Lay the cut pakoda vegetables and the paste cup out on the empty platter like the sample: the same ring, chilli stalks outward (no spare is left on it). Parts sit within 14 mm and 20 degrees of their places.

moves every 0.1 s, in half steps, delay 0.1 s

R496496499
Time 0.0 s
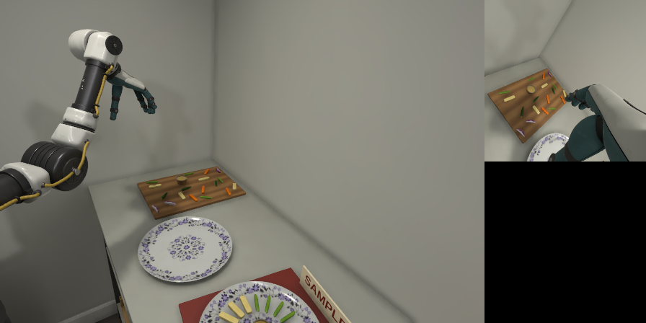C526 R419569465500600500561500580096t515488623i521606624m504606625r487607622l472604602e404578389

Rm500498500
Ri498500500m500481499r500489501l500498501
Ri496500500m500456485r500458494l502476507
Ri495500500m502445462r502437467l506446496
Rm502460456r503450448l507439468
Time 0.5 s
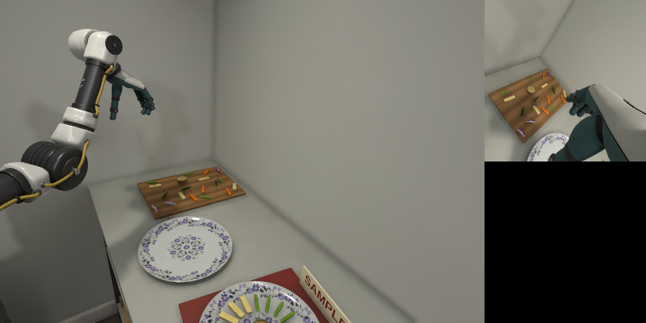C526 R419569465500600500561500580086t515488623i518605624m504572617r487576620l473589608e404578389

Ri498500500l504464454
Rl502490464
Rm500499494l500501484
Rm500500495r500501495
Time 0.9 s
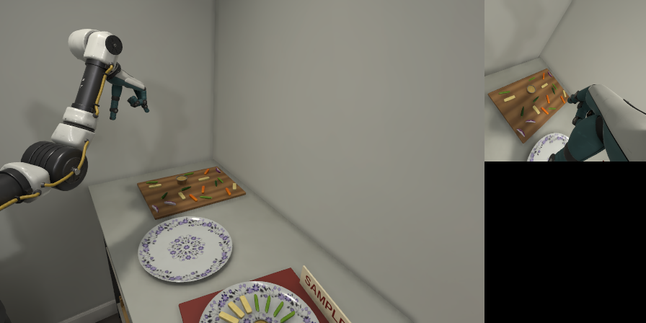C526 R419569465500600500561500580072t515488623i515605624m506543579r490540571l479539563e404578389

R499490498l500500498
R497476497e501478498
R497460497r500500499e499460496
R496452499e497450495
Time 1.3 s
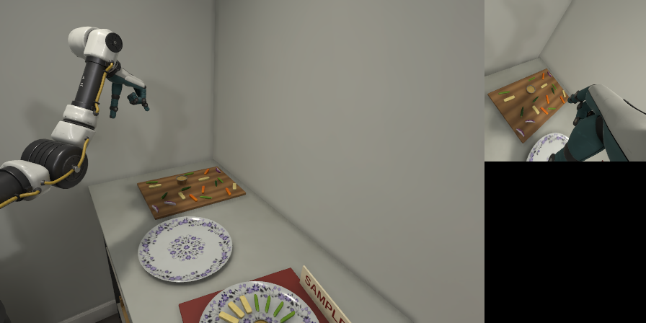C526 R420566465500600500561500580072t515488623i515605624m506544574r490541566l479539560e404576389

R496464499e499462496
R498484501e499482498
hold
hold
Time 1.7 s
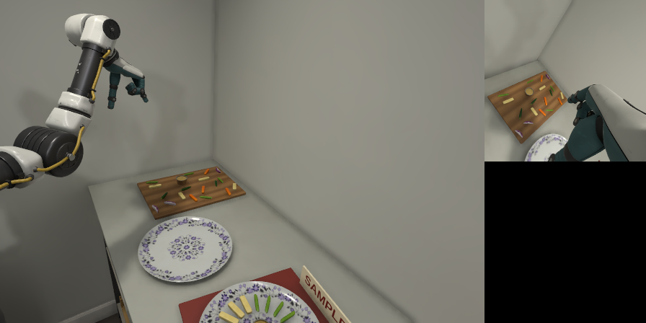C526 R419561465500600500561500580072t515488623i515606624m506544574r490540566l479539560e403569388

hold
hold
hold
hold
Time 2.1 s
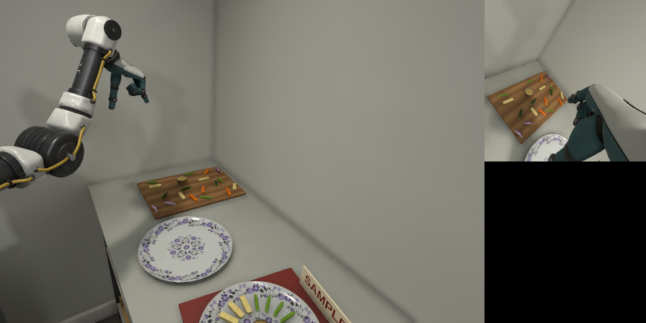C526 R420561465500600500561500580072t515488623i515606624m506544574r490540566l479539560e403569388

hold
R499496504502500499500
R500498506504502499500
R501498511506502500500
R503498513509502498500
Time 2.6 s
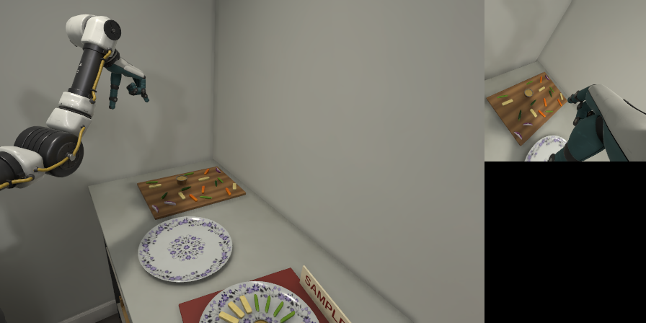C526 R420561465500600501561499579072t515488623i515606624m506544574r490540566l479539560e403569388

R506498518511504499500
R507498520513504497500
R508498523515504498500
R508496525517504498500
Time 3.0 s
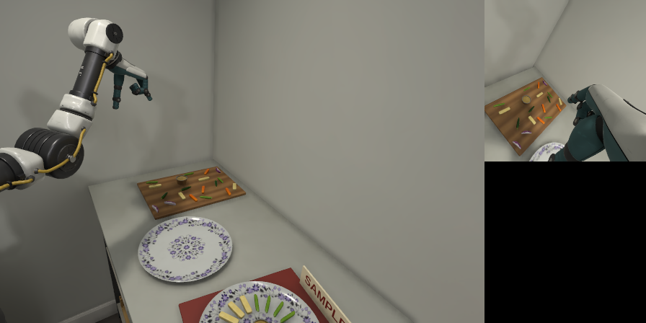C526 R421561469501600508563493578072t515488623i515606624m506544574r490540566l479539560e403570388

R509496529519506499500
R510494532523506498500
R510494534525506498500
R509492536525506498500
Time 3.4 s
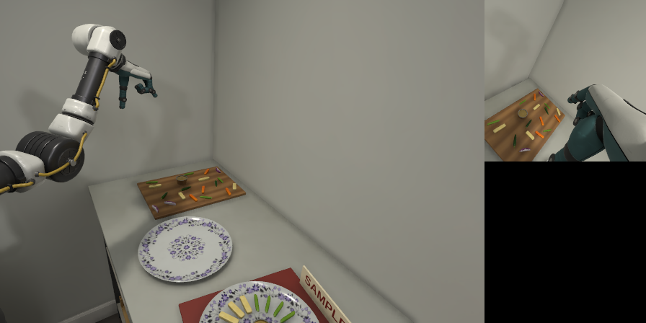C526 R424561475503598521565483574072t515488623i515606624m506544574r490540566l479539560e403572388

R511490538527506499500
R511488538530506498500
R513488539533506499500
R511486538535506499500
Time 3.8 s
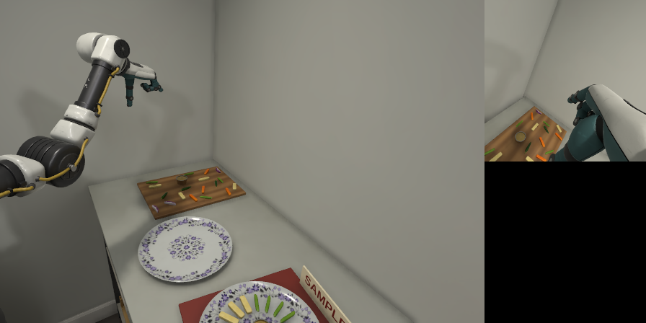C526 R427559484504593538568470567072t515488623i515606624m506544574r490540566l479539560e403575387

R511482538537506502500
R509480536537504502500
R507478535539504502500
R506476533541502501500
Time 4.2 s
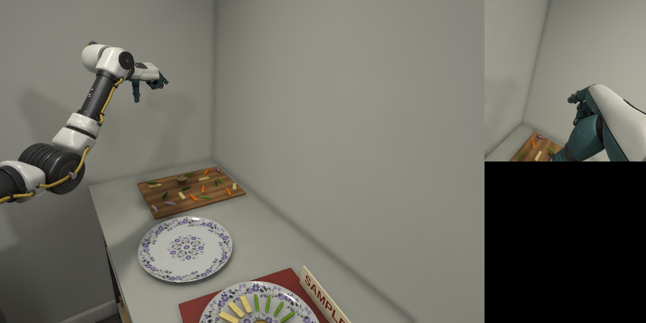C526 R429556492506581558570455555072t515488623i515606624m506544574r490540566l479539560e403579387

R502474530543502501500
R502472525545500504500
R501470521547500504500
R500468516548498505500
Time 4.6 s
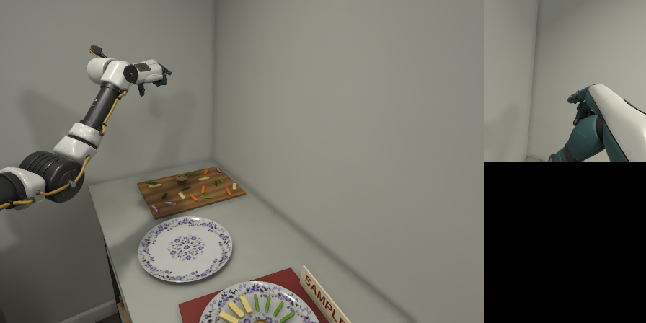C526 R431551499505562578572443540072t515488623i515606624m506544574r490540566l479539560e402584386

R506470510550500505500
R528476497552504508500
R554488483551508511500
R572498471548508513500
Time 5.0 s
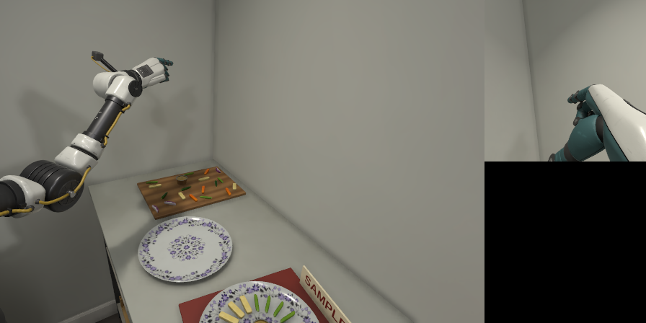C526 R433545502504533594574436519072t515488623i515606624m506544574r490540566l479539560e402589385

R578504465544506512500
R573508459541504509500
R563510457540500506500
R554512454538494504500
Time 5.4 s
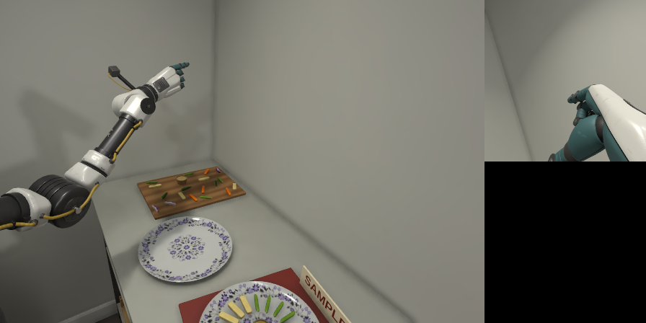C526 R448544496506504600580440497072t515488623i515606624m506544574r490540566l479539560e407596380

R543516456535488501500
R537522456531482500500
R528526456528476497500
R523532454522474495500e528534466
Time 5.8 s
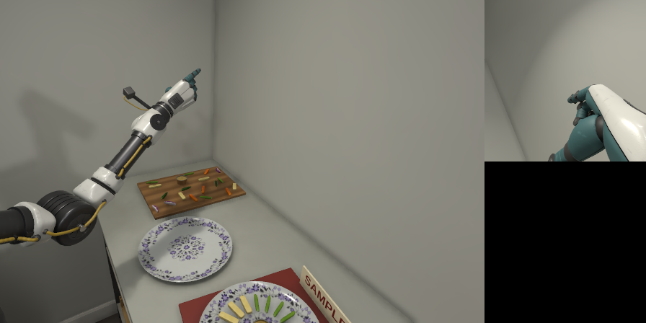C526 R458547488499480598581443489072t515488623i515606624m506544574r490540566l479539560e412603375

R518536455513472489500e528530466
R519540460501472480500e534522466
R521540466489474470500e542508468
R527548470478478467500
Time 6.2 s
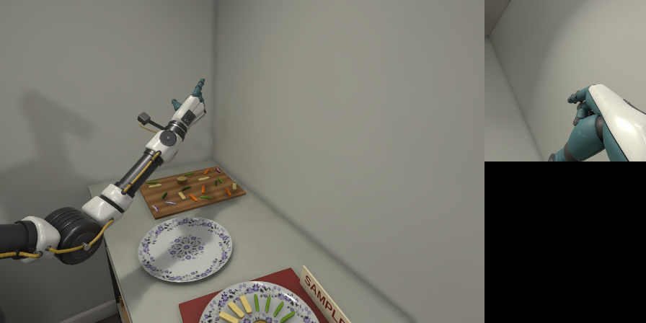C526 R462555480480472594578437498072t515488623i515606624m506544574r490540566l479539560e417608368

R532560473469482469500
R539570471462482471500
R544580468454484477500
R552586460449488482500
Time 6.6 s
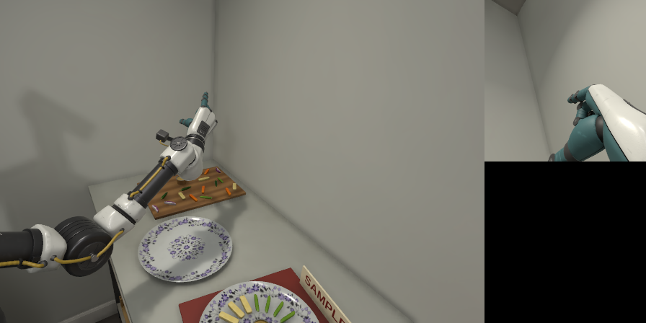C526 R468568474463495593562424521072t515488623i515606624m506544574r490540566l479539560e426609362

R560592452443492489500
R569594442439498494500
R576594431434504499500
R581592420435510503500
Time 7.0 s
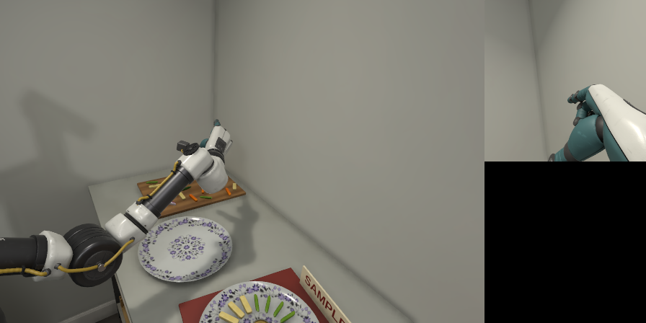C526 R478585466458527586554431548072t515488623i515606624m506544574r490540566l479539560e433608356

R587588407434516507500
R590584394435524512500
R594580380436532516500
R591582367438542523500
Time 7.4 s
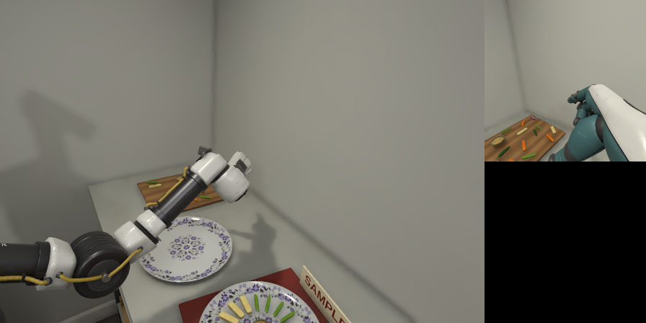C526 R497607447463564567562463569072t515488623i515606624m506544574r490540566l479539560e439607349

R585582361445548527500
R572580360451554528500
R563572364458556526500
R556562366463558523500
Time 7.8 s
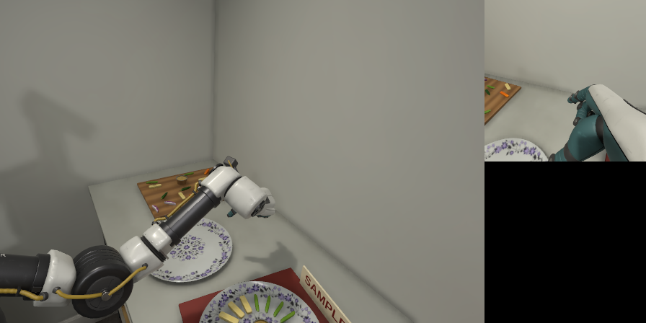C526 R515624419468580550585501553072t515488623i515606624m506544574r490540566l479539560e444608340

R552552367468558520500
R545544369469558517500
R541534370472558511500
R537526375473558507500
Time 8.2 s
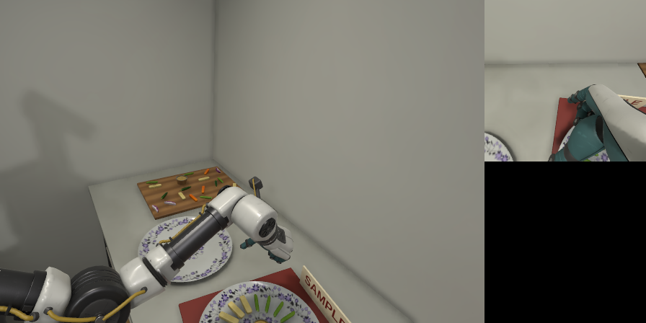C526 R527636393474587542597522514072t515488623i515606624m506544574r490540566l479539560e446611331

R532518380476556504500
R528510385479554503500
R523504390480550499500
R521498398480548497500
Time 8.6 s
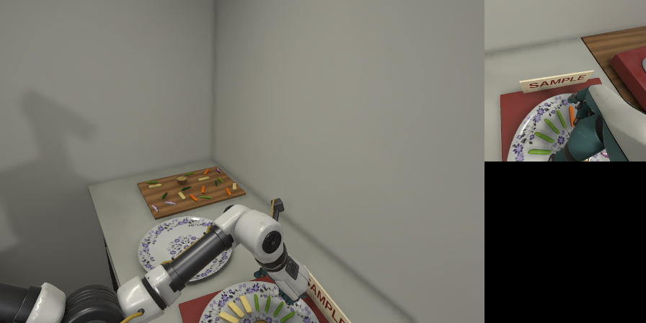C526 R534641368486592536593525472072t515488623i515606624m506544574r490540566l479539560e447612323

R515496405483544495500
R513490410485542494500
R509488418486538492500
R508484423486536490500
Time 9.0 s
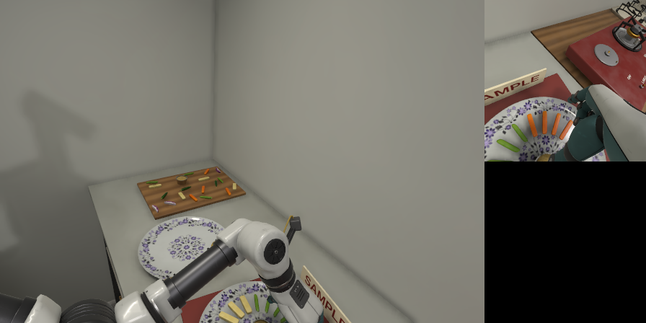C526 R539641349498596527580518443072t515488623i515606624m506544574r490540566l479539560e448613317

R505484433488532491500
R505484441490528491500
R503484449492524492500
R501486457492520492500
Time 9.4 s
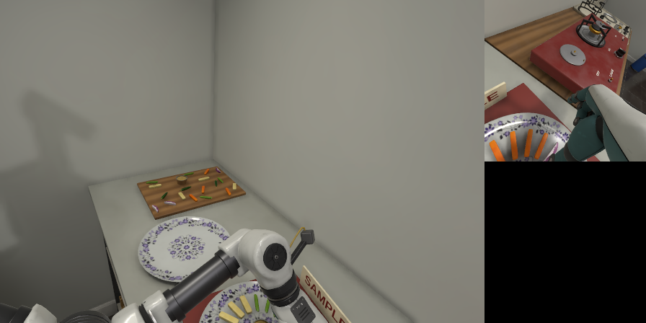C526 R541639336508598520568509427072t515488623i515606624m506544574r490540566l479539560e449613312

R499486465494518492500
R499488473495514495500
R497490479497510497500
R497492487497506497500
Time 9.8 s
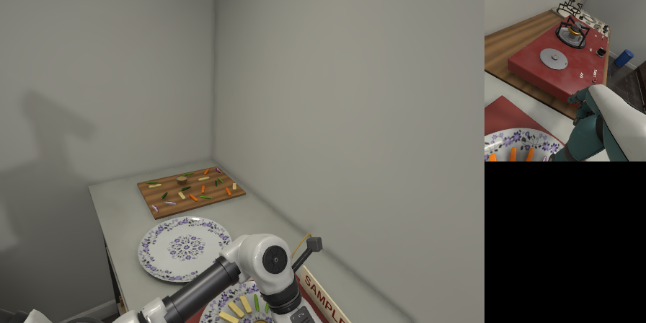C526 R543637327516598513556502417072t515488623i515606624m506544574r490540566l479539560e449613310

R498494493
hold
hold
hold
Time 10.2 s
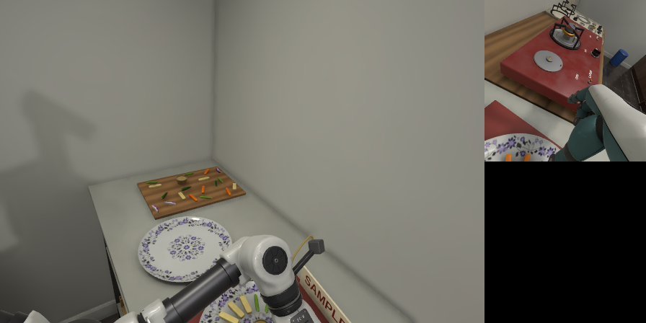C526 R543637325517598511554500416072t515488623i515606624m506544574r490540566l479539560e449613309

hold
R496494501
R494492500
R494492500
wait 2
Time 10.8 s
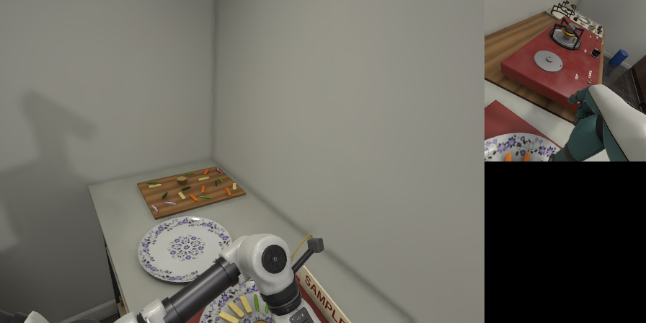C526 R542636326518598511554500416072t515488623i515606624m506544574r490540566l479539560e449613309

hold
B502501504
B507504512
B515508523
B522512535
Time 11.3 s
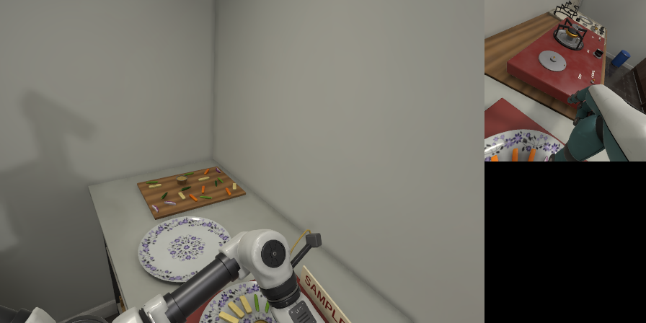C526 R543636331517598512556500417072t515488623i515606624m506544574r490540566l479539560e450613312

R499498510 B528516546
B533520555
B538523562
B541525569
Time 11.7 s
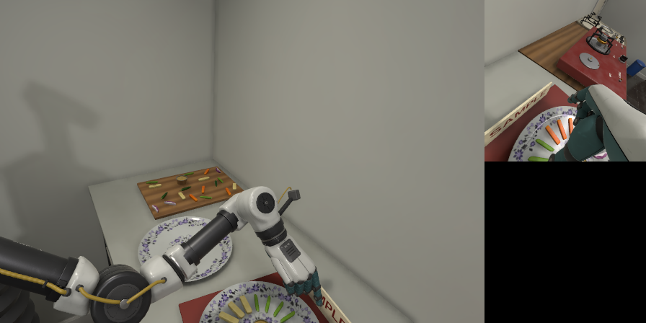C526 R542636375515598514567500426072t515488623i515606624m506544574r490540566l479539560e453613339

B544527574
B546529578
B548530580
B548530580
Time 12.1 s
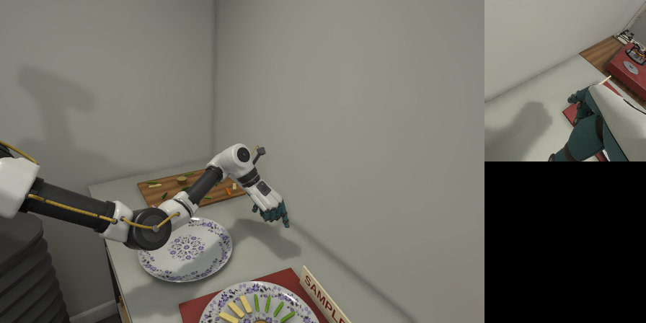C526 R532636431512598517580500440072t515488623i515606624m506544574r490540566l479539560e450613383

B547529578
B544528576
B541525570
B537522563
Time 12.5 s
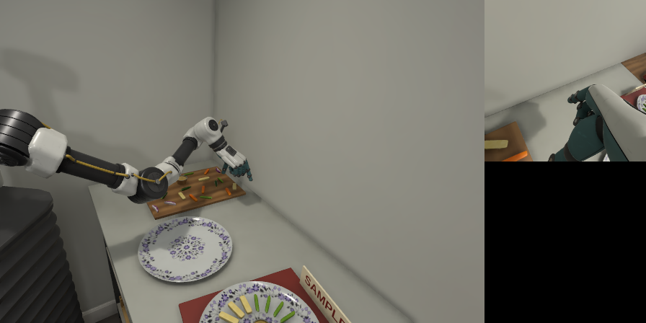C526 R501636503508598519593500463072t515488623i515606624m506544574r490540566l479539560e437613430

B534520556
B528517547
B522513537
B515508526
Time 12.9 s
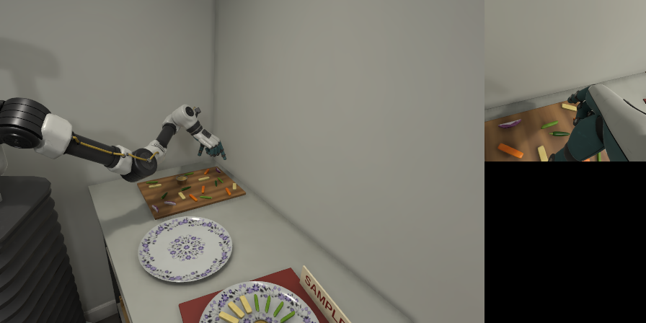C526 R473636541505598520598500478072t515488623i515606624m506544574r490540566l479539560e421613461

B509504514
hold
hold
hold
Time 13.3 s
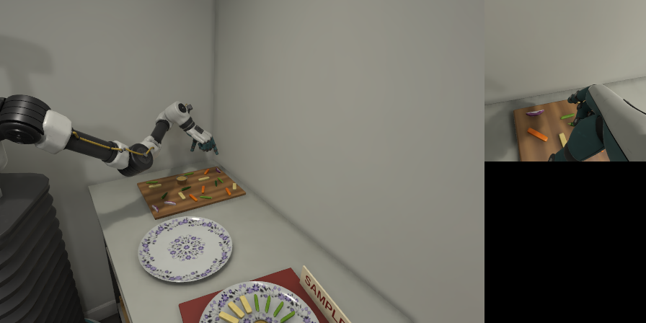C526 R467636549504598520598500481072t515488623i515606624m506544574r490540566l479539560e415613470

hold
hold
hold
hold
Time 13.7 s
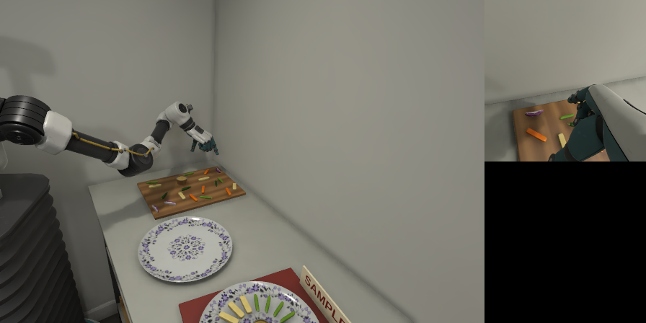C526 R467636549504598520598500481072t515488623i515606624m506544574r490540566l479539560e415613470

hold
hold
R496516493t500510502i500490502
R495538488t500512501i500489501
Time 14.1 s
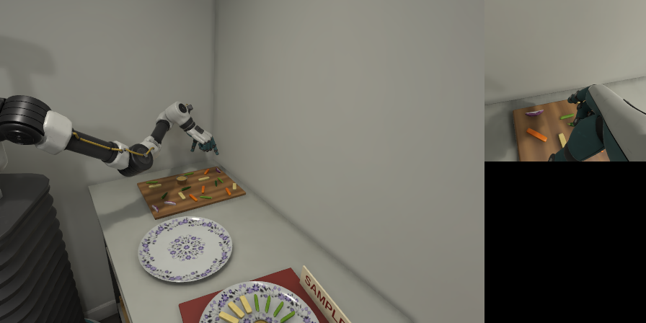C526 R467636549504598520598500481071t515488623i515605624m506544574r490540566l479539560e415613470

R492554483t500513501i500486501
R494550484t500511500i500489500
R495534488t500511500i500488500
Rt500511500i500488500
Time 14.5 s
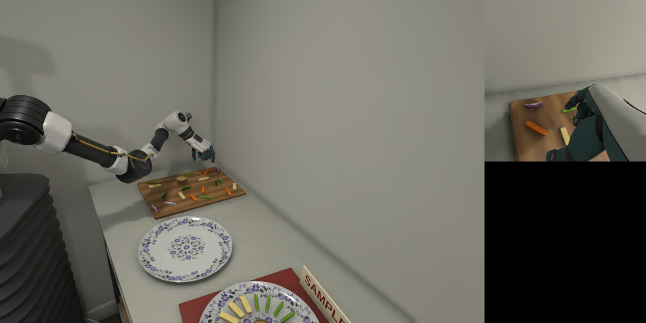C526 R466645547504598520598500481049t515503625i515589626m506544574r490540566l479539560e415616466

Rt500510500i500488500
Rt500510500i500488500
Rt500509500i500489500
Rt500509500i500495500
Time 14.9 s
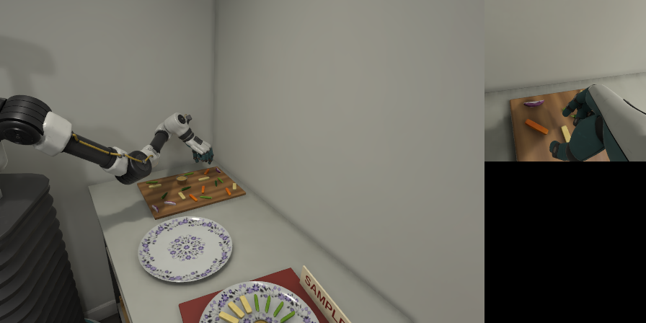C526 R466647547504598520598500481026t515517625i516572626m506543574r490540566l479539560e415617465

Rt500499500
Rt501510498i501487497m500500499r500500498l500500499
Rt500505500i499498500m501500500r499500500l501500500
Rt501516496i501487496m500500499r500500499l500500499
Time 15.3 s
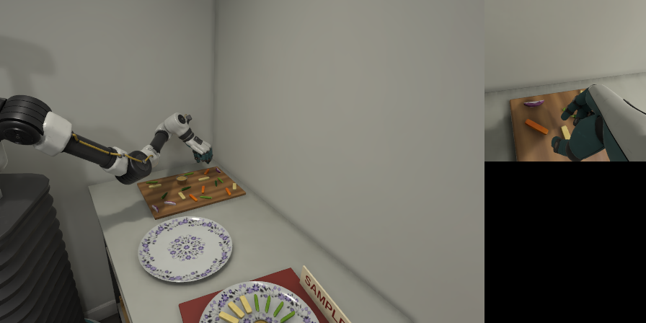C526 R466647547504598520598500481013t516525624i516563624m506543573r490540565l479539559e415617465

Rt499499500i499503501m500500501r500500501l500500501
Rt499497501i499505501
Ri499508502
hold
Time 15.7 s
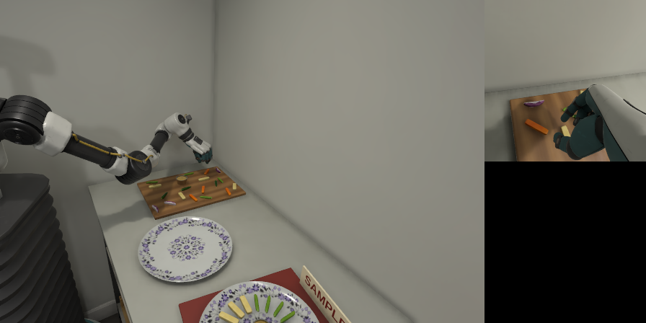C526 R466647547504598520598500481010t515529624i515563625m506543574r490540566l478539560e415617465

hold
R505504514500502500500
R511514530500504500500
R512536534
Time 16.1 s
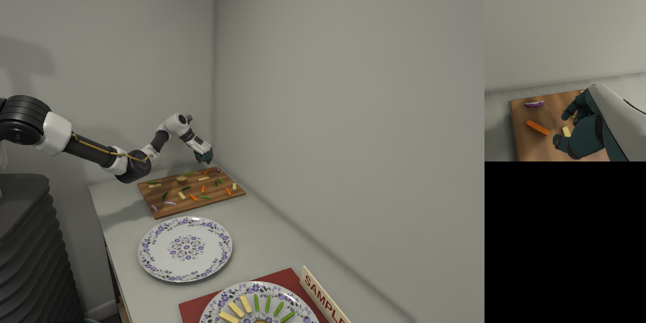C526 R466648547504598520598500481014t515526625i515566625m506543574r490540566l478539560e414617466

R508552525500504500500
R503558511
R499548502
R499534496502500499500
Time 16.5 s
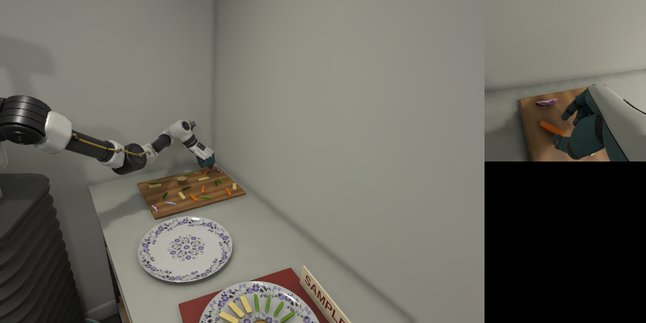C526 R468657553504598520598501479014t515526625i515566625m506543574r490540566l478539560e408614474

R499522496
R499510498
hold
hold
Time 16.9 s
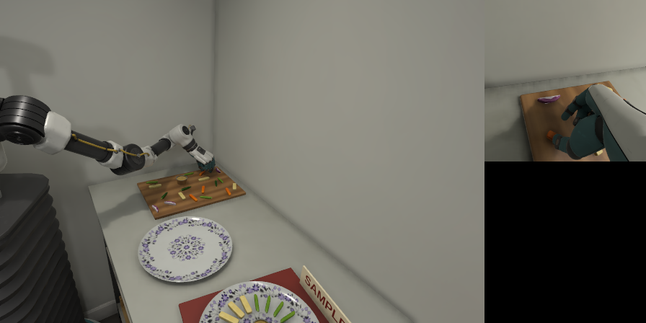C526 R468662553504598521598500479014t515526625i515566625m506543574r490540566l478539560e406615475

hold
R499486496
R497468495
R496444491
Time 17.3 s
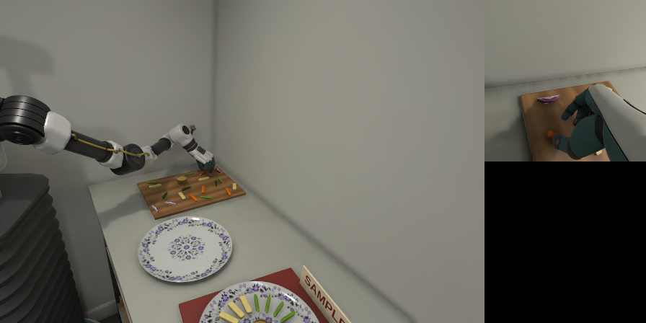C526 R469661553504598521598501479014t515526625i515566625m506543574r490540566l478539560e407615474

R494428484
R493436473
R492456467
R493478473
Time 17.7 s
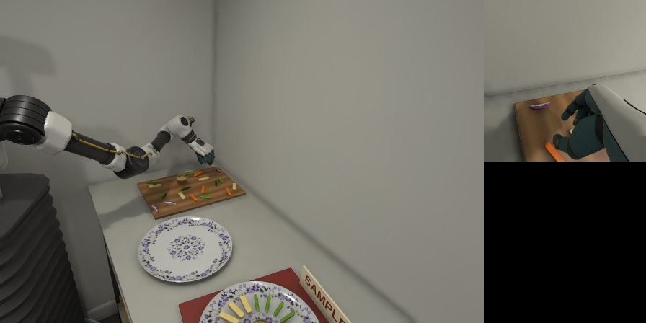C526 R468651551504598521598500478014t515526625i515566625m506543574r490540566l478539560e411615471

hold
hold
hold
R498496499498492499500
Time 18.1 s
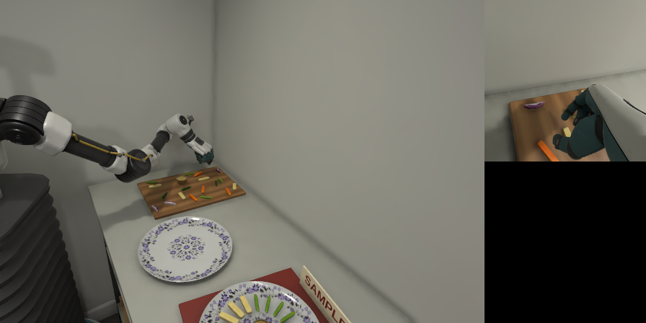C526 R467649548504598521598500479014t515526625i515566625m506543574r490540566l478539560e413616467

R498496499496484499500
R499496498494474500500
R498496499494466500500
R496496499494460500500
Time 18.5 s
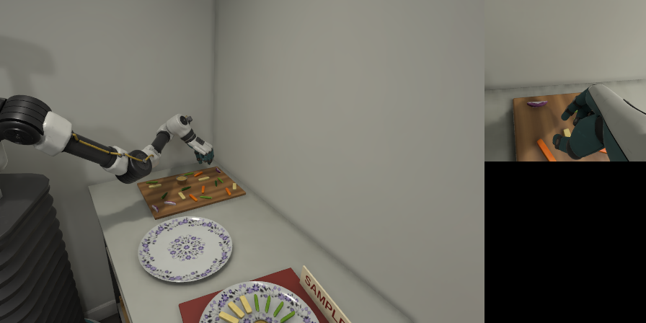C526 R467649548502598518600500491014t515526625i515566625m506543574r490540566l478539560e415617466

R496496501494460500500
R496494501492460500500
R496494501492460500500
R496496501492458498500
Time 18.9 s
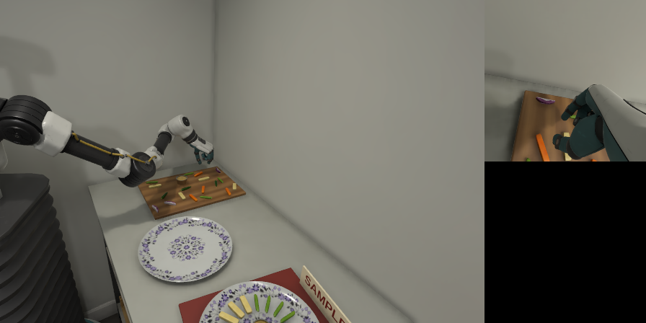C526 R467649548498599513598500518014t515526625i515566625m506543574r490540566l478539560e419616461

R496496501492460498500
R496496501493460496500
R496494501495460497500
R496496501495458497500
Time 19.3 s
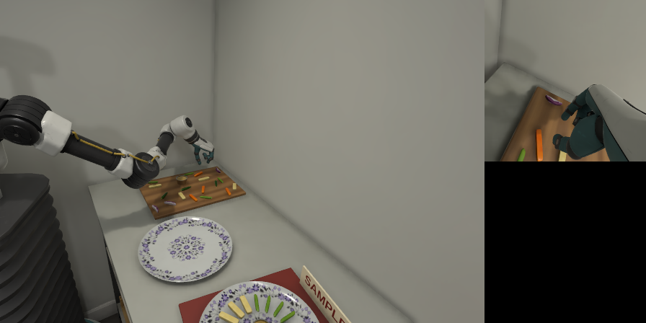C526 R466649548497600507591500541014t515526625i515566625m506543574r490540566l478539560e423615457

R496496501493460496500
R494496500493460494500
R494496500495460495500
R496496501495460495500
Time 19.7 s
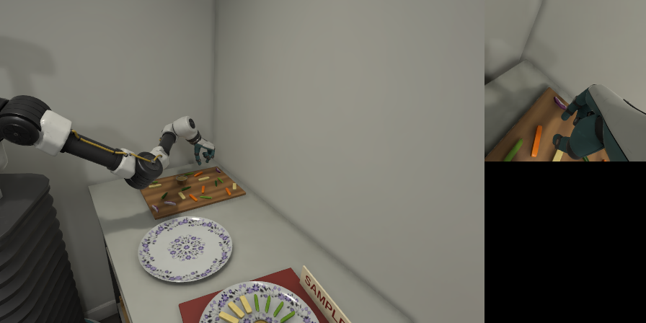C526 R465649549499600501574500567014t515526625i515566625m506543574r490540566l478539560e427613454

R496496499495460495500
R494494500496460493500
R494496500496460493500
R494496500496458493500
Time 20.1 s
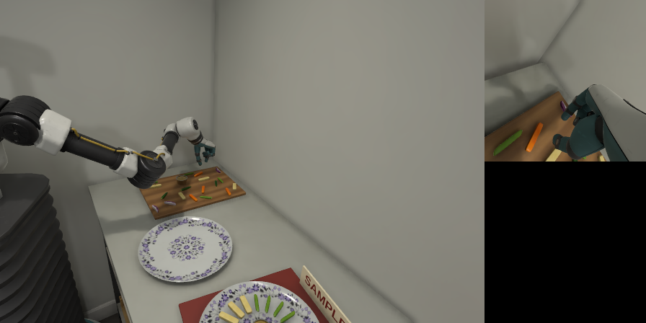C526 R465649549503600498553500585014t515526625i515566625m506543574r490540566l478539560e431610451

R494496498498460493500
R494496498498460493500
R494496498498460493500
R494496500498460493500
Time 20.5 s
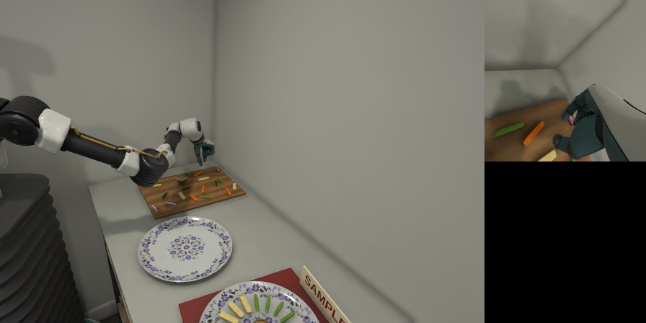C526 R464649549509600497528500596014t515526625i515566625m506543574r490540566l478539560e434608449

R494496500498460491500
R494496498500460492500
R494496498500460492500
R494496498500458492500
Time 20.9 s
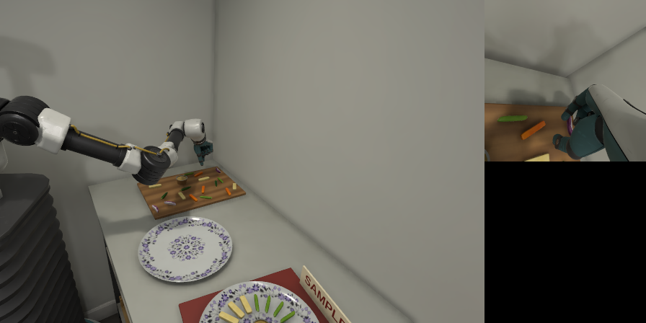C526 R464649550515599500501500600014t515526625i515566625m506543574r490540566l478539560e435605448

R494496498502458492500
R494496498502460492500
R495496497502460492500
R493494496502460492500
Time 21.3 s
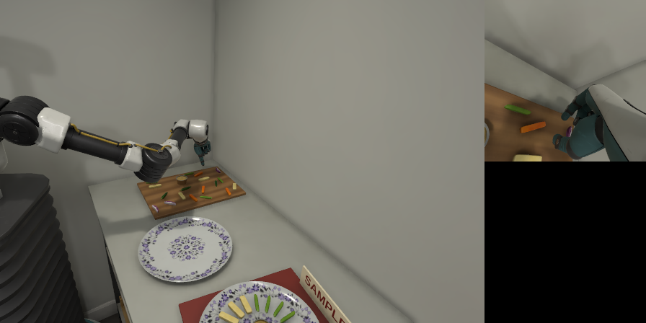C526 R463649550519598505477500597014t515526625i515566625m506543574r490540566l478539560e437603448

R495496497504460493500
R495498497504460493500
R494496498504458493500
R494496498504458493500
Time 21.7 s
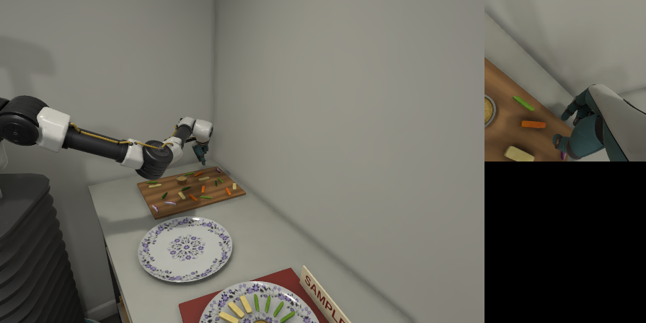C526 R463649550522597513448500586014t515526625i515566625m506543574r490540566l478539560e438601449

R495496497506460493500
R495498497506460493500
R495496497505462495500
R495496497505468497500
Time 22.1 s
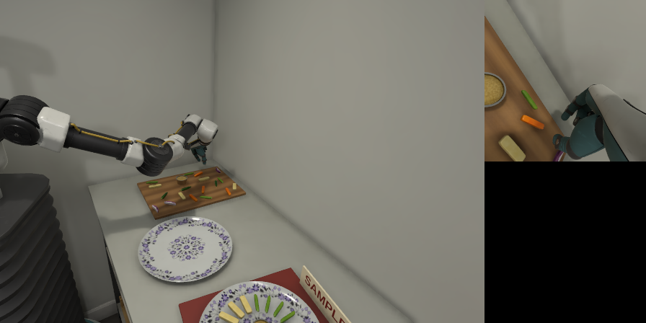C526 R462649550521595523427500568014t515526625i515566625m506543574r490540566l478539560e437600452

R497496497503476497500
R497496497503486497500
hold
R497496495500498500500
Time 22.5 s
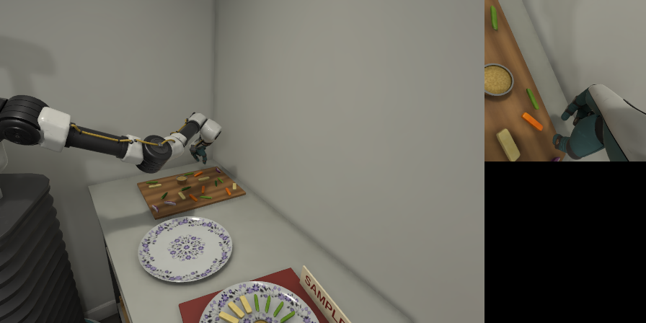C526 R462649551519594528418500557014t515526625i515566625m506543574r490540566l478539560e435599456

hold
hold
hold
R494518492
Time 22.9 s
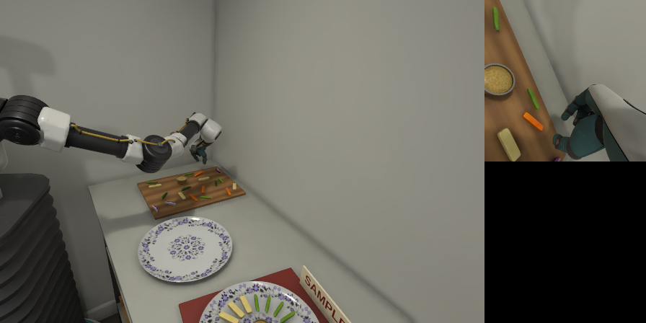C526 R462649550519594528417500556014t515526625i515566625m506543574r490540566l478539560e435599456

R490540485500498500500
R488556482500496500500
R491554485500496500500
R494544492
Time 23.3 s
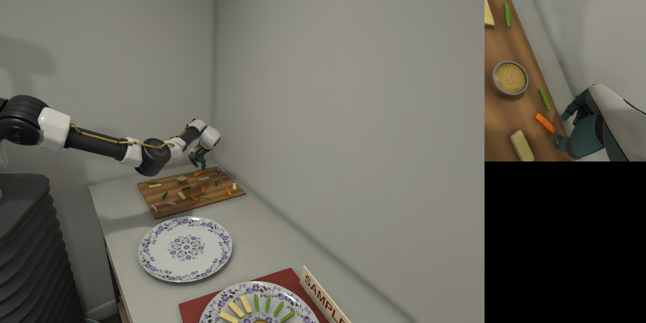C526 R461656549518594528417500555014t515526625i515566625m506543574r490540566l478539560e434601455

R495530495
R497512497
hold
hold
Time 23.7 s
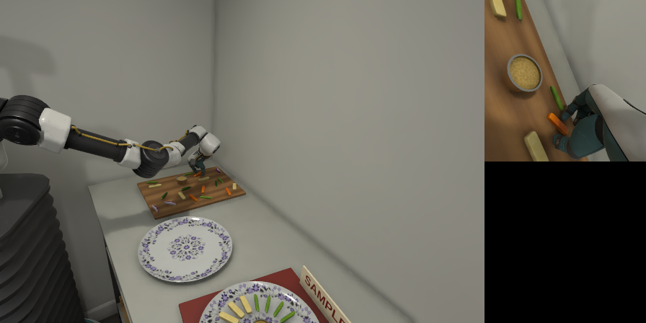C526 R460663548518594528416500554014t515526625i515566625m506543574r490540566l478539560e432604456

hold
R497500497
R497502497
R497502497
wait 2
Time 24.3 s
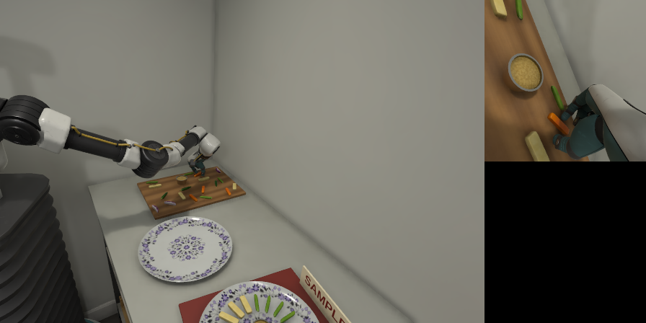C526 R460664548518594528416500555014t515526625i515566625m506543574r490540566l478539560e432604457

R497496497t501501500
R497492497
R498492501
R497492503
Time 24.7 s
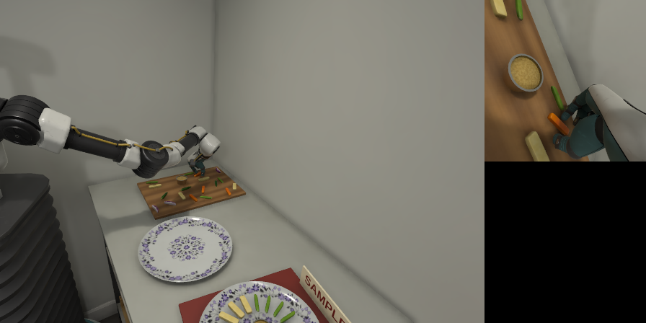C526 R460663548518594528416500554013t515527625i515567625m506543574r490540566l478539560e432604456

R495498503
R496502499
Rt500499500
hold
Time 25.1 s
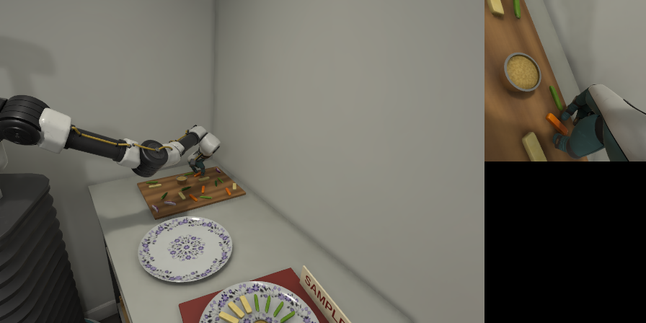C526 R460664549518594528416500554013t515527625i515567625m506543574r490540566l478539560e431604458

hold
Rt500505500i500495500
hold
Rt500505500i500495500
Rt501505500i501494500
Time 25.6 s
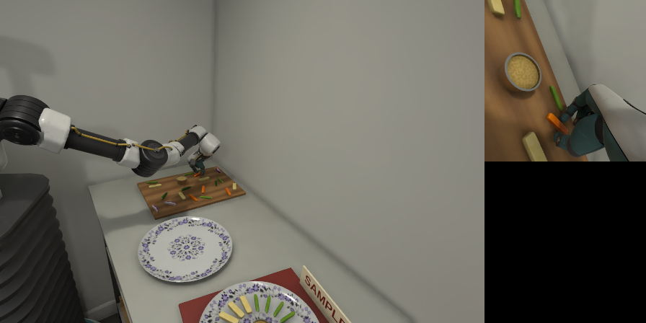C526 R460664549518594528416500554008t514531625i515564626m506543574r490540566l478539560e431604458

Rt501505500i501494500
Rt500505500i501493500
Rt500505500i501492500
Rt500505500i501491499
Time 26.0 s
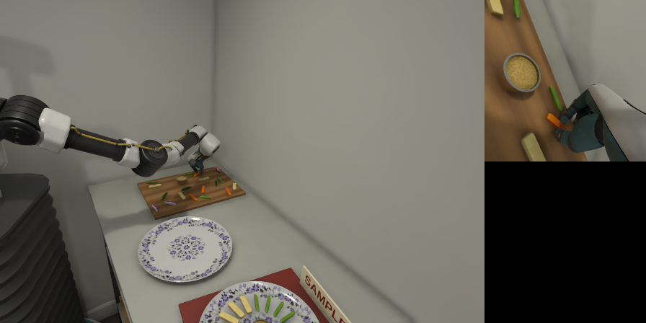C526 R460663549518594529416499554000t515536625i515560627m506543574r490540566l478539560e431604458

Rt500502499i501494498l500500499
Rt501506498i502491497m500500498r500500498l501500498
Rm500500497r500500497l501500497
Rt501507498i502490497m500500497r500500497
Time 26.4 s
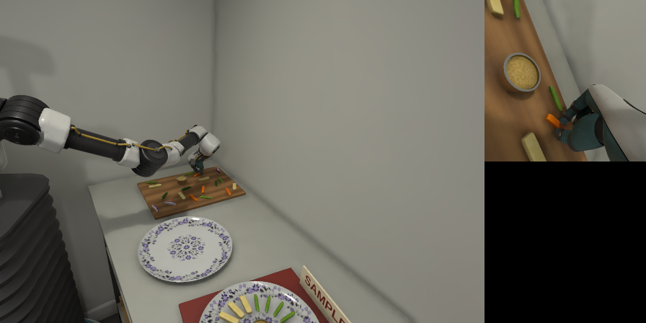C526 R460663549518594529416499554000t515537625i516558627m506543573r490540565l479539559e431604458

Rm500500497r500500497l500500497
hold
Rm500500497r500501498l500501498
R500498494
R500490494
R500476494
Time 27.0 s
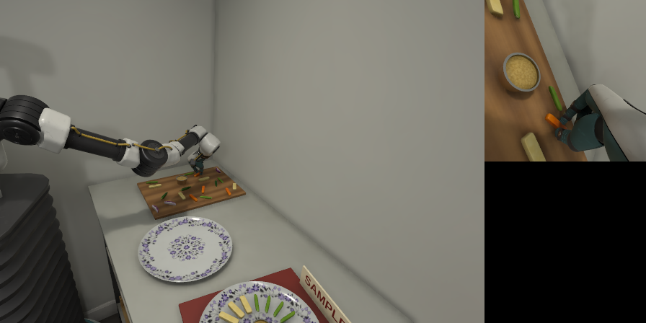C526 R460663549518594529416499554000t515537625i516558627m506544569r490541561l479540555e431604458

R496456493497502497500i501492498r500501499
R493442488492504498500t500506498
R489446478485510496500
R487458472479518494500
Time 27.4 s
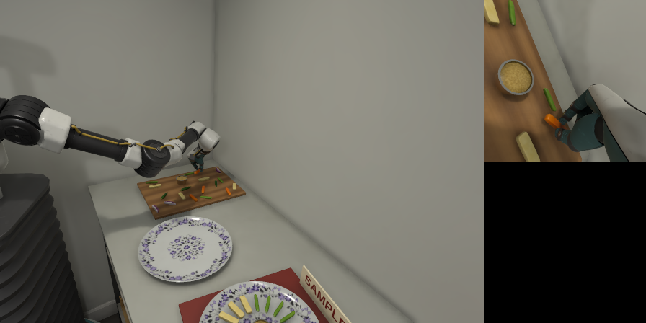C526 R460659548519594527417501555000t515537625i516557627m506544568r490541561l479540555e434602455

R485474465473524493500
R483482462472526490500
R483490462474528489500
R481496462476532488500
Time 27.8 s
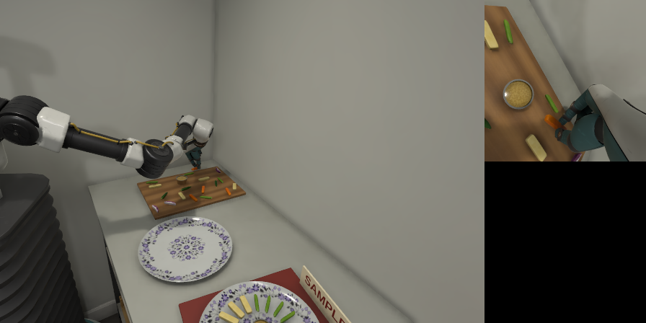C526 R458652542525596510424513564000t515536625i516557627m506543568r490542560l479540555e438600449

R481498464480534489500
R479498463483534487500
R476498465488536484500
R476498467492536483500t502507499
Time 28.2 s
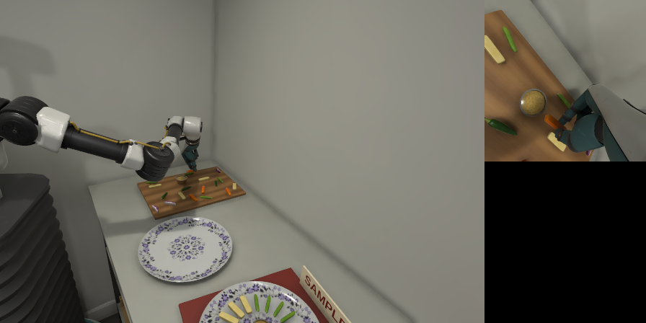C526 R455651534533593487443531576000t515536625i516557627m506543568r490542560l479540555e440600445

R473498470496538484500t502507498
R470496471500538485500
R468498473504538486500
R466498472508538486500
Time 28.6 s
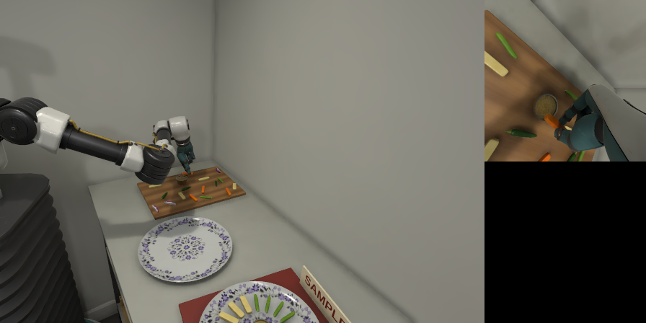C526 R450651527538589475468539586000t516536625i516557627m506543568r490542560l479540555e441600440

R464498474512538487500
R463496476517536490500
R461496477520534493500
R460496479522534494500
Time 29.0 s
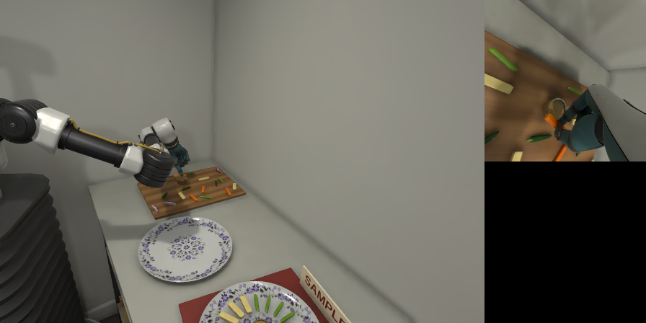C526 R444651522539588472494533594000t516536625i516557627m506543568r490542560l479540555e443599434

R458498480524532496500
R458498480525532498500
R458496480527528499500
R460496481527526501500
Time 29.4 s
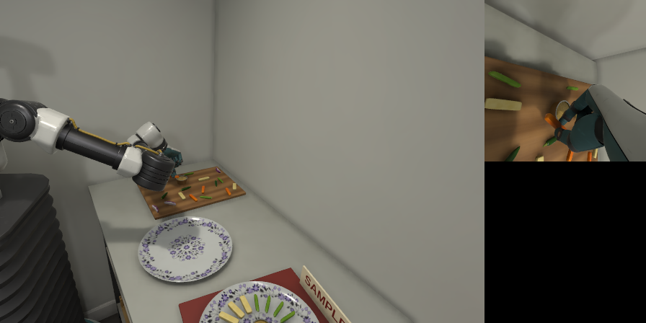C526 R436651518536591478516517597000t516536625i516557627m506543568r490542560l479540555e443600429

R467496485524520502500
R474498489518516503500
R485498496510510501500
R492498500504504501500
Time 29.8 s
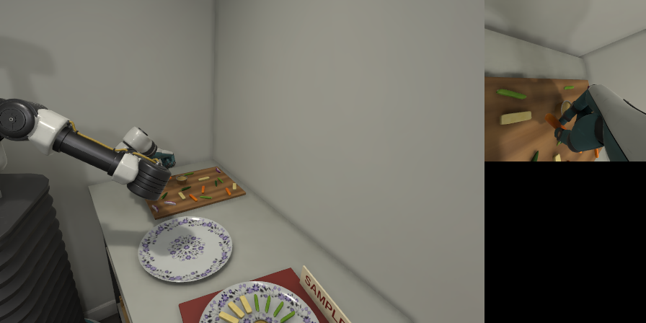C526 R430651515533594488530502595000t516536625i516557627m506543568r490542560l479540555e441605424

hold
hold
hold
hold
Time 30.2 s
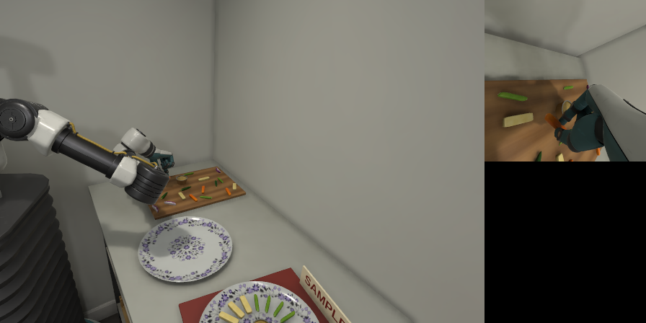C526 R429651515532594489532500595000t516536625i516557627m506543568r490542560l479540555e440606424

hold
R495500503
R495502505
hold
hold
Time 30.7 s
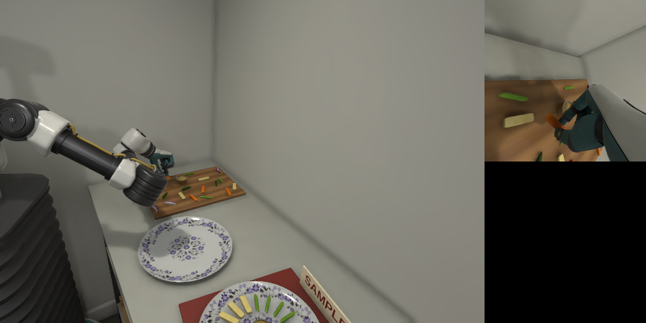C526 R429652516532594489532500595000t516536625i516557627m506543568r490542560l479540555e439609423

hold
hold
B497499498
B491496494
B483493489
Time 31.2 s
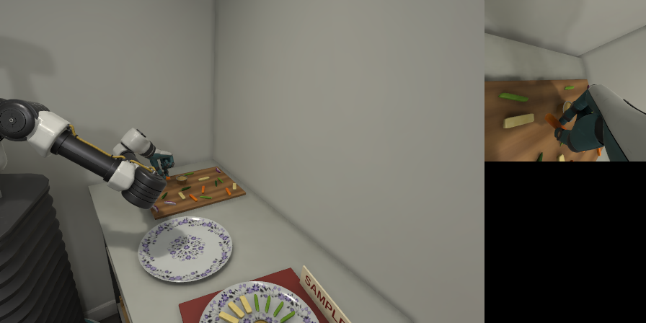C526 R429652515532594489532500595000t516536625i516557627m506543568r490542560l479540555e438610423

B476490484
B469487479
B463485475
B458484472
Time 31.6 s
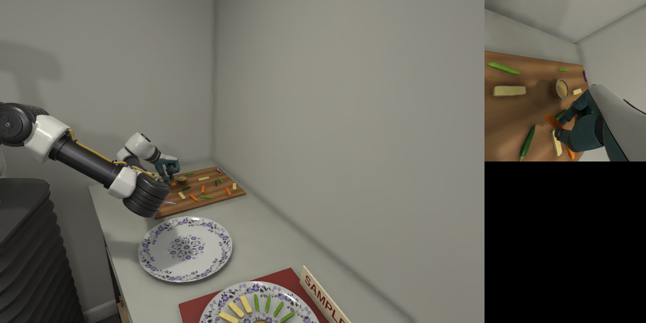C526 R437652505532594488535500594000t516536625i516557627m506543568r490542560l479540555e445609409

B456483471
B453481469
B452481468
B452481467
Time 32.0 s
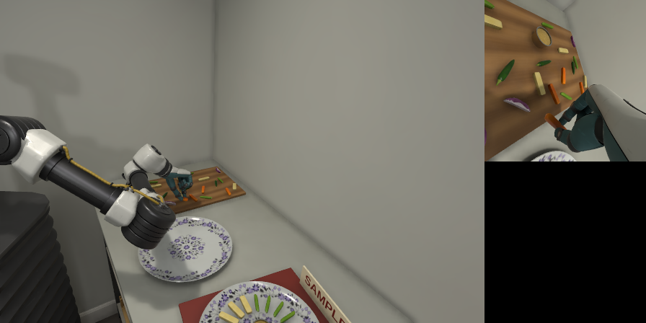C526 R457652474530594485544500590000t516536625i516557627m506543568r490542560l479540555e454610381

B452481468
B454482469
B458484472
B462485474
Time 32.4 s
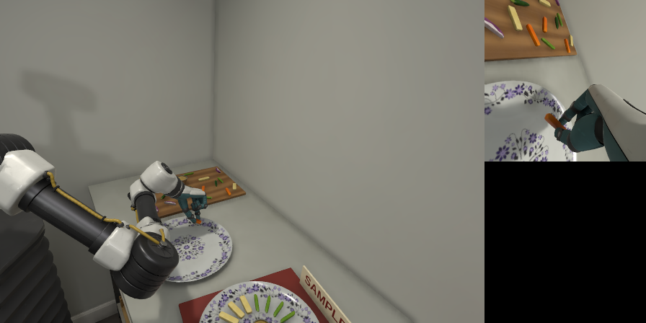C526 R473652442529594482552500585000t516536625i516557627m506543568r490542560l479540555e461610350

B467487478
B473489481
B480491486
B487494491
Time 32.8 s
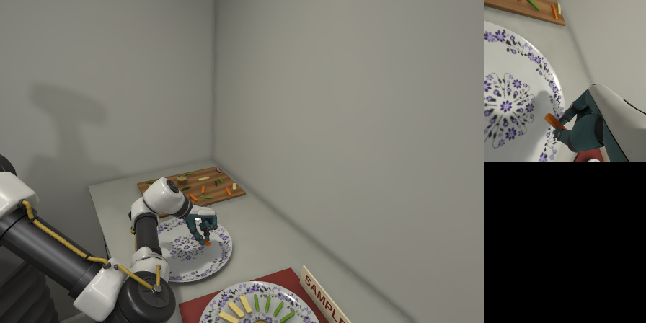C526 R482651420528594481557500582000t516536625i516557627m506543568r490542560l479540555e464610328

hold
hold
hold
hold
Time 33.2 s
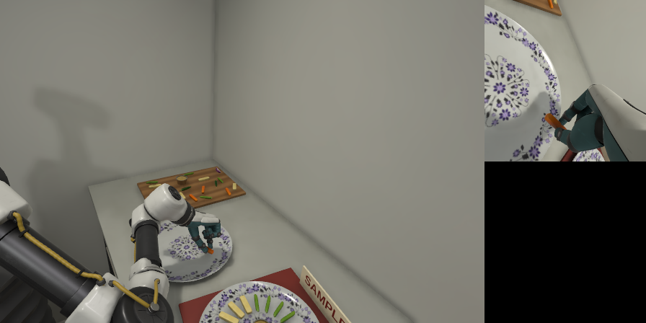C526 R485651412527594480559500581000t516536625i516557627m506543568r490542560l479540555e465611322

hold
hold
hold
hold
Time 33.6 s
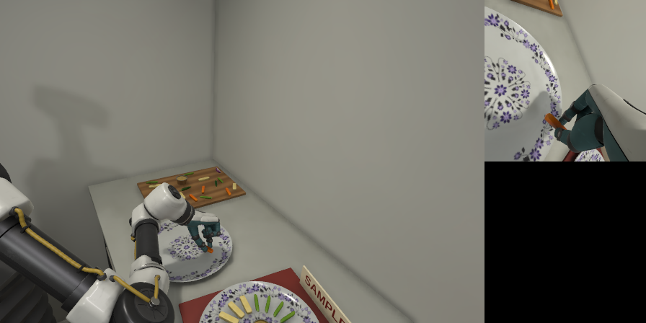C526 R485652413527594480559500581000t516536625i516557627m506543568r490542560l479540555e465610322

hold
R495518511
R493540519
R490556520
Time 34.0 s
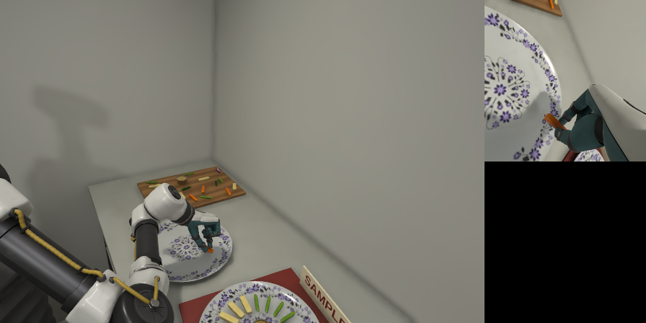C526 R485652413527594480559500581000t516536625i516557627m506543568r490542560l479540555e463613323

R493554517
R495544509
R497532503
R498514501501500498500
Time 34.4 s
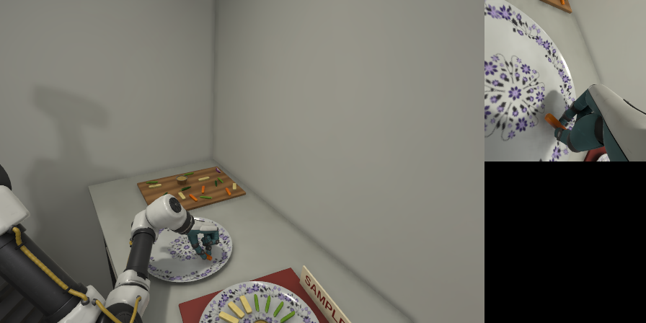C526 R484663417527594480559501581000t516536625i516557627m506543568r490542560l479540555e449629327

hold
hold
R498498499
hold
Rt500503499i500496499
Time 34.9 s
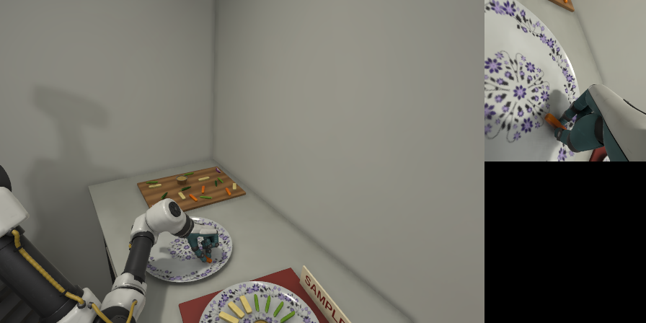C526 R484665417528594480559500581000t516536625i516557627m506543568r490542560l479540555e447630327

Rt500501500i500499500
Rt500498500i500502500
Rt500496500i500504500
Rt500493500i499508499m500500502r500499501l500500501
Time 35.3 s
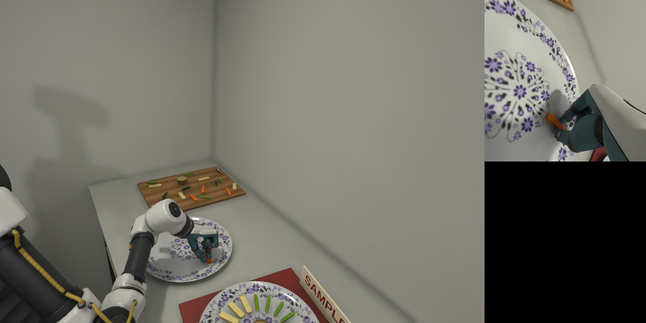C526 R484665416528594480559500581000t516535625i516558627m506543568r490542560l479540555e447630327

Rt500495500i499506499r500500502l500500502
Rt499499500i499502499m500501503r500500502
Rm500500502r500500502l500500502
Ri500498500m500500502r500500502l500500502
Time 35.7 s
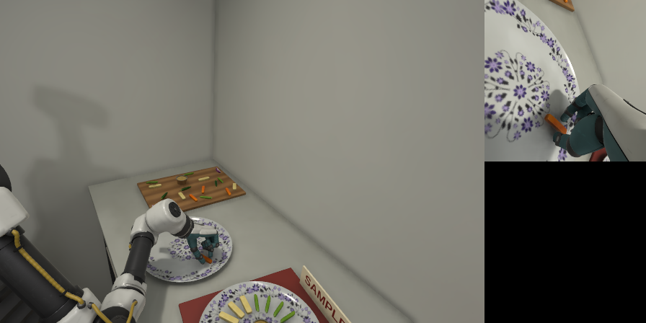C526 R484665416528594480559500581009t516530625i515564626m506544570r490541562l478540556e447630327

Rm500500502
Rm500500502r500500502
Rm500500502l500499501
R498486501t500501500r500499501
R498468501r500499501
R492446514500502500500l501500501
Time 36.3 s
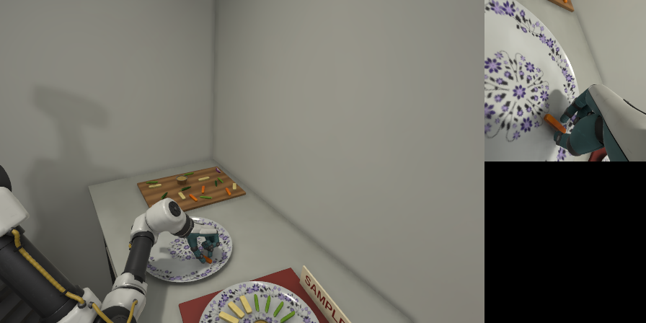C526 R484664416528594480559500581006t515531625i515562626m506544574r490541565l478539559e447630327

R485430533501504502500
R475432562505508505500
R467448584506512508500
R459470601508514510500
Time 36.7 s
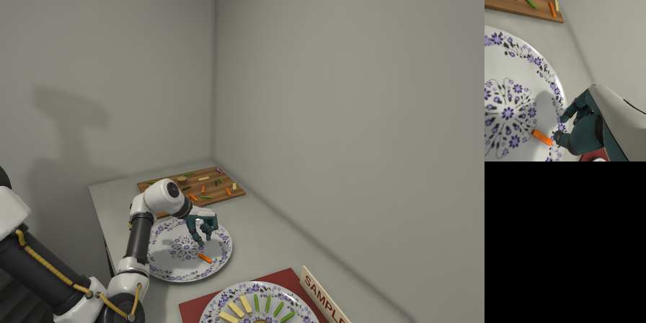C526 R481652424525595481562499578006t515532625i515562626m506544574r490540566l479539560e447631336

R453484607508514510500
R453492607508514508500
R453494606508514508500
R455496606510514509500
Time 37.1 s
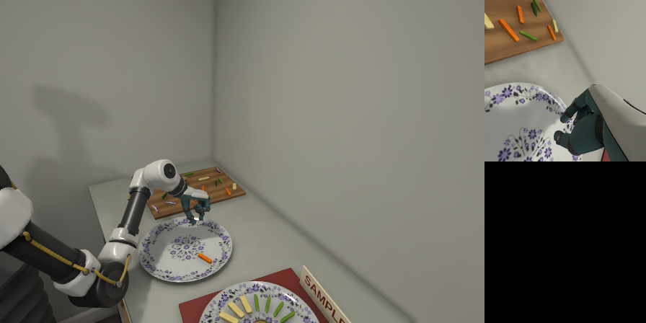C526 R472650445516597484570500572006t515532625i515562626m506544574r490540566l479539560e429638364

R456496604511516507500
R456496604511516507500
R453496606511514507500
R456496604511514507500
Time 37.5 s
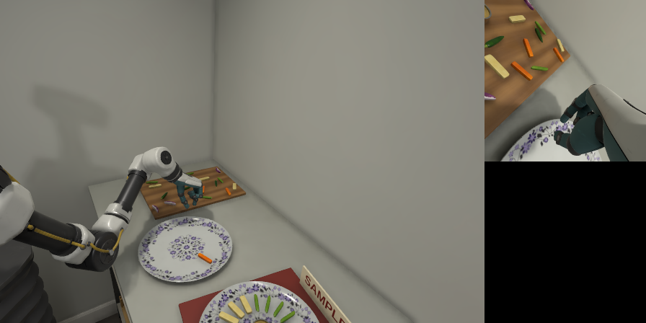C526 R464650464510599488576500565006t515532625i515562626m506544574r490540566l479539560e416633384

R456496602511514507500
R457494600513514507500
R455496598513514507500
R460496587511512505500
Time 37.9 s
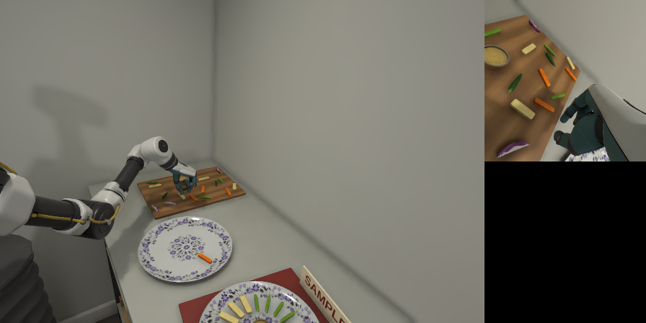C526 R456650485504600494582501558006t515532625i515562626m506544574r490540566l479539560e409622400

R467496568507510504500
R479496542506506502500
R489496520504504501500
hold
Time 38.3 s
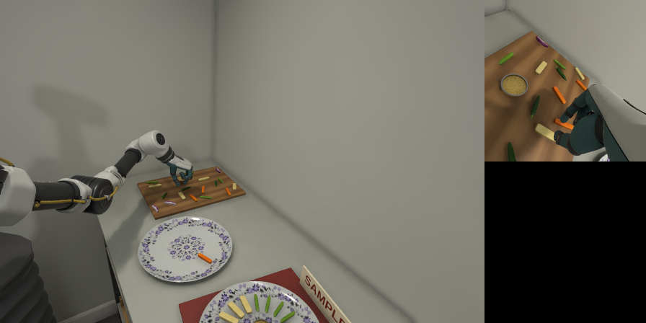C526 R449650500500600499586500552006t515532625i515562626m506544574r490540566l479539560e406610410

hold
hold
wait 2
R499496496
hold
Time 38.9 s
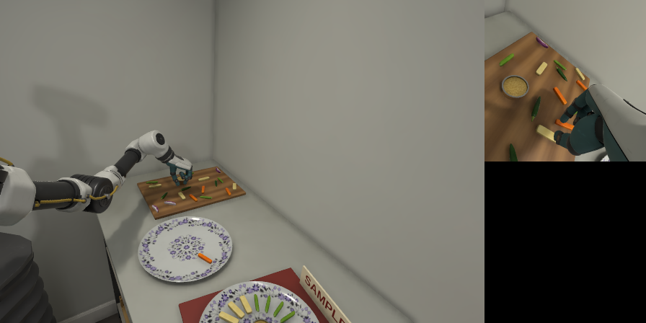C526 R449650500500600500586500551006t515532625i515562626m506544574r490540566l479539560e406609410

R499496496
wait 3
Rt500494500i500505500
hold
hold
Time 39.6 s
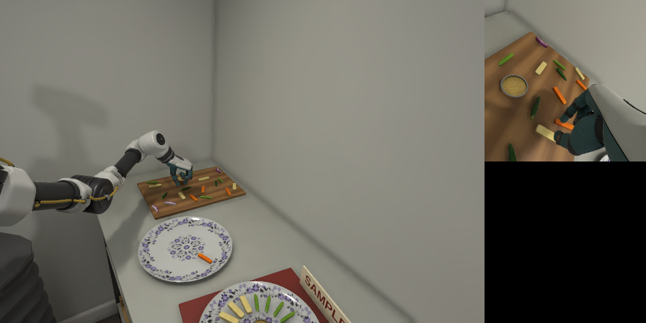C526 R449650500500600500586500551007t515531625i515563626m506544574r490540566l479539560e406609410

hold
hold
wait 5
R496518499500498500500
R494542500500496500500
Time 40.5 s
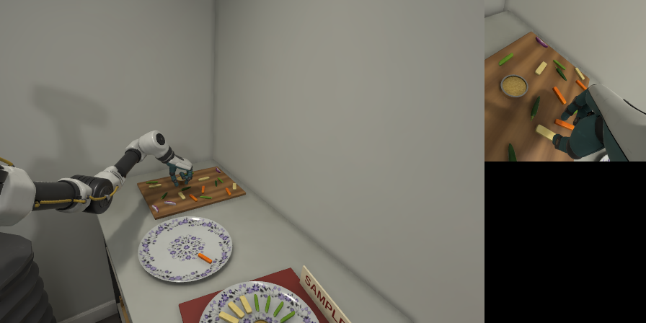C526 R449650500500600500586500551014t515526625i516566626m506544574r490540566l479539560e406609410

R494558498
R496554501
R496542499
R498526499
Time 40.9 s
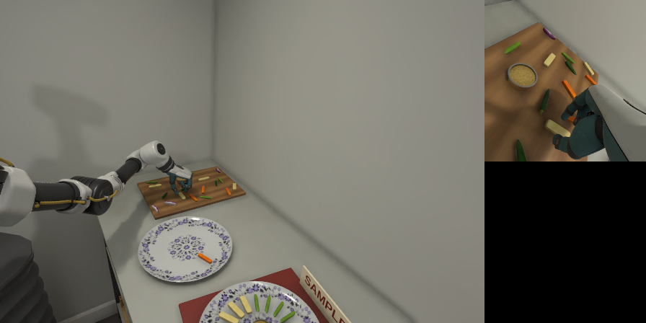C526 R449660500500600499585500553014t515526625i516567626m506544574r490540566l479539560e406610410

R499512498502498501500
hold
Ri499501500
R497500497
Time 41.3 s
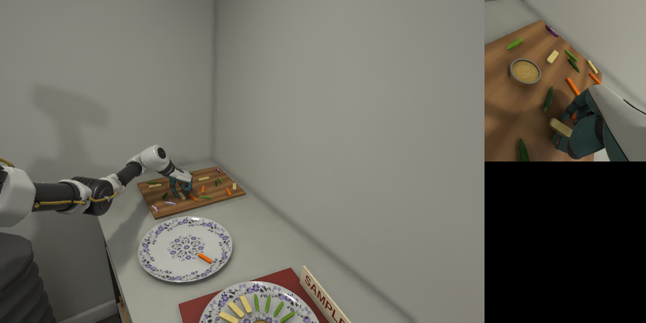C526 R449663500500600500585500553014t515526625i516566626m506544574r490540566l479539560e406610409

Ri499502499
Rt500507500i500494500
Ri500495500
hold
Rt500507500i501493500
hold
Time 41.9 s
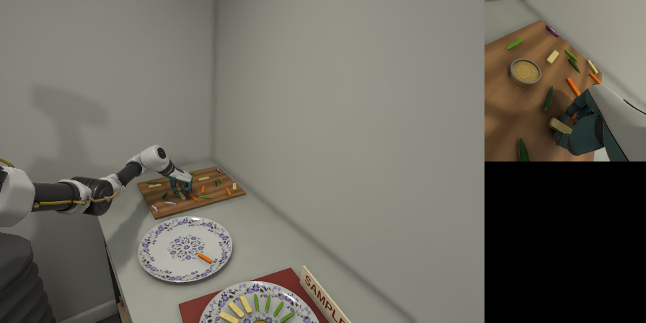C526 R449663500500600500585500553007t515532625i515563626m506544574r490540566l479539560e406610409

Rt500507499i501493499
hold
Rt501507497i501493497m500500497r500500498l500500498
Rr500500497
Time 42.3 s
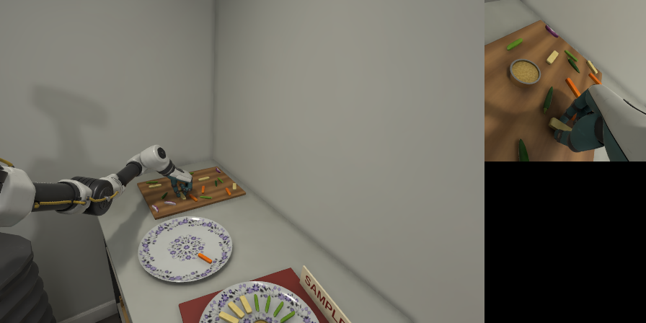C526 R449663501500600500585500553003t515534625i516560626m506544574r490540566l479539560e406610409

Rm500500497l500500497
Rm500500497r500500497
Rm500500497l500500498
hold
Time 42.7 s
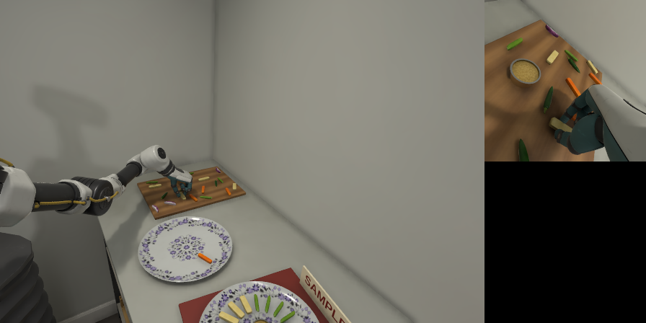C526 R449664501500600500585500553003t515534624i516559625m506544570r491540563l479539557e406610409

R497496497m500500498r499501498l500501498
R497488497
R497474495
R497456489500498500500
R496446476500494500500
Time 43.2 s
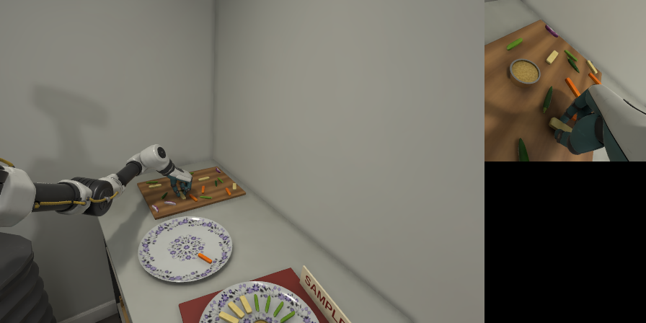C526 R449662500500600500585500553003t515534624i516559625m507544568r490541560l478541554e406611409

R493450455500486500500
R492462436500480500500
R492474419498474499500
R492480407498468499500
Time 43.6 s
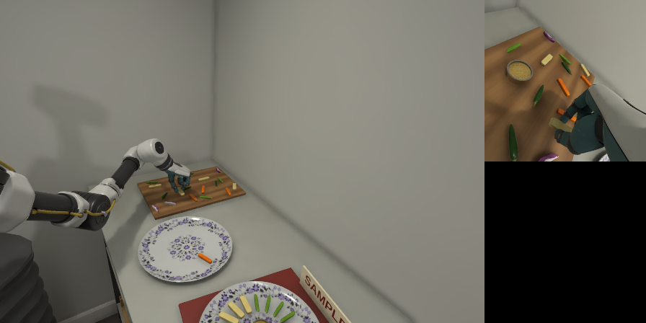C526 R448654493500600500580500560003t515534624i516559625m507544568r490541560l478541554e405620402

R491488394500464500500
R489492385500462500500
R489496379500462500500
R489496377500462500500
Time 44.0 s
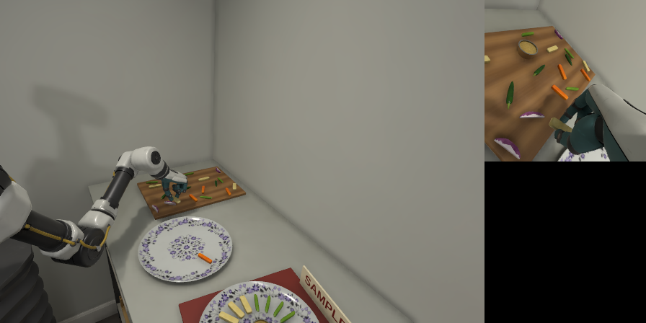C526 R447652476500600500567500574003t515534624i516559625m507544568r490541560l478541554e407634385

R488500381500462500500
R489508385498462499500
R490518396498466499500
R492530415499472502500
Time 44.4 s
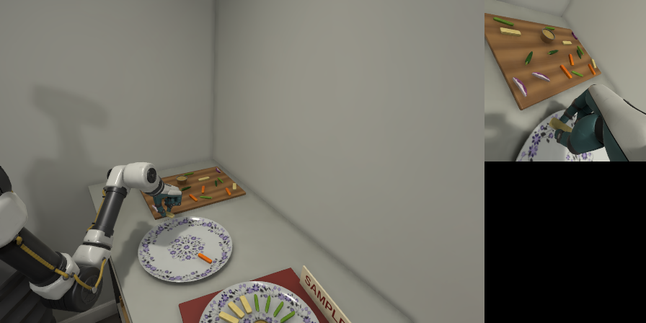C526 R445652453501600501546499589003t515534624i516559625m507544568r490541560l478541554e415643361

R493540440499478502500
R495546465
R496546484
R497536497
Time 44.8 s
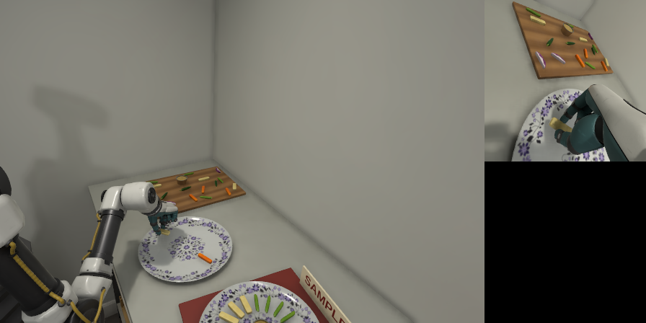C526 R444658437500600500529500596003t515534624i516559625m507544568r490541560l478541554e423643342

R498524499500500500500
hold
R500502500
hold
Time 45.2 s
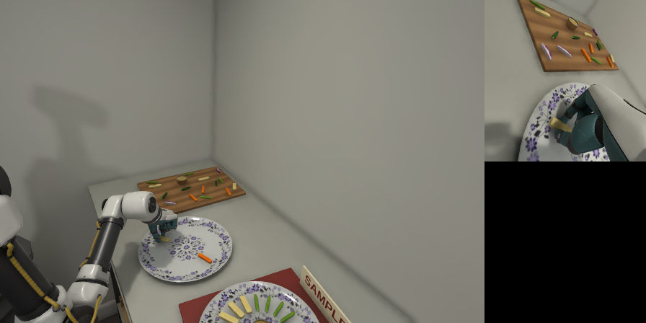C526 R444665436500600500528500596003t515534624i516559625m507544568r490541560l478541554e422644339

hold
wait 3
R497498503
hold
hold
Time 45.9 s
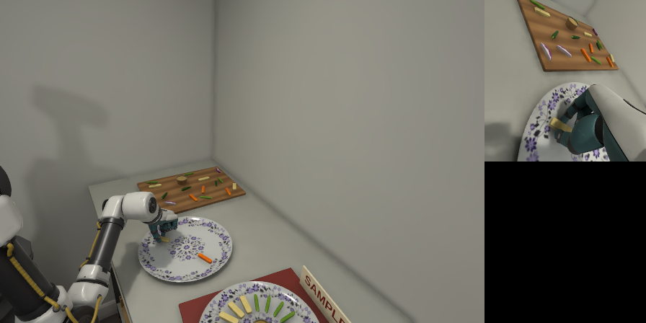C526 R444665436500600500528500596003t515534624i516559625m507544568r490541560l478541554e422644340

hold
Rt501504499i501496499
Rt500501500i500499500
Rt500498500i500502500
Rt500496500i499503500
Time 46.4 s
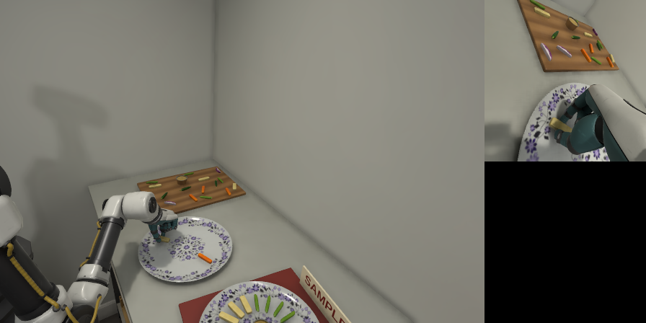C526 R444666437500600500528500596004t515534625i516560626m507544568r490541560l478541554e422644340

Ri499504500
Ri500503500m500500501r500500501l500500501
Rm500499503r500500502l500500502
Rm500499505r500499504
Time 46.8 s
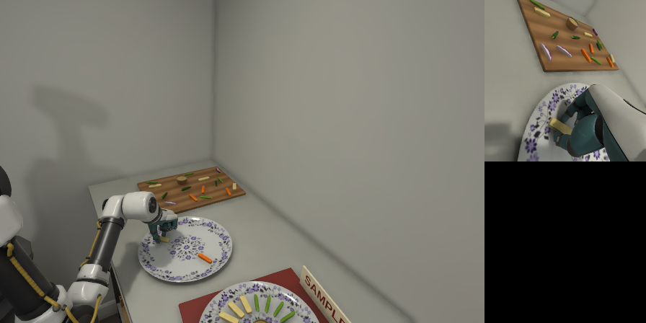C526 R444666437500600500528500596009t515530625i515564626m507544568r490541560l478541555e422644340

Rr500499504l500500502
hold
Rm500500502r500500502l500500502
hold
R498490499r500500501
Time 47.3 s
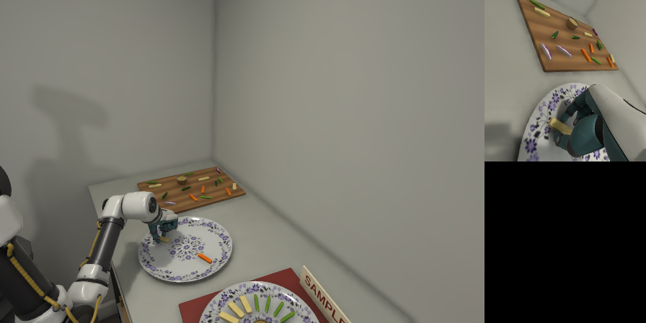C526 R444666437500600500528500596009t515530625i516564626m507543573r490540565l478540558e422644340

R498472501l501499501
R497448510500498500500
R497430534
R498428564500496500500
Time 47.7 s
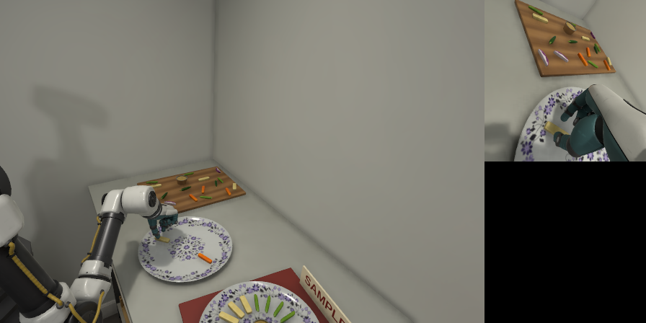C526 R444661437500600500528500596009t515530625i516564626m507543574r490540566l478540559e423644342

R498444595500494500500
R497464613500492500500
R497482621500490500500
R497492621500490500500
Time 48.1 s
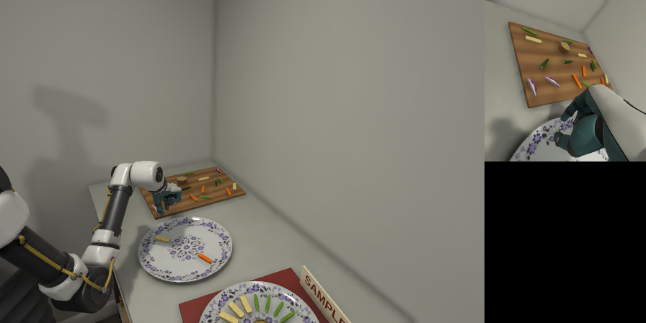C526 R443650456500600500524500597009t515530625i516564626m507543574r490540566l479540559e420641363

R498496617501492498500
R498496609501494498500
R497496590501494498500
R498498564
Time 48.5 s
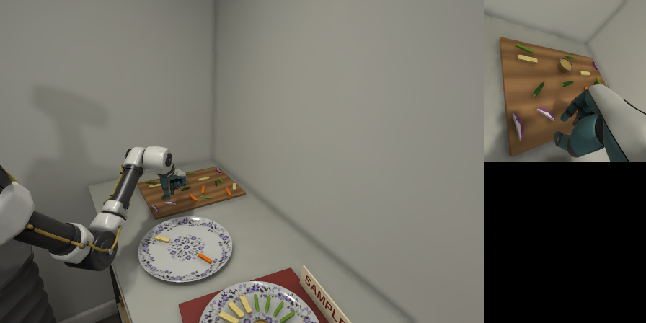C526 R443650479500600499518501598009t515530625i516564626m507543574r490540566l479540559e415633385

R500498533502498499500
hold
hold
hold
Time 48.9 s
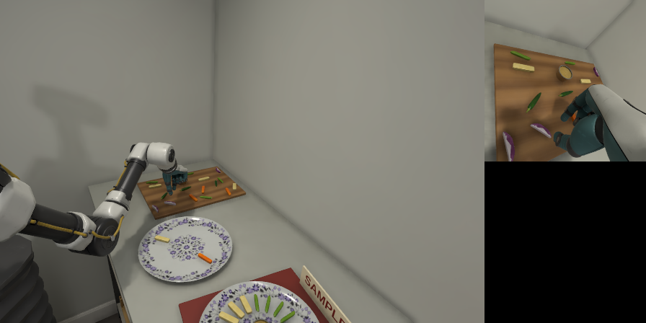C526 R443650485500600499517501599009t515530625i516564626m507543574r490540566l479540559e414628392

hold
hold
R489520501500502500500t500497500i499502500
R484542504
R482556504500504500500
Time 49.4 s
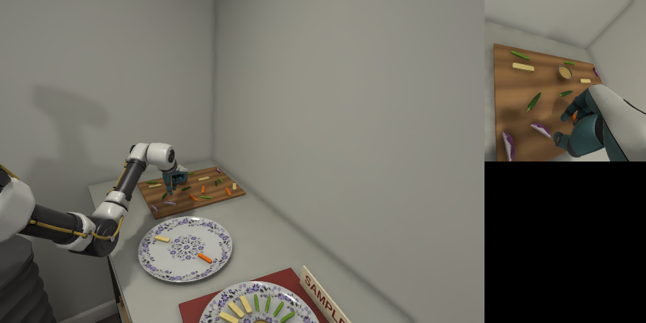C526 R443651485500600500517500599010t515529625i515565626m507543574r490540566l479540559e414628391

R487552503
R492544500
R494530498
R496514499
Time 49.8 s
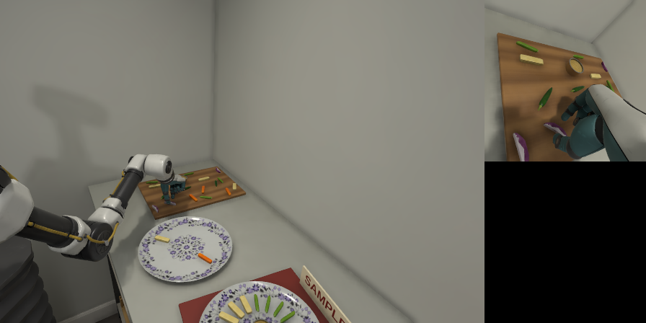C526 R441662486500600499519501598013t515527625i515566626m507543574r490540566l479540559e411630390

hold
hold
Rt500506500i501495500
hold
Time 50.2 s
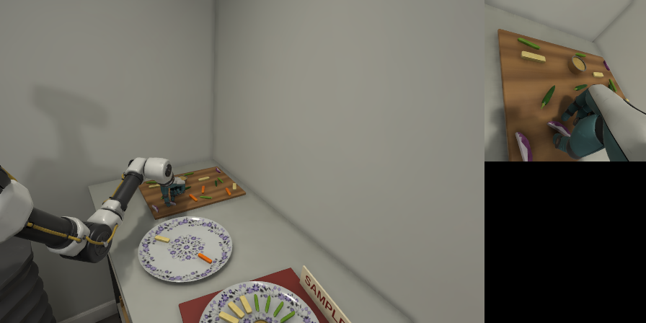C526 R441664486500600500519500598012t515527625i515566626m507543574r490540566l479540559e411631389

Rt500506500i501494500
Rt500505500i501493500
Rt500505500i501493500
Rt500505500i501492500
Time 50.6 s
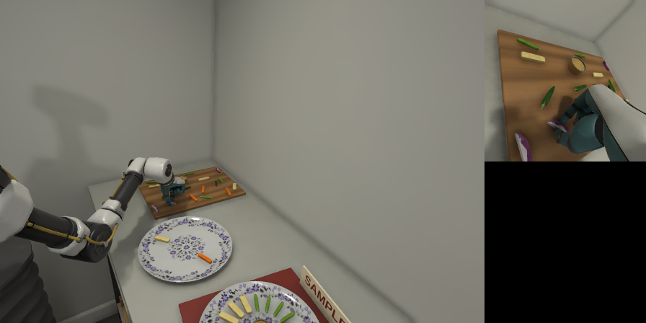C526 R441663487500600500519500598002t515535625i516560626m507543574r490540566l479540559e411631389

Rt500502499i500495498
Rt501505498i501492497m500500499r500501499l500500499
Rm500500497r500500497l500500498
Rt501507498i502492498l501500497
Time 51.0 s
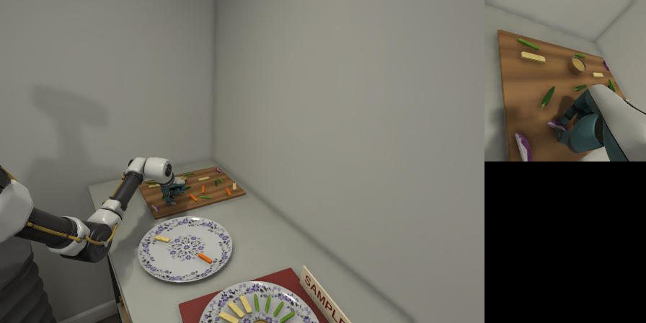C526 R441663487500600500519500598000t515535624i516558626m507543573r490540565l478540559e411631389

Ri501492498m500500497r500500497
Rm500500497r500500497l500500498
hold
hold
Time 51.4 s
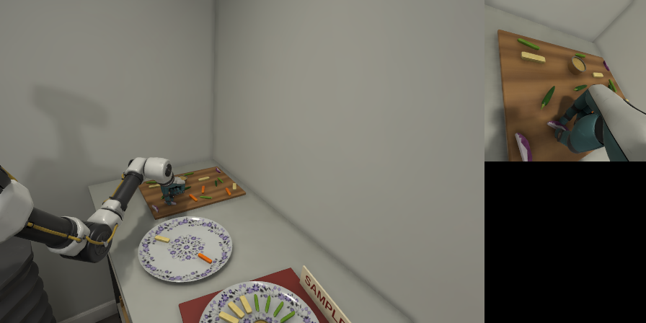C526 R440663487500600500519500598000t515536624i516558626m507543569r490540561l478540555e411631389

R499488496m500501498r500501499l500501499
R499474496
R500454492500496500500
R502442484500488500500
R510446470500478500500
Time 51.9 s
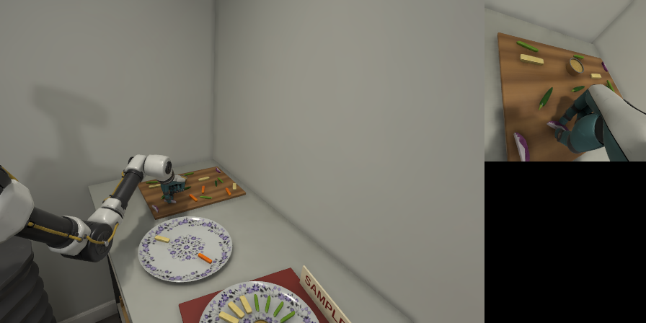C526 R441660486500600500518500598000t515536624i516557626m507544567r490541560l478541554e411630389

R516460457500470500500
R518478447500462500500
R519486443500458500500
R520492441500458500500
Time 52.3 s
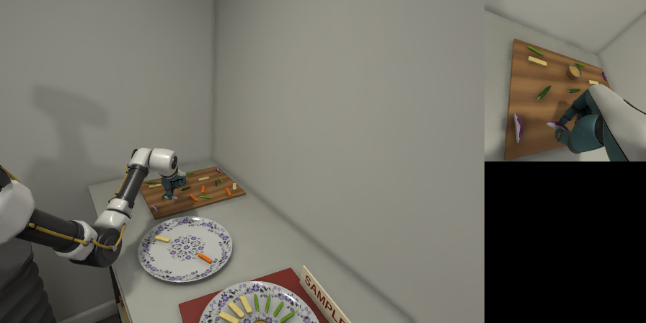C526 R444652479500600500500500600000t515536624i516557626m507544567r490541560l478541554e419631385

R520494441500458500500
R520498441499456502500
R520498441499456502500
R522496442499458502500
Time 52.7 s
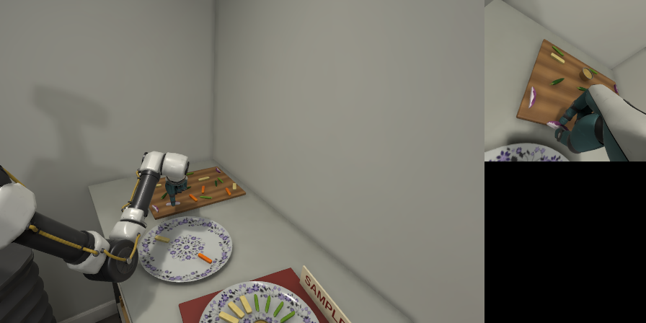C526 R448652467501600500471500596000t515536624i516557626m507544567r490541560l478541554e433632375

R520496441500458500500
R520496441500458500500
R519496443500458500500
R521496444499458502500
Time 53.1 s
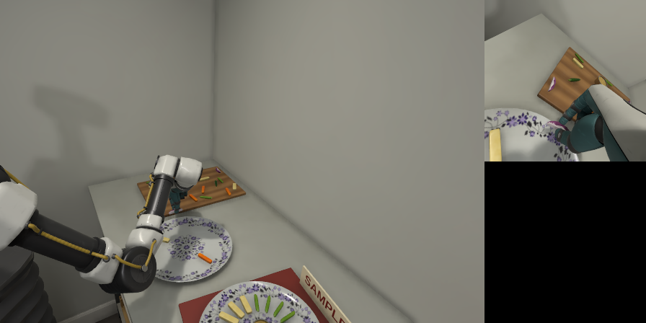C526 R452652456501600500445500583000t515536624i516557626m507544567r490541560l478541554e446628365

R520496441499458502500
R520496441498458501500
R520496441500458500500
R519498443500458500500
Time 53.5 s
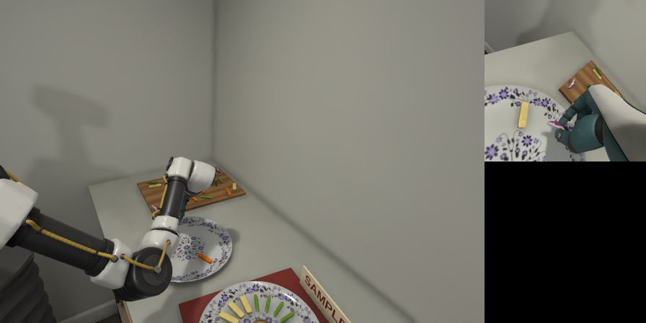C526 R457651445500600500423500564000t515536624i516557626m507544567r490541560l478541554e457621357

R519498443500458500500
R519498443498458499500
R522496442498458499500
R522496442499456502500
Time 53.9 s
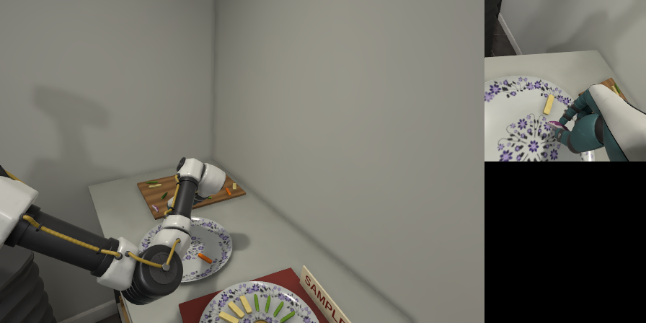C526 R460652435500600501410500543000t515536624i516557626m507544567r490541560l478541554e464615352

R520496441499456502500
R519498443500458500500
R519498443498458499500
R519502443498460499500
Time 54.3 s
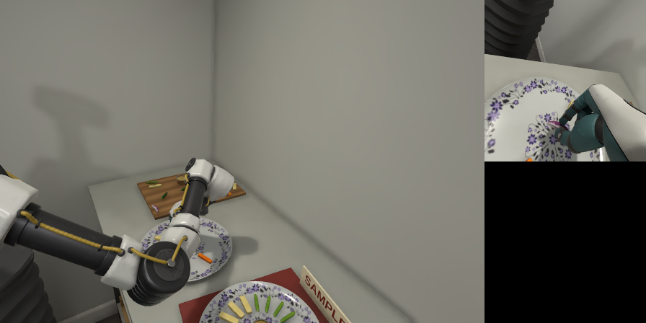C526 R465651424500600501401500514000t515536624i516557626m507544567r490541560l478541554e468609348

R518510447498460499500
R517524453500466500500
R512540462500472500500
R507548475500482500500
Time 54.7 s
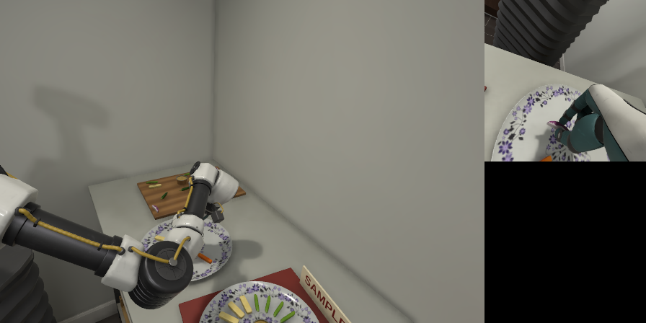C526 R470654412500600500401500485000t515536624i516557626m507544567r490541560l478541554e470607344

R501548488
R499536498
R498526499
hold
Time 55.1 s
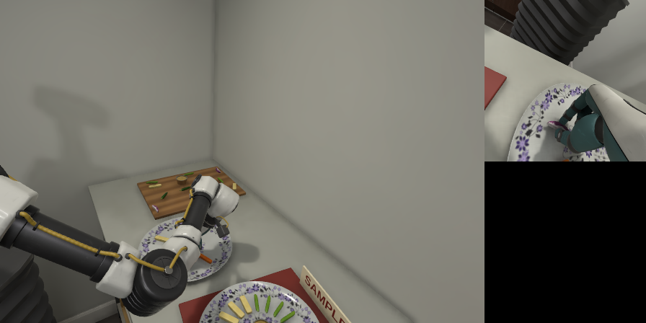C526 R471663409499600501403499477000t515536624i516557626m507544567r490541560l478541554e466612345

R498502499
hold
hold
Rt500503499i500496499
Rt500499500i500499500
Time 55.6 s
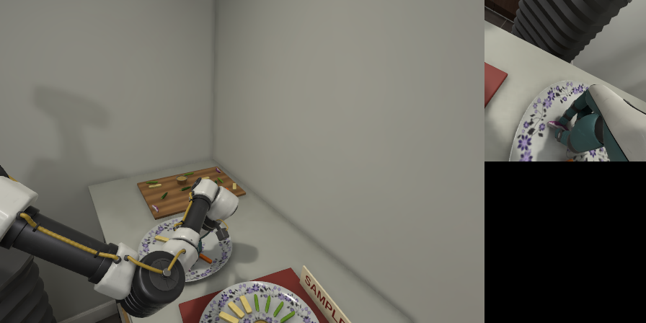C526 R471665409500600500403500477000t515536624i516557626m507544567r490541560l478541554e465613345

Rt500498500i500502500
Rt500496500i499504500
Rt500495500i499507499m500500502r500500501l500500501
Rt500497500i499505499m500499503r500500502l501499503
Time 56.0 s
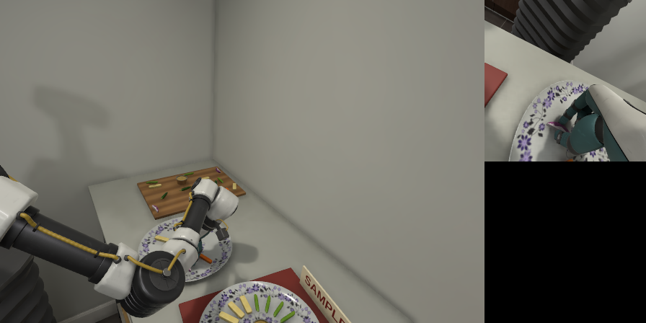C526 R471665409500600500403500477005t515532625i515560626m507544567r490541560l478541554e465613345

Rt500499500i500502499m500499504r500499503l501498503
Rm500499504r500499503l501499503
Rr500500502l500500502
Rm499500502r500500502l500500502
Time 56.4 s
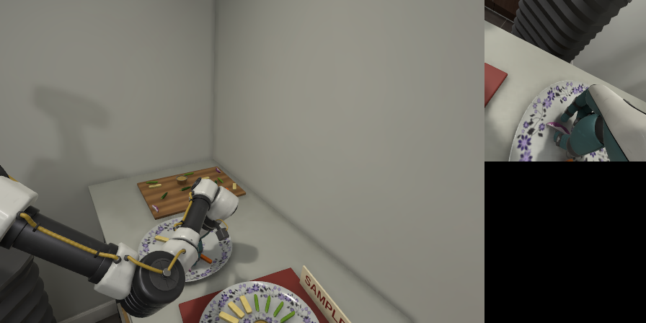C526 R471665409500600500403500477008t515530625i515563625m507543572r490540564l479539558e465613345

Rm499501502r500500502
hold
R498486499
R496466499
R490444514500504500500
R480426536500512500500
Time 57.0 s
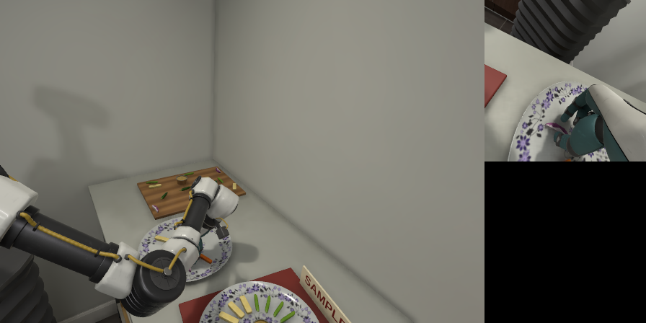C526 R471663409500600500403500477008t515530625i515563625m506544574r490540566l479539560e466612344

R467430564502522501500
R454448587504532499500
R446472602506538500500
R444486609506540500500
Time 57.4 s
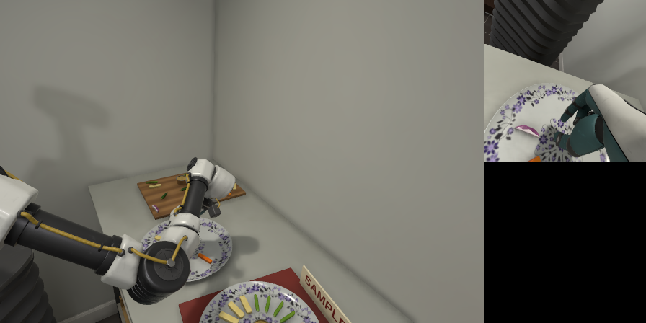C526 R465651420500600502401500490009t515530625i515563625m506544574r490540566l479539560e466611351

R444494609506538500500
R442498609506540500500
R442498609506540500500
R442498609505540497500
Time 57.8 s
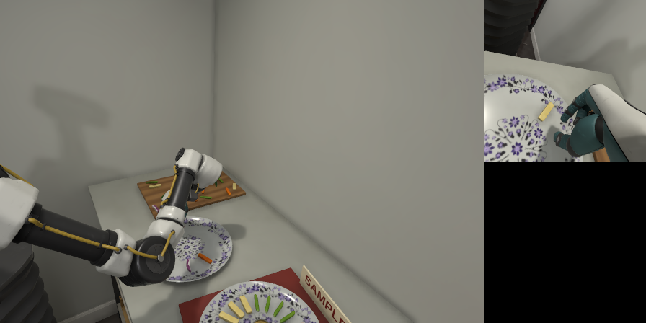C526 R455650441501600505401500516008t515530625i515563625m506544574r490540566l479539560e454620366

R442496609505540497500
R443496607507540498500
R445498605507538496500
R445498607505540495500
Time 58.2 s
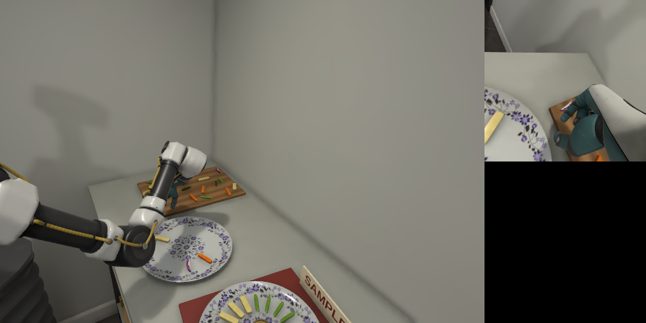C526 R445650460503600507408500539008t515530625i515563625m506544574r490540566l479539560e439624382

R445498607505540495500
R442498609505540495500
R443498607506540493500
R445498607506540493500
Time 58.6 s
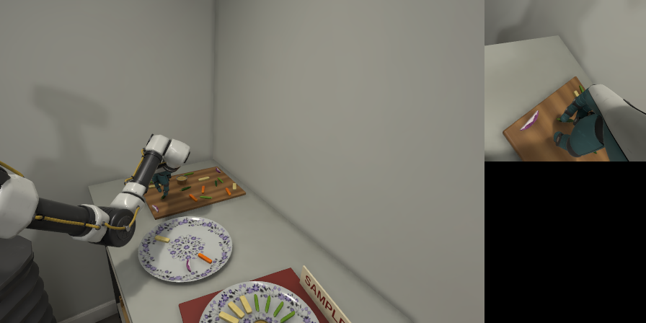C526 R433650484507599509424500565008t515530625i515563625m506544574r490540566l479539560e422621396

R445498605506538493500
R447498606503538495500
R453498593503534495500
R462498575503528495500
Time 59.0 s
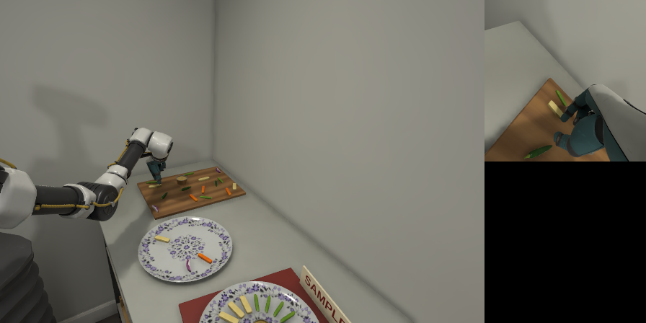C526 R424649503512599508440500580008t515530625i515563625m506544574r490540566l479539560e408611409

R475500547503518495500
R489498520503510497500
hold
hold
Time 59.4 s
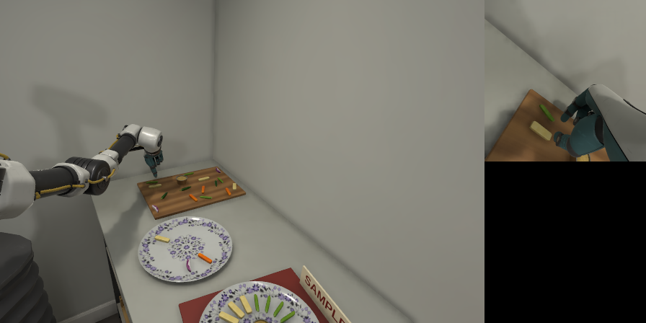C526 R417649517515599507455501589008t515530625i515563625m506544574r490540566l479539560e403599416

R501498498
hold
hold
R493520494t500496500i499504500
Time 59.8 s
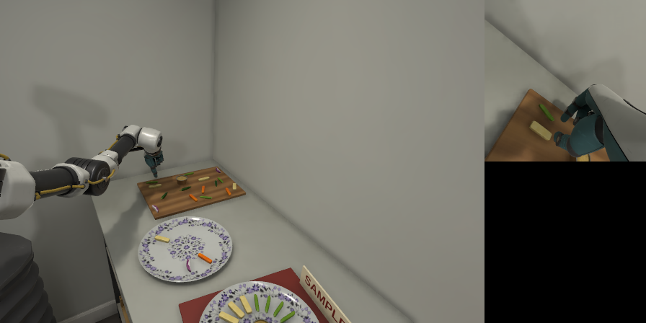C526 R417650517516598508455500589008t515530625i515563625m506544574r490540566l479539560e403599416

R490542489500502500500
R489558489i500503500
R492554492
R493544494500502500500i500501500
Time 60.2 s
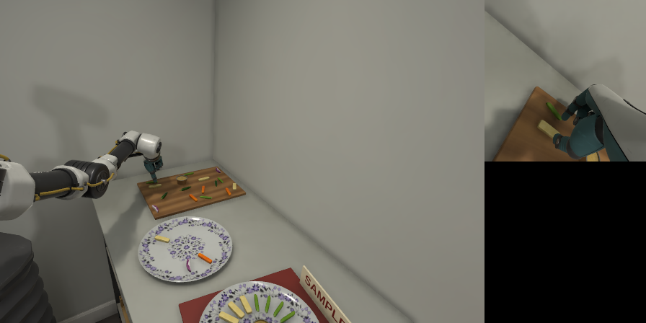C526 R416657516516599507456500590014t515527625i515566625m506544575r490540566l479539560e402601415

R497530495
hold
R499500498
hold
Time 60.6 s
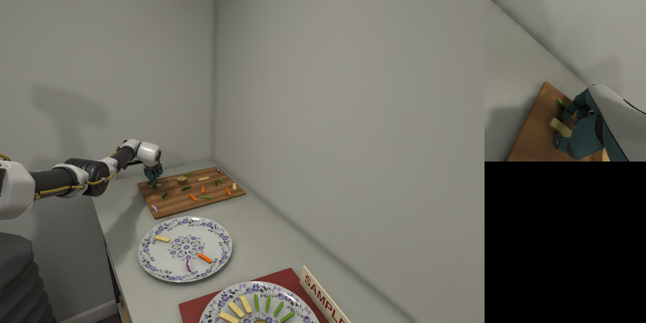C526 R416663516515599507457500590014t515526625i515567625m506544575r490540566l479539560e402600416

hold
Rt501506500i500496500
Rt500506500
Ri500496500
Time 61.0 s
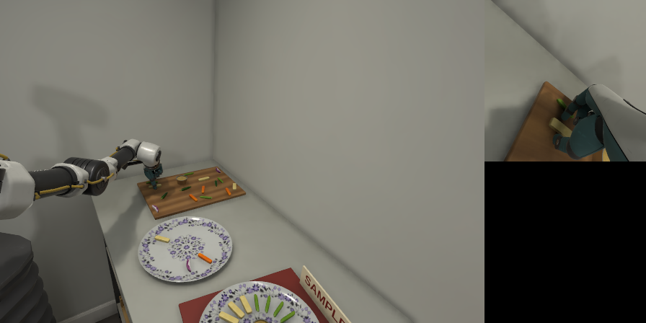C526 R416663516516599507457500590014t515527625i515566625m506544575r490540566l479539560e402599416

Rt500506500i500495500
R497500497t500506500i500495500
Rt501506500i501495500
Rt501506500i501494500
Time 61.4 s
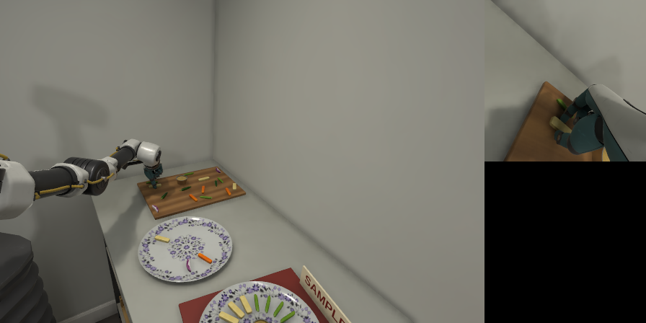C526 R416663516516599507457500590006t514533625i515562626m506544574r490540566l479539560e402599416

Rt501505498i501495498m500500499
Rt501506498i501494498m500500497r500500498l500500498
Rr500500497l501500497
Rt501506498m500500497r500500497
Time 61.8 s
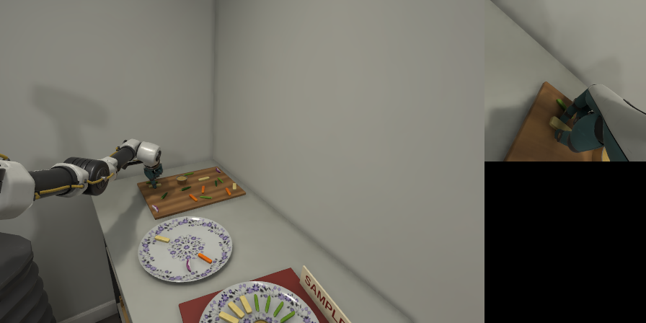C526 R416663516516599508457500590003t515535625i516560626m506544573r490540566l479539559e402599416

Rm500500497r500500497l501500497
hold
Rm500500497r500501498l500501498
R497494495
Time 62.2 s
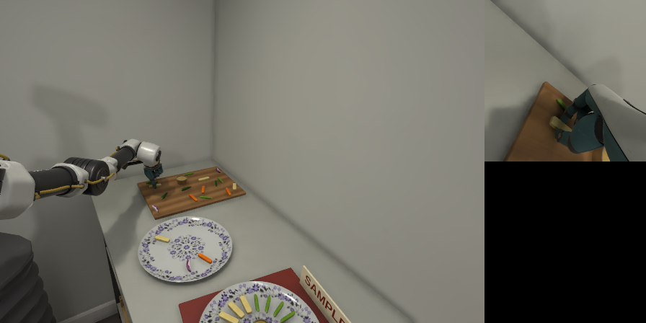C526 R416663516516599508457500590002t515535625i516560626m506544570r490540562l479539555e402599416

R497482495
R498466491
R503448482501502498500t501504499r499501499
R508448463501504498500
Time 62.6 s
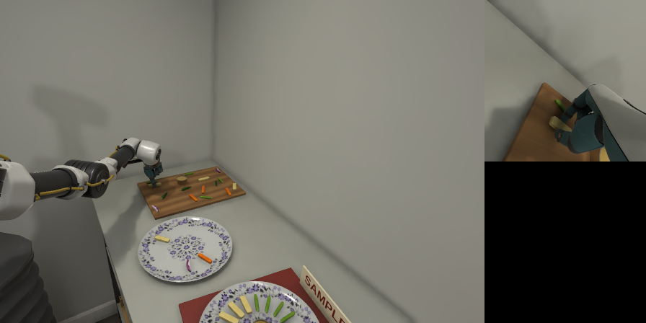C526 R416661515515599507457500590002t515535624i516560626m506544568r490541561l479540554e402602415

R513456442500506500500r500501500
R520468427500508500500
R527478408500512500500
R532486395500514500500
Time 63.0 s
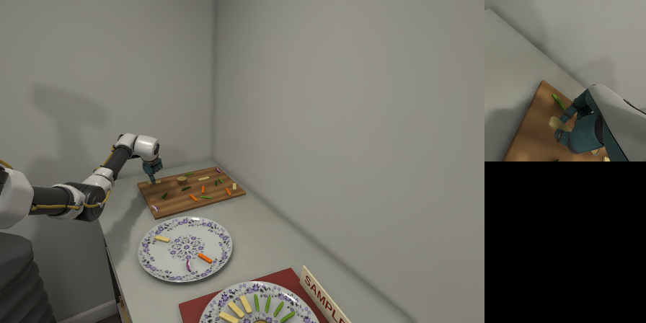C526 R419653506516598507460500592003t515535625i516560626m506544568r490541560l479540554e401616406

R535494383498516499500t500506498
R536496381498516499500
R534498381498514499500
R536498381500514500500
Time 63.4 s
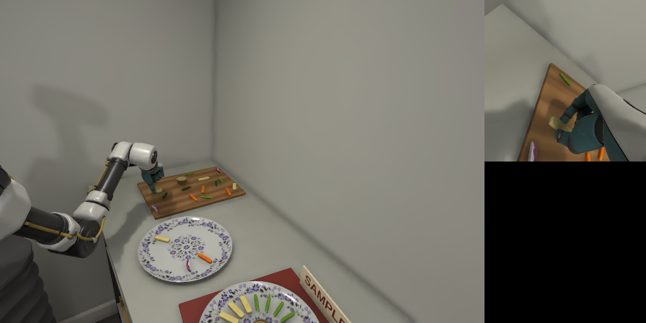C526 R424651487517598506469500595003t515535624i516560626m506544568r490542560l479540554e402631390

R536498381499514502500
R536498381498516501500
R536498381498516499500
R535498383498516499500
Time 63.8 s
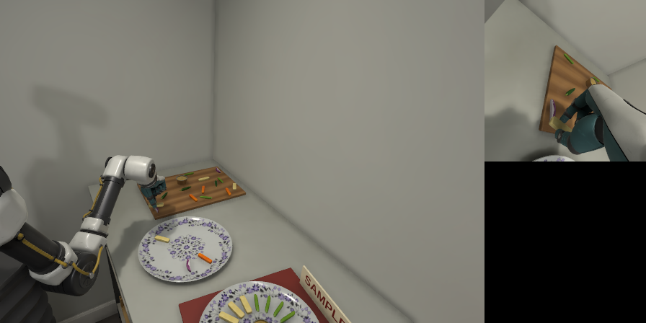C526 R433651461517598504479499598003t514535624i516560626m506544568r490542560l479540554e409641371

R535504385498514499500
R531512392498512499500
R524526409500510500500t501505499
R519536428500510500500
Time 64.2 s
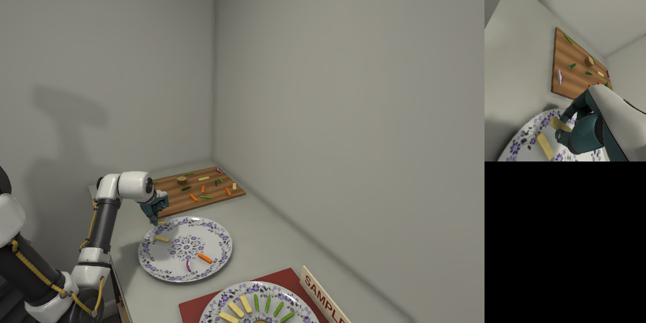C526 R440653439518598502489500599003t514535624i516560626m506544568r490542560l479540554e422644347

R512544456
R506548479
R500542494
R498530499
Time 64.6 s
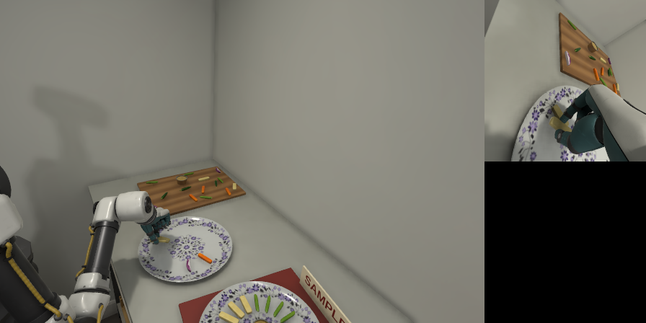C526 R443660428518598501493500600003t515535625i516560626m506544568r490542560l479540554e429641330

R498514501
hold
hold
hold
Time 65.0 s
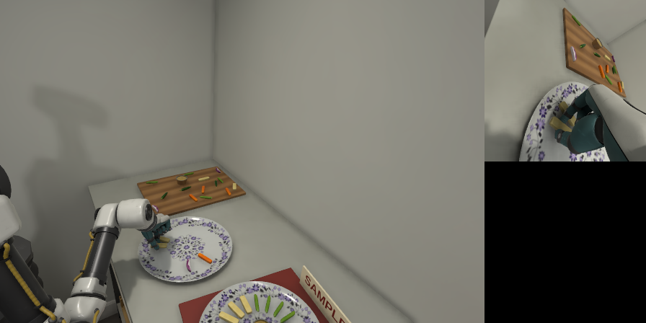C526 R443665428518598501493500600003t515535625i516560626m506544568r490542560l479540554e427641329

Rt501503499i500497499
Rt500501500i500499500
Rt500498500i500502500
Rt500496500i500504500
Rt500496500i500504500
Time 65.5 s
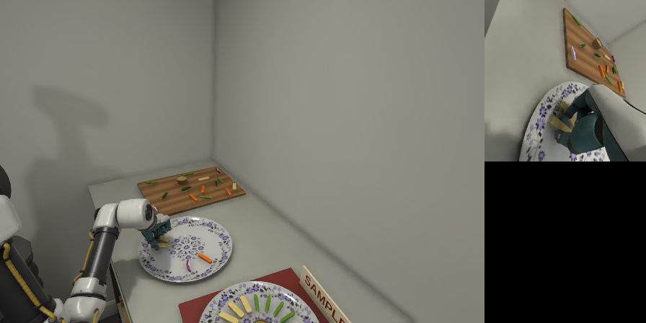C526 R443665428518598501493500600004t515534625i516561626m506544568r490542560l479540554e427641329

Rm500500501r500500501l500500501
Ri499501500m500500502r500499503l500500502
Rr500498503
Rm500500502r500499503l500500502
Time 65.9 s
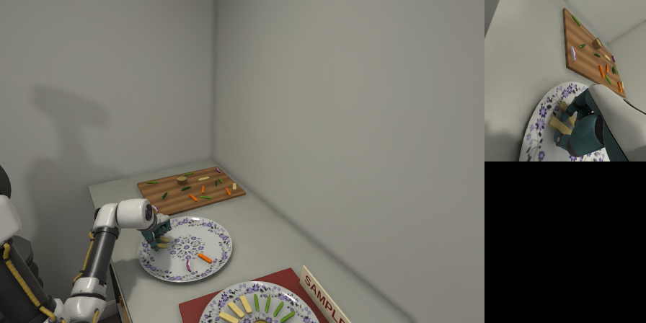C526 R443665428518598501493500600010t514530625i516565626m506544569r490541562l479540555e427641329

Rm500500502l500500502
Rm500500502r500500502
Ri500499500m500500502l500500501
R498486501m500500502l500500501
R498462501m500500502
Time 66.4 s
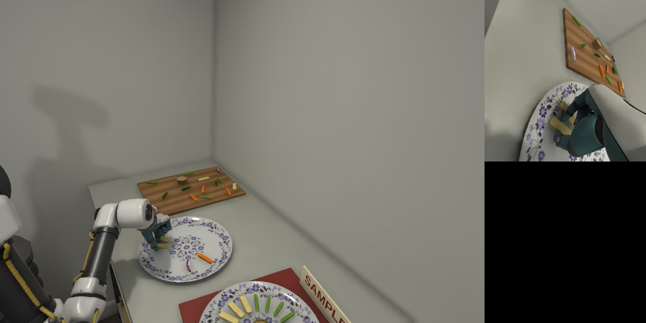C526 R443665428518598501493500600010t514530625i515564626m506544572r490540565l478540558e427641329

R498438501l501499501
R498426501m500500501
R498436501
R498462501
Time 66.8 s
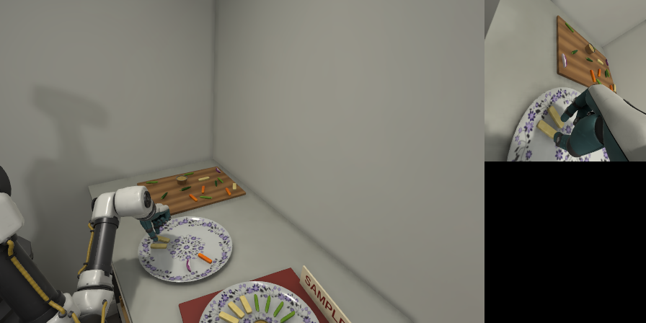C526 R443654428518598501493500600009t514530625i515564626m506544573r490540566l479539559e432640331

Rm500500501
hold
hold
R496498522499506502500t501491500i500509500
R493498548499510504500t501479500i500521500
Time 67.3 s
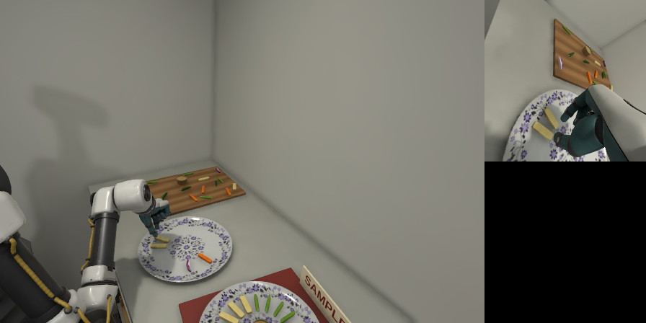C526 R443651428518598501493500600009t514530625i515564626m506544574r491540566l479539559e434639333

R489496580501518504500t501478500i500522500
R485494602501522504500t500485499i500514499
R482492615500524506500
R483490620500524506500
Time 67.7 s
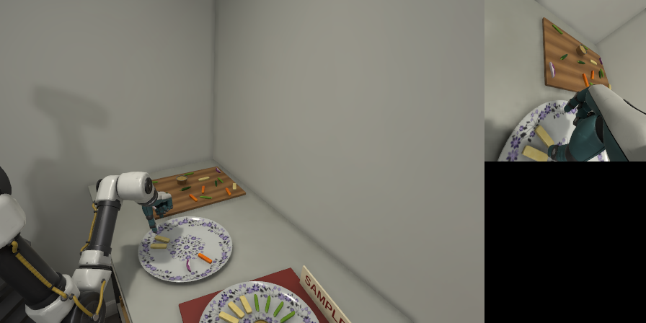C526 R442651438515599500502500600040t515510625i515584626m506544574r491540566l479539559e419644352

R482488621500526506500
R485488620502526507500
R483486620502528507500
R485486620503528505500
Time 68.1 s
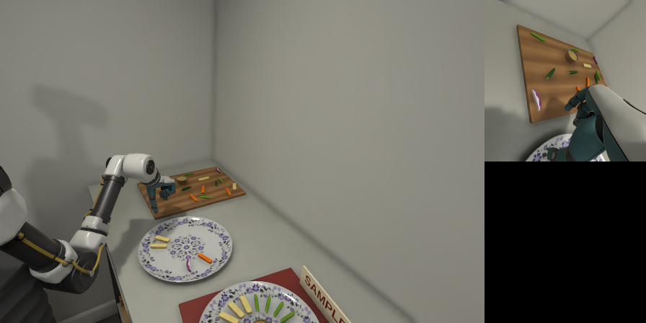C526 R438650462510600497519501598044t515506624i515587625m506544574r491540566l479539559e407639377

R485486620505526505500
R485488618505526505500
R484490614505526505500
R486492608505526505500
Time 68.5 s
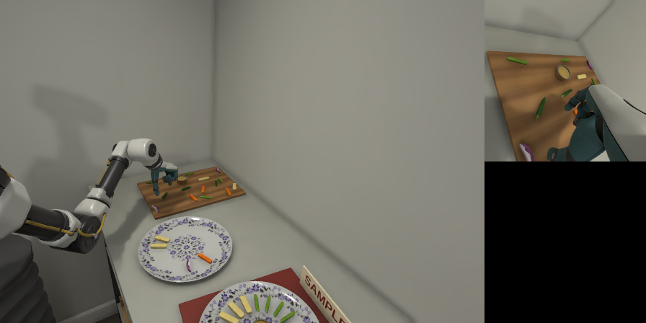C526 R435648489504600497538501593044t515506624i515587625m506544574r491540566l479539559e402626396

R488496590505522503500
R492496568505516503500
R496498540504510501500
hold
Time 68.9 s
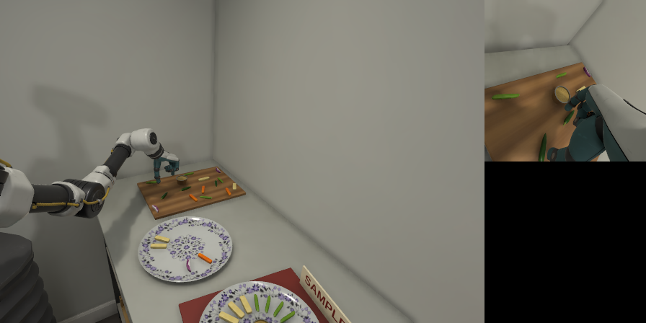C526 R432647507500600499550501586044t515506624i515587625m506544574r491540566l479539559e401611410

hold
hold
R499496498
hold
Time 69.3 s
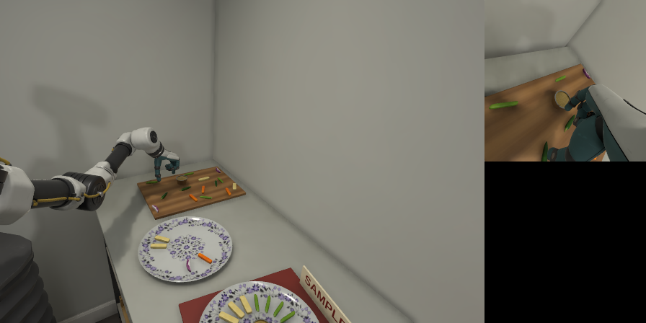C526 R432647509500600500552500585044t515506624i515587625m506544574r491540566l479539559e401608411

hold
R499496498
hold
R499496496
hold
R497496497
hold
B502501499
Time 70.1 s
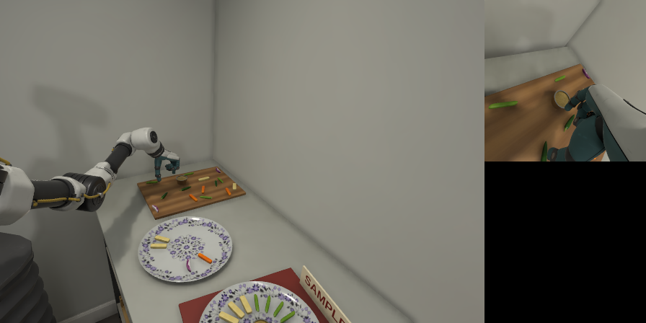C526 R432647509500600500552500585044t515506624i515587625m506544574r491540566l479539559e401609411

B509503495
B519506489
B529508483
B536510480
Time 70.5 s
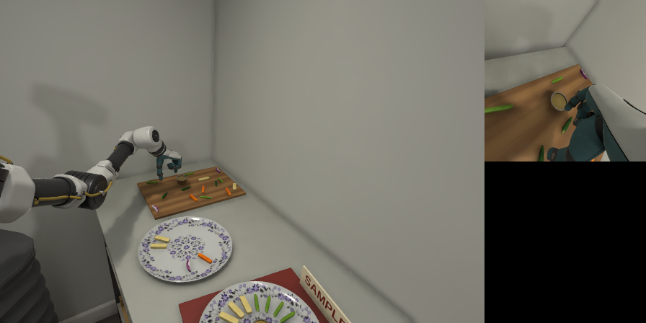C526 R435646512500600500554500584044t515506624i515587625m506544574r491540566l479539559e401608414

B539511479
B537511479
B532509481
B524507486
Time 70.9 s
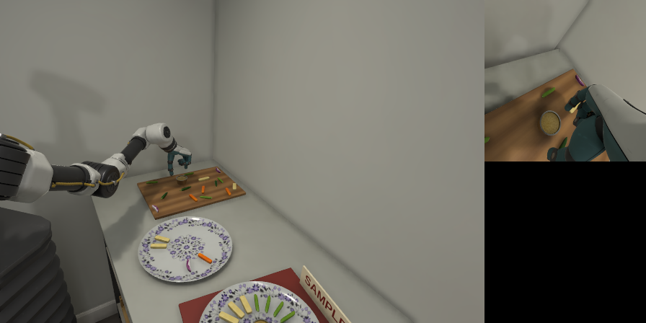C526 R443648525500600499559500581044t515506624i515587625m506544574r491540566l479539559e403608427

B514504492
hold
hold
hold
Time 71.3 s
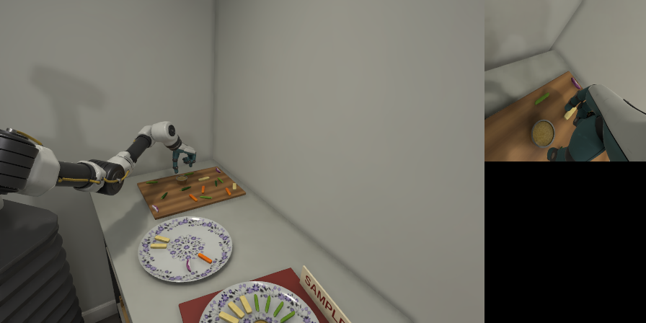C526 R446647527500600500561500579044t515506624i515587625m506544574r491540566l479539559e405609432

hold
hold
hold
R498496499
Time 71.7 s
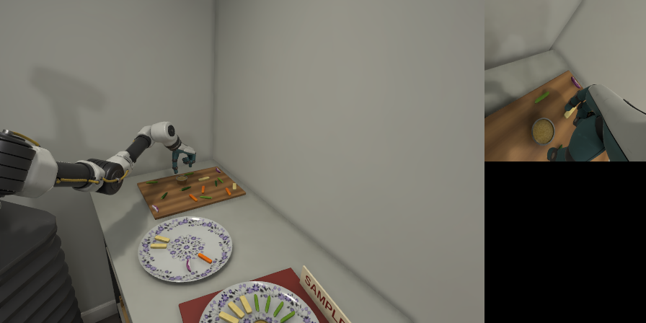C526 R446647527500600500561500579044t515506624i515587625m506544574r491540566l479539559e405609433

hold
hold
hold
hold
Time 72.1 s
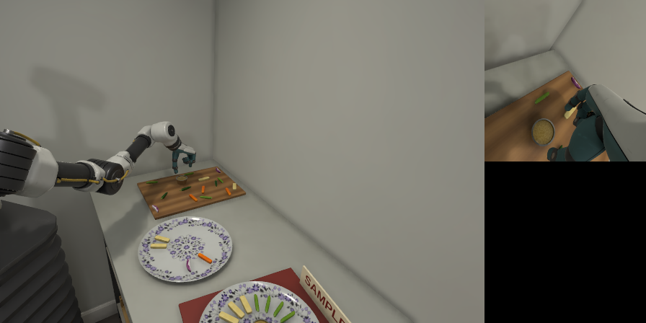C526 R446647527500600500561500580044t515506624i515587625m506544574r491540566l479539559e405609433

R492518500
R488540499
R486556498
R490552499
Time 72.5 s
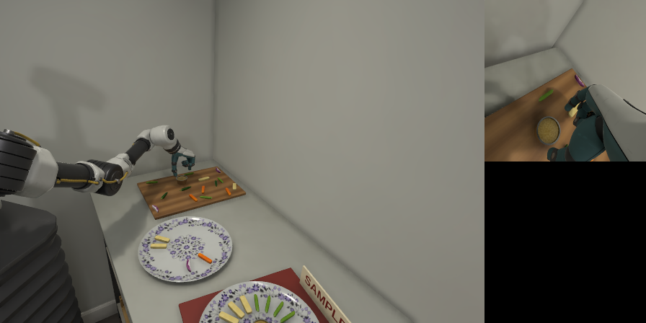C526 R445652527500600500561500580044t515506624i515587625m506544574r491540566l479539559e404609432

R492542498
R497528497
R499512498
hold
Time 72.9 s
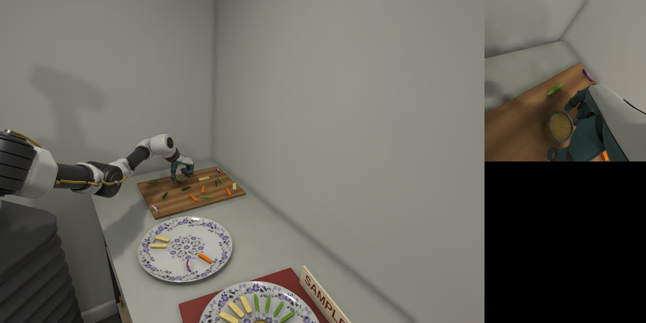C526 R444660527500600500561500580044t515506624i515587625m506544574r491540566l479539559e404610432

R498496499
hold
hold
Rt500507500i500494500
R497496497
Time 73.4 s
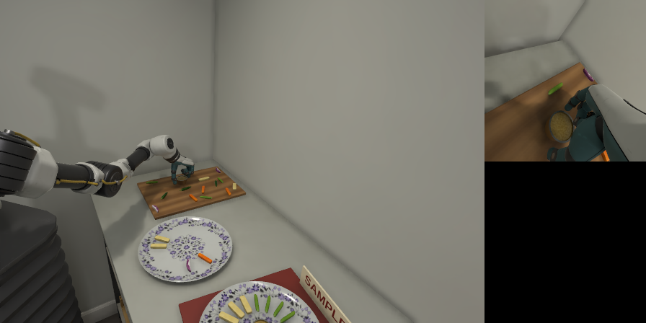C526 R444661527500600500561500579044t515506624i515587625m506544574r491540566l479539559e404610432

Rt500507500i500494500
Rt500504500i500495500
Rt500503500i500495500
Rt500503500i500495500
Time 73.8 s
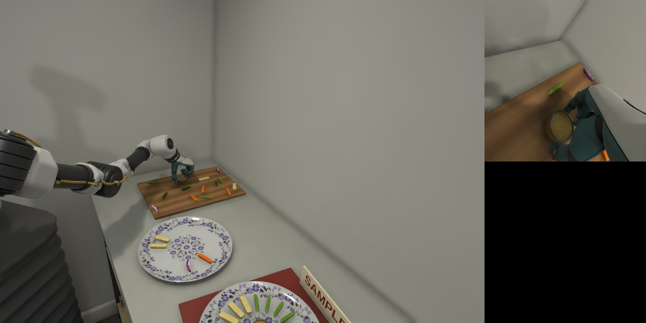C526 R444661527500600500561500579033t515514624i515580625m506544574r491540566l479539559e404610432

Rt500504500i500495500
Rt500504500i500495500
Rt500500501i500499500
Rt500504500i500496500m500500499
Rt501509499i501492499m500500497r500500498l500500498
Rt501512498i501489498r500500497
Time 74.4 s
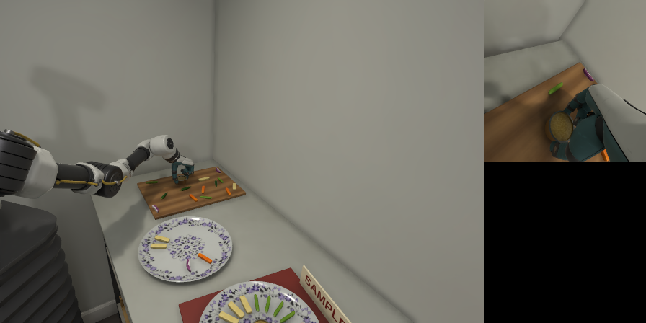C526 R444661527500600500561500579028t515516625i515575625m506544574r491540566l479539559e404610432

Rm500500497l501500497
Rt501512498i501487498m500500497r500500497
Ri501488498m500500497r500500497l501500498
Rm500500497l500500498
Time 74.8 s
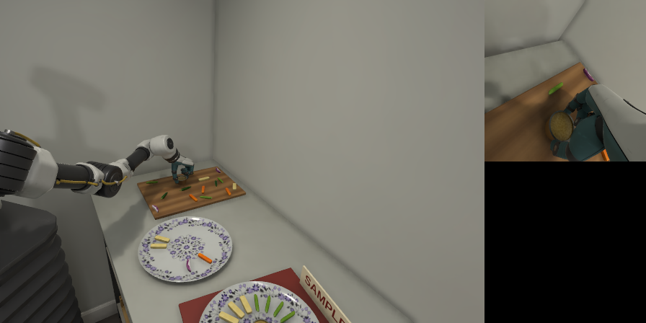C526 R444661527500600500561500579026t515518624i515574625m506544570r491540562l479539556e404610432

Rm500500497r499500497l500500498
R498494499
R498484499t500512498m500500497r500501497l500501498
R499472498
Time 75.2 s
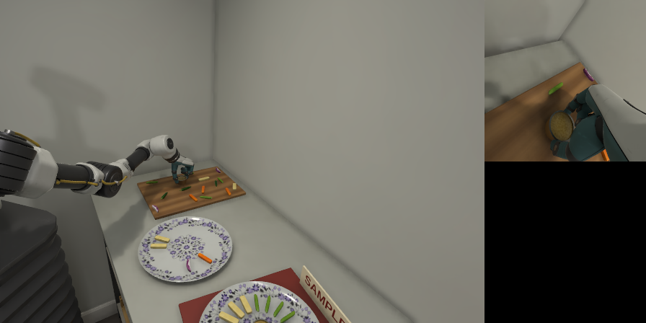C526 R444661527500600500561500579026t515518624i515574625m506544567r490539559l479539554e404610432

R499456487500502500500m500500497l500501498
R503448472500504500500
R511450445500508500500m500501498r499501499l500501499
R516462417500512500500
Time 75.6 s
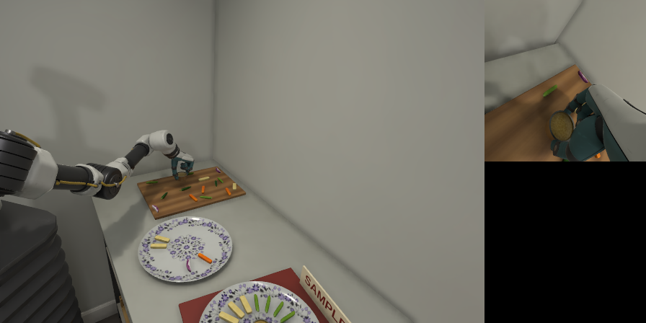C526 R445654525500600500562500579026t515518624i515574625m506544563r491540557l479540552e403612430

R520476396500516500500
R522486386500516500500r500502499
R523494382498518499500
R524496380498518499500
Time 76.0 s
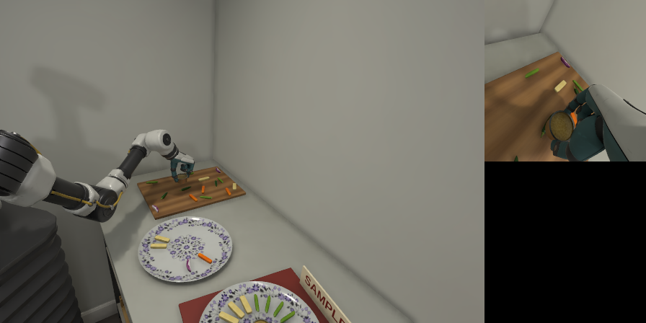C526 R449649507500600501569499573027t515518624i515574625m506545562r490542556l478541551e403626419

R524498380498518499500
R526498381498518499500
R526498381498520501500
R526498381499520502500
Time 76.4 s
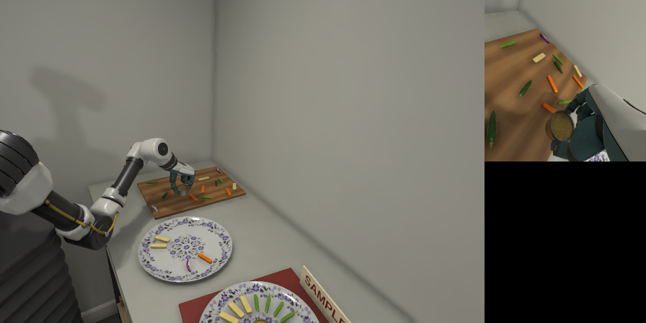C526 R454649484501600501577499564027t515518624i515574625m506545562r490543556l478541551e405636403

R524498380500518500500
R524498378498518499500
R523496382498518499500
R523496382498518499500
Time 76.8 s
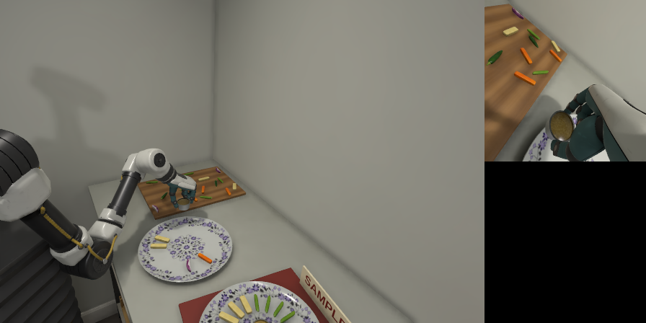C526 R458649464500600501584499555027t515518624i515574625m506545562r490543556l478541551e411643385

R525496384500518500500
R523498390500516500500
R518498408498514499500
R512496433498510501500
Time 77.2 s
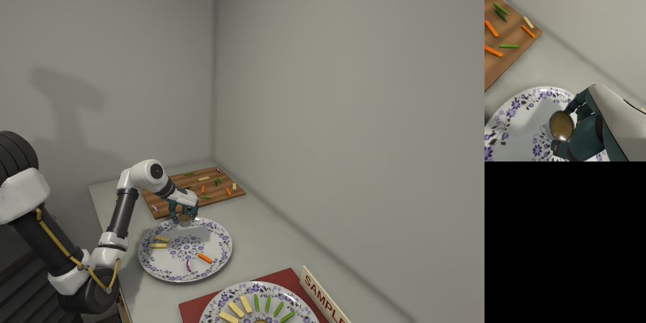C526 R464649438500600501590499543027t515518624i515574625m506545562r490543556l478541551e426641360

R505496464
hold
R498498501500502500500
hold
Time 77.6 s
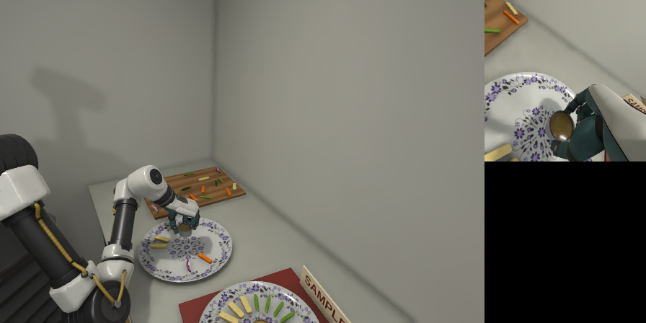C526 R466649429500600500592500539027t515518624i515574625m506545562r490543556l478541551e437634346

hold
R499520502
R499544504
R499558504
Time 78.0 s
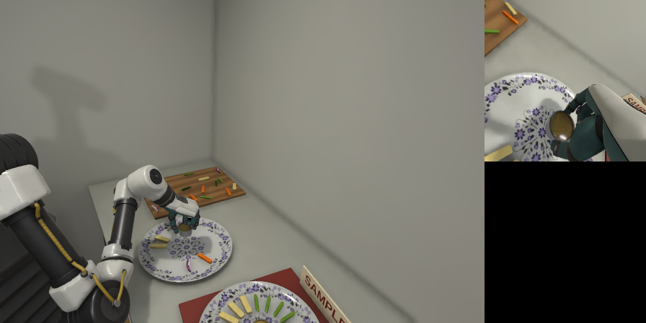C526 R466649429500600500592500538027t515518624i515574625m506545562r490543556l478541551e436635346

R497556503
R498544501
R498530501
R499514502
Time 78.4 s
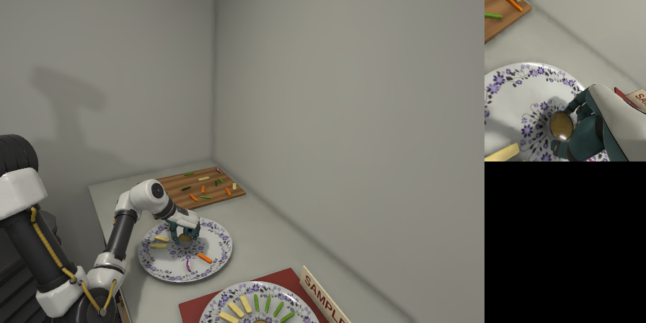C526 R466661429500600500592500538027t515518624i515574625m506545562r490543556l478541551e428638345

hold
hold
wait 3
R497498503
hold
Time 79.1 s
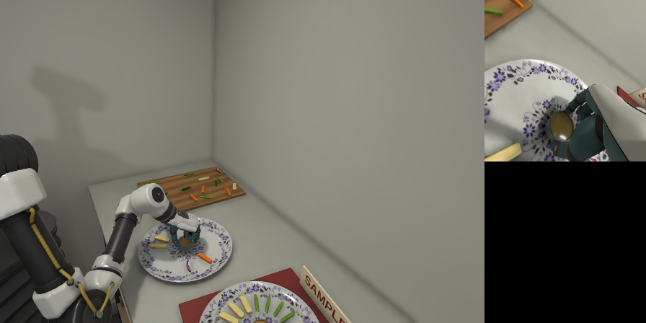C526 R467663429500600500592500538027t515518624i515574625m506545562r490543556l478541551e427639344

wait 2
Rt500509499i501491499
Rt500503500i500497500
Rt500499500i500501500
Rt500497500i500503500
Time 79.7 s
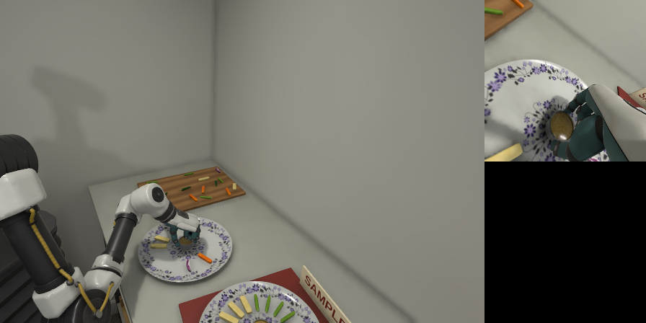C526 R466663430500600500592500538027t515518624i515574626m506545562r490543556l478541551e427639345

Rt500495500i500505500
Rt500491500i500509500m500499505r500500503l500500503
Rt500494500i500507500m500498507r500499504l500499503
Rt500497500m500499508r500498507l501498506
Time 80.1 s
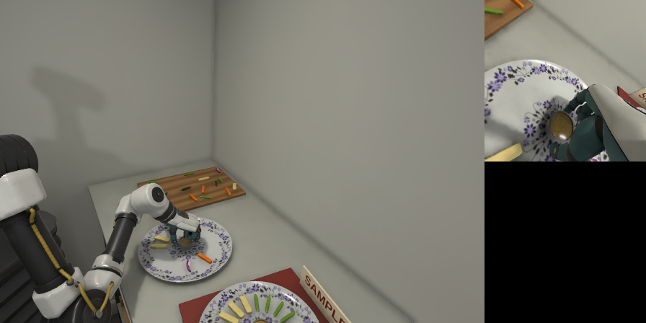C526 R466663430500600500592500538033t514514624i515579626m506545562r490543556l478541551e427639345

Rm500500506r500499504
Rm500500505r500501503l500500503
Rr500500502l500500502
Rl500500502
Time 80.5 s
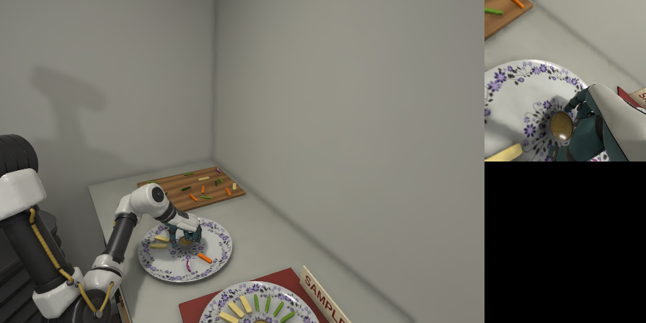C526 R466663430500600500592500538040t514509624i515584626m506543573r490541563l479539557e427639345

hold
Rr500499501
R498494501r500499501
R498476501r500499502
R498454501
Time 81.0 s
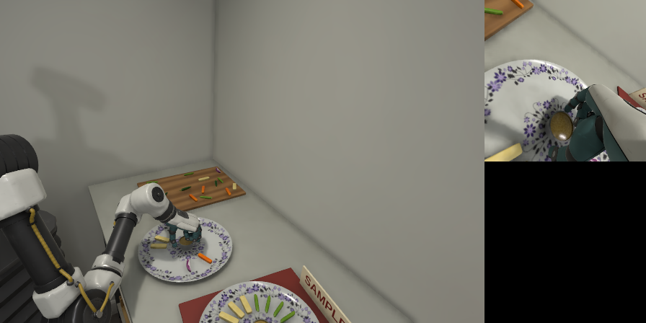C526 R466663430500600500592500538040t514509624i515584626m506543574r490540565l479539559e427639345

R499440502
R499440502
R498458501
hold
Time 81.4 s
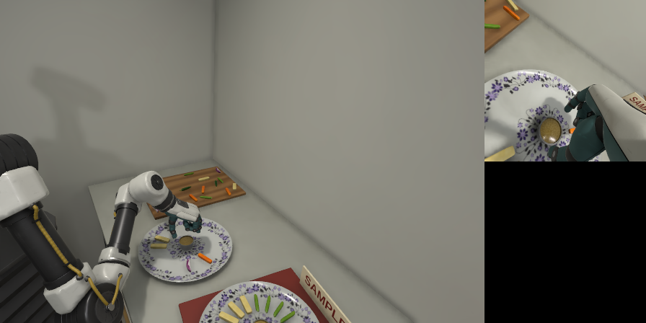C526 R467654430500600500592500538040t514509625i515584626m506543574r490540566l479539559e433636346

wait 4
Ri500501500
Rt500495501i500506501
Rt500488501i500514500
Rt501482499i501518498
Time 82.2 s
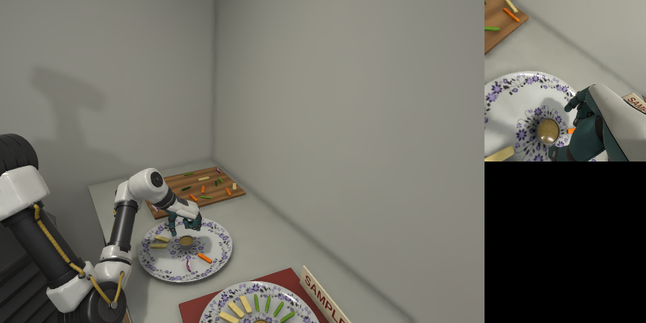C526 R466651430500600500592500538042t514508625i515587626m506543574r490540566l479539559e434636347

Rt501484497i501514497
hold
Rt500496499
hold
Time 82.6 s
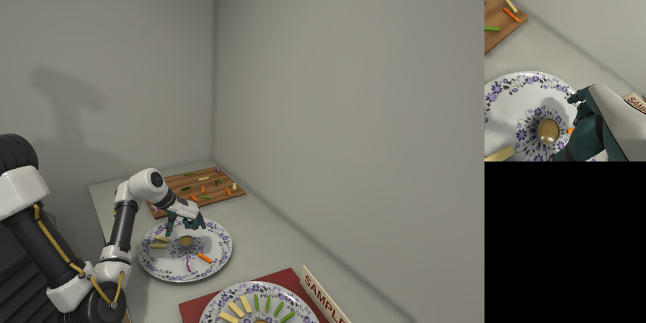C526 R466651430500600500592500538070t515489623i516605624m506543574r490540566l479539559e434636347

hold
R489498520500492500500t500513502i499485502
R479498542500484500500t500512502i499482498
R466498567500474500500t500512500i500484495
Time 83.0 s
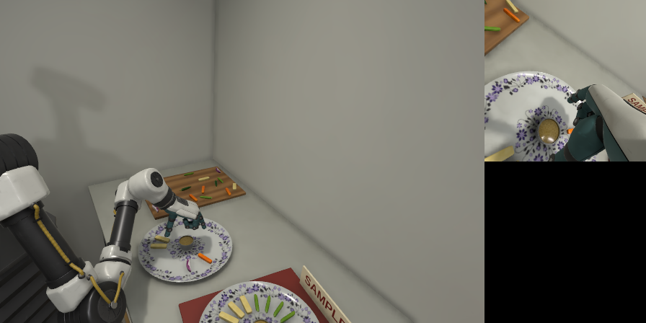C526 R466652430500600500592500540067t515491624i515602624m506543574r490540566l479539559e433637348

R455498583501466498500t500508496i501486483
R450498594501460498500t500510490i501489485
R447500598500458500500t500512483i501490490
R447500600500458500500t500511486i501490498
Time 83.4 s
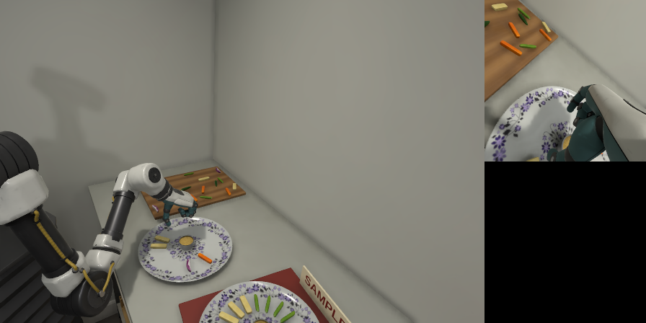C526 R458652445500600500581500558039t515507621i516578610m506543574r490540566l479539559e417644365

R447502600500458500500t501511491i501489500
R447502600500458500500t501510497i500495500
R447502598500458500500t502511499i501496500
R447500598502458501500t500500499i500498499r500501499
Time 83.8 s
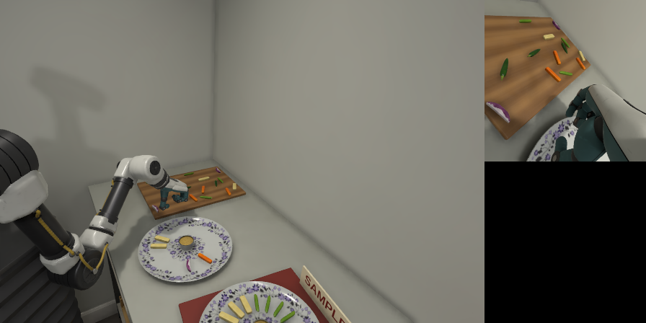C526 R448652465500600499562501579019t516521607i517567608m506543574r490540566l479539559e405644383

R447502598502458501500t500499500i500498500
R447502598502458501500t500501500
R447502600502458501500r500500501
R447500598502460499500t501504500
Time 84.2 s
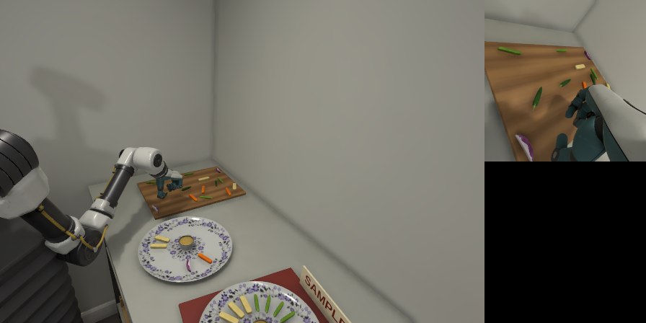C526 R440653482500600499540501592016t517523606i517565608m506543574r490541565l479539559e399640398

R447500598502460499500t500501499i500498499r500499500
R445500597502458501500t500503499i501496498m500500498r500500498l500500498
R447498598500458500500t500502500i500501500m500500501r499500500l500499500
R450498596500460500500i500502501m500500501r500500501l500500501
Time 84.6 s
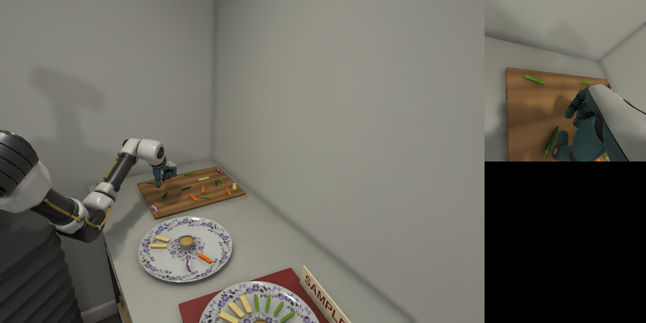C526 R428654504500600500510500600011t517528606i518563607m506543573r490540566l479539559e397632412

R451498590502462501500r500500501
R460498574502468501500
R469496554502476501500
R482496528502486501500
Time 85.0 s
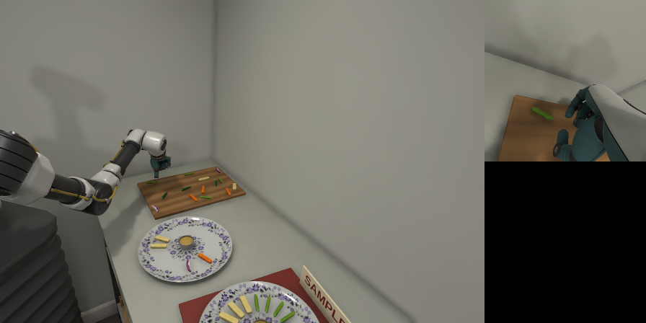C526 R419655522500600499484501599010t517529606i518565608m506543574r490540566l478539560e398619425

R491496510
hold
hold
hold
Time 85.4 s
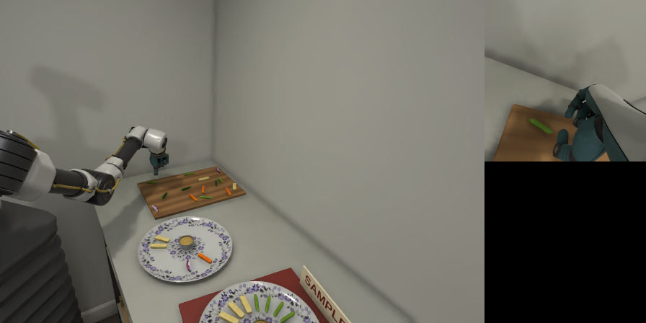C526 R417654526500600500477500597010t517529606i518565608m506543574r490540566l478539560e399615428

hold
hold
R499498498
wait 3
R491518495
R485540494500498500500
R483558493
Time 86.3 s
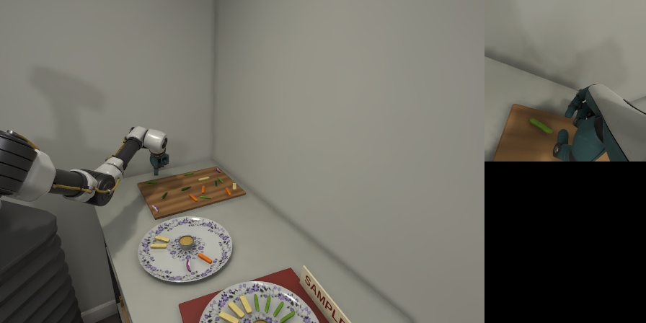C526 R417655526500600500478500597010t517529606i518565608m506543574r490540566l478539560e399616428

R486554496
R491544495
R495530497
hold
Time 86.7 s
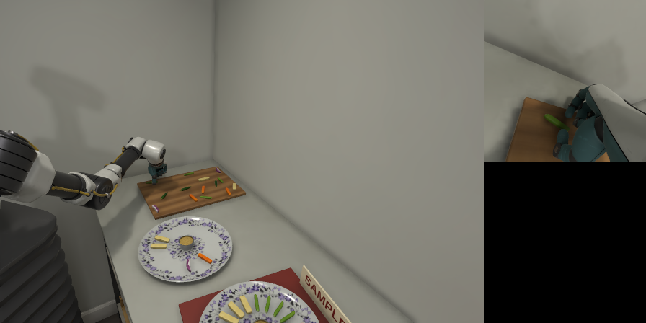C526 R414667525500600500477500597010t517529606i518565608m506543574r490540566l478539560e398618426

hold
R499500498
hold
Ri499500500
Rt500505500i500495500
hold
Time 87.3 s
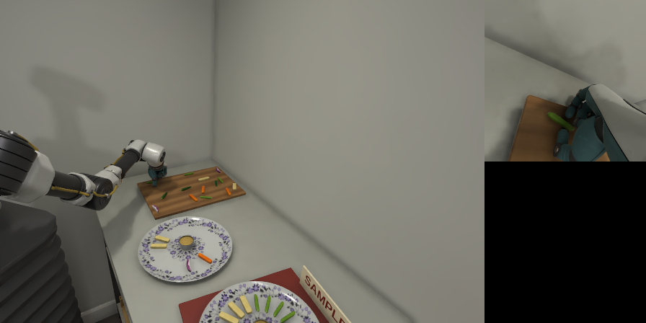C526 R414668525500600500477500597010t517529606i518565607m506543574r490540566l478539560e398618426

hold
Ri500496501
Rt500501500i500496501
Rt500497500i500496500
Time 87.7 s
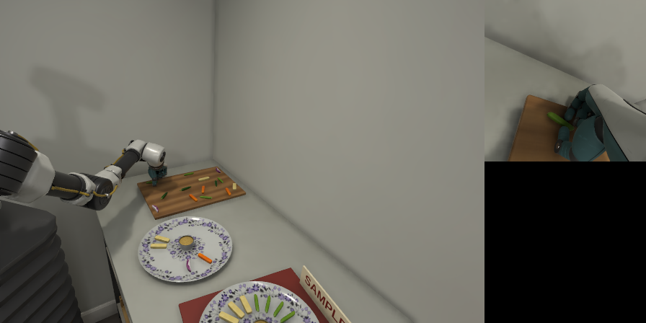C526 R414668525500600500477500597003t517534606i518561607m506543574r490540566l478539560e398618426

Rt500496500i500495500
Ri500495500
Ri500496500
Rt500501500i500501500
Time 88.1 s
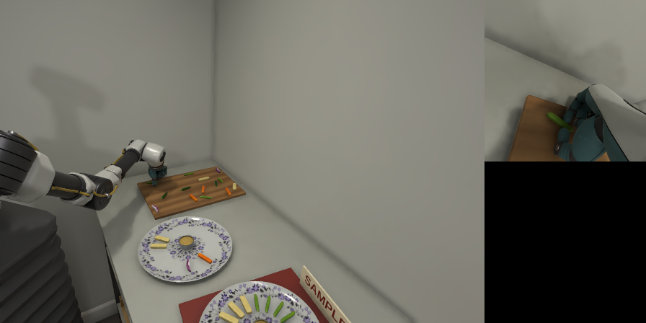C526 R414668525500600500477499597003t517531606i519555608m506543574r490540566l478539560e398618426

Rt500504499i500499499m500500499r500500499l501500499
Rt501505499i501498499m500500497r500500497l501500497
hold
Ri500497499m500500497r500500497l501500497
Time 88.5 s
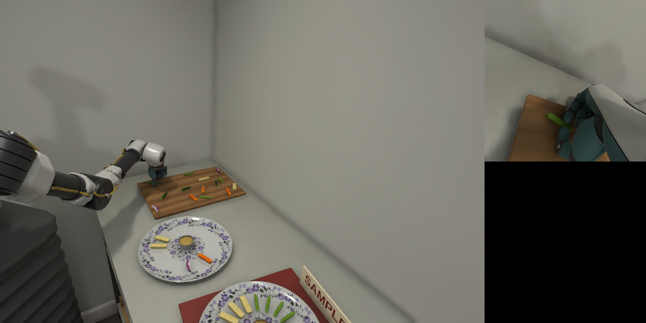C526 R414669525500600500477500597000t517534606i519554607m507543573r490540565l479539559e398618426

Rt500503499i500496499m500500497r500500497l500500498
Rm500500497r500500497l500500498
Rm500500497r500500497l500500498
R499498498m500500497l500501498
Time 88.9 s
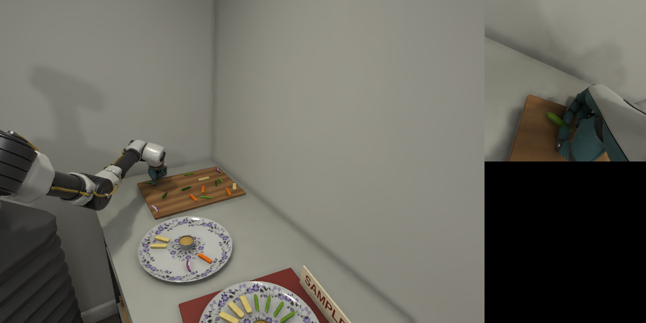C526 R414668525500600500477500597000t518534606i519553607m507543569r490540561l479539556e398618426

R499488498
R499476498m500501498r500501498l500501498
R499454498
R502438494500498500500
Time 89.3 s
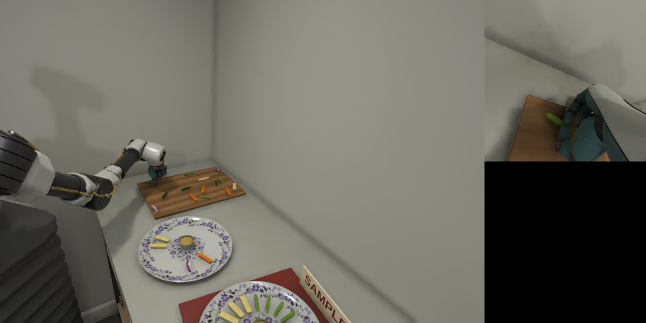C526 R414667525500600500477500597000t518535606i519553608m507544566r490540559l479540553e398618426

R513426481500494500500m500500499r499502499
R528422466500488500500
R546432444501480502500
R559448425501474502500
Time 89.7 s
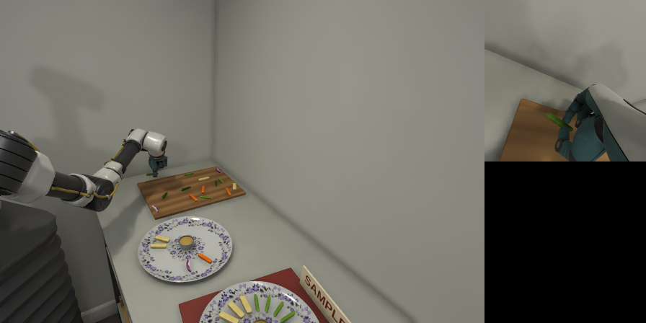C526 R416656522500600500474500597000t518535606i519553608m507544565r490542557l478541552e399619425

R571468411501470502500
R574482408501468502500
R576494408501468504500
R577498407501468504500
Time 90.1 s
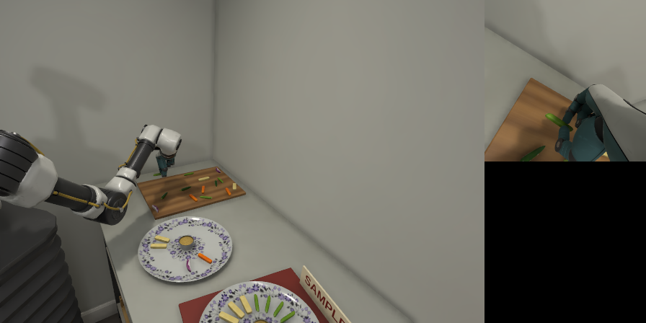C526 R430647506498600502456498590000t518535606i519553608m507544565r490542557l478541552e413625417

R574498408501468504500
R575498406503468505500
R577496407503468503500
R577496407503468503500
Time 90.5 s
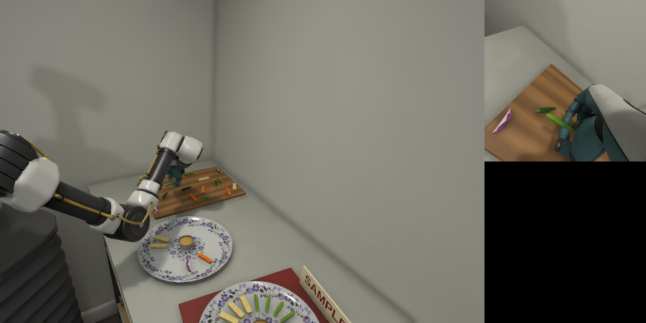C526 R445647489496600503438495578000t518535606i519553608m507544565r490542557l478541552e432627403

R576496408503468503500
R574500410503470503500
R574506410503470503500
R571516413503470503500
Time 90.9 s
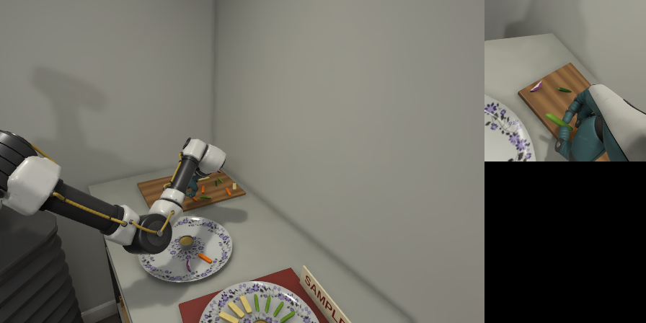C526 R459647473494600504424493565000t518535606i519553608m507544565r490542557l478541552e451621387

R562536421501474502500
R550554435501478502500
R533566455501484502500
R519566474
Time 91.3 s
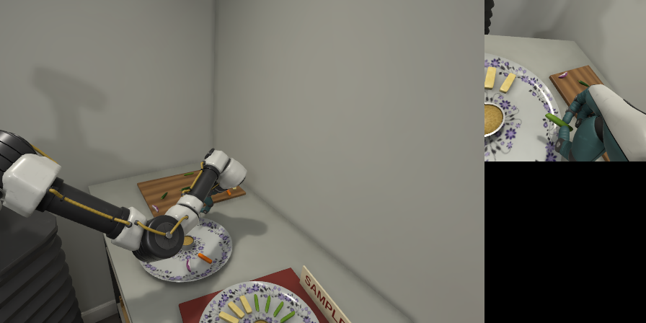C526 R473654455491599505413490548000t518535606i519553608m507544565r490542557l478541552e459615378

R507560489501496498500
R502550494
R499536498
R496522499i501496497
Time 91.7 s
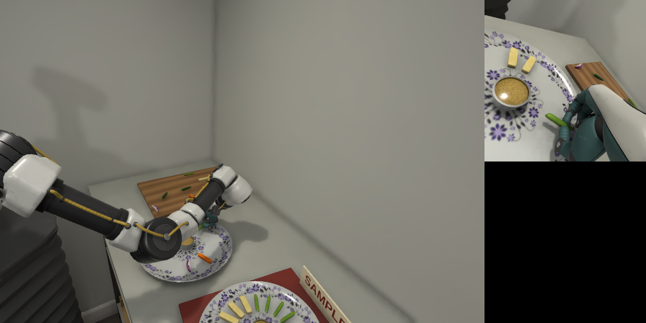C526 R476667452490599505411489544000t518535606i519553608m507544565r490542557l478541552e457618379

R498508499
hold
hold
R496496499
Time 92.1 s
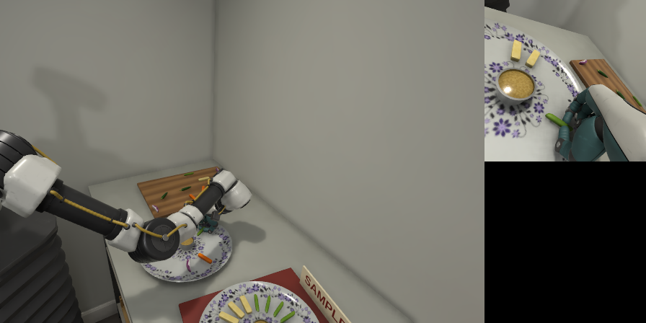C526 R476670452491599505411490544000t518535606i519553607m507544565r490542557l478541552e456619380

hold
Rt500501500i501498499
R499496498t500499500i500499500
Rt500498500i500502500
Rt500496501i499504500
Rt500496500i499505500
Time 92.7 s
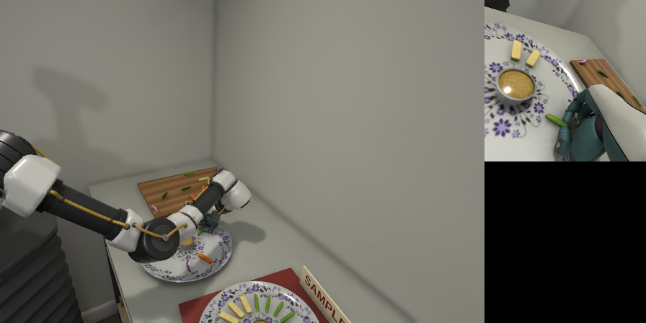C526 R476670452491599505411490544001t518533607i519554608m507544565r490542557l478541552e456619380

Rt500498500i499506500m500500502r500499502l500500501
Rt500501499m500499504r500498503l500499502
Rm500500506r500499504l500499504
Rt500502500i500501500m500500506r500499504l501499504
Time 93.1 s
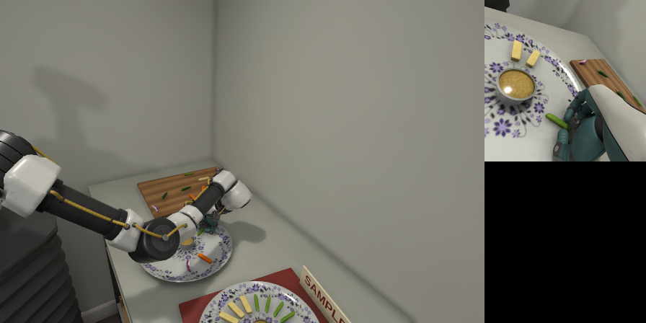C526 R476670452491599505411490544007t518530607i518560608m507544567r490541559l478540553e456619380

R501496498m500500505r500500504l501499504
Rm500500502r500500504
R501496498m499500502r500500502l500500502
R499486498r500500502
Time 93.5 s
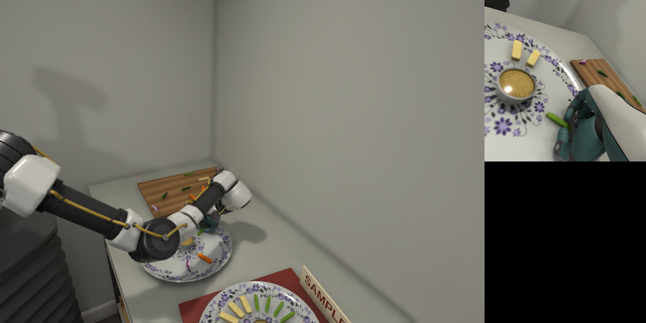C526 R477670452491599505411490544006t518532607i518561608m507543573r490540563l479539558e456619380

R499470498m500500501
R495444503
R493422513500502500500
R485412531501506498500
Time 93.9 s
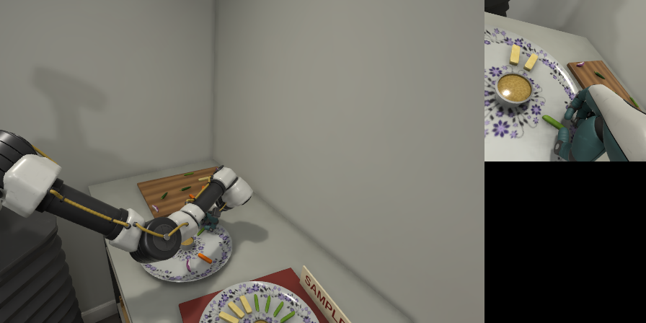C526 R477666452491599505411490544005t518532607i518561608m506543574r490540566l478539559e457617378

R475416553501510496500
R468432574503514495500
R461454591504516493500
R457476598504518493500
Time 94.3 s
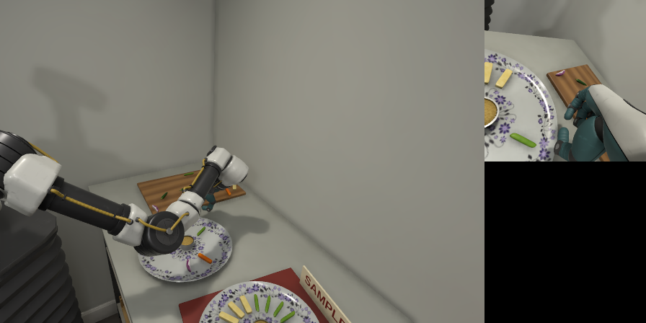C526 R473650461493600506413491549005t518532607i518561608m506543574r490540566l478539559e458615383

R456492604502518492500
R456504602503520490500
R456514602505520491500
R457518598505518489500
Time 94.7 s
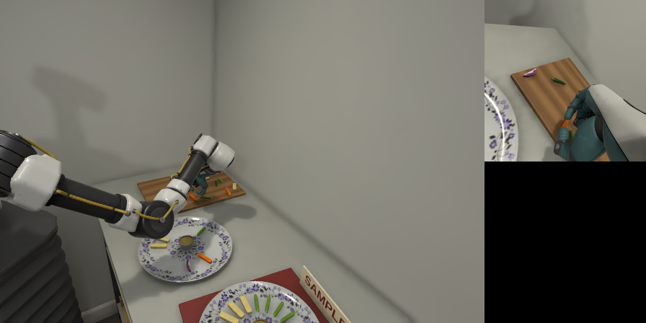C526 R466648482499600508420494559005t518532607i518561608m506543574r490540566l478539559e447618400

R459520599505518489500
R459518599505518489500
R460518597505518489500
R463512585503514488500
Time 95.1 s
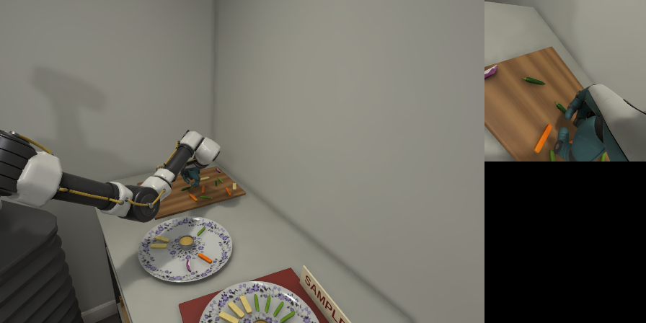C526 R458652501506599510428497569005t518532607i518561608m506543574r490540566l478539559e434616415

R470506566503512490500
R481500540
R491498518503504497500
hold
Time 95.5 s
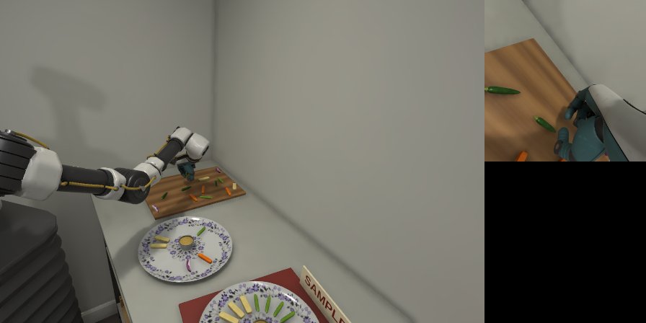C526 R452654515512599511433500574005t518532607i518561608m506543574r490540566l478539559e426610425

hold
R497498497
hold
hold
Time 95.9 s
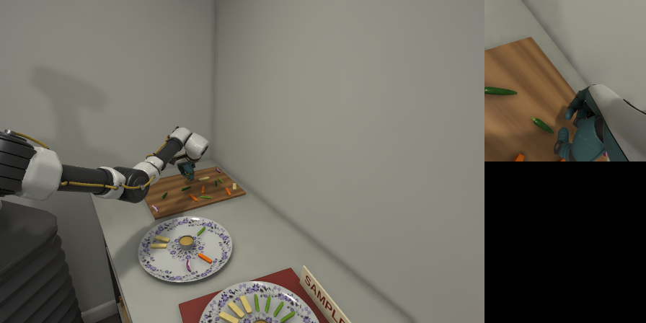C526 R452654516513598512434500575005t518532607i518561608m506543574r490540566l478539559e425610426

hold
R497496497
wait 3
R491518494500498500500t500495500i499505500
R484540490
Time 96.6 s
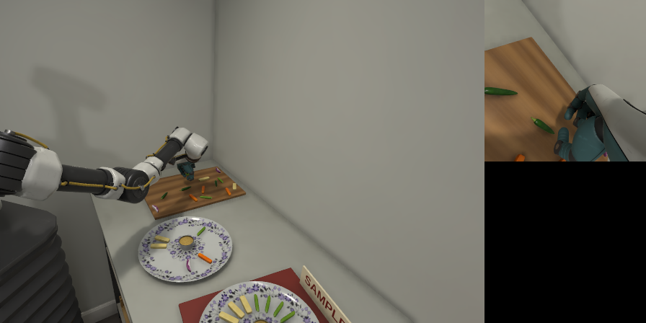C526 R452655516513598512434500575005t518532607i518561608m506543574r490540566l478539559e425610426

R483558487500496500500
R487554493t500499500i500501500
R493542494
R495528497
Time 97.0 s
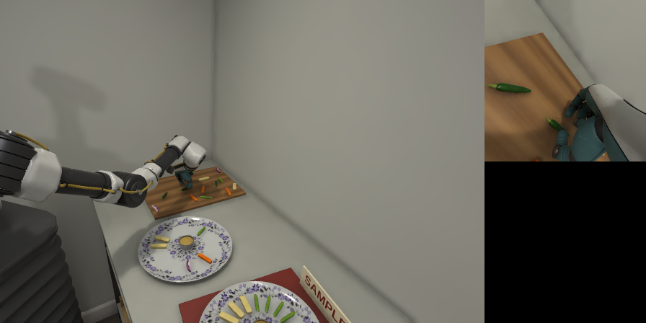C526 R450664515513598512432500573012t518528606i517566608m506543574r490540566l478539559e424613424

R497514497
hold
hold
Rt500505500i500496501
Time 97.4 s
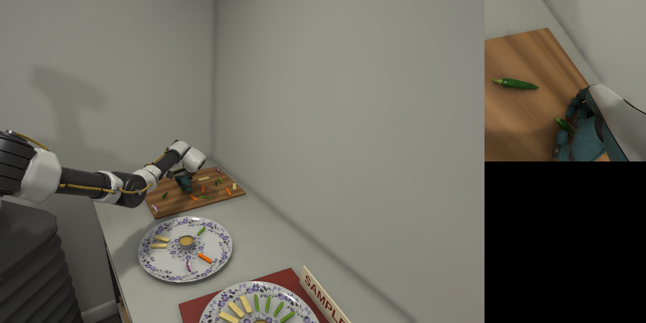C526 R450668514513598512432500573012t518528606i518566607m506543574r490540566l478539559e423613424

hold
Ri500496501
Rt500502500i501496501
Ri501495501
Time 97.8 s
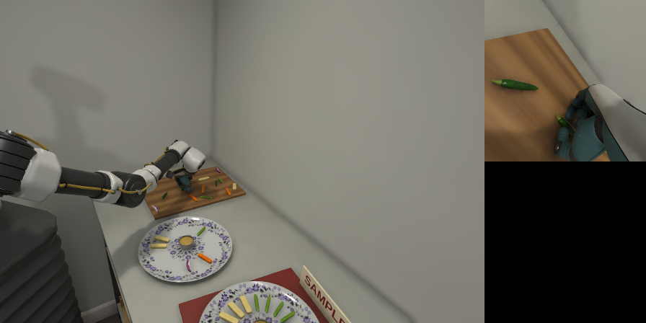C526 R449668515513598512432499573006t518532607i518562607m506543574r490540566l478539559e423613424

Rt500502500
Rt500503500i500495500
Rt500503500i500495500
Rt500500499i500499499
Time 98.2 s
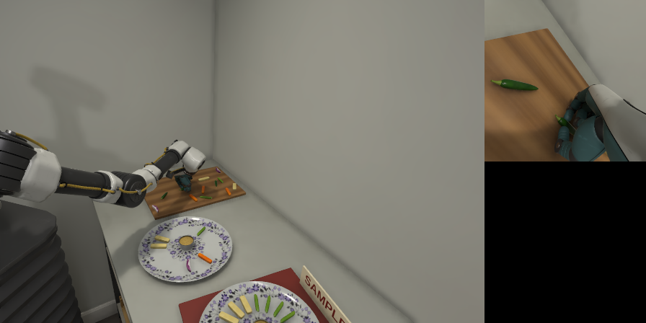C526 R449668515513598512432499573001t517534607i519557608m506543574r490540566l478539559e423613424

Rt501502497i501498498m500500497r500500497l501500498
hold
Rt500504498i500497499m500500497r500500497l501501497
Rt500503500m500500497r500500497
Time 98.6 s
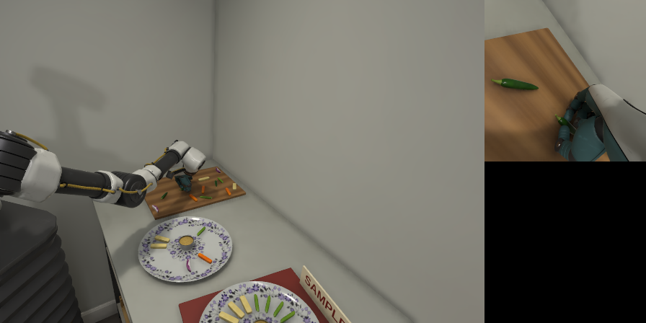C526 R449668515513598512432500573000t518535605i519557606m507544571r490540563l479539557e423613424

Rt500502500m500500497l500500498
Rm500500497r500500497l500500498
Rt500503499m500500497l500500498
R501494496
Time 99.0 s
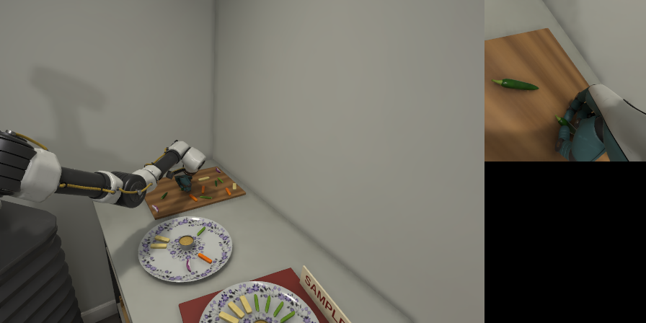C526 R449668515513598512432500573000t518535606i519557607m507544568r490540561l479540555e423613424

R501482496i500496500m500501497r500501498l500501498
R499464496
R497444495
R494432482500498500500t501501500i501498499m500500501r500501500l501500500
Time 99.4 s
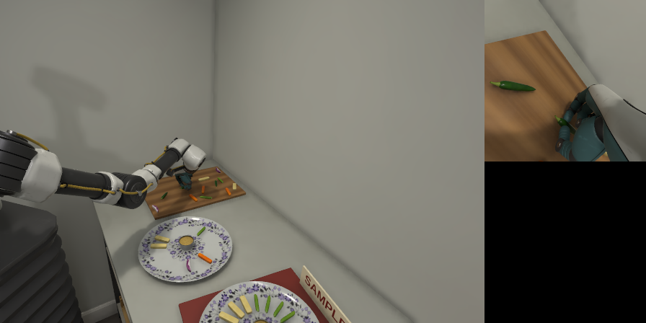C526 R450664514513598512432500573000t517535606i518556608m507545565r490541558l478541552e424614424

R491422464501496502500m500499502r500501501l501500501
R487428439501494502500m500499503r500500502l500499502
R484440413501494502500t500503499i500497498
R481460393501492504500t500504499i500496498
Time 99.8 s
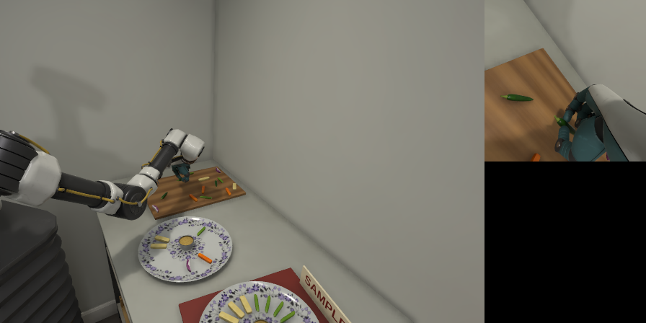C526 R448651506512598513430499572000t518535606i519556608m507544567r490542560l478540554e425619418

R479478385503490505500m500501499r500500499l501501499
R478492380503490505500t501504498m500501498r500501498
R478498380503490505500i501495497
R478498380502490507500l500500499
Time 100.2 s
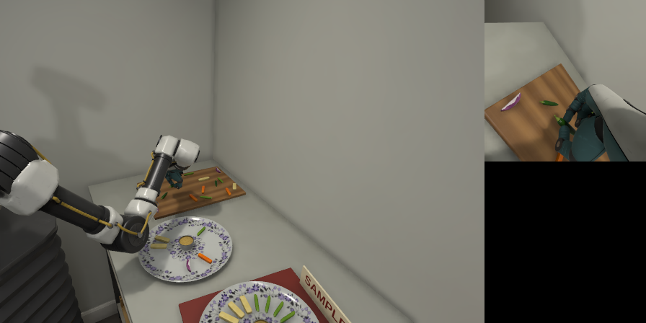C526 R445647484509598517426495567000t518535606i518556608m507544566r490542559l479541553e431630398

R478498380502490507500m500500499
R477498384503490505500
R478498389501490504500
R479498401501492504500
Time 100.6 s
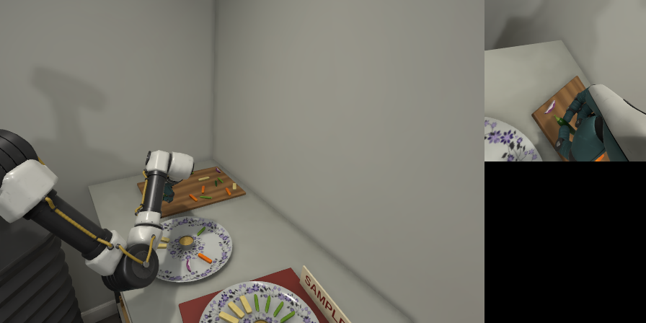C526 R441647461505598519422492562000t518535606i519556608m507545565r490542558l479541552e445630370

R482498419501494504500
R486498444501494504500
R492498475
Rt500502499i501497498
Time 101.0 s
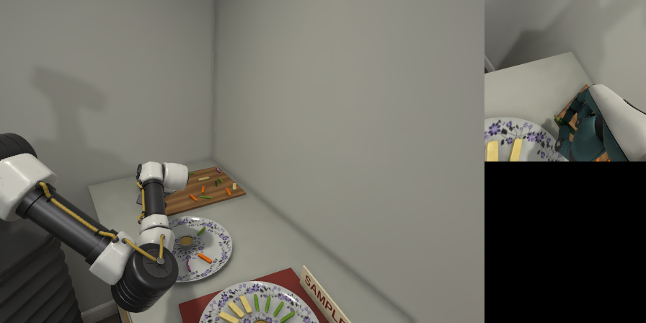C526 R438647447502598520420490559000t518535606i519556608m507545565r490542558l479541552e462611347

Rt500502500m500500501r500500501l500500501
Rm500500502
Rr500499502l500499502
Rm500499502
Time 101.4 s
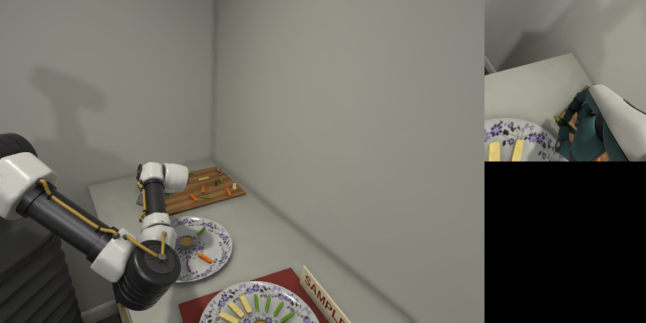C526 R438647447502598520420489559001t518534607i519556608m507544566r490542559l478541553e464608346

hold
R499498504
hold
hold
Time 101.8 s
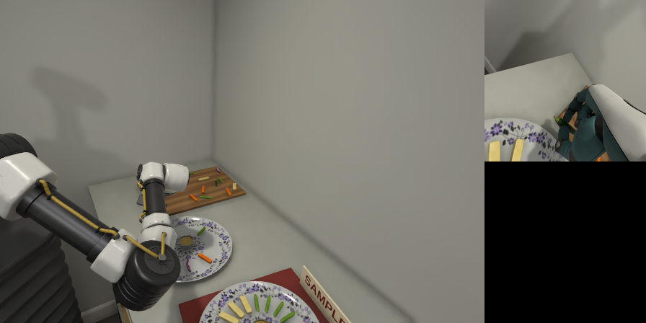C526 R438647447502598520420489559000t518534607i519556608m507543568r490541560l478540555e463609346

hold
hold
B501503494
B504507481
B507513466
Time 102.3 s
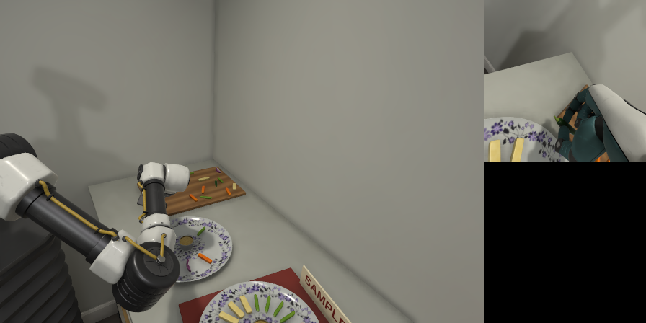C526 R439647446502598520420489560000t518534607i519556608m507543568r490541560l478540555e463609346

B510518453
B512523442
B514526433
B516527429
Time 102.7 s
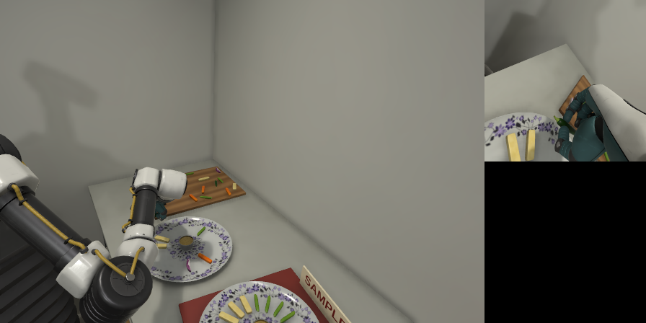C526 R441647440504598520428489569000t518534607i519556608m507543568r490541560l478540555e452610337

B517528426
B516528426
B515526431
B513523438
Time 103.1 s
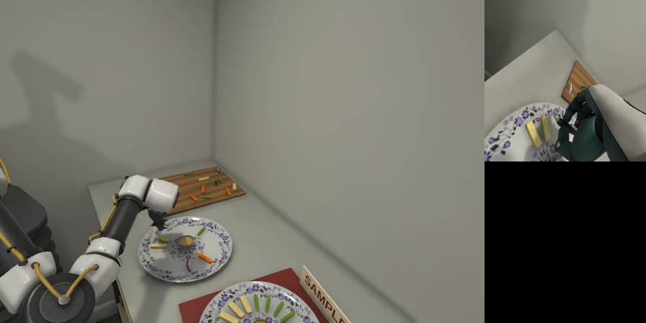C526 R445647429508598518445489583000t518534607i519556608m507543568r490541560l478540555e434609326

B511520447
B508515460
B505510474
B502504488
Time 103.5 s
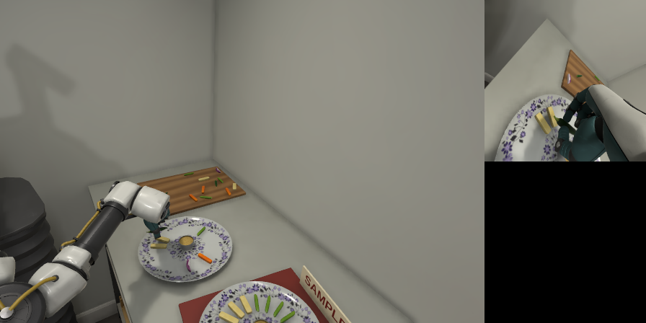C526 R446647420511598516460489591000t518534607i519556608m507543568r490541560l478540555e419609320

hold
hold
hold
hold
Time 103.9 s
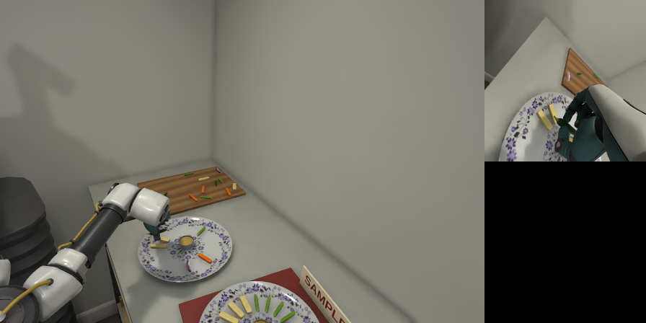C526 R446647419511598516461489591000t518534607i519556608m507543568r490541560l478540555e417609319

hold
hold
hold
hold
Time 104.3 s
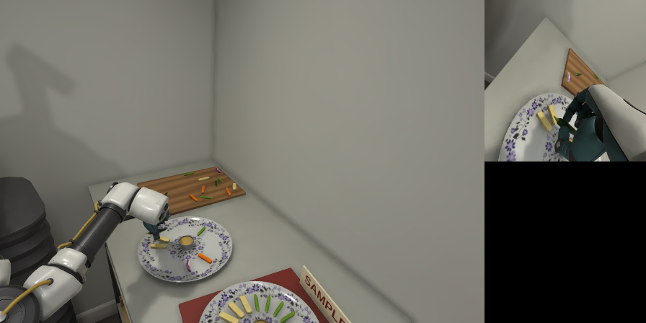C526 R446647419512598516461489591000t518534607i519556608m507543568r490541560l478540555e417609320

R499520504
R498546508
R495570509
R495578509
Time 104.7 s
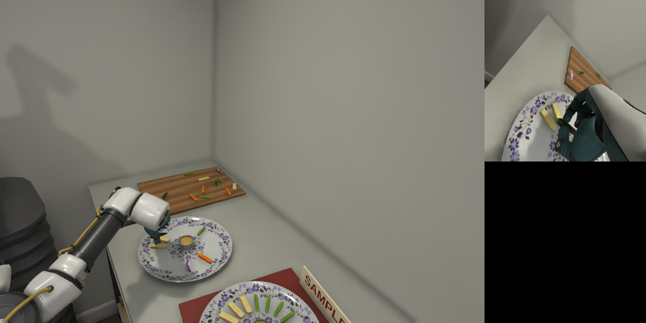C526 R446653420511598517461489591000t518534607i519556608m507543568r490541560l478540555e413615322

R496574507
R497562505
R498544501
R498530501
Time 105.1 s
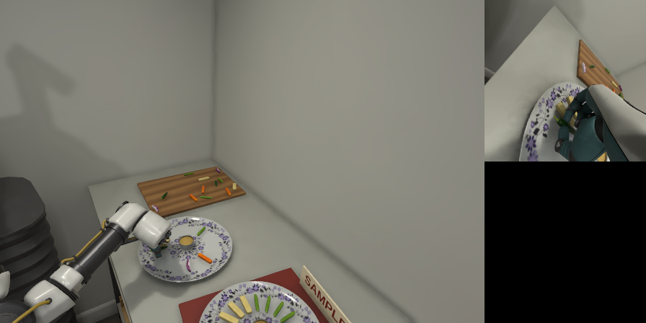C526 R446667421511598517461489591000t518534607i519556608m507543568r490541560l478540555e404628330

R499514502
R499504502
hold
hold
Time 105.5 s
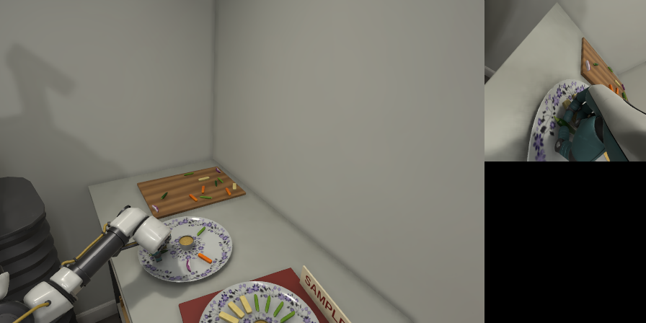C526 R445670421512598517460489591000t518534607i519556608m507543568r490541560l478540555e401630331

Rt500502499i500498499
Rt500501500i500499500
R500500500t500498500i500502500
Rt500496501i500504500
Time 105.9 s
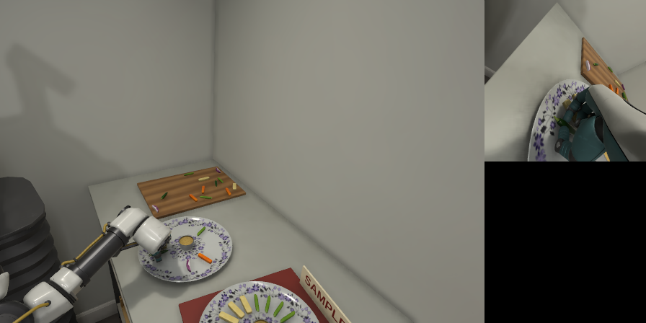C526 R445670421512598517460489591001t518534607i519556608m507543568r490541560l478540555e401630331

Rt500495502i500505500
Rt500497500
Rt500497500
hold
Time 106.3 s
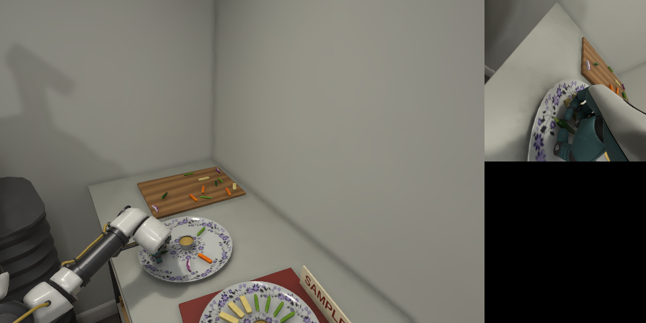C526 R446670420512598516461489591007t517531607i519561608m507543568r490541560l478540555e401630331

hold
R500498500t501498500
R501498498
hold
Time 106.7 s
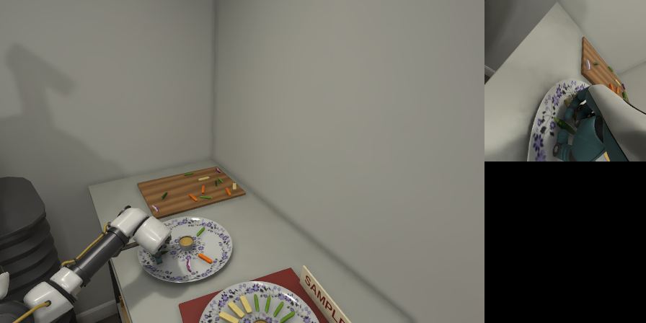C526 R446670420512598516461489591008t518529606i519561608m507543568r490541560l478540555e401630331

R498490499
R498470501t500499501
R502444507501498498500t499502501i499501500m500500502r500500501l500500501
R508416517501496496500t499503500m500500504r500499503l500500502
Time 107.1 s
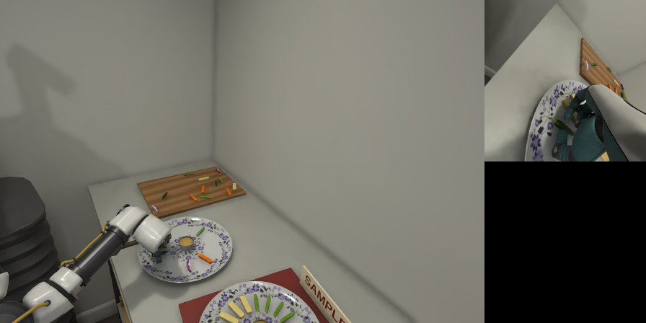C526 R446668420512598516461490591009t518528607i519561608m507543568r490541560l478540555e403628330

R517406531499492496500m500500505r500498503l500500503
R528414557500488494500r500499503l500500502
R533434585500482492500m499500503l500500502
R527464607498476491500r500500502
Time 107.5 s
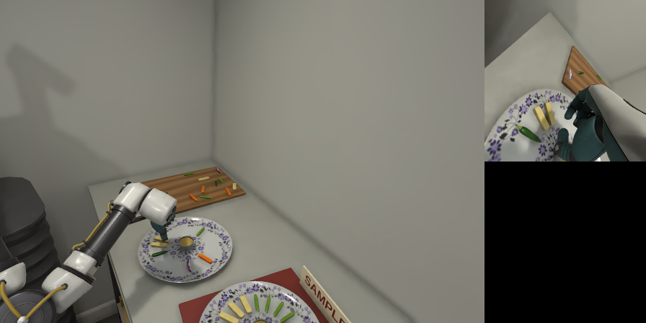C526 R450651427514597517455491589007t517531607i518562608m507543573r490540564l478540557e411626335

R517486616496472493500r500501502l501499502
R501502620495468497500
R489508619494466498500
R477512618496464499500
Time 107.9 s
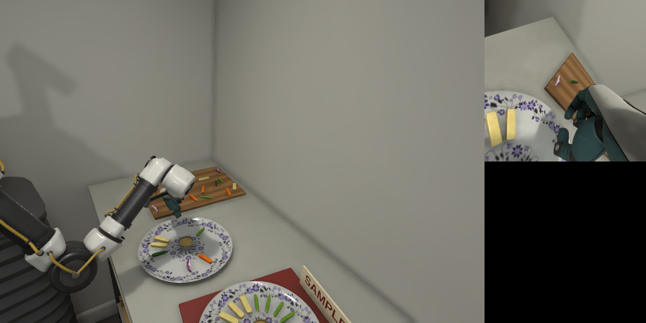C526 R453648447515597518440494580007t517531607i518562608m506543574r490540566l479539559e409635374

R469512616496464499500
R461512614496462499500
R453512614496462499500
R448510610496460499500
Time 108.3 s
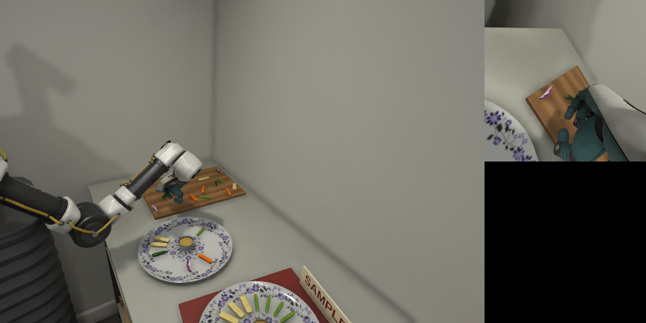C526 R448652470510598518422496563007t517531607i518562608m506543574r490541566l479539560e405629404

R447510606497460497500
R447506598497460497500
R449504584497462497500
R456500565497470497500
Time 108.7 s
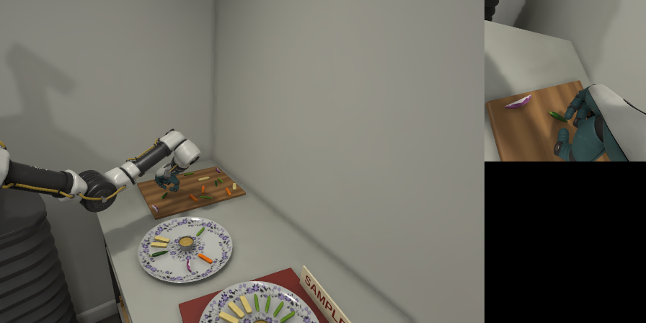C526 R437654493505598518407498536007t517531607i518562608m506543574r490541566l479539560e402615424

R465500545499478498500
R480498522
R492496506500496500500
hold
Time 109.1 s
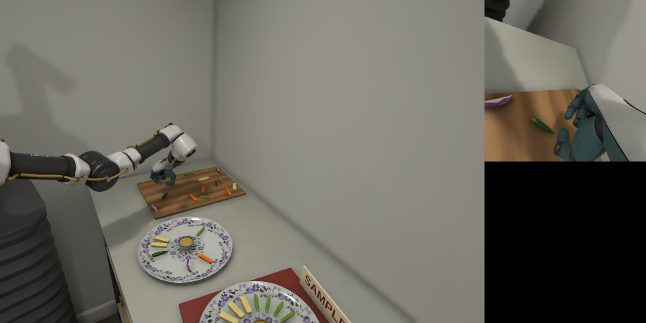C526 R432655501504598517403500524007t517531607i518562608m506543574r490541566l479539560e402604432

hold
R498498499
hold
R497504497t500497500i499504500
R496524491
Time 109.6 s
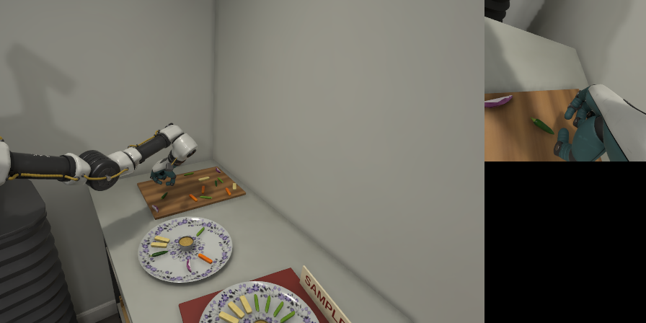C526 R432655501504598517403500523007t517531607i518562608m506543574r490541566l479539560e402603433

R493544486500498500500t500497500
R493556486
R496552491
R497540495
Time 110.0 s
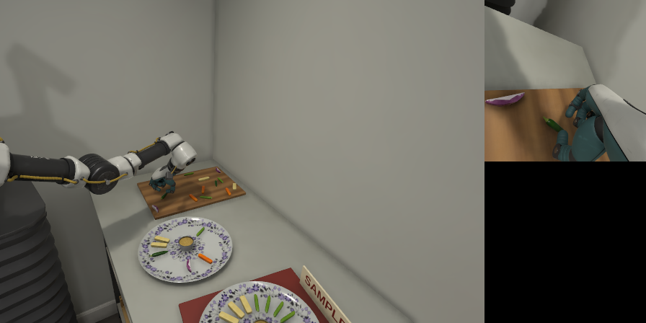C526 R431664499503598517403499522012t517528607i517566608m506543574r490541566l479539560e402606431

R497526497
R496510499
hold
hold
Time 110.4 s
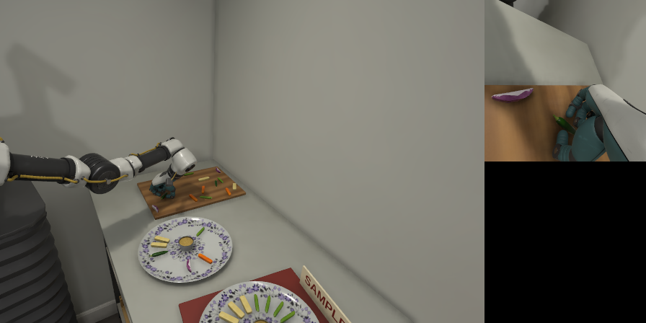C526 R431668499503598517403500522012t517528607i517566607m506543574r490541566l479539560e403605431

Rt500505500i500496501
hold
Ri500496501
Rt500502500i500495501
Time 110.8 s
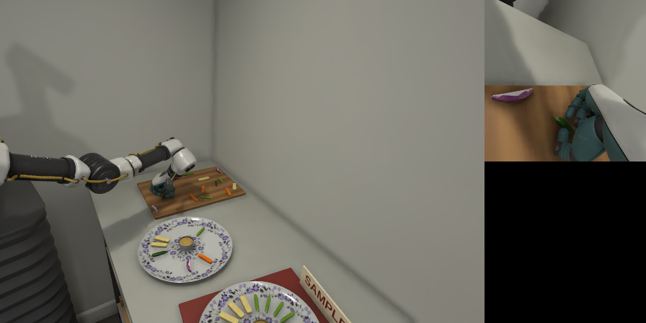C526 R431668499503598517403499522007t517532607i518563607m506543574r490541566l479539560e403605431

hold
Rt500501500i500495501
Rt500502500i500495501
Rt500503500
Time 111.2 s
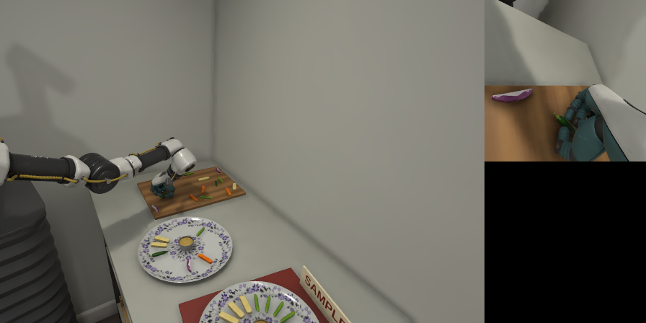C526 R431668499503598517403499522003t517534607i518559608m506543574r490541566l479539560e403605431

Rt500499500i500499500
Rt500501498i500498498m500500499r500500499l500500499
Rt501502498i501497498m501500497r500500497l500500497
Rl501500497
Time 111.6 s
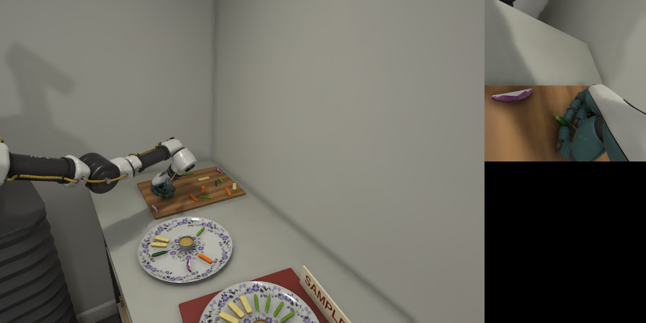C526 R431668499503598517403499522002t517534606i518558607m506543574r490541566l479539559e403605431

Rt501503499m500500497r500500497
Ri500497500m500500497r499500497l501501497
Rm500500497
Rm500500497r500500497l500500498
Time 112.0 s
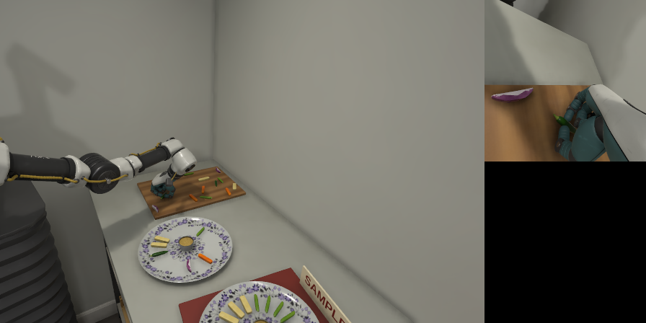C526 R431668499503598517403499522000t518535606i519557607m507543569r490540562l479539555e403605431

R499492498m500500497r500501497l500501498
R499482498t500503499i500497499m500500497
R501462498m500501498
R501444496t500502499i500498499r500501499
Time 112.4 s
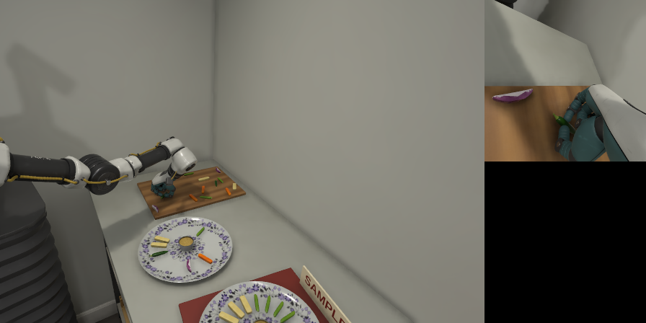C526 R431667498504598517403500523000t518535606i519557608m507543566r490541559l479541553e402606431

R512430485502506501500m500501501r500501500l500500501
R525424469503514503500t500501500m500500502r500500501
R545430446505522503500m500500502r500500502
R559446427505528503500t500502500m500500502l500500501
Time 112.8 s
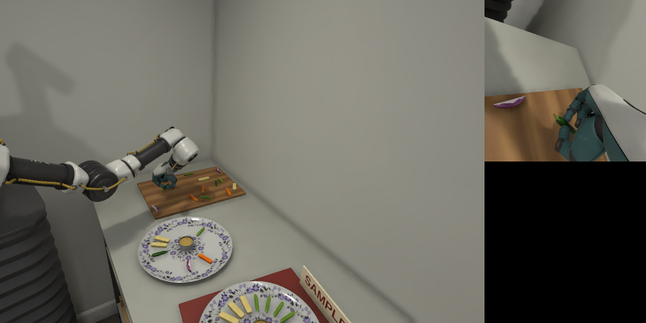C526 R435653495504598519404498528001t518535606i518557608m507544566r490542559l478541554e402610428

R567466410505532503500t500503499i500497499m500500501
R567480404507532504500
R562492401507530504500i501496498m500500499r500500499l501500499
R558496398506528502500t501503499i501495498m500500498r500500498
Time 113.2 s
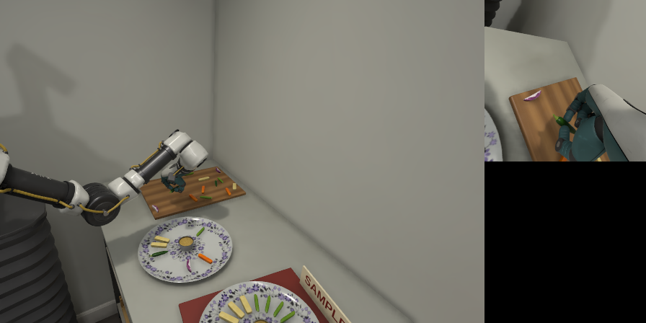C526 R448647478506597522412495547000t517535606i518557608m507544567r490542560l478541554e408620414

R551498394504526499500i501496498l500500498
R544498390504524499500t500502499i500497498l500500499
R536498388504522499500m500500501r500500501l500500501
R528498385504522499500
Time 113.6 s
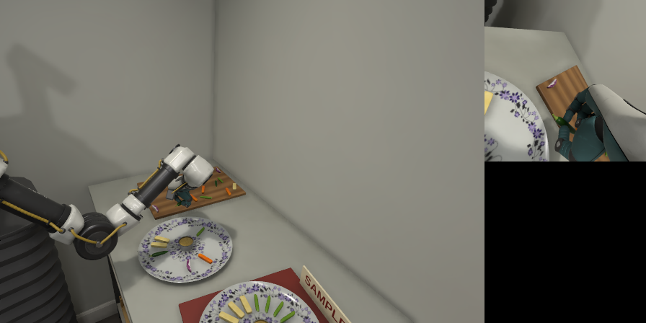C526 R459648457510597524422493562000t518535606i519556608m507544566r490542558l478541553e415628392

R514498384502518501500
R500498382501514502500m500500501
R483500386499510504500
R465506391497506505500
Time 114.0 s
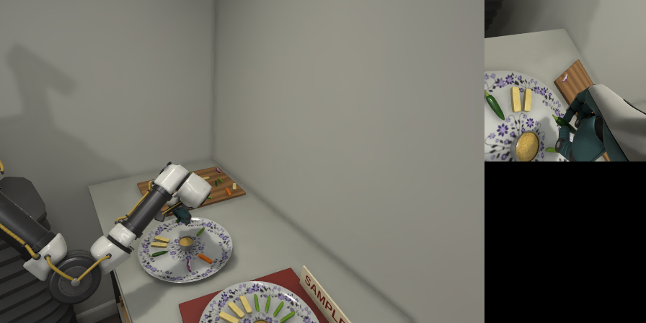C526 R462648436513596524429492570000t517535606i519556608m507544567r490542560l478541554e419628361

R451526410495502509500r500500501
R448548430493500511500
R456566455494498509500r499500500
R471570476497498505500
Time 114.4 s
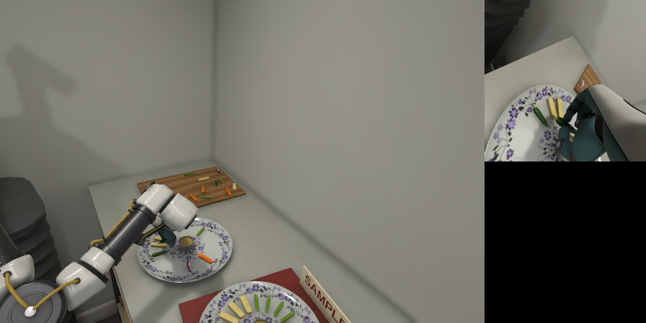C526 R453654416508598521431490572000t517535606i519556608m507544567r490542560l478541554e419618333

R484566490
R493556496499500502500
R498542499m500500501l501500501
R500530500
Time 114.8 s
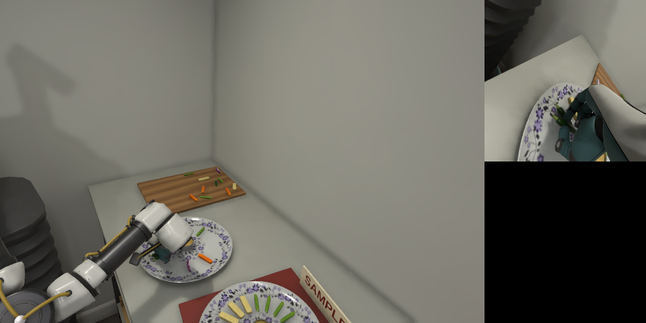C526 R450666414506598520431489571000t517535606i519556608m507544567r490541560l478541554e413622331

R499516502
R498504501
hold
hold
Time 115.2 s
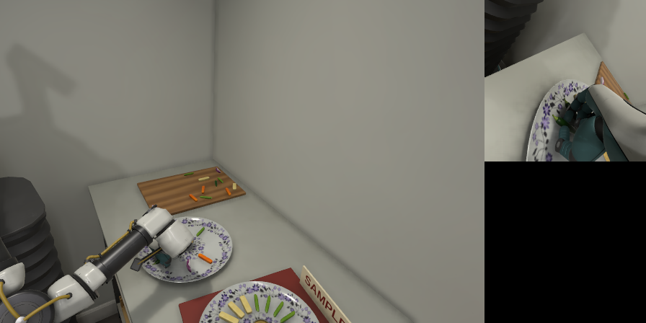C526 R450670414505598520431489571000t517535606i519556608m507544568r490542560l479541555e411625333

Rt501502500
Rt500501500i500499500
R500498500t500499500i500501500
Rt500497500i500503500
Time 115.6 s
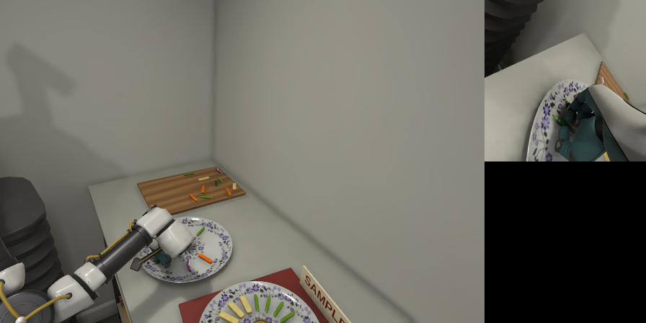C526 R450670414505598520431489572001t517534606i518557608m507544568r490542560l479541555e411625333

Rt500496500i500504500
hold
Rt500498500
Rt500498500
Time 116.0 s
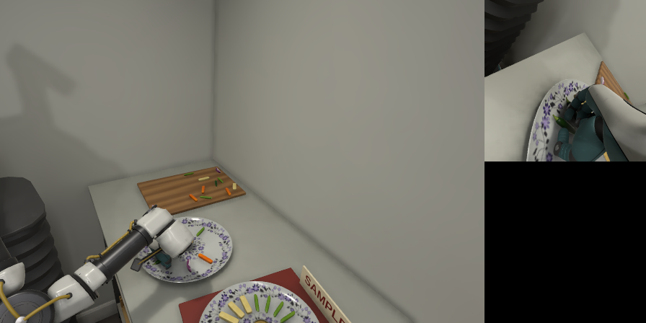C526 R450670414505598520431489572007t517531606i518561608m507544568r490542560l479541555e411625333

hold
R500498500
R501496498
hold
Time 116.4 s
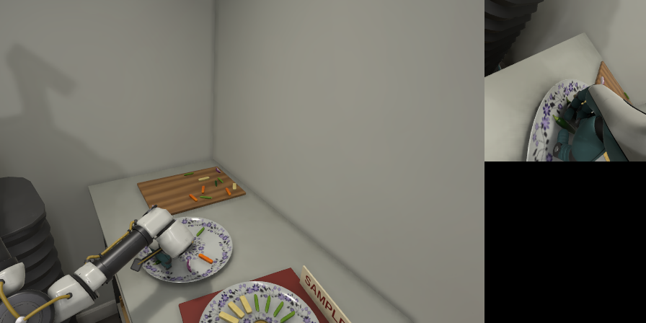C526 R450670414505598520431489572008t517530606i518561608m507544568r490542560l479541555e411625333

Rt500501500i499502499m500500501r500500501l500500501
R499488502t500502500m500500503r500499503l500499502
R499474502i499501500m500500505r500498503l500498503
R499452502r500499503l501499503
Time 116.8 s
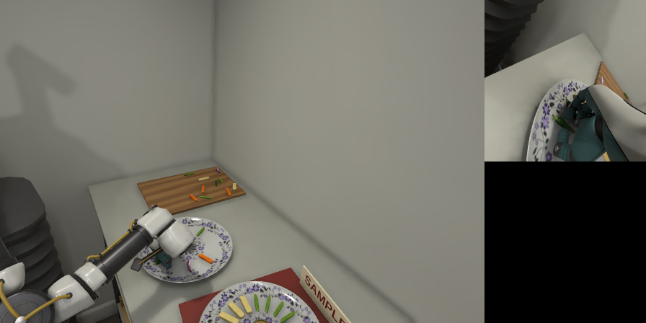C526 R451669414505598520431489572007t517531606i518563607m507544570r490541562l478540556e411624333

R498436501l500500502
R498424501m499500501r500500502l500500502
R498420501
R498430501m500500501l501500501
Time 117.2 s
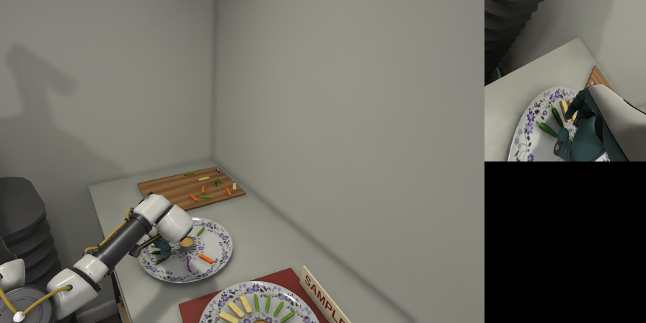C526 R450657413506598520431490572007t517531606i518562608m506544573r490540565l478539559e416617328

R499444502m500500501r500500501
R499464502
hold
hold
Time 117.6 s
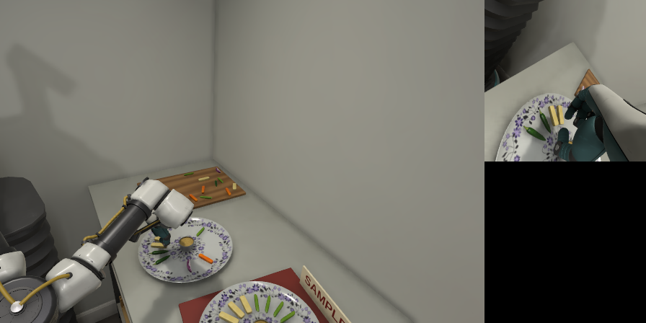C526 R451647413506598520431490572007t517531606i518563608m506543574r490540566l479539560e421608325

R498498501
hold
B500500501
B500501508
B501502519
B502503532
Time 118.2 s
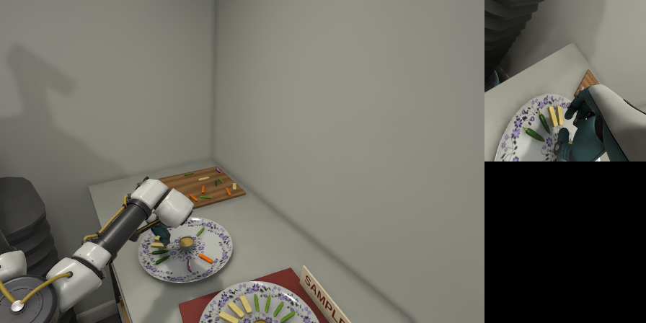C526 R450647414505598520431489571007t517531606i518563608m506543574r490540566l479539560e422608325

B503504543
B504506553
B505507562
B505507569
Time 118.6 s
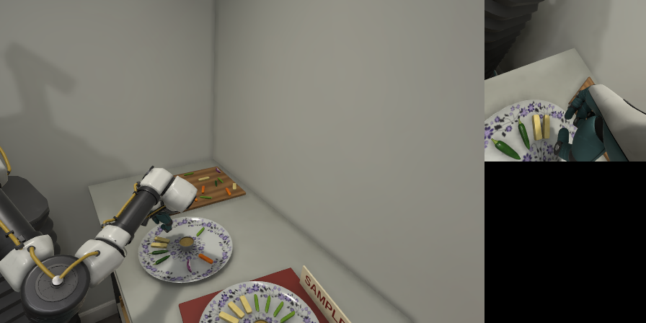C526 R447647430503598520422489562007t517531606i518563608m506543574r490540566l479539560e430608338

B504507575
B504508578
B505508580
B505508579
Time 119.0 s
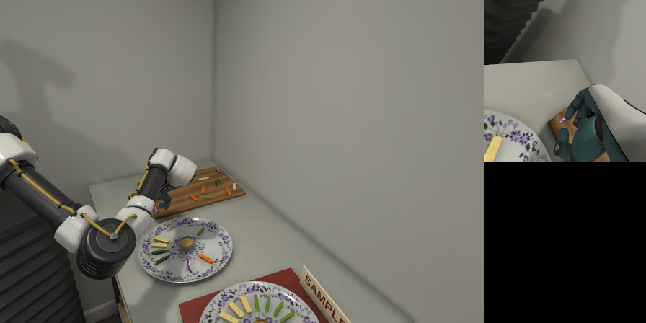C526 R438648455499598520412489547007t517531606i518563608m506543574r490540566l479539560e439608365

B505508576
B505508572
B504507565
B504506557
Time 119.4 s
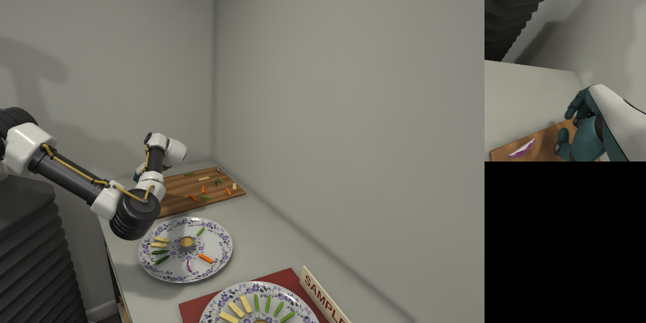C526 R419648484494598519403489523007t517531606i518563608m506543574r490540566l479539560e443608393

B503505547
R499498498500500500500 B502504538
B501502526
B501501513
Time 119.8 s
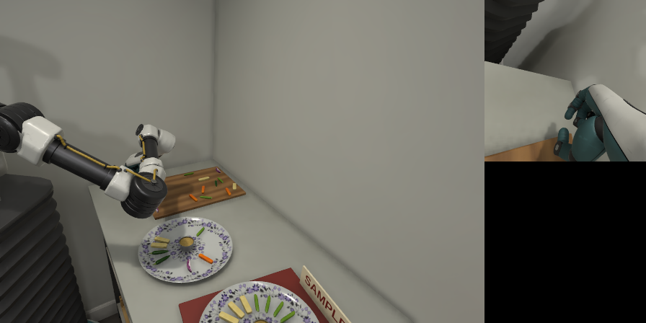C526 R405648498491598518401489508007t517531606i518563608m506543574r490540566l479539560e442608412

hold
R498496499
hold
hold
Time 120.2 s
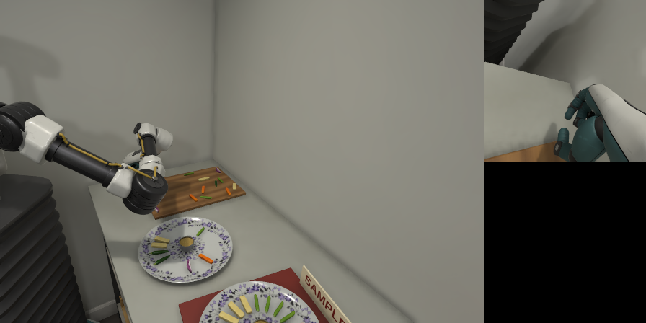C526 R402648500491598518401489506007t517531606i518563608m506543574r490540566l479539560e441608415

hold
R507498504498508499500
R516498508496516499500
R529498514496528499500
R537498518494534498500
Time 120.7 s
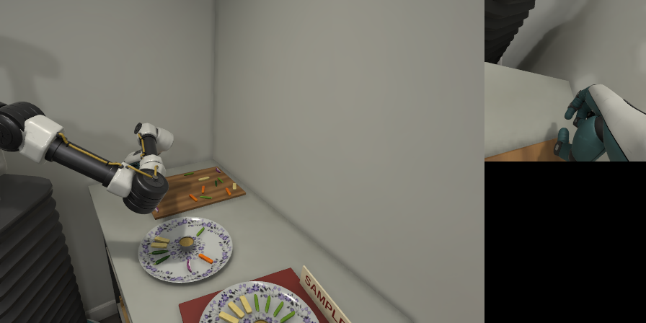C526 R404648501492598517401490511007t517531606i518563608m506543574r490540566l479539560e442607415

R542498520494538498500
R542498521494540500500
R544500522494542498500
R546500523494542498500
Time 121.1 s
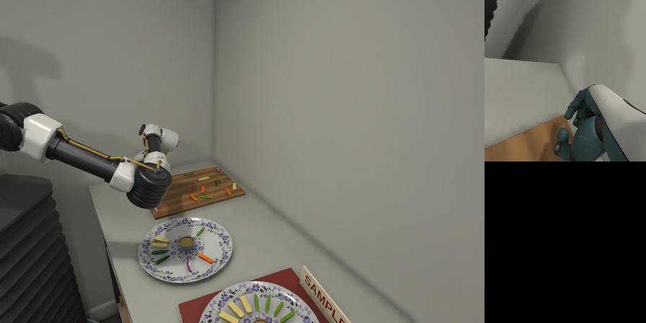C526 R412648505496599515407491535007t517531606i518563608m506543574r490540566l479539560e446601413

R546500523494542498500
R546500523494542500500
R544502522494542500500
R544502522496542501500
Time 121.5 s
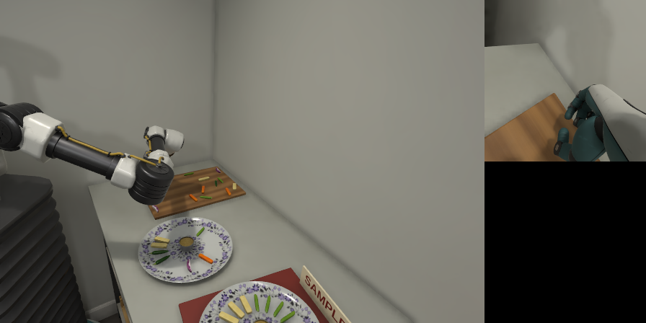C526 R421648508500599511418493557007t517531606i518563608m506543574r490540566l479539560e447598412

R544502522496542499500
R546504523496542499500
R546504523496542499500
R546502523496542501500
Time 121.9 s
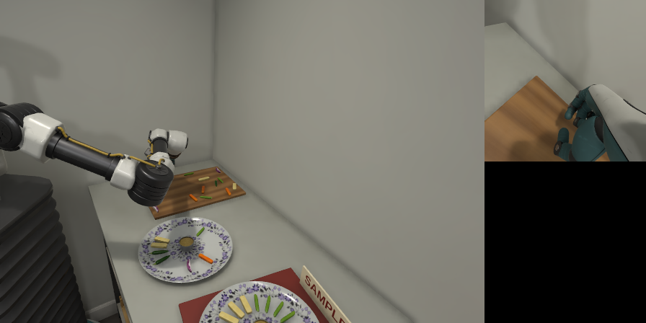C526 R431649513502600507441496580007t517531606i518563608m506543574r490540566l479539560e446599412

R544502522496542501500
R544502522496542499500
R544504520496542499500
R546504521498542499500
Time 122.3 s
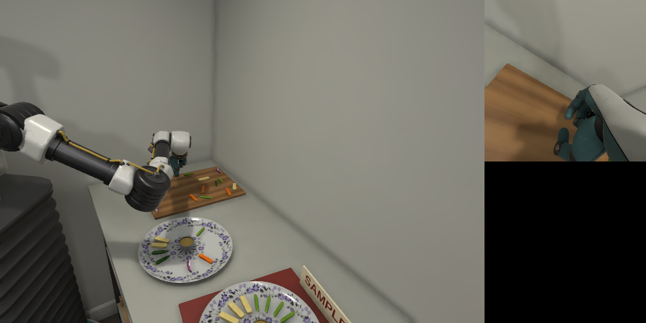C526 R441650517503600503466498594007t517531606i518563608m506543574r490540566l479539560e443605414

R546504521498542499500
R546504521498540499500
R546502523498540499500
R546502523498542499500
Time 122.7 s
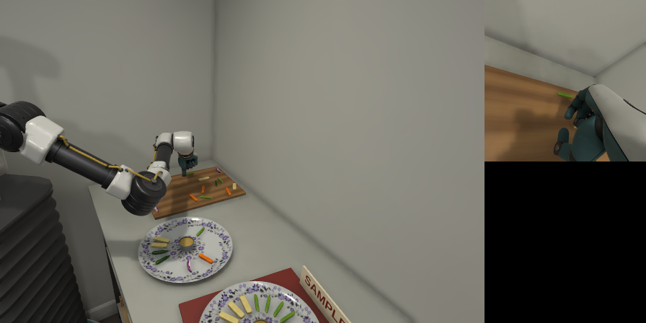C526 R449652521503600501490499600007t517531606i518563608m506543574r490540566l479539560e439612418

R544502522498542499500
R544504520500542500500
R547502519500542500500
R547502519500542500500
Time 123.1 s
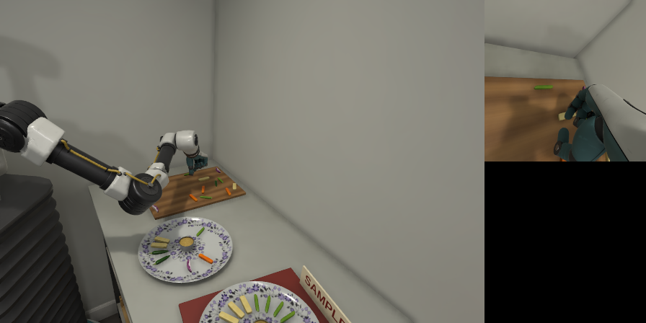C526 R459653526502600499522501598007t517531606i518563608m506543574r490540566l479539560e433617426

R544500520500542500500
R544500520500542500500
R546500521500542500500
R546500521500542500500
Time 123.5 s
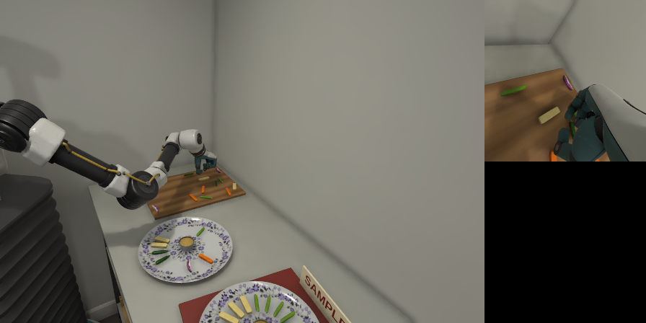C526 R468654529500600498546501589007t517531606i518563608m506543574r490540566l479539560e428619435

R544500520501542498500
R545498518501542498500
R545498518502542499500
R543496518502538499500
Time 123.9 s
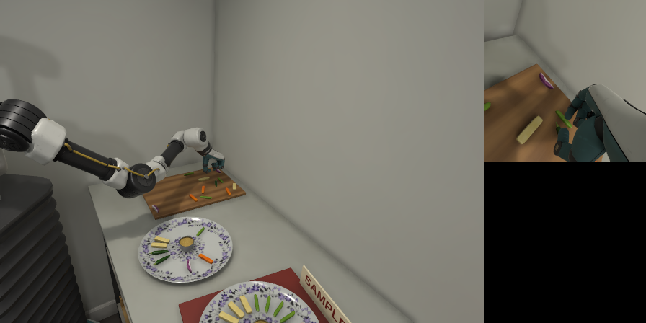C526 R478655534499600498571502570007t517531606i518563608m506543574r490540566l479539560e423618447

R536496514502532499500
R527494509501524498500
R514496504501514498500
R502496501501506498500
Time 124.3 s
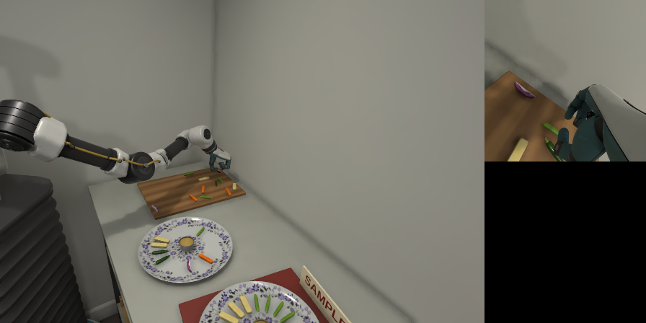C526 R486655537499600499585501552007t517531606i518563608m506543574r490540566l479539560e420612458

hold
hold
hold
hold
R497494495
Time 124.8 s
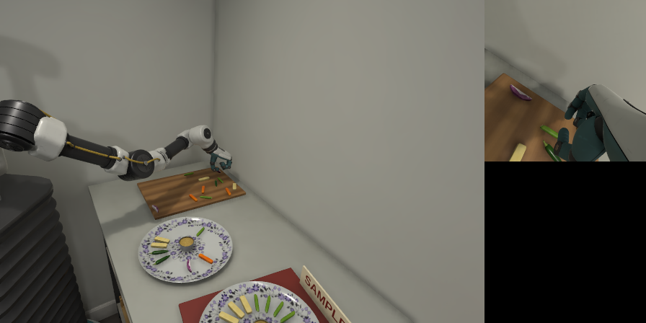C526 R487655538500600500587500550007t517531606i518563608m506543574r490540566l479539560e419612459

hold
hold
R499494498
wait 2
R496518499t500497501i500503500
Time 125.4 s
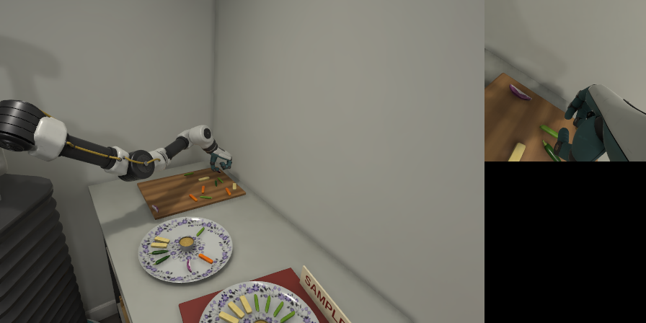C526 R487655537500600500587500550007t517531606i518563608m506543574r490540566l479539560e419612459

R494540498500498500500
R492556498t500498500i500502500
R497554497
R497542497
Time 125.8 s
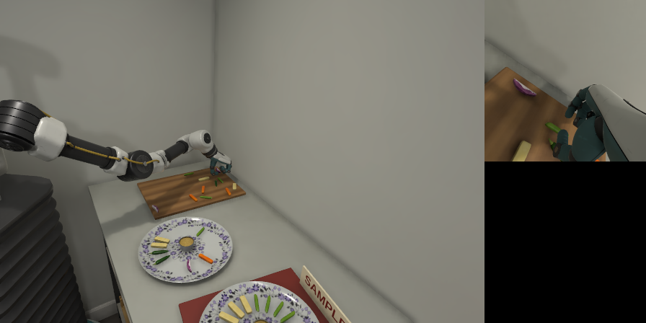C526 R486660538500600499586501551010t517529607i518565608m506544574r490540566l479539560e418613459

R497528497
R497510497
R497502497
hold
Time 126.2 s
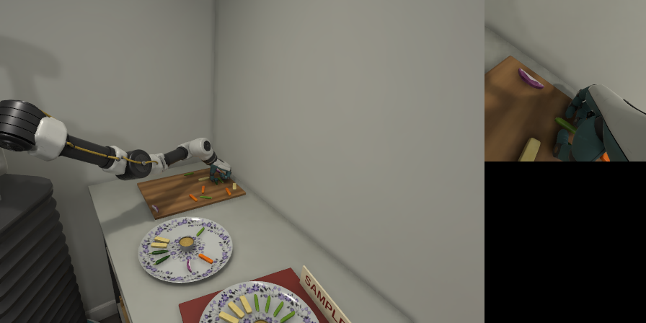C526 R486668538500600499586501551010t517529606i518565608m506544574r490540566l479539560e416612461

hold
Rt500505500i500496500
hold
Ri500496500
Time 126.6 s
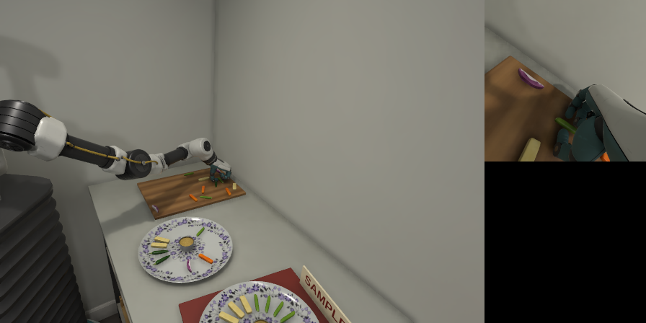C526 R486668538500600500586500551007t517531606i518563607m506544574r490540566l479539560e416612461

Ri500496501
Rt500501500i500496501
Rt500501500i500496500
Rt500502500i501495500
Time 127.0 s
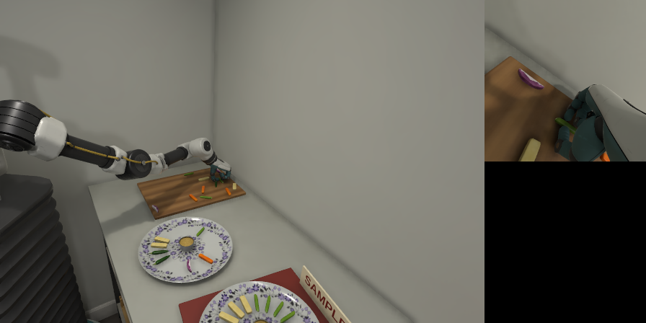C526 R486668538500600500586500551002t517534606i518559608m506544574r490540566l479539560e416612461

Rt500503500i501495500
Rt500503500i500495500
Rt500500499i500500499
Rt500502498i500498498m500500497r500500497l500500498
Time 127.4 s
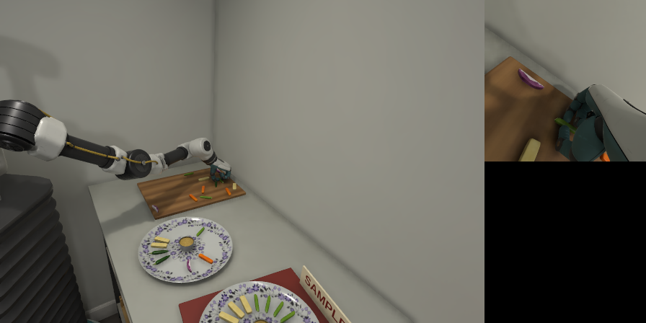C526 R486668538500600500586500551000t517536607i519555608m506544574r490540566l479539560e416612461

Rt501502498
Rt501503498i501497499m500500497r500500497l501500497
Rm500500497r500500497
Rt500503499m500500497l501501497
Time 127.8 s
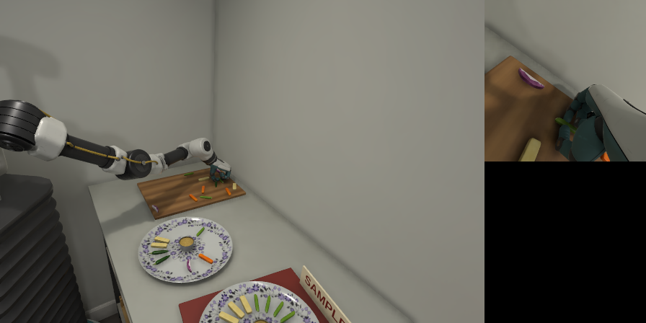C526 R486669538500600500586500551000t518536605i519555607m506544571r490540563l479539557e416612461

Rm500500497r500500497
Rm500500497r500500497l500500498
Rm500500497r500501498l500500498
R497490497
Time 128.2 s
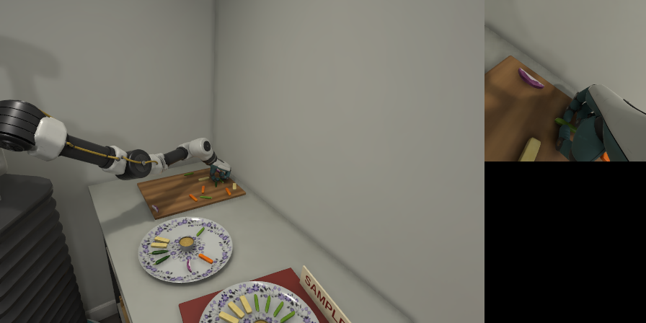C526 R486669538500600500586500551000t518536606i519555607m506544567r490540560l479540555e416612461

R497480497m500501498r500501499l500501499
R497462497
R496442493
R490428483502502501500i500497499r500501499l500501499
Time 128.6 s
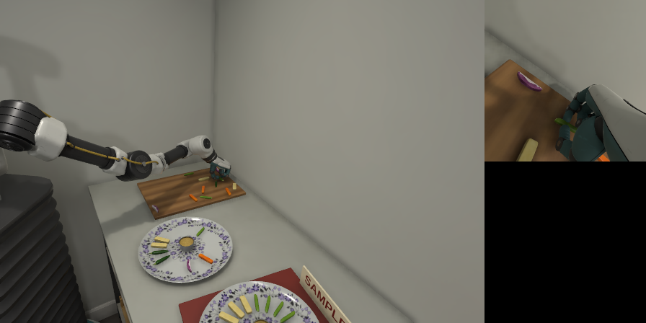C526 R486665538500600500586500551000t517536606i519555607m506545565r490541558l478541553e417613460

R478418467502504501500
R464426447502508501500
R451442429500512500500
R442460414499514502500
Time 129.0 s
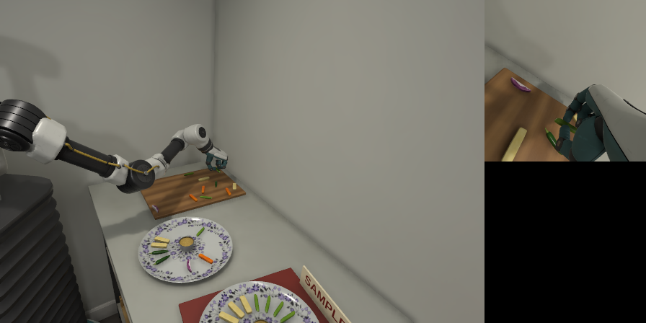C526 R483652532500600501588500548000t517536606i519555607m506545564r490542558l478542552e422617450

R435476404501514502500
R432488399501514502500
R429496400501516502500
R437498411501514502500
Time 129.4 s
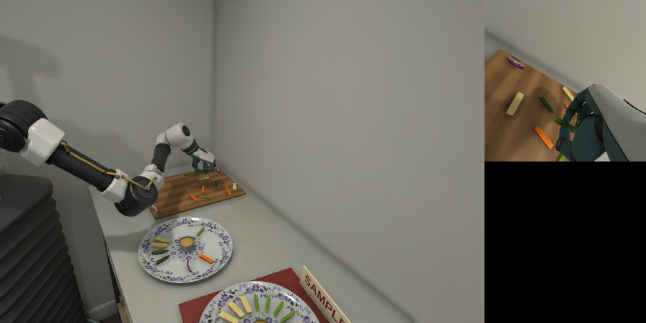C526 R471647515500600502592499540000t517536606i519555607m506545564r490542558l478542552e430620427

R447498426499512502500
R462498448499508502500
R480498474
R493498494499502502500
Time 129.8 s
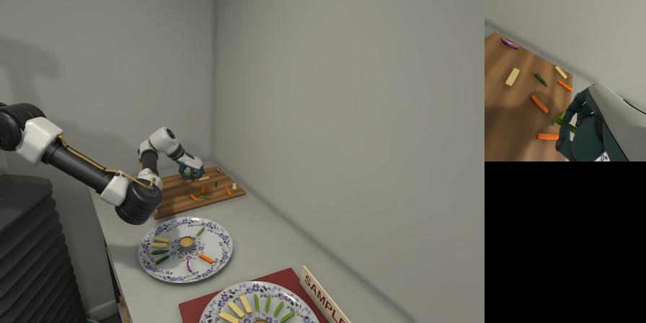C526 R461647500500600503595499532000t517536606i519555607m506545564r490542558l478542552e439612410

R498498501
hold
hold
B499500492
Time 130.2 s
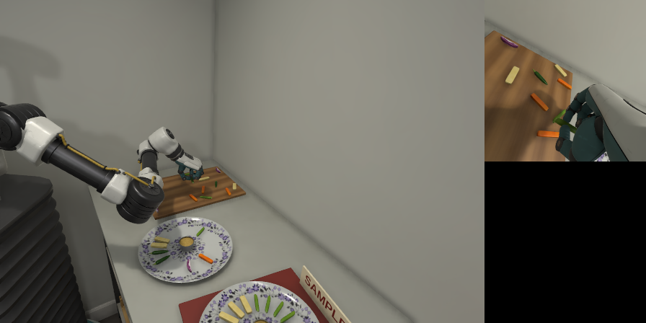C526 R460647499499600503595500532000t517536606i519555607m506545564r490542558l478542552e440611409

B497500476
B495500457
B494500446
B494501444
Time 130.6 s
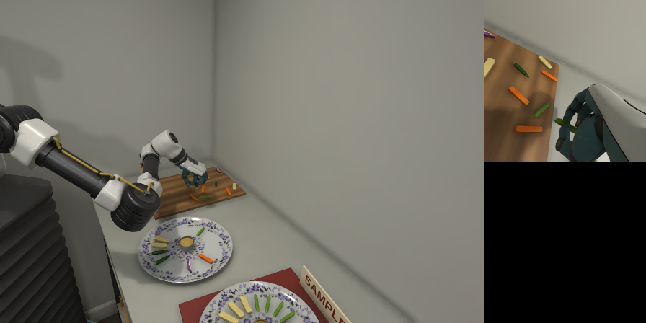C526 R467647486499600502597500523000t517536606i519555607m506545564r490542558l478542552e440611400

B494501452
B496500467
B498500486
hold
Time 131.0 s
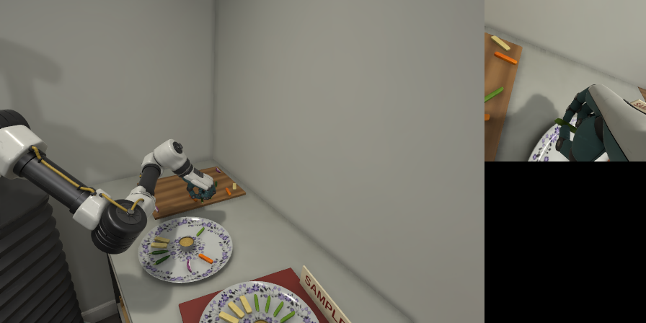C526 R475647465500600503599500511000t517536606i519555607m506545564r490542558l478542552e437610382

hold
hold
hold
hold
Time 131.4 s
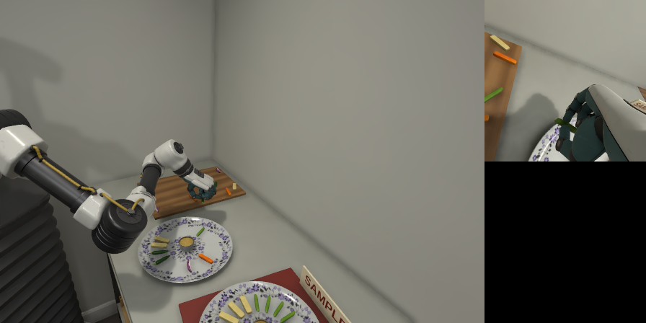C526 R475647466500600503599500511000t517536606i519555607m506545564r490542558l478542552e437611382

R491496485499506496500
R483498469498512493500
R474498450497520489500
R468498440497524489500
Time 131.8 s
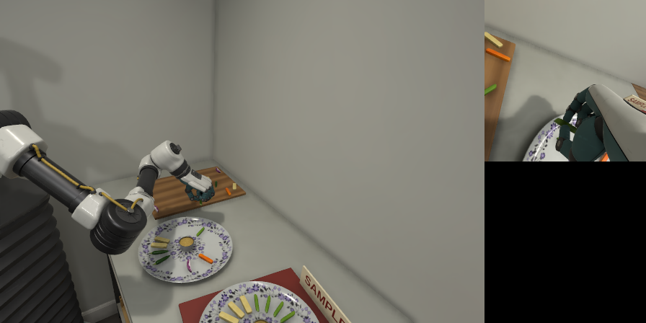C526 R473647462503600502600497506000t517536606i519555607m506545564r490542558l478542552e437609379

R470498440497524489500
R473500454496520491500e544386483
R482500475e533414500
hold
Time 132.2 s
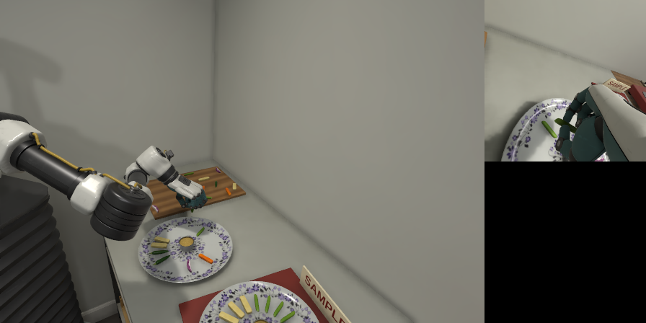C526 R469647451510600500599490493000t517536606i519555607m506545564r490542558l478542552e444593373

hold
hold
hold
hold
R499498504
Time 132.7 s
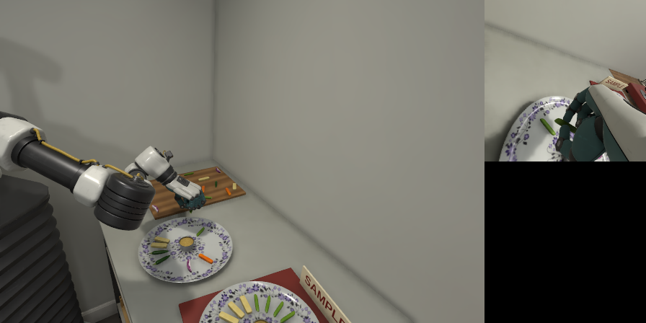C526 R468647450510599499599490491000t517536606i519555607m506545564r490542558l478542552e446587373

R503496505e494514498
hold
hold
R498498501t501503499i500496498r500501500
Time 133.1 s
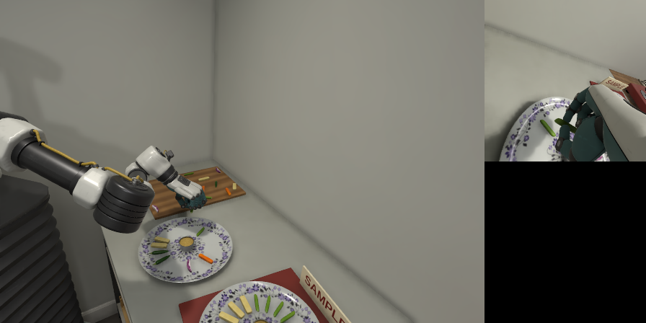C526 R469647451510599499599490491000t517536606i519555607m506545564r490542558l478542552e445589373

hold
R498500501e497510497
R501506502501500498500e470568490
R501518504e436630491
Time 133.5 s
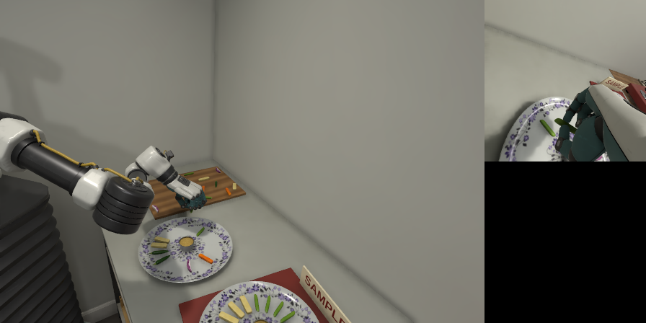C526 R469647450510599499599490491000t518536606i519555607m506545564r490542558l478542552e445589373

R497528505e428636499
R494534507500500500500e436600508
R497550505
R498570508
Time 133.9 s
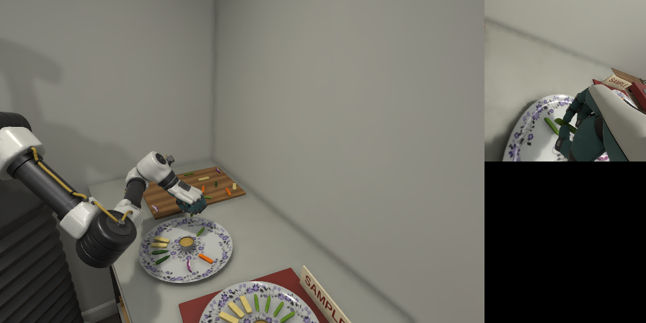C526 R469653451510599499599490491000t518536606i519555607m506545564r490543558l478542552e433612373

R498576506
R497564505
R498546501501498498500
R498530501
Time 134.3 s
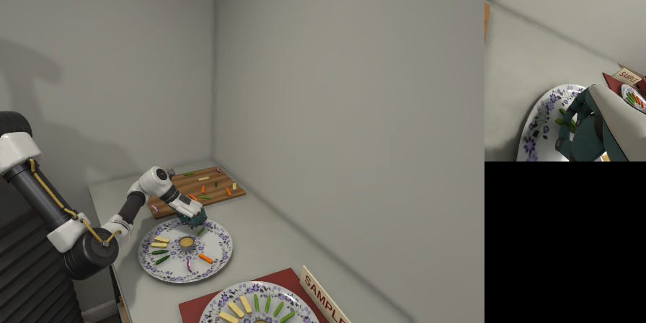C526 R469667452510599499599490491000t518536606i519555607m506545564r490543558l478542552e420627376

R498514499
hold
R498498501
hold
hold
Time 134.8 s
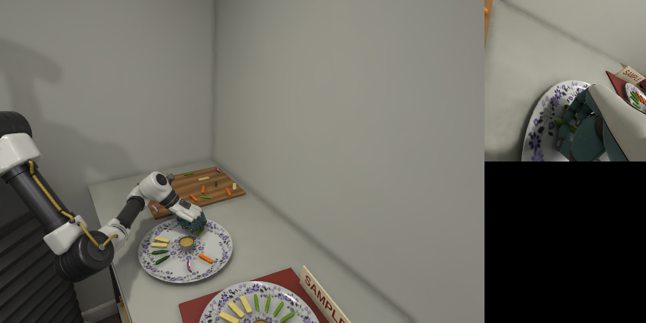C526 R469670452511599499599489492000t518536606i519555607m506545564r490543558l478542552e417629376

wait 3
R498498501
hold
hold
Rt500502500i500498499
Rt500501500i500499500
R496498501t500498500i500502500
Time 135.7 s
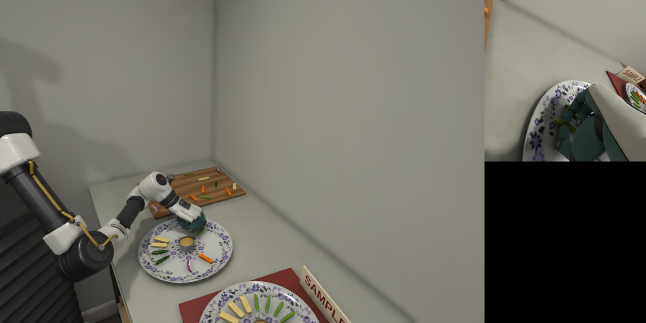C526 R469670452511599499599489492000t518536606i519555607m506545564r490543558l478542552e416630376

Rt500496500i499504500
hold
Rt500497500
hold
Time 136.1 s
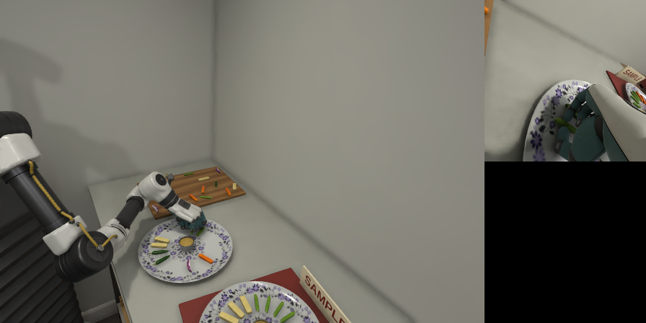C526 R468670452511599499599489492004t518533606i518558608m506545564r490543558l478542552e416630376

hold
hold
R496496501
hold
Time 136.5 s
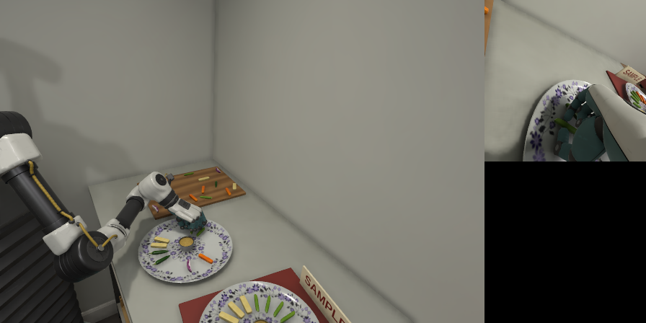C526 R468670452511599499599489492006t518531606i518559608m506545564r490543558l478542552e416630376

Rt500501500i500502500m500499502r500500502l500500501
R498488501m500499505r500500503l500498504
R498470501i500502500m500499507r500498506l500499503
R498444508m500500506l501498505
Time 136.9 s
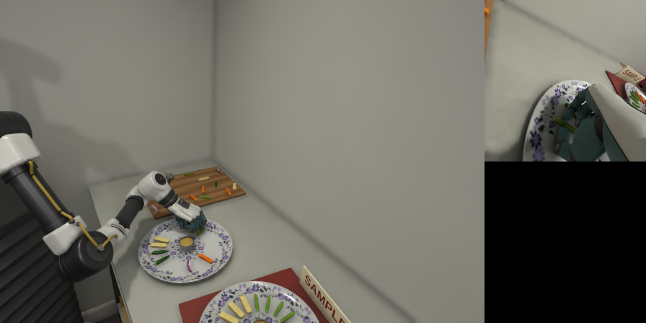C526 R468670452511599499599489492005t518532606i518560608m506544567r490542559l478541554e416630376

R502420517502500501500m500500505l501499504
R507410537503498503500m500500502r500500502
R512414563503494503500m500500502r500500502
R516434587505492503500l500500501
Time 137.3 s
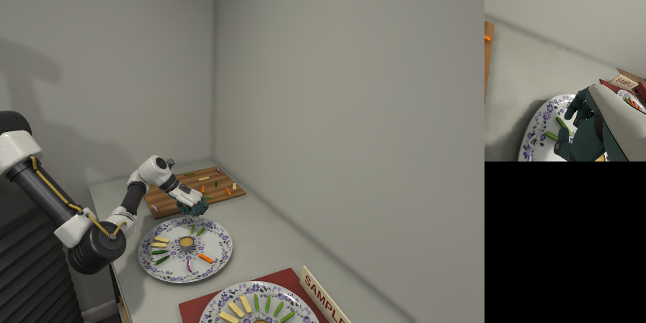C526 R469655456510600501599490493005t518532606i518562608m506543573r490541565l479539559e424624378

R520458605507490504500
R522480611509490505500
R523496616510490503500
R522508613510490503500
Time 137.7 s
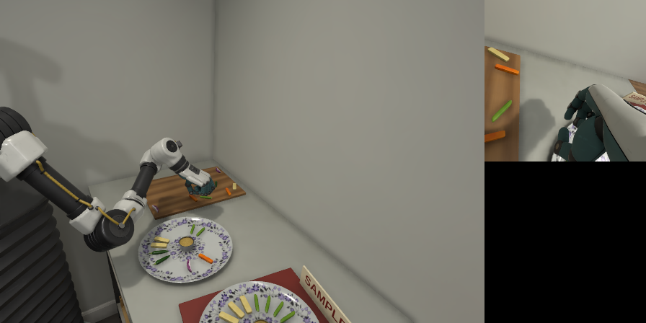C526 R473648477506600506600494499005t518532606i518562608m506543574r490541566l479539560e421630400

R522516611510490503500
R523518609512490503500
R523520609512492503500
R523520609511492505500
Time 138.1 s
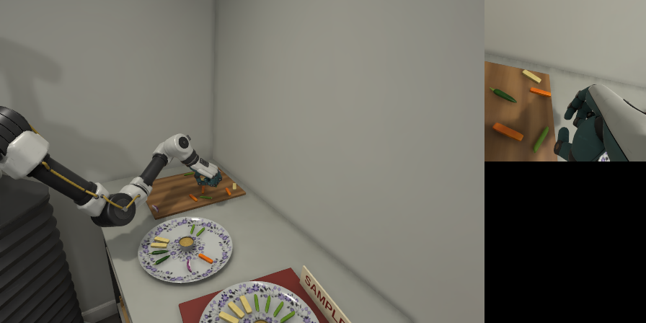C526 R478651499503599513600497505005t518532606i518562608m506543574r490541566l479539560e414630422

R521518607509492505500
R520514594510492503500
R515508574508494502500
R512502549506496502500
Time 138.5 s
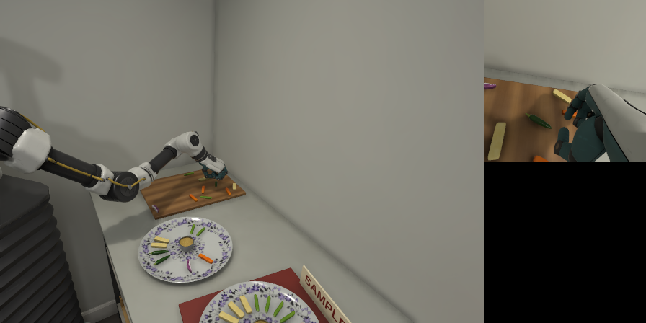C526 R482654520498598518599500511005t518532606i518562608m506543574r490541566l479539560e411622441

R504498524
hold
R499498498502500499500
hold
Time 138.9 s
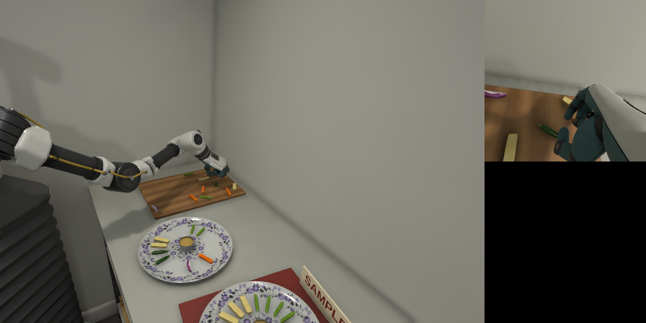C526 R483655525497598520599500512005t518532606i518562608m506543574r490541566l479539560e411616447

hold
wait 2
R497496495
R495496495
hold
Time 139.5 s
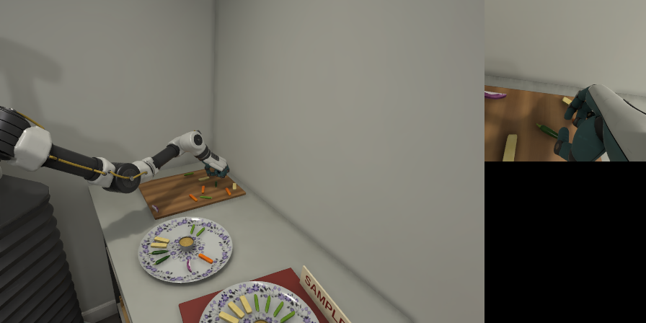C526 R483655525498598521599500512005t518532606i518562608m506543574r490541566l479539560e411617447

R497496497
hold
hold
R498516508500504500500t500495501i499504500
R497538518500506500500
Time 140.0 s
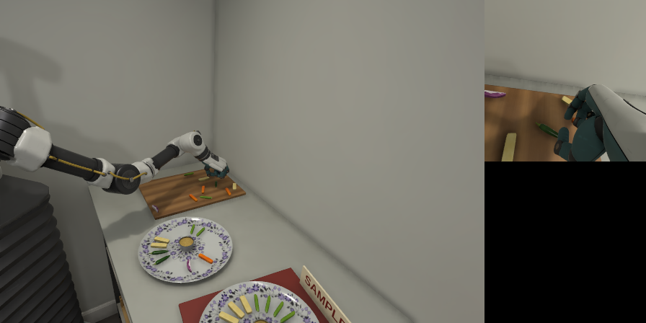C526 R483655524498598521599500512005t518532606i518562608m506543574r490541566l479539560e411617446

R494554521500506500500t500496500
R496552515
R496544507i500501500
R496530499500502500500
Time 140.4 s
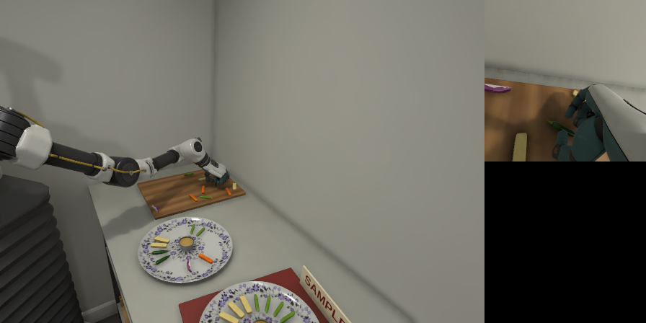C526 R483666528498598521600500509012t518528606i517566608m506543574r490541566l479539560e409614451

R497512497
hold
R497500497
hold
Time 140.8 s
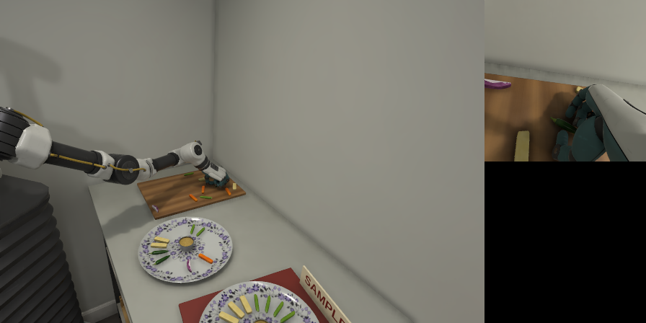C526 R483668528498598521600500508012t518528606i518566608m506543574r490541566l479539560e409612453

hold
Rt500505500i500495500
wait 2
Ri501495500
R497500497
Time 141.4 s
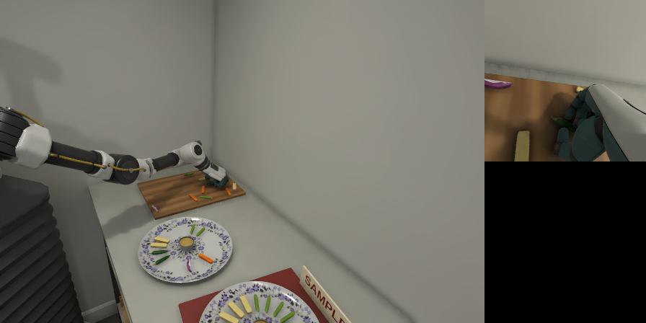C526 R483669528498598521600500508006t518532606i518562607m506543574r490541566l479539560e409612453

Rt500502500i501495500
Rt500503501i500496501
Rt500503501i500496501
Rt500500499i500499499m500500499
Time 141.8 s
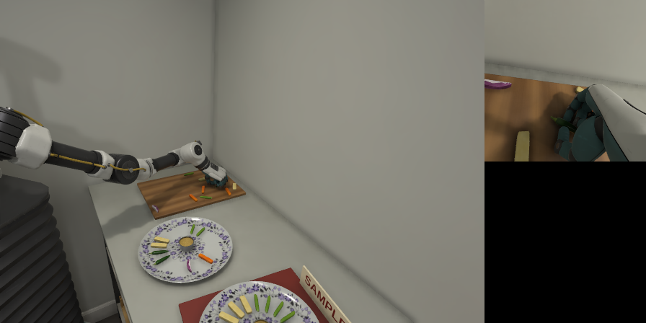C526 R483668528498598521600500508002t518534606i519557608m506543574r490541566l479539560e409612453

Rt500502498i500497497m500500497r500500497l500500498
Rl501500497
Rt500504499m500500497r500500497
Rm500500497r500500497l501501497
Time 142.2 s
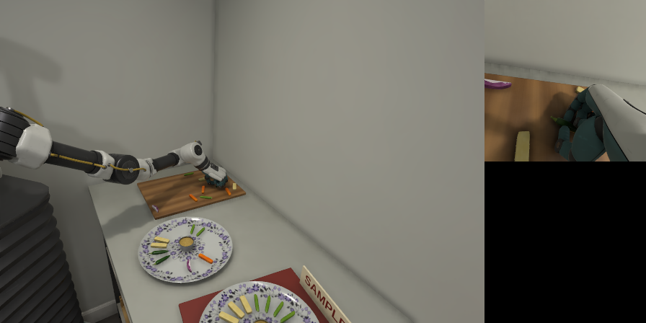C526 R483669528498598521600500508000t518534605i519556607m506543572r490541563l479539557e409612453

hold
Rm500500497r500500497l500500498
R497496497m500500497r500500497l500500498
R497486497
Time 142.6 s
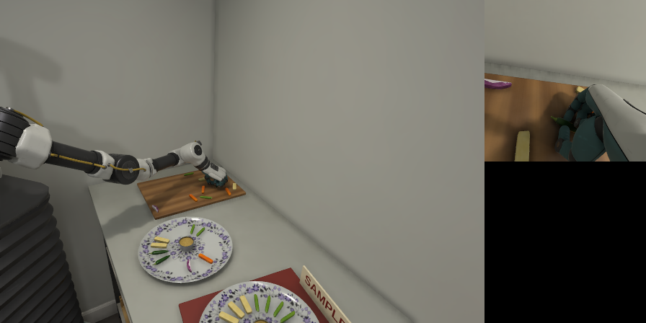C526 R483669528498598521600500508000t518535605i519557607m506544568r491540560l479540555e409612453

R497472497t500502499m500500497r499501498l500501498
R497450495
R495434495501496498500i500497499m500501499r499502499l500501499
R493418488500488500500t500501500i500498500m500501501r500501501l500500501
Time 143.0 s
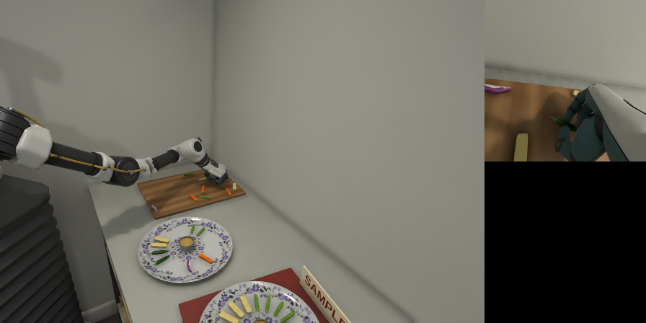C526 R483665528498598521600500508000t517535606i519557607m507544565r490541558l479541553e409614452

R487414478500478500500m500500502
R483428469499466502500r500500502
R479456463499460502500t500501500m500500502l501500501
R477478461501458502500t501502499i501496498
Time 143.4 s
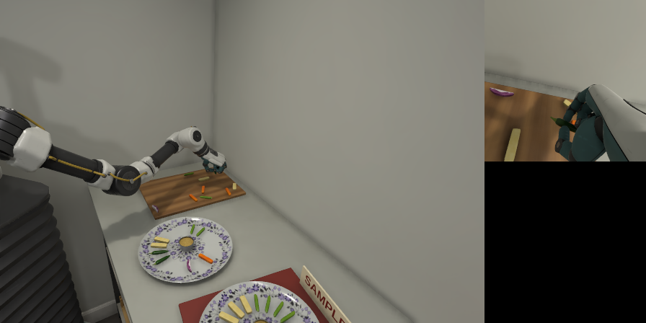C526 R480649524495598520597500524001t517534606i518557608m507544567r490542559l478541554e412618445

R477490463501456502500
R477494463501456502500t500503499i501496498m500500499
R479494463501458502500t500504499i501496498r500500499l500500499
R477496463501458502500i501495498m500500498r500500498
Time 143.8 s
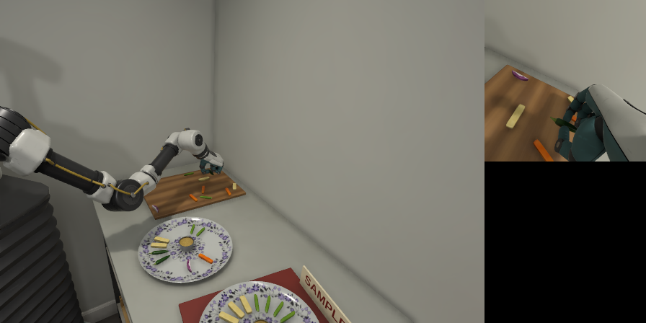C526 R477648517489598518588501548001t518534606i519556608m507544567r490542560l479541554e418623431

R477496463501458502500
R477496461501456502500i500496498m500500498l500501499
R479496461501456502500
R479496461502458501500
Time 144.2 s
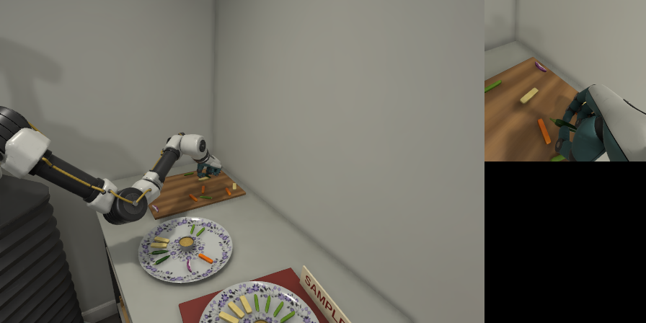C526 R472648509482597514567501574000t517535606i519555608m507544565r490542558l478541553e425623418

R479496463502458501500
R477496463501458502500
R477496463501456502500
R477496463501458502500
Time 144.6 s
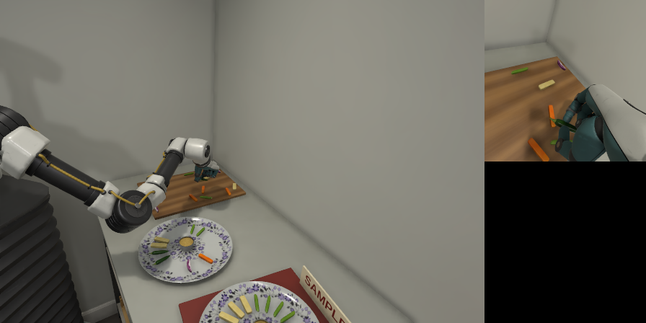C526 R469648503479597510547501588000t517535606i519555608m507544564r490542558l478542552e432618406

R479496463503458503500
R477496463503458503500
R476496465501458502500
R476496465501458502500
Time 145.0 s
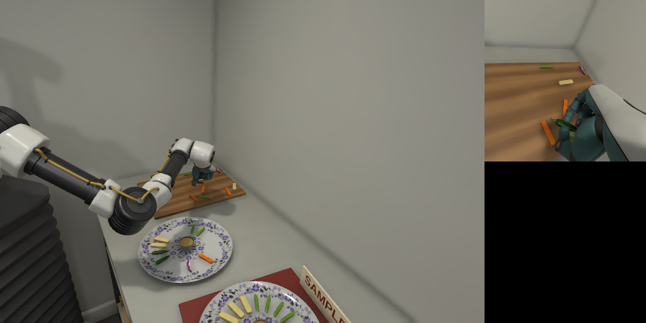C526 R464648494475597504516500599000t517535606i519555608m507544564r490542558l478542552e439611396

R477496463501456502500t501503498i501497498m500500501l501499500
R477496463504456501500i500498499m500500502r500500501l501499501
R477496463504456501500
R477498463502458501500t500503499i500497498
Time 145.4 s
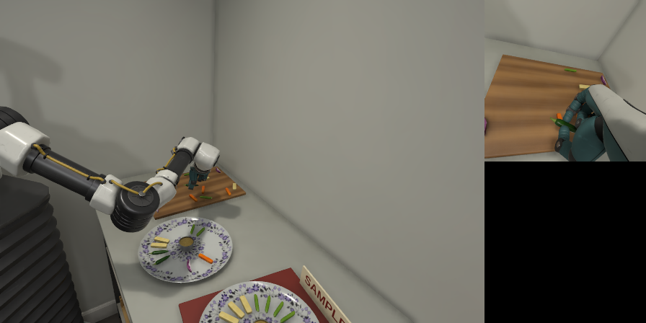C526 R460647488474597499490499600000t518535606i519555608m507544565r490542558l479541553e442604392

R477498463501458502500
R476496465501458502500
R476496465503456503500
R474496464504456501500
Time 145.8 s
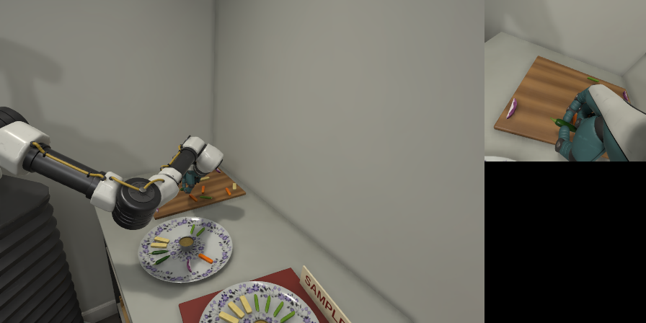C526 R455647480474596492459496591000t517535606i519556608m507544566r490542559l479541553e444601391

R475498462504458501500
R475496462502458501500
R477496463502458501500
R477496463502456501500
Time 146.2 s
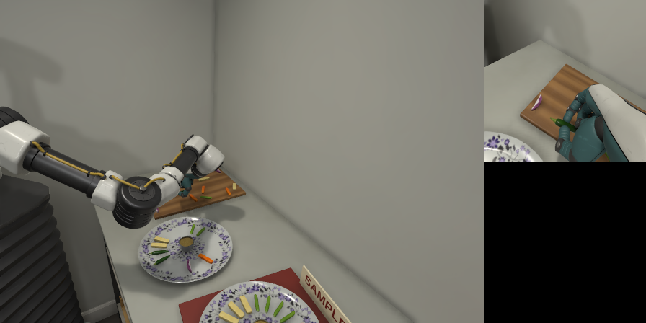C526 R451647472477596488435494575000t517535606i519556608m507544566r490542559l479541553e444600391

R475498462504456501500
R475498462503458503500
R475496462503458503500i501496498m500500499
R475496462502458501500r500500499
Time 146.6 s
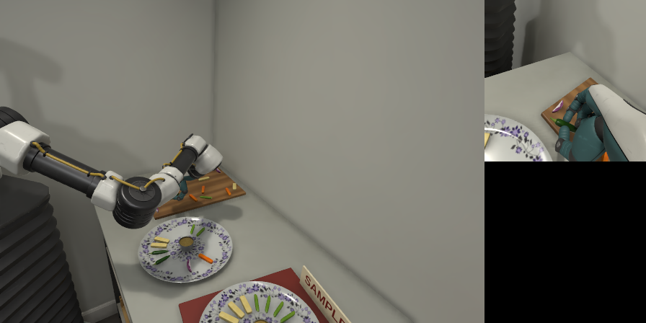C526 R447648465480597484416491553000t517535606i519556608m507544566r490542559l479541553e444600391

R475496462502458501500
R474496464504458501500l500500499
R476496467504460501500
R481496470504466501500
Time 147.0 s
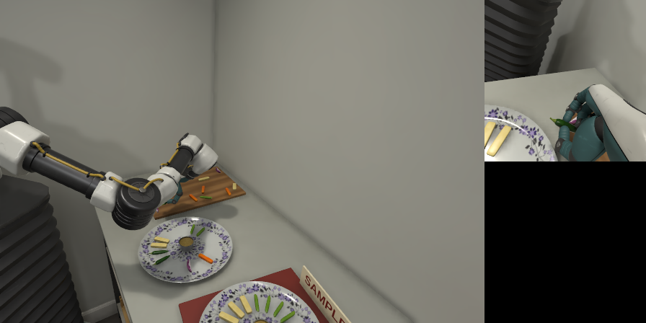C526 R443647459484597481405490530000t517535606i519555608m507544565r490542558l479541553e444601391

R486498476502474501500
R490498485
R493498494500494500500
hold
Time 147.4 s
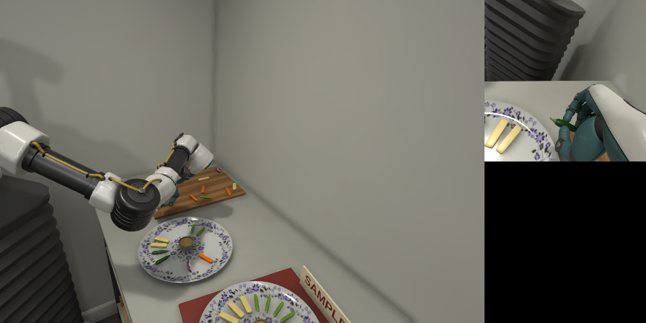C526 R441648454487597481401489512000t517535606i519555608m507544565r490542558l478540552e444601390

hold
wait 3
R498496501
hold
hold
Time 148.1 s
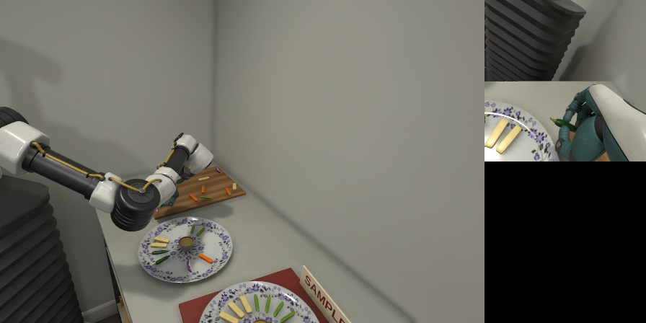C526 R441647454487597481401489511000t517535606i519555608m507544565r490542558l478540552e444601390

R498498501
hold
hold
B500499496
B498496483
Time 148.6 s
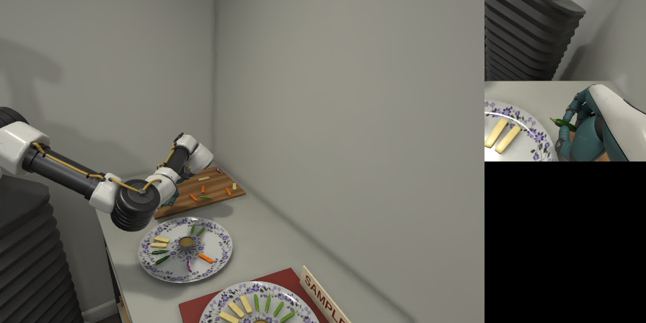C526 R440648454487597481401489511000t517535606i519555608m507544565r490542558l478540552e444602390

B495492465
B493489450
B492487440
B491485435
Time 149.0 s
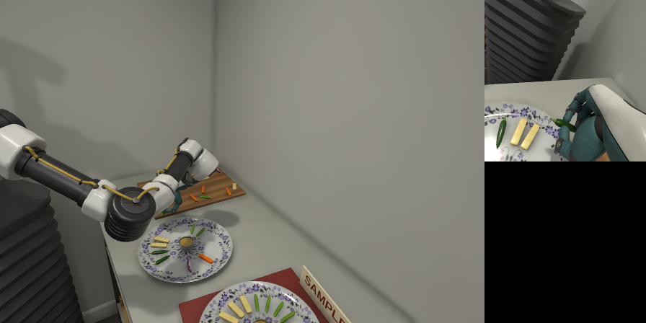C526 R447648442486597482403489520000t517535606i519555608m507544565r490542558l478540552e444602377

B491486438
B492488448
B495492462
B497496479
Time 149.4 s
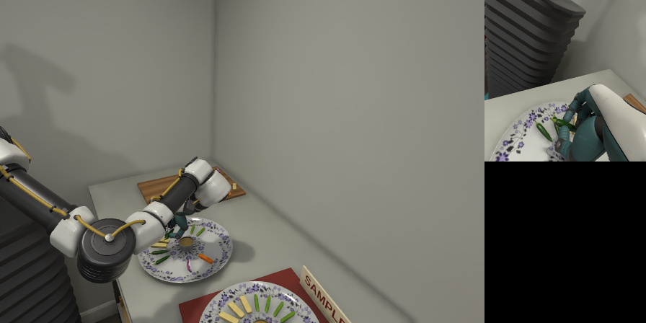C526 R455648416483597485407489536000t517535606i519555608m507544565r490542558l478540552e442602352

hold
hold
hold
hold
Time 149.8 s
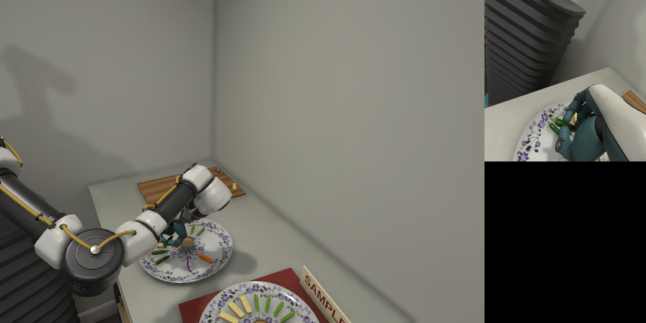C526 R456647408482597486409489541000t517535606i519555608m507544565r490542558l478540552e440602346

hold
hold
hold
hold
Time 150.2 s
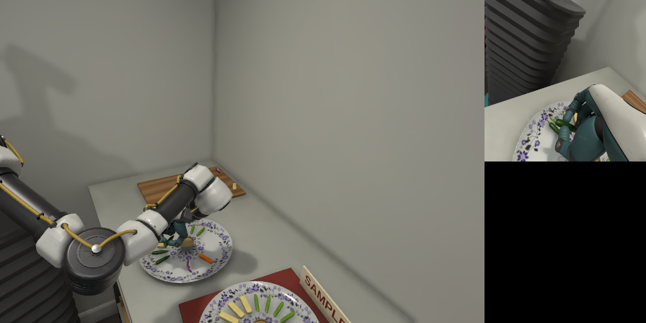C526 R457648408482597486409489541000t517535606i519555608m507544565r490542558l478540552e440602346

R498520501
R498546499
R496570499500502500500
R496576501
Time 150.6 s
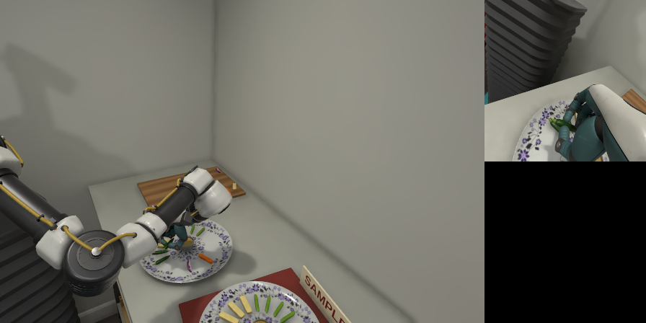C526 R457652408482597486409489541000t517535606i519555608m507544565r490542558l478540552e439605348

R496572501
R498562501
R498542501t501504499l500501500
R498528501
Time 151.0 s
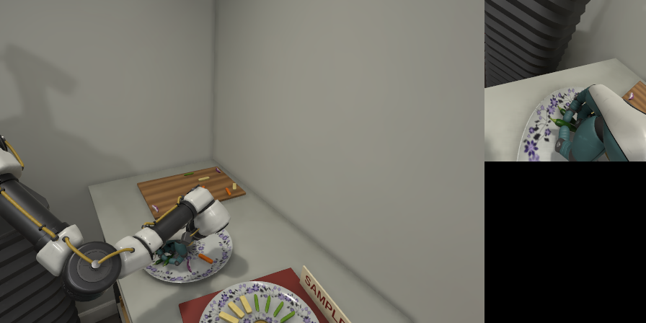C526 R456666408482597486410489542000t517535606i519555608m507544565r490542558l478540552e434614352

R498512499r500501499
Rm500501499
hold
hold
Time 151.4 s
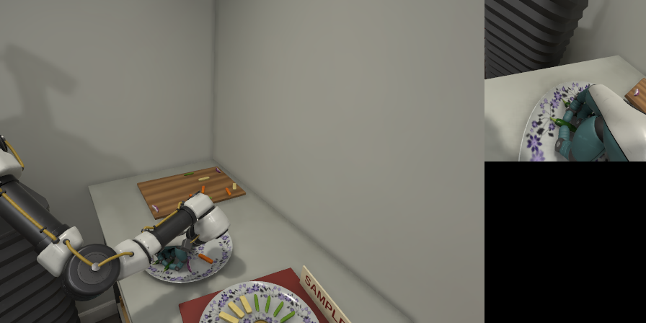C526 R456670408482597486410489541000t518535606i519555608m507544565r490543557l478541552e432617354

Rt500502499i500498499
R500498500t500500499i500499500m500499501
Rt500498500i500502500
Rt500495501i500504499
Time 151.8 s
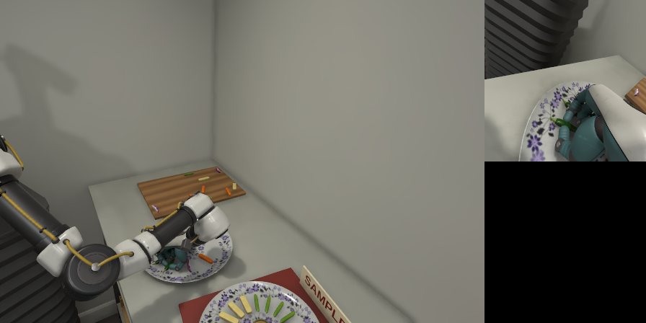C526 R456670408482597486410489541001t518535606i519556608m507545565r490543557l478541552e432617354

Rt500495500i500504499
Ri500503500
hold
hold
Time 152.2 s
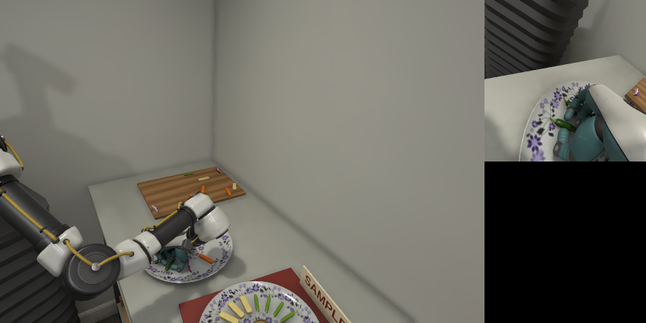C526 R457670408482597486410489541007t518530606i519560607m507544565r490543557l478541552e432617354

R498496499t500499501
R501496498
Rt500499501
hold
R500486500
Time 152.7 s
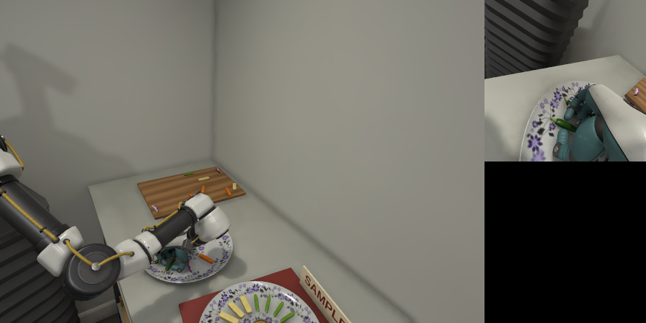C526 R457670408482597486410489541008t518530606i519560608m507544565r490543557l478541552e433617354

R499466502
R500438508498504499500t500502500i499502500m500500502r500500502l500500502
R501412519500508500500m500500505l500500503
R508406539501516498500m500500506r500497504l501498505
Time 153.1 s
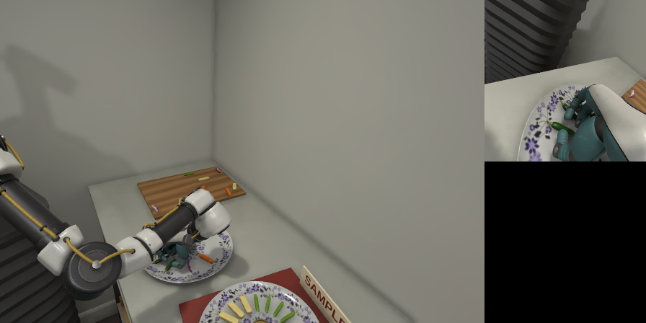C526 R457665408482597485410490542008t518529607i519561608m507544566r490543558l478541553e435614352

R515414568501526496500m500500506r500499504l500499503
R519438592501534496500
R522464603502540494500r500500502l500500502
R524486606502542494500r500500502
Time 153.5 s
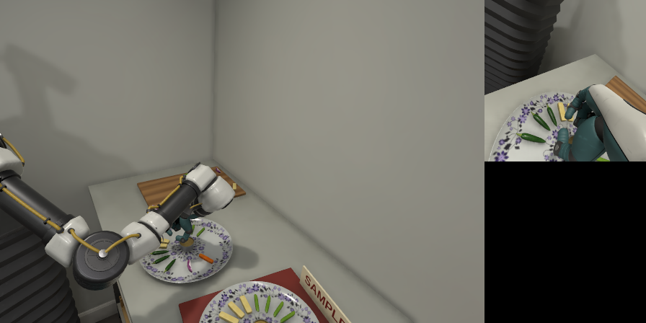C526 R460649420482598489417491556007t518531607i518563608m507544573r490541562l478540557e439609356

R525498608502542492500m499500501r500500502
R523504608500540492500r500500502
R523508609500542492500m500500501l501499501
R523512608501542490500r500499501
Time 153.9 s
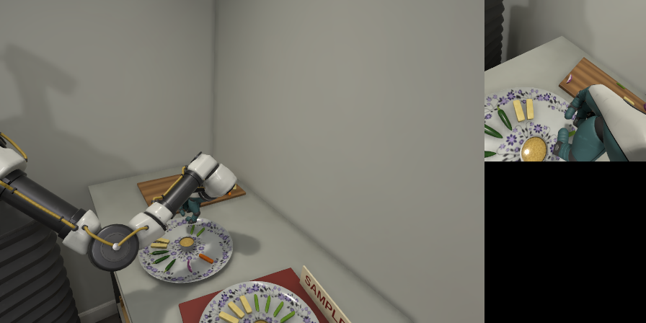C526 R465648441483598494435494576007t518531607i518563608m506544574r490541565l478540559e437616372

R524514606501542490500
R524514606501542488500
R524514606501542488500
R524514606499542487500
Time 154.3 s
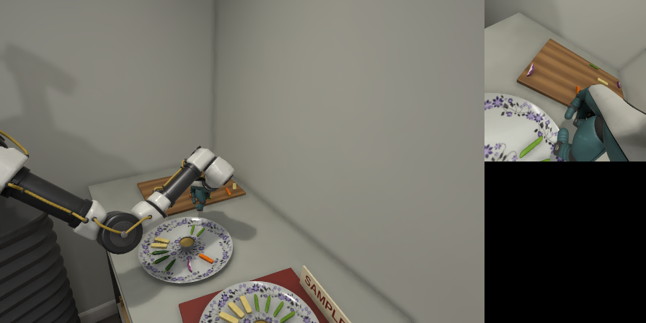C526 R470651462487599498459497591007t518531607i518563608m506544574r490540566l479539560e432620390

R523514608499542487500
R522510605499540487500
R520508603499540487500
R519504592499536489500
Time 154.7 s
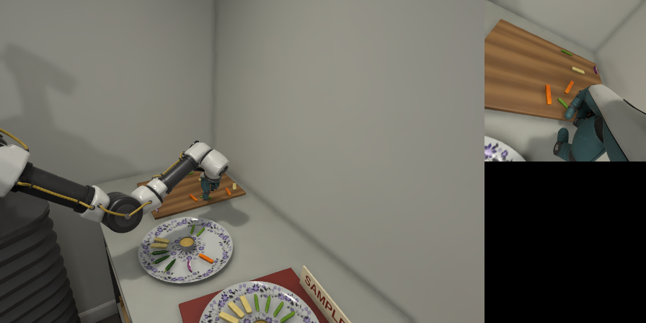C526 R475653483494600500486499599007t518531607i518563608m506544574r490540566l479539560e425619409

R514504572499528489500
R510500548498518491500
hold
hold
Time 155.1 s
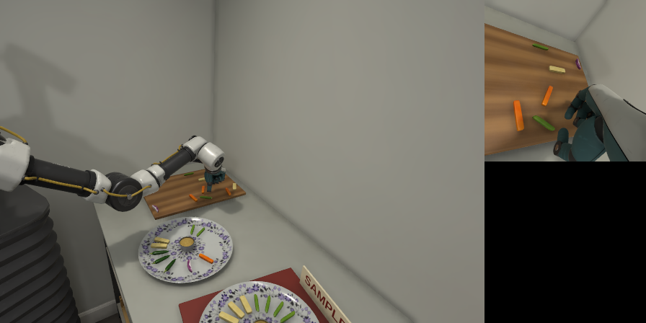C526 R479654499499600500506500600007t518531607i518563608m506544574r490540566l479539560e421612422

hold
hold
hold
hold
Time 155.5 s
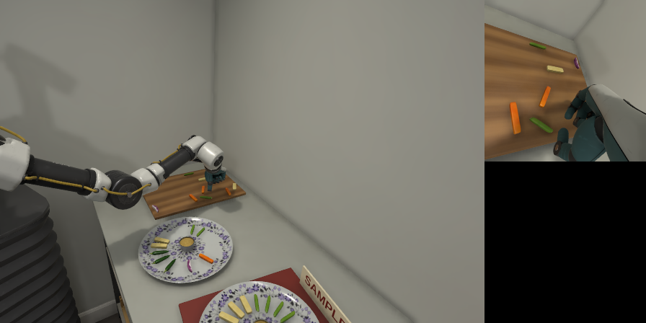C526 R479654499500600500506500600007t518531607i518563608m506544574r490540566l479539560e421612423

R491520502500502500500t500498500i500502500
R485542502
R484558500t500498500
R488554499
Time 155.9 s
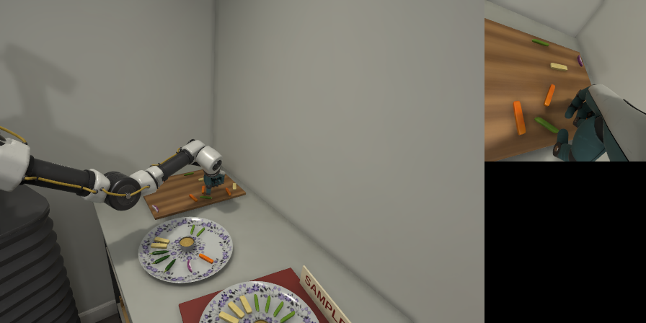C526 R478660500500600499507501600010t518530606i518564608m506544574r490540566l479539560e420613423

R492544498
R494528498
R496512499
hold
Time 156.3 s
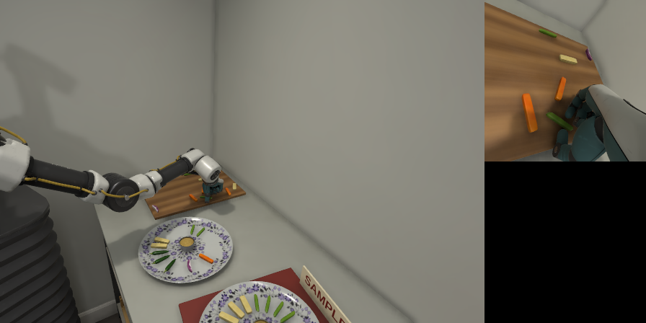C526 R477668499500600500507500600010t518529606i518564607m506544574r490540566l479539560e418615423

hold
Rt500505500i500496501
hold
Ri500496501
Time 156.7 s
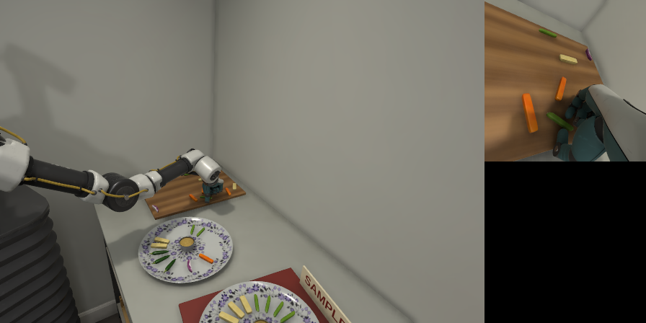C526 R477668500500600500507500600009t518530606i518564607m506544574r490540566l479539560e418614423

Rt500502500i501495500
Ri501495500
Rt500502500i501495500
Rt500503500i500496501
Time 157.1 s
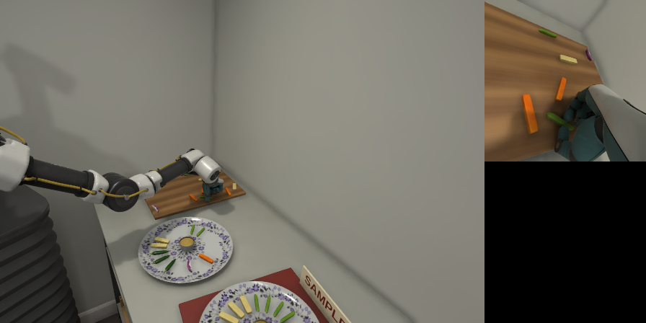C526 R477668500500600500507500600001t518534606i519557607m506544574r490540566l479539560e418614423

Ri500496501
Rt500500499i500499499m500500499
Rt500502498i500498498m500500497r500500497l500500498
Rl501500497
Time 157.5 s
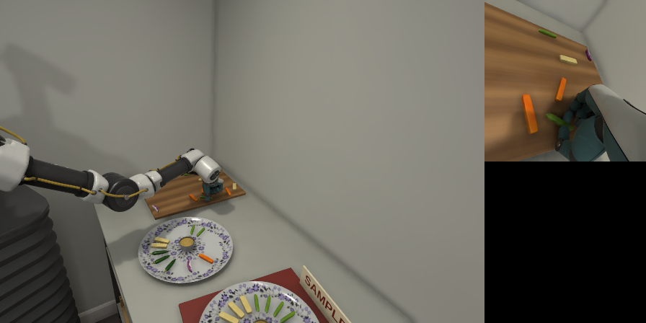C526 R477668500500600500507500600000t517535607i519555608m507544574r490540566l479539560e418614423

Rt501504498i501496499m500500497r500500497
Rm500500497r500500497l501500497
Rt500503499m500500497r500500497
Rm500500497r500500497l500500498
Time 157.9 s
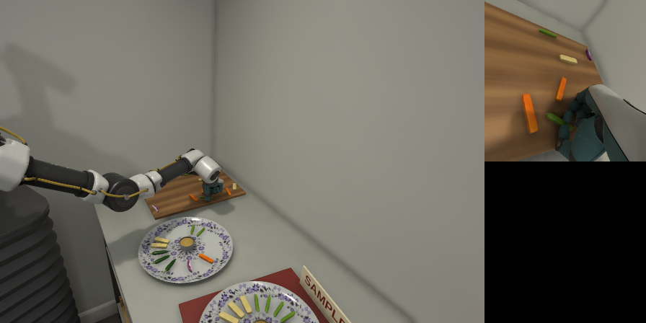C526 R477668500500600500507500600000t518536606i519555607m507544570r490540562l479539556e418614423

hold
R497494497m500500497r500501498l500501498
R497484497
R497466497
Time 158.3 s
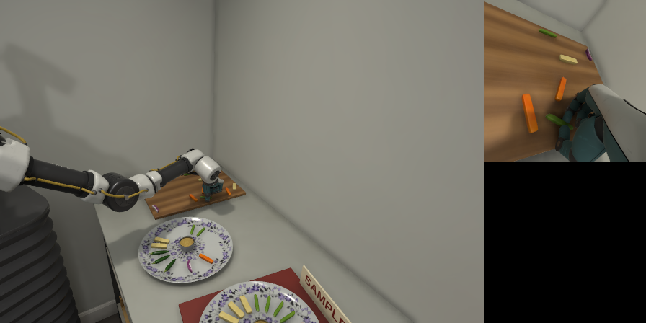C526 R477668500500600500507500600000t517536606i519554608m507544566r491540559l479540554e418614423

R499446498t501504499i500496498m500501498r499501499l500501499
R499432487500496500500
R500422475502488501500
R502424455501478502500
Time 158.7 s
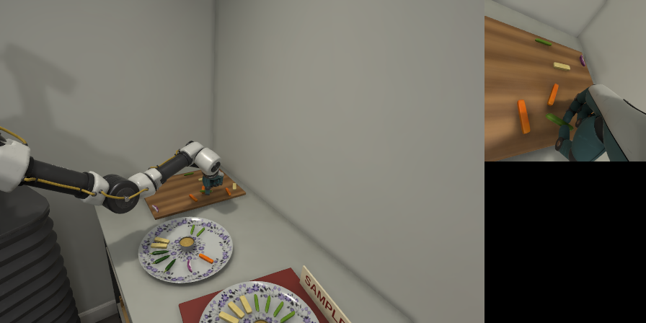C526 R477660499500600500507500600000t518536606i519554608m507545564r490541558l479541553e419615422

R505436435503470503500
R507458419503464503500
R508478415503460503500
R508490415503458503500
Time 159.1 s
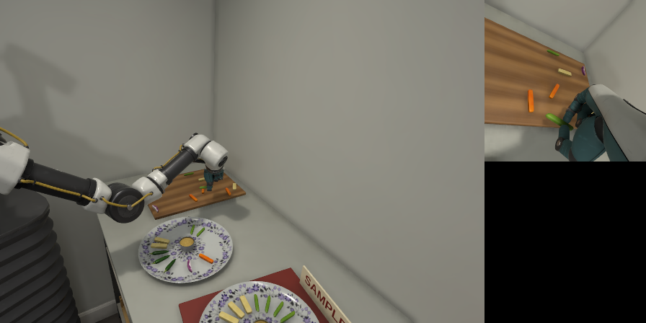C526 R478648488499600502489498599000t518536606i519554608m507545564r490541558l478541552e425616413

R508494415505460503500
R506496415505460503500
R506498415505460503500
R508502415505460503500
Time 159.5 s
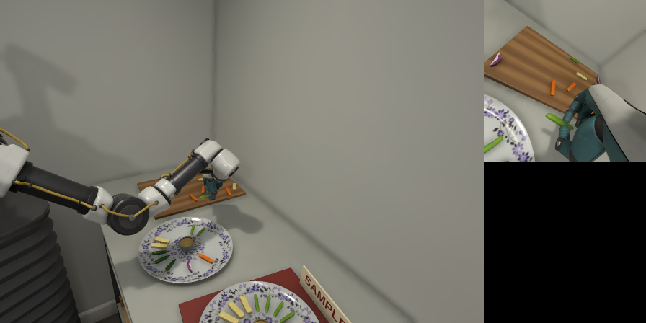C526 R481647469497600504459495591000t518536606i519554608m507545564r490541558l478541552e433615400

R508508415505460503500
R507524419503462503500
R504546429504466501500
R502564447504476501500
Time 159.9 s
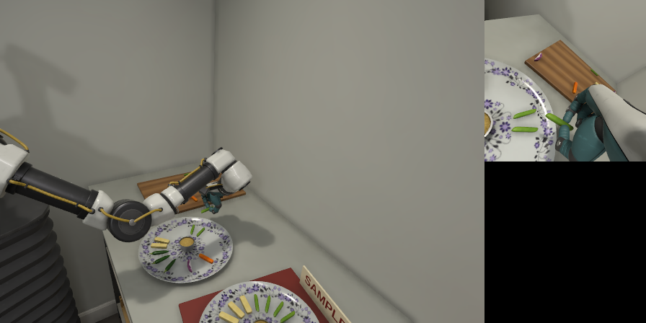C526 R483651453493600506437491577000t518536606i519554608m507545564r490541558l478541552e438613391

R500570467502484501500
R498562483500492500500
R498552493
R497540497
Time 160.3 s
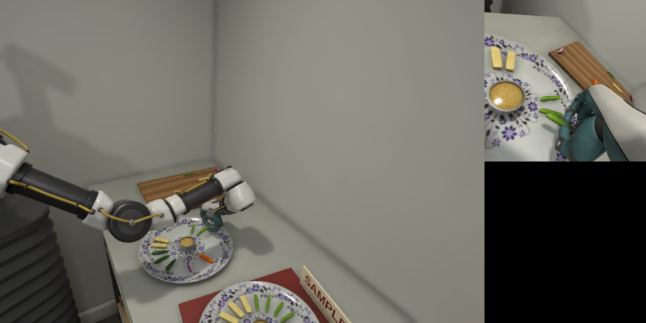C526 R483663448492599507430489570000t518536606i519554608m507545564r490541558l478541552e438613391

R496528499
R496516499
hold
hold
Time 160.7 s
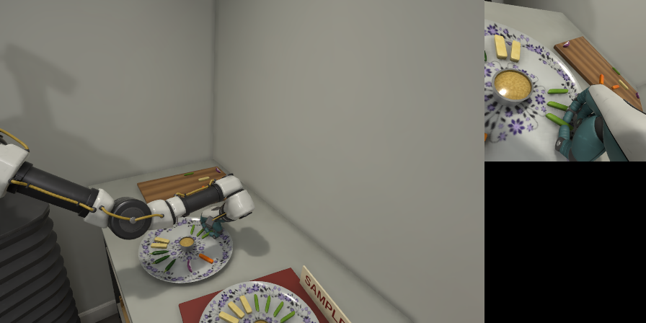C526 R483670447492599507429490570000t518536606i519554608m507545564r490541558l478541552e437613393

hold
hold
hold
R497494497
hold
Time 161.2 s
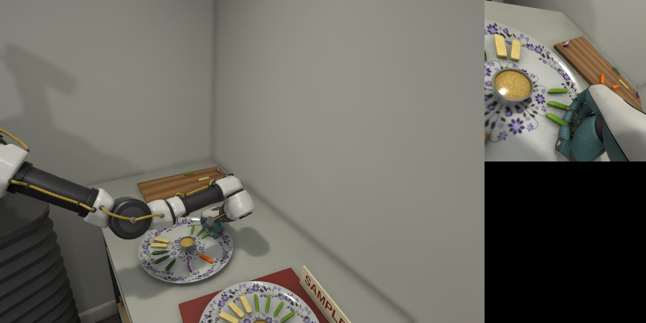C526 R483670447492599507430490570000t518536606i519554608m507545564r490541558l478541552e437613393

hold
hold
Rt500502499
Rt500501499i500499499
Rt500499500i500501500
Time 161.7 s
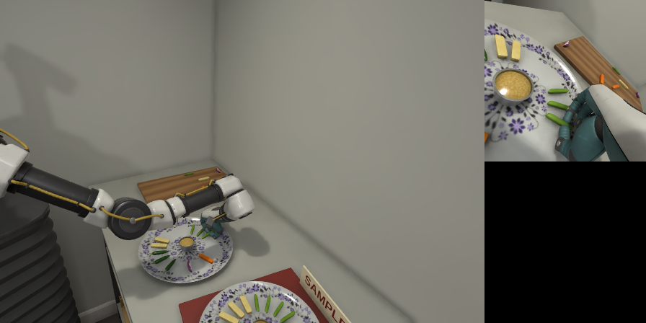C526 R483670447492599507430490570000t518536606i519554608m507545564r490541558l478541552e437613393

Rt500497500i499503500
Rt500495501i499505500
Rt500496500
Rt500499500i499504500m500499504r500499502l500499502
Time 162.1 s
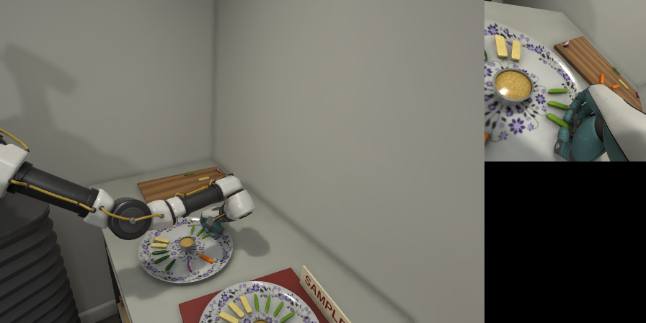C526 R483670447492599507430490570005t518532607i518559608m507545564r490541558l478541552e437613393

Rm500500506r500498503l500499503
Rt500501500m500500506r500499506
R499496498m500500506
R499496496m500500502l500500502
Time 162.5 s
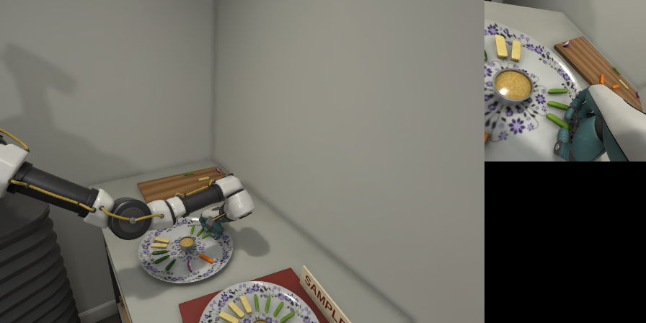C526 R483670447492599507430490570006t518532607i518562608m507544569r490540561l478540555e437613393

Rm500500502r500500502
R497492497m499500502r500500502
R496474499l501500502
R498452501
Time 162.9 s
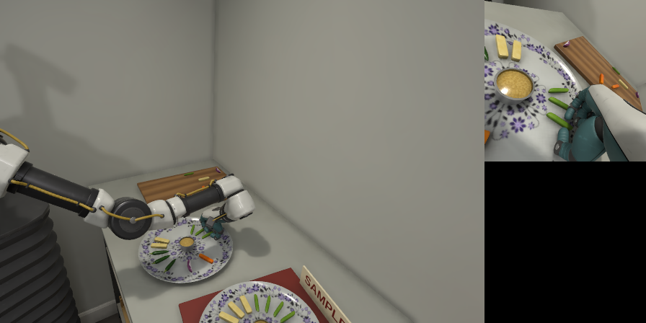C526 R484670447492599507430490570006t518532607i518562608m506544573r490540565l478540557e437613393

R499428510501504496500m500500501
R502412523502508494500l500500501
R507410552505516491500l500499501
R510424577506522487500
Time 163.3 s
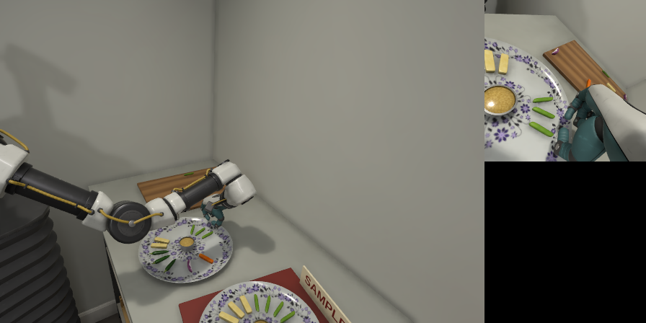C526 R485656450496600508432491573006t518532607i518562608m506544574r490540566l478540559e438613389

R513450599507528483500
R517472608507530481500
R518498612506532479500
R518514612506532477500
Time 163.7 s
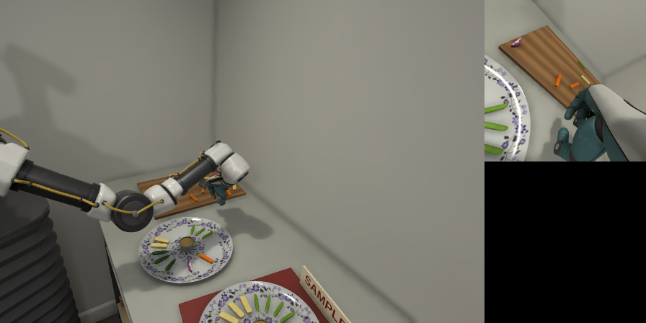C526 R489648469508599512446494584006t518532607i518562608m506544574r490540566l478539559e437611398

R515528607504532476500
R517528600504528476500
R513522584502524478500
R510512565501518482500
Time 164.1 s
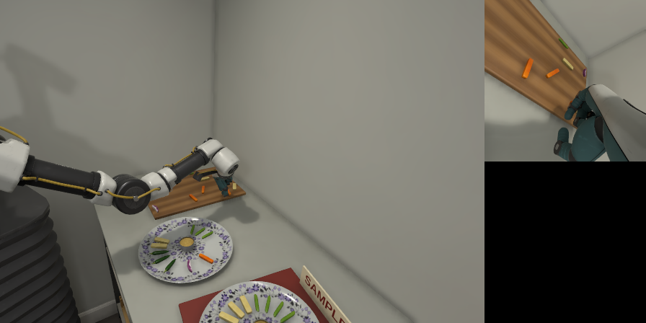C526 R493653490524596511463498593006t518532607i518562608m506544574r490540566l478539559e430610414

R503504536
R499500512502504494500
R499498498
hold
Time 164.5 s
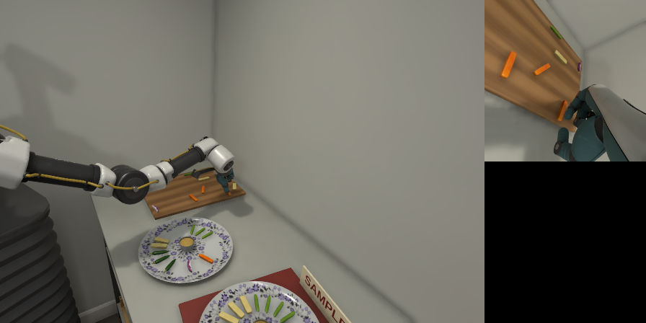C526 R494654497531595510469500595006t518532607i518562608m506544574r490540566l478539559e427607421

R499496498500500500500
hold
hold
B501501504
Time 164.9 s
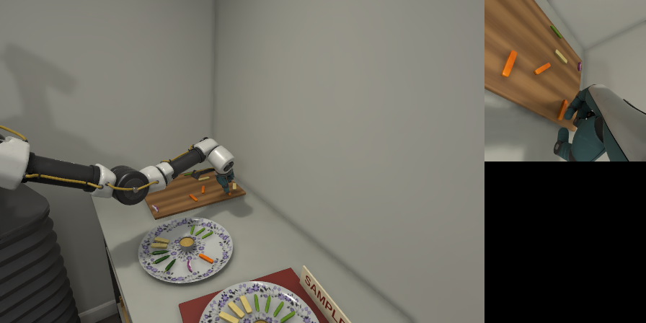C526 R495654496531595510469500595006t518532607i518562608m506544574r490540566l478539559e427607421

R496496499 B502504517
B504508535
B506512551
B507515561
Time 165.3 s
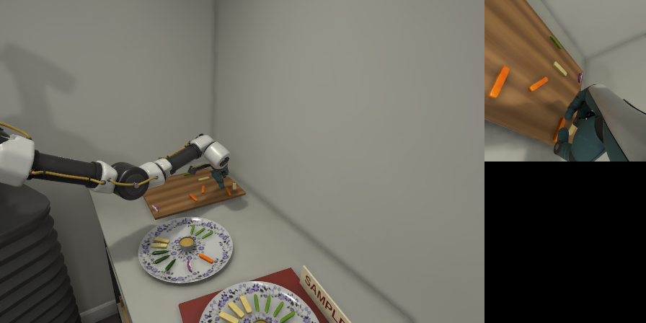C526 R489654505530595512464500593006t518532607i518562608m506544574r490540566l478539559e424607427

B507515564
B507514561
B506512552
B504509538
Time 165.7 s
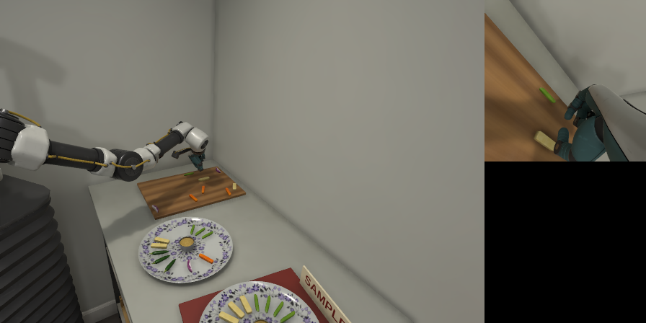C526 R458654542528595517446500584006t518532607i518562608m506544574r490540566l478539559e413607450

B502504520
hold
hold
hold
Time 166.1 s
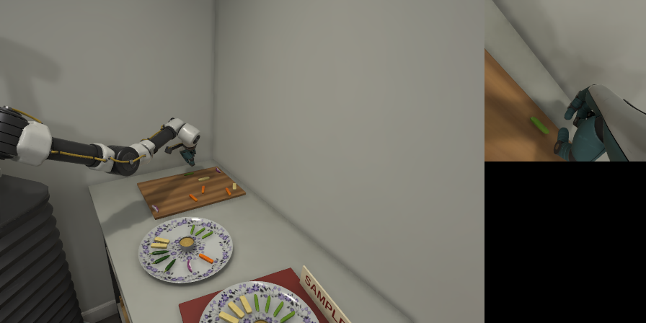C526 R450654549527595519442500581006t518532607i518562608m506544574r490540566l478539559e408607457

hold
hold
hold
hold
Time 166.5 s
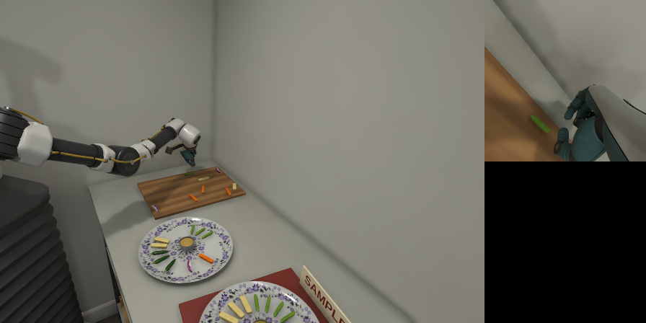C526 R450654549527595519442500582006t518532607i518562608m506544574r490540566l478539559e408607457

hold
R492518492500502500500t500498500i500502500
R485540488500504500500t500497500i500503500
R481556485500504500500
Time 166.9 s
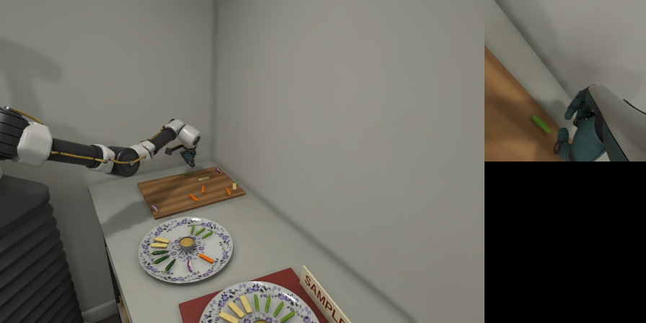C526 R450657549527595518443500582007t518531607i518563608m506544574r490540566l478539559e408608457

R487554488
R489544493500502500500
R493530496
R497514497
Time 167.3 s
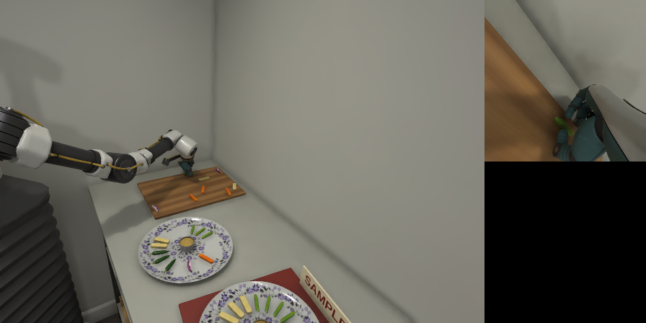C526 R448667547527595518444500583010t518529607i518565608m506544575r490540566l478539559e406612455

hold
hold
Rt500505500i500495500
hold
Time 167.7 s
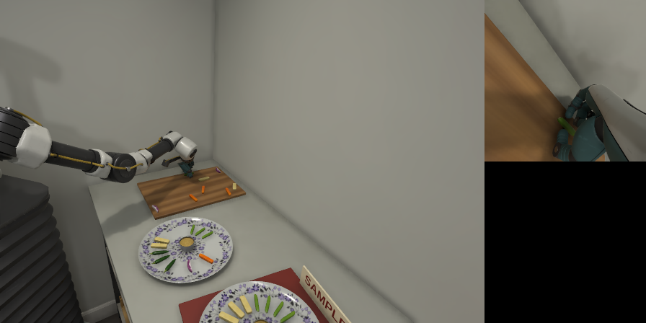C526 R448668547527595518445500583010t518529607i518565608m506544575r490540566l478539559e406612455

hold
R497500497501500498500i500496501
Rt500501500i500496501
Rt500502500i500496501
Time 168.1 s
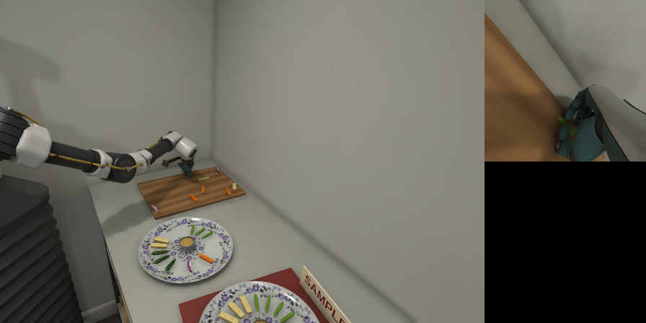C526 R447668547527594519445500583002t518534607i518559608m506544574r490540566l478539559e406612455

Rt500503500i501495500
Rt500503500i501495500
Rt500499500i500499500
Rt500501498i500498499m500500499r500500499
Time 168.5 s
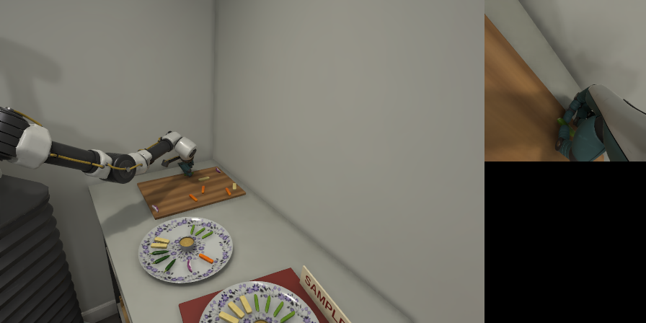C526 R447668548527594519445500583000t518536607i519556608m506544574r490540566l478539559e405613455

Rt500502498i500497498m500500497r500500497l501500497
hold
Rt501504499m500500497r500500497
Rm500500497r500500497l501501497
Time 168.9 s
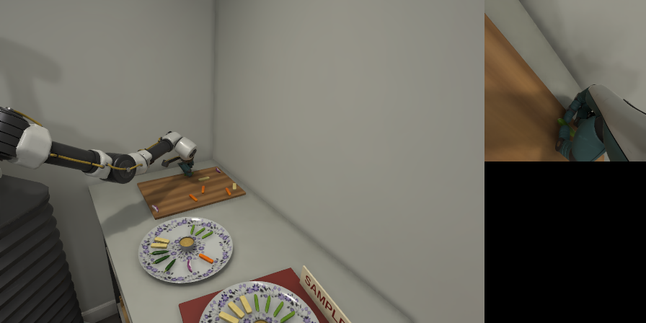C526 R447668547527594519445500583000t517536606i519555607m506544572r490540563l479539557e405613455

Rm500500497
R499500496m500500497r500500497
R499494496i501496499m500500497r500501498l500501498
R499482496
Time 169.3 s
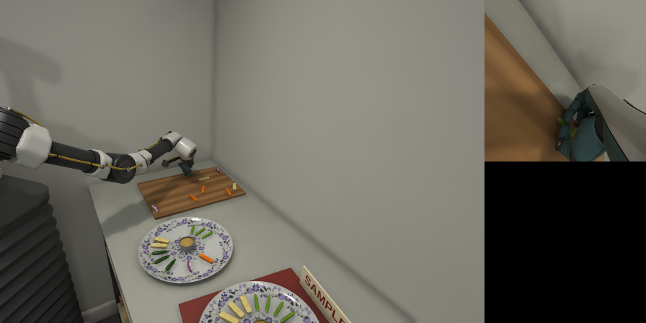C526 R447668547527594519445500583000t518536606i519556607m506544568r490540560l479540554e405613455

R499464496t500503498i500497499m500500497r500501499
R497444495500502500500t500502499i500498499m500500499r500502499
R498428485500508500500m500500501r500501500l500500501
R500416469500516500500r500500501
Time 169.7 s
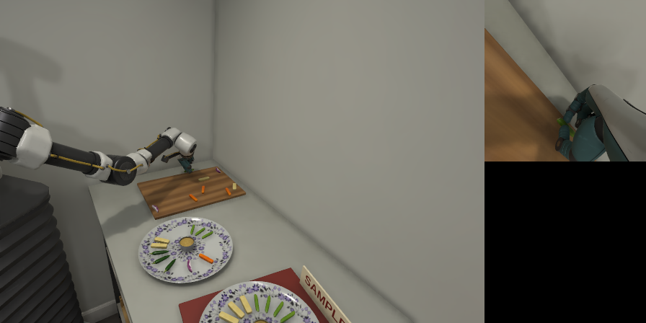C526 R448663547527594518445500583000t518536606i519555608m506544565r490541559l479541553e406614454

R505422452501526498500m500500502
R507442436501534498500
R507468427501540498500
R507484425501542498500t501503498i501497498
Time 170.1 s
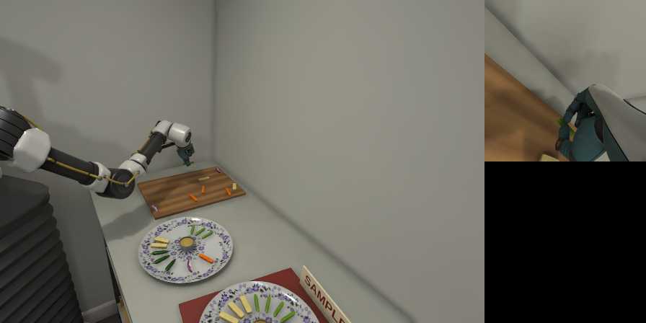C526 R449649539531594514458500591000t518536607i519555608m506544567r490541560l479541554e407621445

R507494425501542498500t501504498m500500499
R507496425501542498500i501496498r499501499l500500499
R507498425501542498500m500500498
R507496425501542498500r500501498
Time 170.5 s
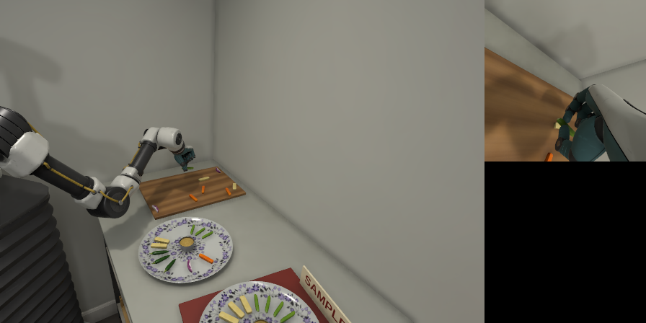C526 R451647522535594504489499599000t518536606i519555608m506544567r490542559l478541553e406630432

R507498427501542498500i500496498m500501498
R507498427501542496500l500501499
R507498425503544497500
R509496426502542499500
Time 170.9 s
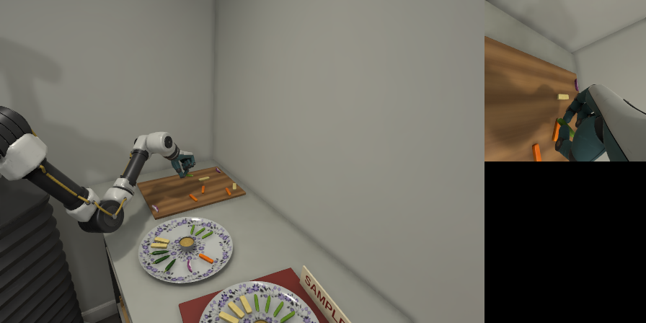C526 R453647507536593495518498598000t518536607i519555608m506545564r490542558l478541552e405636421

R509496426502542499500
R509496426501542498500
R507498425501542498500
R509496426502542499500
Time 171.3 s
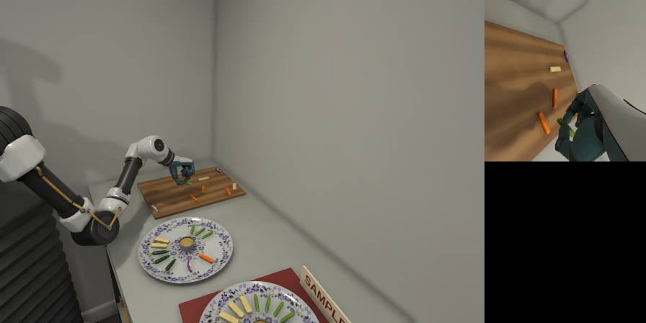C526 R455647494535593488542496591000t518536607i519555608m506545564r490542558l478542552e405638411

R509498426502542499500
R509498426502542499500
R509498426502542499500
R509496426502542499500
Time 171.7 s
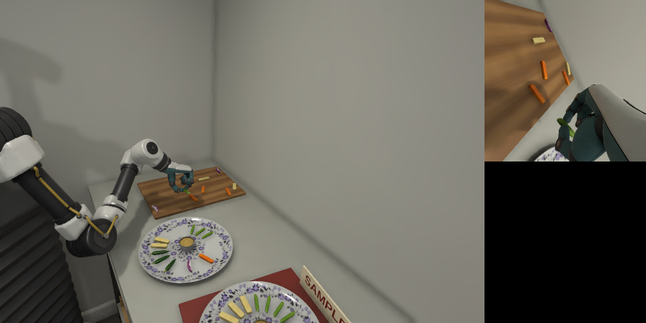C526 R457647477530593480568493573000t518536607i519555608m506545564r490542558l478542552e407638401

R509496426502542499500
R511496426502542499500
R511496426502542499500i500497498m500499501r500500501l501499501
R509496428502542499500t500503499i500497499
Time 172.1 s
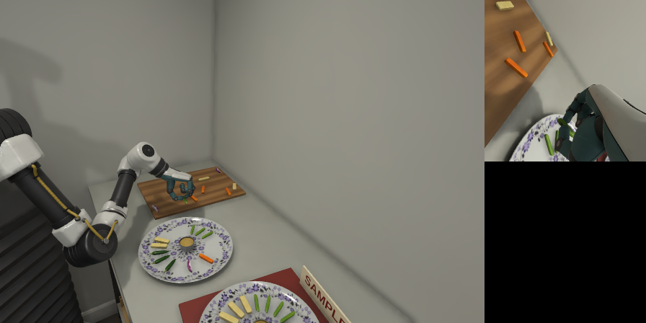C526 R459647464525594475584491553000t518536607i519555608m506545564r490542558l478542552e412635391

R507496436502536499500i500498499m500499502
R505498450502530499500i500497499r500499501l500500501
R505498466501520498500
R500498485500510500500m500500501
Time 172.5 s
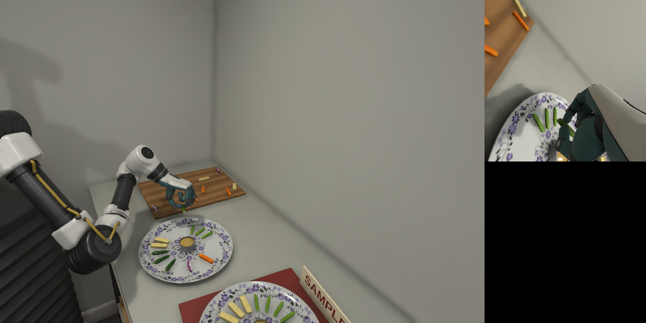C526 R461647450519594472595489529000t518536607i519555608m506544566r490542559l478541553e419629381

R499496498r500500501
Rm500500501l501499501
hold
hold
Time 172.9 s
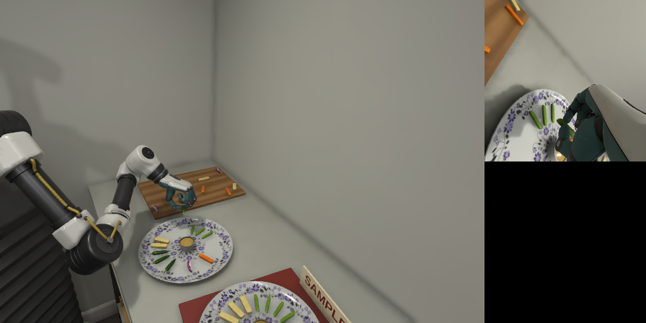C526 R462647449518594471596490527000t518536607i519555608m506543567r490541560l479540555e421627380

hold
R497500503
R497500505
hold
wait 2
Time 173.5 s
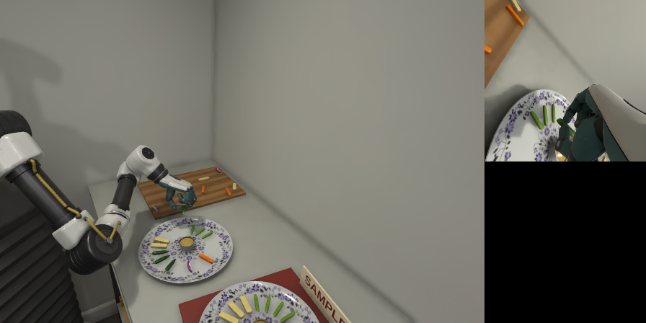C526 R461647450518594471596490527000t518536607i519555608m506543567r490541560l479540555e420628381

R498522501
R497546503
R497570505
R497574505
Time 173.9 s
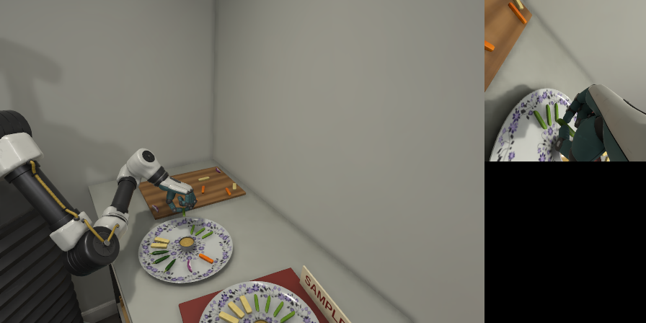C526 R462650450518594471596490527000t518536607i519555608m506543567r490541560l479540555e417631381

R497570503
R497558503
R497542503
R498530501
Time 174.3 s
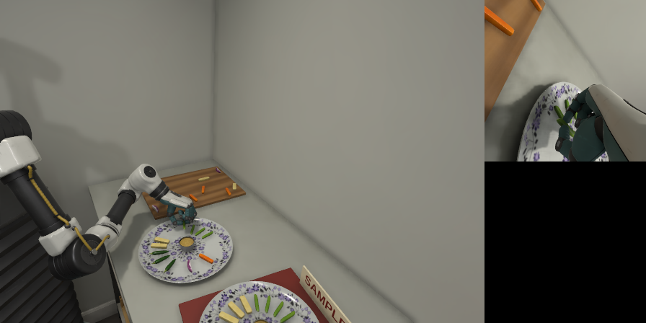C526 R461664450518594471596490527000t518536607i519555608m506543567r490541560l479540555e408636381

hold
hold
hold
hold
R498498501
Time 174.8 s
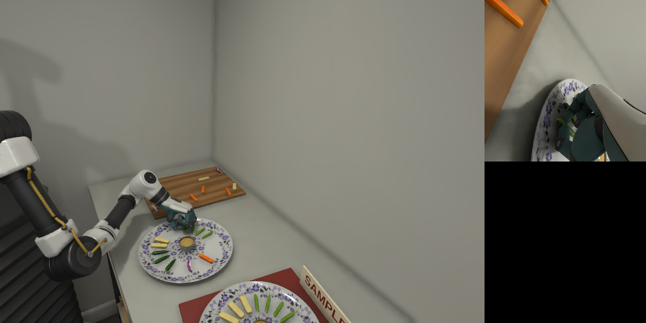C526 R461670450518594471596490527000t518536607i519555608m506543567r490541560l479540555e406637381

Rt500501499i500499499
Rt500499500i500499500
Rt500498500i500502500
Rt500495501i499505500
hold
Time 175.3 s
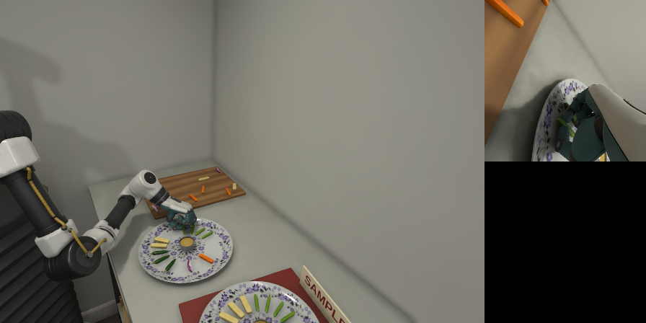C526 R461670450518594471596490527000t517535607i519555608m506543567r490541560l479540555e406637381

Rt500496501
Rt500498500
Rt500498500
R496498501
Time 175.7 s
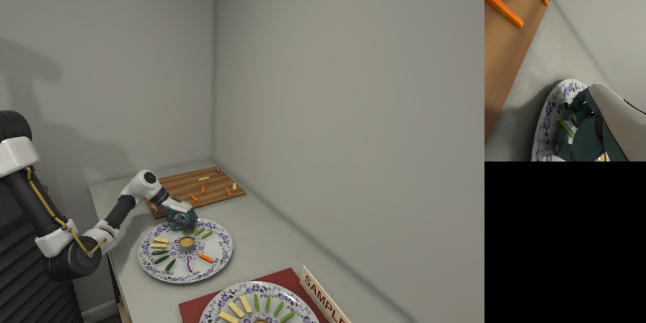C526 R461670451518594471596490527006t517531607i518560608m506544567r490541560l479540555e406637381

R494498500
hold
R496498499t501499500
R498486499
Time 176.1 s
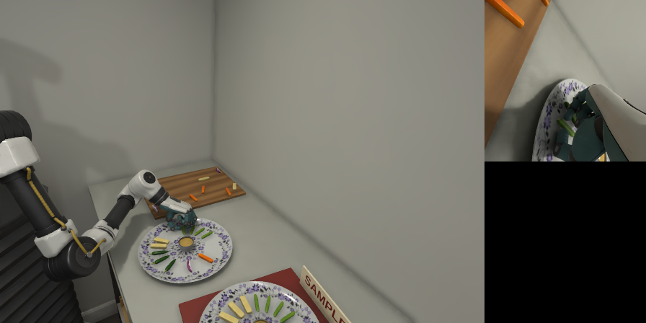C526 R461670450518594471596490527007t517530607i518560608m506544567r490541560l479540555e405638381

R498464499
R498436501t500502500i500502500m500500502r500500502l500500501
R498412501r500499503l500500502
R499404502t499503500m500501504r500498503l500500503
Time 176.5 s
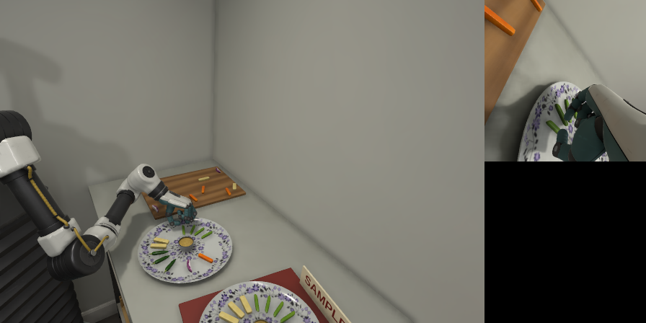C526 R460662450518594471596490527007t518530607i518561608m506543568r490541561l479540555e408636381

R498416501m500500505r500499503l500500502
R498442501l500500502
R498470501r500500502
Rl500500501
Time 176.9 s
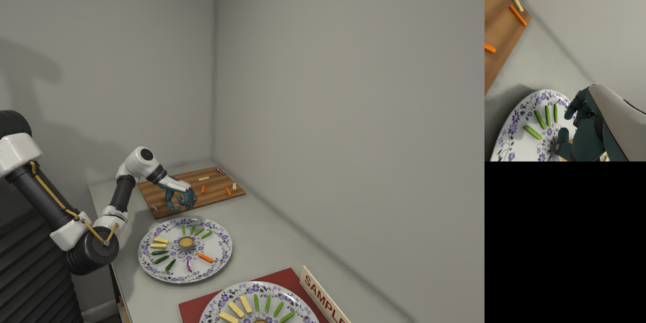C526 R460648450518594471596490527006t517532607i518562608m506543573r491540565l479540558e417631382

hold
Rl500499501
hold
Rt501497504i499504505
Rt501485514i497517515
Rt500471517i497533516
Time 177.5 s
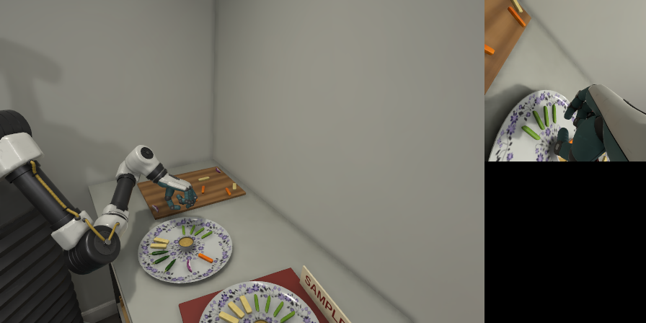C526 R461648450518594471596490527009t518531609i517565612m506543574r491540566l478539560e418630382

Rt500463512i499534509
Rt499471503i501524500
Rt497484498
hold
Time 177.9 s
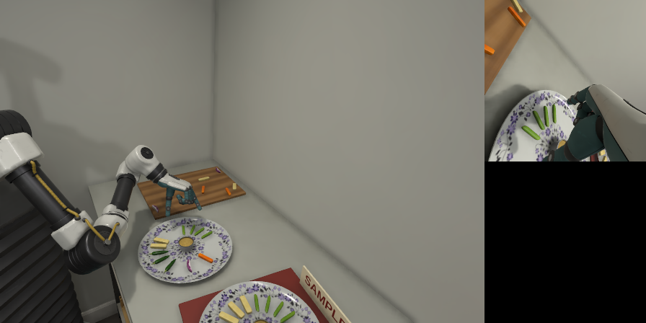C526 R461648450518594471596490527067t517492624i515603625m506543574r491540566l478539560e418630382

hold
R497498503t499501500i499499500
R498498514498492499500t500516501i499488501
R499498529496484499500t500516501i499488500
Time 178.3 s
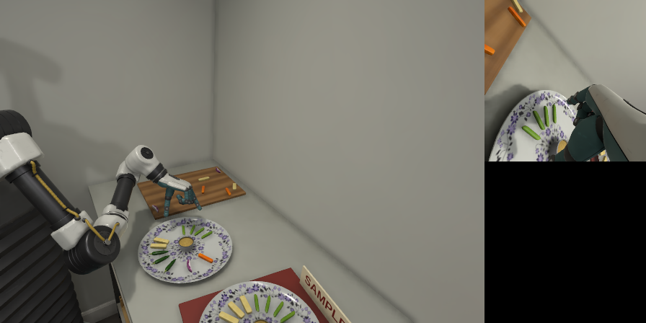C526 R460648450518594471596490527068t515490623i515601625m506543574r491540566l478539560e418630382

R500498546494474498500t500514500i500491499
R501498558492466500500t500512500i500491499
R503498567492460500500t500514500i500487500
R502498569492458498500t500514500i500487500
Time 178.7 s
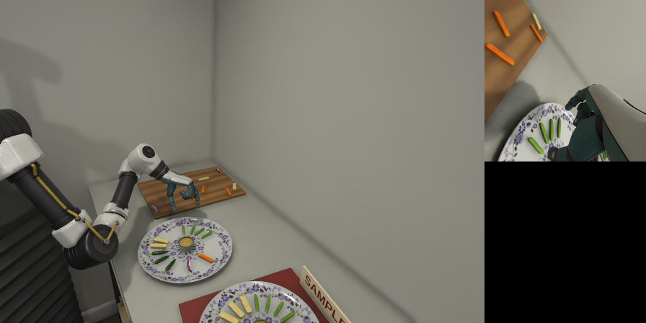C526 R461648458523593471590491542044t515507624i515588625m506543574r491540566l478539560e414634389

R502500569492458498500t500511500i500487500
R502500569492458498500t500509500i500489500
R502500569495458497500t500498500i500498500
R500500568495458497500t501504499i501494499m500500498r499501498l501501498
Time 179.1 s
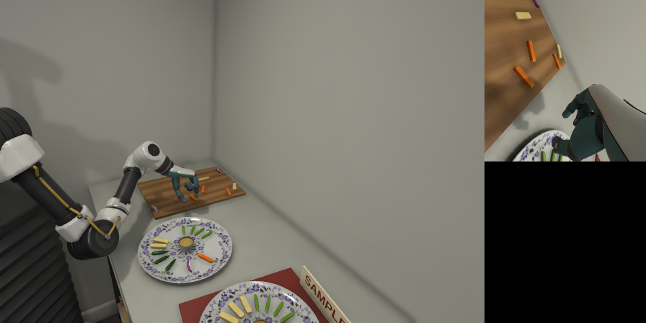C526 R463648473533591473572494569019t515523624i515570625m506543574r491540566l478539560e410637398

R500500568495458497500t500499500i500499500m500500501r499501500l501500500
R502500569494458498500t500505499i500495499m499500500l500500499
R503500567495458497500t500502501i500499501m500500501l500500501
R503500567497458497500t500502500i500498500
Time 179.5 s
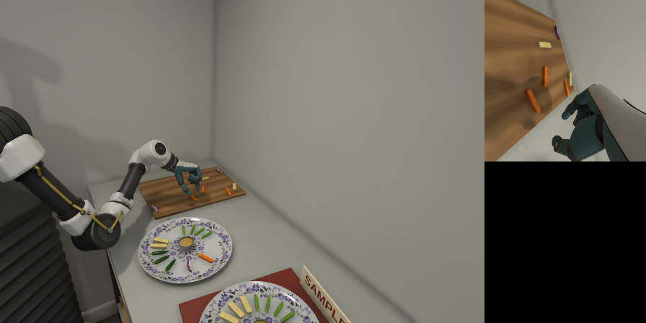C526 R463649485540589479553496585017t515524624i515568625m506543574r490540565l479539559e409637406

R501500566497458497500t500506499i500494499m500500498r500500498l500500498
R503500567497458497500t500501500i499500500m500500501r500500501l500500501
R503500565497458497500l500500501
R503500565499456498500i500503501
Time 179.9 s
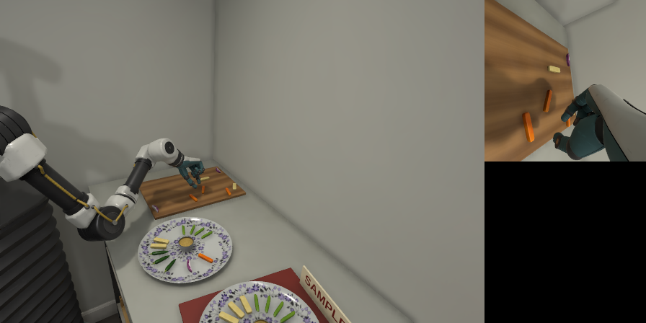C526 R465649501547588490524498597012t515528624i515565625m506543573r490540565l478539559e409636413

R503498565499456496500
R503498565499456496500
R503498565499458496500
R503498565501458498500
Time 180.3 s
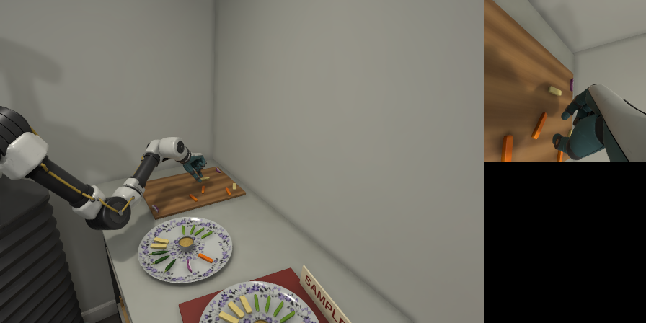C526 R466650514550586503494500600014t515527624i515567626m506543574r490541566l478539560e411633421

R503498565501458498500
R505498566501458496500
R504498563501458496500
R504496561502460499500
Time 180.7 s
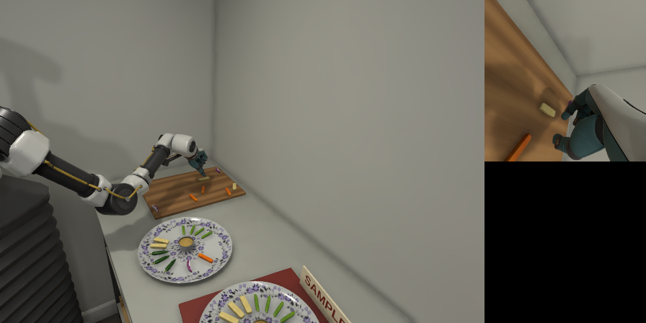C526 R467651528549585517467501594014t515527624i515567626m506543574r490541566l478539560e413627431

R503494551502466499500
R500494537502474499500
R499496520502484499500
hold
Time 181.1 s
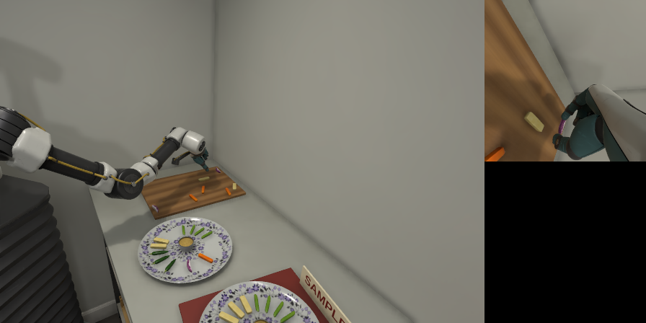C526 R468651538545585528447500585014t515527624i515567626m506543574r490541566l478539560e415619441

hold
hold
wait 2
R497496495
hold
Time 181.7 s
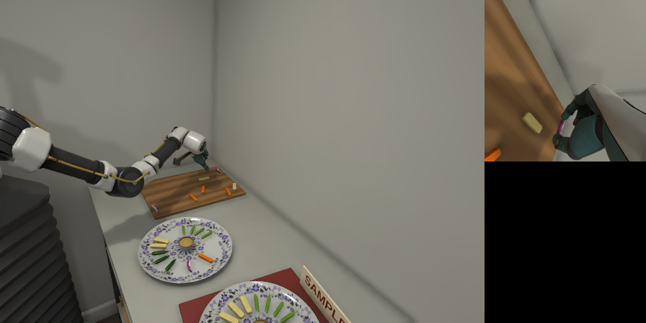C526 R468650539545585529446500584014t515527624i515567626m506543574r490541566l478539560e415618442

hold
hold
R492516492500498500500
R485538486500496500500
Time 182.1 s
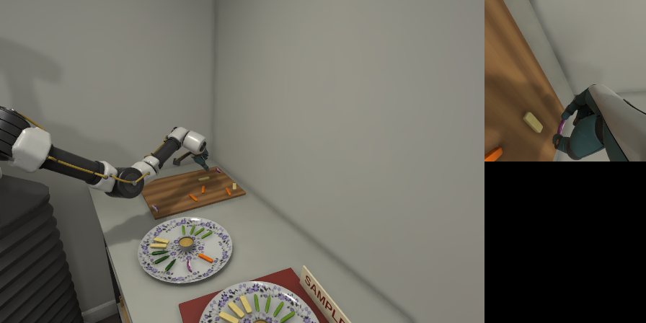C526 R468651538545585529446500584014t515527624i515567626m506543574r490541566l478539560e415618441

R484556483498496499500
R487554486500496500500
R492544492
R495530497
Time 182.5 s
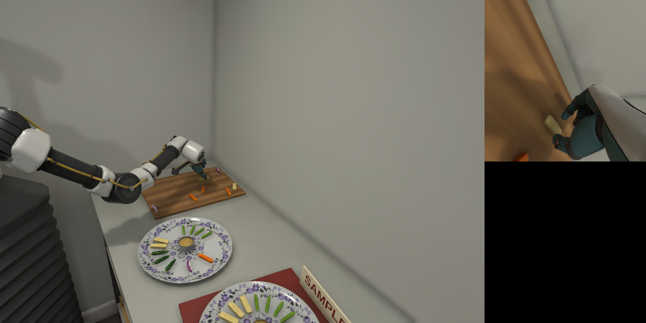C526 R466661536544585530444500583014t515527624i515567626m506543574r490541566l478539560e414621439

R498512499
hold
R499502498
hold
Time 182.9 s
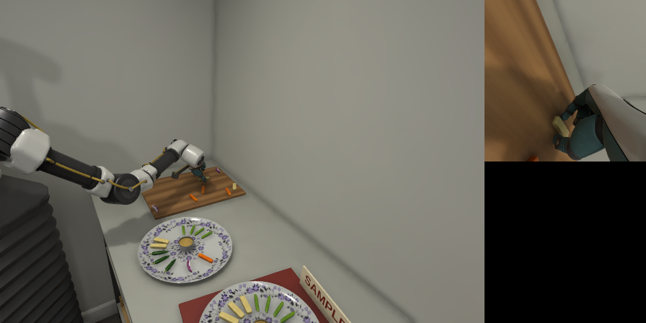C526 R466664536544585530444499583014t515526624i515567625m506543574r490541566l478539560e413622438

hold
Rt500505500i500495500
hold
Rt501506500i501494500
Rt501505500i501493500
Rt501504500i501492500
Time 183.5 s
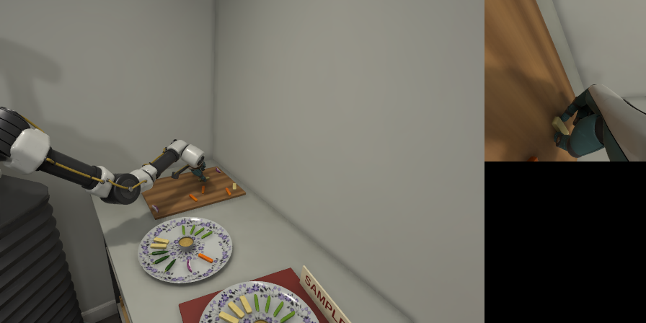C526 R465664536544585531444499583008t514531624i515565626m506543574r490541566l478539560e413622438

Rt500504500i501491499
Rt500504500i501490499
Rt500501499i501493498
Rt501505498i502490497m500500498r500500498l501500498
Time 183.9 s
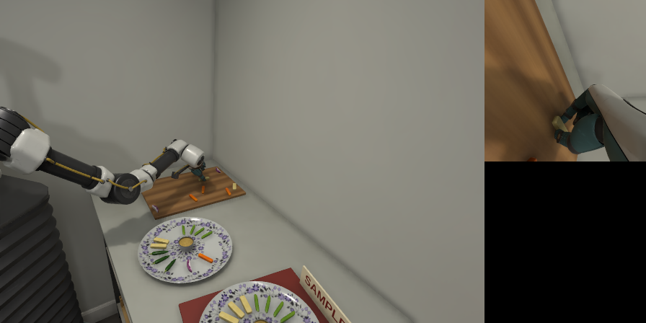C526 R465664536544585531444499583003t515534625i515561627m506543574r490541566l478539560e413622438

Rm500500497r500500497
Rt501507498i502490497m500500497l501500497
Rt501506499m500500497r500500497
Rm500500497r500500497l500500498
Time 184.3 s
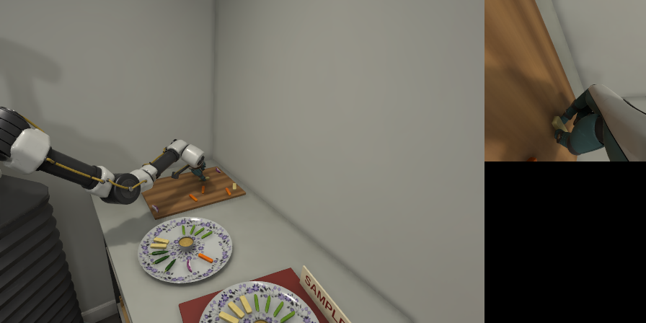C526 R465664536544584531444499583002t515534624i515560627m506543572r490540564l479539558e413622438

hold
Rm500500497r500501498l500501498
hold
R499492496
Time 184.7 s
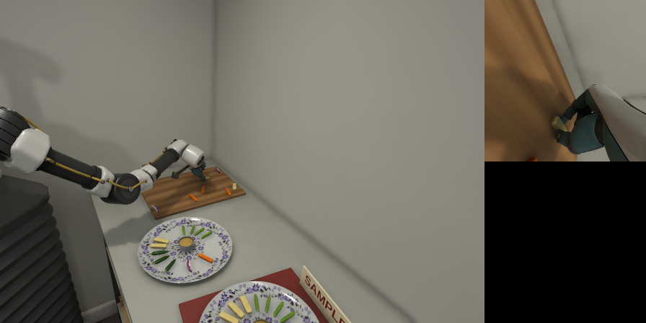C526 R466664536544584531444499583002t515534625i516559627m507544569r490541561l478540555e413622438

R498480493
R497460487498504499500
R494444478501508498500t501506498i501493498
R486446451500518500500
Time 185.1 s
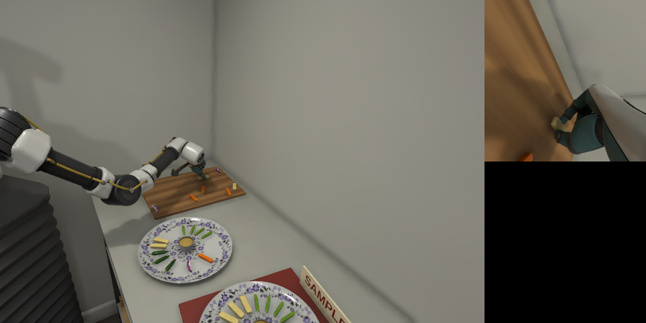C526 R466661535544585530444500583003t515534625i516558626m507544567r490541560l478540554e414622437

R480456426500526500500m500500501
R476472403500534500500
R474482396500540500500
R473492391498542499500
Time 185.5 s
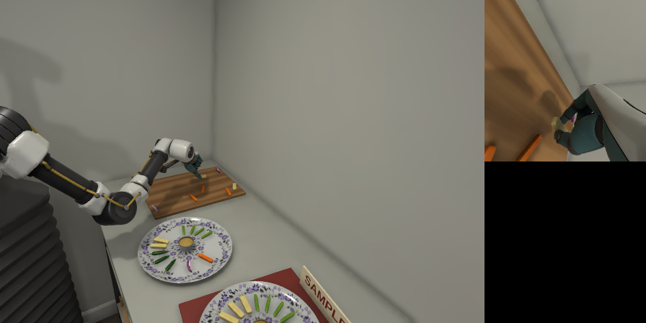C526 R462652519549585521461500592003t515533625i516558626m507544568r490541560l478540554e415629423

R473494391498542499500
R475498390500542500500
R475498390500542500500t501507498
R475498390500542500500m500500499
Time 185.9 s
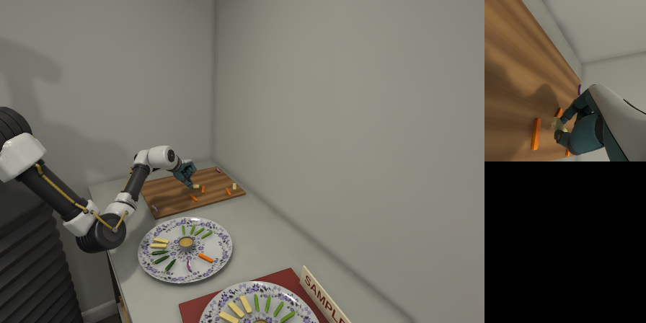C526 R458652500553585508485500599003t515533624i516558626m507544568r490541560l478540554e414634402

R475498390498542499500
R475498390498542499500
R477498391498542499500
R477500392498542499500
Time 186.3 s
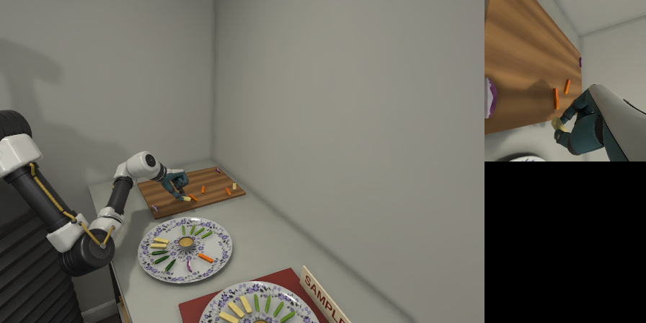C526 R453652475552585492516499599003t515534624i516559626m507544567r490541560l478540554e414633382

R479502393498542499500
R478508397498540499500
R481516402498538499500
R482530419498532501500
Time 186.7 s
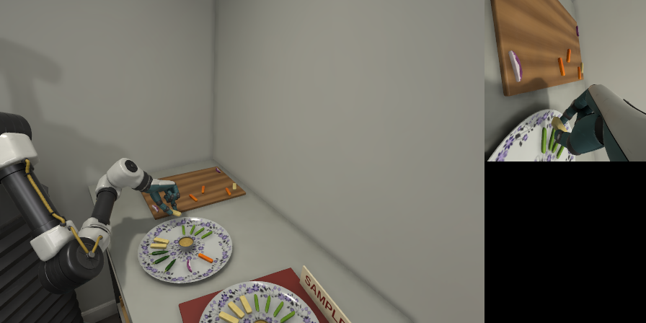C526 R449653454548585478542499591003t515534624i516559626m507544567r490541560l478540554e416626366

R487540439498524501500
R491548464498516499500
R496548484
R496538499
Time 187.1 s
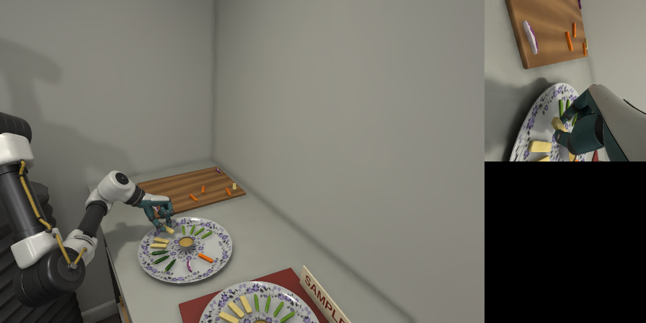C526 R447661442544585471555500583003t515534624i516559626m507544567r490541560l478540554e410625357

R498526501
R499512502
R499504502
hold
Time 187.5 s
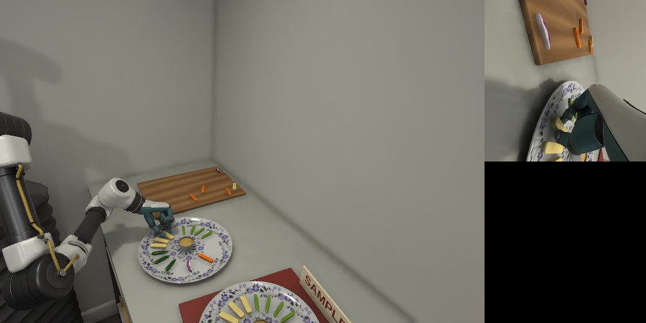C526 R447665442545585471555500583003t515534624i516559626m507544567r490541560l478540554e403629357

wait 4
R498498506
hold
R498498506
hold
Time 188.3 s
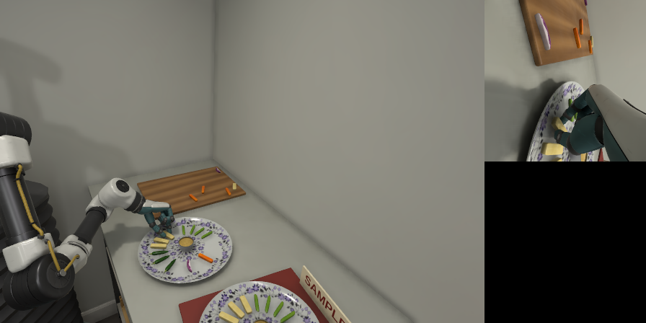C526 R447666442545585471555500583003t515534624i516559626m507544567r490541560l478540554e403629357

hold
hold
Rt501503499i500496499
Rt500501500i500499500
Rt500498500i500502500
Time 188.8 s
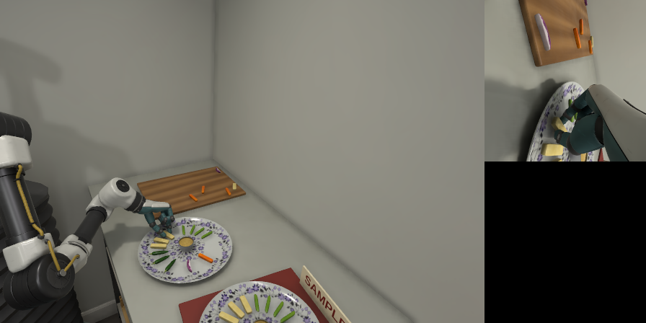C526 R447666443545585471555500583003t515534624i516559626m507544567r490541560l478540554e403629358

Rt500496500i500504500
Rt500495500i499507499m500500501r500500501l500500501
Ri499505499m500500502r500500502l500499502
Rt499500500i499502499r500500503l501498503
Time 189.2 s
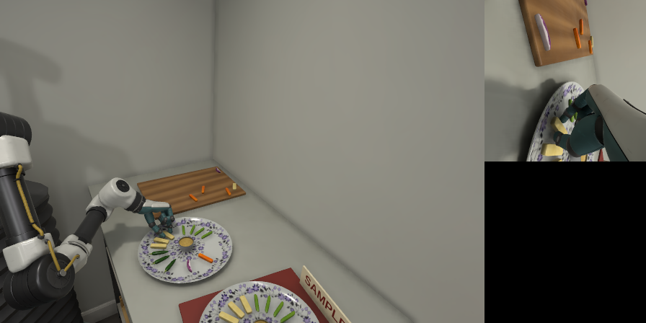C526 R447666443545585471555500583009t515530625i516563626m507544567r490541561l478540555e403629358

Rt500501500m500500502l501499503
Rt500502500i500499500m500500502r500500502
Rm500500502r500500502l500500502
Rm500500502
Rm499500502l500500501
R498490501m499500502r500499501
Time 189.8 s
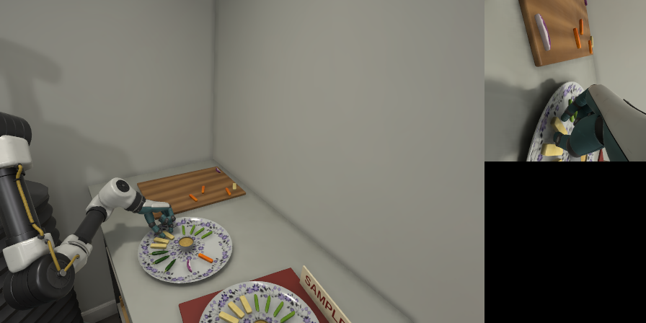C526 R447666443545585471555500583009t515530625i515564626m507543571r490541565l479539559e403629358

R497472503m500500502
R506454510499500502500m500500502
R521440522501502504500
R535438532502504507500
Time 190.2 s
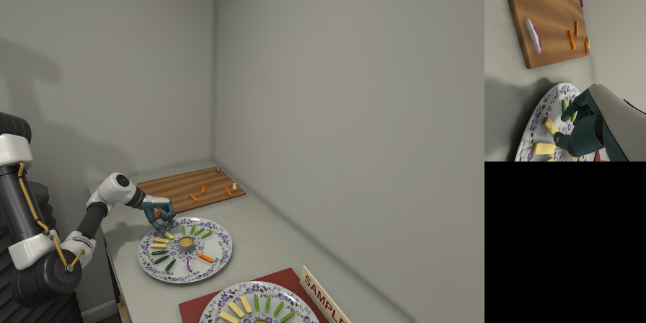C526 R448660443544585471555500583009t515530625i515564626m506543574r490540566l479539559e407627358

R543452540502504509500
R546466543501504511500
R548478546503506513500e615354549
R558482555506508516500e582392551
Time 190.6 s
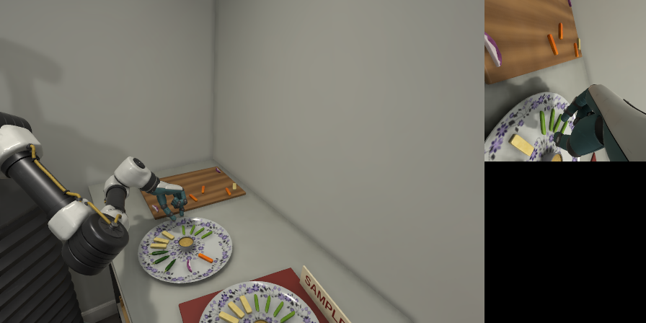C526 R456652450537588471558503582009t515530625i515564626m506543574r490540566l479539559e432607364

R572488565509510519500e523492547
R582490574513510522500
R583496578516510525500
R582496582520510526500
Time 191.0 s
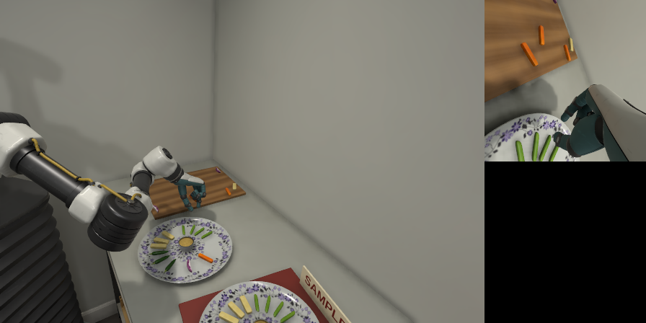C526 R468650461525593473562506578009t515530625i515564626m506543574r490540566l479539559e441600373

R579498583524510527500
R574496580526510526500
R569498576526510526500
R561498574529510524500
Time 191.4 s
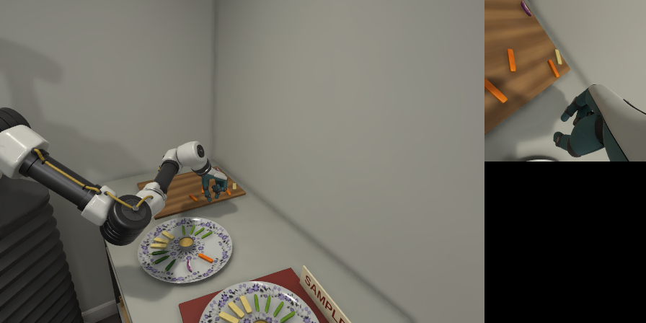C526 R483650477505599486566507575009t515530625i515564626m506543574r490540566l479539559e437612390

R555498573529508522500
R550498569531508523500
R547498566532510521500
R541500563532510521500
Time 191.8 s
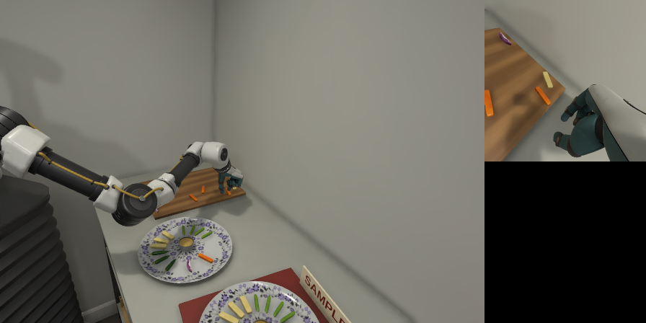C526 R496650493485599508570505571009t515530625i515564626m506543574r490540566l479539559e436614407

R535500561530510518500
R527500553525508515500
R518500542520506511500
R508498525513504507500
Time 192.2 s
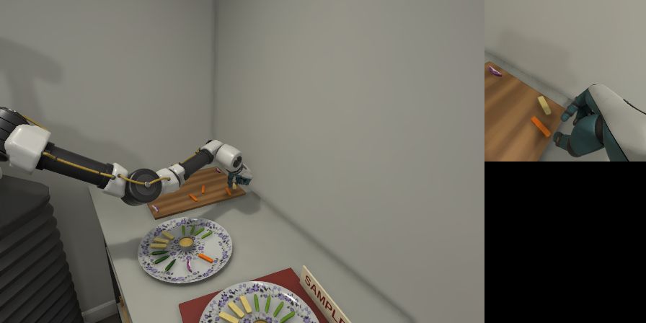C526 R503650505474593527574501567009t515530625i515564626m506543574r490540566l479539559e435609422

hold
R498496499
hold
hold
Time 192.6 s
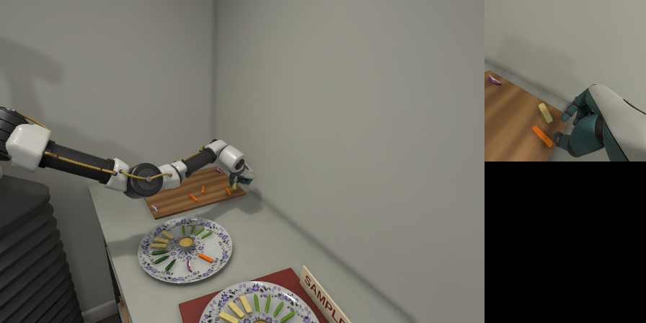C526 R504651508472591531575501566009t515530625i515564626m506543574r490540566l479539559e435607426

hold
hold
R495494497
R495492495
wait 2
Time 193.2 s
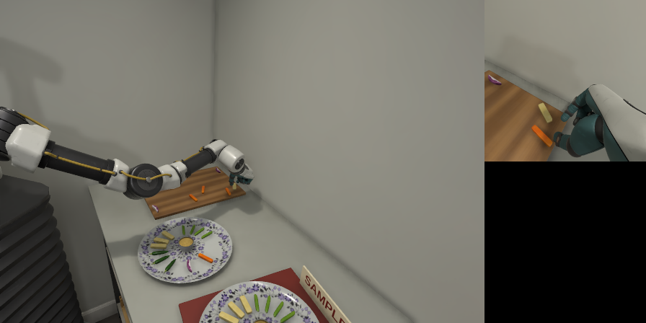C526 R504650508472591531575500566009t515530625i515564626m506543574r490540566l479539559e435607426

hold
R491496502500506500500t500498500i500501500
R486496507500514500500
R478498511500522500500
R476500514501528498500
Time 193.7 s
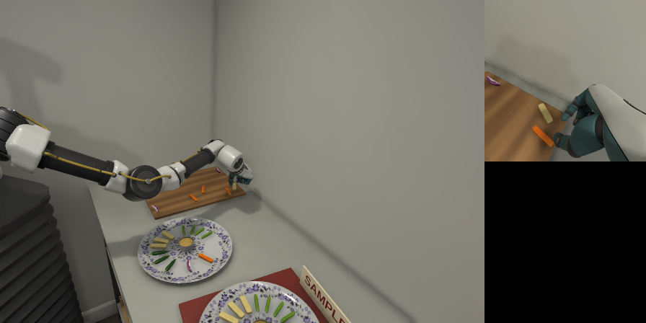C526 R503650508473591532578501563011t515529625i515565626m506543574r490540566l479539559e434609425

R473508516502532499500
R473516516502530501500
R478530513500526500500
R483542510500520500500
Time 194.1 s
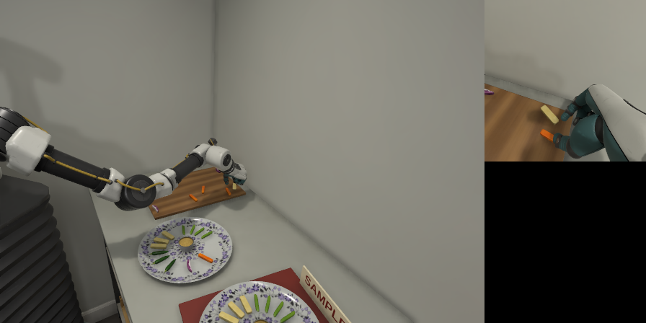C526 R499652511481591538589500546011t515528625i515565626m506543574r490540566l479539559e430616423

R488548505
R494542500500504500500
R498528499
R496518499
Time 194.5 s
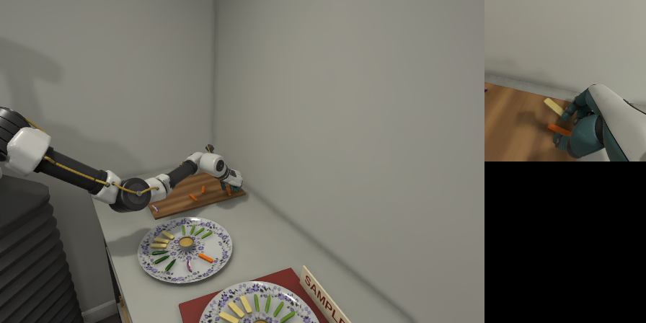C526 R497661513484591539593500538011t515528625i515565626m506543574r490540566l479539559e425619426

hold
R497502497
hold
hold
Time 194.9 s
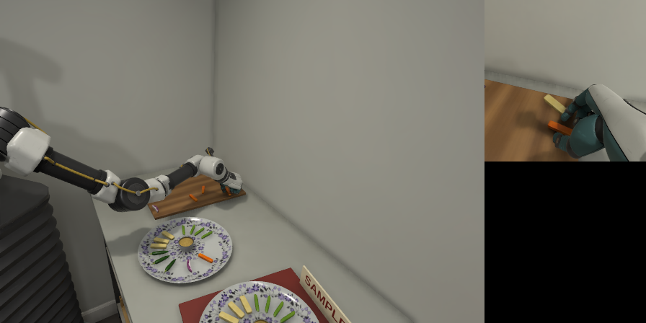C526 R497664513484591539593500538011t515528624i515565626m506543574r490540566l479539559e425619427

Rt499506500i500495500
hold
Ri500494500
Rt499507500i500494500
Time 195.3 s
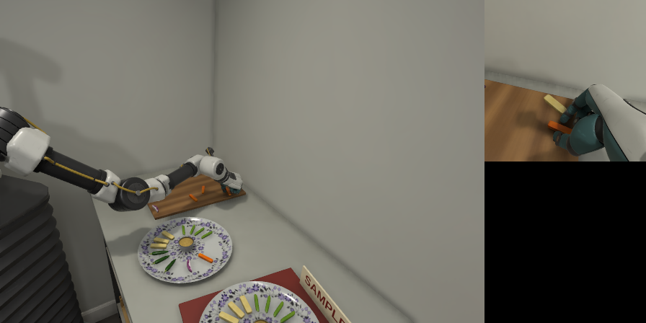C526 R497664513484591539593500538006t516531625i516561626m506543574r490540566l479539559e425619427

Ri500494500
Rt499507499i501494500
Rt499508499i501495500
Rt499508498i501495498m500500499
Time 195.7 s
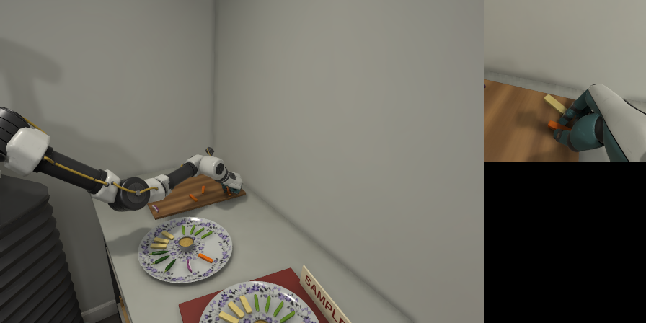C526 R497663513484591539593500538000t516534626i516556626m506543574r490540566l479539559e425619427

Rt499508497i501494497m500500497r500500497l501501498
R497504497i501494497
Rm500500497r500500497l501500497
Rm500500497r500500497l500500498
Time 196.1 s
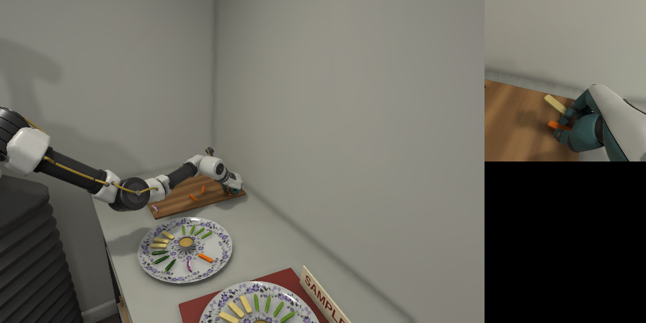C526 R497664513484591539593500538000t516535625i516556626m506543572r490540563l479540558e425619427

hold
Rm500500497r500501498l500501498
R499496498
R499486498
R498468493500502500500
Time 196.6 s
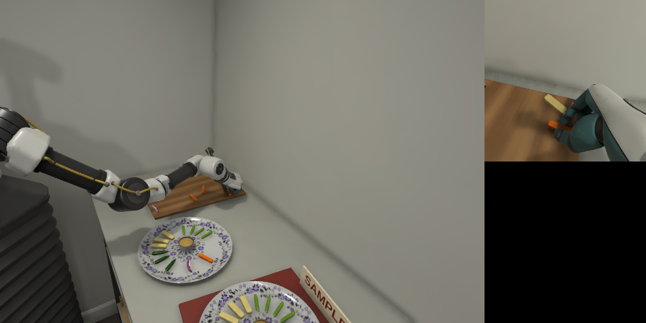C526 R497664513484591539593500538000t516535625i516556626m506544568r490541560l479540555e425619427

R495448488501506498500t501506499i501495499
R491440473501514498500
R489448456500524500500
R487464441500532500500i500494498m500500501
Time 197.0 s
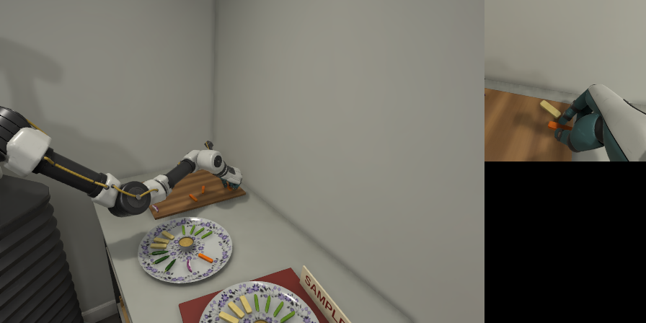C526 R496655510487591540595500532000t515536625i517556626m506544567r490541560l479540555e426620422

R487478432500538500500
R486488430500540500500
R484494427500542500500
R484496427500542500500
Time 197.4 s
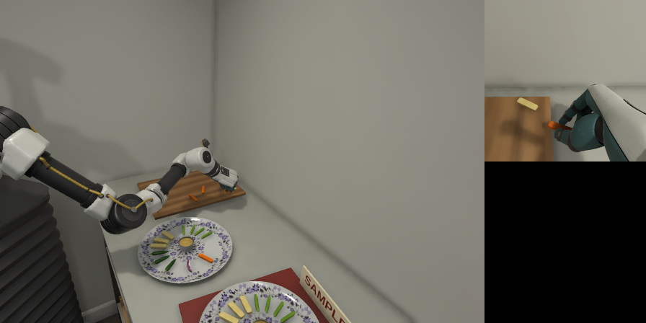C526 R495651497498591542600499507000t515536625i516556626m506544568r490541560l479540555e427623409

R484496427500542500500t501507498i501493498m500500499
R486496428499540502500
R486498428499540502500
R486498428499542502500
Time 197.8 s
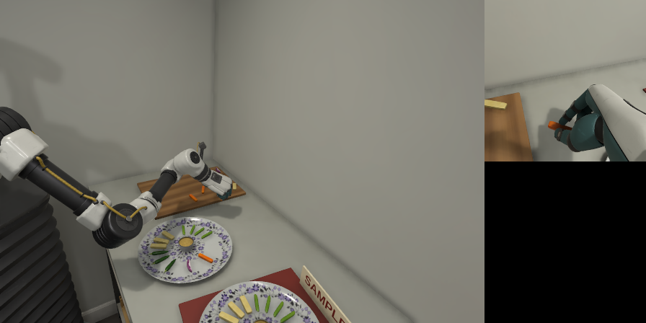C526 R493651485508591542598500482000t515536625i516556626m506544568r490541560l479540555e428624397

R486498430500542500500
R486498430498540499500
R486498430498540499500
R487496430500542500500
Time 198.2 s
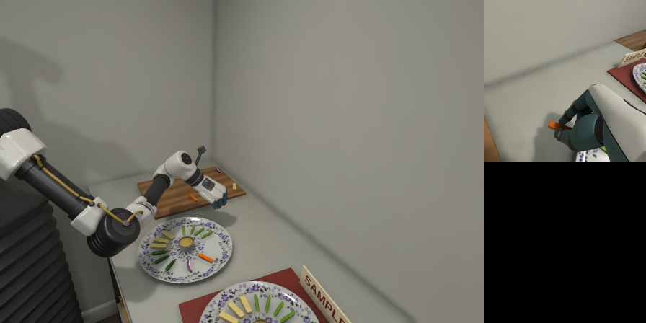C526 R490652469520591537588500453000t515536625i516556626m506544567r490541560l479540555e429622389

R486496430499542502500
R487498430499542502500
R486498430498542501500
R487502432498540499500
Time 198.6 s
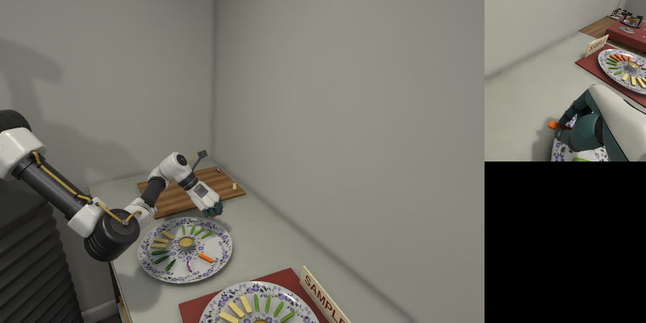C526 R489651455530591530571500430000t515536625i516556626m506544567r490541560l479540555e432618382

R488508437500538500500
R488522443500534500500
R490536452499530502500
R492546467499522502500
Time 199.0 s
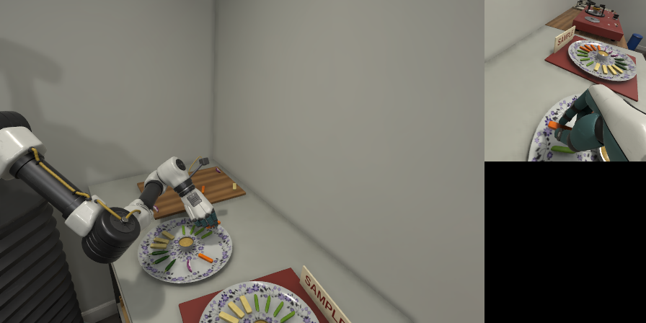C526 R487655442537590522552500414000t515536625i516556626m506544567r490541560l479540555e434613377

R494548482
R497542495498504499500
R498530499
R498518501
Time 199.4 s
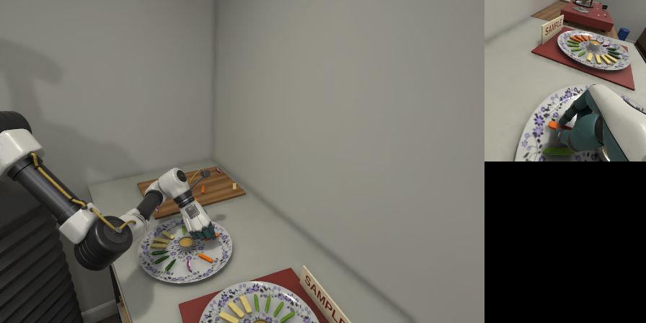C526 R486664438537591519545500411000t515536625i516556626m506544567r490541560l479540555e429619377

hold
hold
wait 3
R499498502
hold
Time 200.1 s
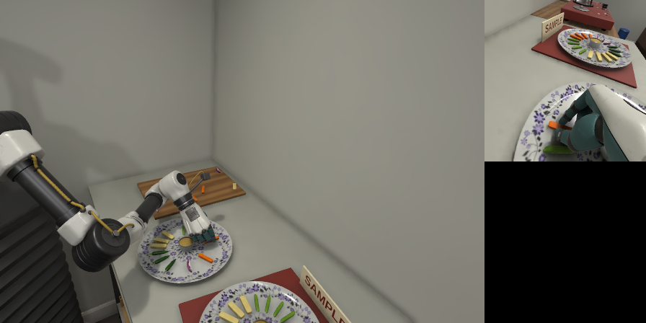C526 R486666438538591519545500411000t515536625i516556626m506544567r490541560l479540555e426622378

R499498502
R499496502
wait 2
Rt501504499i501496499
Rt500501500i500498500
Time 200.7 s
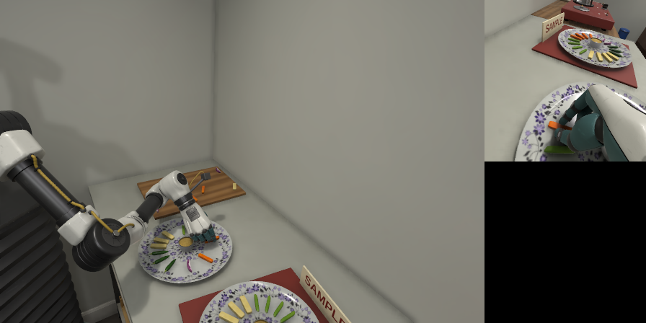C526 R487666439537591519545500411000t515536625i516556626m506544567r490541560l479540555e426622378

Rt500499500i500501500
Rt500497500i500503500
Rt500495499i499505499
Rt500495499i499506499m500500502r500500502l500500502
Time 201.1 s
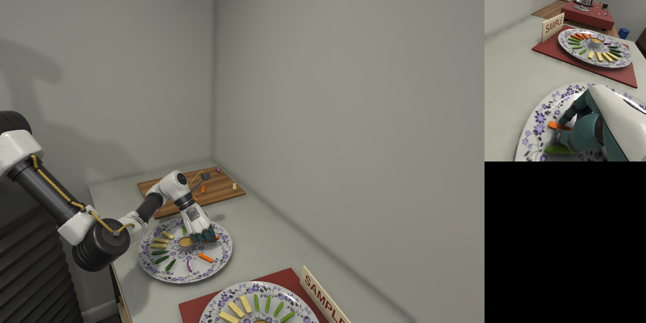C526 R487666439538591519545500411002t515534625i516558626m506544567r490541560l479540555e426622378

Rt500498499i500504499m500499504r500499503
Ri500502500l500500503
Rt500501500m500499503r500500502
Rt500501500i500499500m500500502r500500502
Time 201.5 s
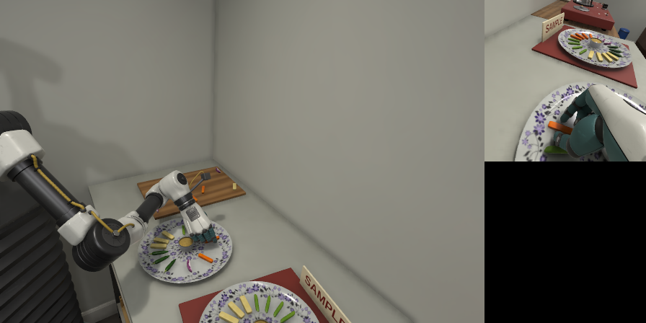C526 R487666439538591519545500411007t515530624i516562625m506543570r490540563l479540556e426622378

Rr500500502l500499501
Rm500501502r500500502
R498494501
R498478501l500500501
R501456502500498500500
R519432507499490502500l501500501
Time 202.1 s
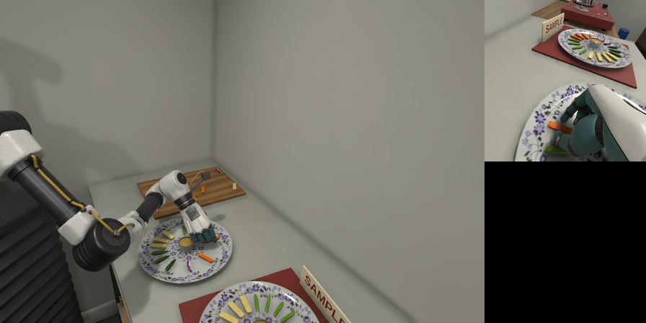C526 R486665439537591518545500411006t515531624i516562625m506543574r490540566l478539559e427621378

R538422514498480506500
R556434523496470507500
R567458528494464509500
R573480530494462509500
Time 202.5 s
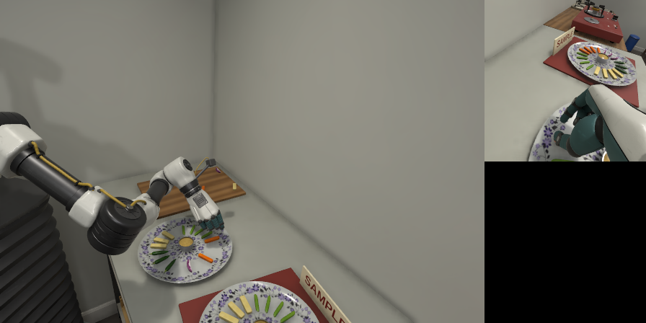C526 R491653440534592521553500415006t515531624i516562625m506543574r490540566l479540560e441601375

R575488530492460508500
R574494532492460506500
R574498532492460506500
R575498530492460506500
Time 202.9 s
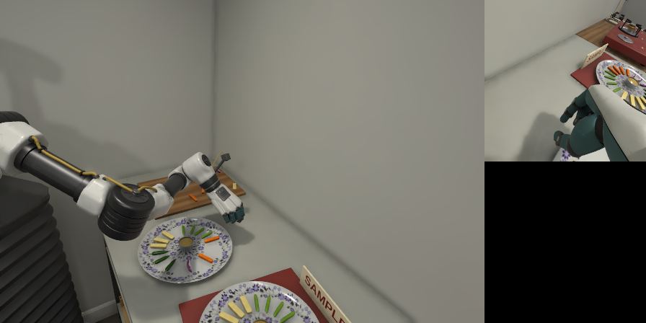C526 R507650447521595524575500434006t515531624i516562625m506543574r490540566l479540560e443598379

R575496530491462504500
R573496530491462504500
R566498530491464502500
R555498525491468502500
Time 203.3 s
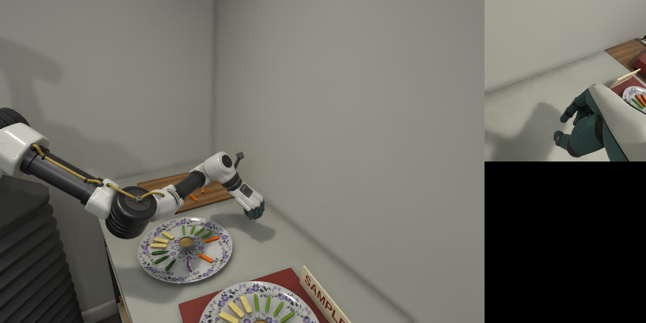C526 R522650453511597522589501455006t515531624i516562625m506543574r490540566l479540560e441606390

R539500519494476500500
R520500511
hold
hold
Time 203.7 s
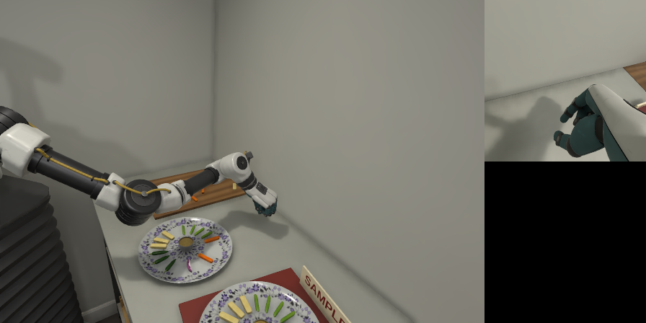C526 R531650457506598520596500471006t515531624i516562625m506543574r490540566l479540560e441607402

hold
R496496499500498500500
R496496499
B500500504
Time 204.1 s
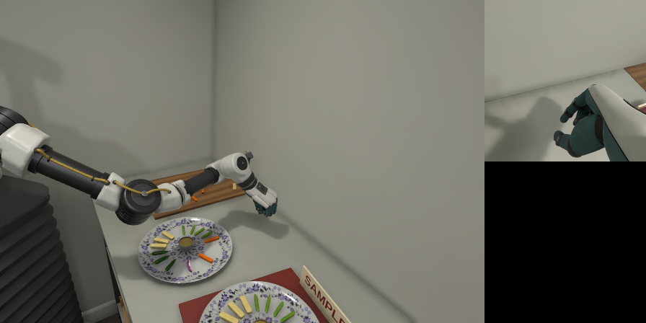C526 R531650457506598520596500471006t515531624i516562625m506543574r490540566l479540560e440608402

B500500517
B501500534
B502500550
B502501560
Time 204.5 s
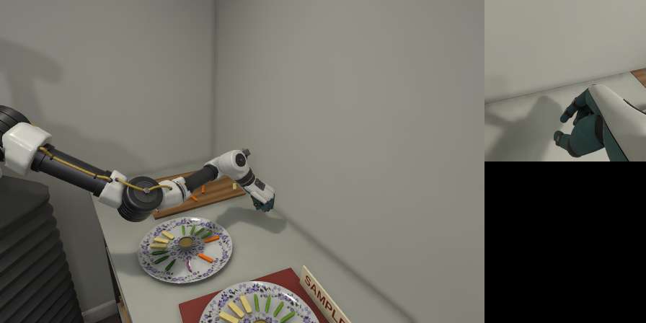C526 R528650467505598520597500477006t515531624i516562625m506543574r490540566l479540560e441608408

B502501565
B502501564
B501500558
B501500546
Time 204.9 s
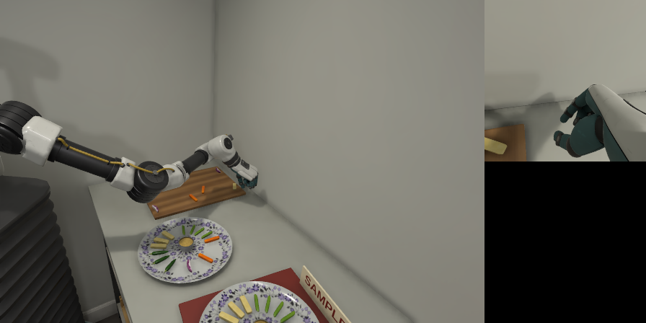C526 R513650504501598520600500495006t515531624i516562625m506543574r490540566l479540560e438608430

B501500530
hold
hold
hold
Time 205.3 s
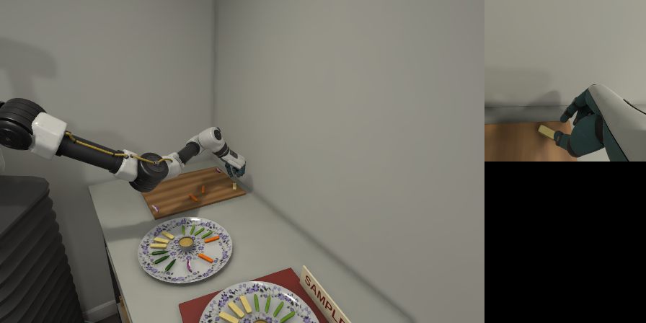C526 R503650523499598520600500504006t515531624i516562625m506543574r490540566l479540560e435608441

hold
hold
hold
R498518506t499495500i499506500
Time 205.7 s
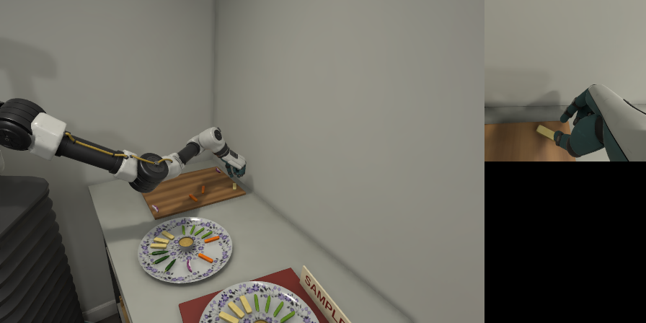C526 R503650522499598521600500504006t515531624i516562625m506543574r490540566l479540560e435608441

R497540510500502500500
R494556513t500496500
R495552509501502498500
R497542505
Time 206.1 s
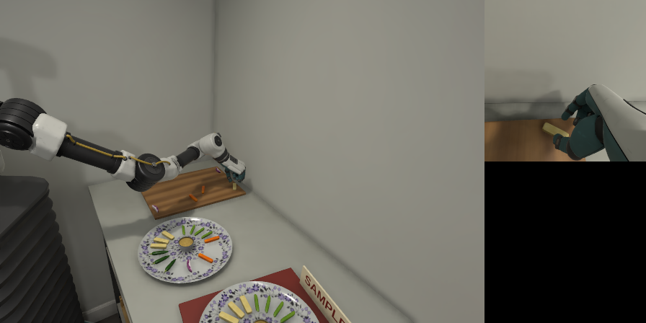C526 R503658524499598520600500503014t515527624i515567625m506543574r490540566l479540560e431610445

R498528499
R497512497
R497500497
hold
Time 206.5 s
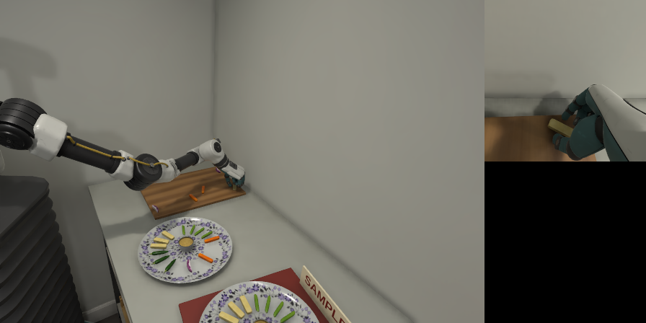C526 R503664525500598521600500503014t515527624i515567625m506543574r490540566l479540560e428612449

hold
Rt500504500i500495500
hold
Rt500504500i501495500
Rt500504500i501495500
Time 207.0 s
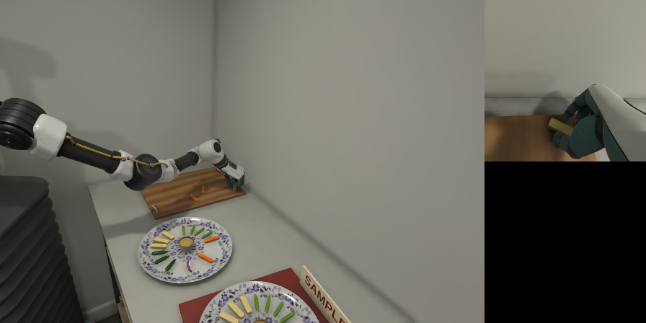C526 R503664525500598521600500503009t515529624i515564626m506543574r490540566l479540560e428612449

Ri501495500
Rt500504500i500495500
Rt499505500i500495500
Rt500503500i500498500
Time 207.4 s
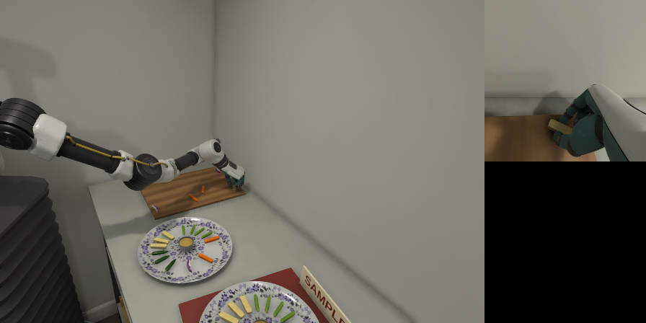C526 R503664525500598521600500503005t515531625i516559626m506543574r490540566l479540560e428612449

Rt500505498i501496498m500500499r500500499l500500499
Rt500505498i501495498m500500497r500500497l500500497
Rt500507498i501493498
Rm500500497r500500497l500500498
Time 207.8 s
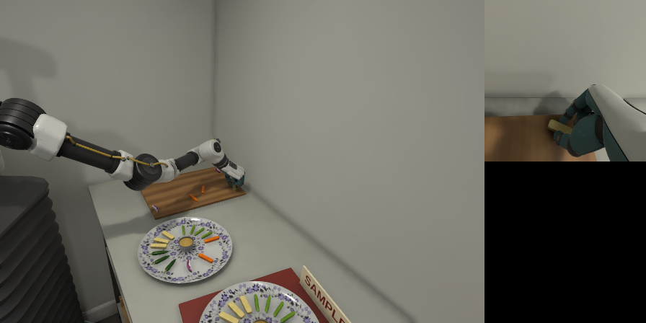C526 R503664525499598521600500503004t515531624i516557625m506543572r490540564l479540558e428612449

Rm500500497r500500497l500500498
Rm500500497
hold
R499496498m500500498r499501499l500501499
R499486498
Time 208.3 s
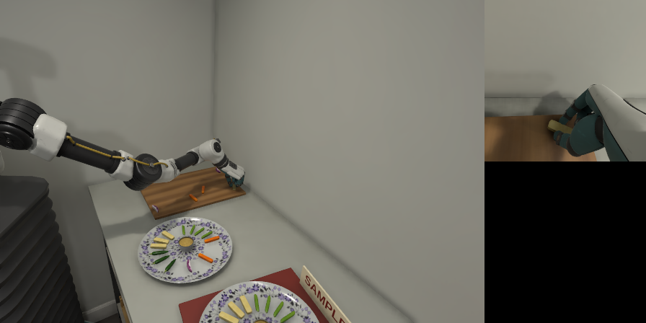C526 R503664525500598521600500503004t515532624i516557626m506544569r491540561l479540555e428612449

R497474497
R488454497500498500500i501495499
R474444497500492500500r500501500
R445444496500482500500t501506499m500500501
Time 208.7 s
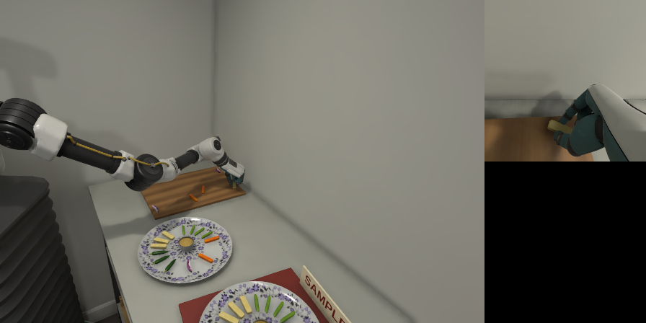C526 R503661525499598521600500503004t515532624i516557626m507544567r490541560l478541555e430611447

R418456497500472500500
R395472497500464500500
R383484498500458500500
R376492498499456502500
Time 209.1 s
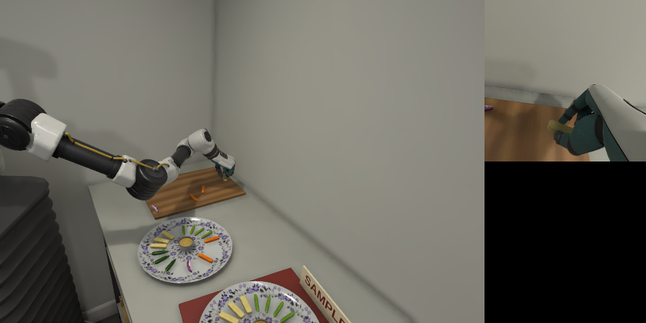C526 R489652524497598520598499519003t515532625i516558626m507544568r490541560l478541555e437610433

R376496498499456502500
R376498500499456502500i501493498
R378498501499456502500t501506498m500500499
R378498501499456502500
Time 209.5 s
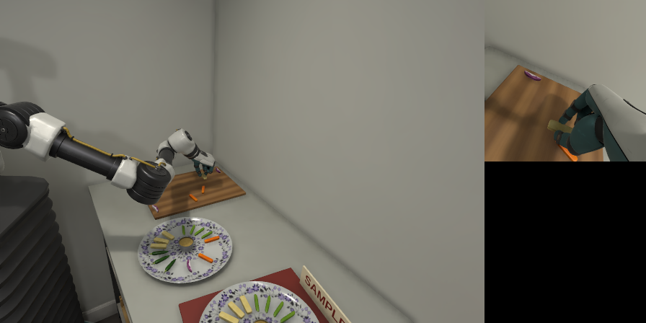C526 R465651524492598518589499546003t515532625i516557626m507544568r490541560l478541555e442604421

R378496501501458502500
R378498501501458502500
R378498501499458502500
R380498501500458500500
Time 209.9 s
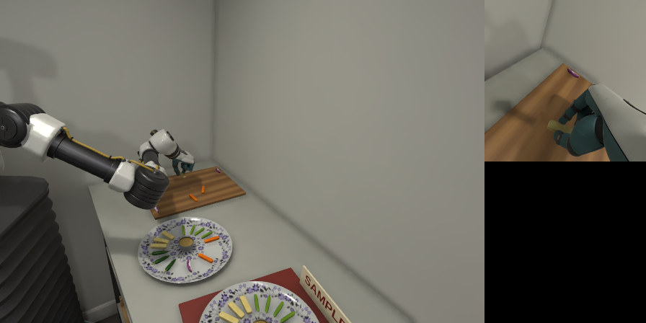C526 R441651523486598515572500570003t515532624i517557626m507544567r490541560l478541555e441607418

R377496503500456500500
R377498503500456500500
R377498503499458502500
R382498502500460500500
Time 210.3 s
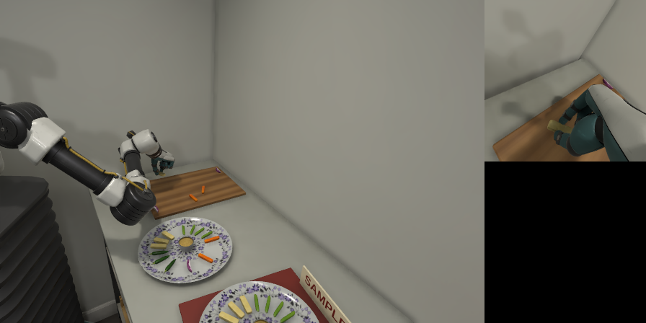C526 R418651523482598510549500587003t515532624i517557626m507544567r490541560l478541555e429623419

R388496501500460500500
R404496501500466500500
R427498501500474500500
R459498499500486500500
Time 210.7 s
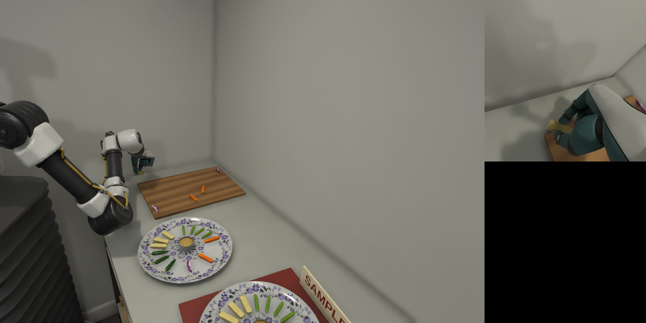C526 R396651523480598506525500597003t515532624i517557626m507544567r490541560l478541555e409637424

hold
hold
R498498499499500502500
hold
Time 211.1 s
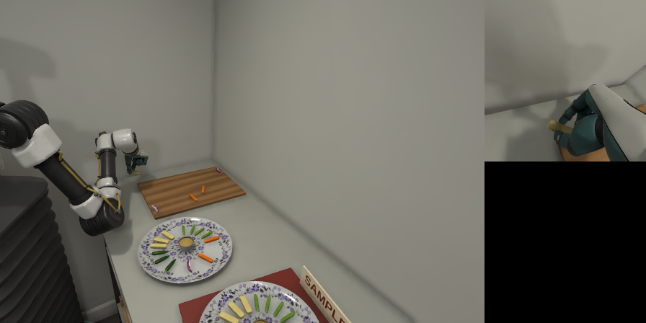C526 R391651523480598504519500598003t515532624i517557626m507544567r490541560l478541555e404639425

hold
hold
B500500497
B500500489
B500500478
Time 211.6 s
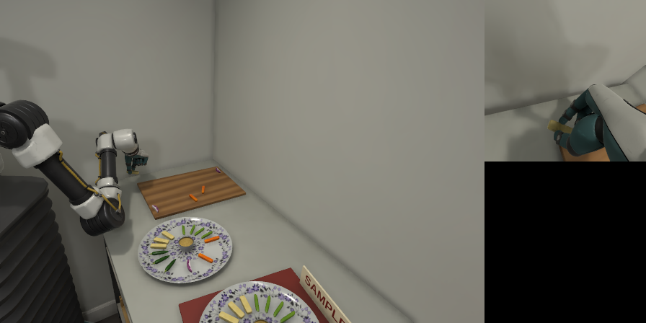C526 R392651523479598504519500598003t515532624i517557626m507544567r490541560l478541555e404639425

B500500465
B500500454
B499500444
B499500437
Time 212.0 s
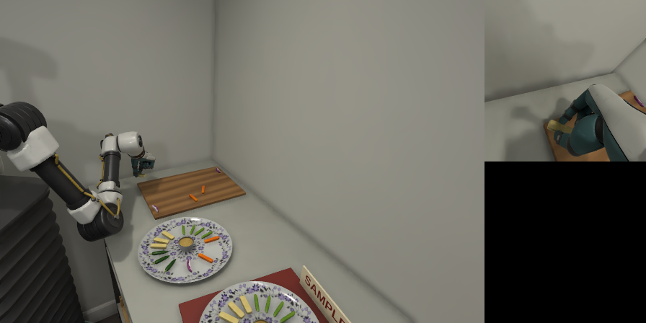C526 R402651516480598506528500596003t515532624i517557626m507544567r490541560l478541555e406639417

B499500430
B500500425
B500500422
B499500422
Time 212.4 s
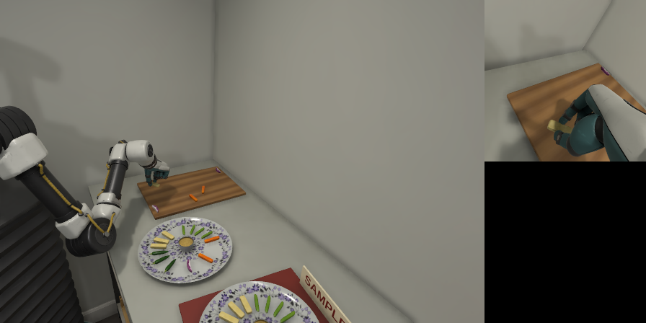C526 R423651498481598510547500588003t515532624i517557626m507544567r490541560l478541555e406639400

B499500422
R498496499 B499500425
B500500430
B500500437
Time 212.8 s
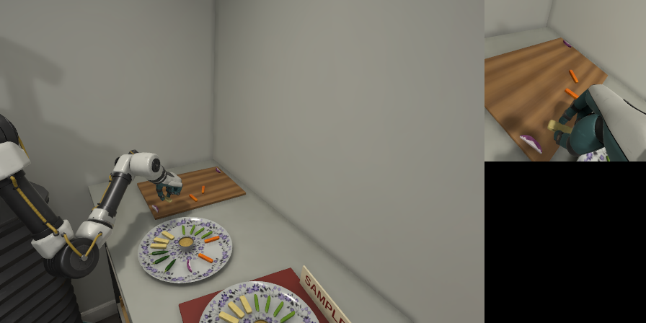C526 R440651476484598514564500577003t515532624i517557626m507544567r490541560l478541555e403639382

B500501445
B499500454
B499500465
B500500478
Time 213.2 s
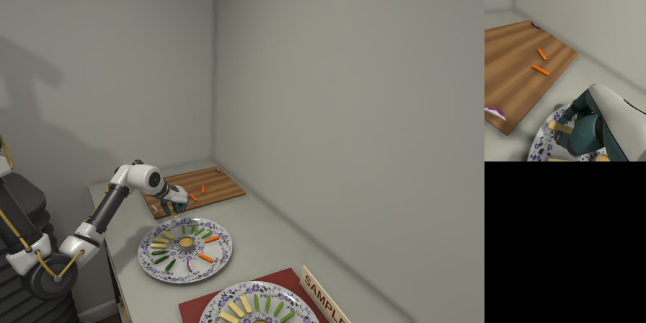C526 R450651454486598516577500564003t515532624i517557626m507544567r490541560l478541555e397639369

B500500490
hold
hold
hold
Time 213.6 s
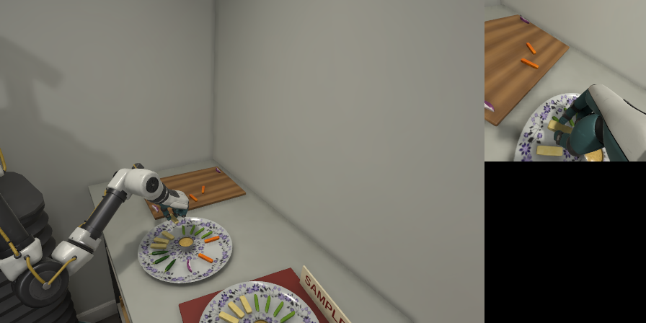C526 R453651447487598517580500560003t515532624i517557626m507544567r490541560l478541555e396639365

hold
R499520504
R502544507
R502560507
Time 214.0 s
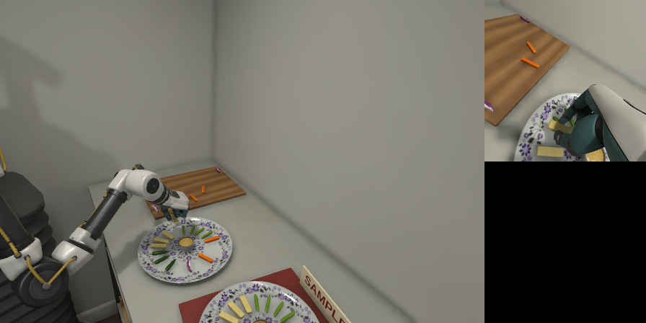C526 R453652447488598517580500560003t515532624i517557626m507544567r490541560l478541555e395639366

R503556505
R499544502
R498530501
R498514499
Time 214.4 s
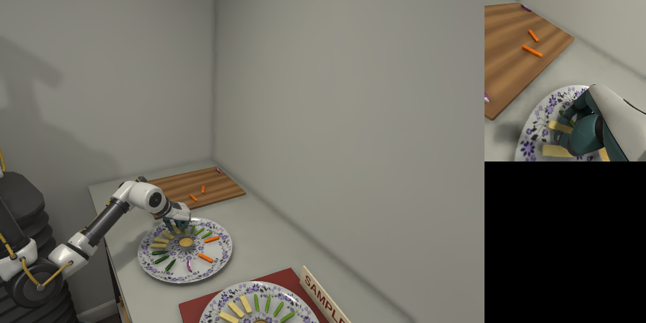C526 R453664448487598517580500560003t515532624i517557626m507544567r490541560l478541555e390641367

hold
hold
R498498501
hold
Rt501503500i500497499
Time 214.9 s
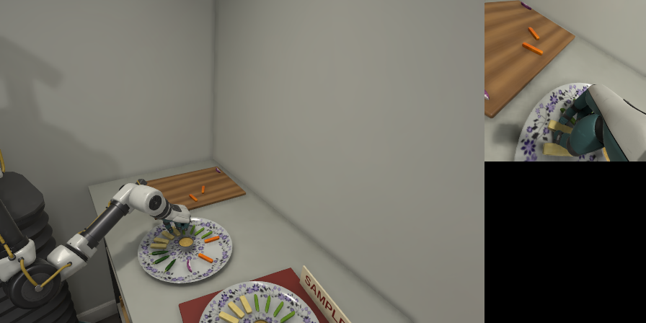C526 R453666448487598517580500560003t515532624i517557626m507544567r490541560l478541555e389642367

Rt499500500i500499500
Rt500498500i500502500
Rt500496500i500504500
Rt501496500i500505500
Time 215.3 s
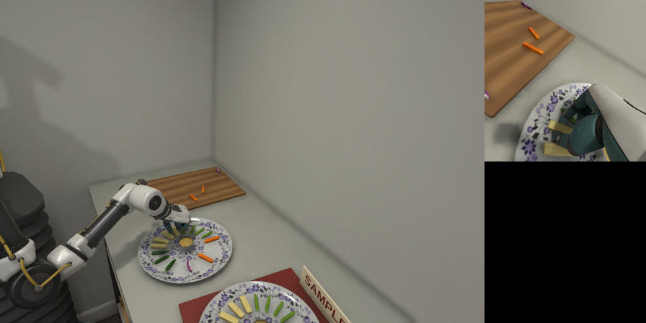C526 R453666448487598517580500560005t515531625i516558626m507544567r490541560l478541555e389642367

Rt500498500i499507500m500500501r500500501l500500501
Rt500501499i499504499m500499503r500500502l500499502
Rm500499504l501498503
Rr500500502l501499503
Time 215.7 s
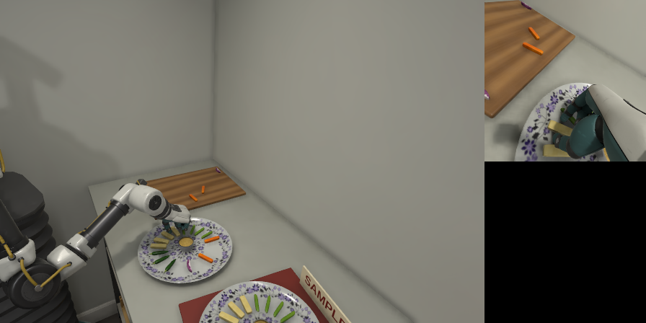C526 R453666448487598517580500560011t516528625i516564626m507543569r490541561l478540556e389642367

Rt499501500i499500500m500500502r500500502
Rm500500502r500500502l500500502
Ri500499500r500500502
R499486502m500501502
R499464502r500499501
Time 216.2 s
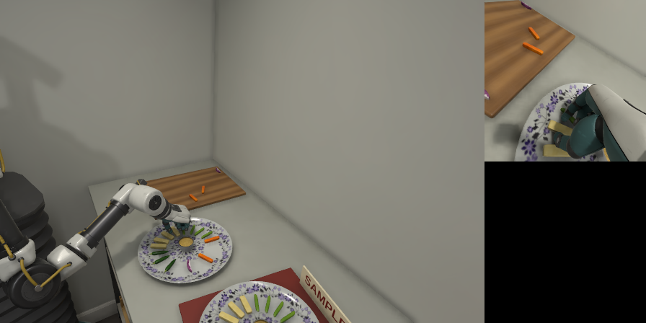C526 R453666448487598517580500560009t515530624i515565625m507543572r490541564l479539559e389642367

R504440518498504499500r500499501
R510426542498510499500
R518430573500518500500
R526450598500526500500
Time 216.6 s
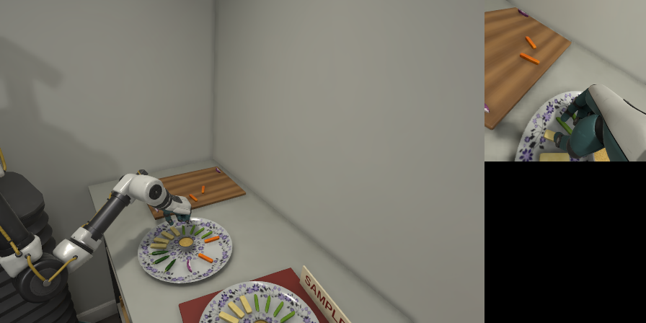C526 R455657451488598517582500558009t515530624i515564625m507544574r490540566l478539559e392642374

R530472613500530500500
R530486620498532499500
R530494620499534498500
R531498618501534498500
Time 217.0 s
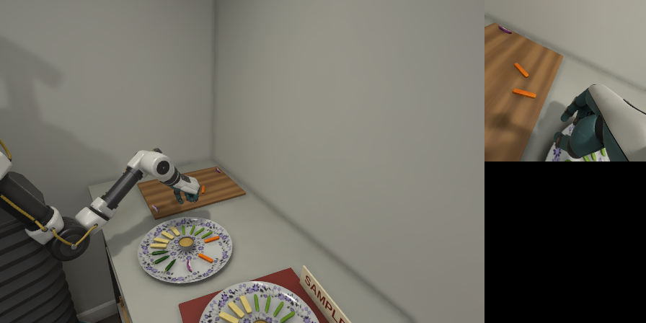C526 R460650472491598519591501541009t515530624i515564625m507544574r490540566l478539559e389639405

R529498615501532498500
R530496613501532498500
R527496602501528498500
R522498582501524498500
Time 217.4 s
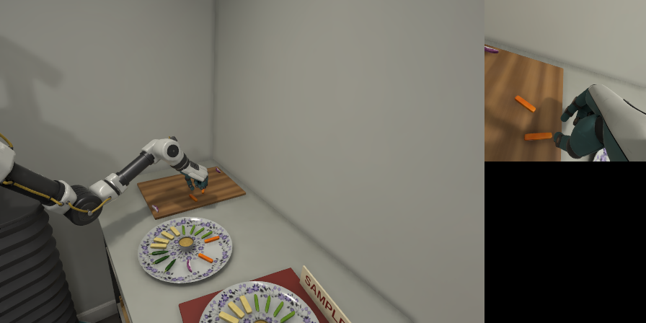C526 R466650492495598520597501523009t515530624i515564625m507544574r490540566l478539559e389627427

R513500551501516498500
R506500524
R501498504
hold
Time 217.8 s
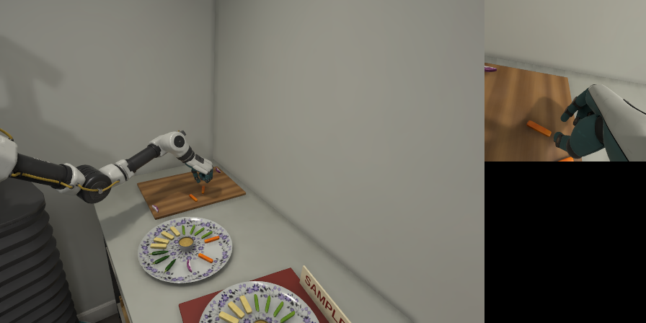C526 R470650507498598520600500509009t515530624i515564625m507544574r490540566l478539559e392618437

hold
hold
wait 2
R497498497
hold
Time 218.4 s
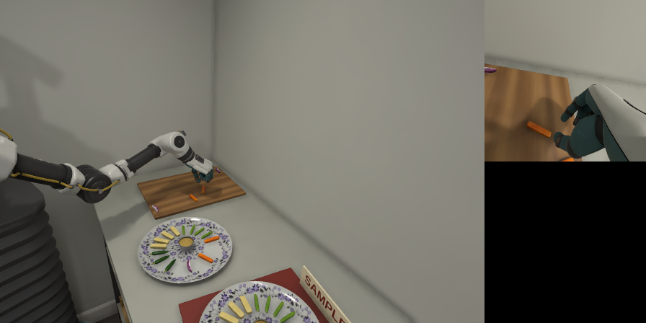C526 R470650507498598520600500509009t515530624i515564625m507544574r490540566l478539559e392618437

hold
hold
R496510507
R495524517
R494540523
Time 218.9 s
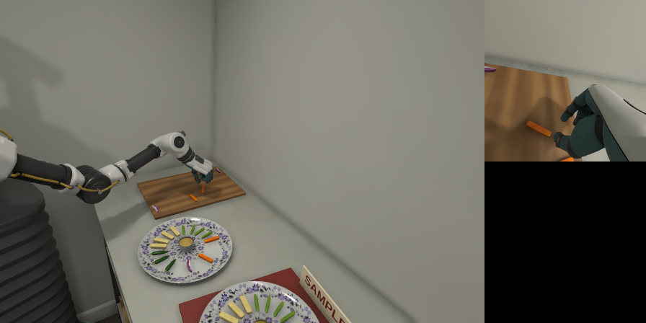C526 R470651507498598520600500509009t515530624i515564625m507544574r490540566l478539559e392618437

R494544521
R496542515
R497534510
R497526503
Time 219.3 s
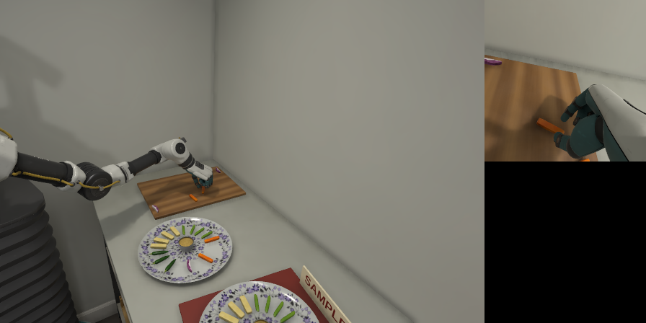C526 R470660511498598520600500509009t515530624i515564625m507544574r490540566l478539559e392616438

R496518499
hold
hold
R499500498t500504500i500495500
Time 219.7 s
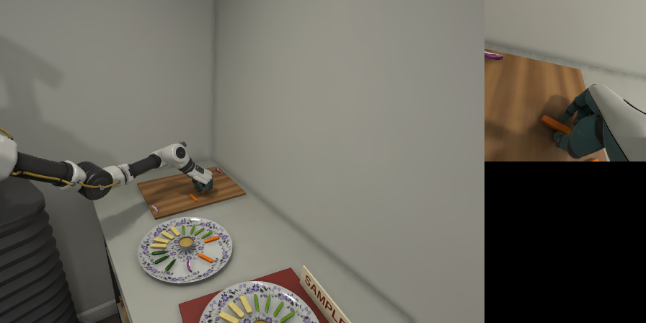C526 R470664511498598521600500509009t515530624i515564625m507544574r490540566l478539559e393616438

hold
Ri500495500
Rt500504500i501495500
Rt500504500i501495500
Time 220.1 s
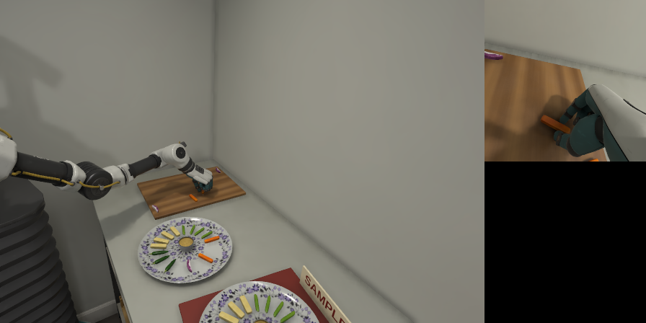C526 R470664511498598521600500509005t515532624i516559626m507544574r490540566l478539559e393616438

Rt500505500i501495500
Rt500506500i501494500
Rt500505498i500496498r500500499
Rt500506498i500495498m500500497r500500497l501500498
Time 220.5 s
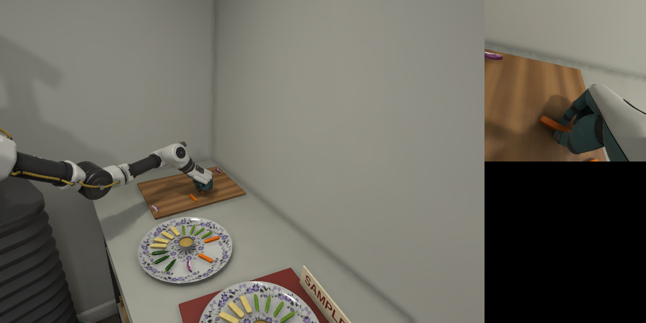C526 R470663511498598521600500509002t515533625i516556626m507544574r490540566l478539559e393616438

hold
Rt501507498i501495498m500500497r500500497l501500497
Rm500500497r500500497
hold
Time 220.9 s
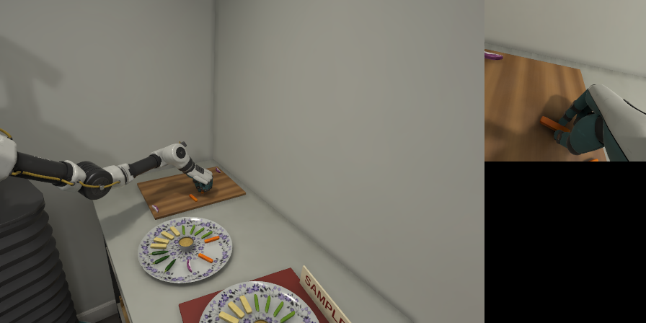C526 R470664511498598521600500509001t515533625i516555626m507544571r490540563l479539557e393616438

Rm500500497r500501498l500501498
R496494499
R496482499
R500464494500498500500
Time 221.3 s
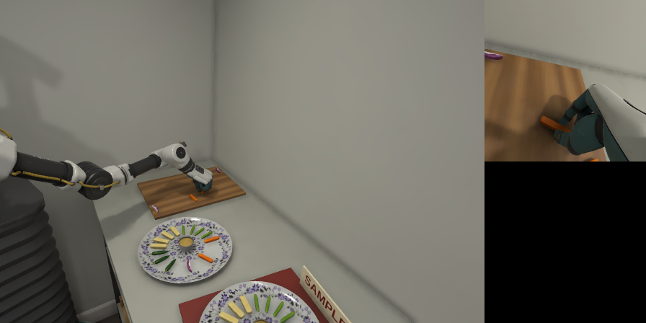C526 R470664511498598520600500509001t515534624i516555625m507544568r490541560l479540555e393616438

R502448484500494500500t500506499
R506444462500486500500
R513452437500476500500
R518468416500466500500i501495499m500500501
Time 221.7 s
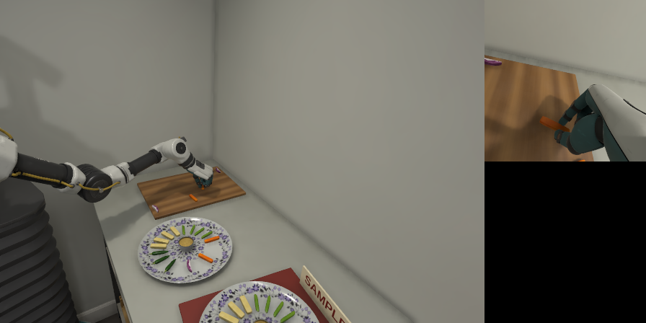C526 R470656508497598520599500513001t515534625i516555625m507544567r490541560l479540555e393618436

R521480404500460500500
R520490400500456500500
R521494398500456500500
R520496400500456500500
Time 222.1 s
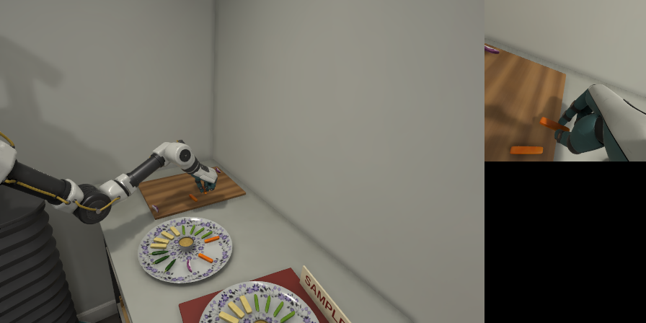C526 R475652490492598519593500537000t515534625i517555626m507544568r490541560l479540555e398628421

R521494398500456500500
R520494400500458500500
R519496397500458500500
R520496400502458501500
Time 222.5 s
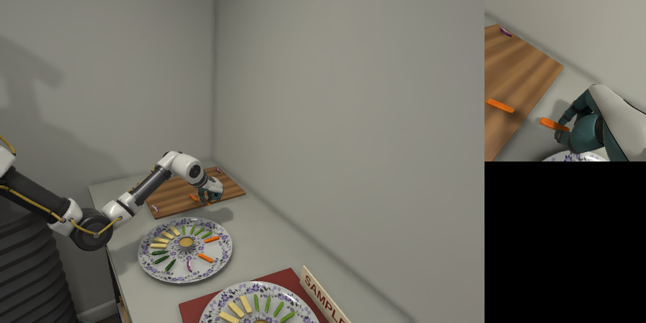C526 R479652470488598516578500562000t515534625i517555626m507544568r490541560l479540555e408631399

R521496398501456502500
R521496398499456502500
R520496400499458502500
R520500402502460501500
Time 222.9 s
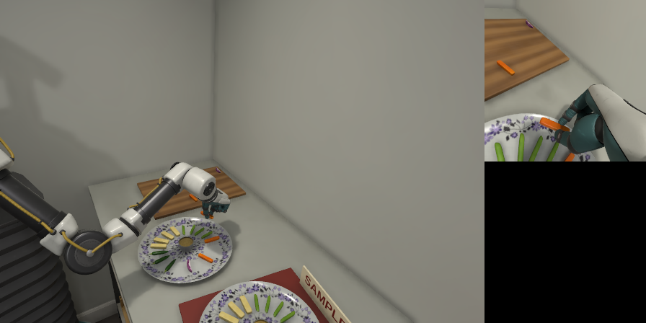C526 R483652453484598512560500580000t515534625i517555626m507544568r490541560l479540555e419625375

R519506404502460501500
R516518415502464501500
R513532429499468502500
R509544451499478502500t502506498i500495498
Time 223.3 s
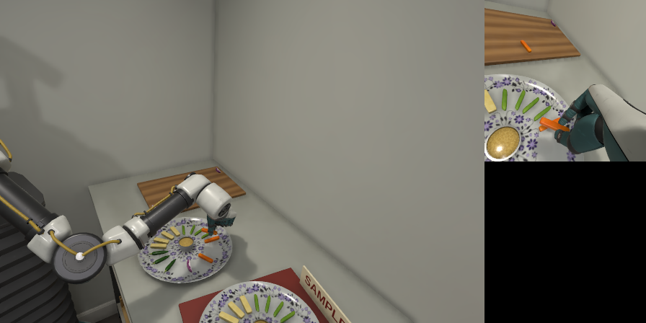C526 R488654431481598507533500594000t515534625i517555626m507544568r490541560l479540555e426614359

R503548474500488500500
R499544489
R497532497
R498518499
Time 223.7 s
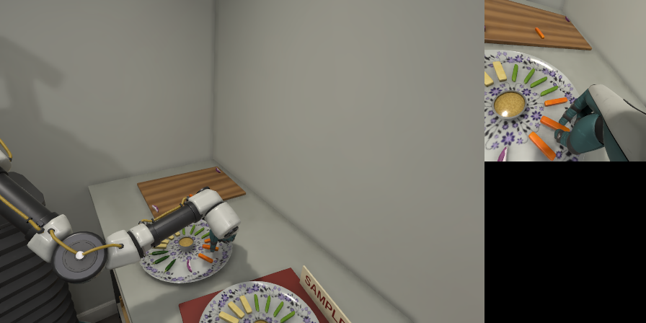C526 R489662425480598505523500597000t515534624i516555626m507544568r490541560l479540555e426614359

R498506501
hold
hold
hold
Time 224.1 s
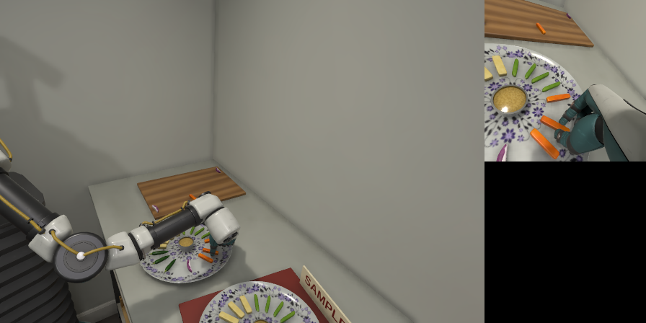C526 R489666424480598505523500597000t516534624i516556626m507544568r490541560l479540555e425615361

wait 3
R496494501
hold
Rt500505499
R498496499
hold
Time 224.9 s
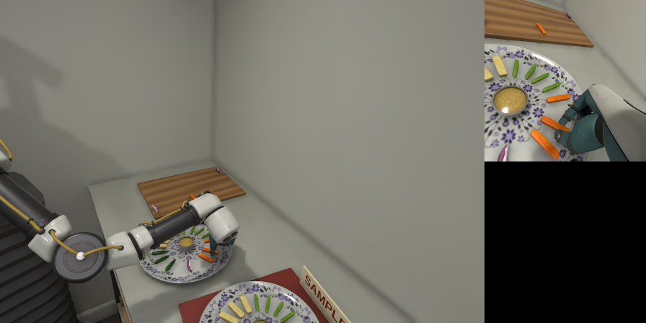C526 R489666425480598505523500597000t515534624i516555626m507544568r490541560l479540555e425615360

Rt500503499i500497499
Rt501500500i500501500
Rt501498500i500502500
Rt501496500i500504500
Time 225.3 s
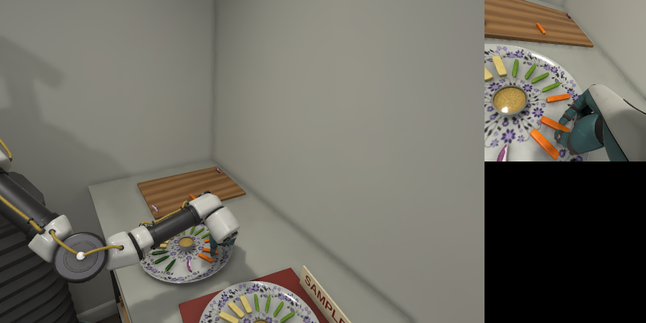C526 R489666424480598505523500597002t515533625i516557626m507544568r490541560l479540555e425615360

Rt500496500
Rt499499500i499505500m500500501r500500501l500500501
Ri499503500m500500502r500500502l500499502
Rt500502500r500499503l500499503
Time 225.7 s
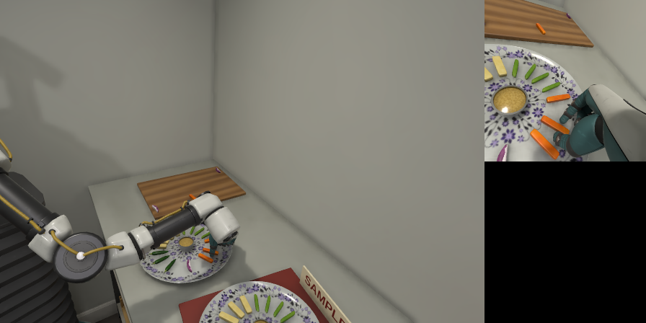C526 R489666424480598505523500597007t515530625i516561626m507544569r490541561l479540555e425615360

Rm499500502r500499503
Rm499500502r500500502l500500502
Rm500500502r500500502l500500502
Rm500500502r500500502
R496486501m500500502
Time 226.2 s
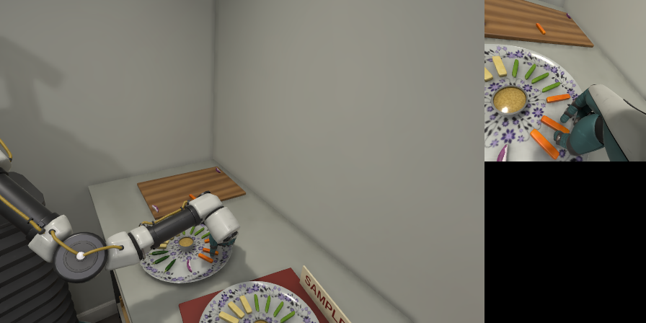C526 R489666424480598505523500597006t515532625i515562626m506544572r490540565l478539559e425615360

R496464501m500500502
R492442514499504498500
R483424539499510496500
R471430571497516495500
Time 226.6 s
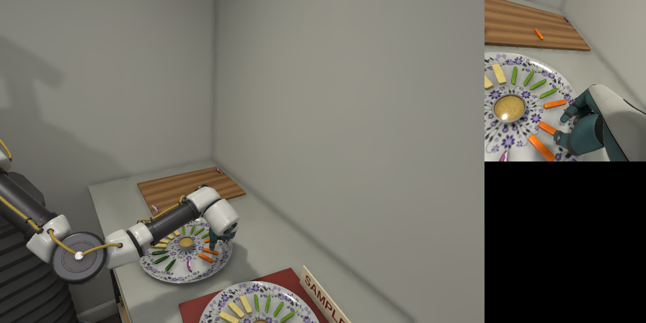C526 R489660425480598505524500597006t515532625i515562626m506544574r490540566l478539559e426613358

R460448595498524493500
R456470612498528491500
R455486616496530491500
R455494616496530491500
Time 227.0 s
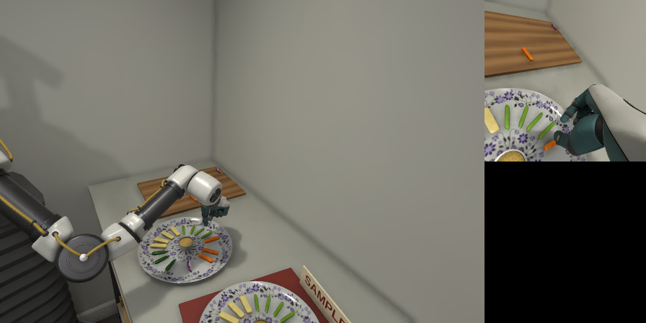C526 R482650445486599506540500592006t515532625i515562626m506544574r490540566l478539559e423619366

R455496616494530490500
R454496618494530490500
R454496618494532490500
R455496614492530490500
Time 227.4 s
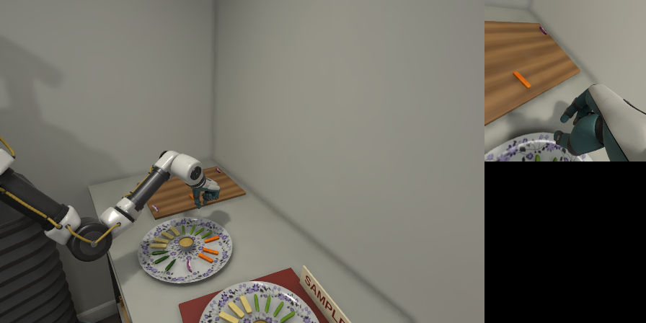C526 R473650468493600505558500582006t515532625i515562626m506544574r490540566l478539559e410631393

R456496612492530492500
R459496599492526492500
R466498580494520492500
R478498552495514495500
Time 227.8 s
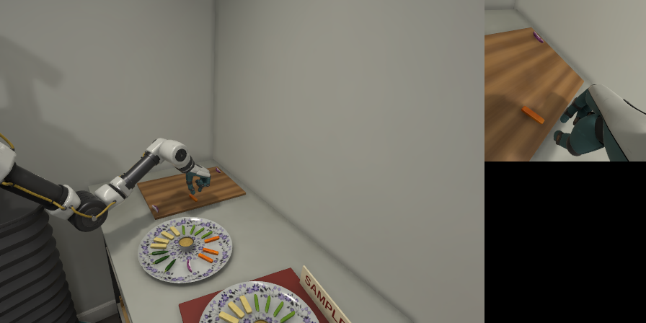C526 R466650488498600501572501569006t515532625i515562626m506544574r490540566l478539559e395630419

R489498524
R497496505
hold
hold
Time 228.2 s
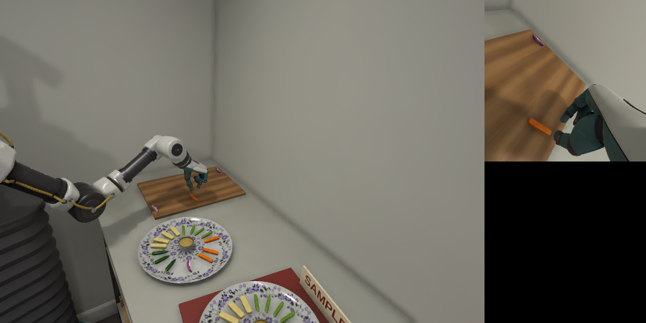C526 R464650493500600500575500566006t515532625i515562626m506544574r490540566l478539559e391627426

R492520506t500496500i500503500
R490542514
R488556513500498500500
R493554511
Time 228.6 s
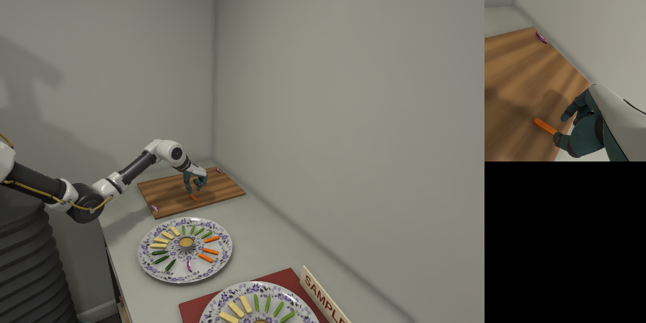C526 R463655495500600499575501566011t515529625i515564626m506544574r490540566l478539559e390628426

R495544505
R496530501
R496512499
hold
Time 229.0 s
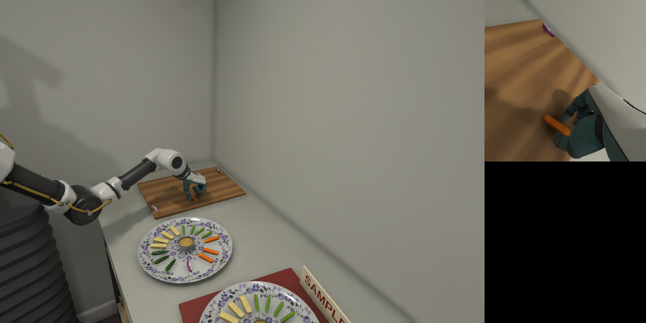C526 R462663496500600500575500567011t515528625i515565626m506544574r490540566l478539559e389629425

R498498499
hold
Ri500501500
Rt500507500i500495500
hold
Ri500494500
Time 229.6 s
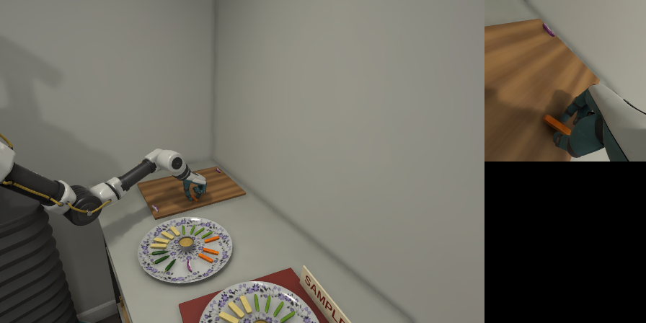C526 R463663496500600500575500567008t515531625i515563626m506544574r490540566l478539559e389629425

Rt500506500i501493500
Rt500505500i501493500
R496500499t500505499i501492499
Ri501494498m500500499
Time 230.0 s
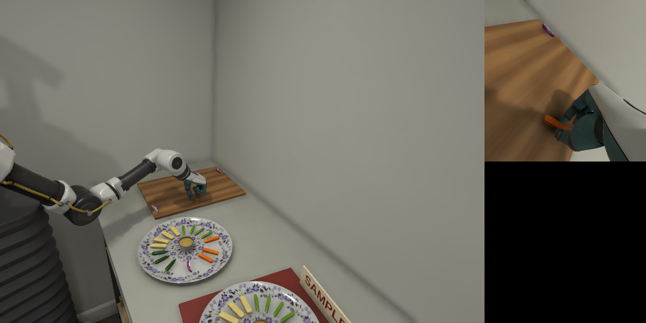C526 R463663496500600500575500567000t515536625i516558627m506544574r490540566l478539559e389629425

Rt500506498i501493497m500500497r500501498l501500498
Rr500500497
Rm500500497l501500497
Rm500500497r500500497
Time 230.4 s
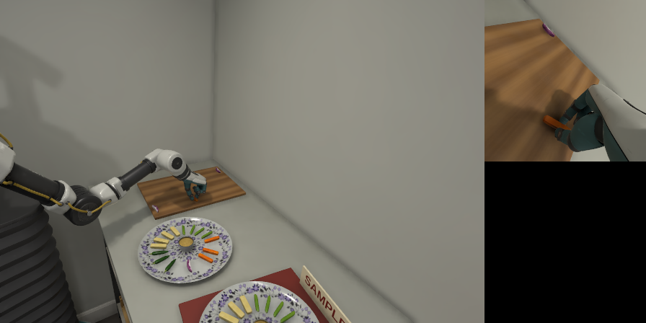C526 R463663496500600500575500567000t515537625i516558626m506544572r490540564l479539558e389629425

hold
Rm500500497l500501498
R496498499t501505498r499501498
R496488499
R497474497
R503454490500496500500
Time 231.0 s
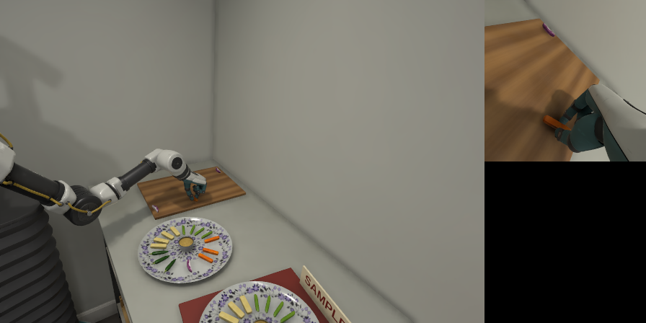C526 R462663496500600500575500567000t515536625i516557626m507544568r490541560l479540554e389629425

R508444477500490500500
R519448453500480500500
R527460431500470500500
R534476412500462500500
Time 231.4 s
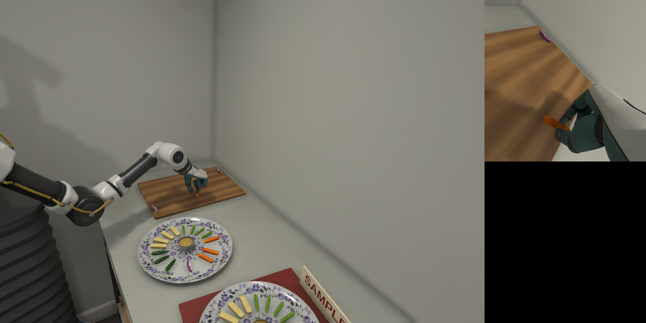C526 R464654492500600500570500571000t515536624i516557626m507544568r490541560l479540554e392629423

R536484404500458500500
R537492400500458500500
R538494403502458501500
R538496405502458501500
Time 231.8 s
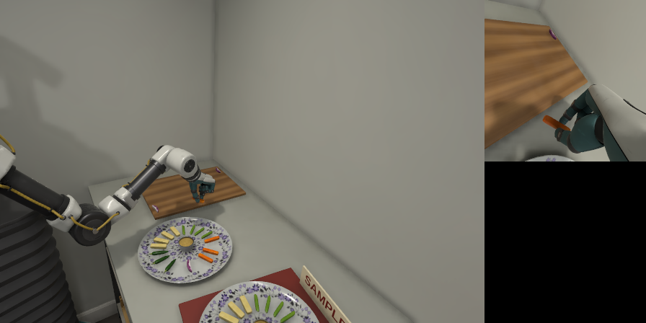C526 R472652473500600500549500587000t515536624i516557626m507544568r490541560l479540554e405632404

R538496403500456500500
R536496402500456500500
R536498402499458502500
R535504406501460502500
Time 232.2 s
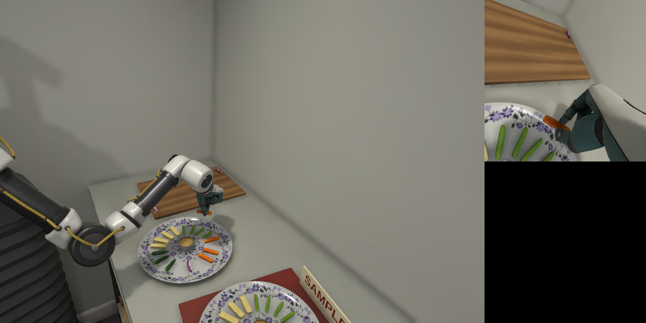C526 R480652455501600500521500598000t515536624i516557626m507544568r490541560l479540554e418626382

R534510412501462502500
R528524425502468501500
R523538438500474500500
R512546462500482500500
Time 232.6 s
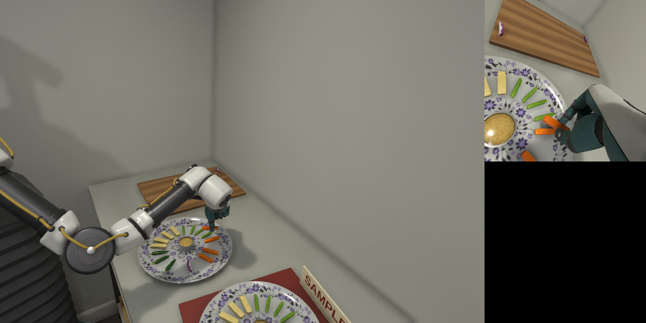C526 R487654437500600500496500600000t515536624i516557626m507544568r490541560l479540554e426617369

R505546483
R499536498
R498526499
hold
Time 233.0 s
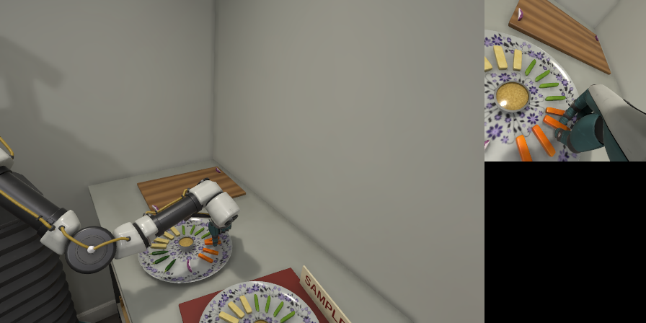C526 R489664432500600500488500599000t515536624i516557626m507544568r490541560l479540554e426617369

R496502499
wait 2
Rt500503499i500497499
Rt500501500i500499500
Rt500498500i500502500
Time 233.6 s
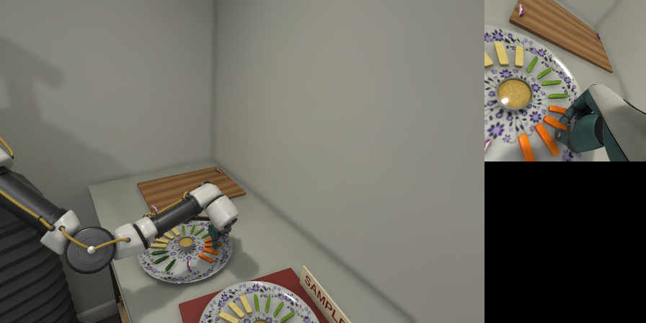C526 R489666432500600500488500599000t515536624i516557626m507544568r490541560l479540554e425618370

Rt500496500i499504500
Rt500496500
Rt500498500i499504500m500500501r500500501l500500501
Ri500502500m500500502r500500502l500499502
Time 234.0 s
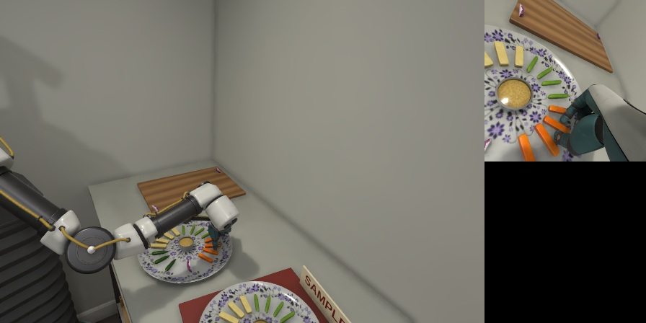C526 R489666432500600500488500599005t515532625i515560626m507544568r490541560l479540554e425618370

Rr500501503l500499504
Rm500500502r500501503l501499503
Rm500500502r500500502
Ri500499500m500500502r500500502l500500502
Rm500500502l500500501
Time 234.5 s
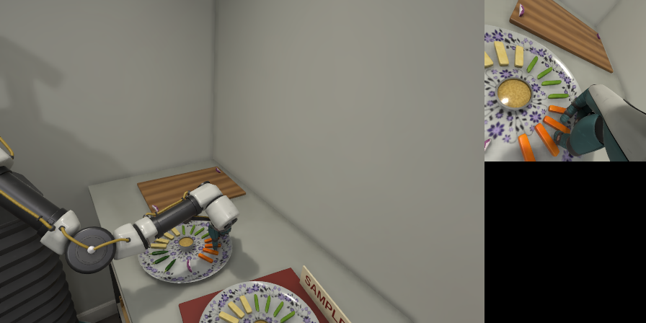C526 R489666432500600500488500599007t515532625i515562626m507544571r490541564l479539558e425618370

R498488501m500500502r500499501l500500501
R498474501m500500502r500499501
R498452499
R496434499m500500501
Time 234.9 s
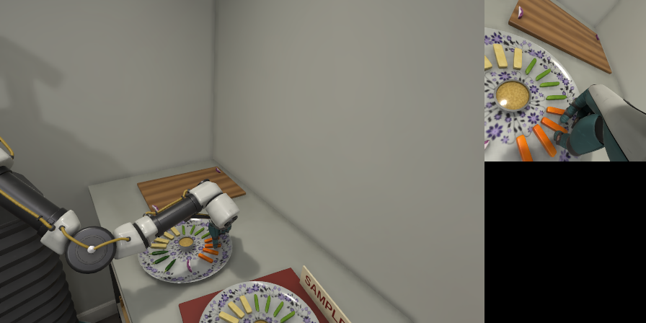C526 R489663432500600500488500599006t515532625i516561626m507544573r490541565l478539560e426617370

R496422499
R496416499
R498422501
R498436501
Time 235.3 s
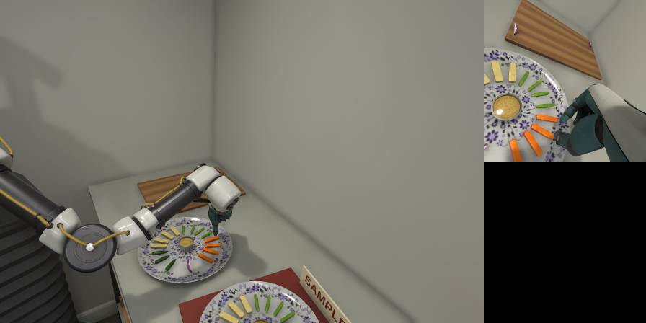C526 R489648432500600500488500599006t515532625i516561626m507544574r490540566l478539560e428613366

R498456501
hold
hold
hold
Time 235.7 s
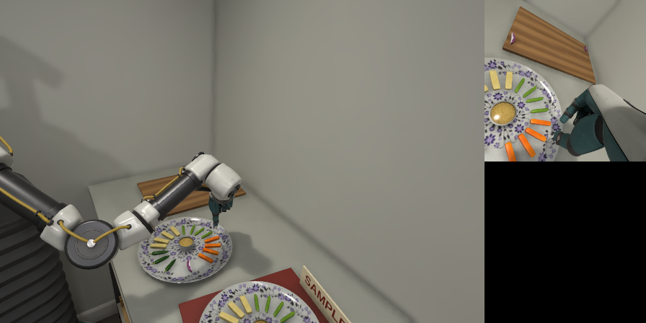C526 R489642432500600500488500599006t515532625i516561626m507544574r490540566l478539560e430610365

R496496499
B500500506
B500500517
B500500529
B501499540
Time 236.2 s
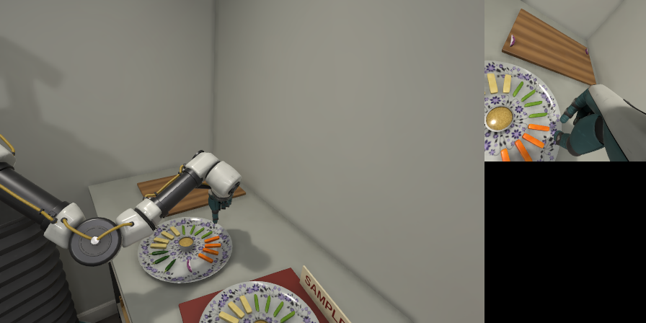C526 R488641437500600500485500599006t515532625i516561626m507544574r490540566l478539560e431610367

B501499551
B501499560
B501499568
B501499574
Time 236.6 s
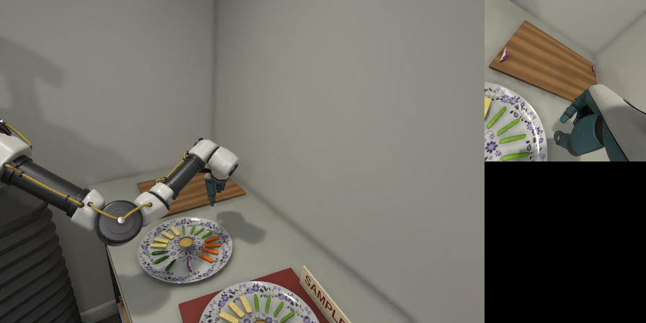C526 R482642462500600500470500595006t515532625i516561626m507544574r490540566l478539560e436610383

B501499578
B501499579
B502499578
B502499578
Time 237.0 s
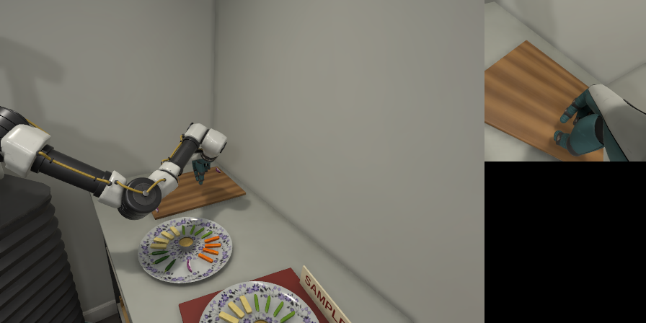C526 R465642497500600500449500586006t515532625i516561626m507544574r490540566l478539560e439610408

B501499573
B501500566
B501500558
B501499550
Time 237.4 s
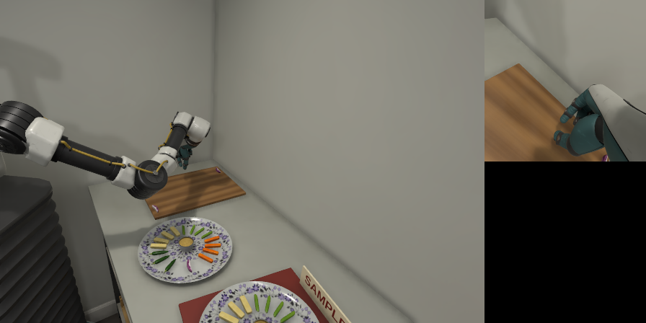C526 R446642522500600500433500575006t515532625i516561626m507544574r490540566l478539560e436610433

B500499539
B500500528
B500500516
hold
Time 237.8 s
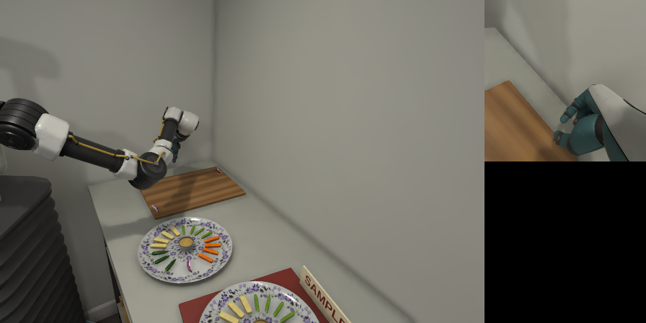C526 R431642537500600500424500565006t515532625i516561626m507544574r490540566l478539560e432610447

hold
hold
hold
hold
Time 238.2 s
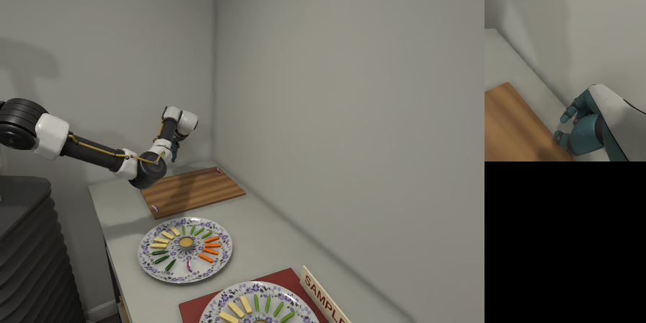C526 R430642537500600500424500565006t515532625i516561626m507544574r490540566l478539560e432610448

hold
R499506498e502508501
R499524498e502524501
R499542498e504540499
R499544498e506546500
R499534498e508540500
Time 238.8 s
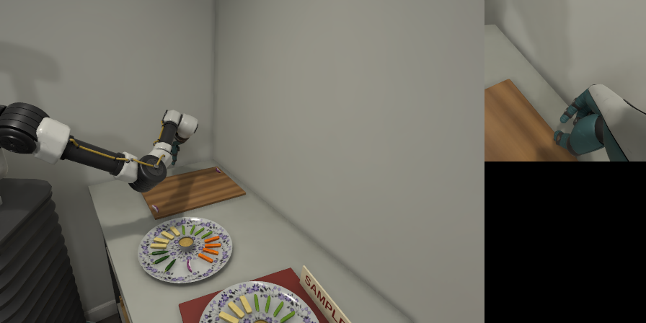C526 R430647537500600500424500565006t515532625i516561626m507544574r490540566l478539560e432614448

R496516499e506524500
hold
hold
hold
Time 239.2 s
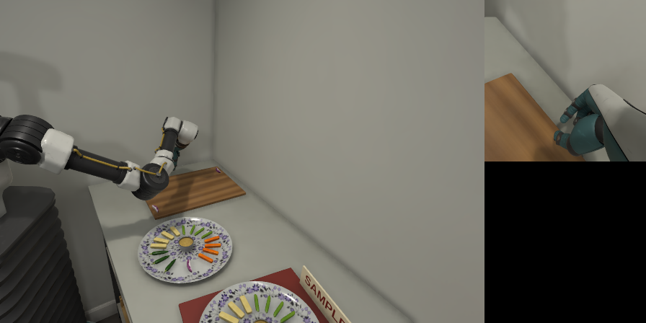C526 R430652537500600500424500565006t515532625i516561626m507544574r490540566l478539560e433619447

hold
R499498498
R501498498500502500500
R508496500498508501500
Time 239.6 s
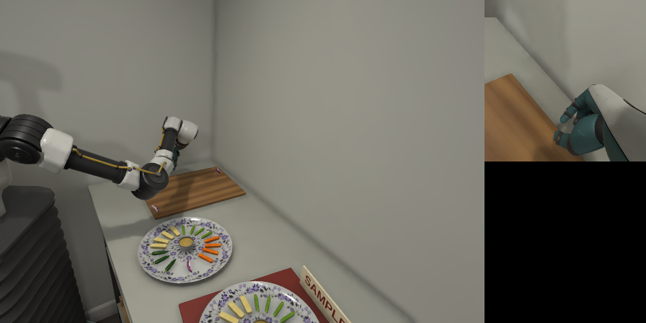C526 R430651537500600500424500565006t515532625i516561626m507544574r490540566l478539560e433619447

R516496502498516501500
R525496507497526503500
R533498509497534505500
R539496510494540507500
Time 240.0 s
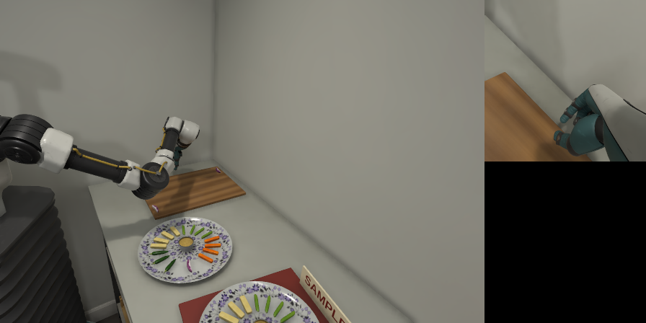C526 R433651538498600499431500572006t515532625i516561626m507544574r490540566l478539560e434618447

R541496511494540507500
R541496511496540507500
R541496509496540507500
R541494509498542508500
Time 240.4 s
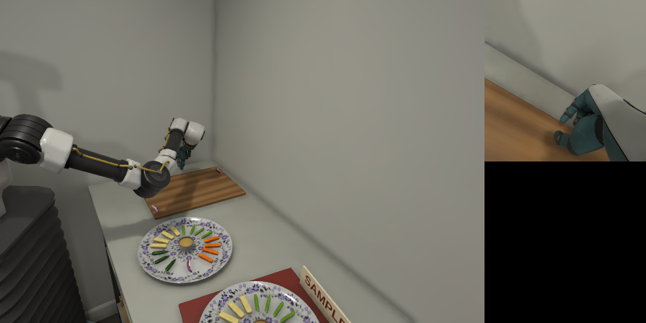C526 R441651540493600496452500588006t515532625i516561626m507544574r490540566l478539560e435617447

R541494509498542508500
R541496509498540508500
R539496508497540510500
R539494508499540510500
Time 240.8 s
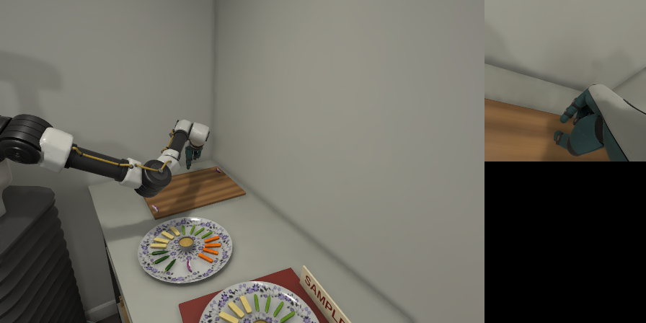C526 R448651542487599497476500597006t515532625i516561626m507544574r490540566l478539560e436616446

R541494509500542508500
R541496509500542508500
R539496508502542509500
R540496506502540509500
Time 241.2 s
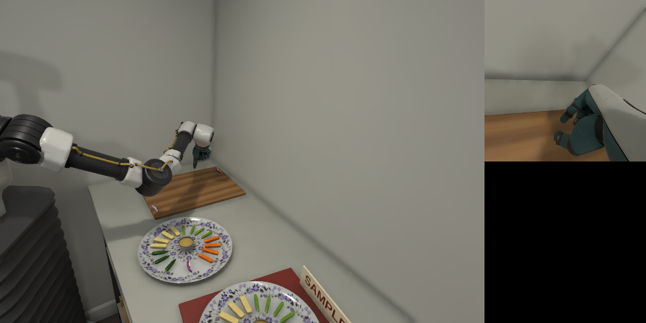C526 R458651545479598501507500600006t515532625i516561626m507544574r490540566l478539560e436615447

R540494506502540507500
R539494508502540507500
R539496508504542507500
R539496508504542507500
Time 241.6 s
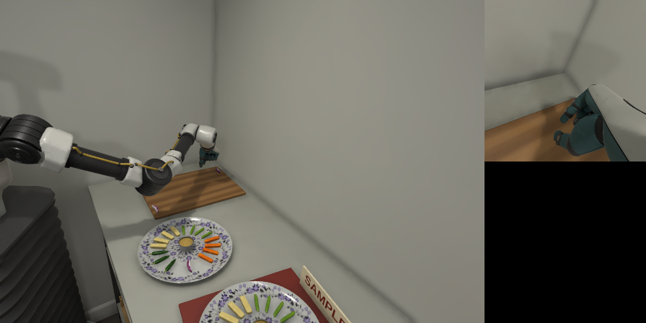C526 R466651547474596509534500594006t515532625i516561626m507544574r490540566l478539560e436615447

R540496506504542507500
R538494506504540507500
R538496506507540506500
R537496508507540506500
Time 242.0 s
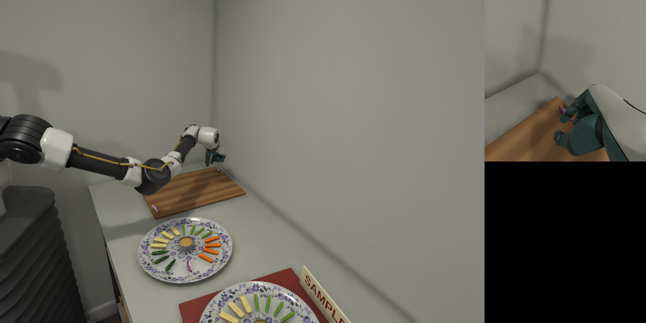C526 R473650549473595518556500583006t515532625i516561626m507544574r490540566l478539560e435616449

R537496508507542506500
R535494507507540506500
R534496505507538504500
R528496503506532502500
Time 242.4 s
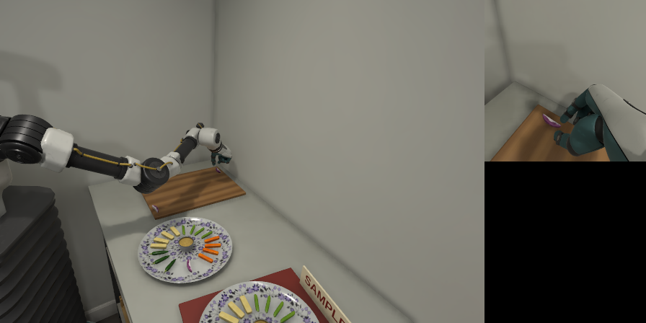C526 R482650552475592530578501562006t515532625i516561626m507544574r490540566l478539560e433616452

R520498503504524501500
R510496501
R501496498502504501500
hold
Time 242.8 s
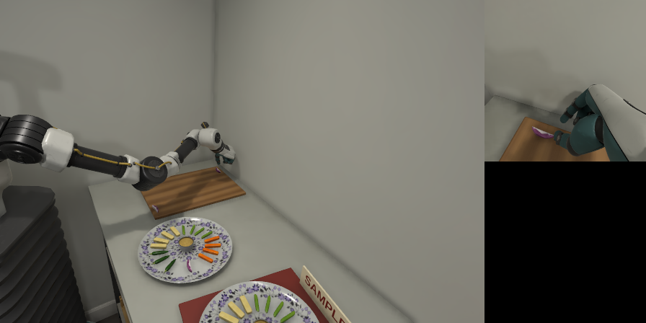C526 R487650553479591537588500548006t515532625i516561626m507544574r490540566l478539560e430617455

hold
hold
R499496498
R496498501t500495500i500505500
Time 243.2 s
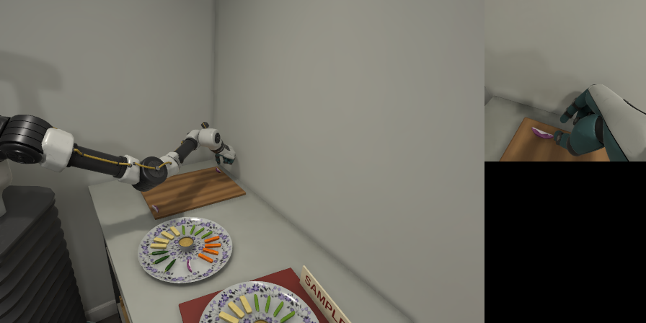C526 R487650553480590537588500548006t515532625i516561626m507544574r490540566l478539560e431617455

R486502513
R475510524
R472528528500498500500t500499500
R478546521
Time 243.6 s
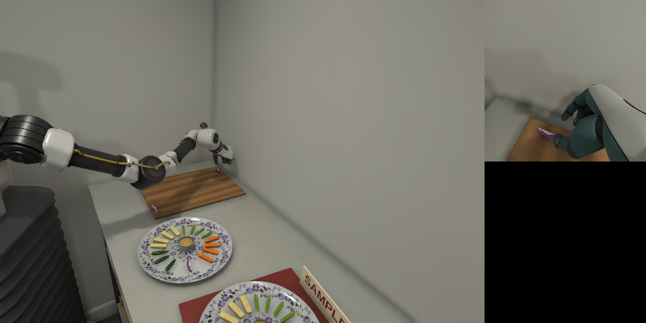C526 R484652557479590537588500548013t515527625i516566626m507544574r490540566l478539560e428617458

R487550511
R495544503
R497532497
R497520495
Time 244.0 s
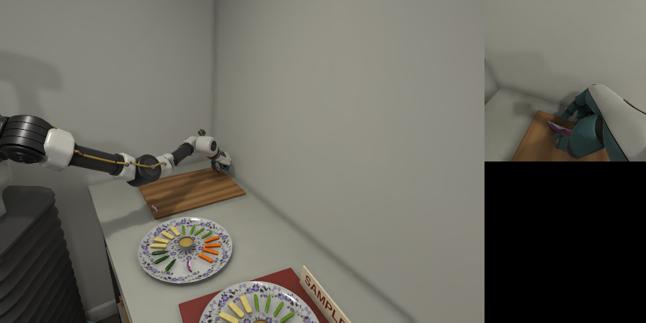C526 R482661559479591537587501549013t515527625i516566626m507544574r490540566l478539560e423618463

hold
hold
Ri499500499
hold
Rt499502500i499498500
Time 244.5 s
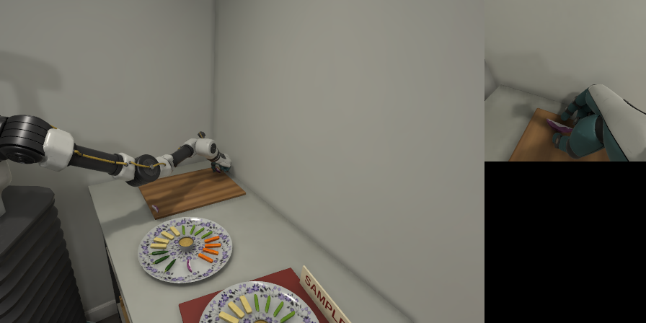C526 R482664559479590537587500549013t516528624i515566625m507544574r490540566l478539560e423619463

Rt499505500i500496500
hold
Rt499506500i501494500
Rt499506499i501495500
Rt499506499i501495500
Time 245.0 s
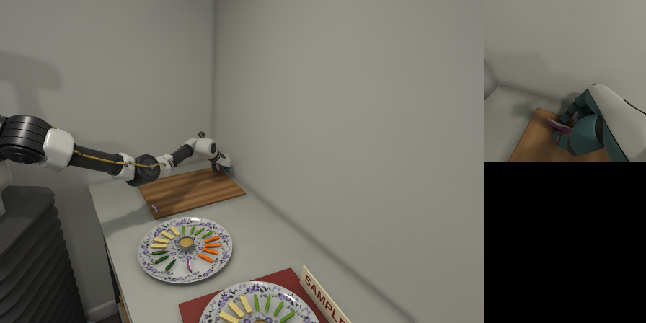C526 R482664559479590537587500549008t516530625i515562625m507544574r490540566l478539560e423618463

Rt499506499i501495500
Ri500495500
Rt499501500i500499500
Rt499505498i501495498m500500499r500500499l500500499
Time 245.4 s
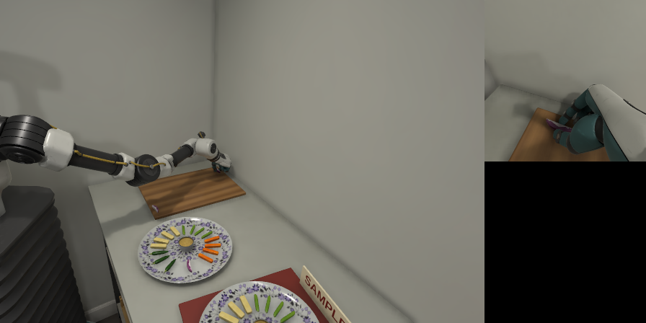C526 R482664559479590537587500549002t517534625i516557626m507544574r490540566l478539560e423618463

Rt499506498m500500497r500500497l501500497
R497502497t499507498i501494498
Ri500495499m500500497r500500497l501501497
Rm500500497r500501497
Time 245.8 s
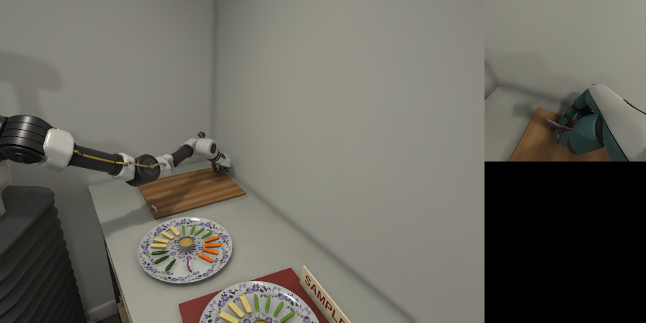C526 R482664559479590537587500549002t517533624i517556625m507544571r490540563l479539557e423619463

Rm500500497l500501498
hold
R497500497
R497492497
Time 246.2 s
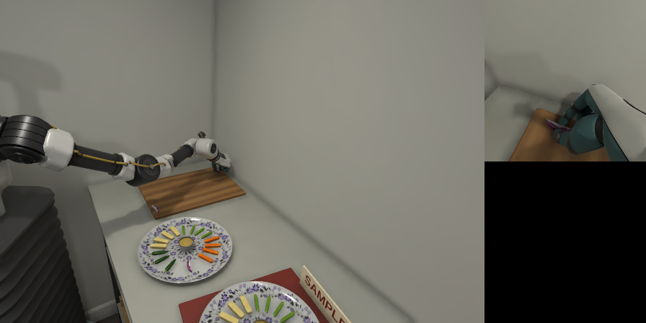C526 R482664559479590537587500549001t517533625i516555626m507544568r490541560l479540555e423618463

R497480497
R499460498
R497446497
R497440495
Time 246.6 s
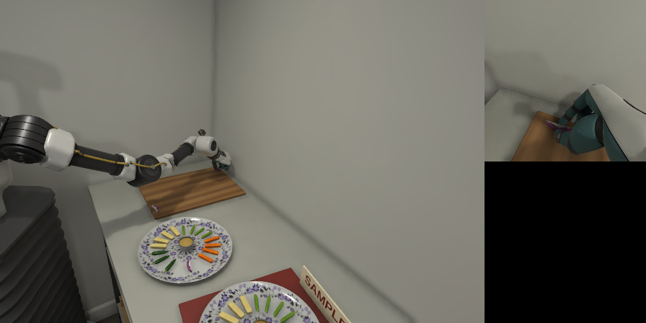C526 R482660559479591537587500549001t515534624i516556626m507544568r490541560l479540555e423618463

R497448495t501506499
R497466497
R497484497
R499494498
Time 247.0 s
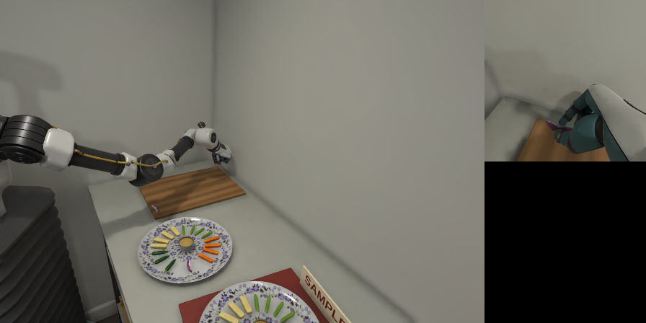C526 R482652559479591537587500549001t516534625i516556626m507544568r490541560l479540555e426617461

hold
hold
R497488497
R497472497e499476504
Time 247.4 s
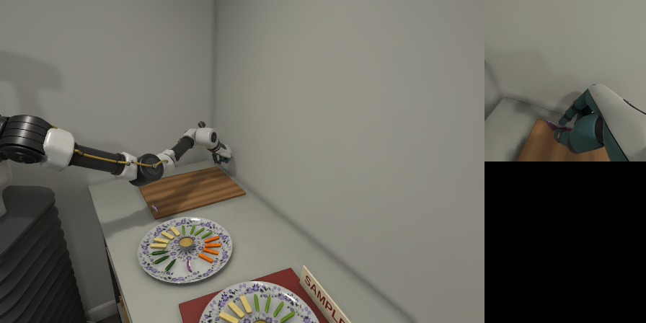C526 R482652559479591537587500549001t516534625i516556626m507544568r490541560l479540555e426617461

R497456497e497456505
R499444498e494442507
R497454495e494446507
R497470495e494458507
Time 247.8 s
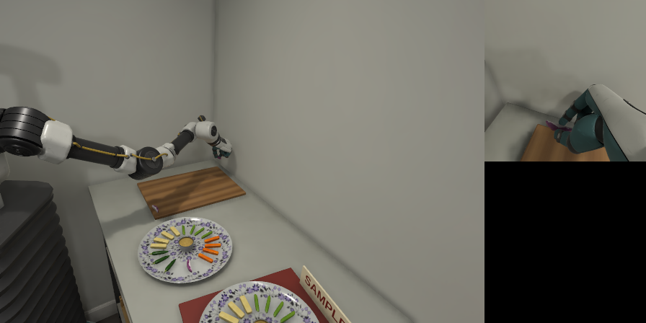C526 R482644559479590537587500549001t516534625i516556626m507544568r490541560l479540555e425611462

R497488497
hold
hold
hold
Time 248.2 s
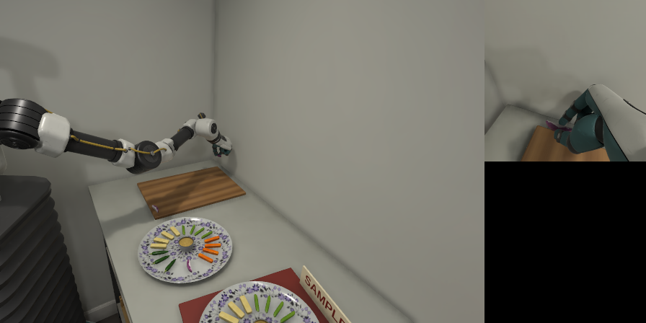C526 R482642559479591537587500549001t516534625i516556626m507544568r490541560l479540555e424606462

hold
R481494485500496500500
R462496473500494500500
R439500457501490498500
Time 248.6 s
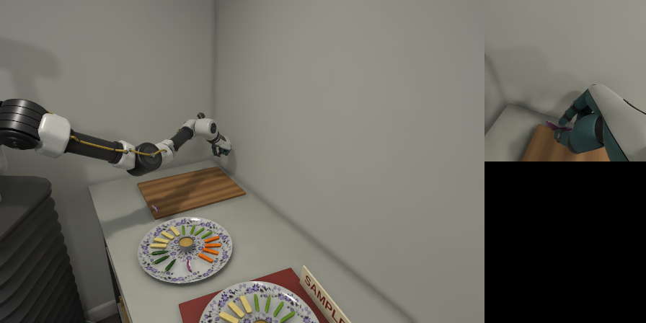C526 R481642558479591537587500550001t516534625i516556626m507544568r490541560l479540555e425607461

R423504448500486500500
R410510441500482500500
R405514437500482500500
R403520437500482500500
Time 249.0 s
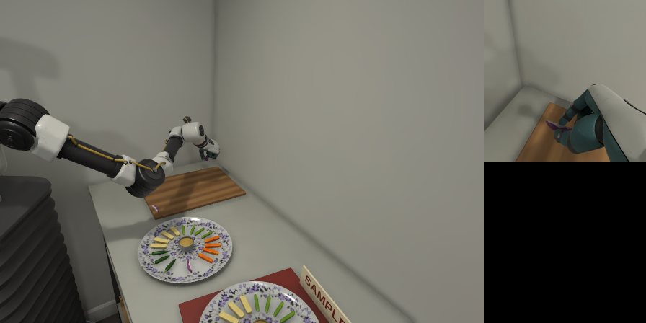C526 R468643550477591535583499556001t516534625i516556626m507544568r490541560l479540555e432614442

R401522436499480502500t502507498
R402520439499480502500
R402518439499482502500
R404516439499482502500
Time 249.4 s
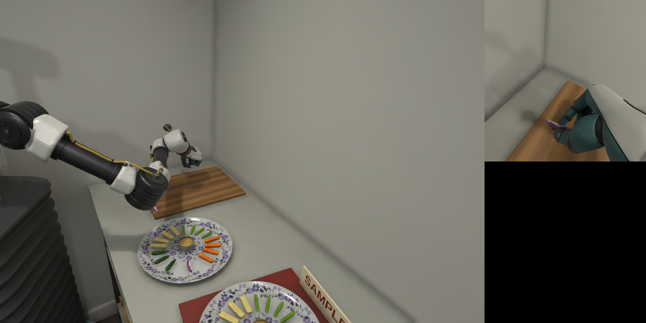C526 R449648537473591532575499566001t516534625i516556626m507544568r490541560l479540555e439611424

R410512443499482502500
R424504453500484500500
R443500466500488500500
R468498481t501505498i501496498
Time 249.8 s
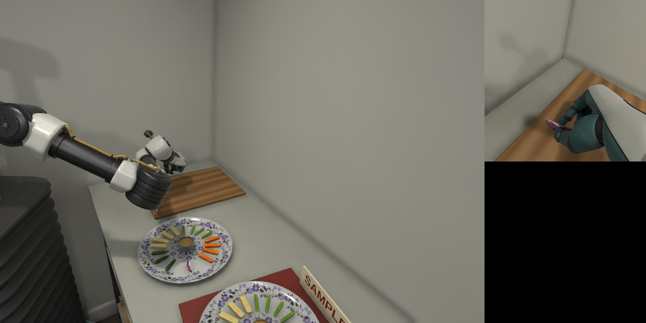C526 R431651525469591528567499574000t517535625i516556626m507544568r490541560l479540555e445603414

hold
R496498501
hold
hold
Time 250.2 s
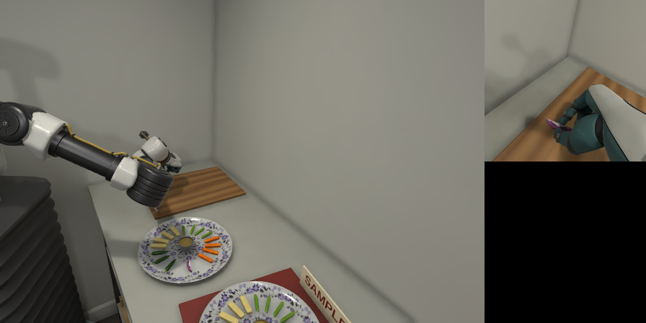C526 R428651523468591528565500576001t517534624i516556625m507544568r490541560l479540555e446600412

hold
hold
hold
R499498504
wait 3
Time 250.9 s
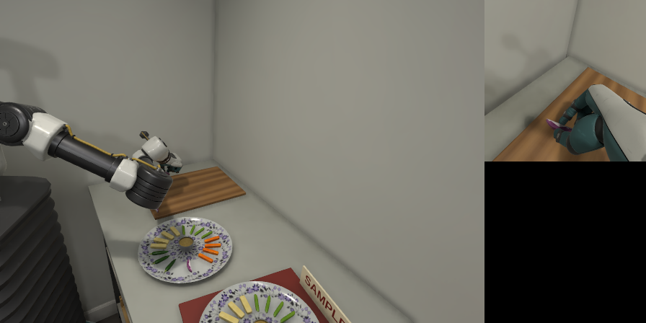C526 R428651524468591528565500576001t517534624i516556625m507544568r490541560l479540555e445602412

hold
B497499499
B491497497
B484494495
B478492493
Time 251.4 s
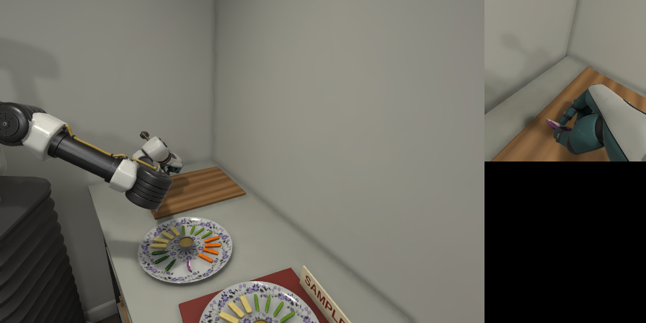C526 R429652523469591527566500575001t517534624i516556625m507544568r490541560l479540555e446602410

B472490490
B467488488
B462486487
B458485486
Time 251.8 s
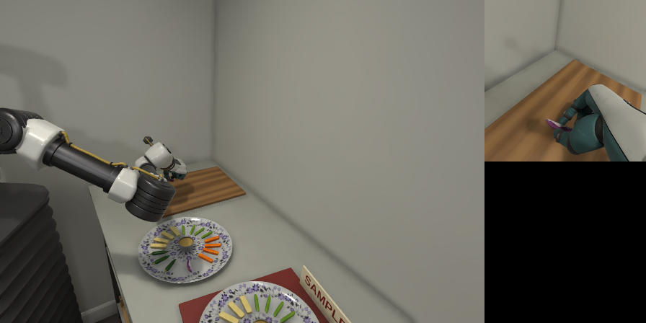C526 R437652508469591528568500574001t517534624i516556625m507544568r490541560l479540555e451602396

B454484484
B451483483
B449482483
B447482482
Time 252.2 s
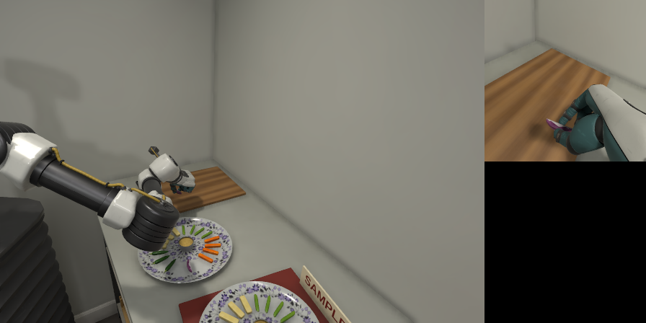C526 R448651488470591530571500571001t517534624i516556625m507544568r490541560l479540555e458602372

B447482482
B447481482
B448481482
B449482483
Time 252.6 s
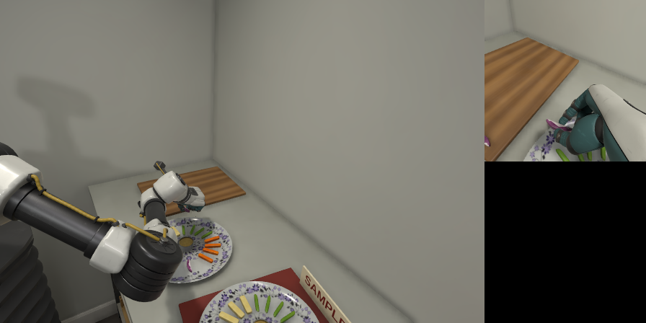C526 R463651455472591532575500567001t517534624i516556625m507544568r490541560l479540555e465602343

B453484484
B457485485
B460486486
B465488488
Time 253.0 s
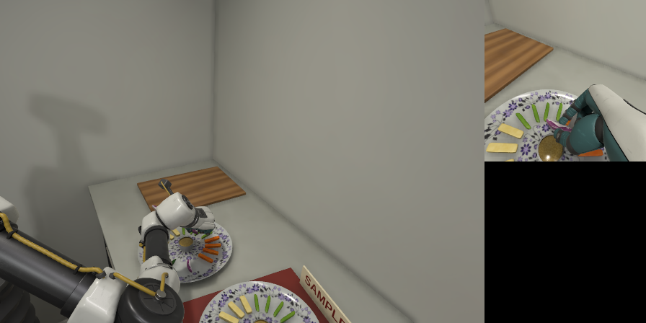C526 R473651428474591533578500563001t517534624i516556625m507544568r490541560l479540555e470602316

B470489490
B477491492
B482493494
B489496496
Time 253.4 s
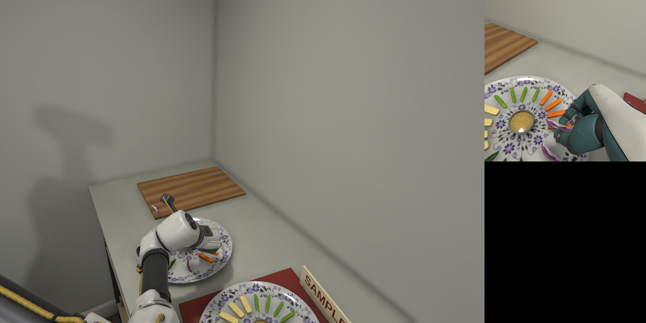C526 R479651412475591534580500561001t517534624i516556625m507544568r490541560l479540555e473602299

hold
hold
hold
hold
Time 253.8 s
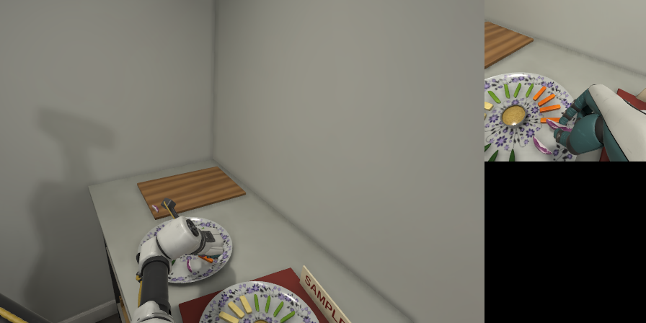C526 R481651407475591534580500560001t517534624i516556625m507544568r490541560l479540555e473603295

hold
hold
hold
hold
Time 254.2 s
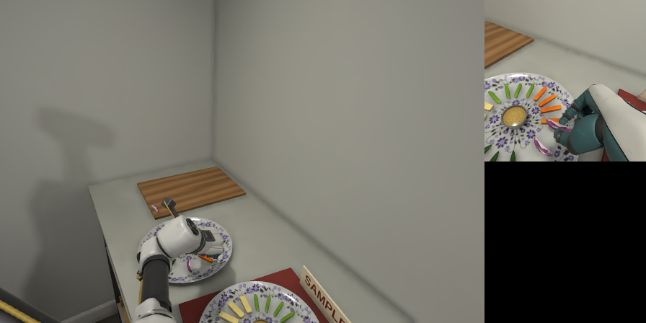C526 R481651408475591534580500560001t517534624i516556625m507544568r490541560l479540555e473602295

hold
R498512508t500505499i501495498
R496528514
R495544517
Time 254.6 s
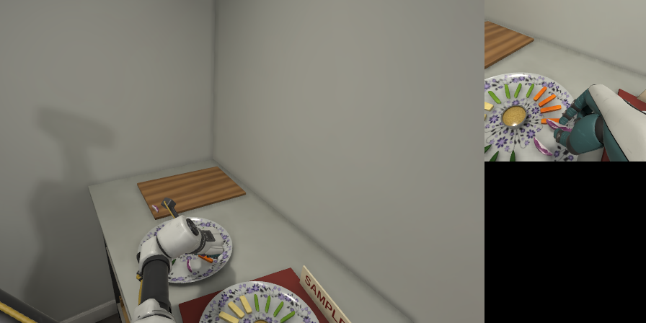C526 R481652408475591534580500560001t517534624i516556625m507544568r490541560l479540555e472604295

R495548517
R496544514
R496538507500500500500
R497526503
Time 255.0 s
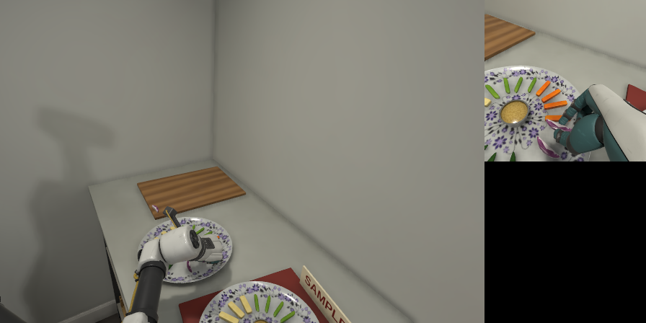C526 R480661411475591534580500560001t517534624i517556625m507544568r490541560l479540555e461621299

R498518499
R498508499
hold
hold
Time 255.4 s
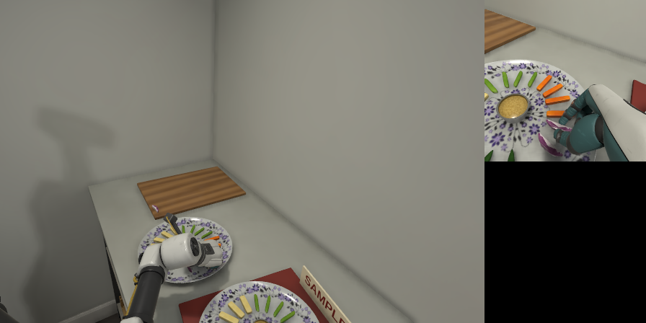C526 R480666411475591534580500560001t517534624i517556625m507544568r490541560l479540555e457625300

hold
Rt500503500i500498500
Rt499500500i500499500
Rt500498500i500502500
Rt500496499i500503499
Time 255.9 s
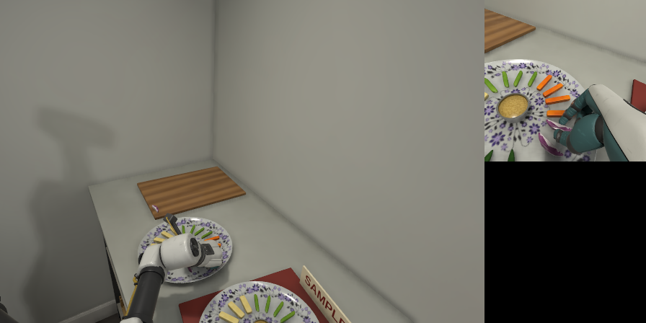C526 R480666411475591534580500560002t516534625i516557626m507544568r490541560l479540555e457625300

hold
Rt500498500i499503500m500500501r500500501l500500501
Ri499503500m500499503r500500502l500500502
Rt499501501i499503501m500499504l500500503
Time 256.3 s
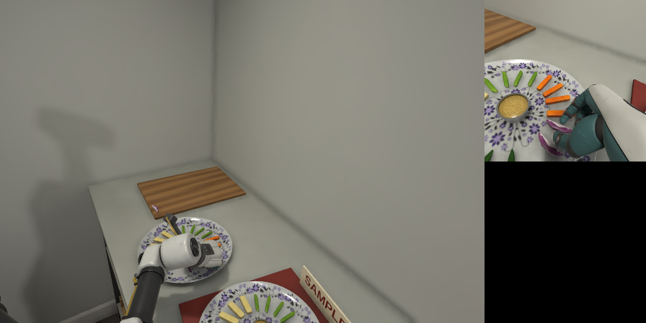C526 R480666411475591534580500560007t516530624i516559625m507544568r490541560l479540555e457625300

Rt499501500r500500502l500500502
Rm499500502r500500502l500500502
Rm499500502r500500502
Rr500500502
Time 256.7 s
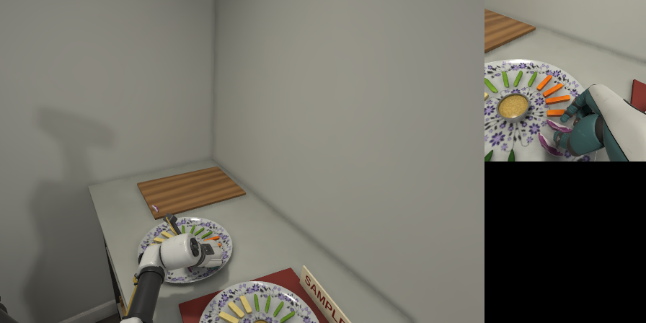C526 R480666411475591534580500560007t515531625i515563626m506543572r490541564l478540558e457625300

R498486501m500501502l501499501
R498468501r500499501
R491446510499500498500r500499501
R476430527495498497500
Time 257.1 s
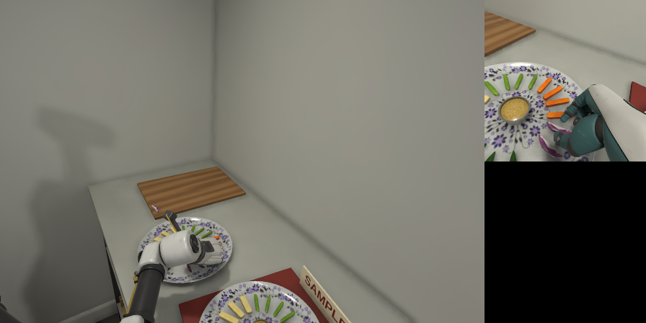C526 R480662412475591534580500560007t515531624i515563626m506544574r490541565l479539559e458624300

R460430549493498494500
R444446570490498491500
R432468583486498490500
R423482593484496490500
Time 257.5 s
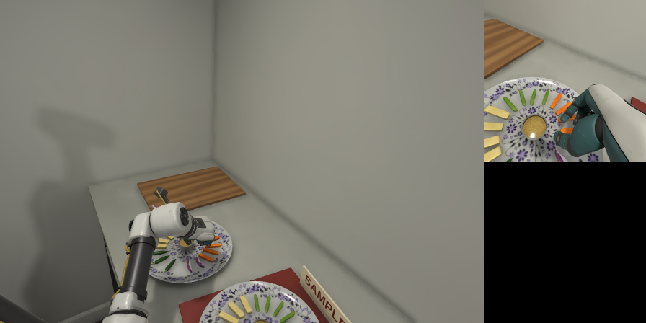C526 R473651421479593529579499561008t515531624i515563626m506544574r490540566l479539559e453630312

R421492595485496488500
R421496593485496488500
R422496591485496488500
R424496592487496488500
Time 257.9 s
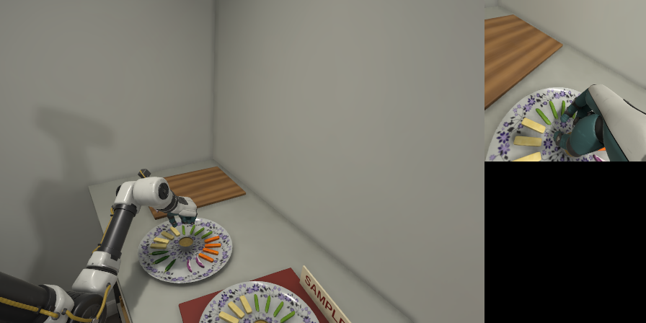C526 R458650439485597518578500563008t515531624i515563626m506544574r490540566l479539559e425638343

R424496590487498488500
R422496589487498488500
R422494589487496486500
R425496586487496486500
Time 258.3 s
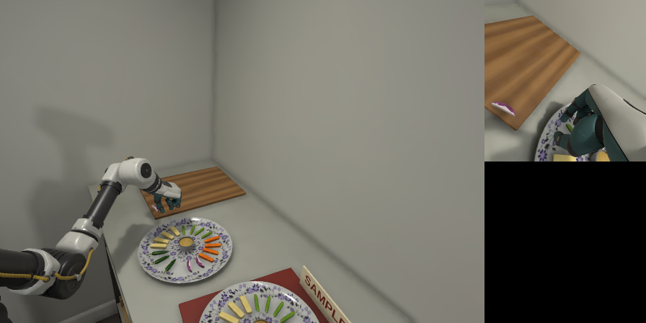C526 R443650457492599508576501564008t515531624i515563626m506544574r490540566l479539559e407630363

R434496578489498489500
R446496562492498492500
R463496540495498495500
R481498518
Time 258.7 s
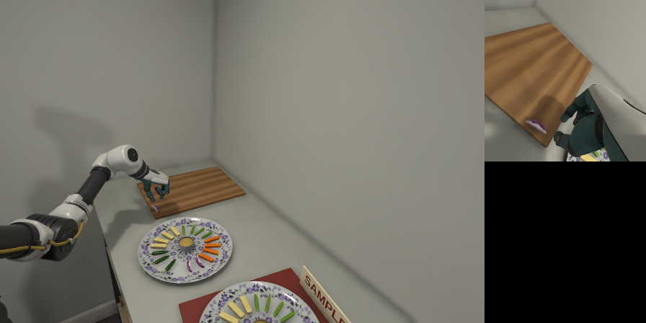C526 R432650471500600500575500566008t515531624i515563626m506544574r490540566l479539559e398617376

hold
hold
hold
hold
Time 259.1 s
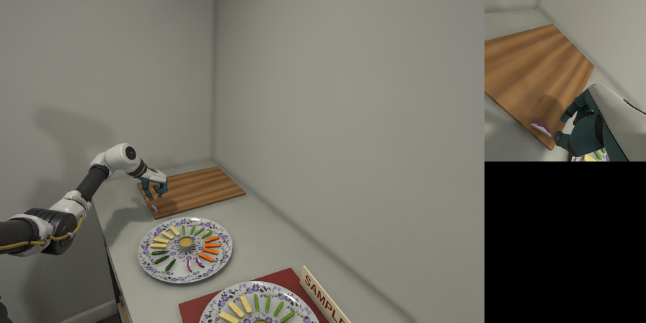C526 R431650473500600500575500566008t515531624i515563626m506544574r490540566l479539559e397615378

hold
hold
R499496496
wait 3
R495520505500502500500t500496500i500504500
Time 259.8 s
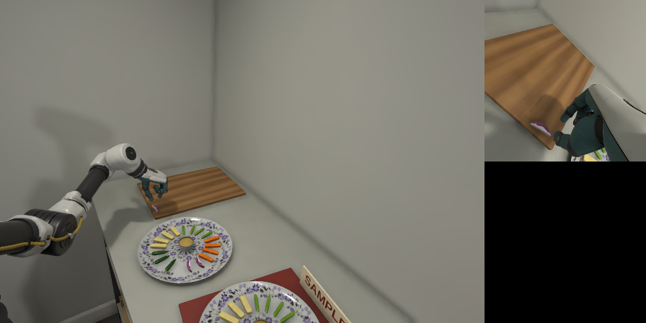C526 R431650472500600500575500566008t515531624i515563626m506544574r490540566l479539559e397615378

R491542512
R490556514500502500500t500497500
R493552513500502500500
R497544505
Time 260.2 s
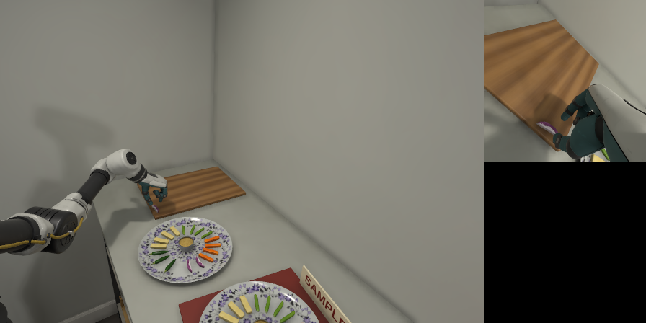C526 R430657474500600500576500565013t515527624i516566626m506544575r490540566l479539559e397614379

R498530501
hold
R497502497
Ri499501500
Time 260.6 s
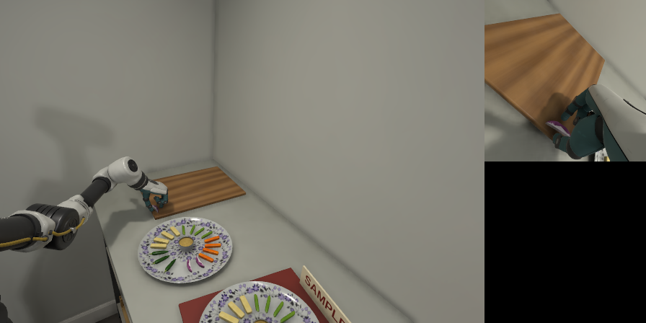C526 R430664476500600500576500565013t515527624i516566625m506544575r490540566l479539559e398613380

hold
hold
Rt500506500i500495500
Rt500505500
Rt500505500
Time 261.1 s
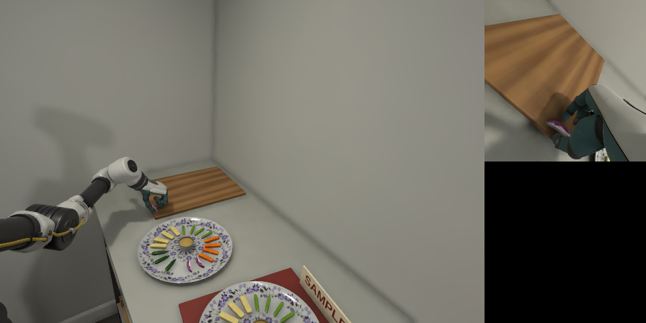C526 R429664476500600500576500565012t515528624i515566625m506544575r490540566l479539559e398613380

Rt500505500i501494500
Ri501494500
Rt500505500i501493500
Rt500505500i501492500
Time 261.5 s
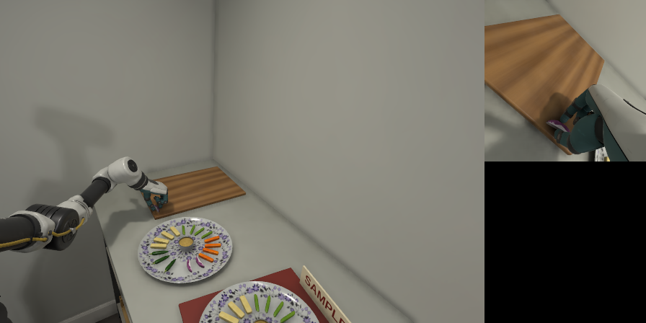C526 R430663476500600500576500565004t515534625i515562626m506544574r490540566l479539559e398613380

Rt500502499i501495498
Rt500505498i501493497m500500498r500500498l500500499
Rm500500497r500500497l500500497
Rt501507498i501492498m500500497
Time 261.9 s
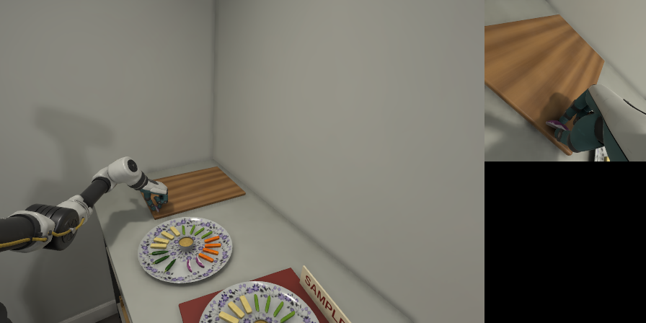C526 R430663476500600500576500565000t515536625i516559627m506544574r490540566l479539559e398613380

Rm500500497r500500497l501500497
hold
Rm500500497r500501498l500501498
hold
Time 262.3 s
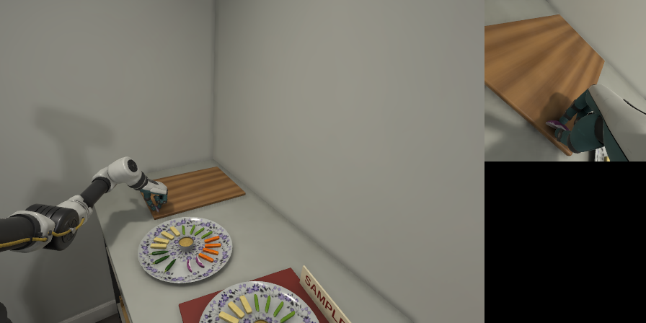C526 R430663476500600500576500565000t515536624i516558626m506544570r490540561l479539555e398613380

R497500497
R497490497
R497476495
R500456494500496500500
R504444486500490500500
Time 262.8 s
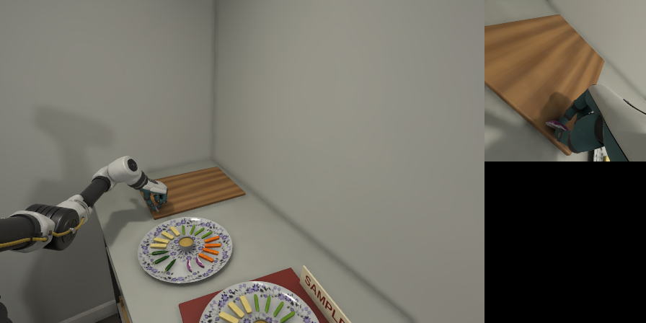C526 R429662475500600500576500565000t515536624i516558626m506544568r490541561l479540554e397613380

R508448477500480500500
R513460466500470500500
R517474461500464500500
R519486460500460500500
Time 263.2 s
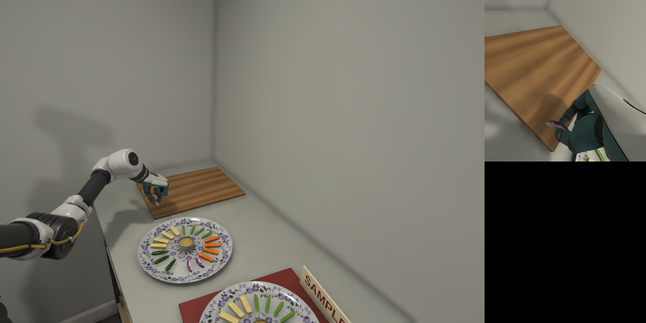C526 R431653472500600500568500574000t515536624i516558626m506544568r490541561l479540554e398618376

R520492458500458500500
R520496458500456500500
R520496456500458500500
R520496456500458500500
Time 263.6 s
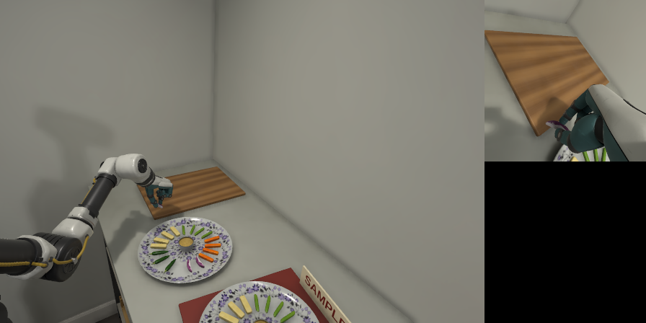C526 R435652464500600500545500589000t515536624i516558626m506544568r490541561l479540554e403626368

R520496458500458500500
R520496458500458500500
R520498458500458500500
R520496458500458500500
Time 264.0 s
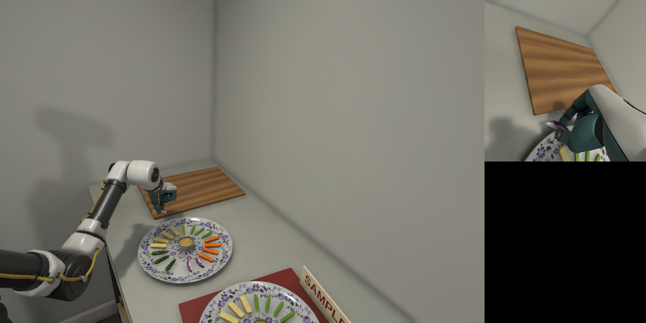C526 R439652457500600500521500598000t515536624i516558626m506544568r490541561l479540554e412631361

R520496458500458500500
R520496456500458500500
R520496456500458500500
R520496456499458502500
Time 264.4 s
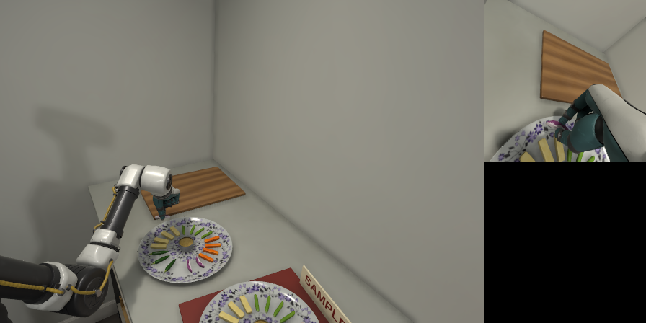C526 R444652448500600500489500599000t515536624i516558626m506544568r490541561l479540554e423633354

R520496458499458502500
R520496458500458500500
R520498458500458500500
R520496458500460500500
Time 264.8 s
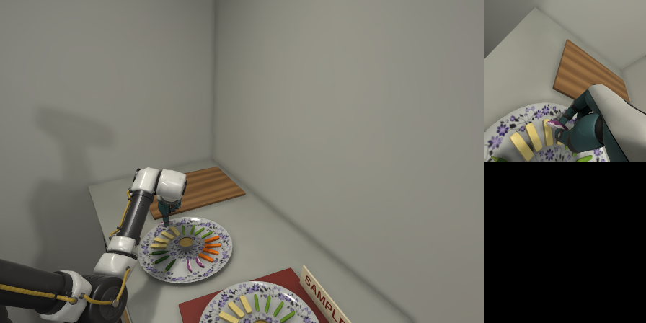C526 R448652439500600500461500592000t515536624i516558626m506544568r490541561l479540554e436631348

R520496458499460502500
R520496458499458502500
R520496456500458500500
R520496458500458500500
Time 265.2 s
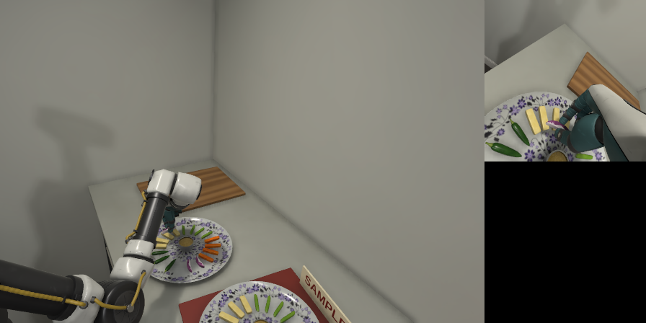C526 R453652431500600500437500578000t515536624i516558626m506544568r490541561l479540554e446628342

R520498458500458500500
R520496458500458500500
R520496458500458500500
R520496458498458499500
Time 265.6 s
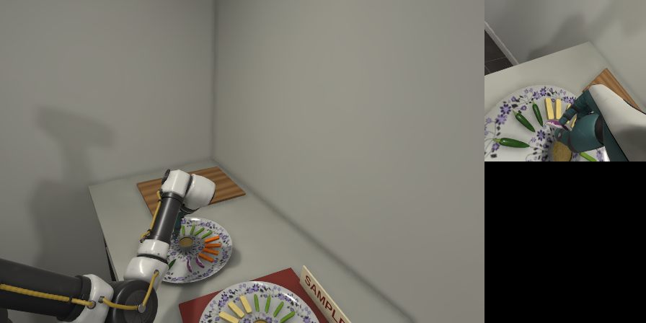C526 R457652423500600501418500557000t515536624i516558626m506544568r490541561l479540554e454623339

R520496458498458499500
R520498458500460500500
R517504459499460502500
R517510459499462502500
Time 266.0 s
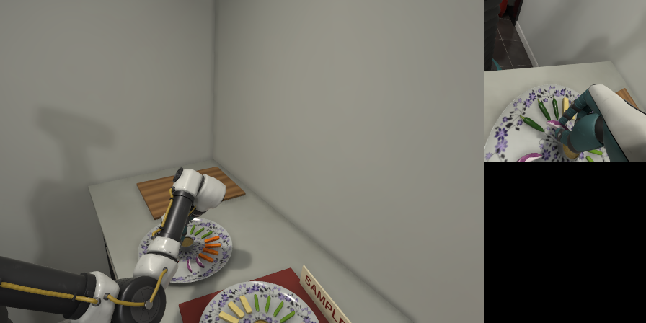C526 R461652415500600501405500531000t515536624i516558626m506544568r490541561l479540554e458620338

R514524464498466499500
R512538470498474499500
R505548483500484500500
R503546490500492500500
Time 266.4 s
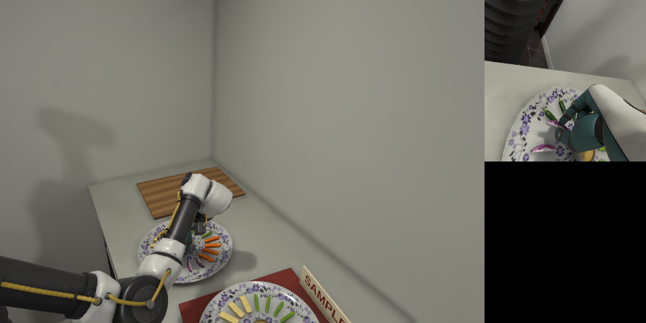C526 R465657408500600500400500509000t515536624i516558626m506544568r490541561l479540554e458619338

R499538496
R499524498
R498512499
hold
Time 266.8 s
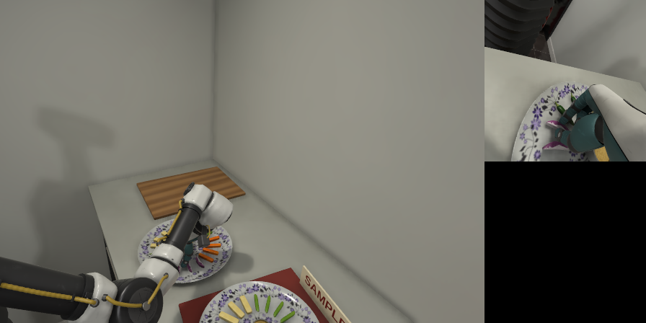C526 R465665407499600500400499505000t515536624i516558626m506544568r490541561l479540554e456622339

hold
hold
hold
Rt501505499i500495499m500500499r500500499
Rt500502500i500498500r500500499
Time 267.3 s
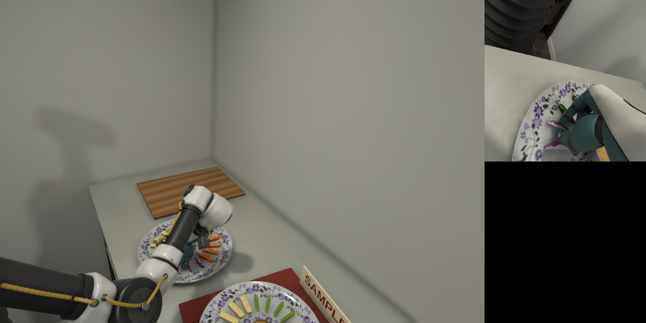C526 R465666407499600500400499506000t515536624i516558626m506544568r490541560l479540554e455622339

Rt500499500i500501500m500500501r500500501
Rt500497500i500503500m500500501r500500501
Rt500495499i500505499
Rt500494500i499505499m500500502r500500502l500500502
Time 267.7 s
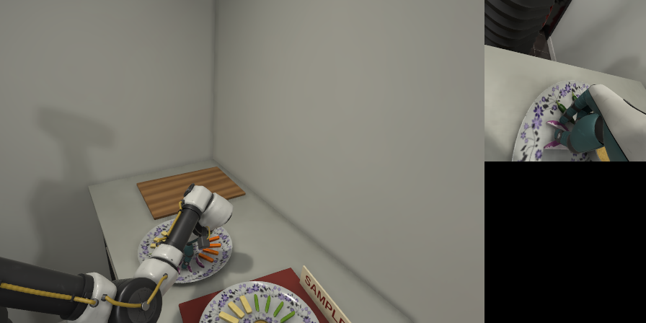C526 R465666407500600500400500506003t515534625i516560627m506544569r490541561l479540554e455622339

Rt500497500i499503499r500499503
Rm500500502r500499504
Rt500501500m500500502r500500502l500500502
Rm500500502r500500502
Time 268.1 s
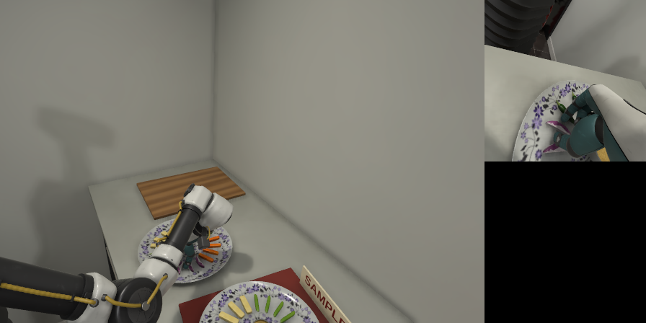C526 R465666407500600500400500506009t515530625i515563625m506544571r491540564l478540556e455622339

Rm500500502l500500502
Ri500499500
R496494499m500500501l501499502
R496478499m500499501
R496458499
R491432504501504498500
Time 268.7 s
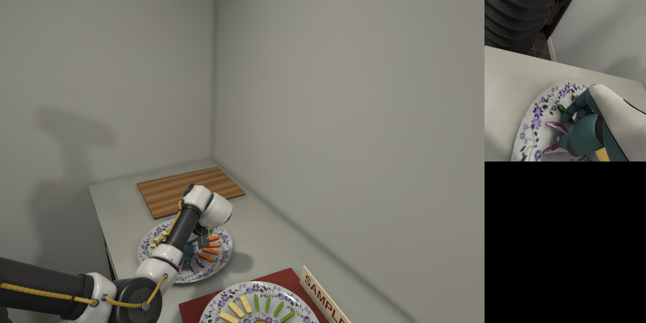C526 R465665407499600500400499506008t515531625i515563625m506544573r491540566l479539559e455622339

R480418511500508500500
R462414525500516500500
R444422539500524500500
R426444553500532500500
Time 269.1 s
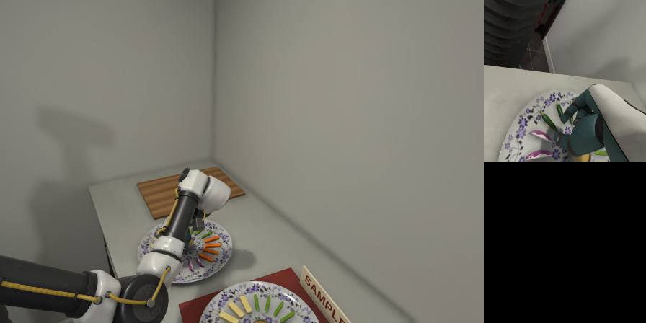C526 R462651410500600500401500511007t515531625i515563625m506543574r491540566l479539560e458619339

R416466558500536500500
R416484558500536500500
R421492556502534501500
R434496545502528501500
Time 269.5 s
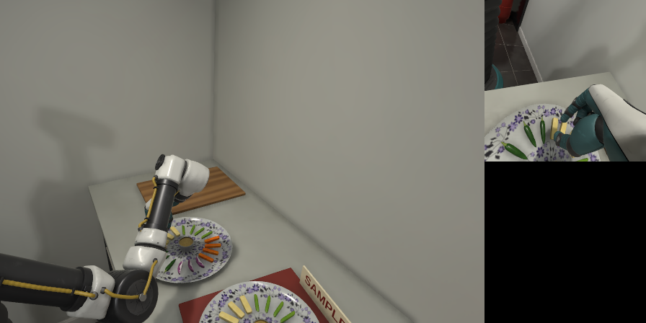C526 R447643421500600500406500533007t515531625i515563625m506543574r491540566l479539560e450623345

R450496532502520501500
R473496518500512500500
hold
hold
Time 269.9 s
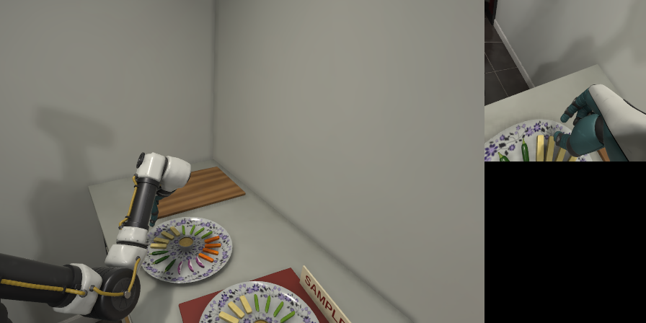C526 R437643428500600500412500547007t515531625i515563625m506543574r491540566l479539560e441627350

hold
hold
hold
hold
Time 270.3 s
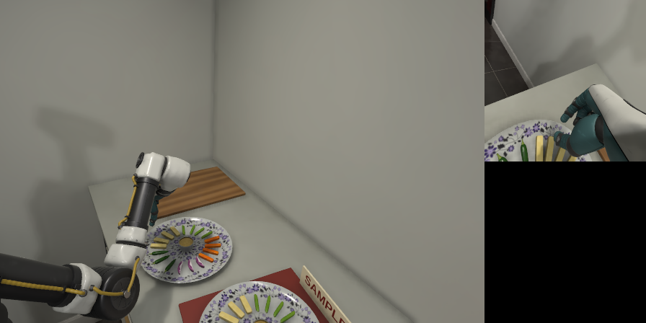C526 R437643428500600500412500547007t515531625i515563625m506543574r491540566l479539560e440627350

hold
hold
hold
hold
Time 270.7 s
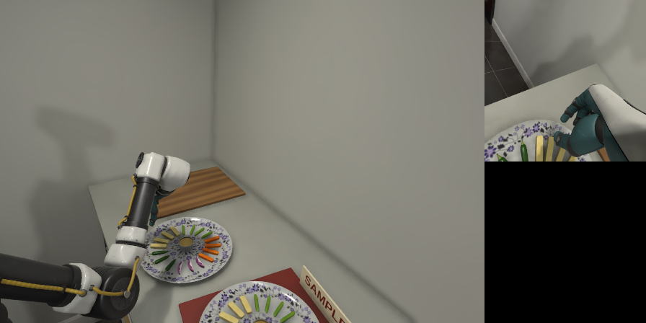C526 R437643428500600500412500547007t515531625i515563625m506543574r491540566l479539560e440627350

done
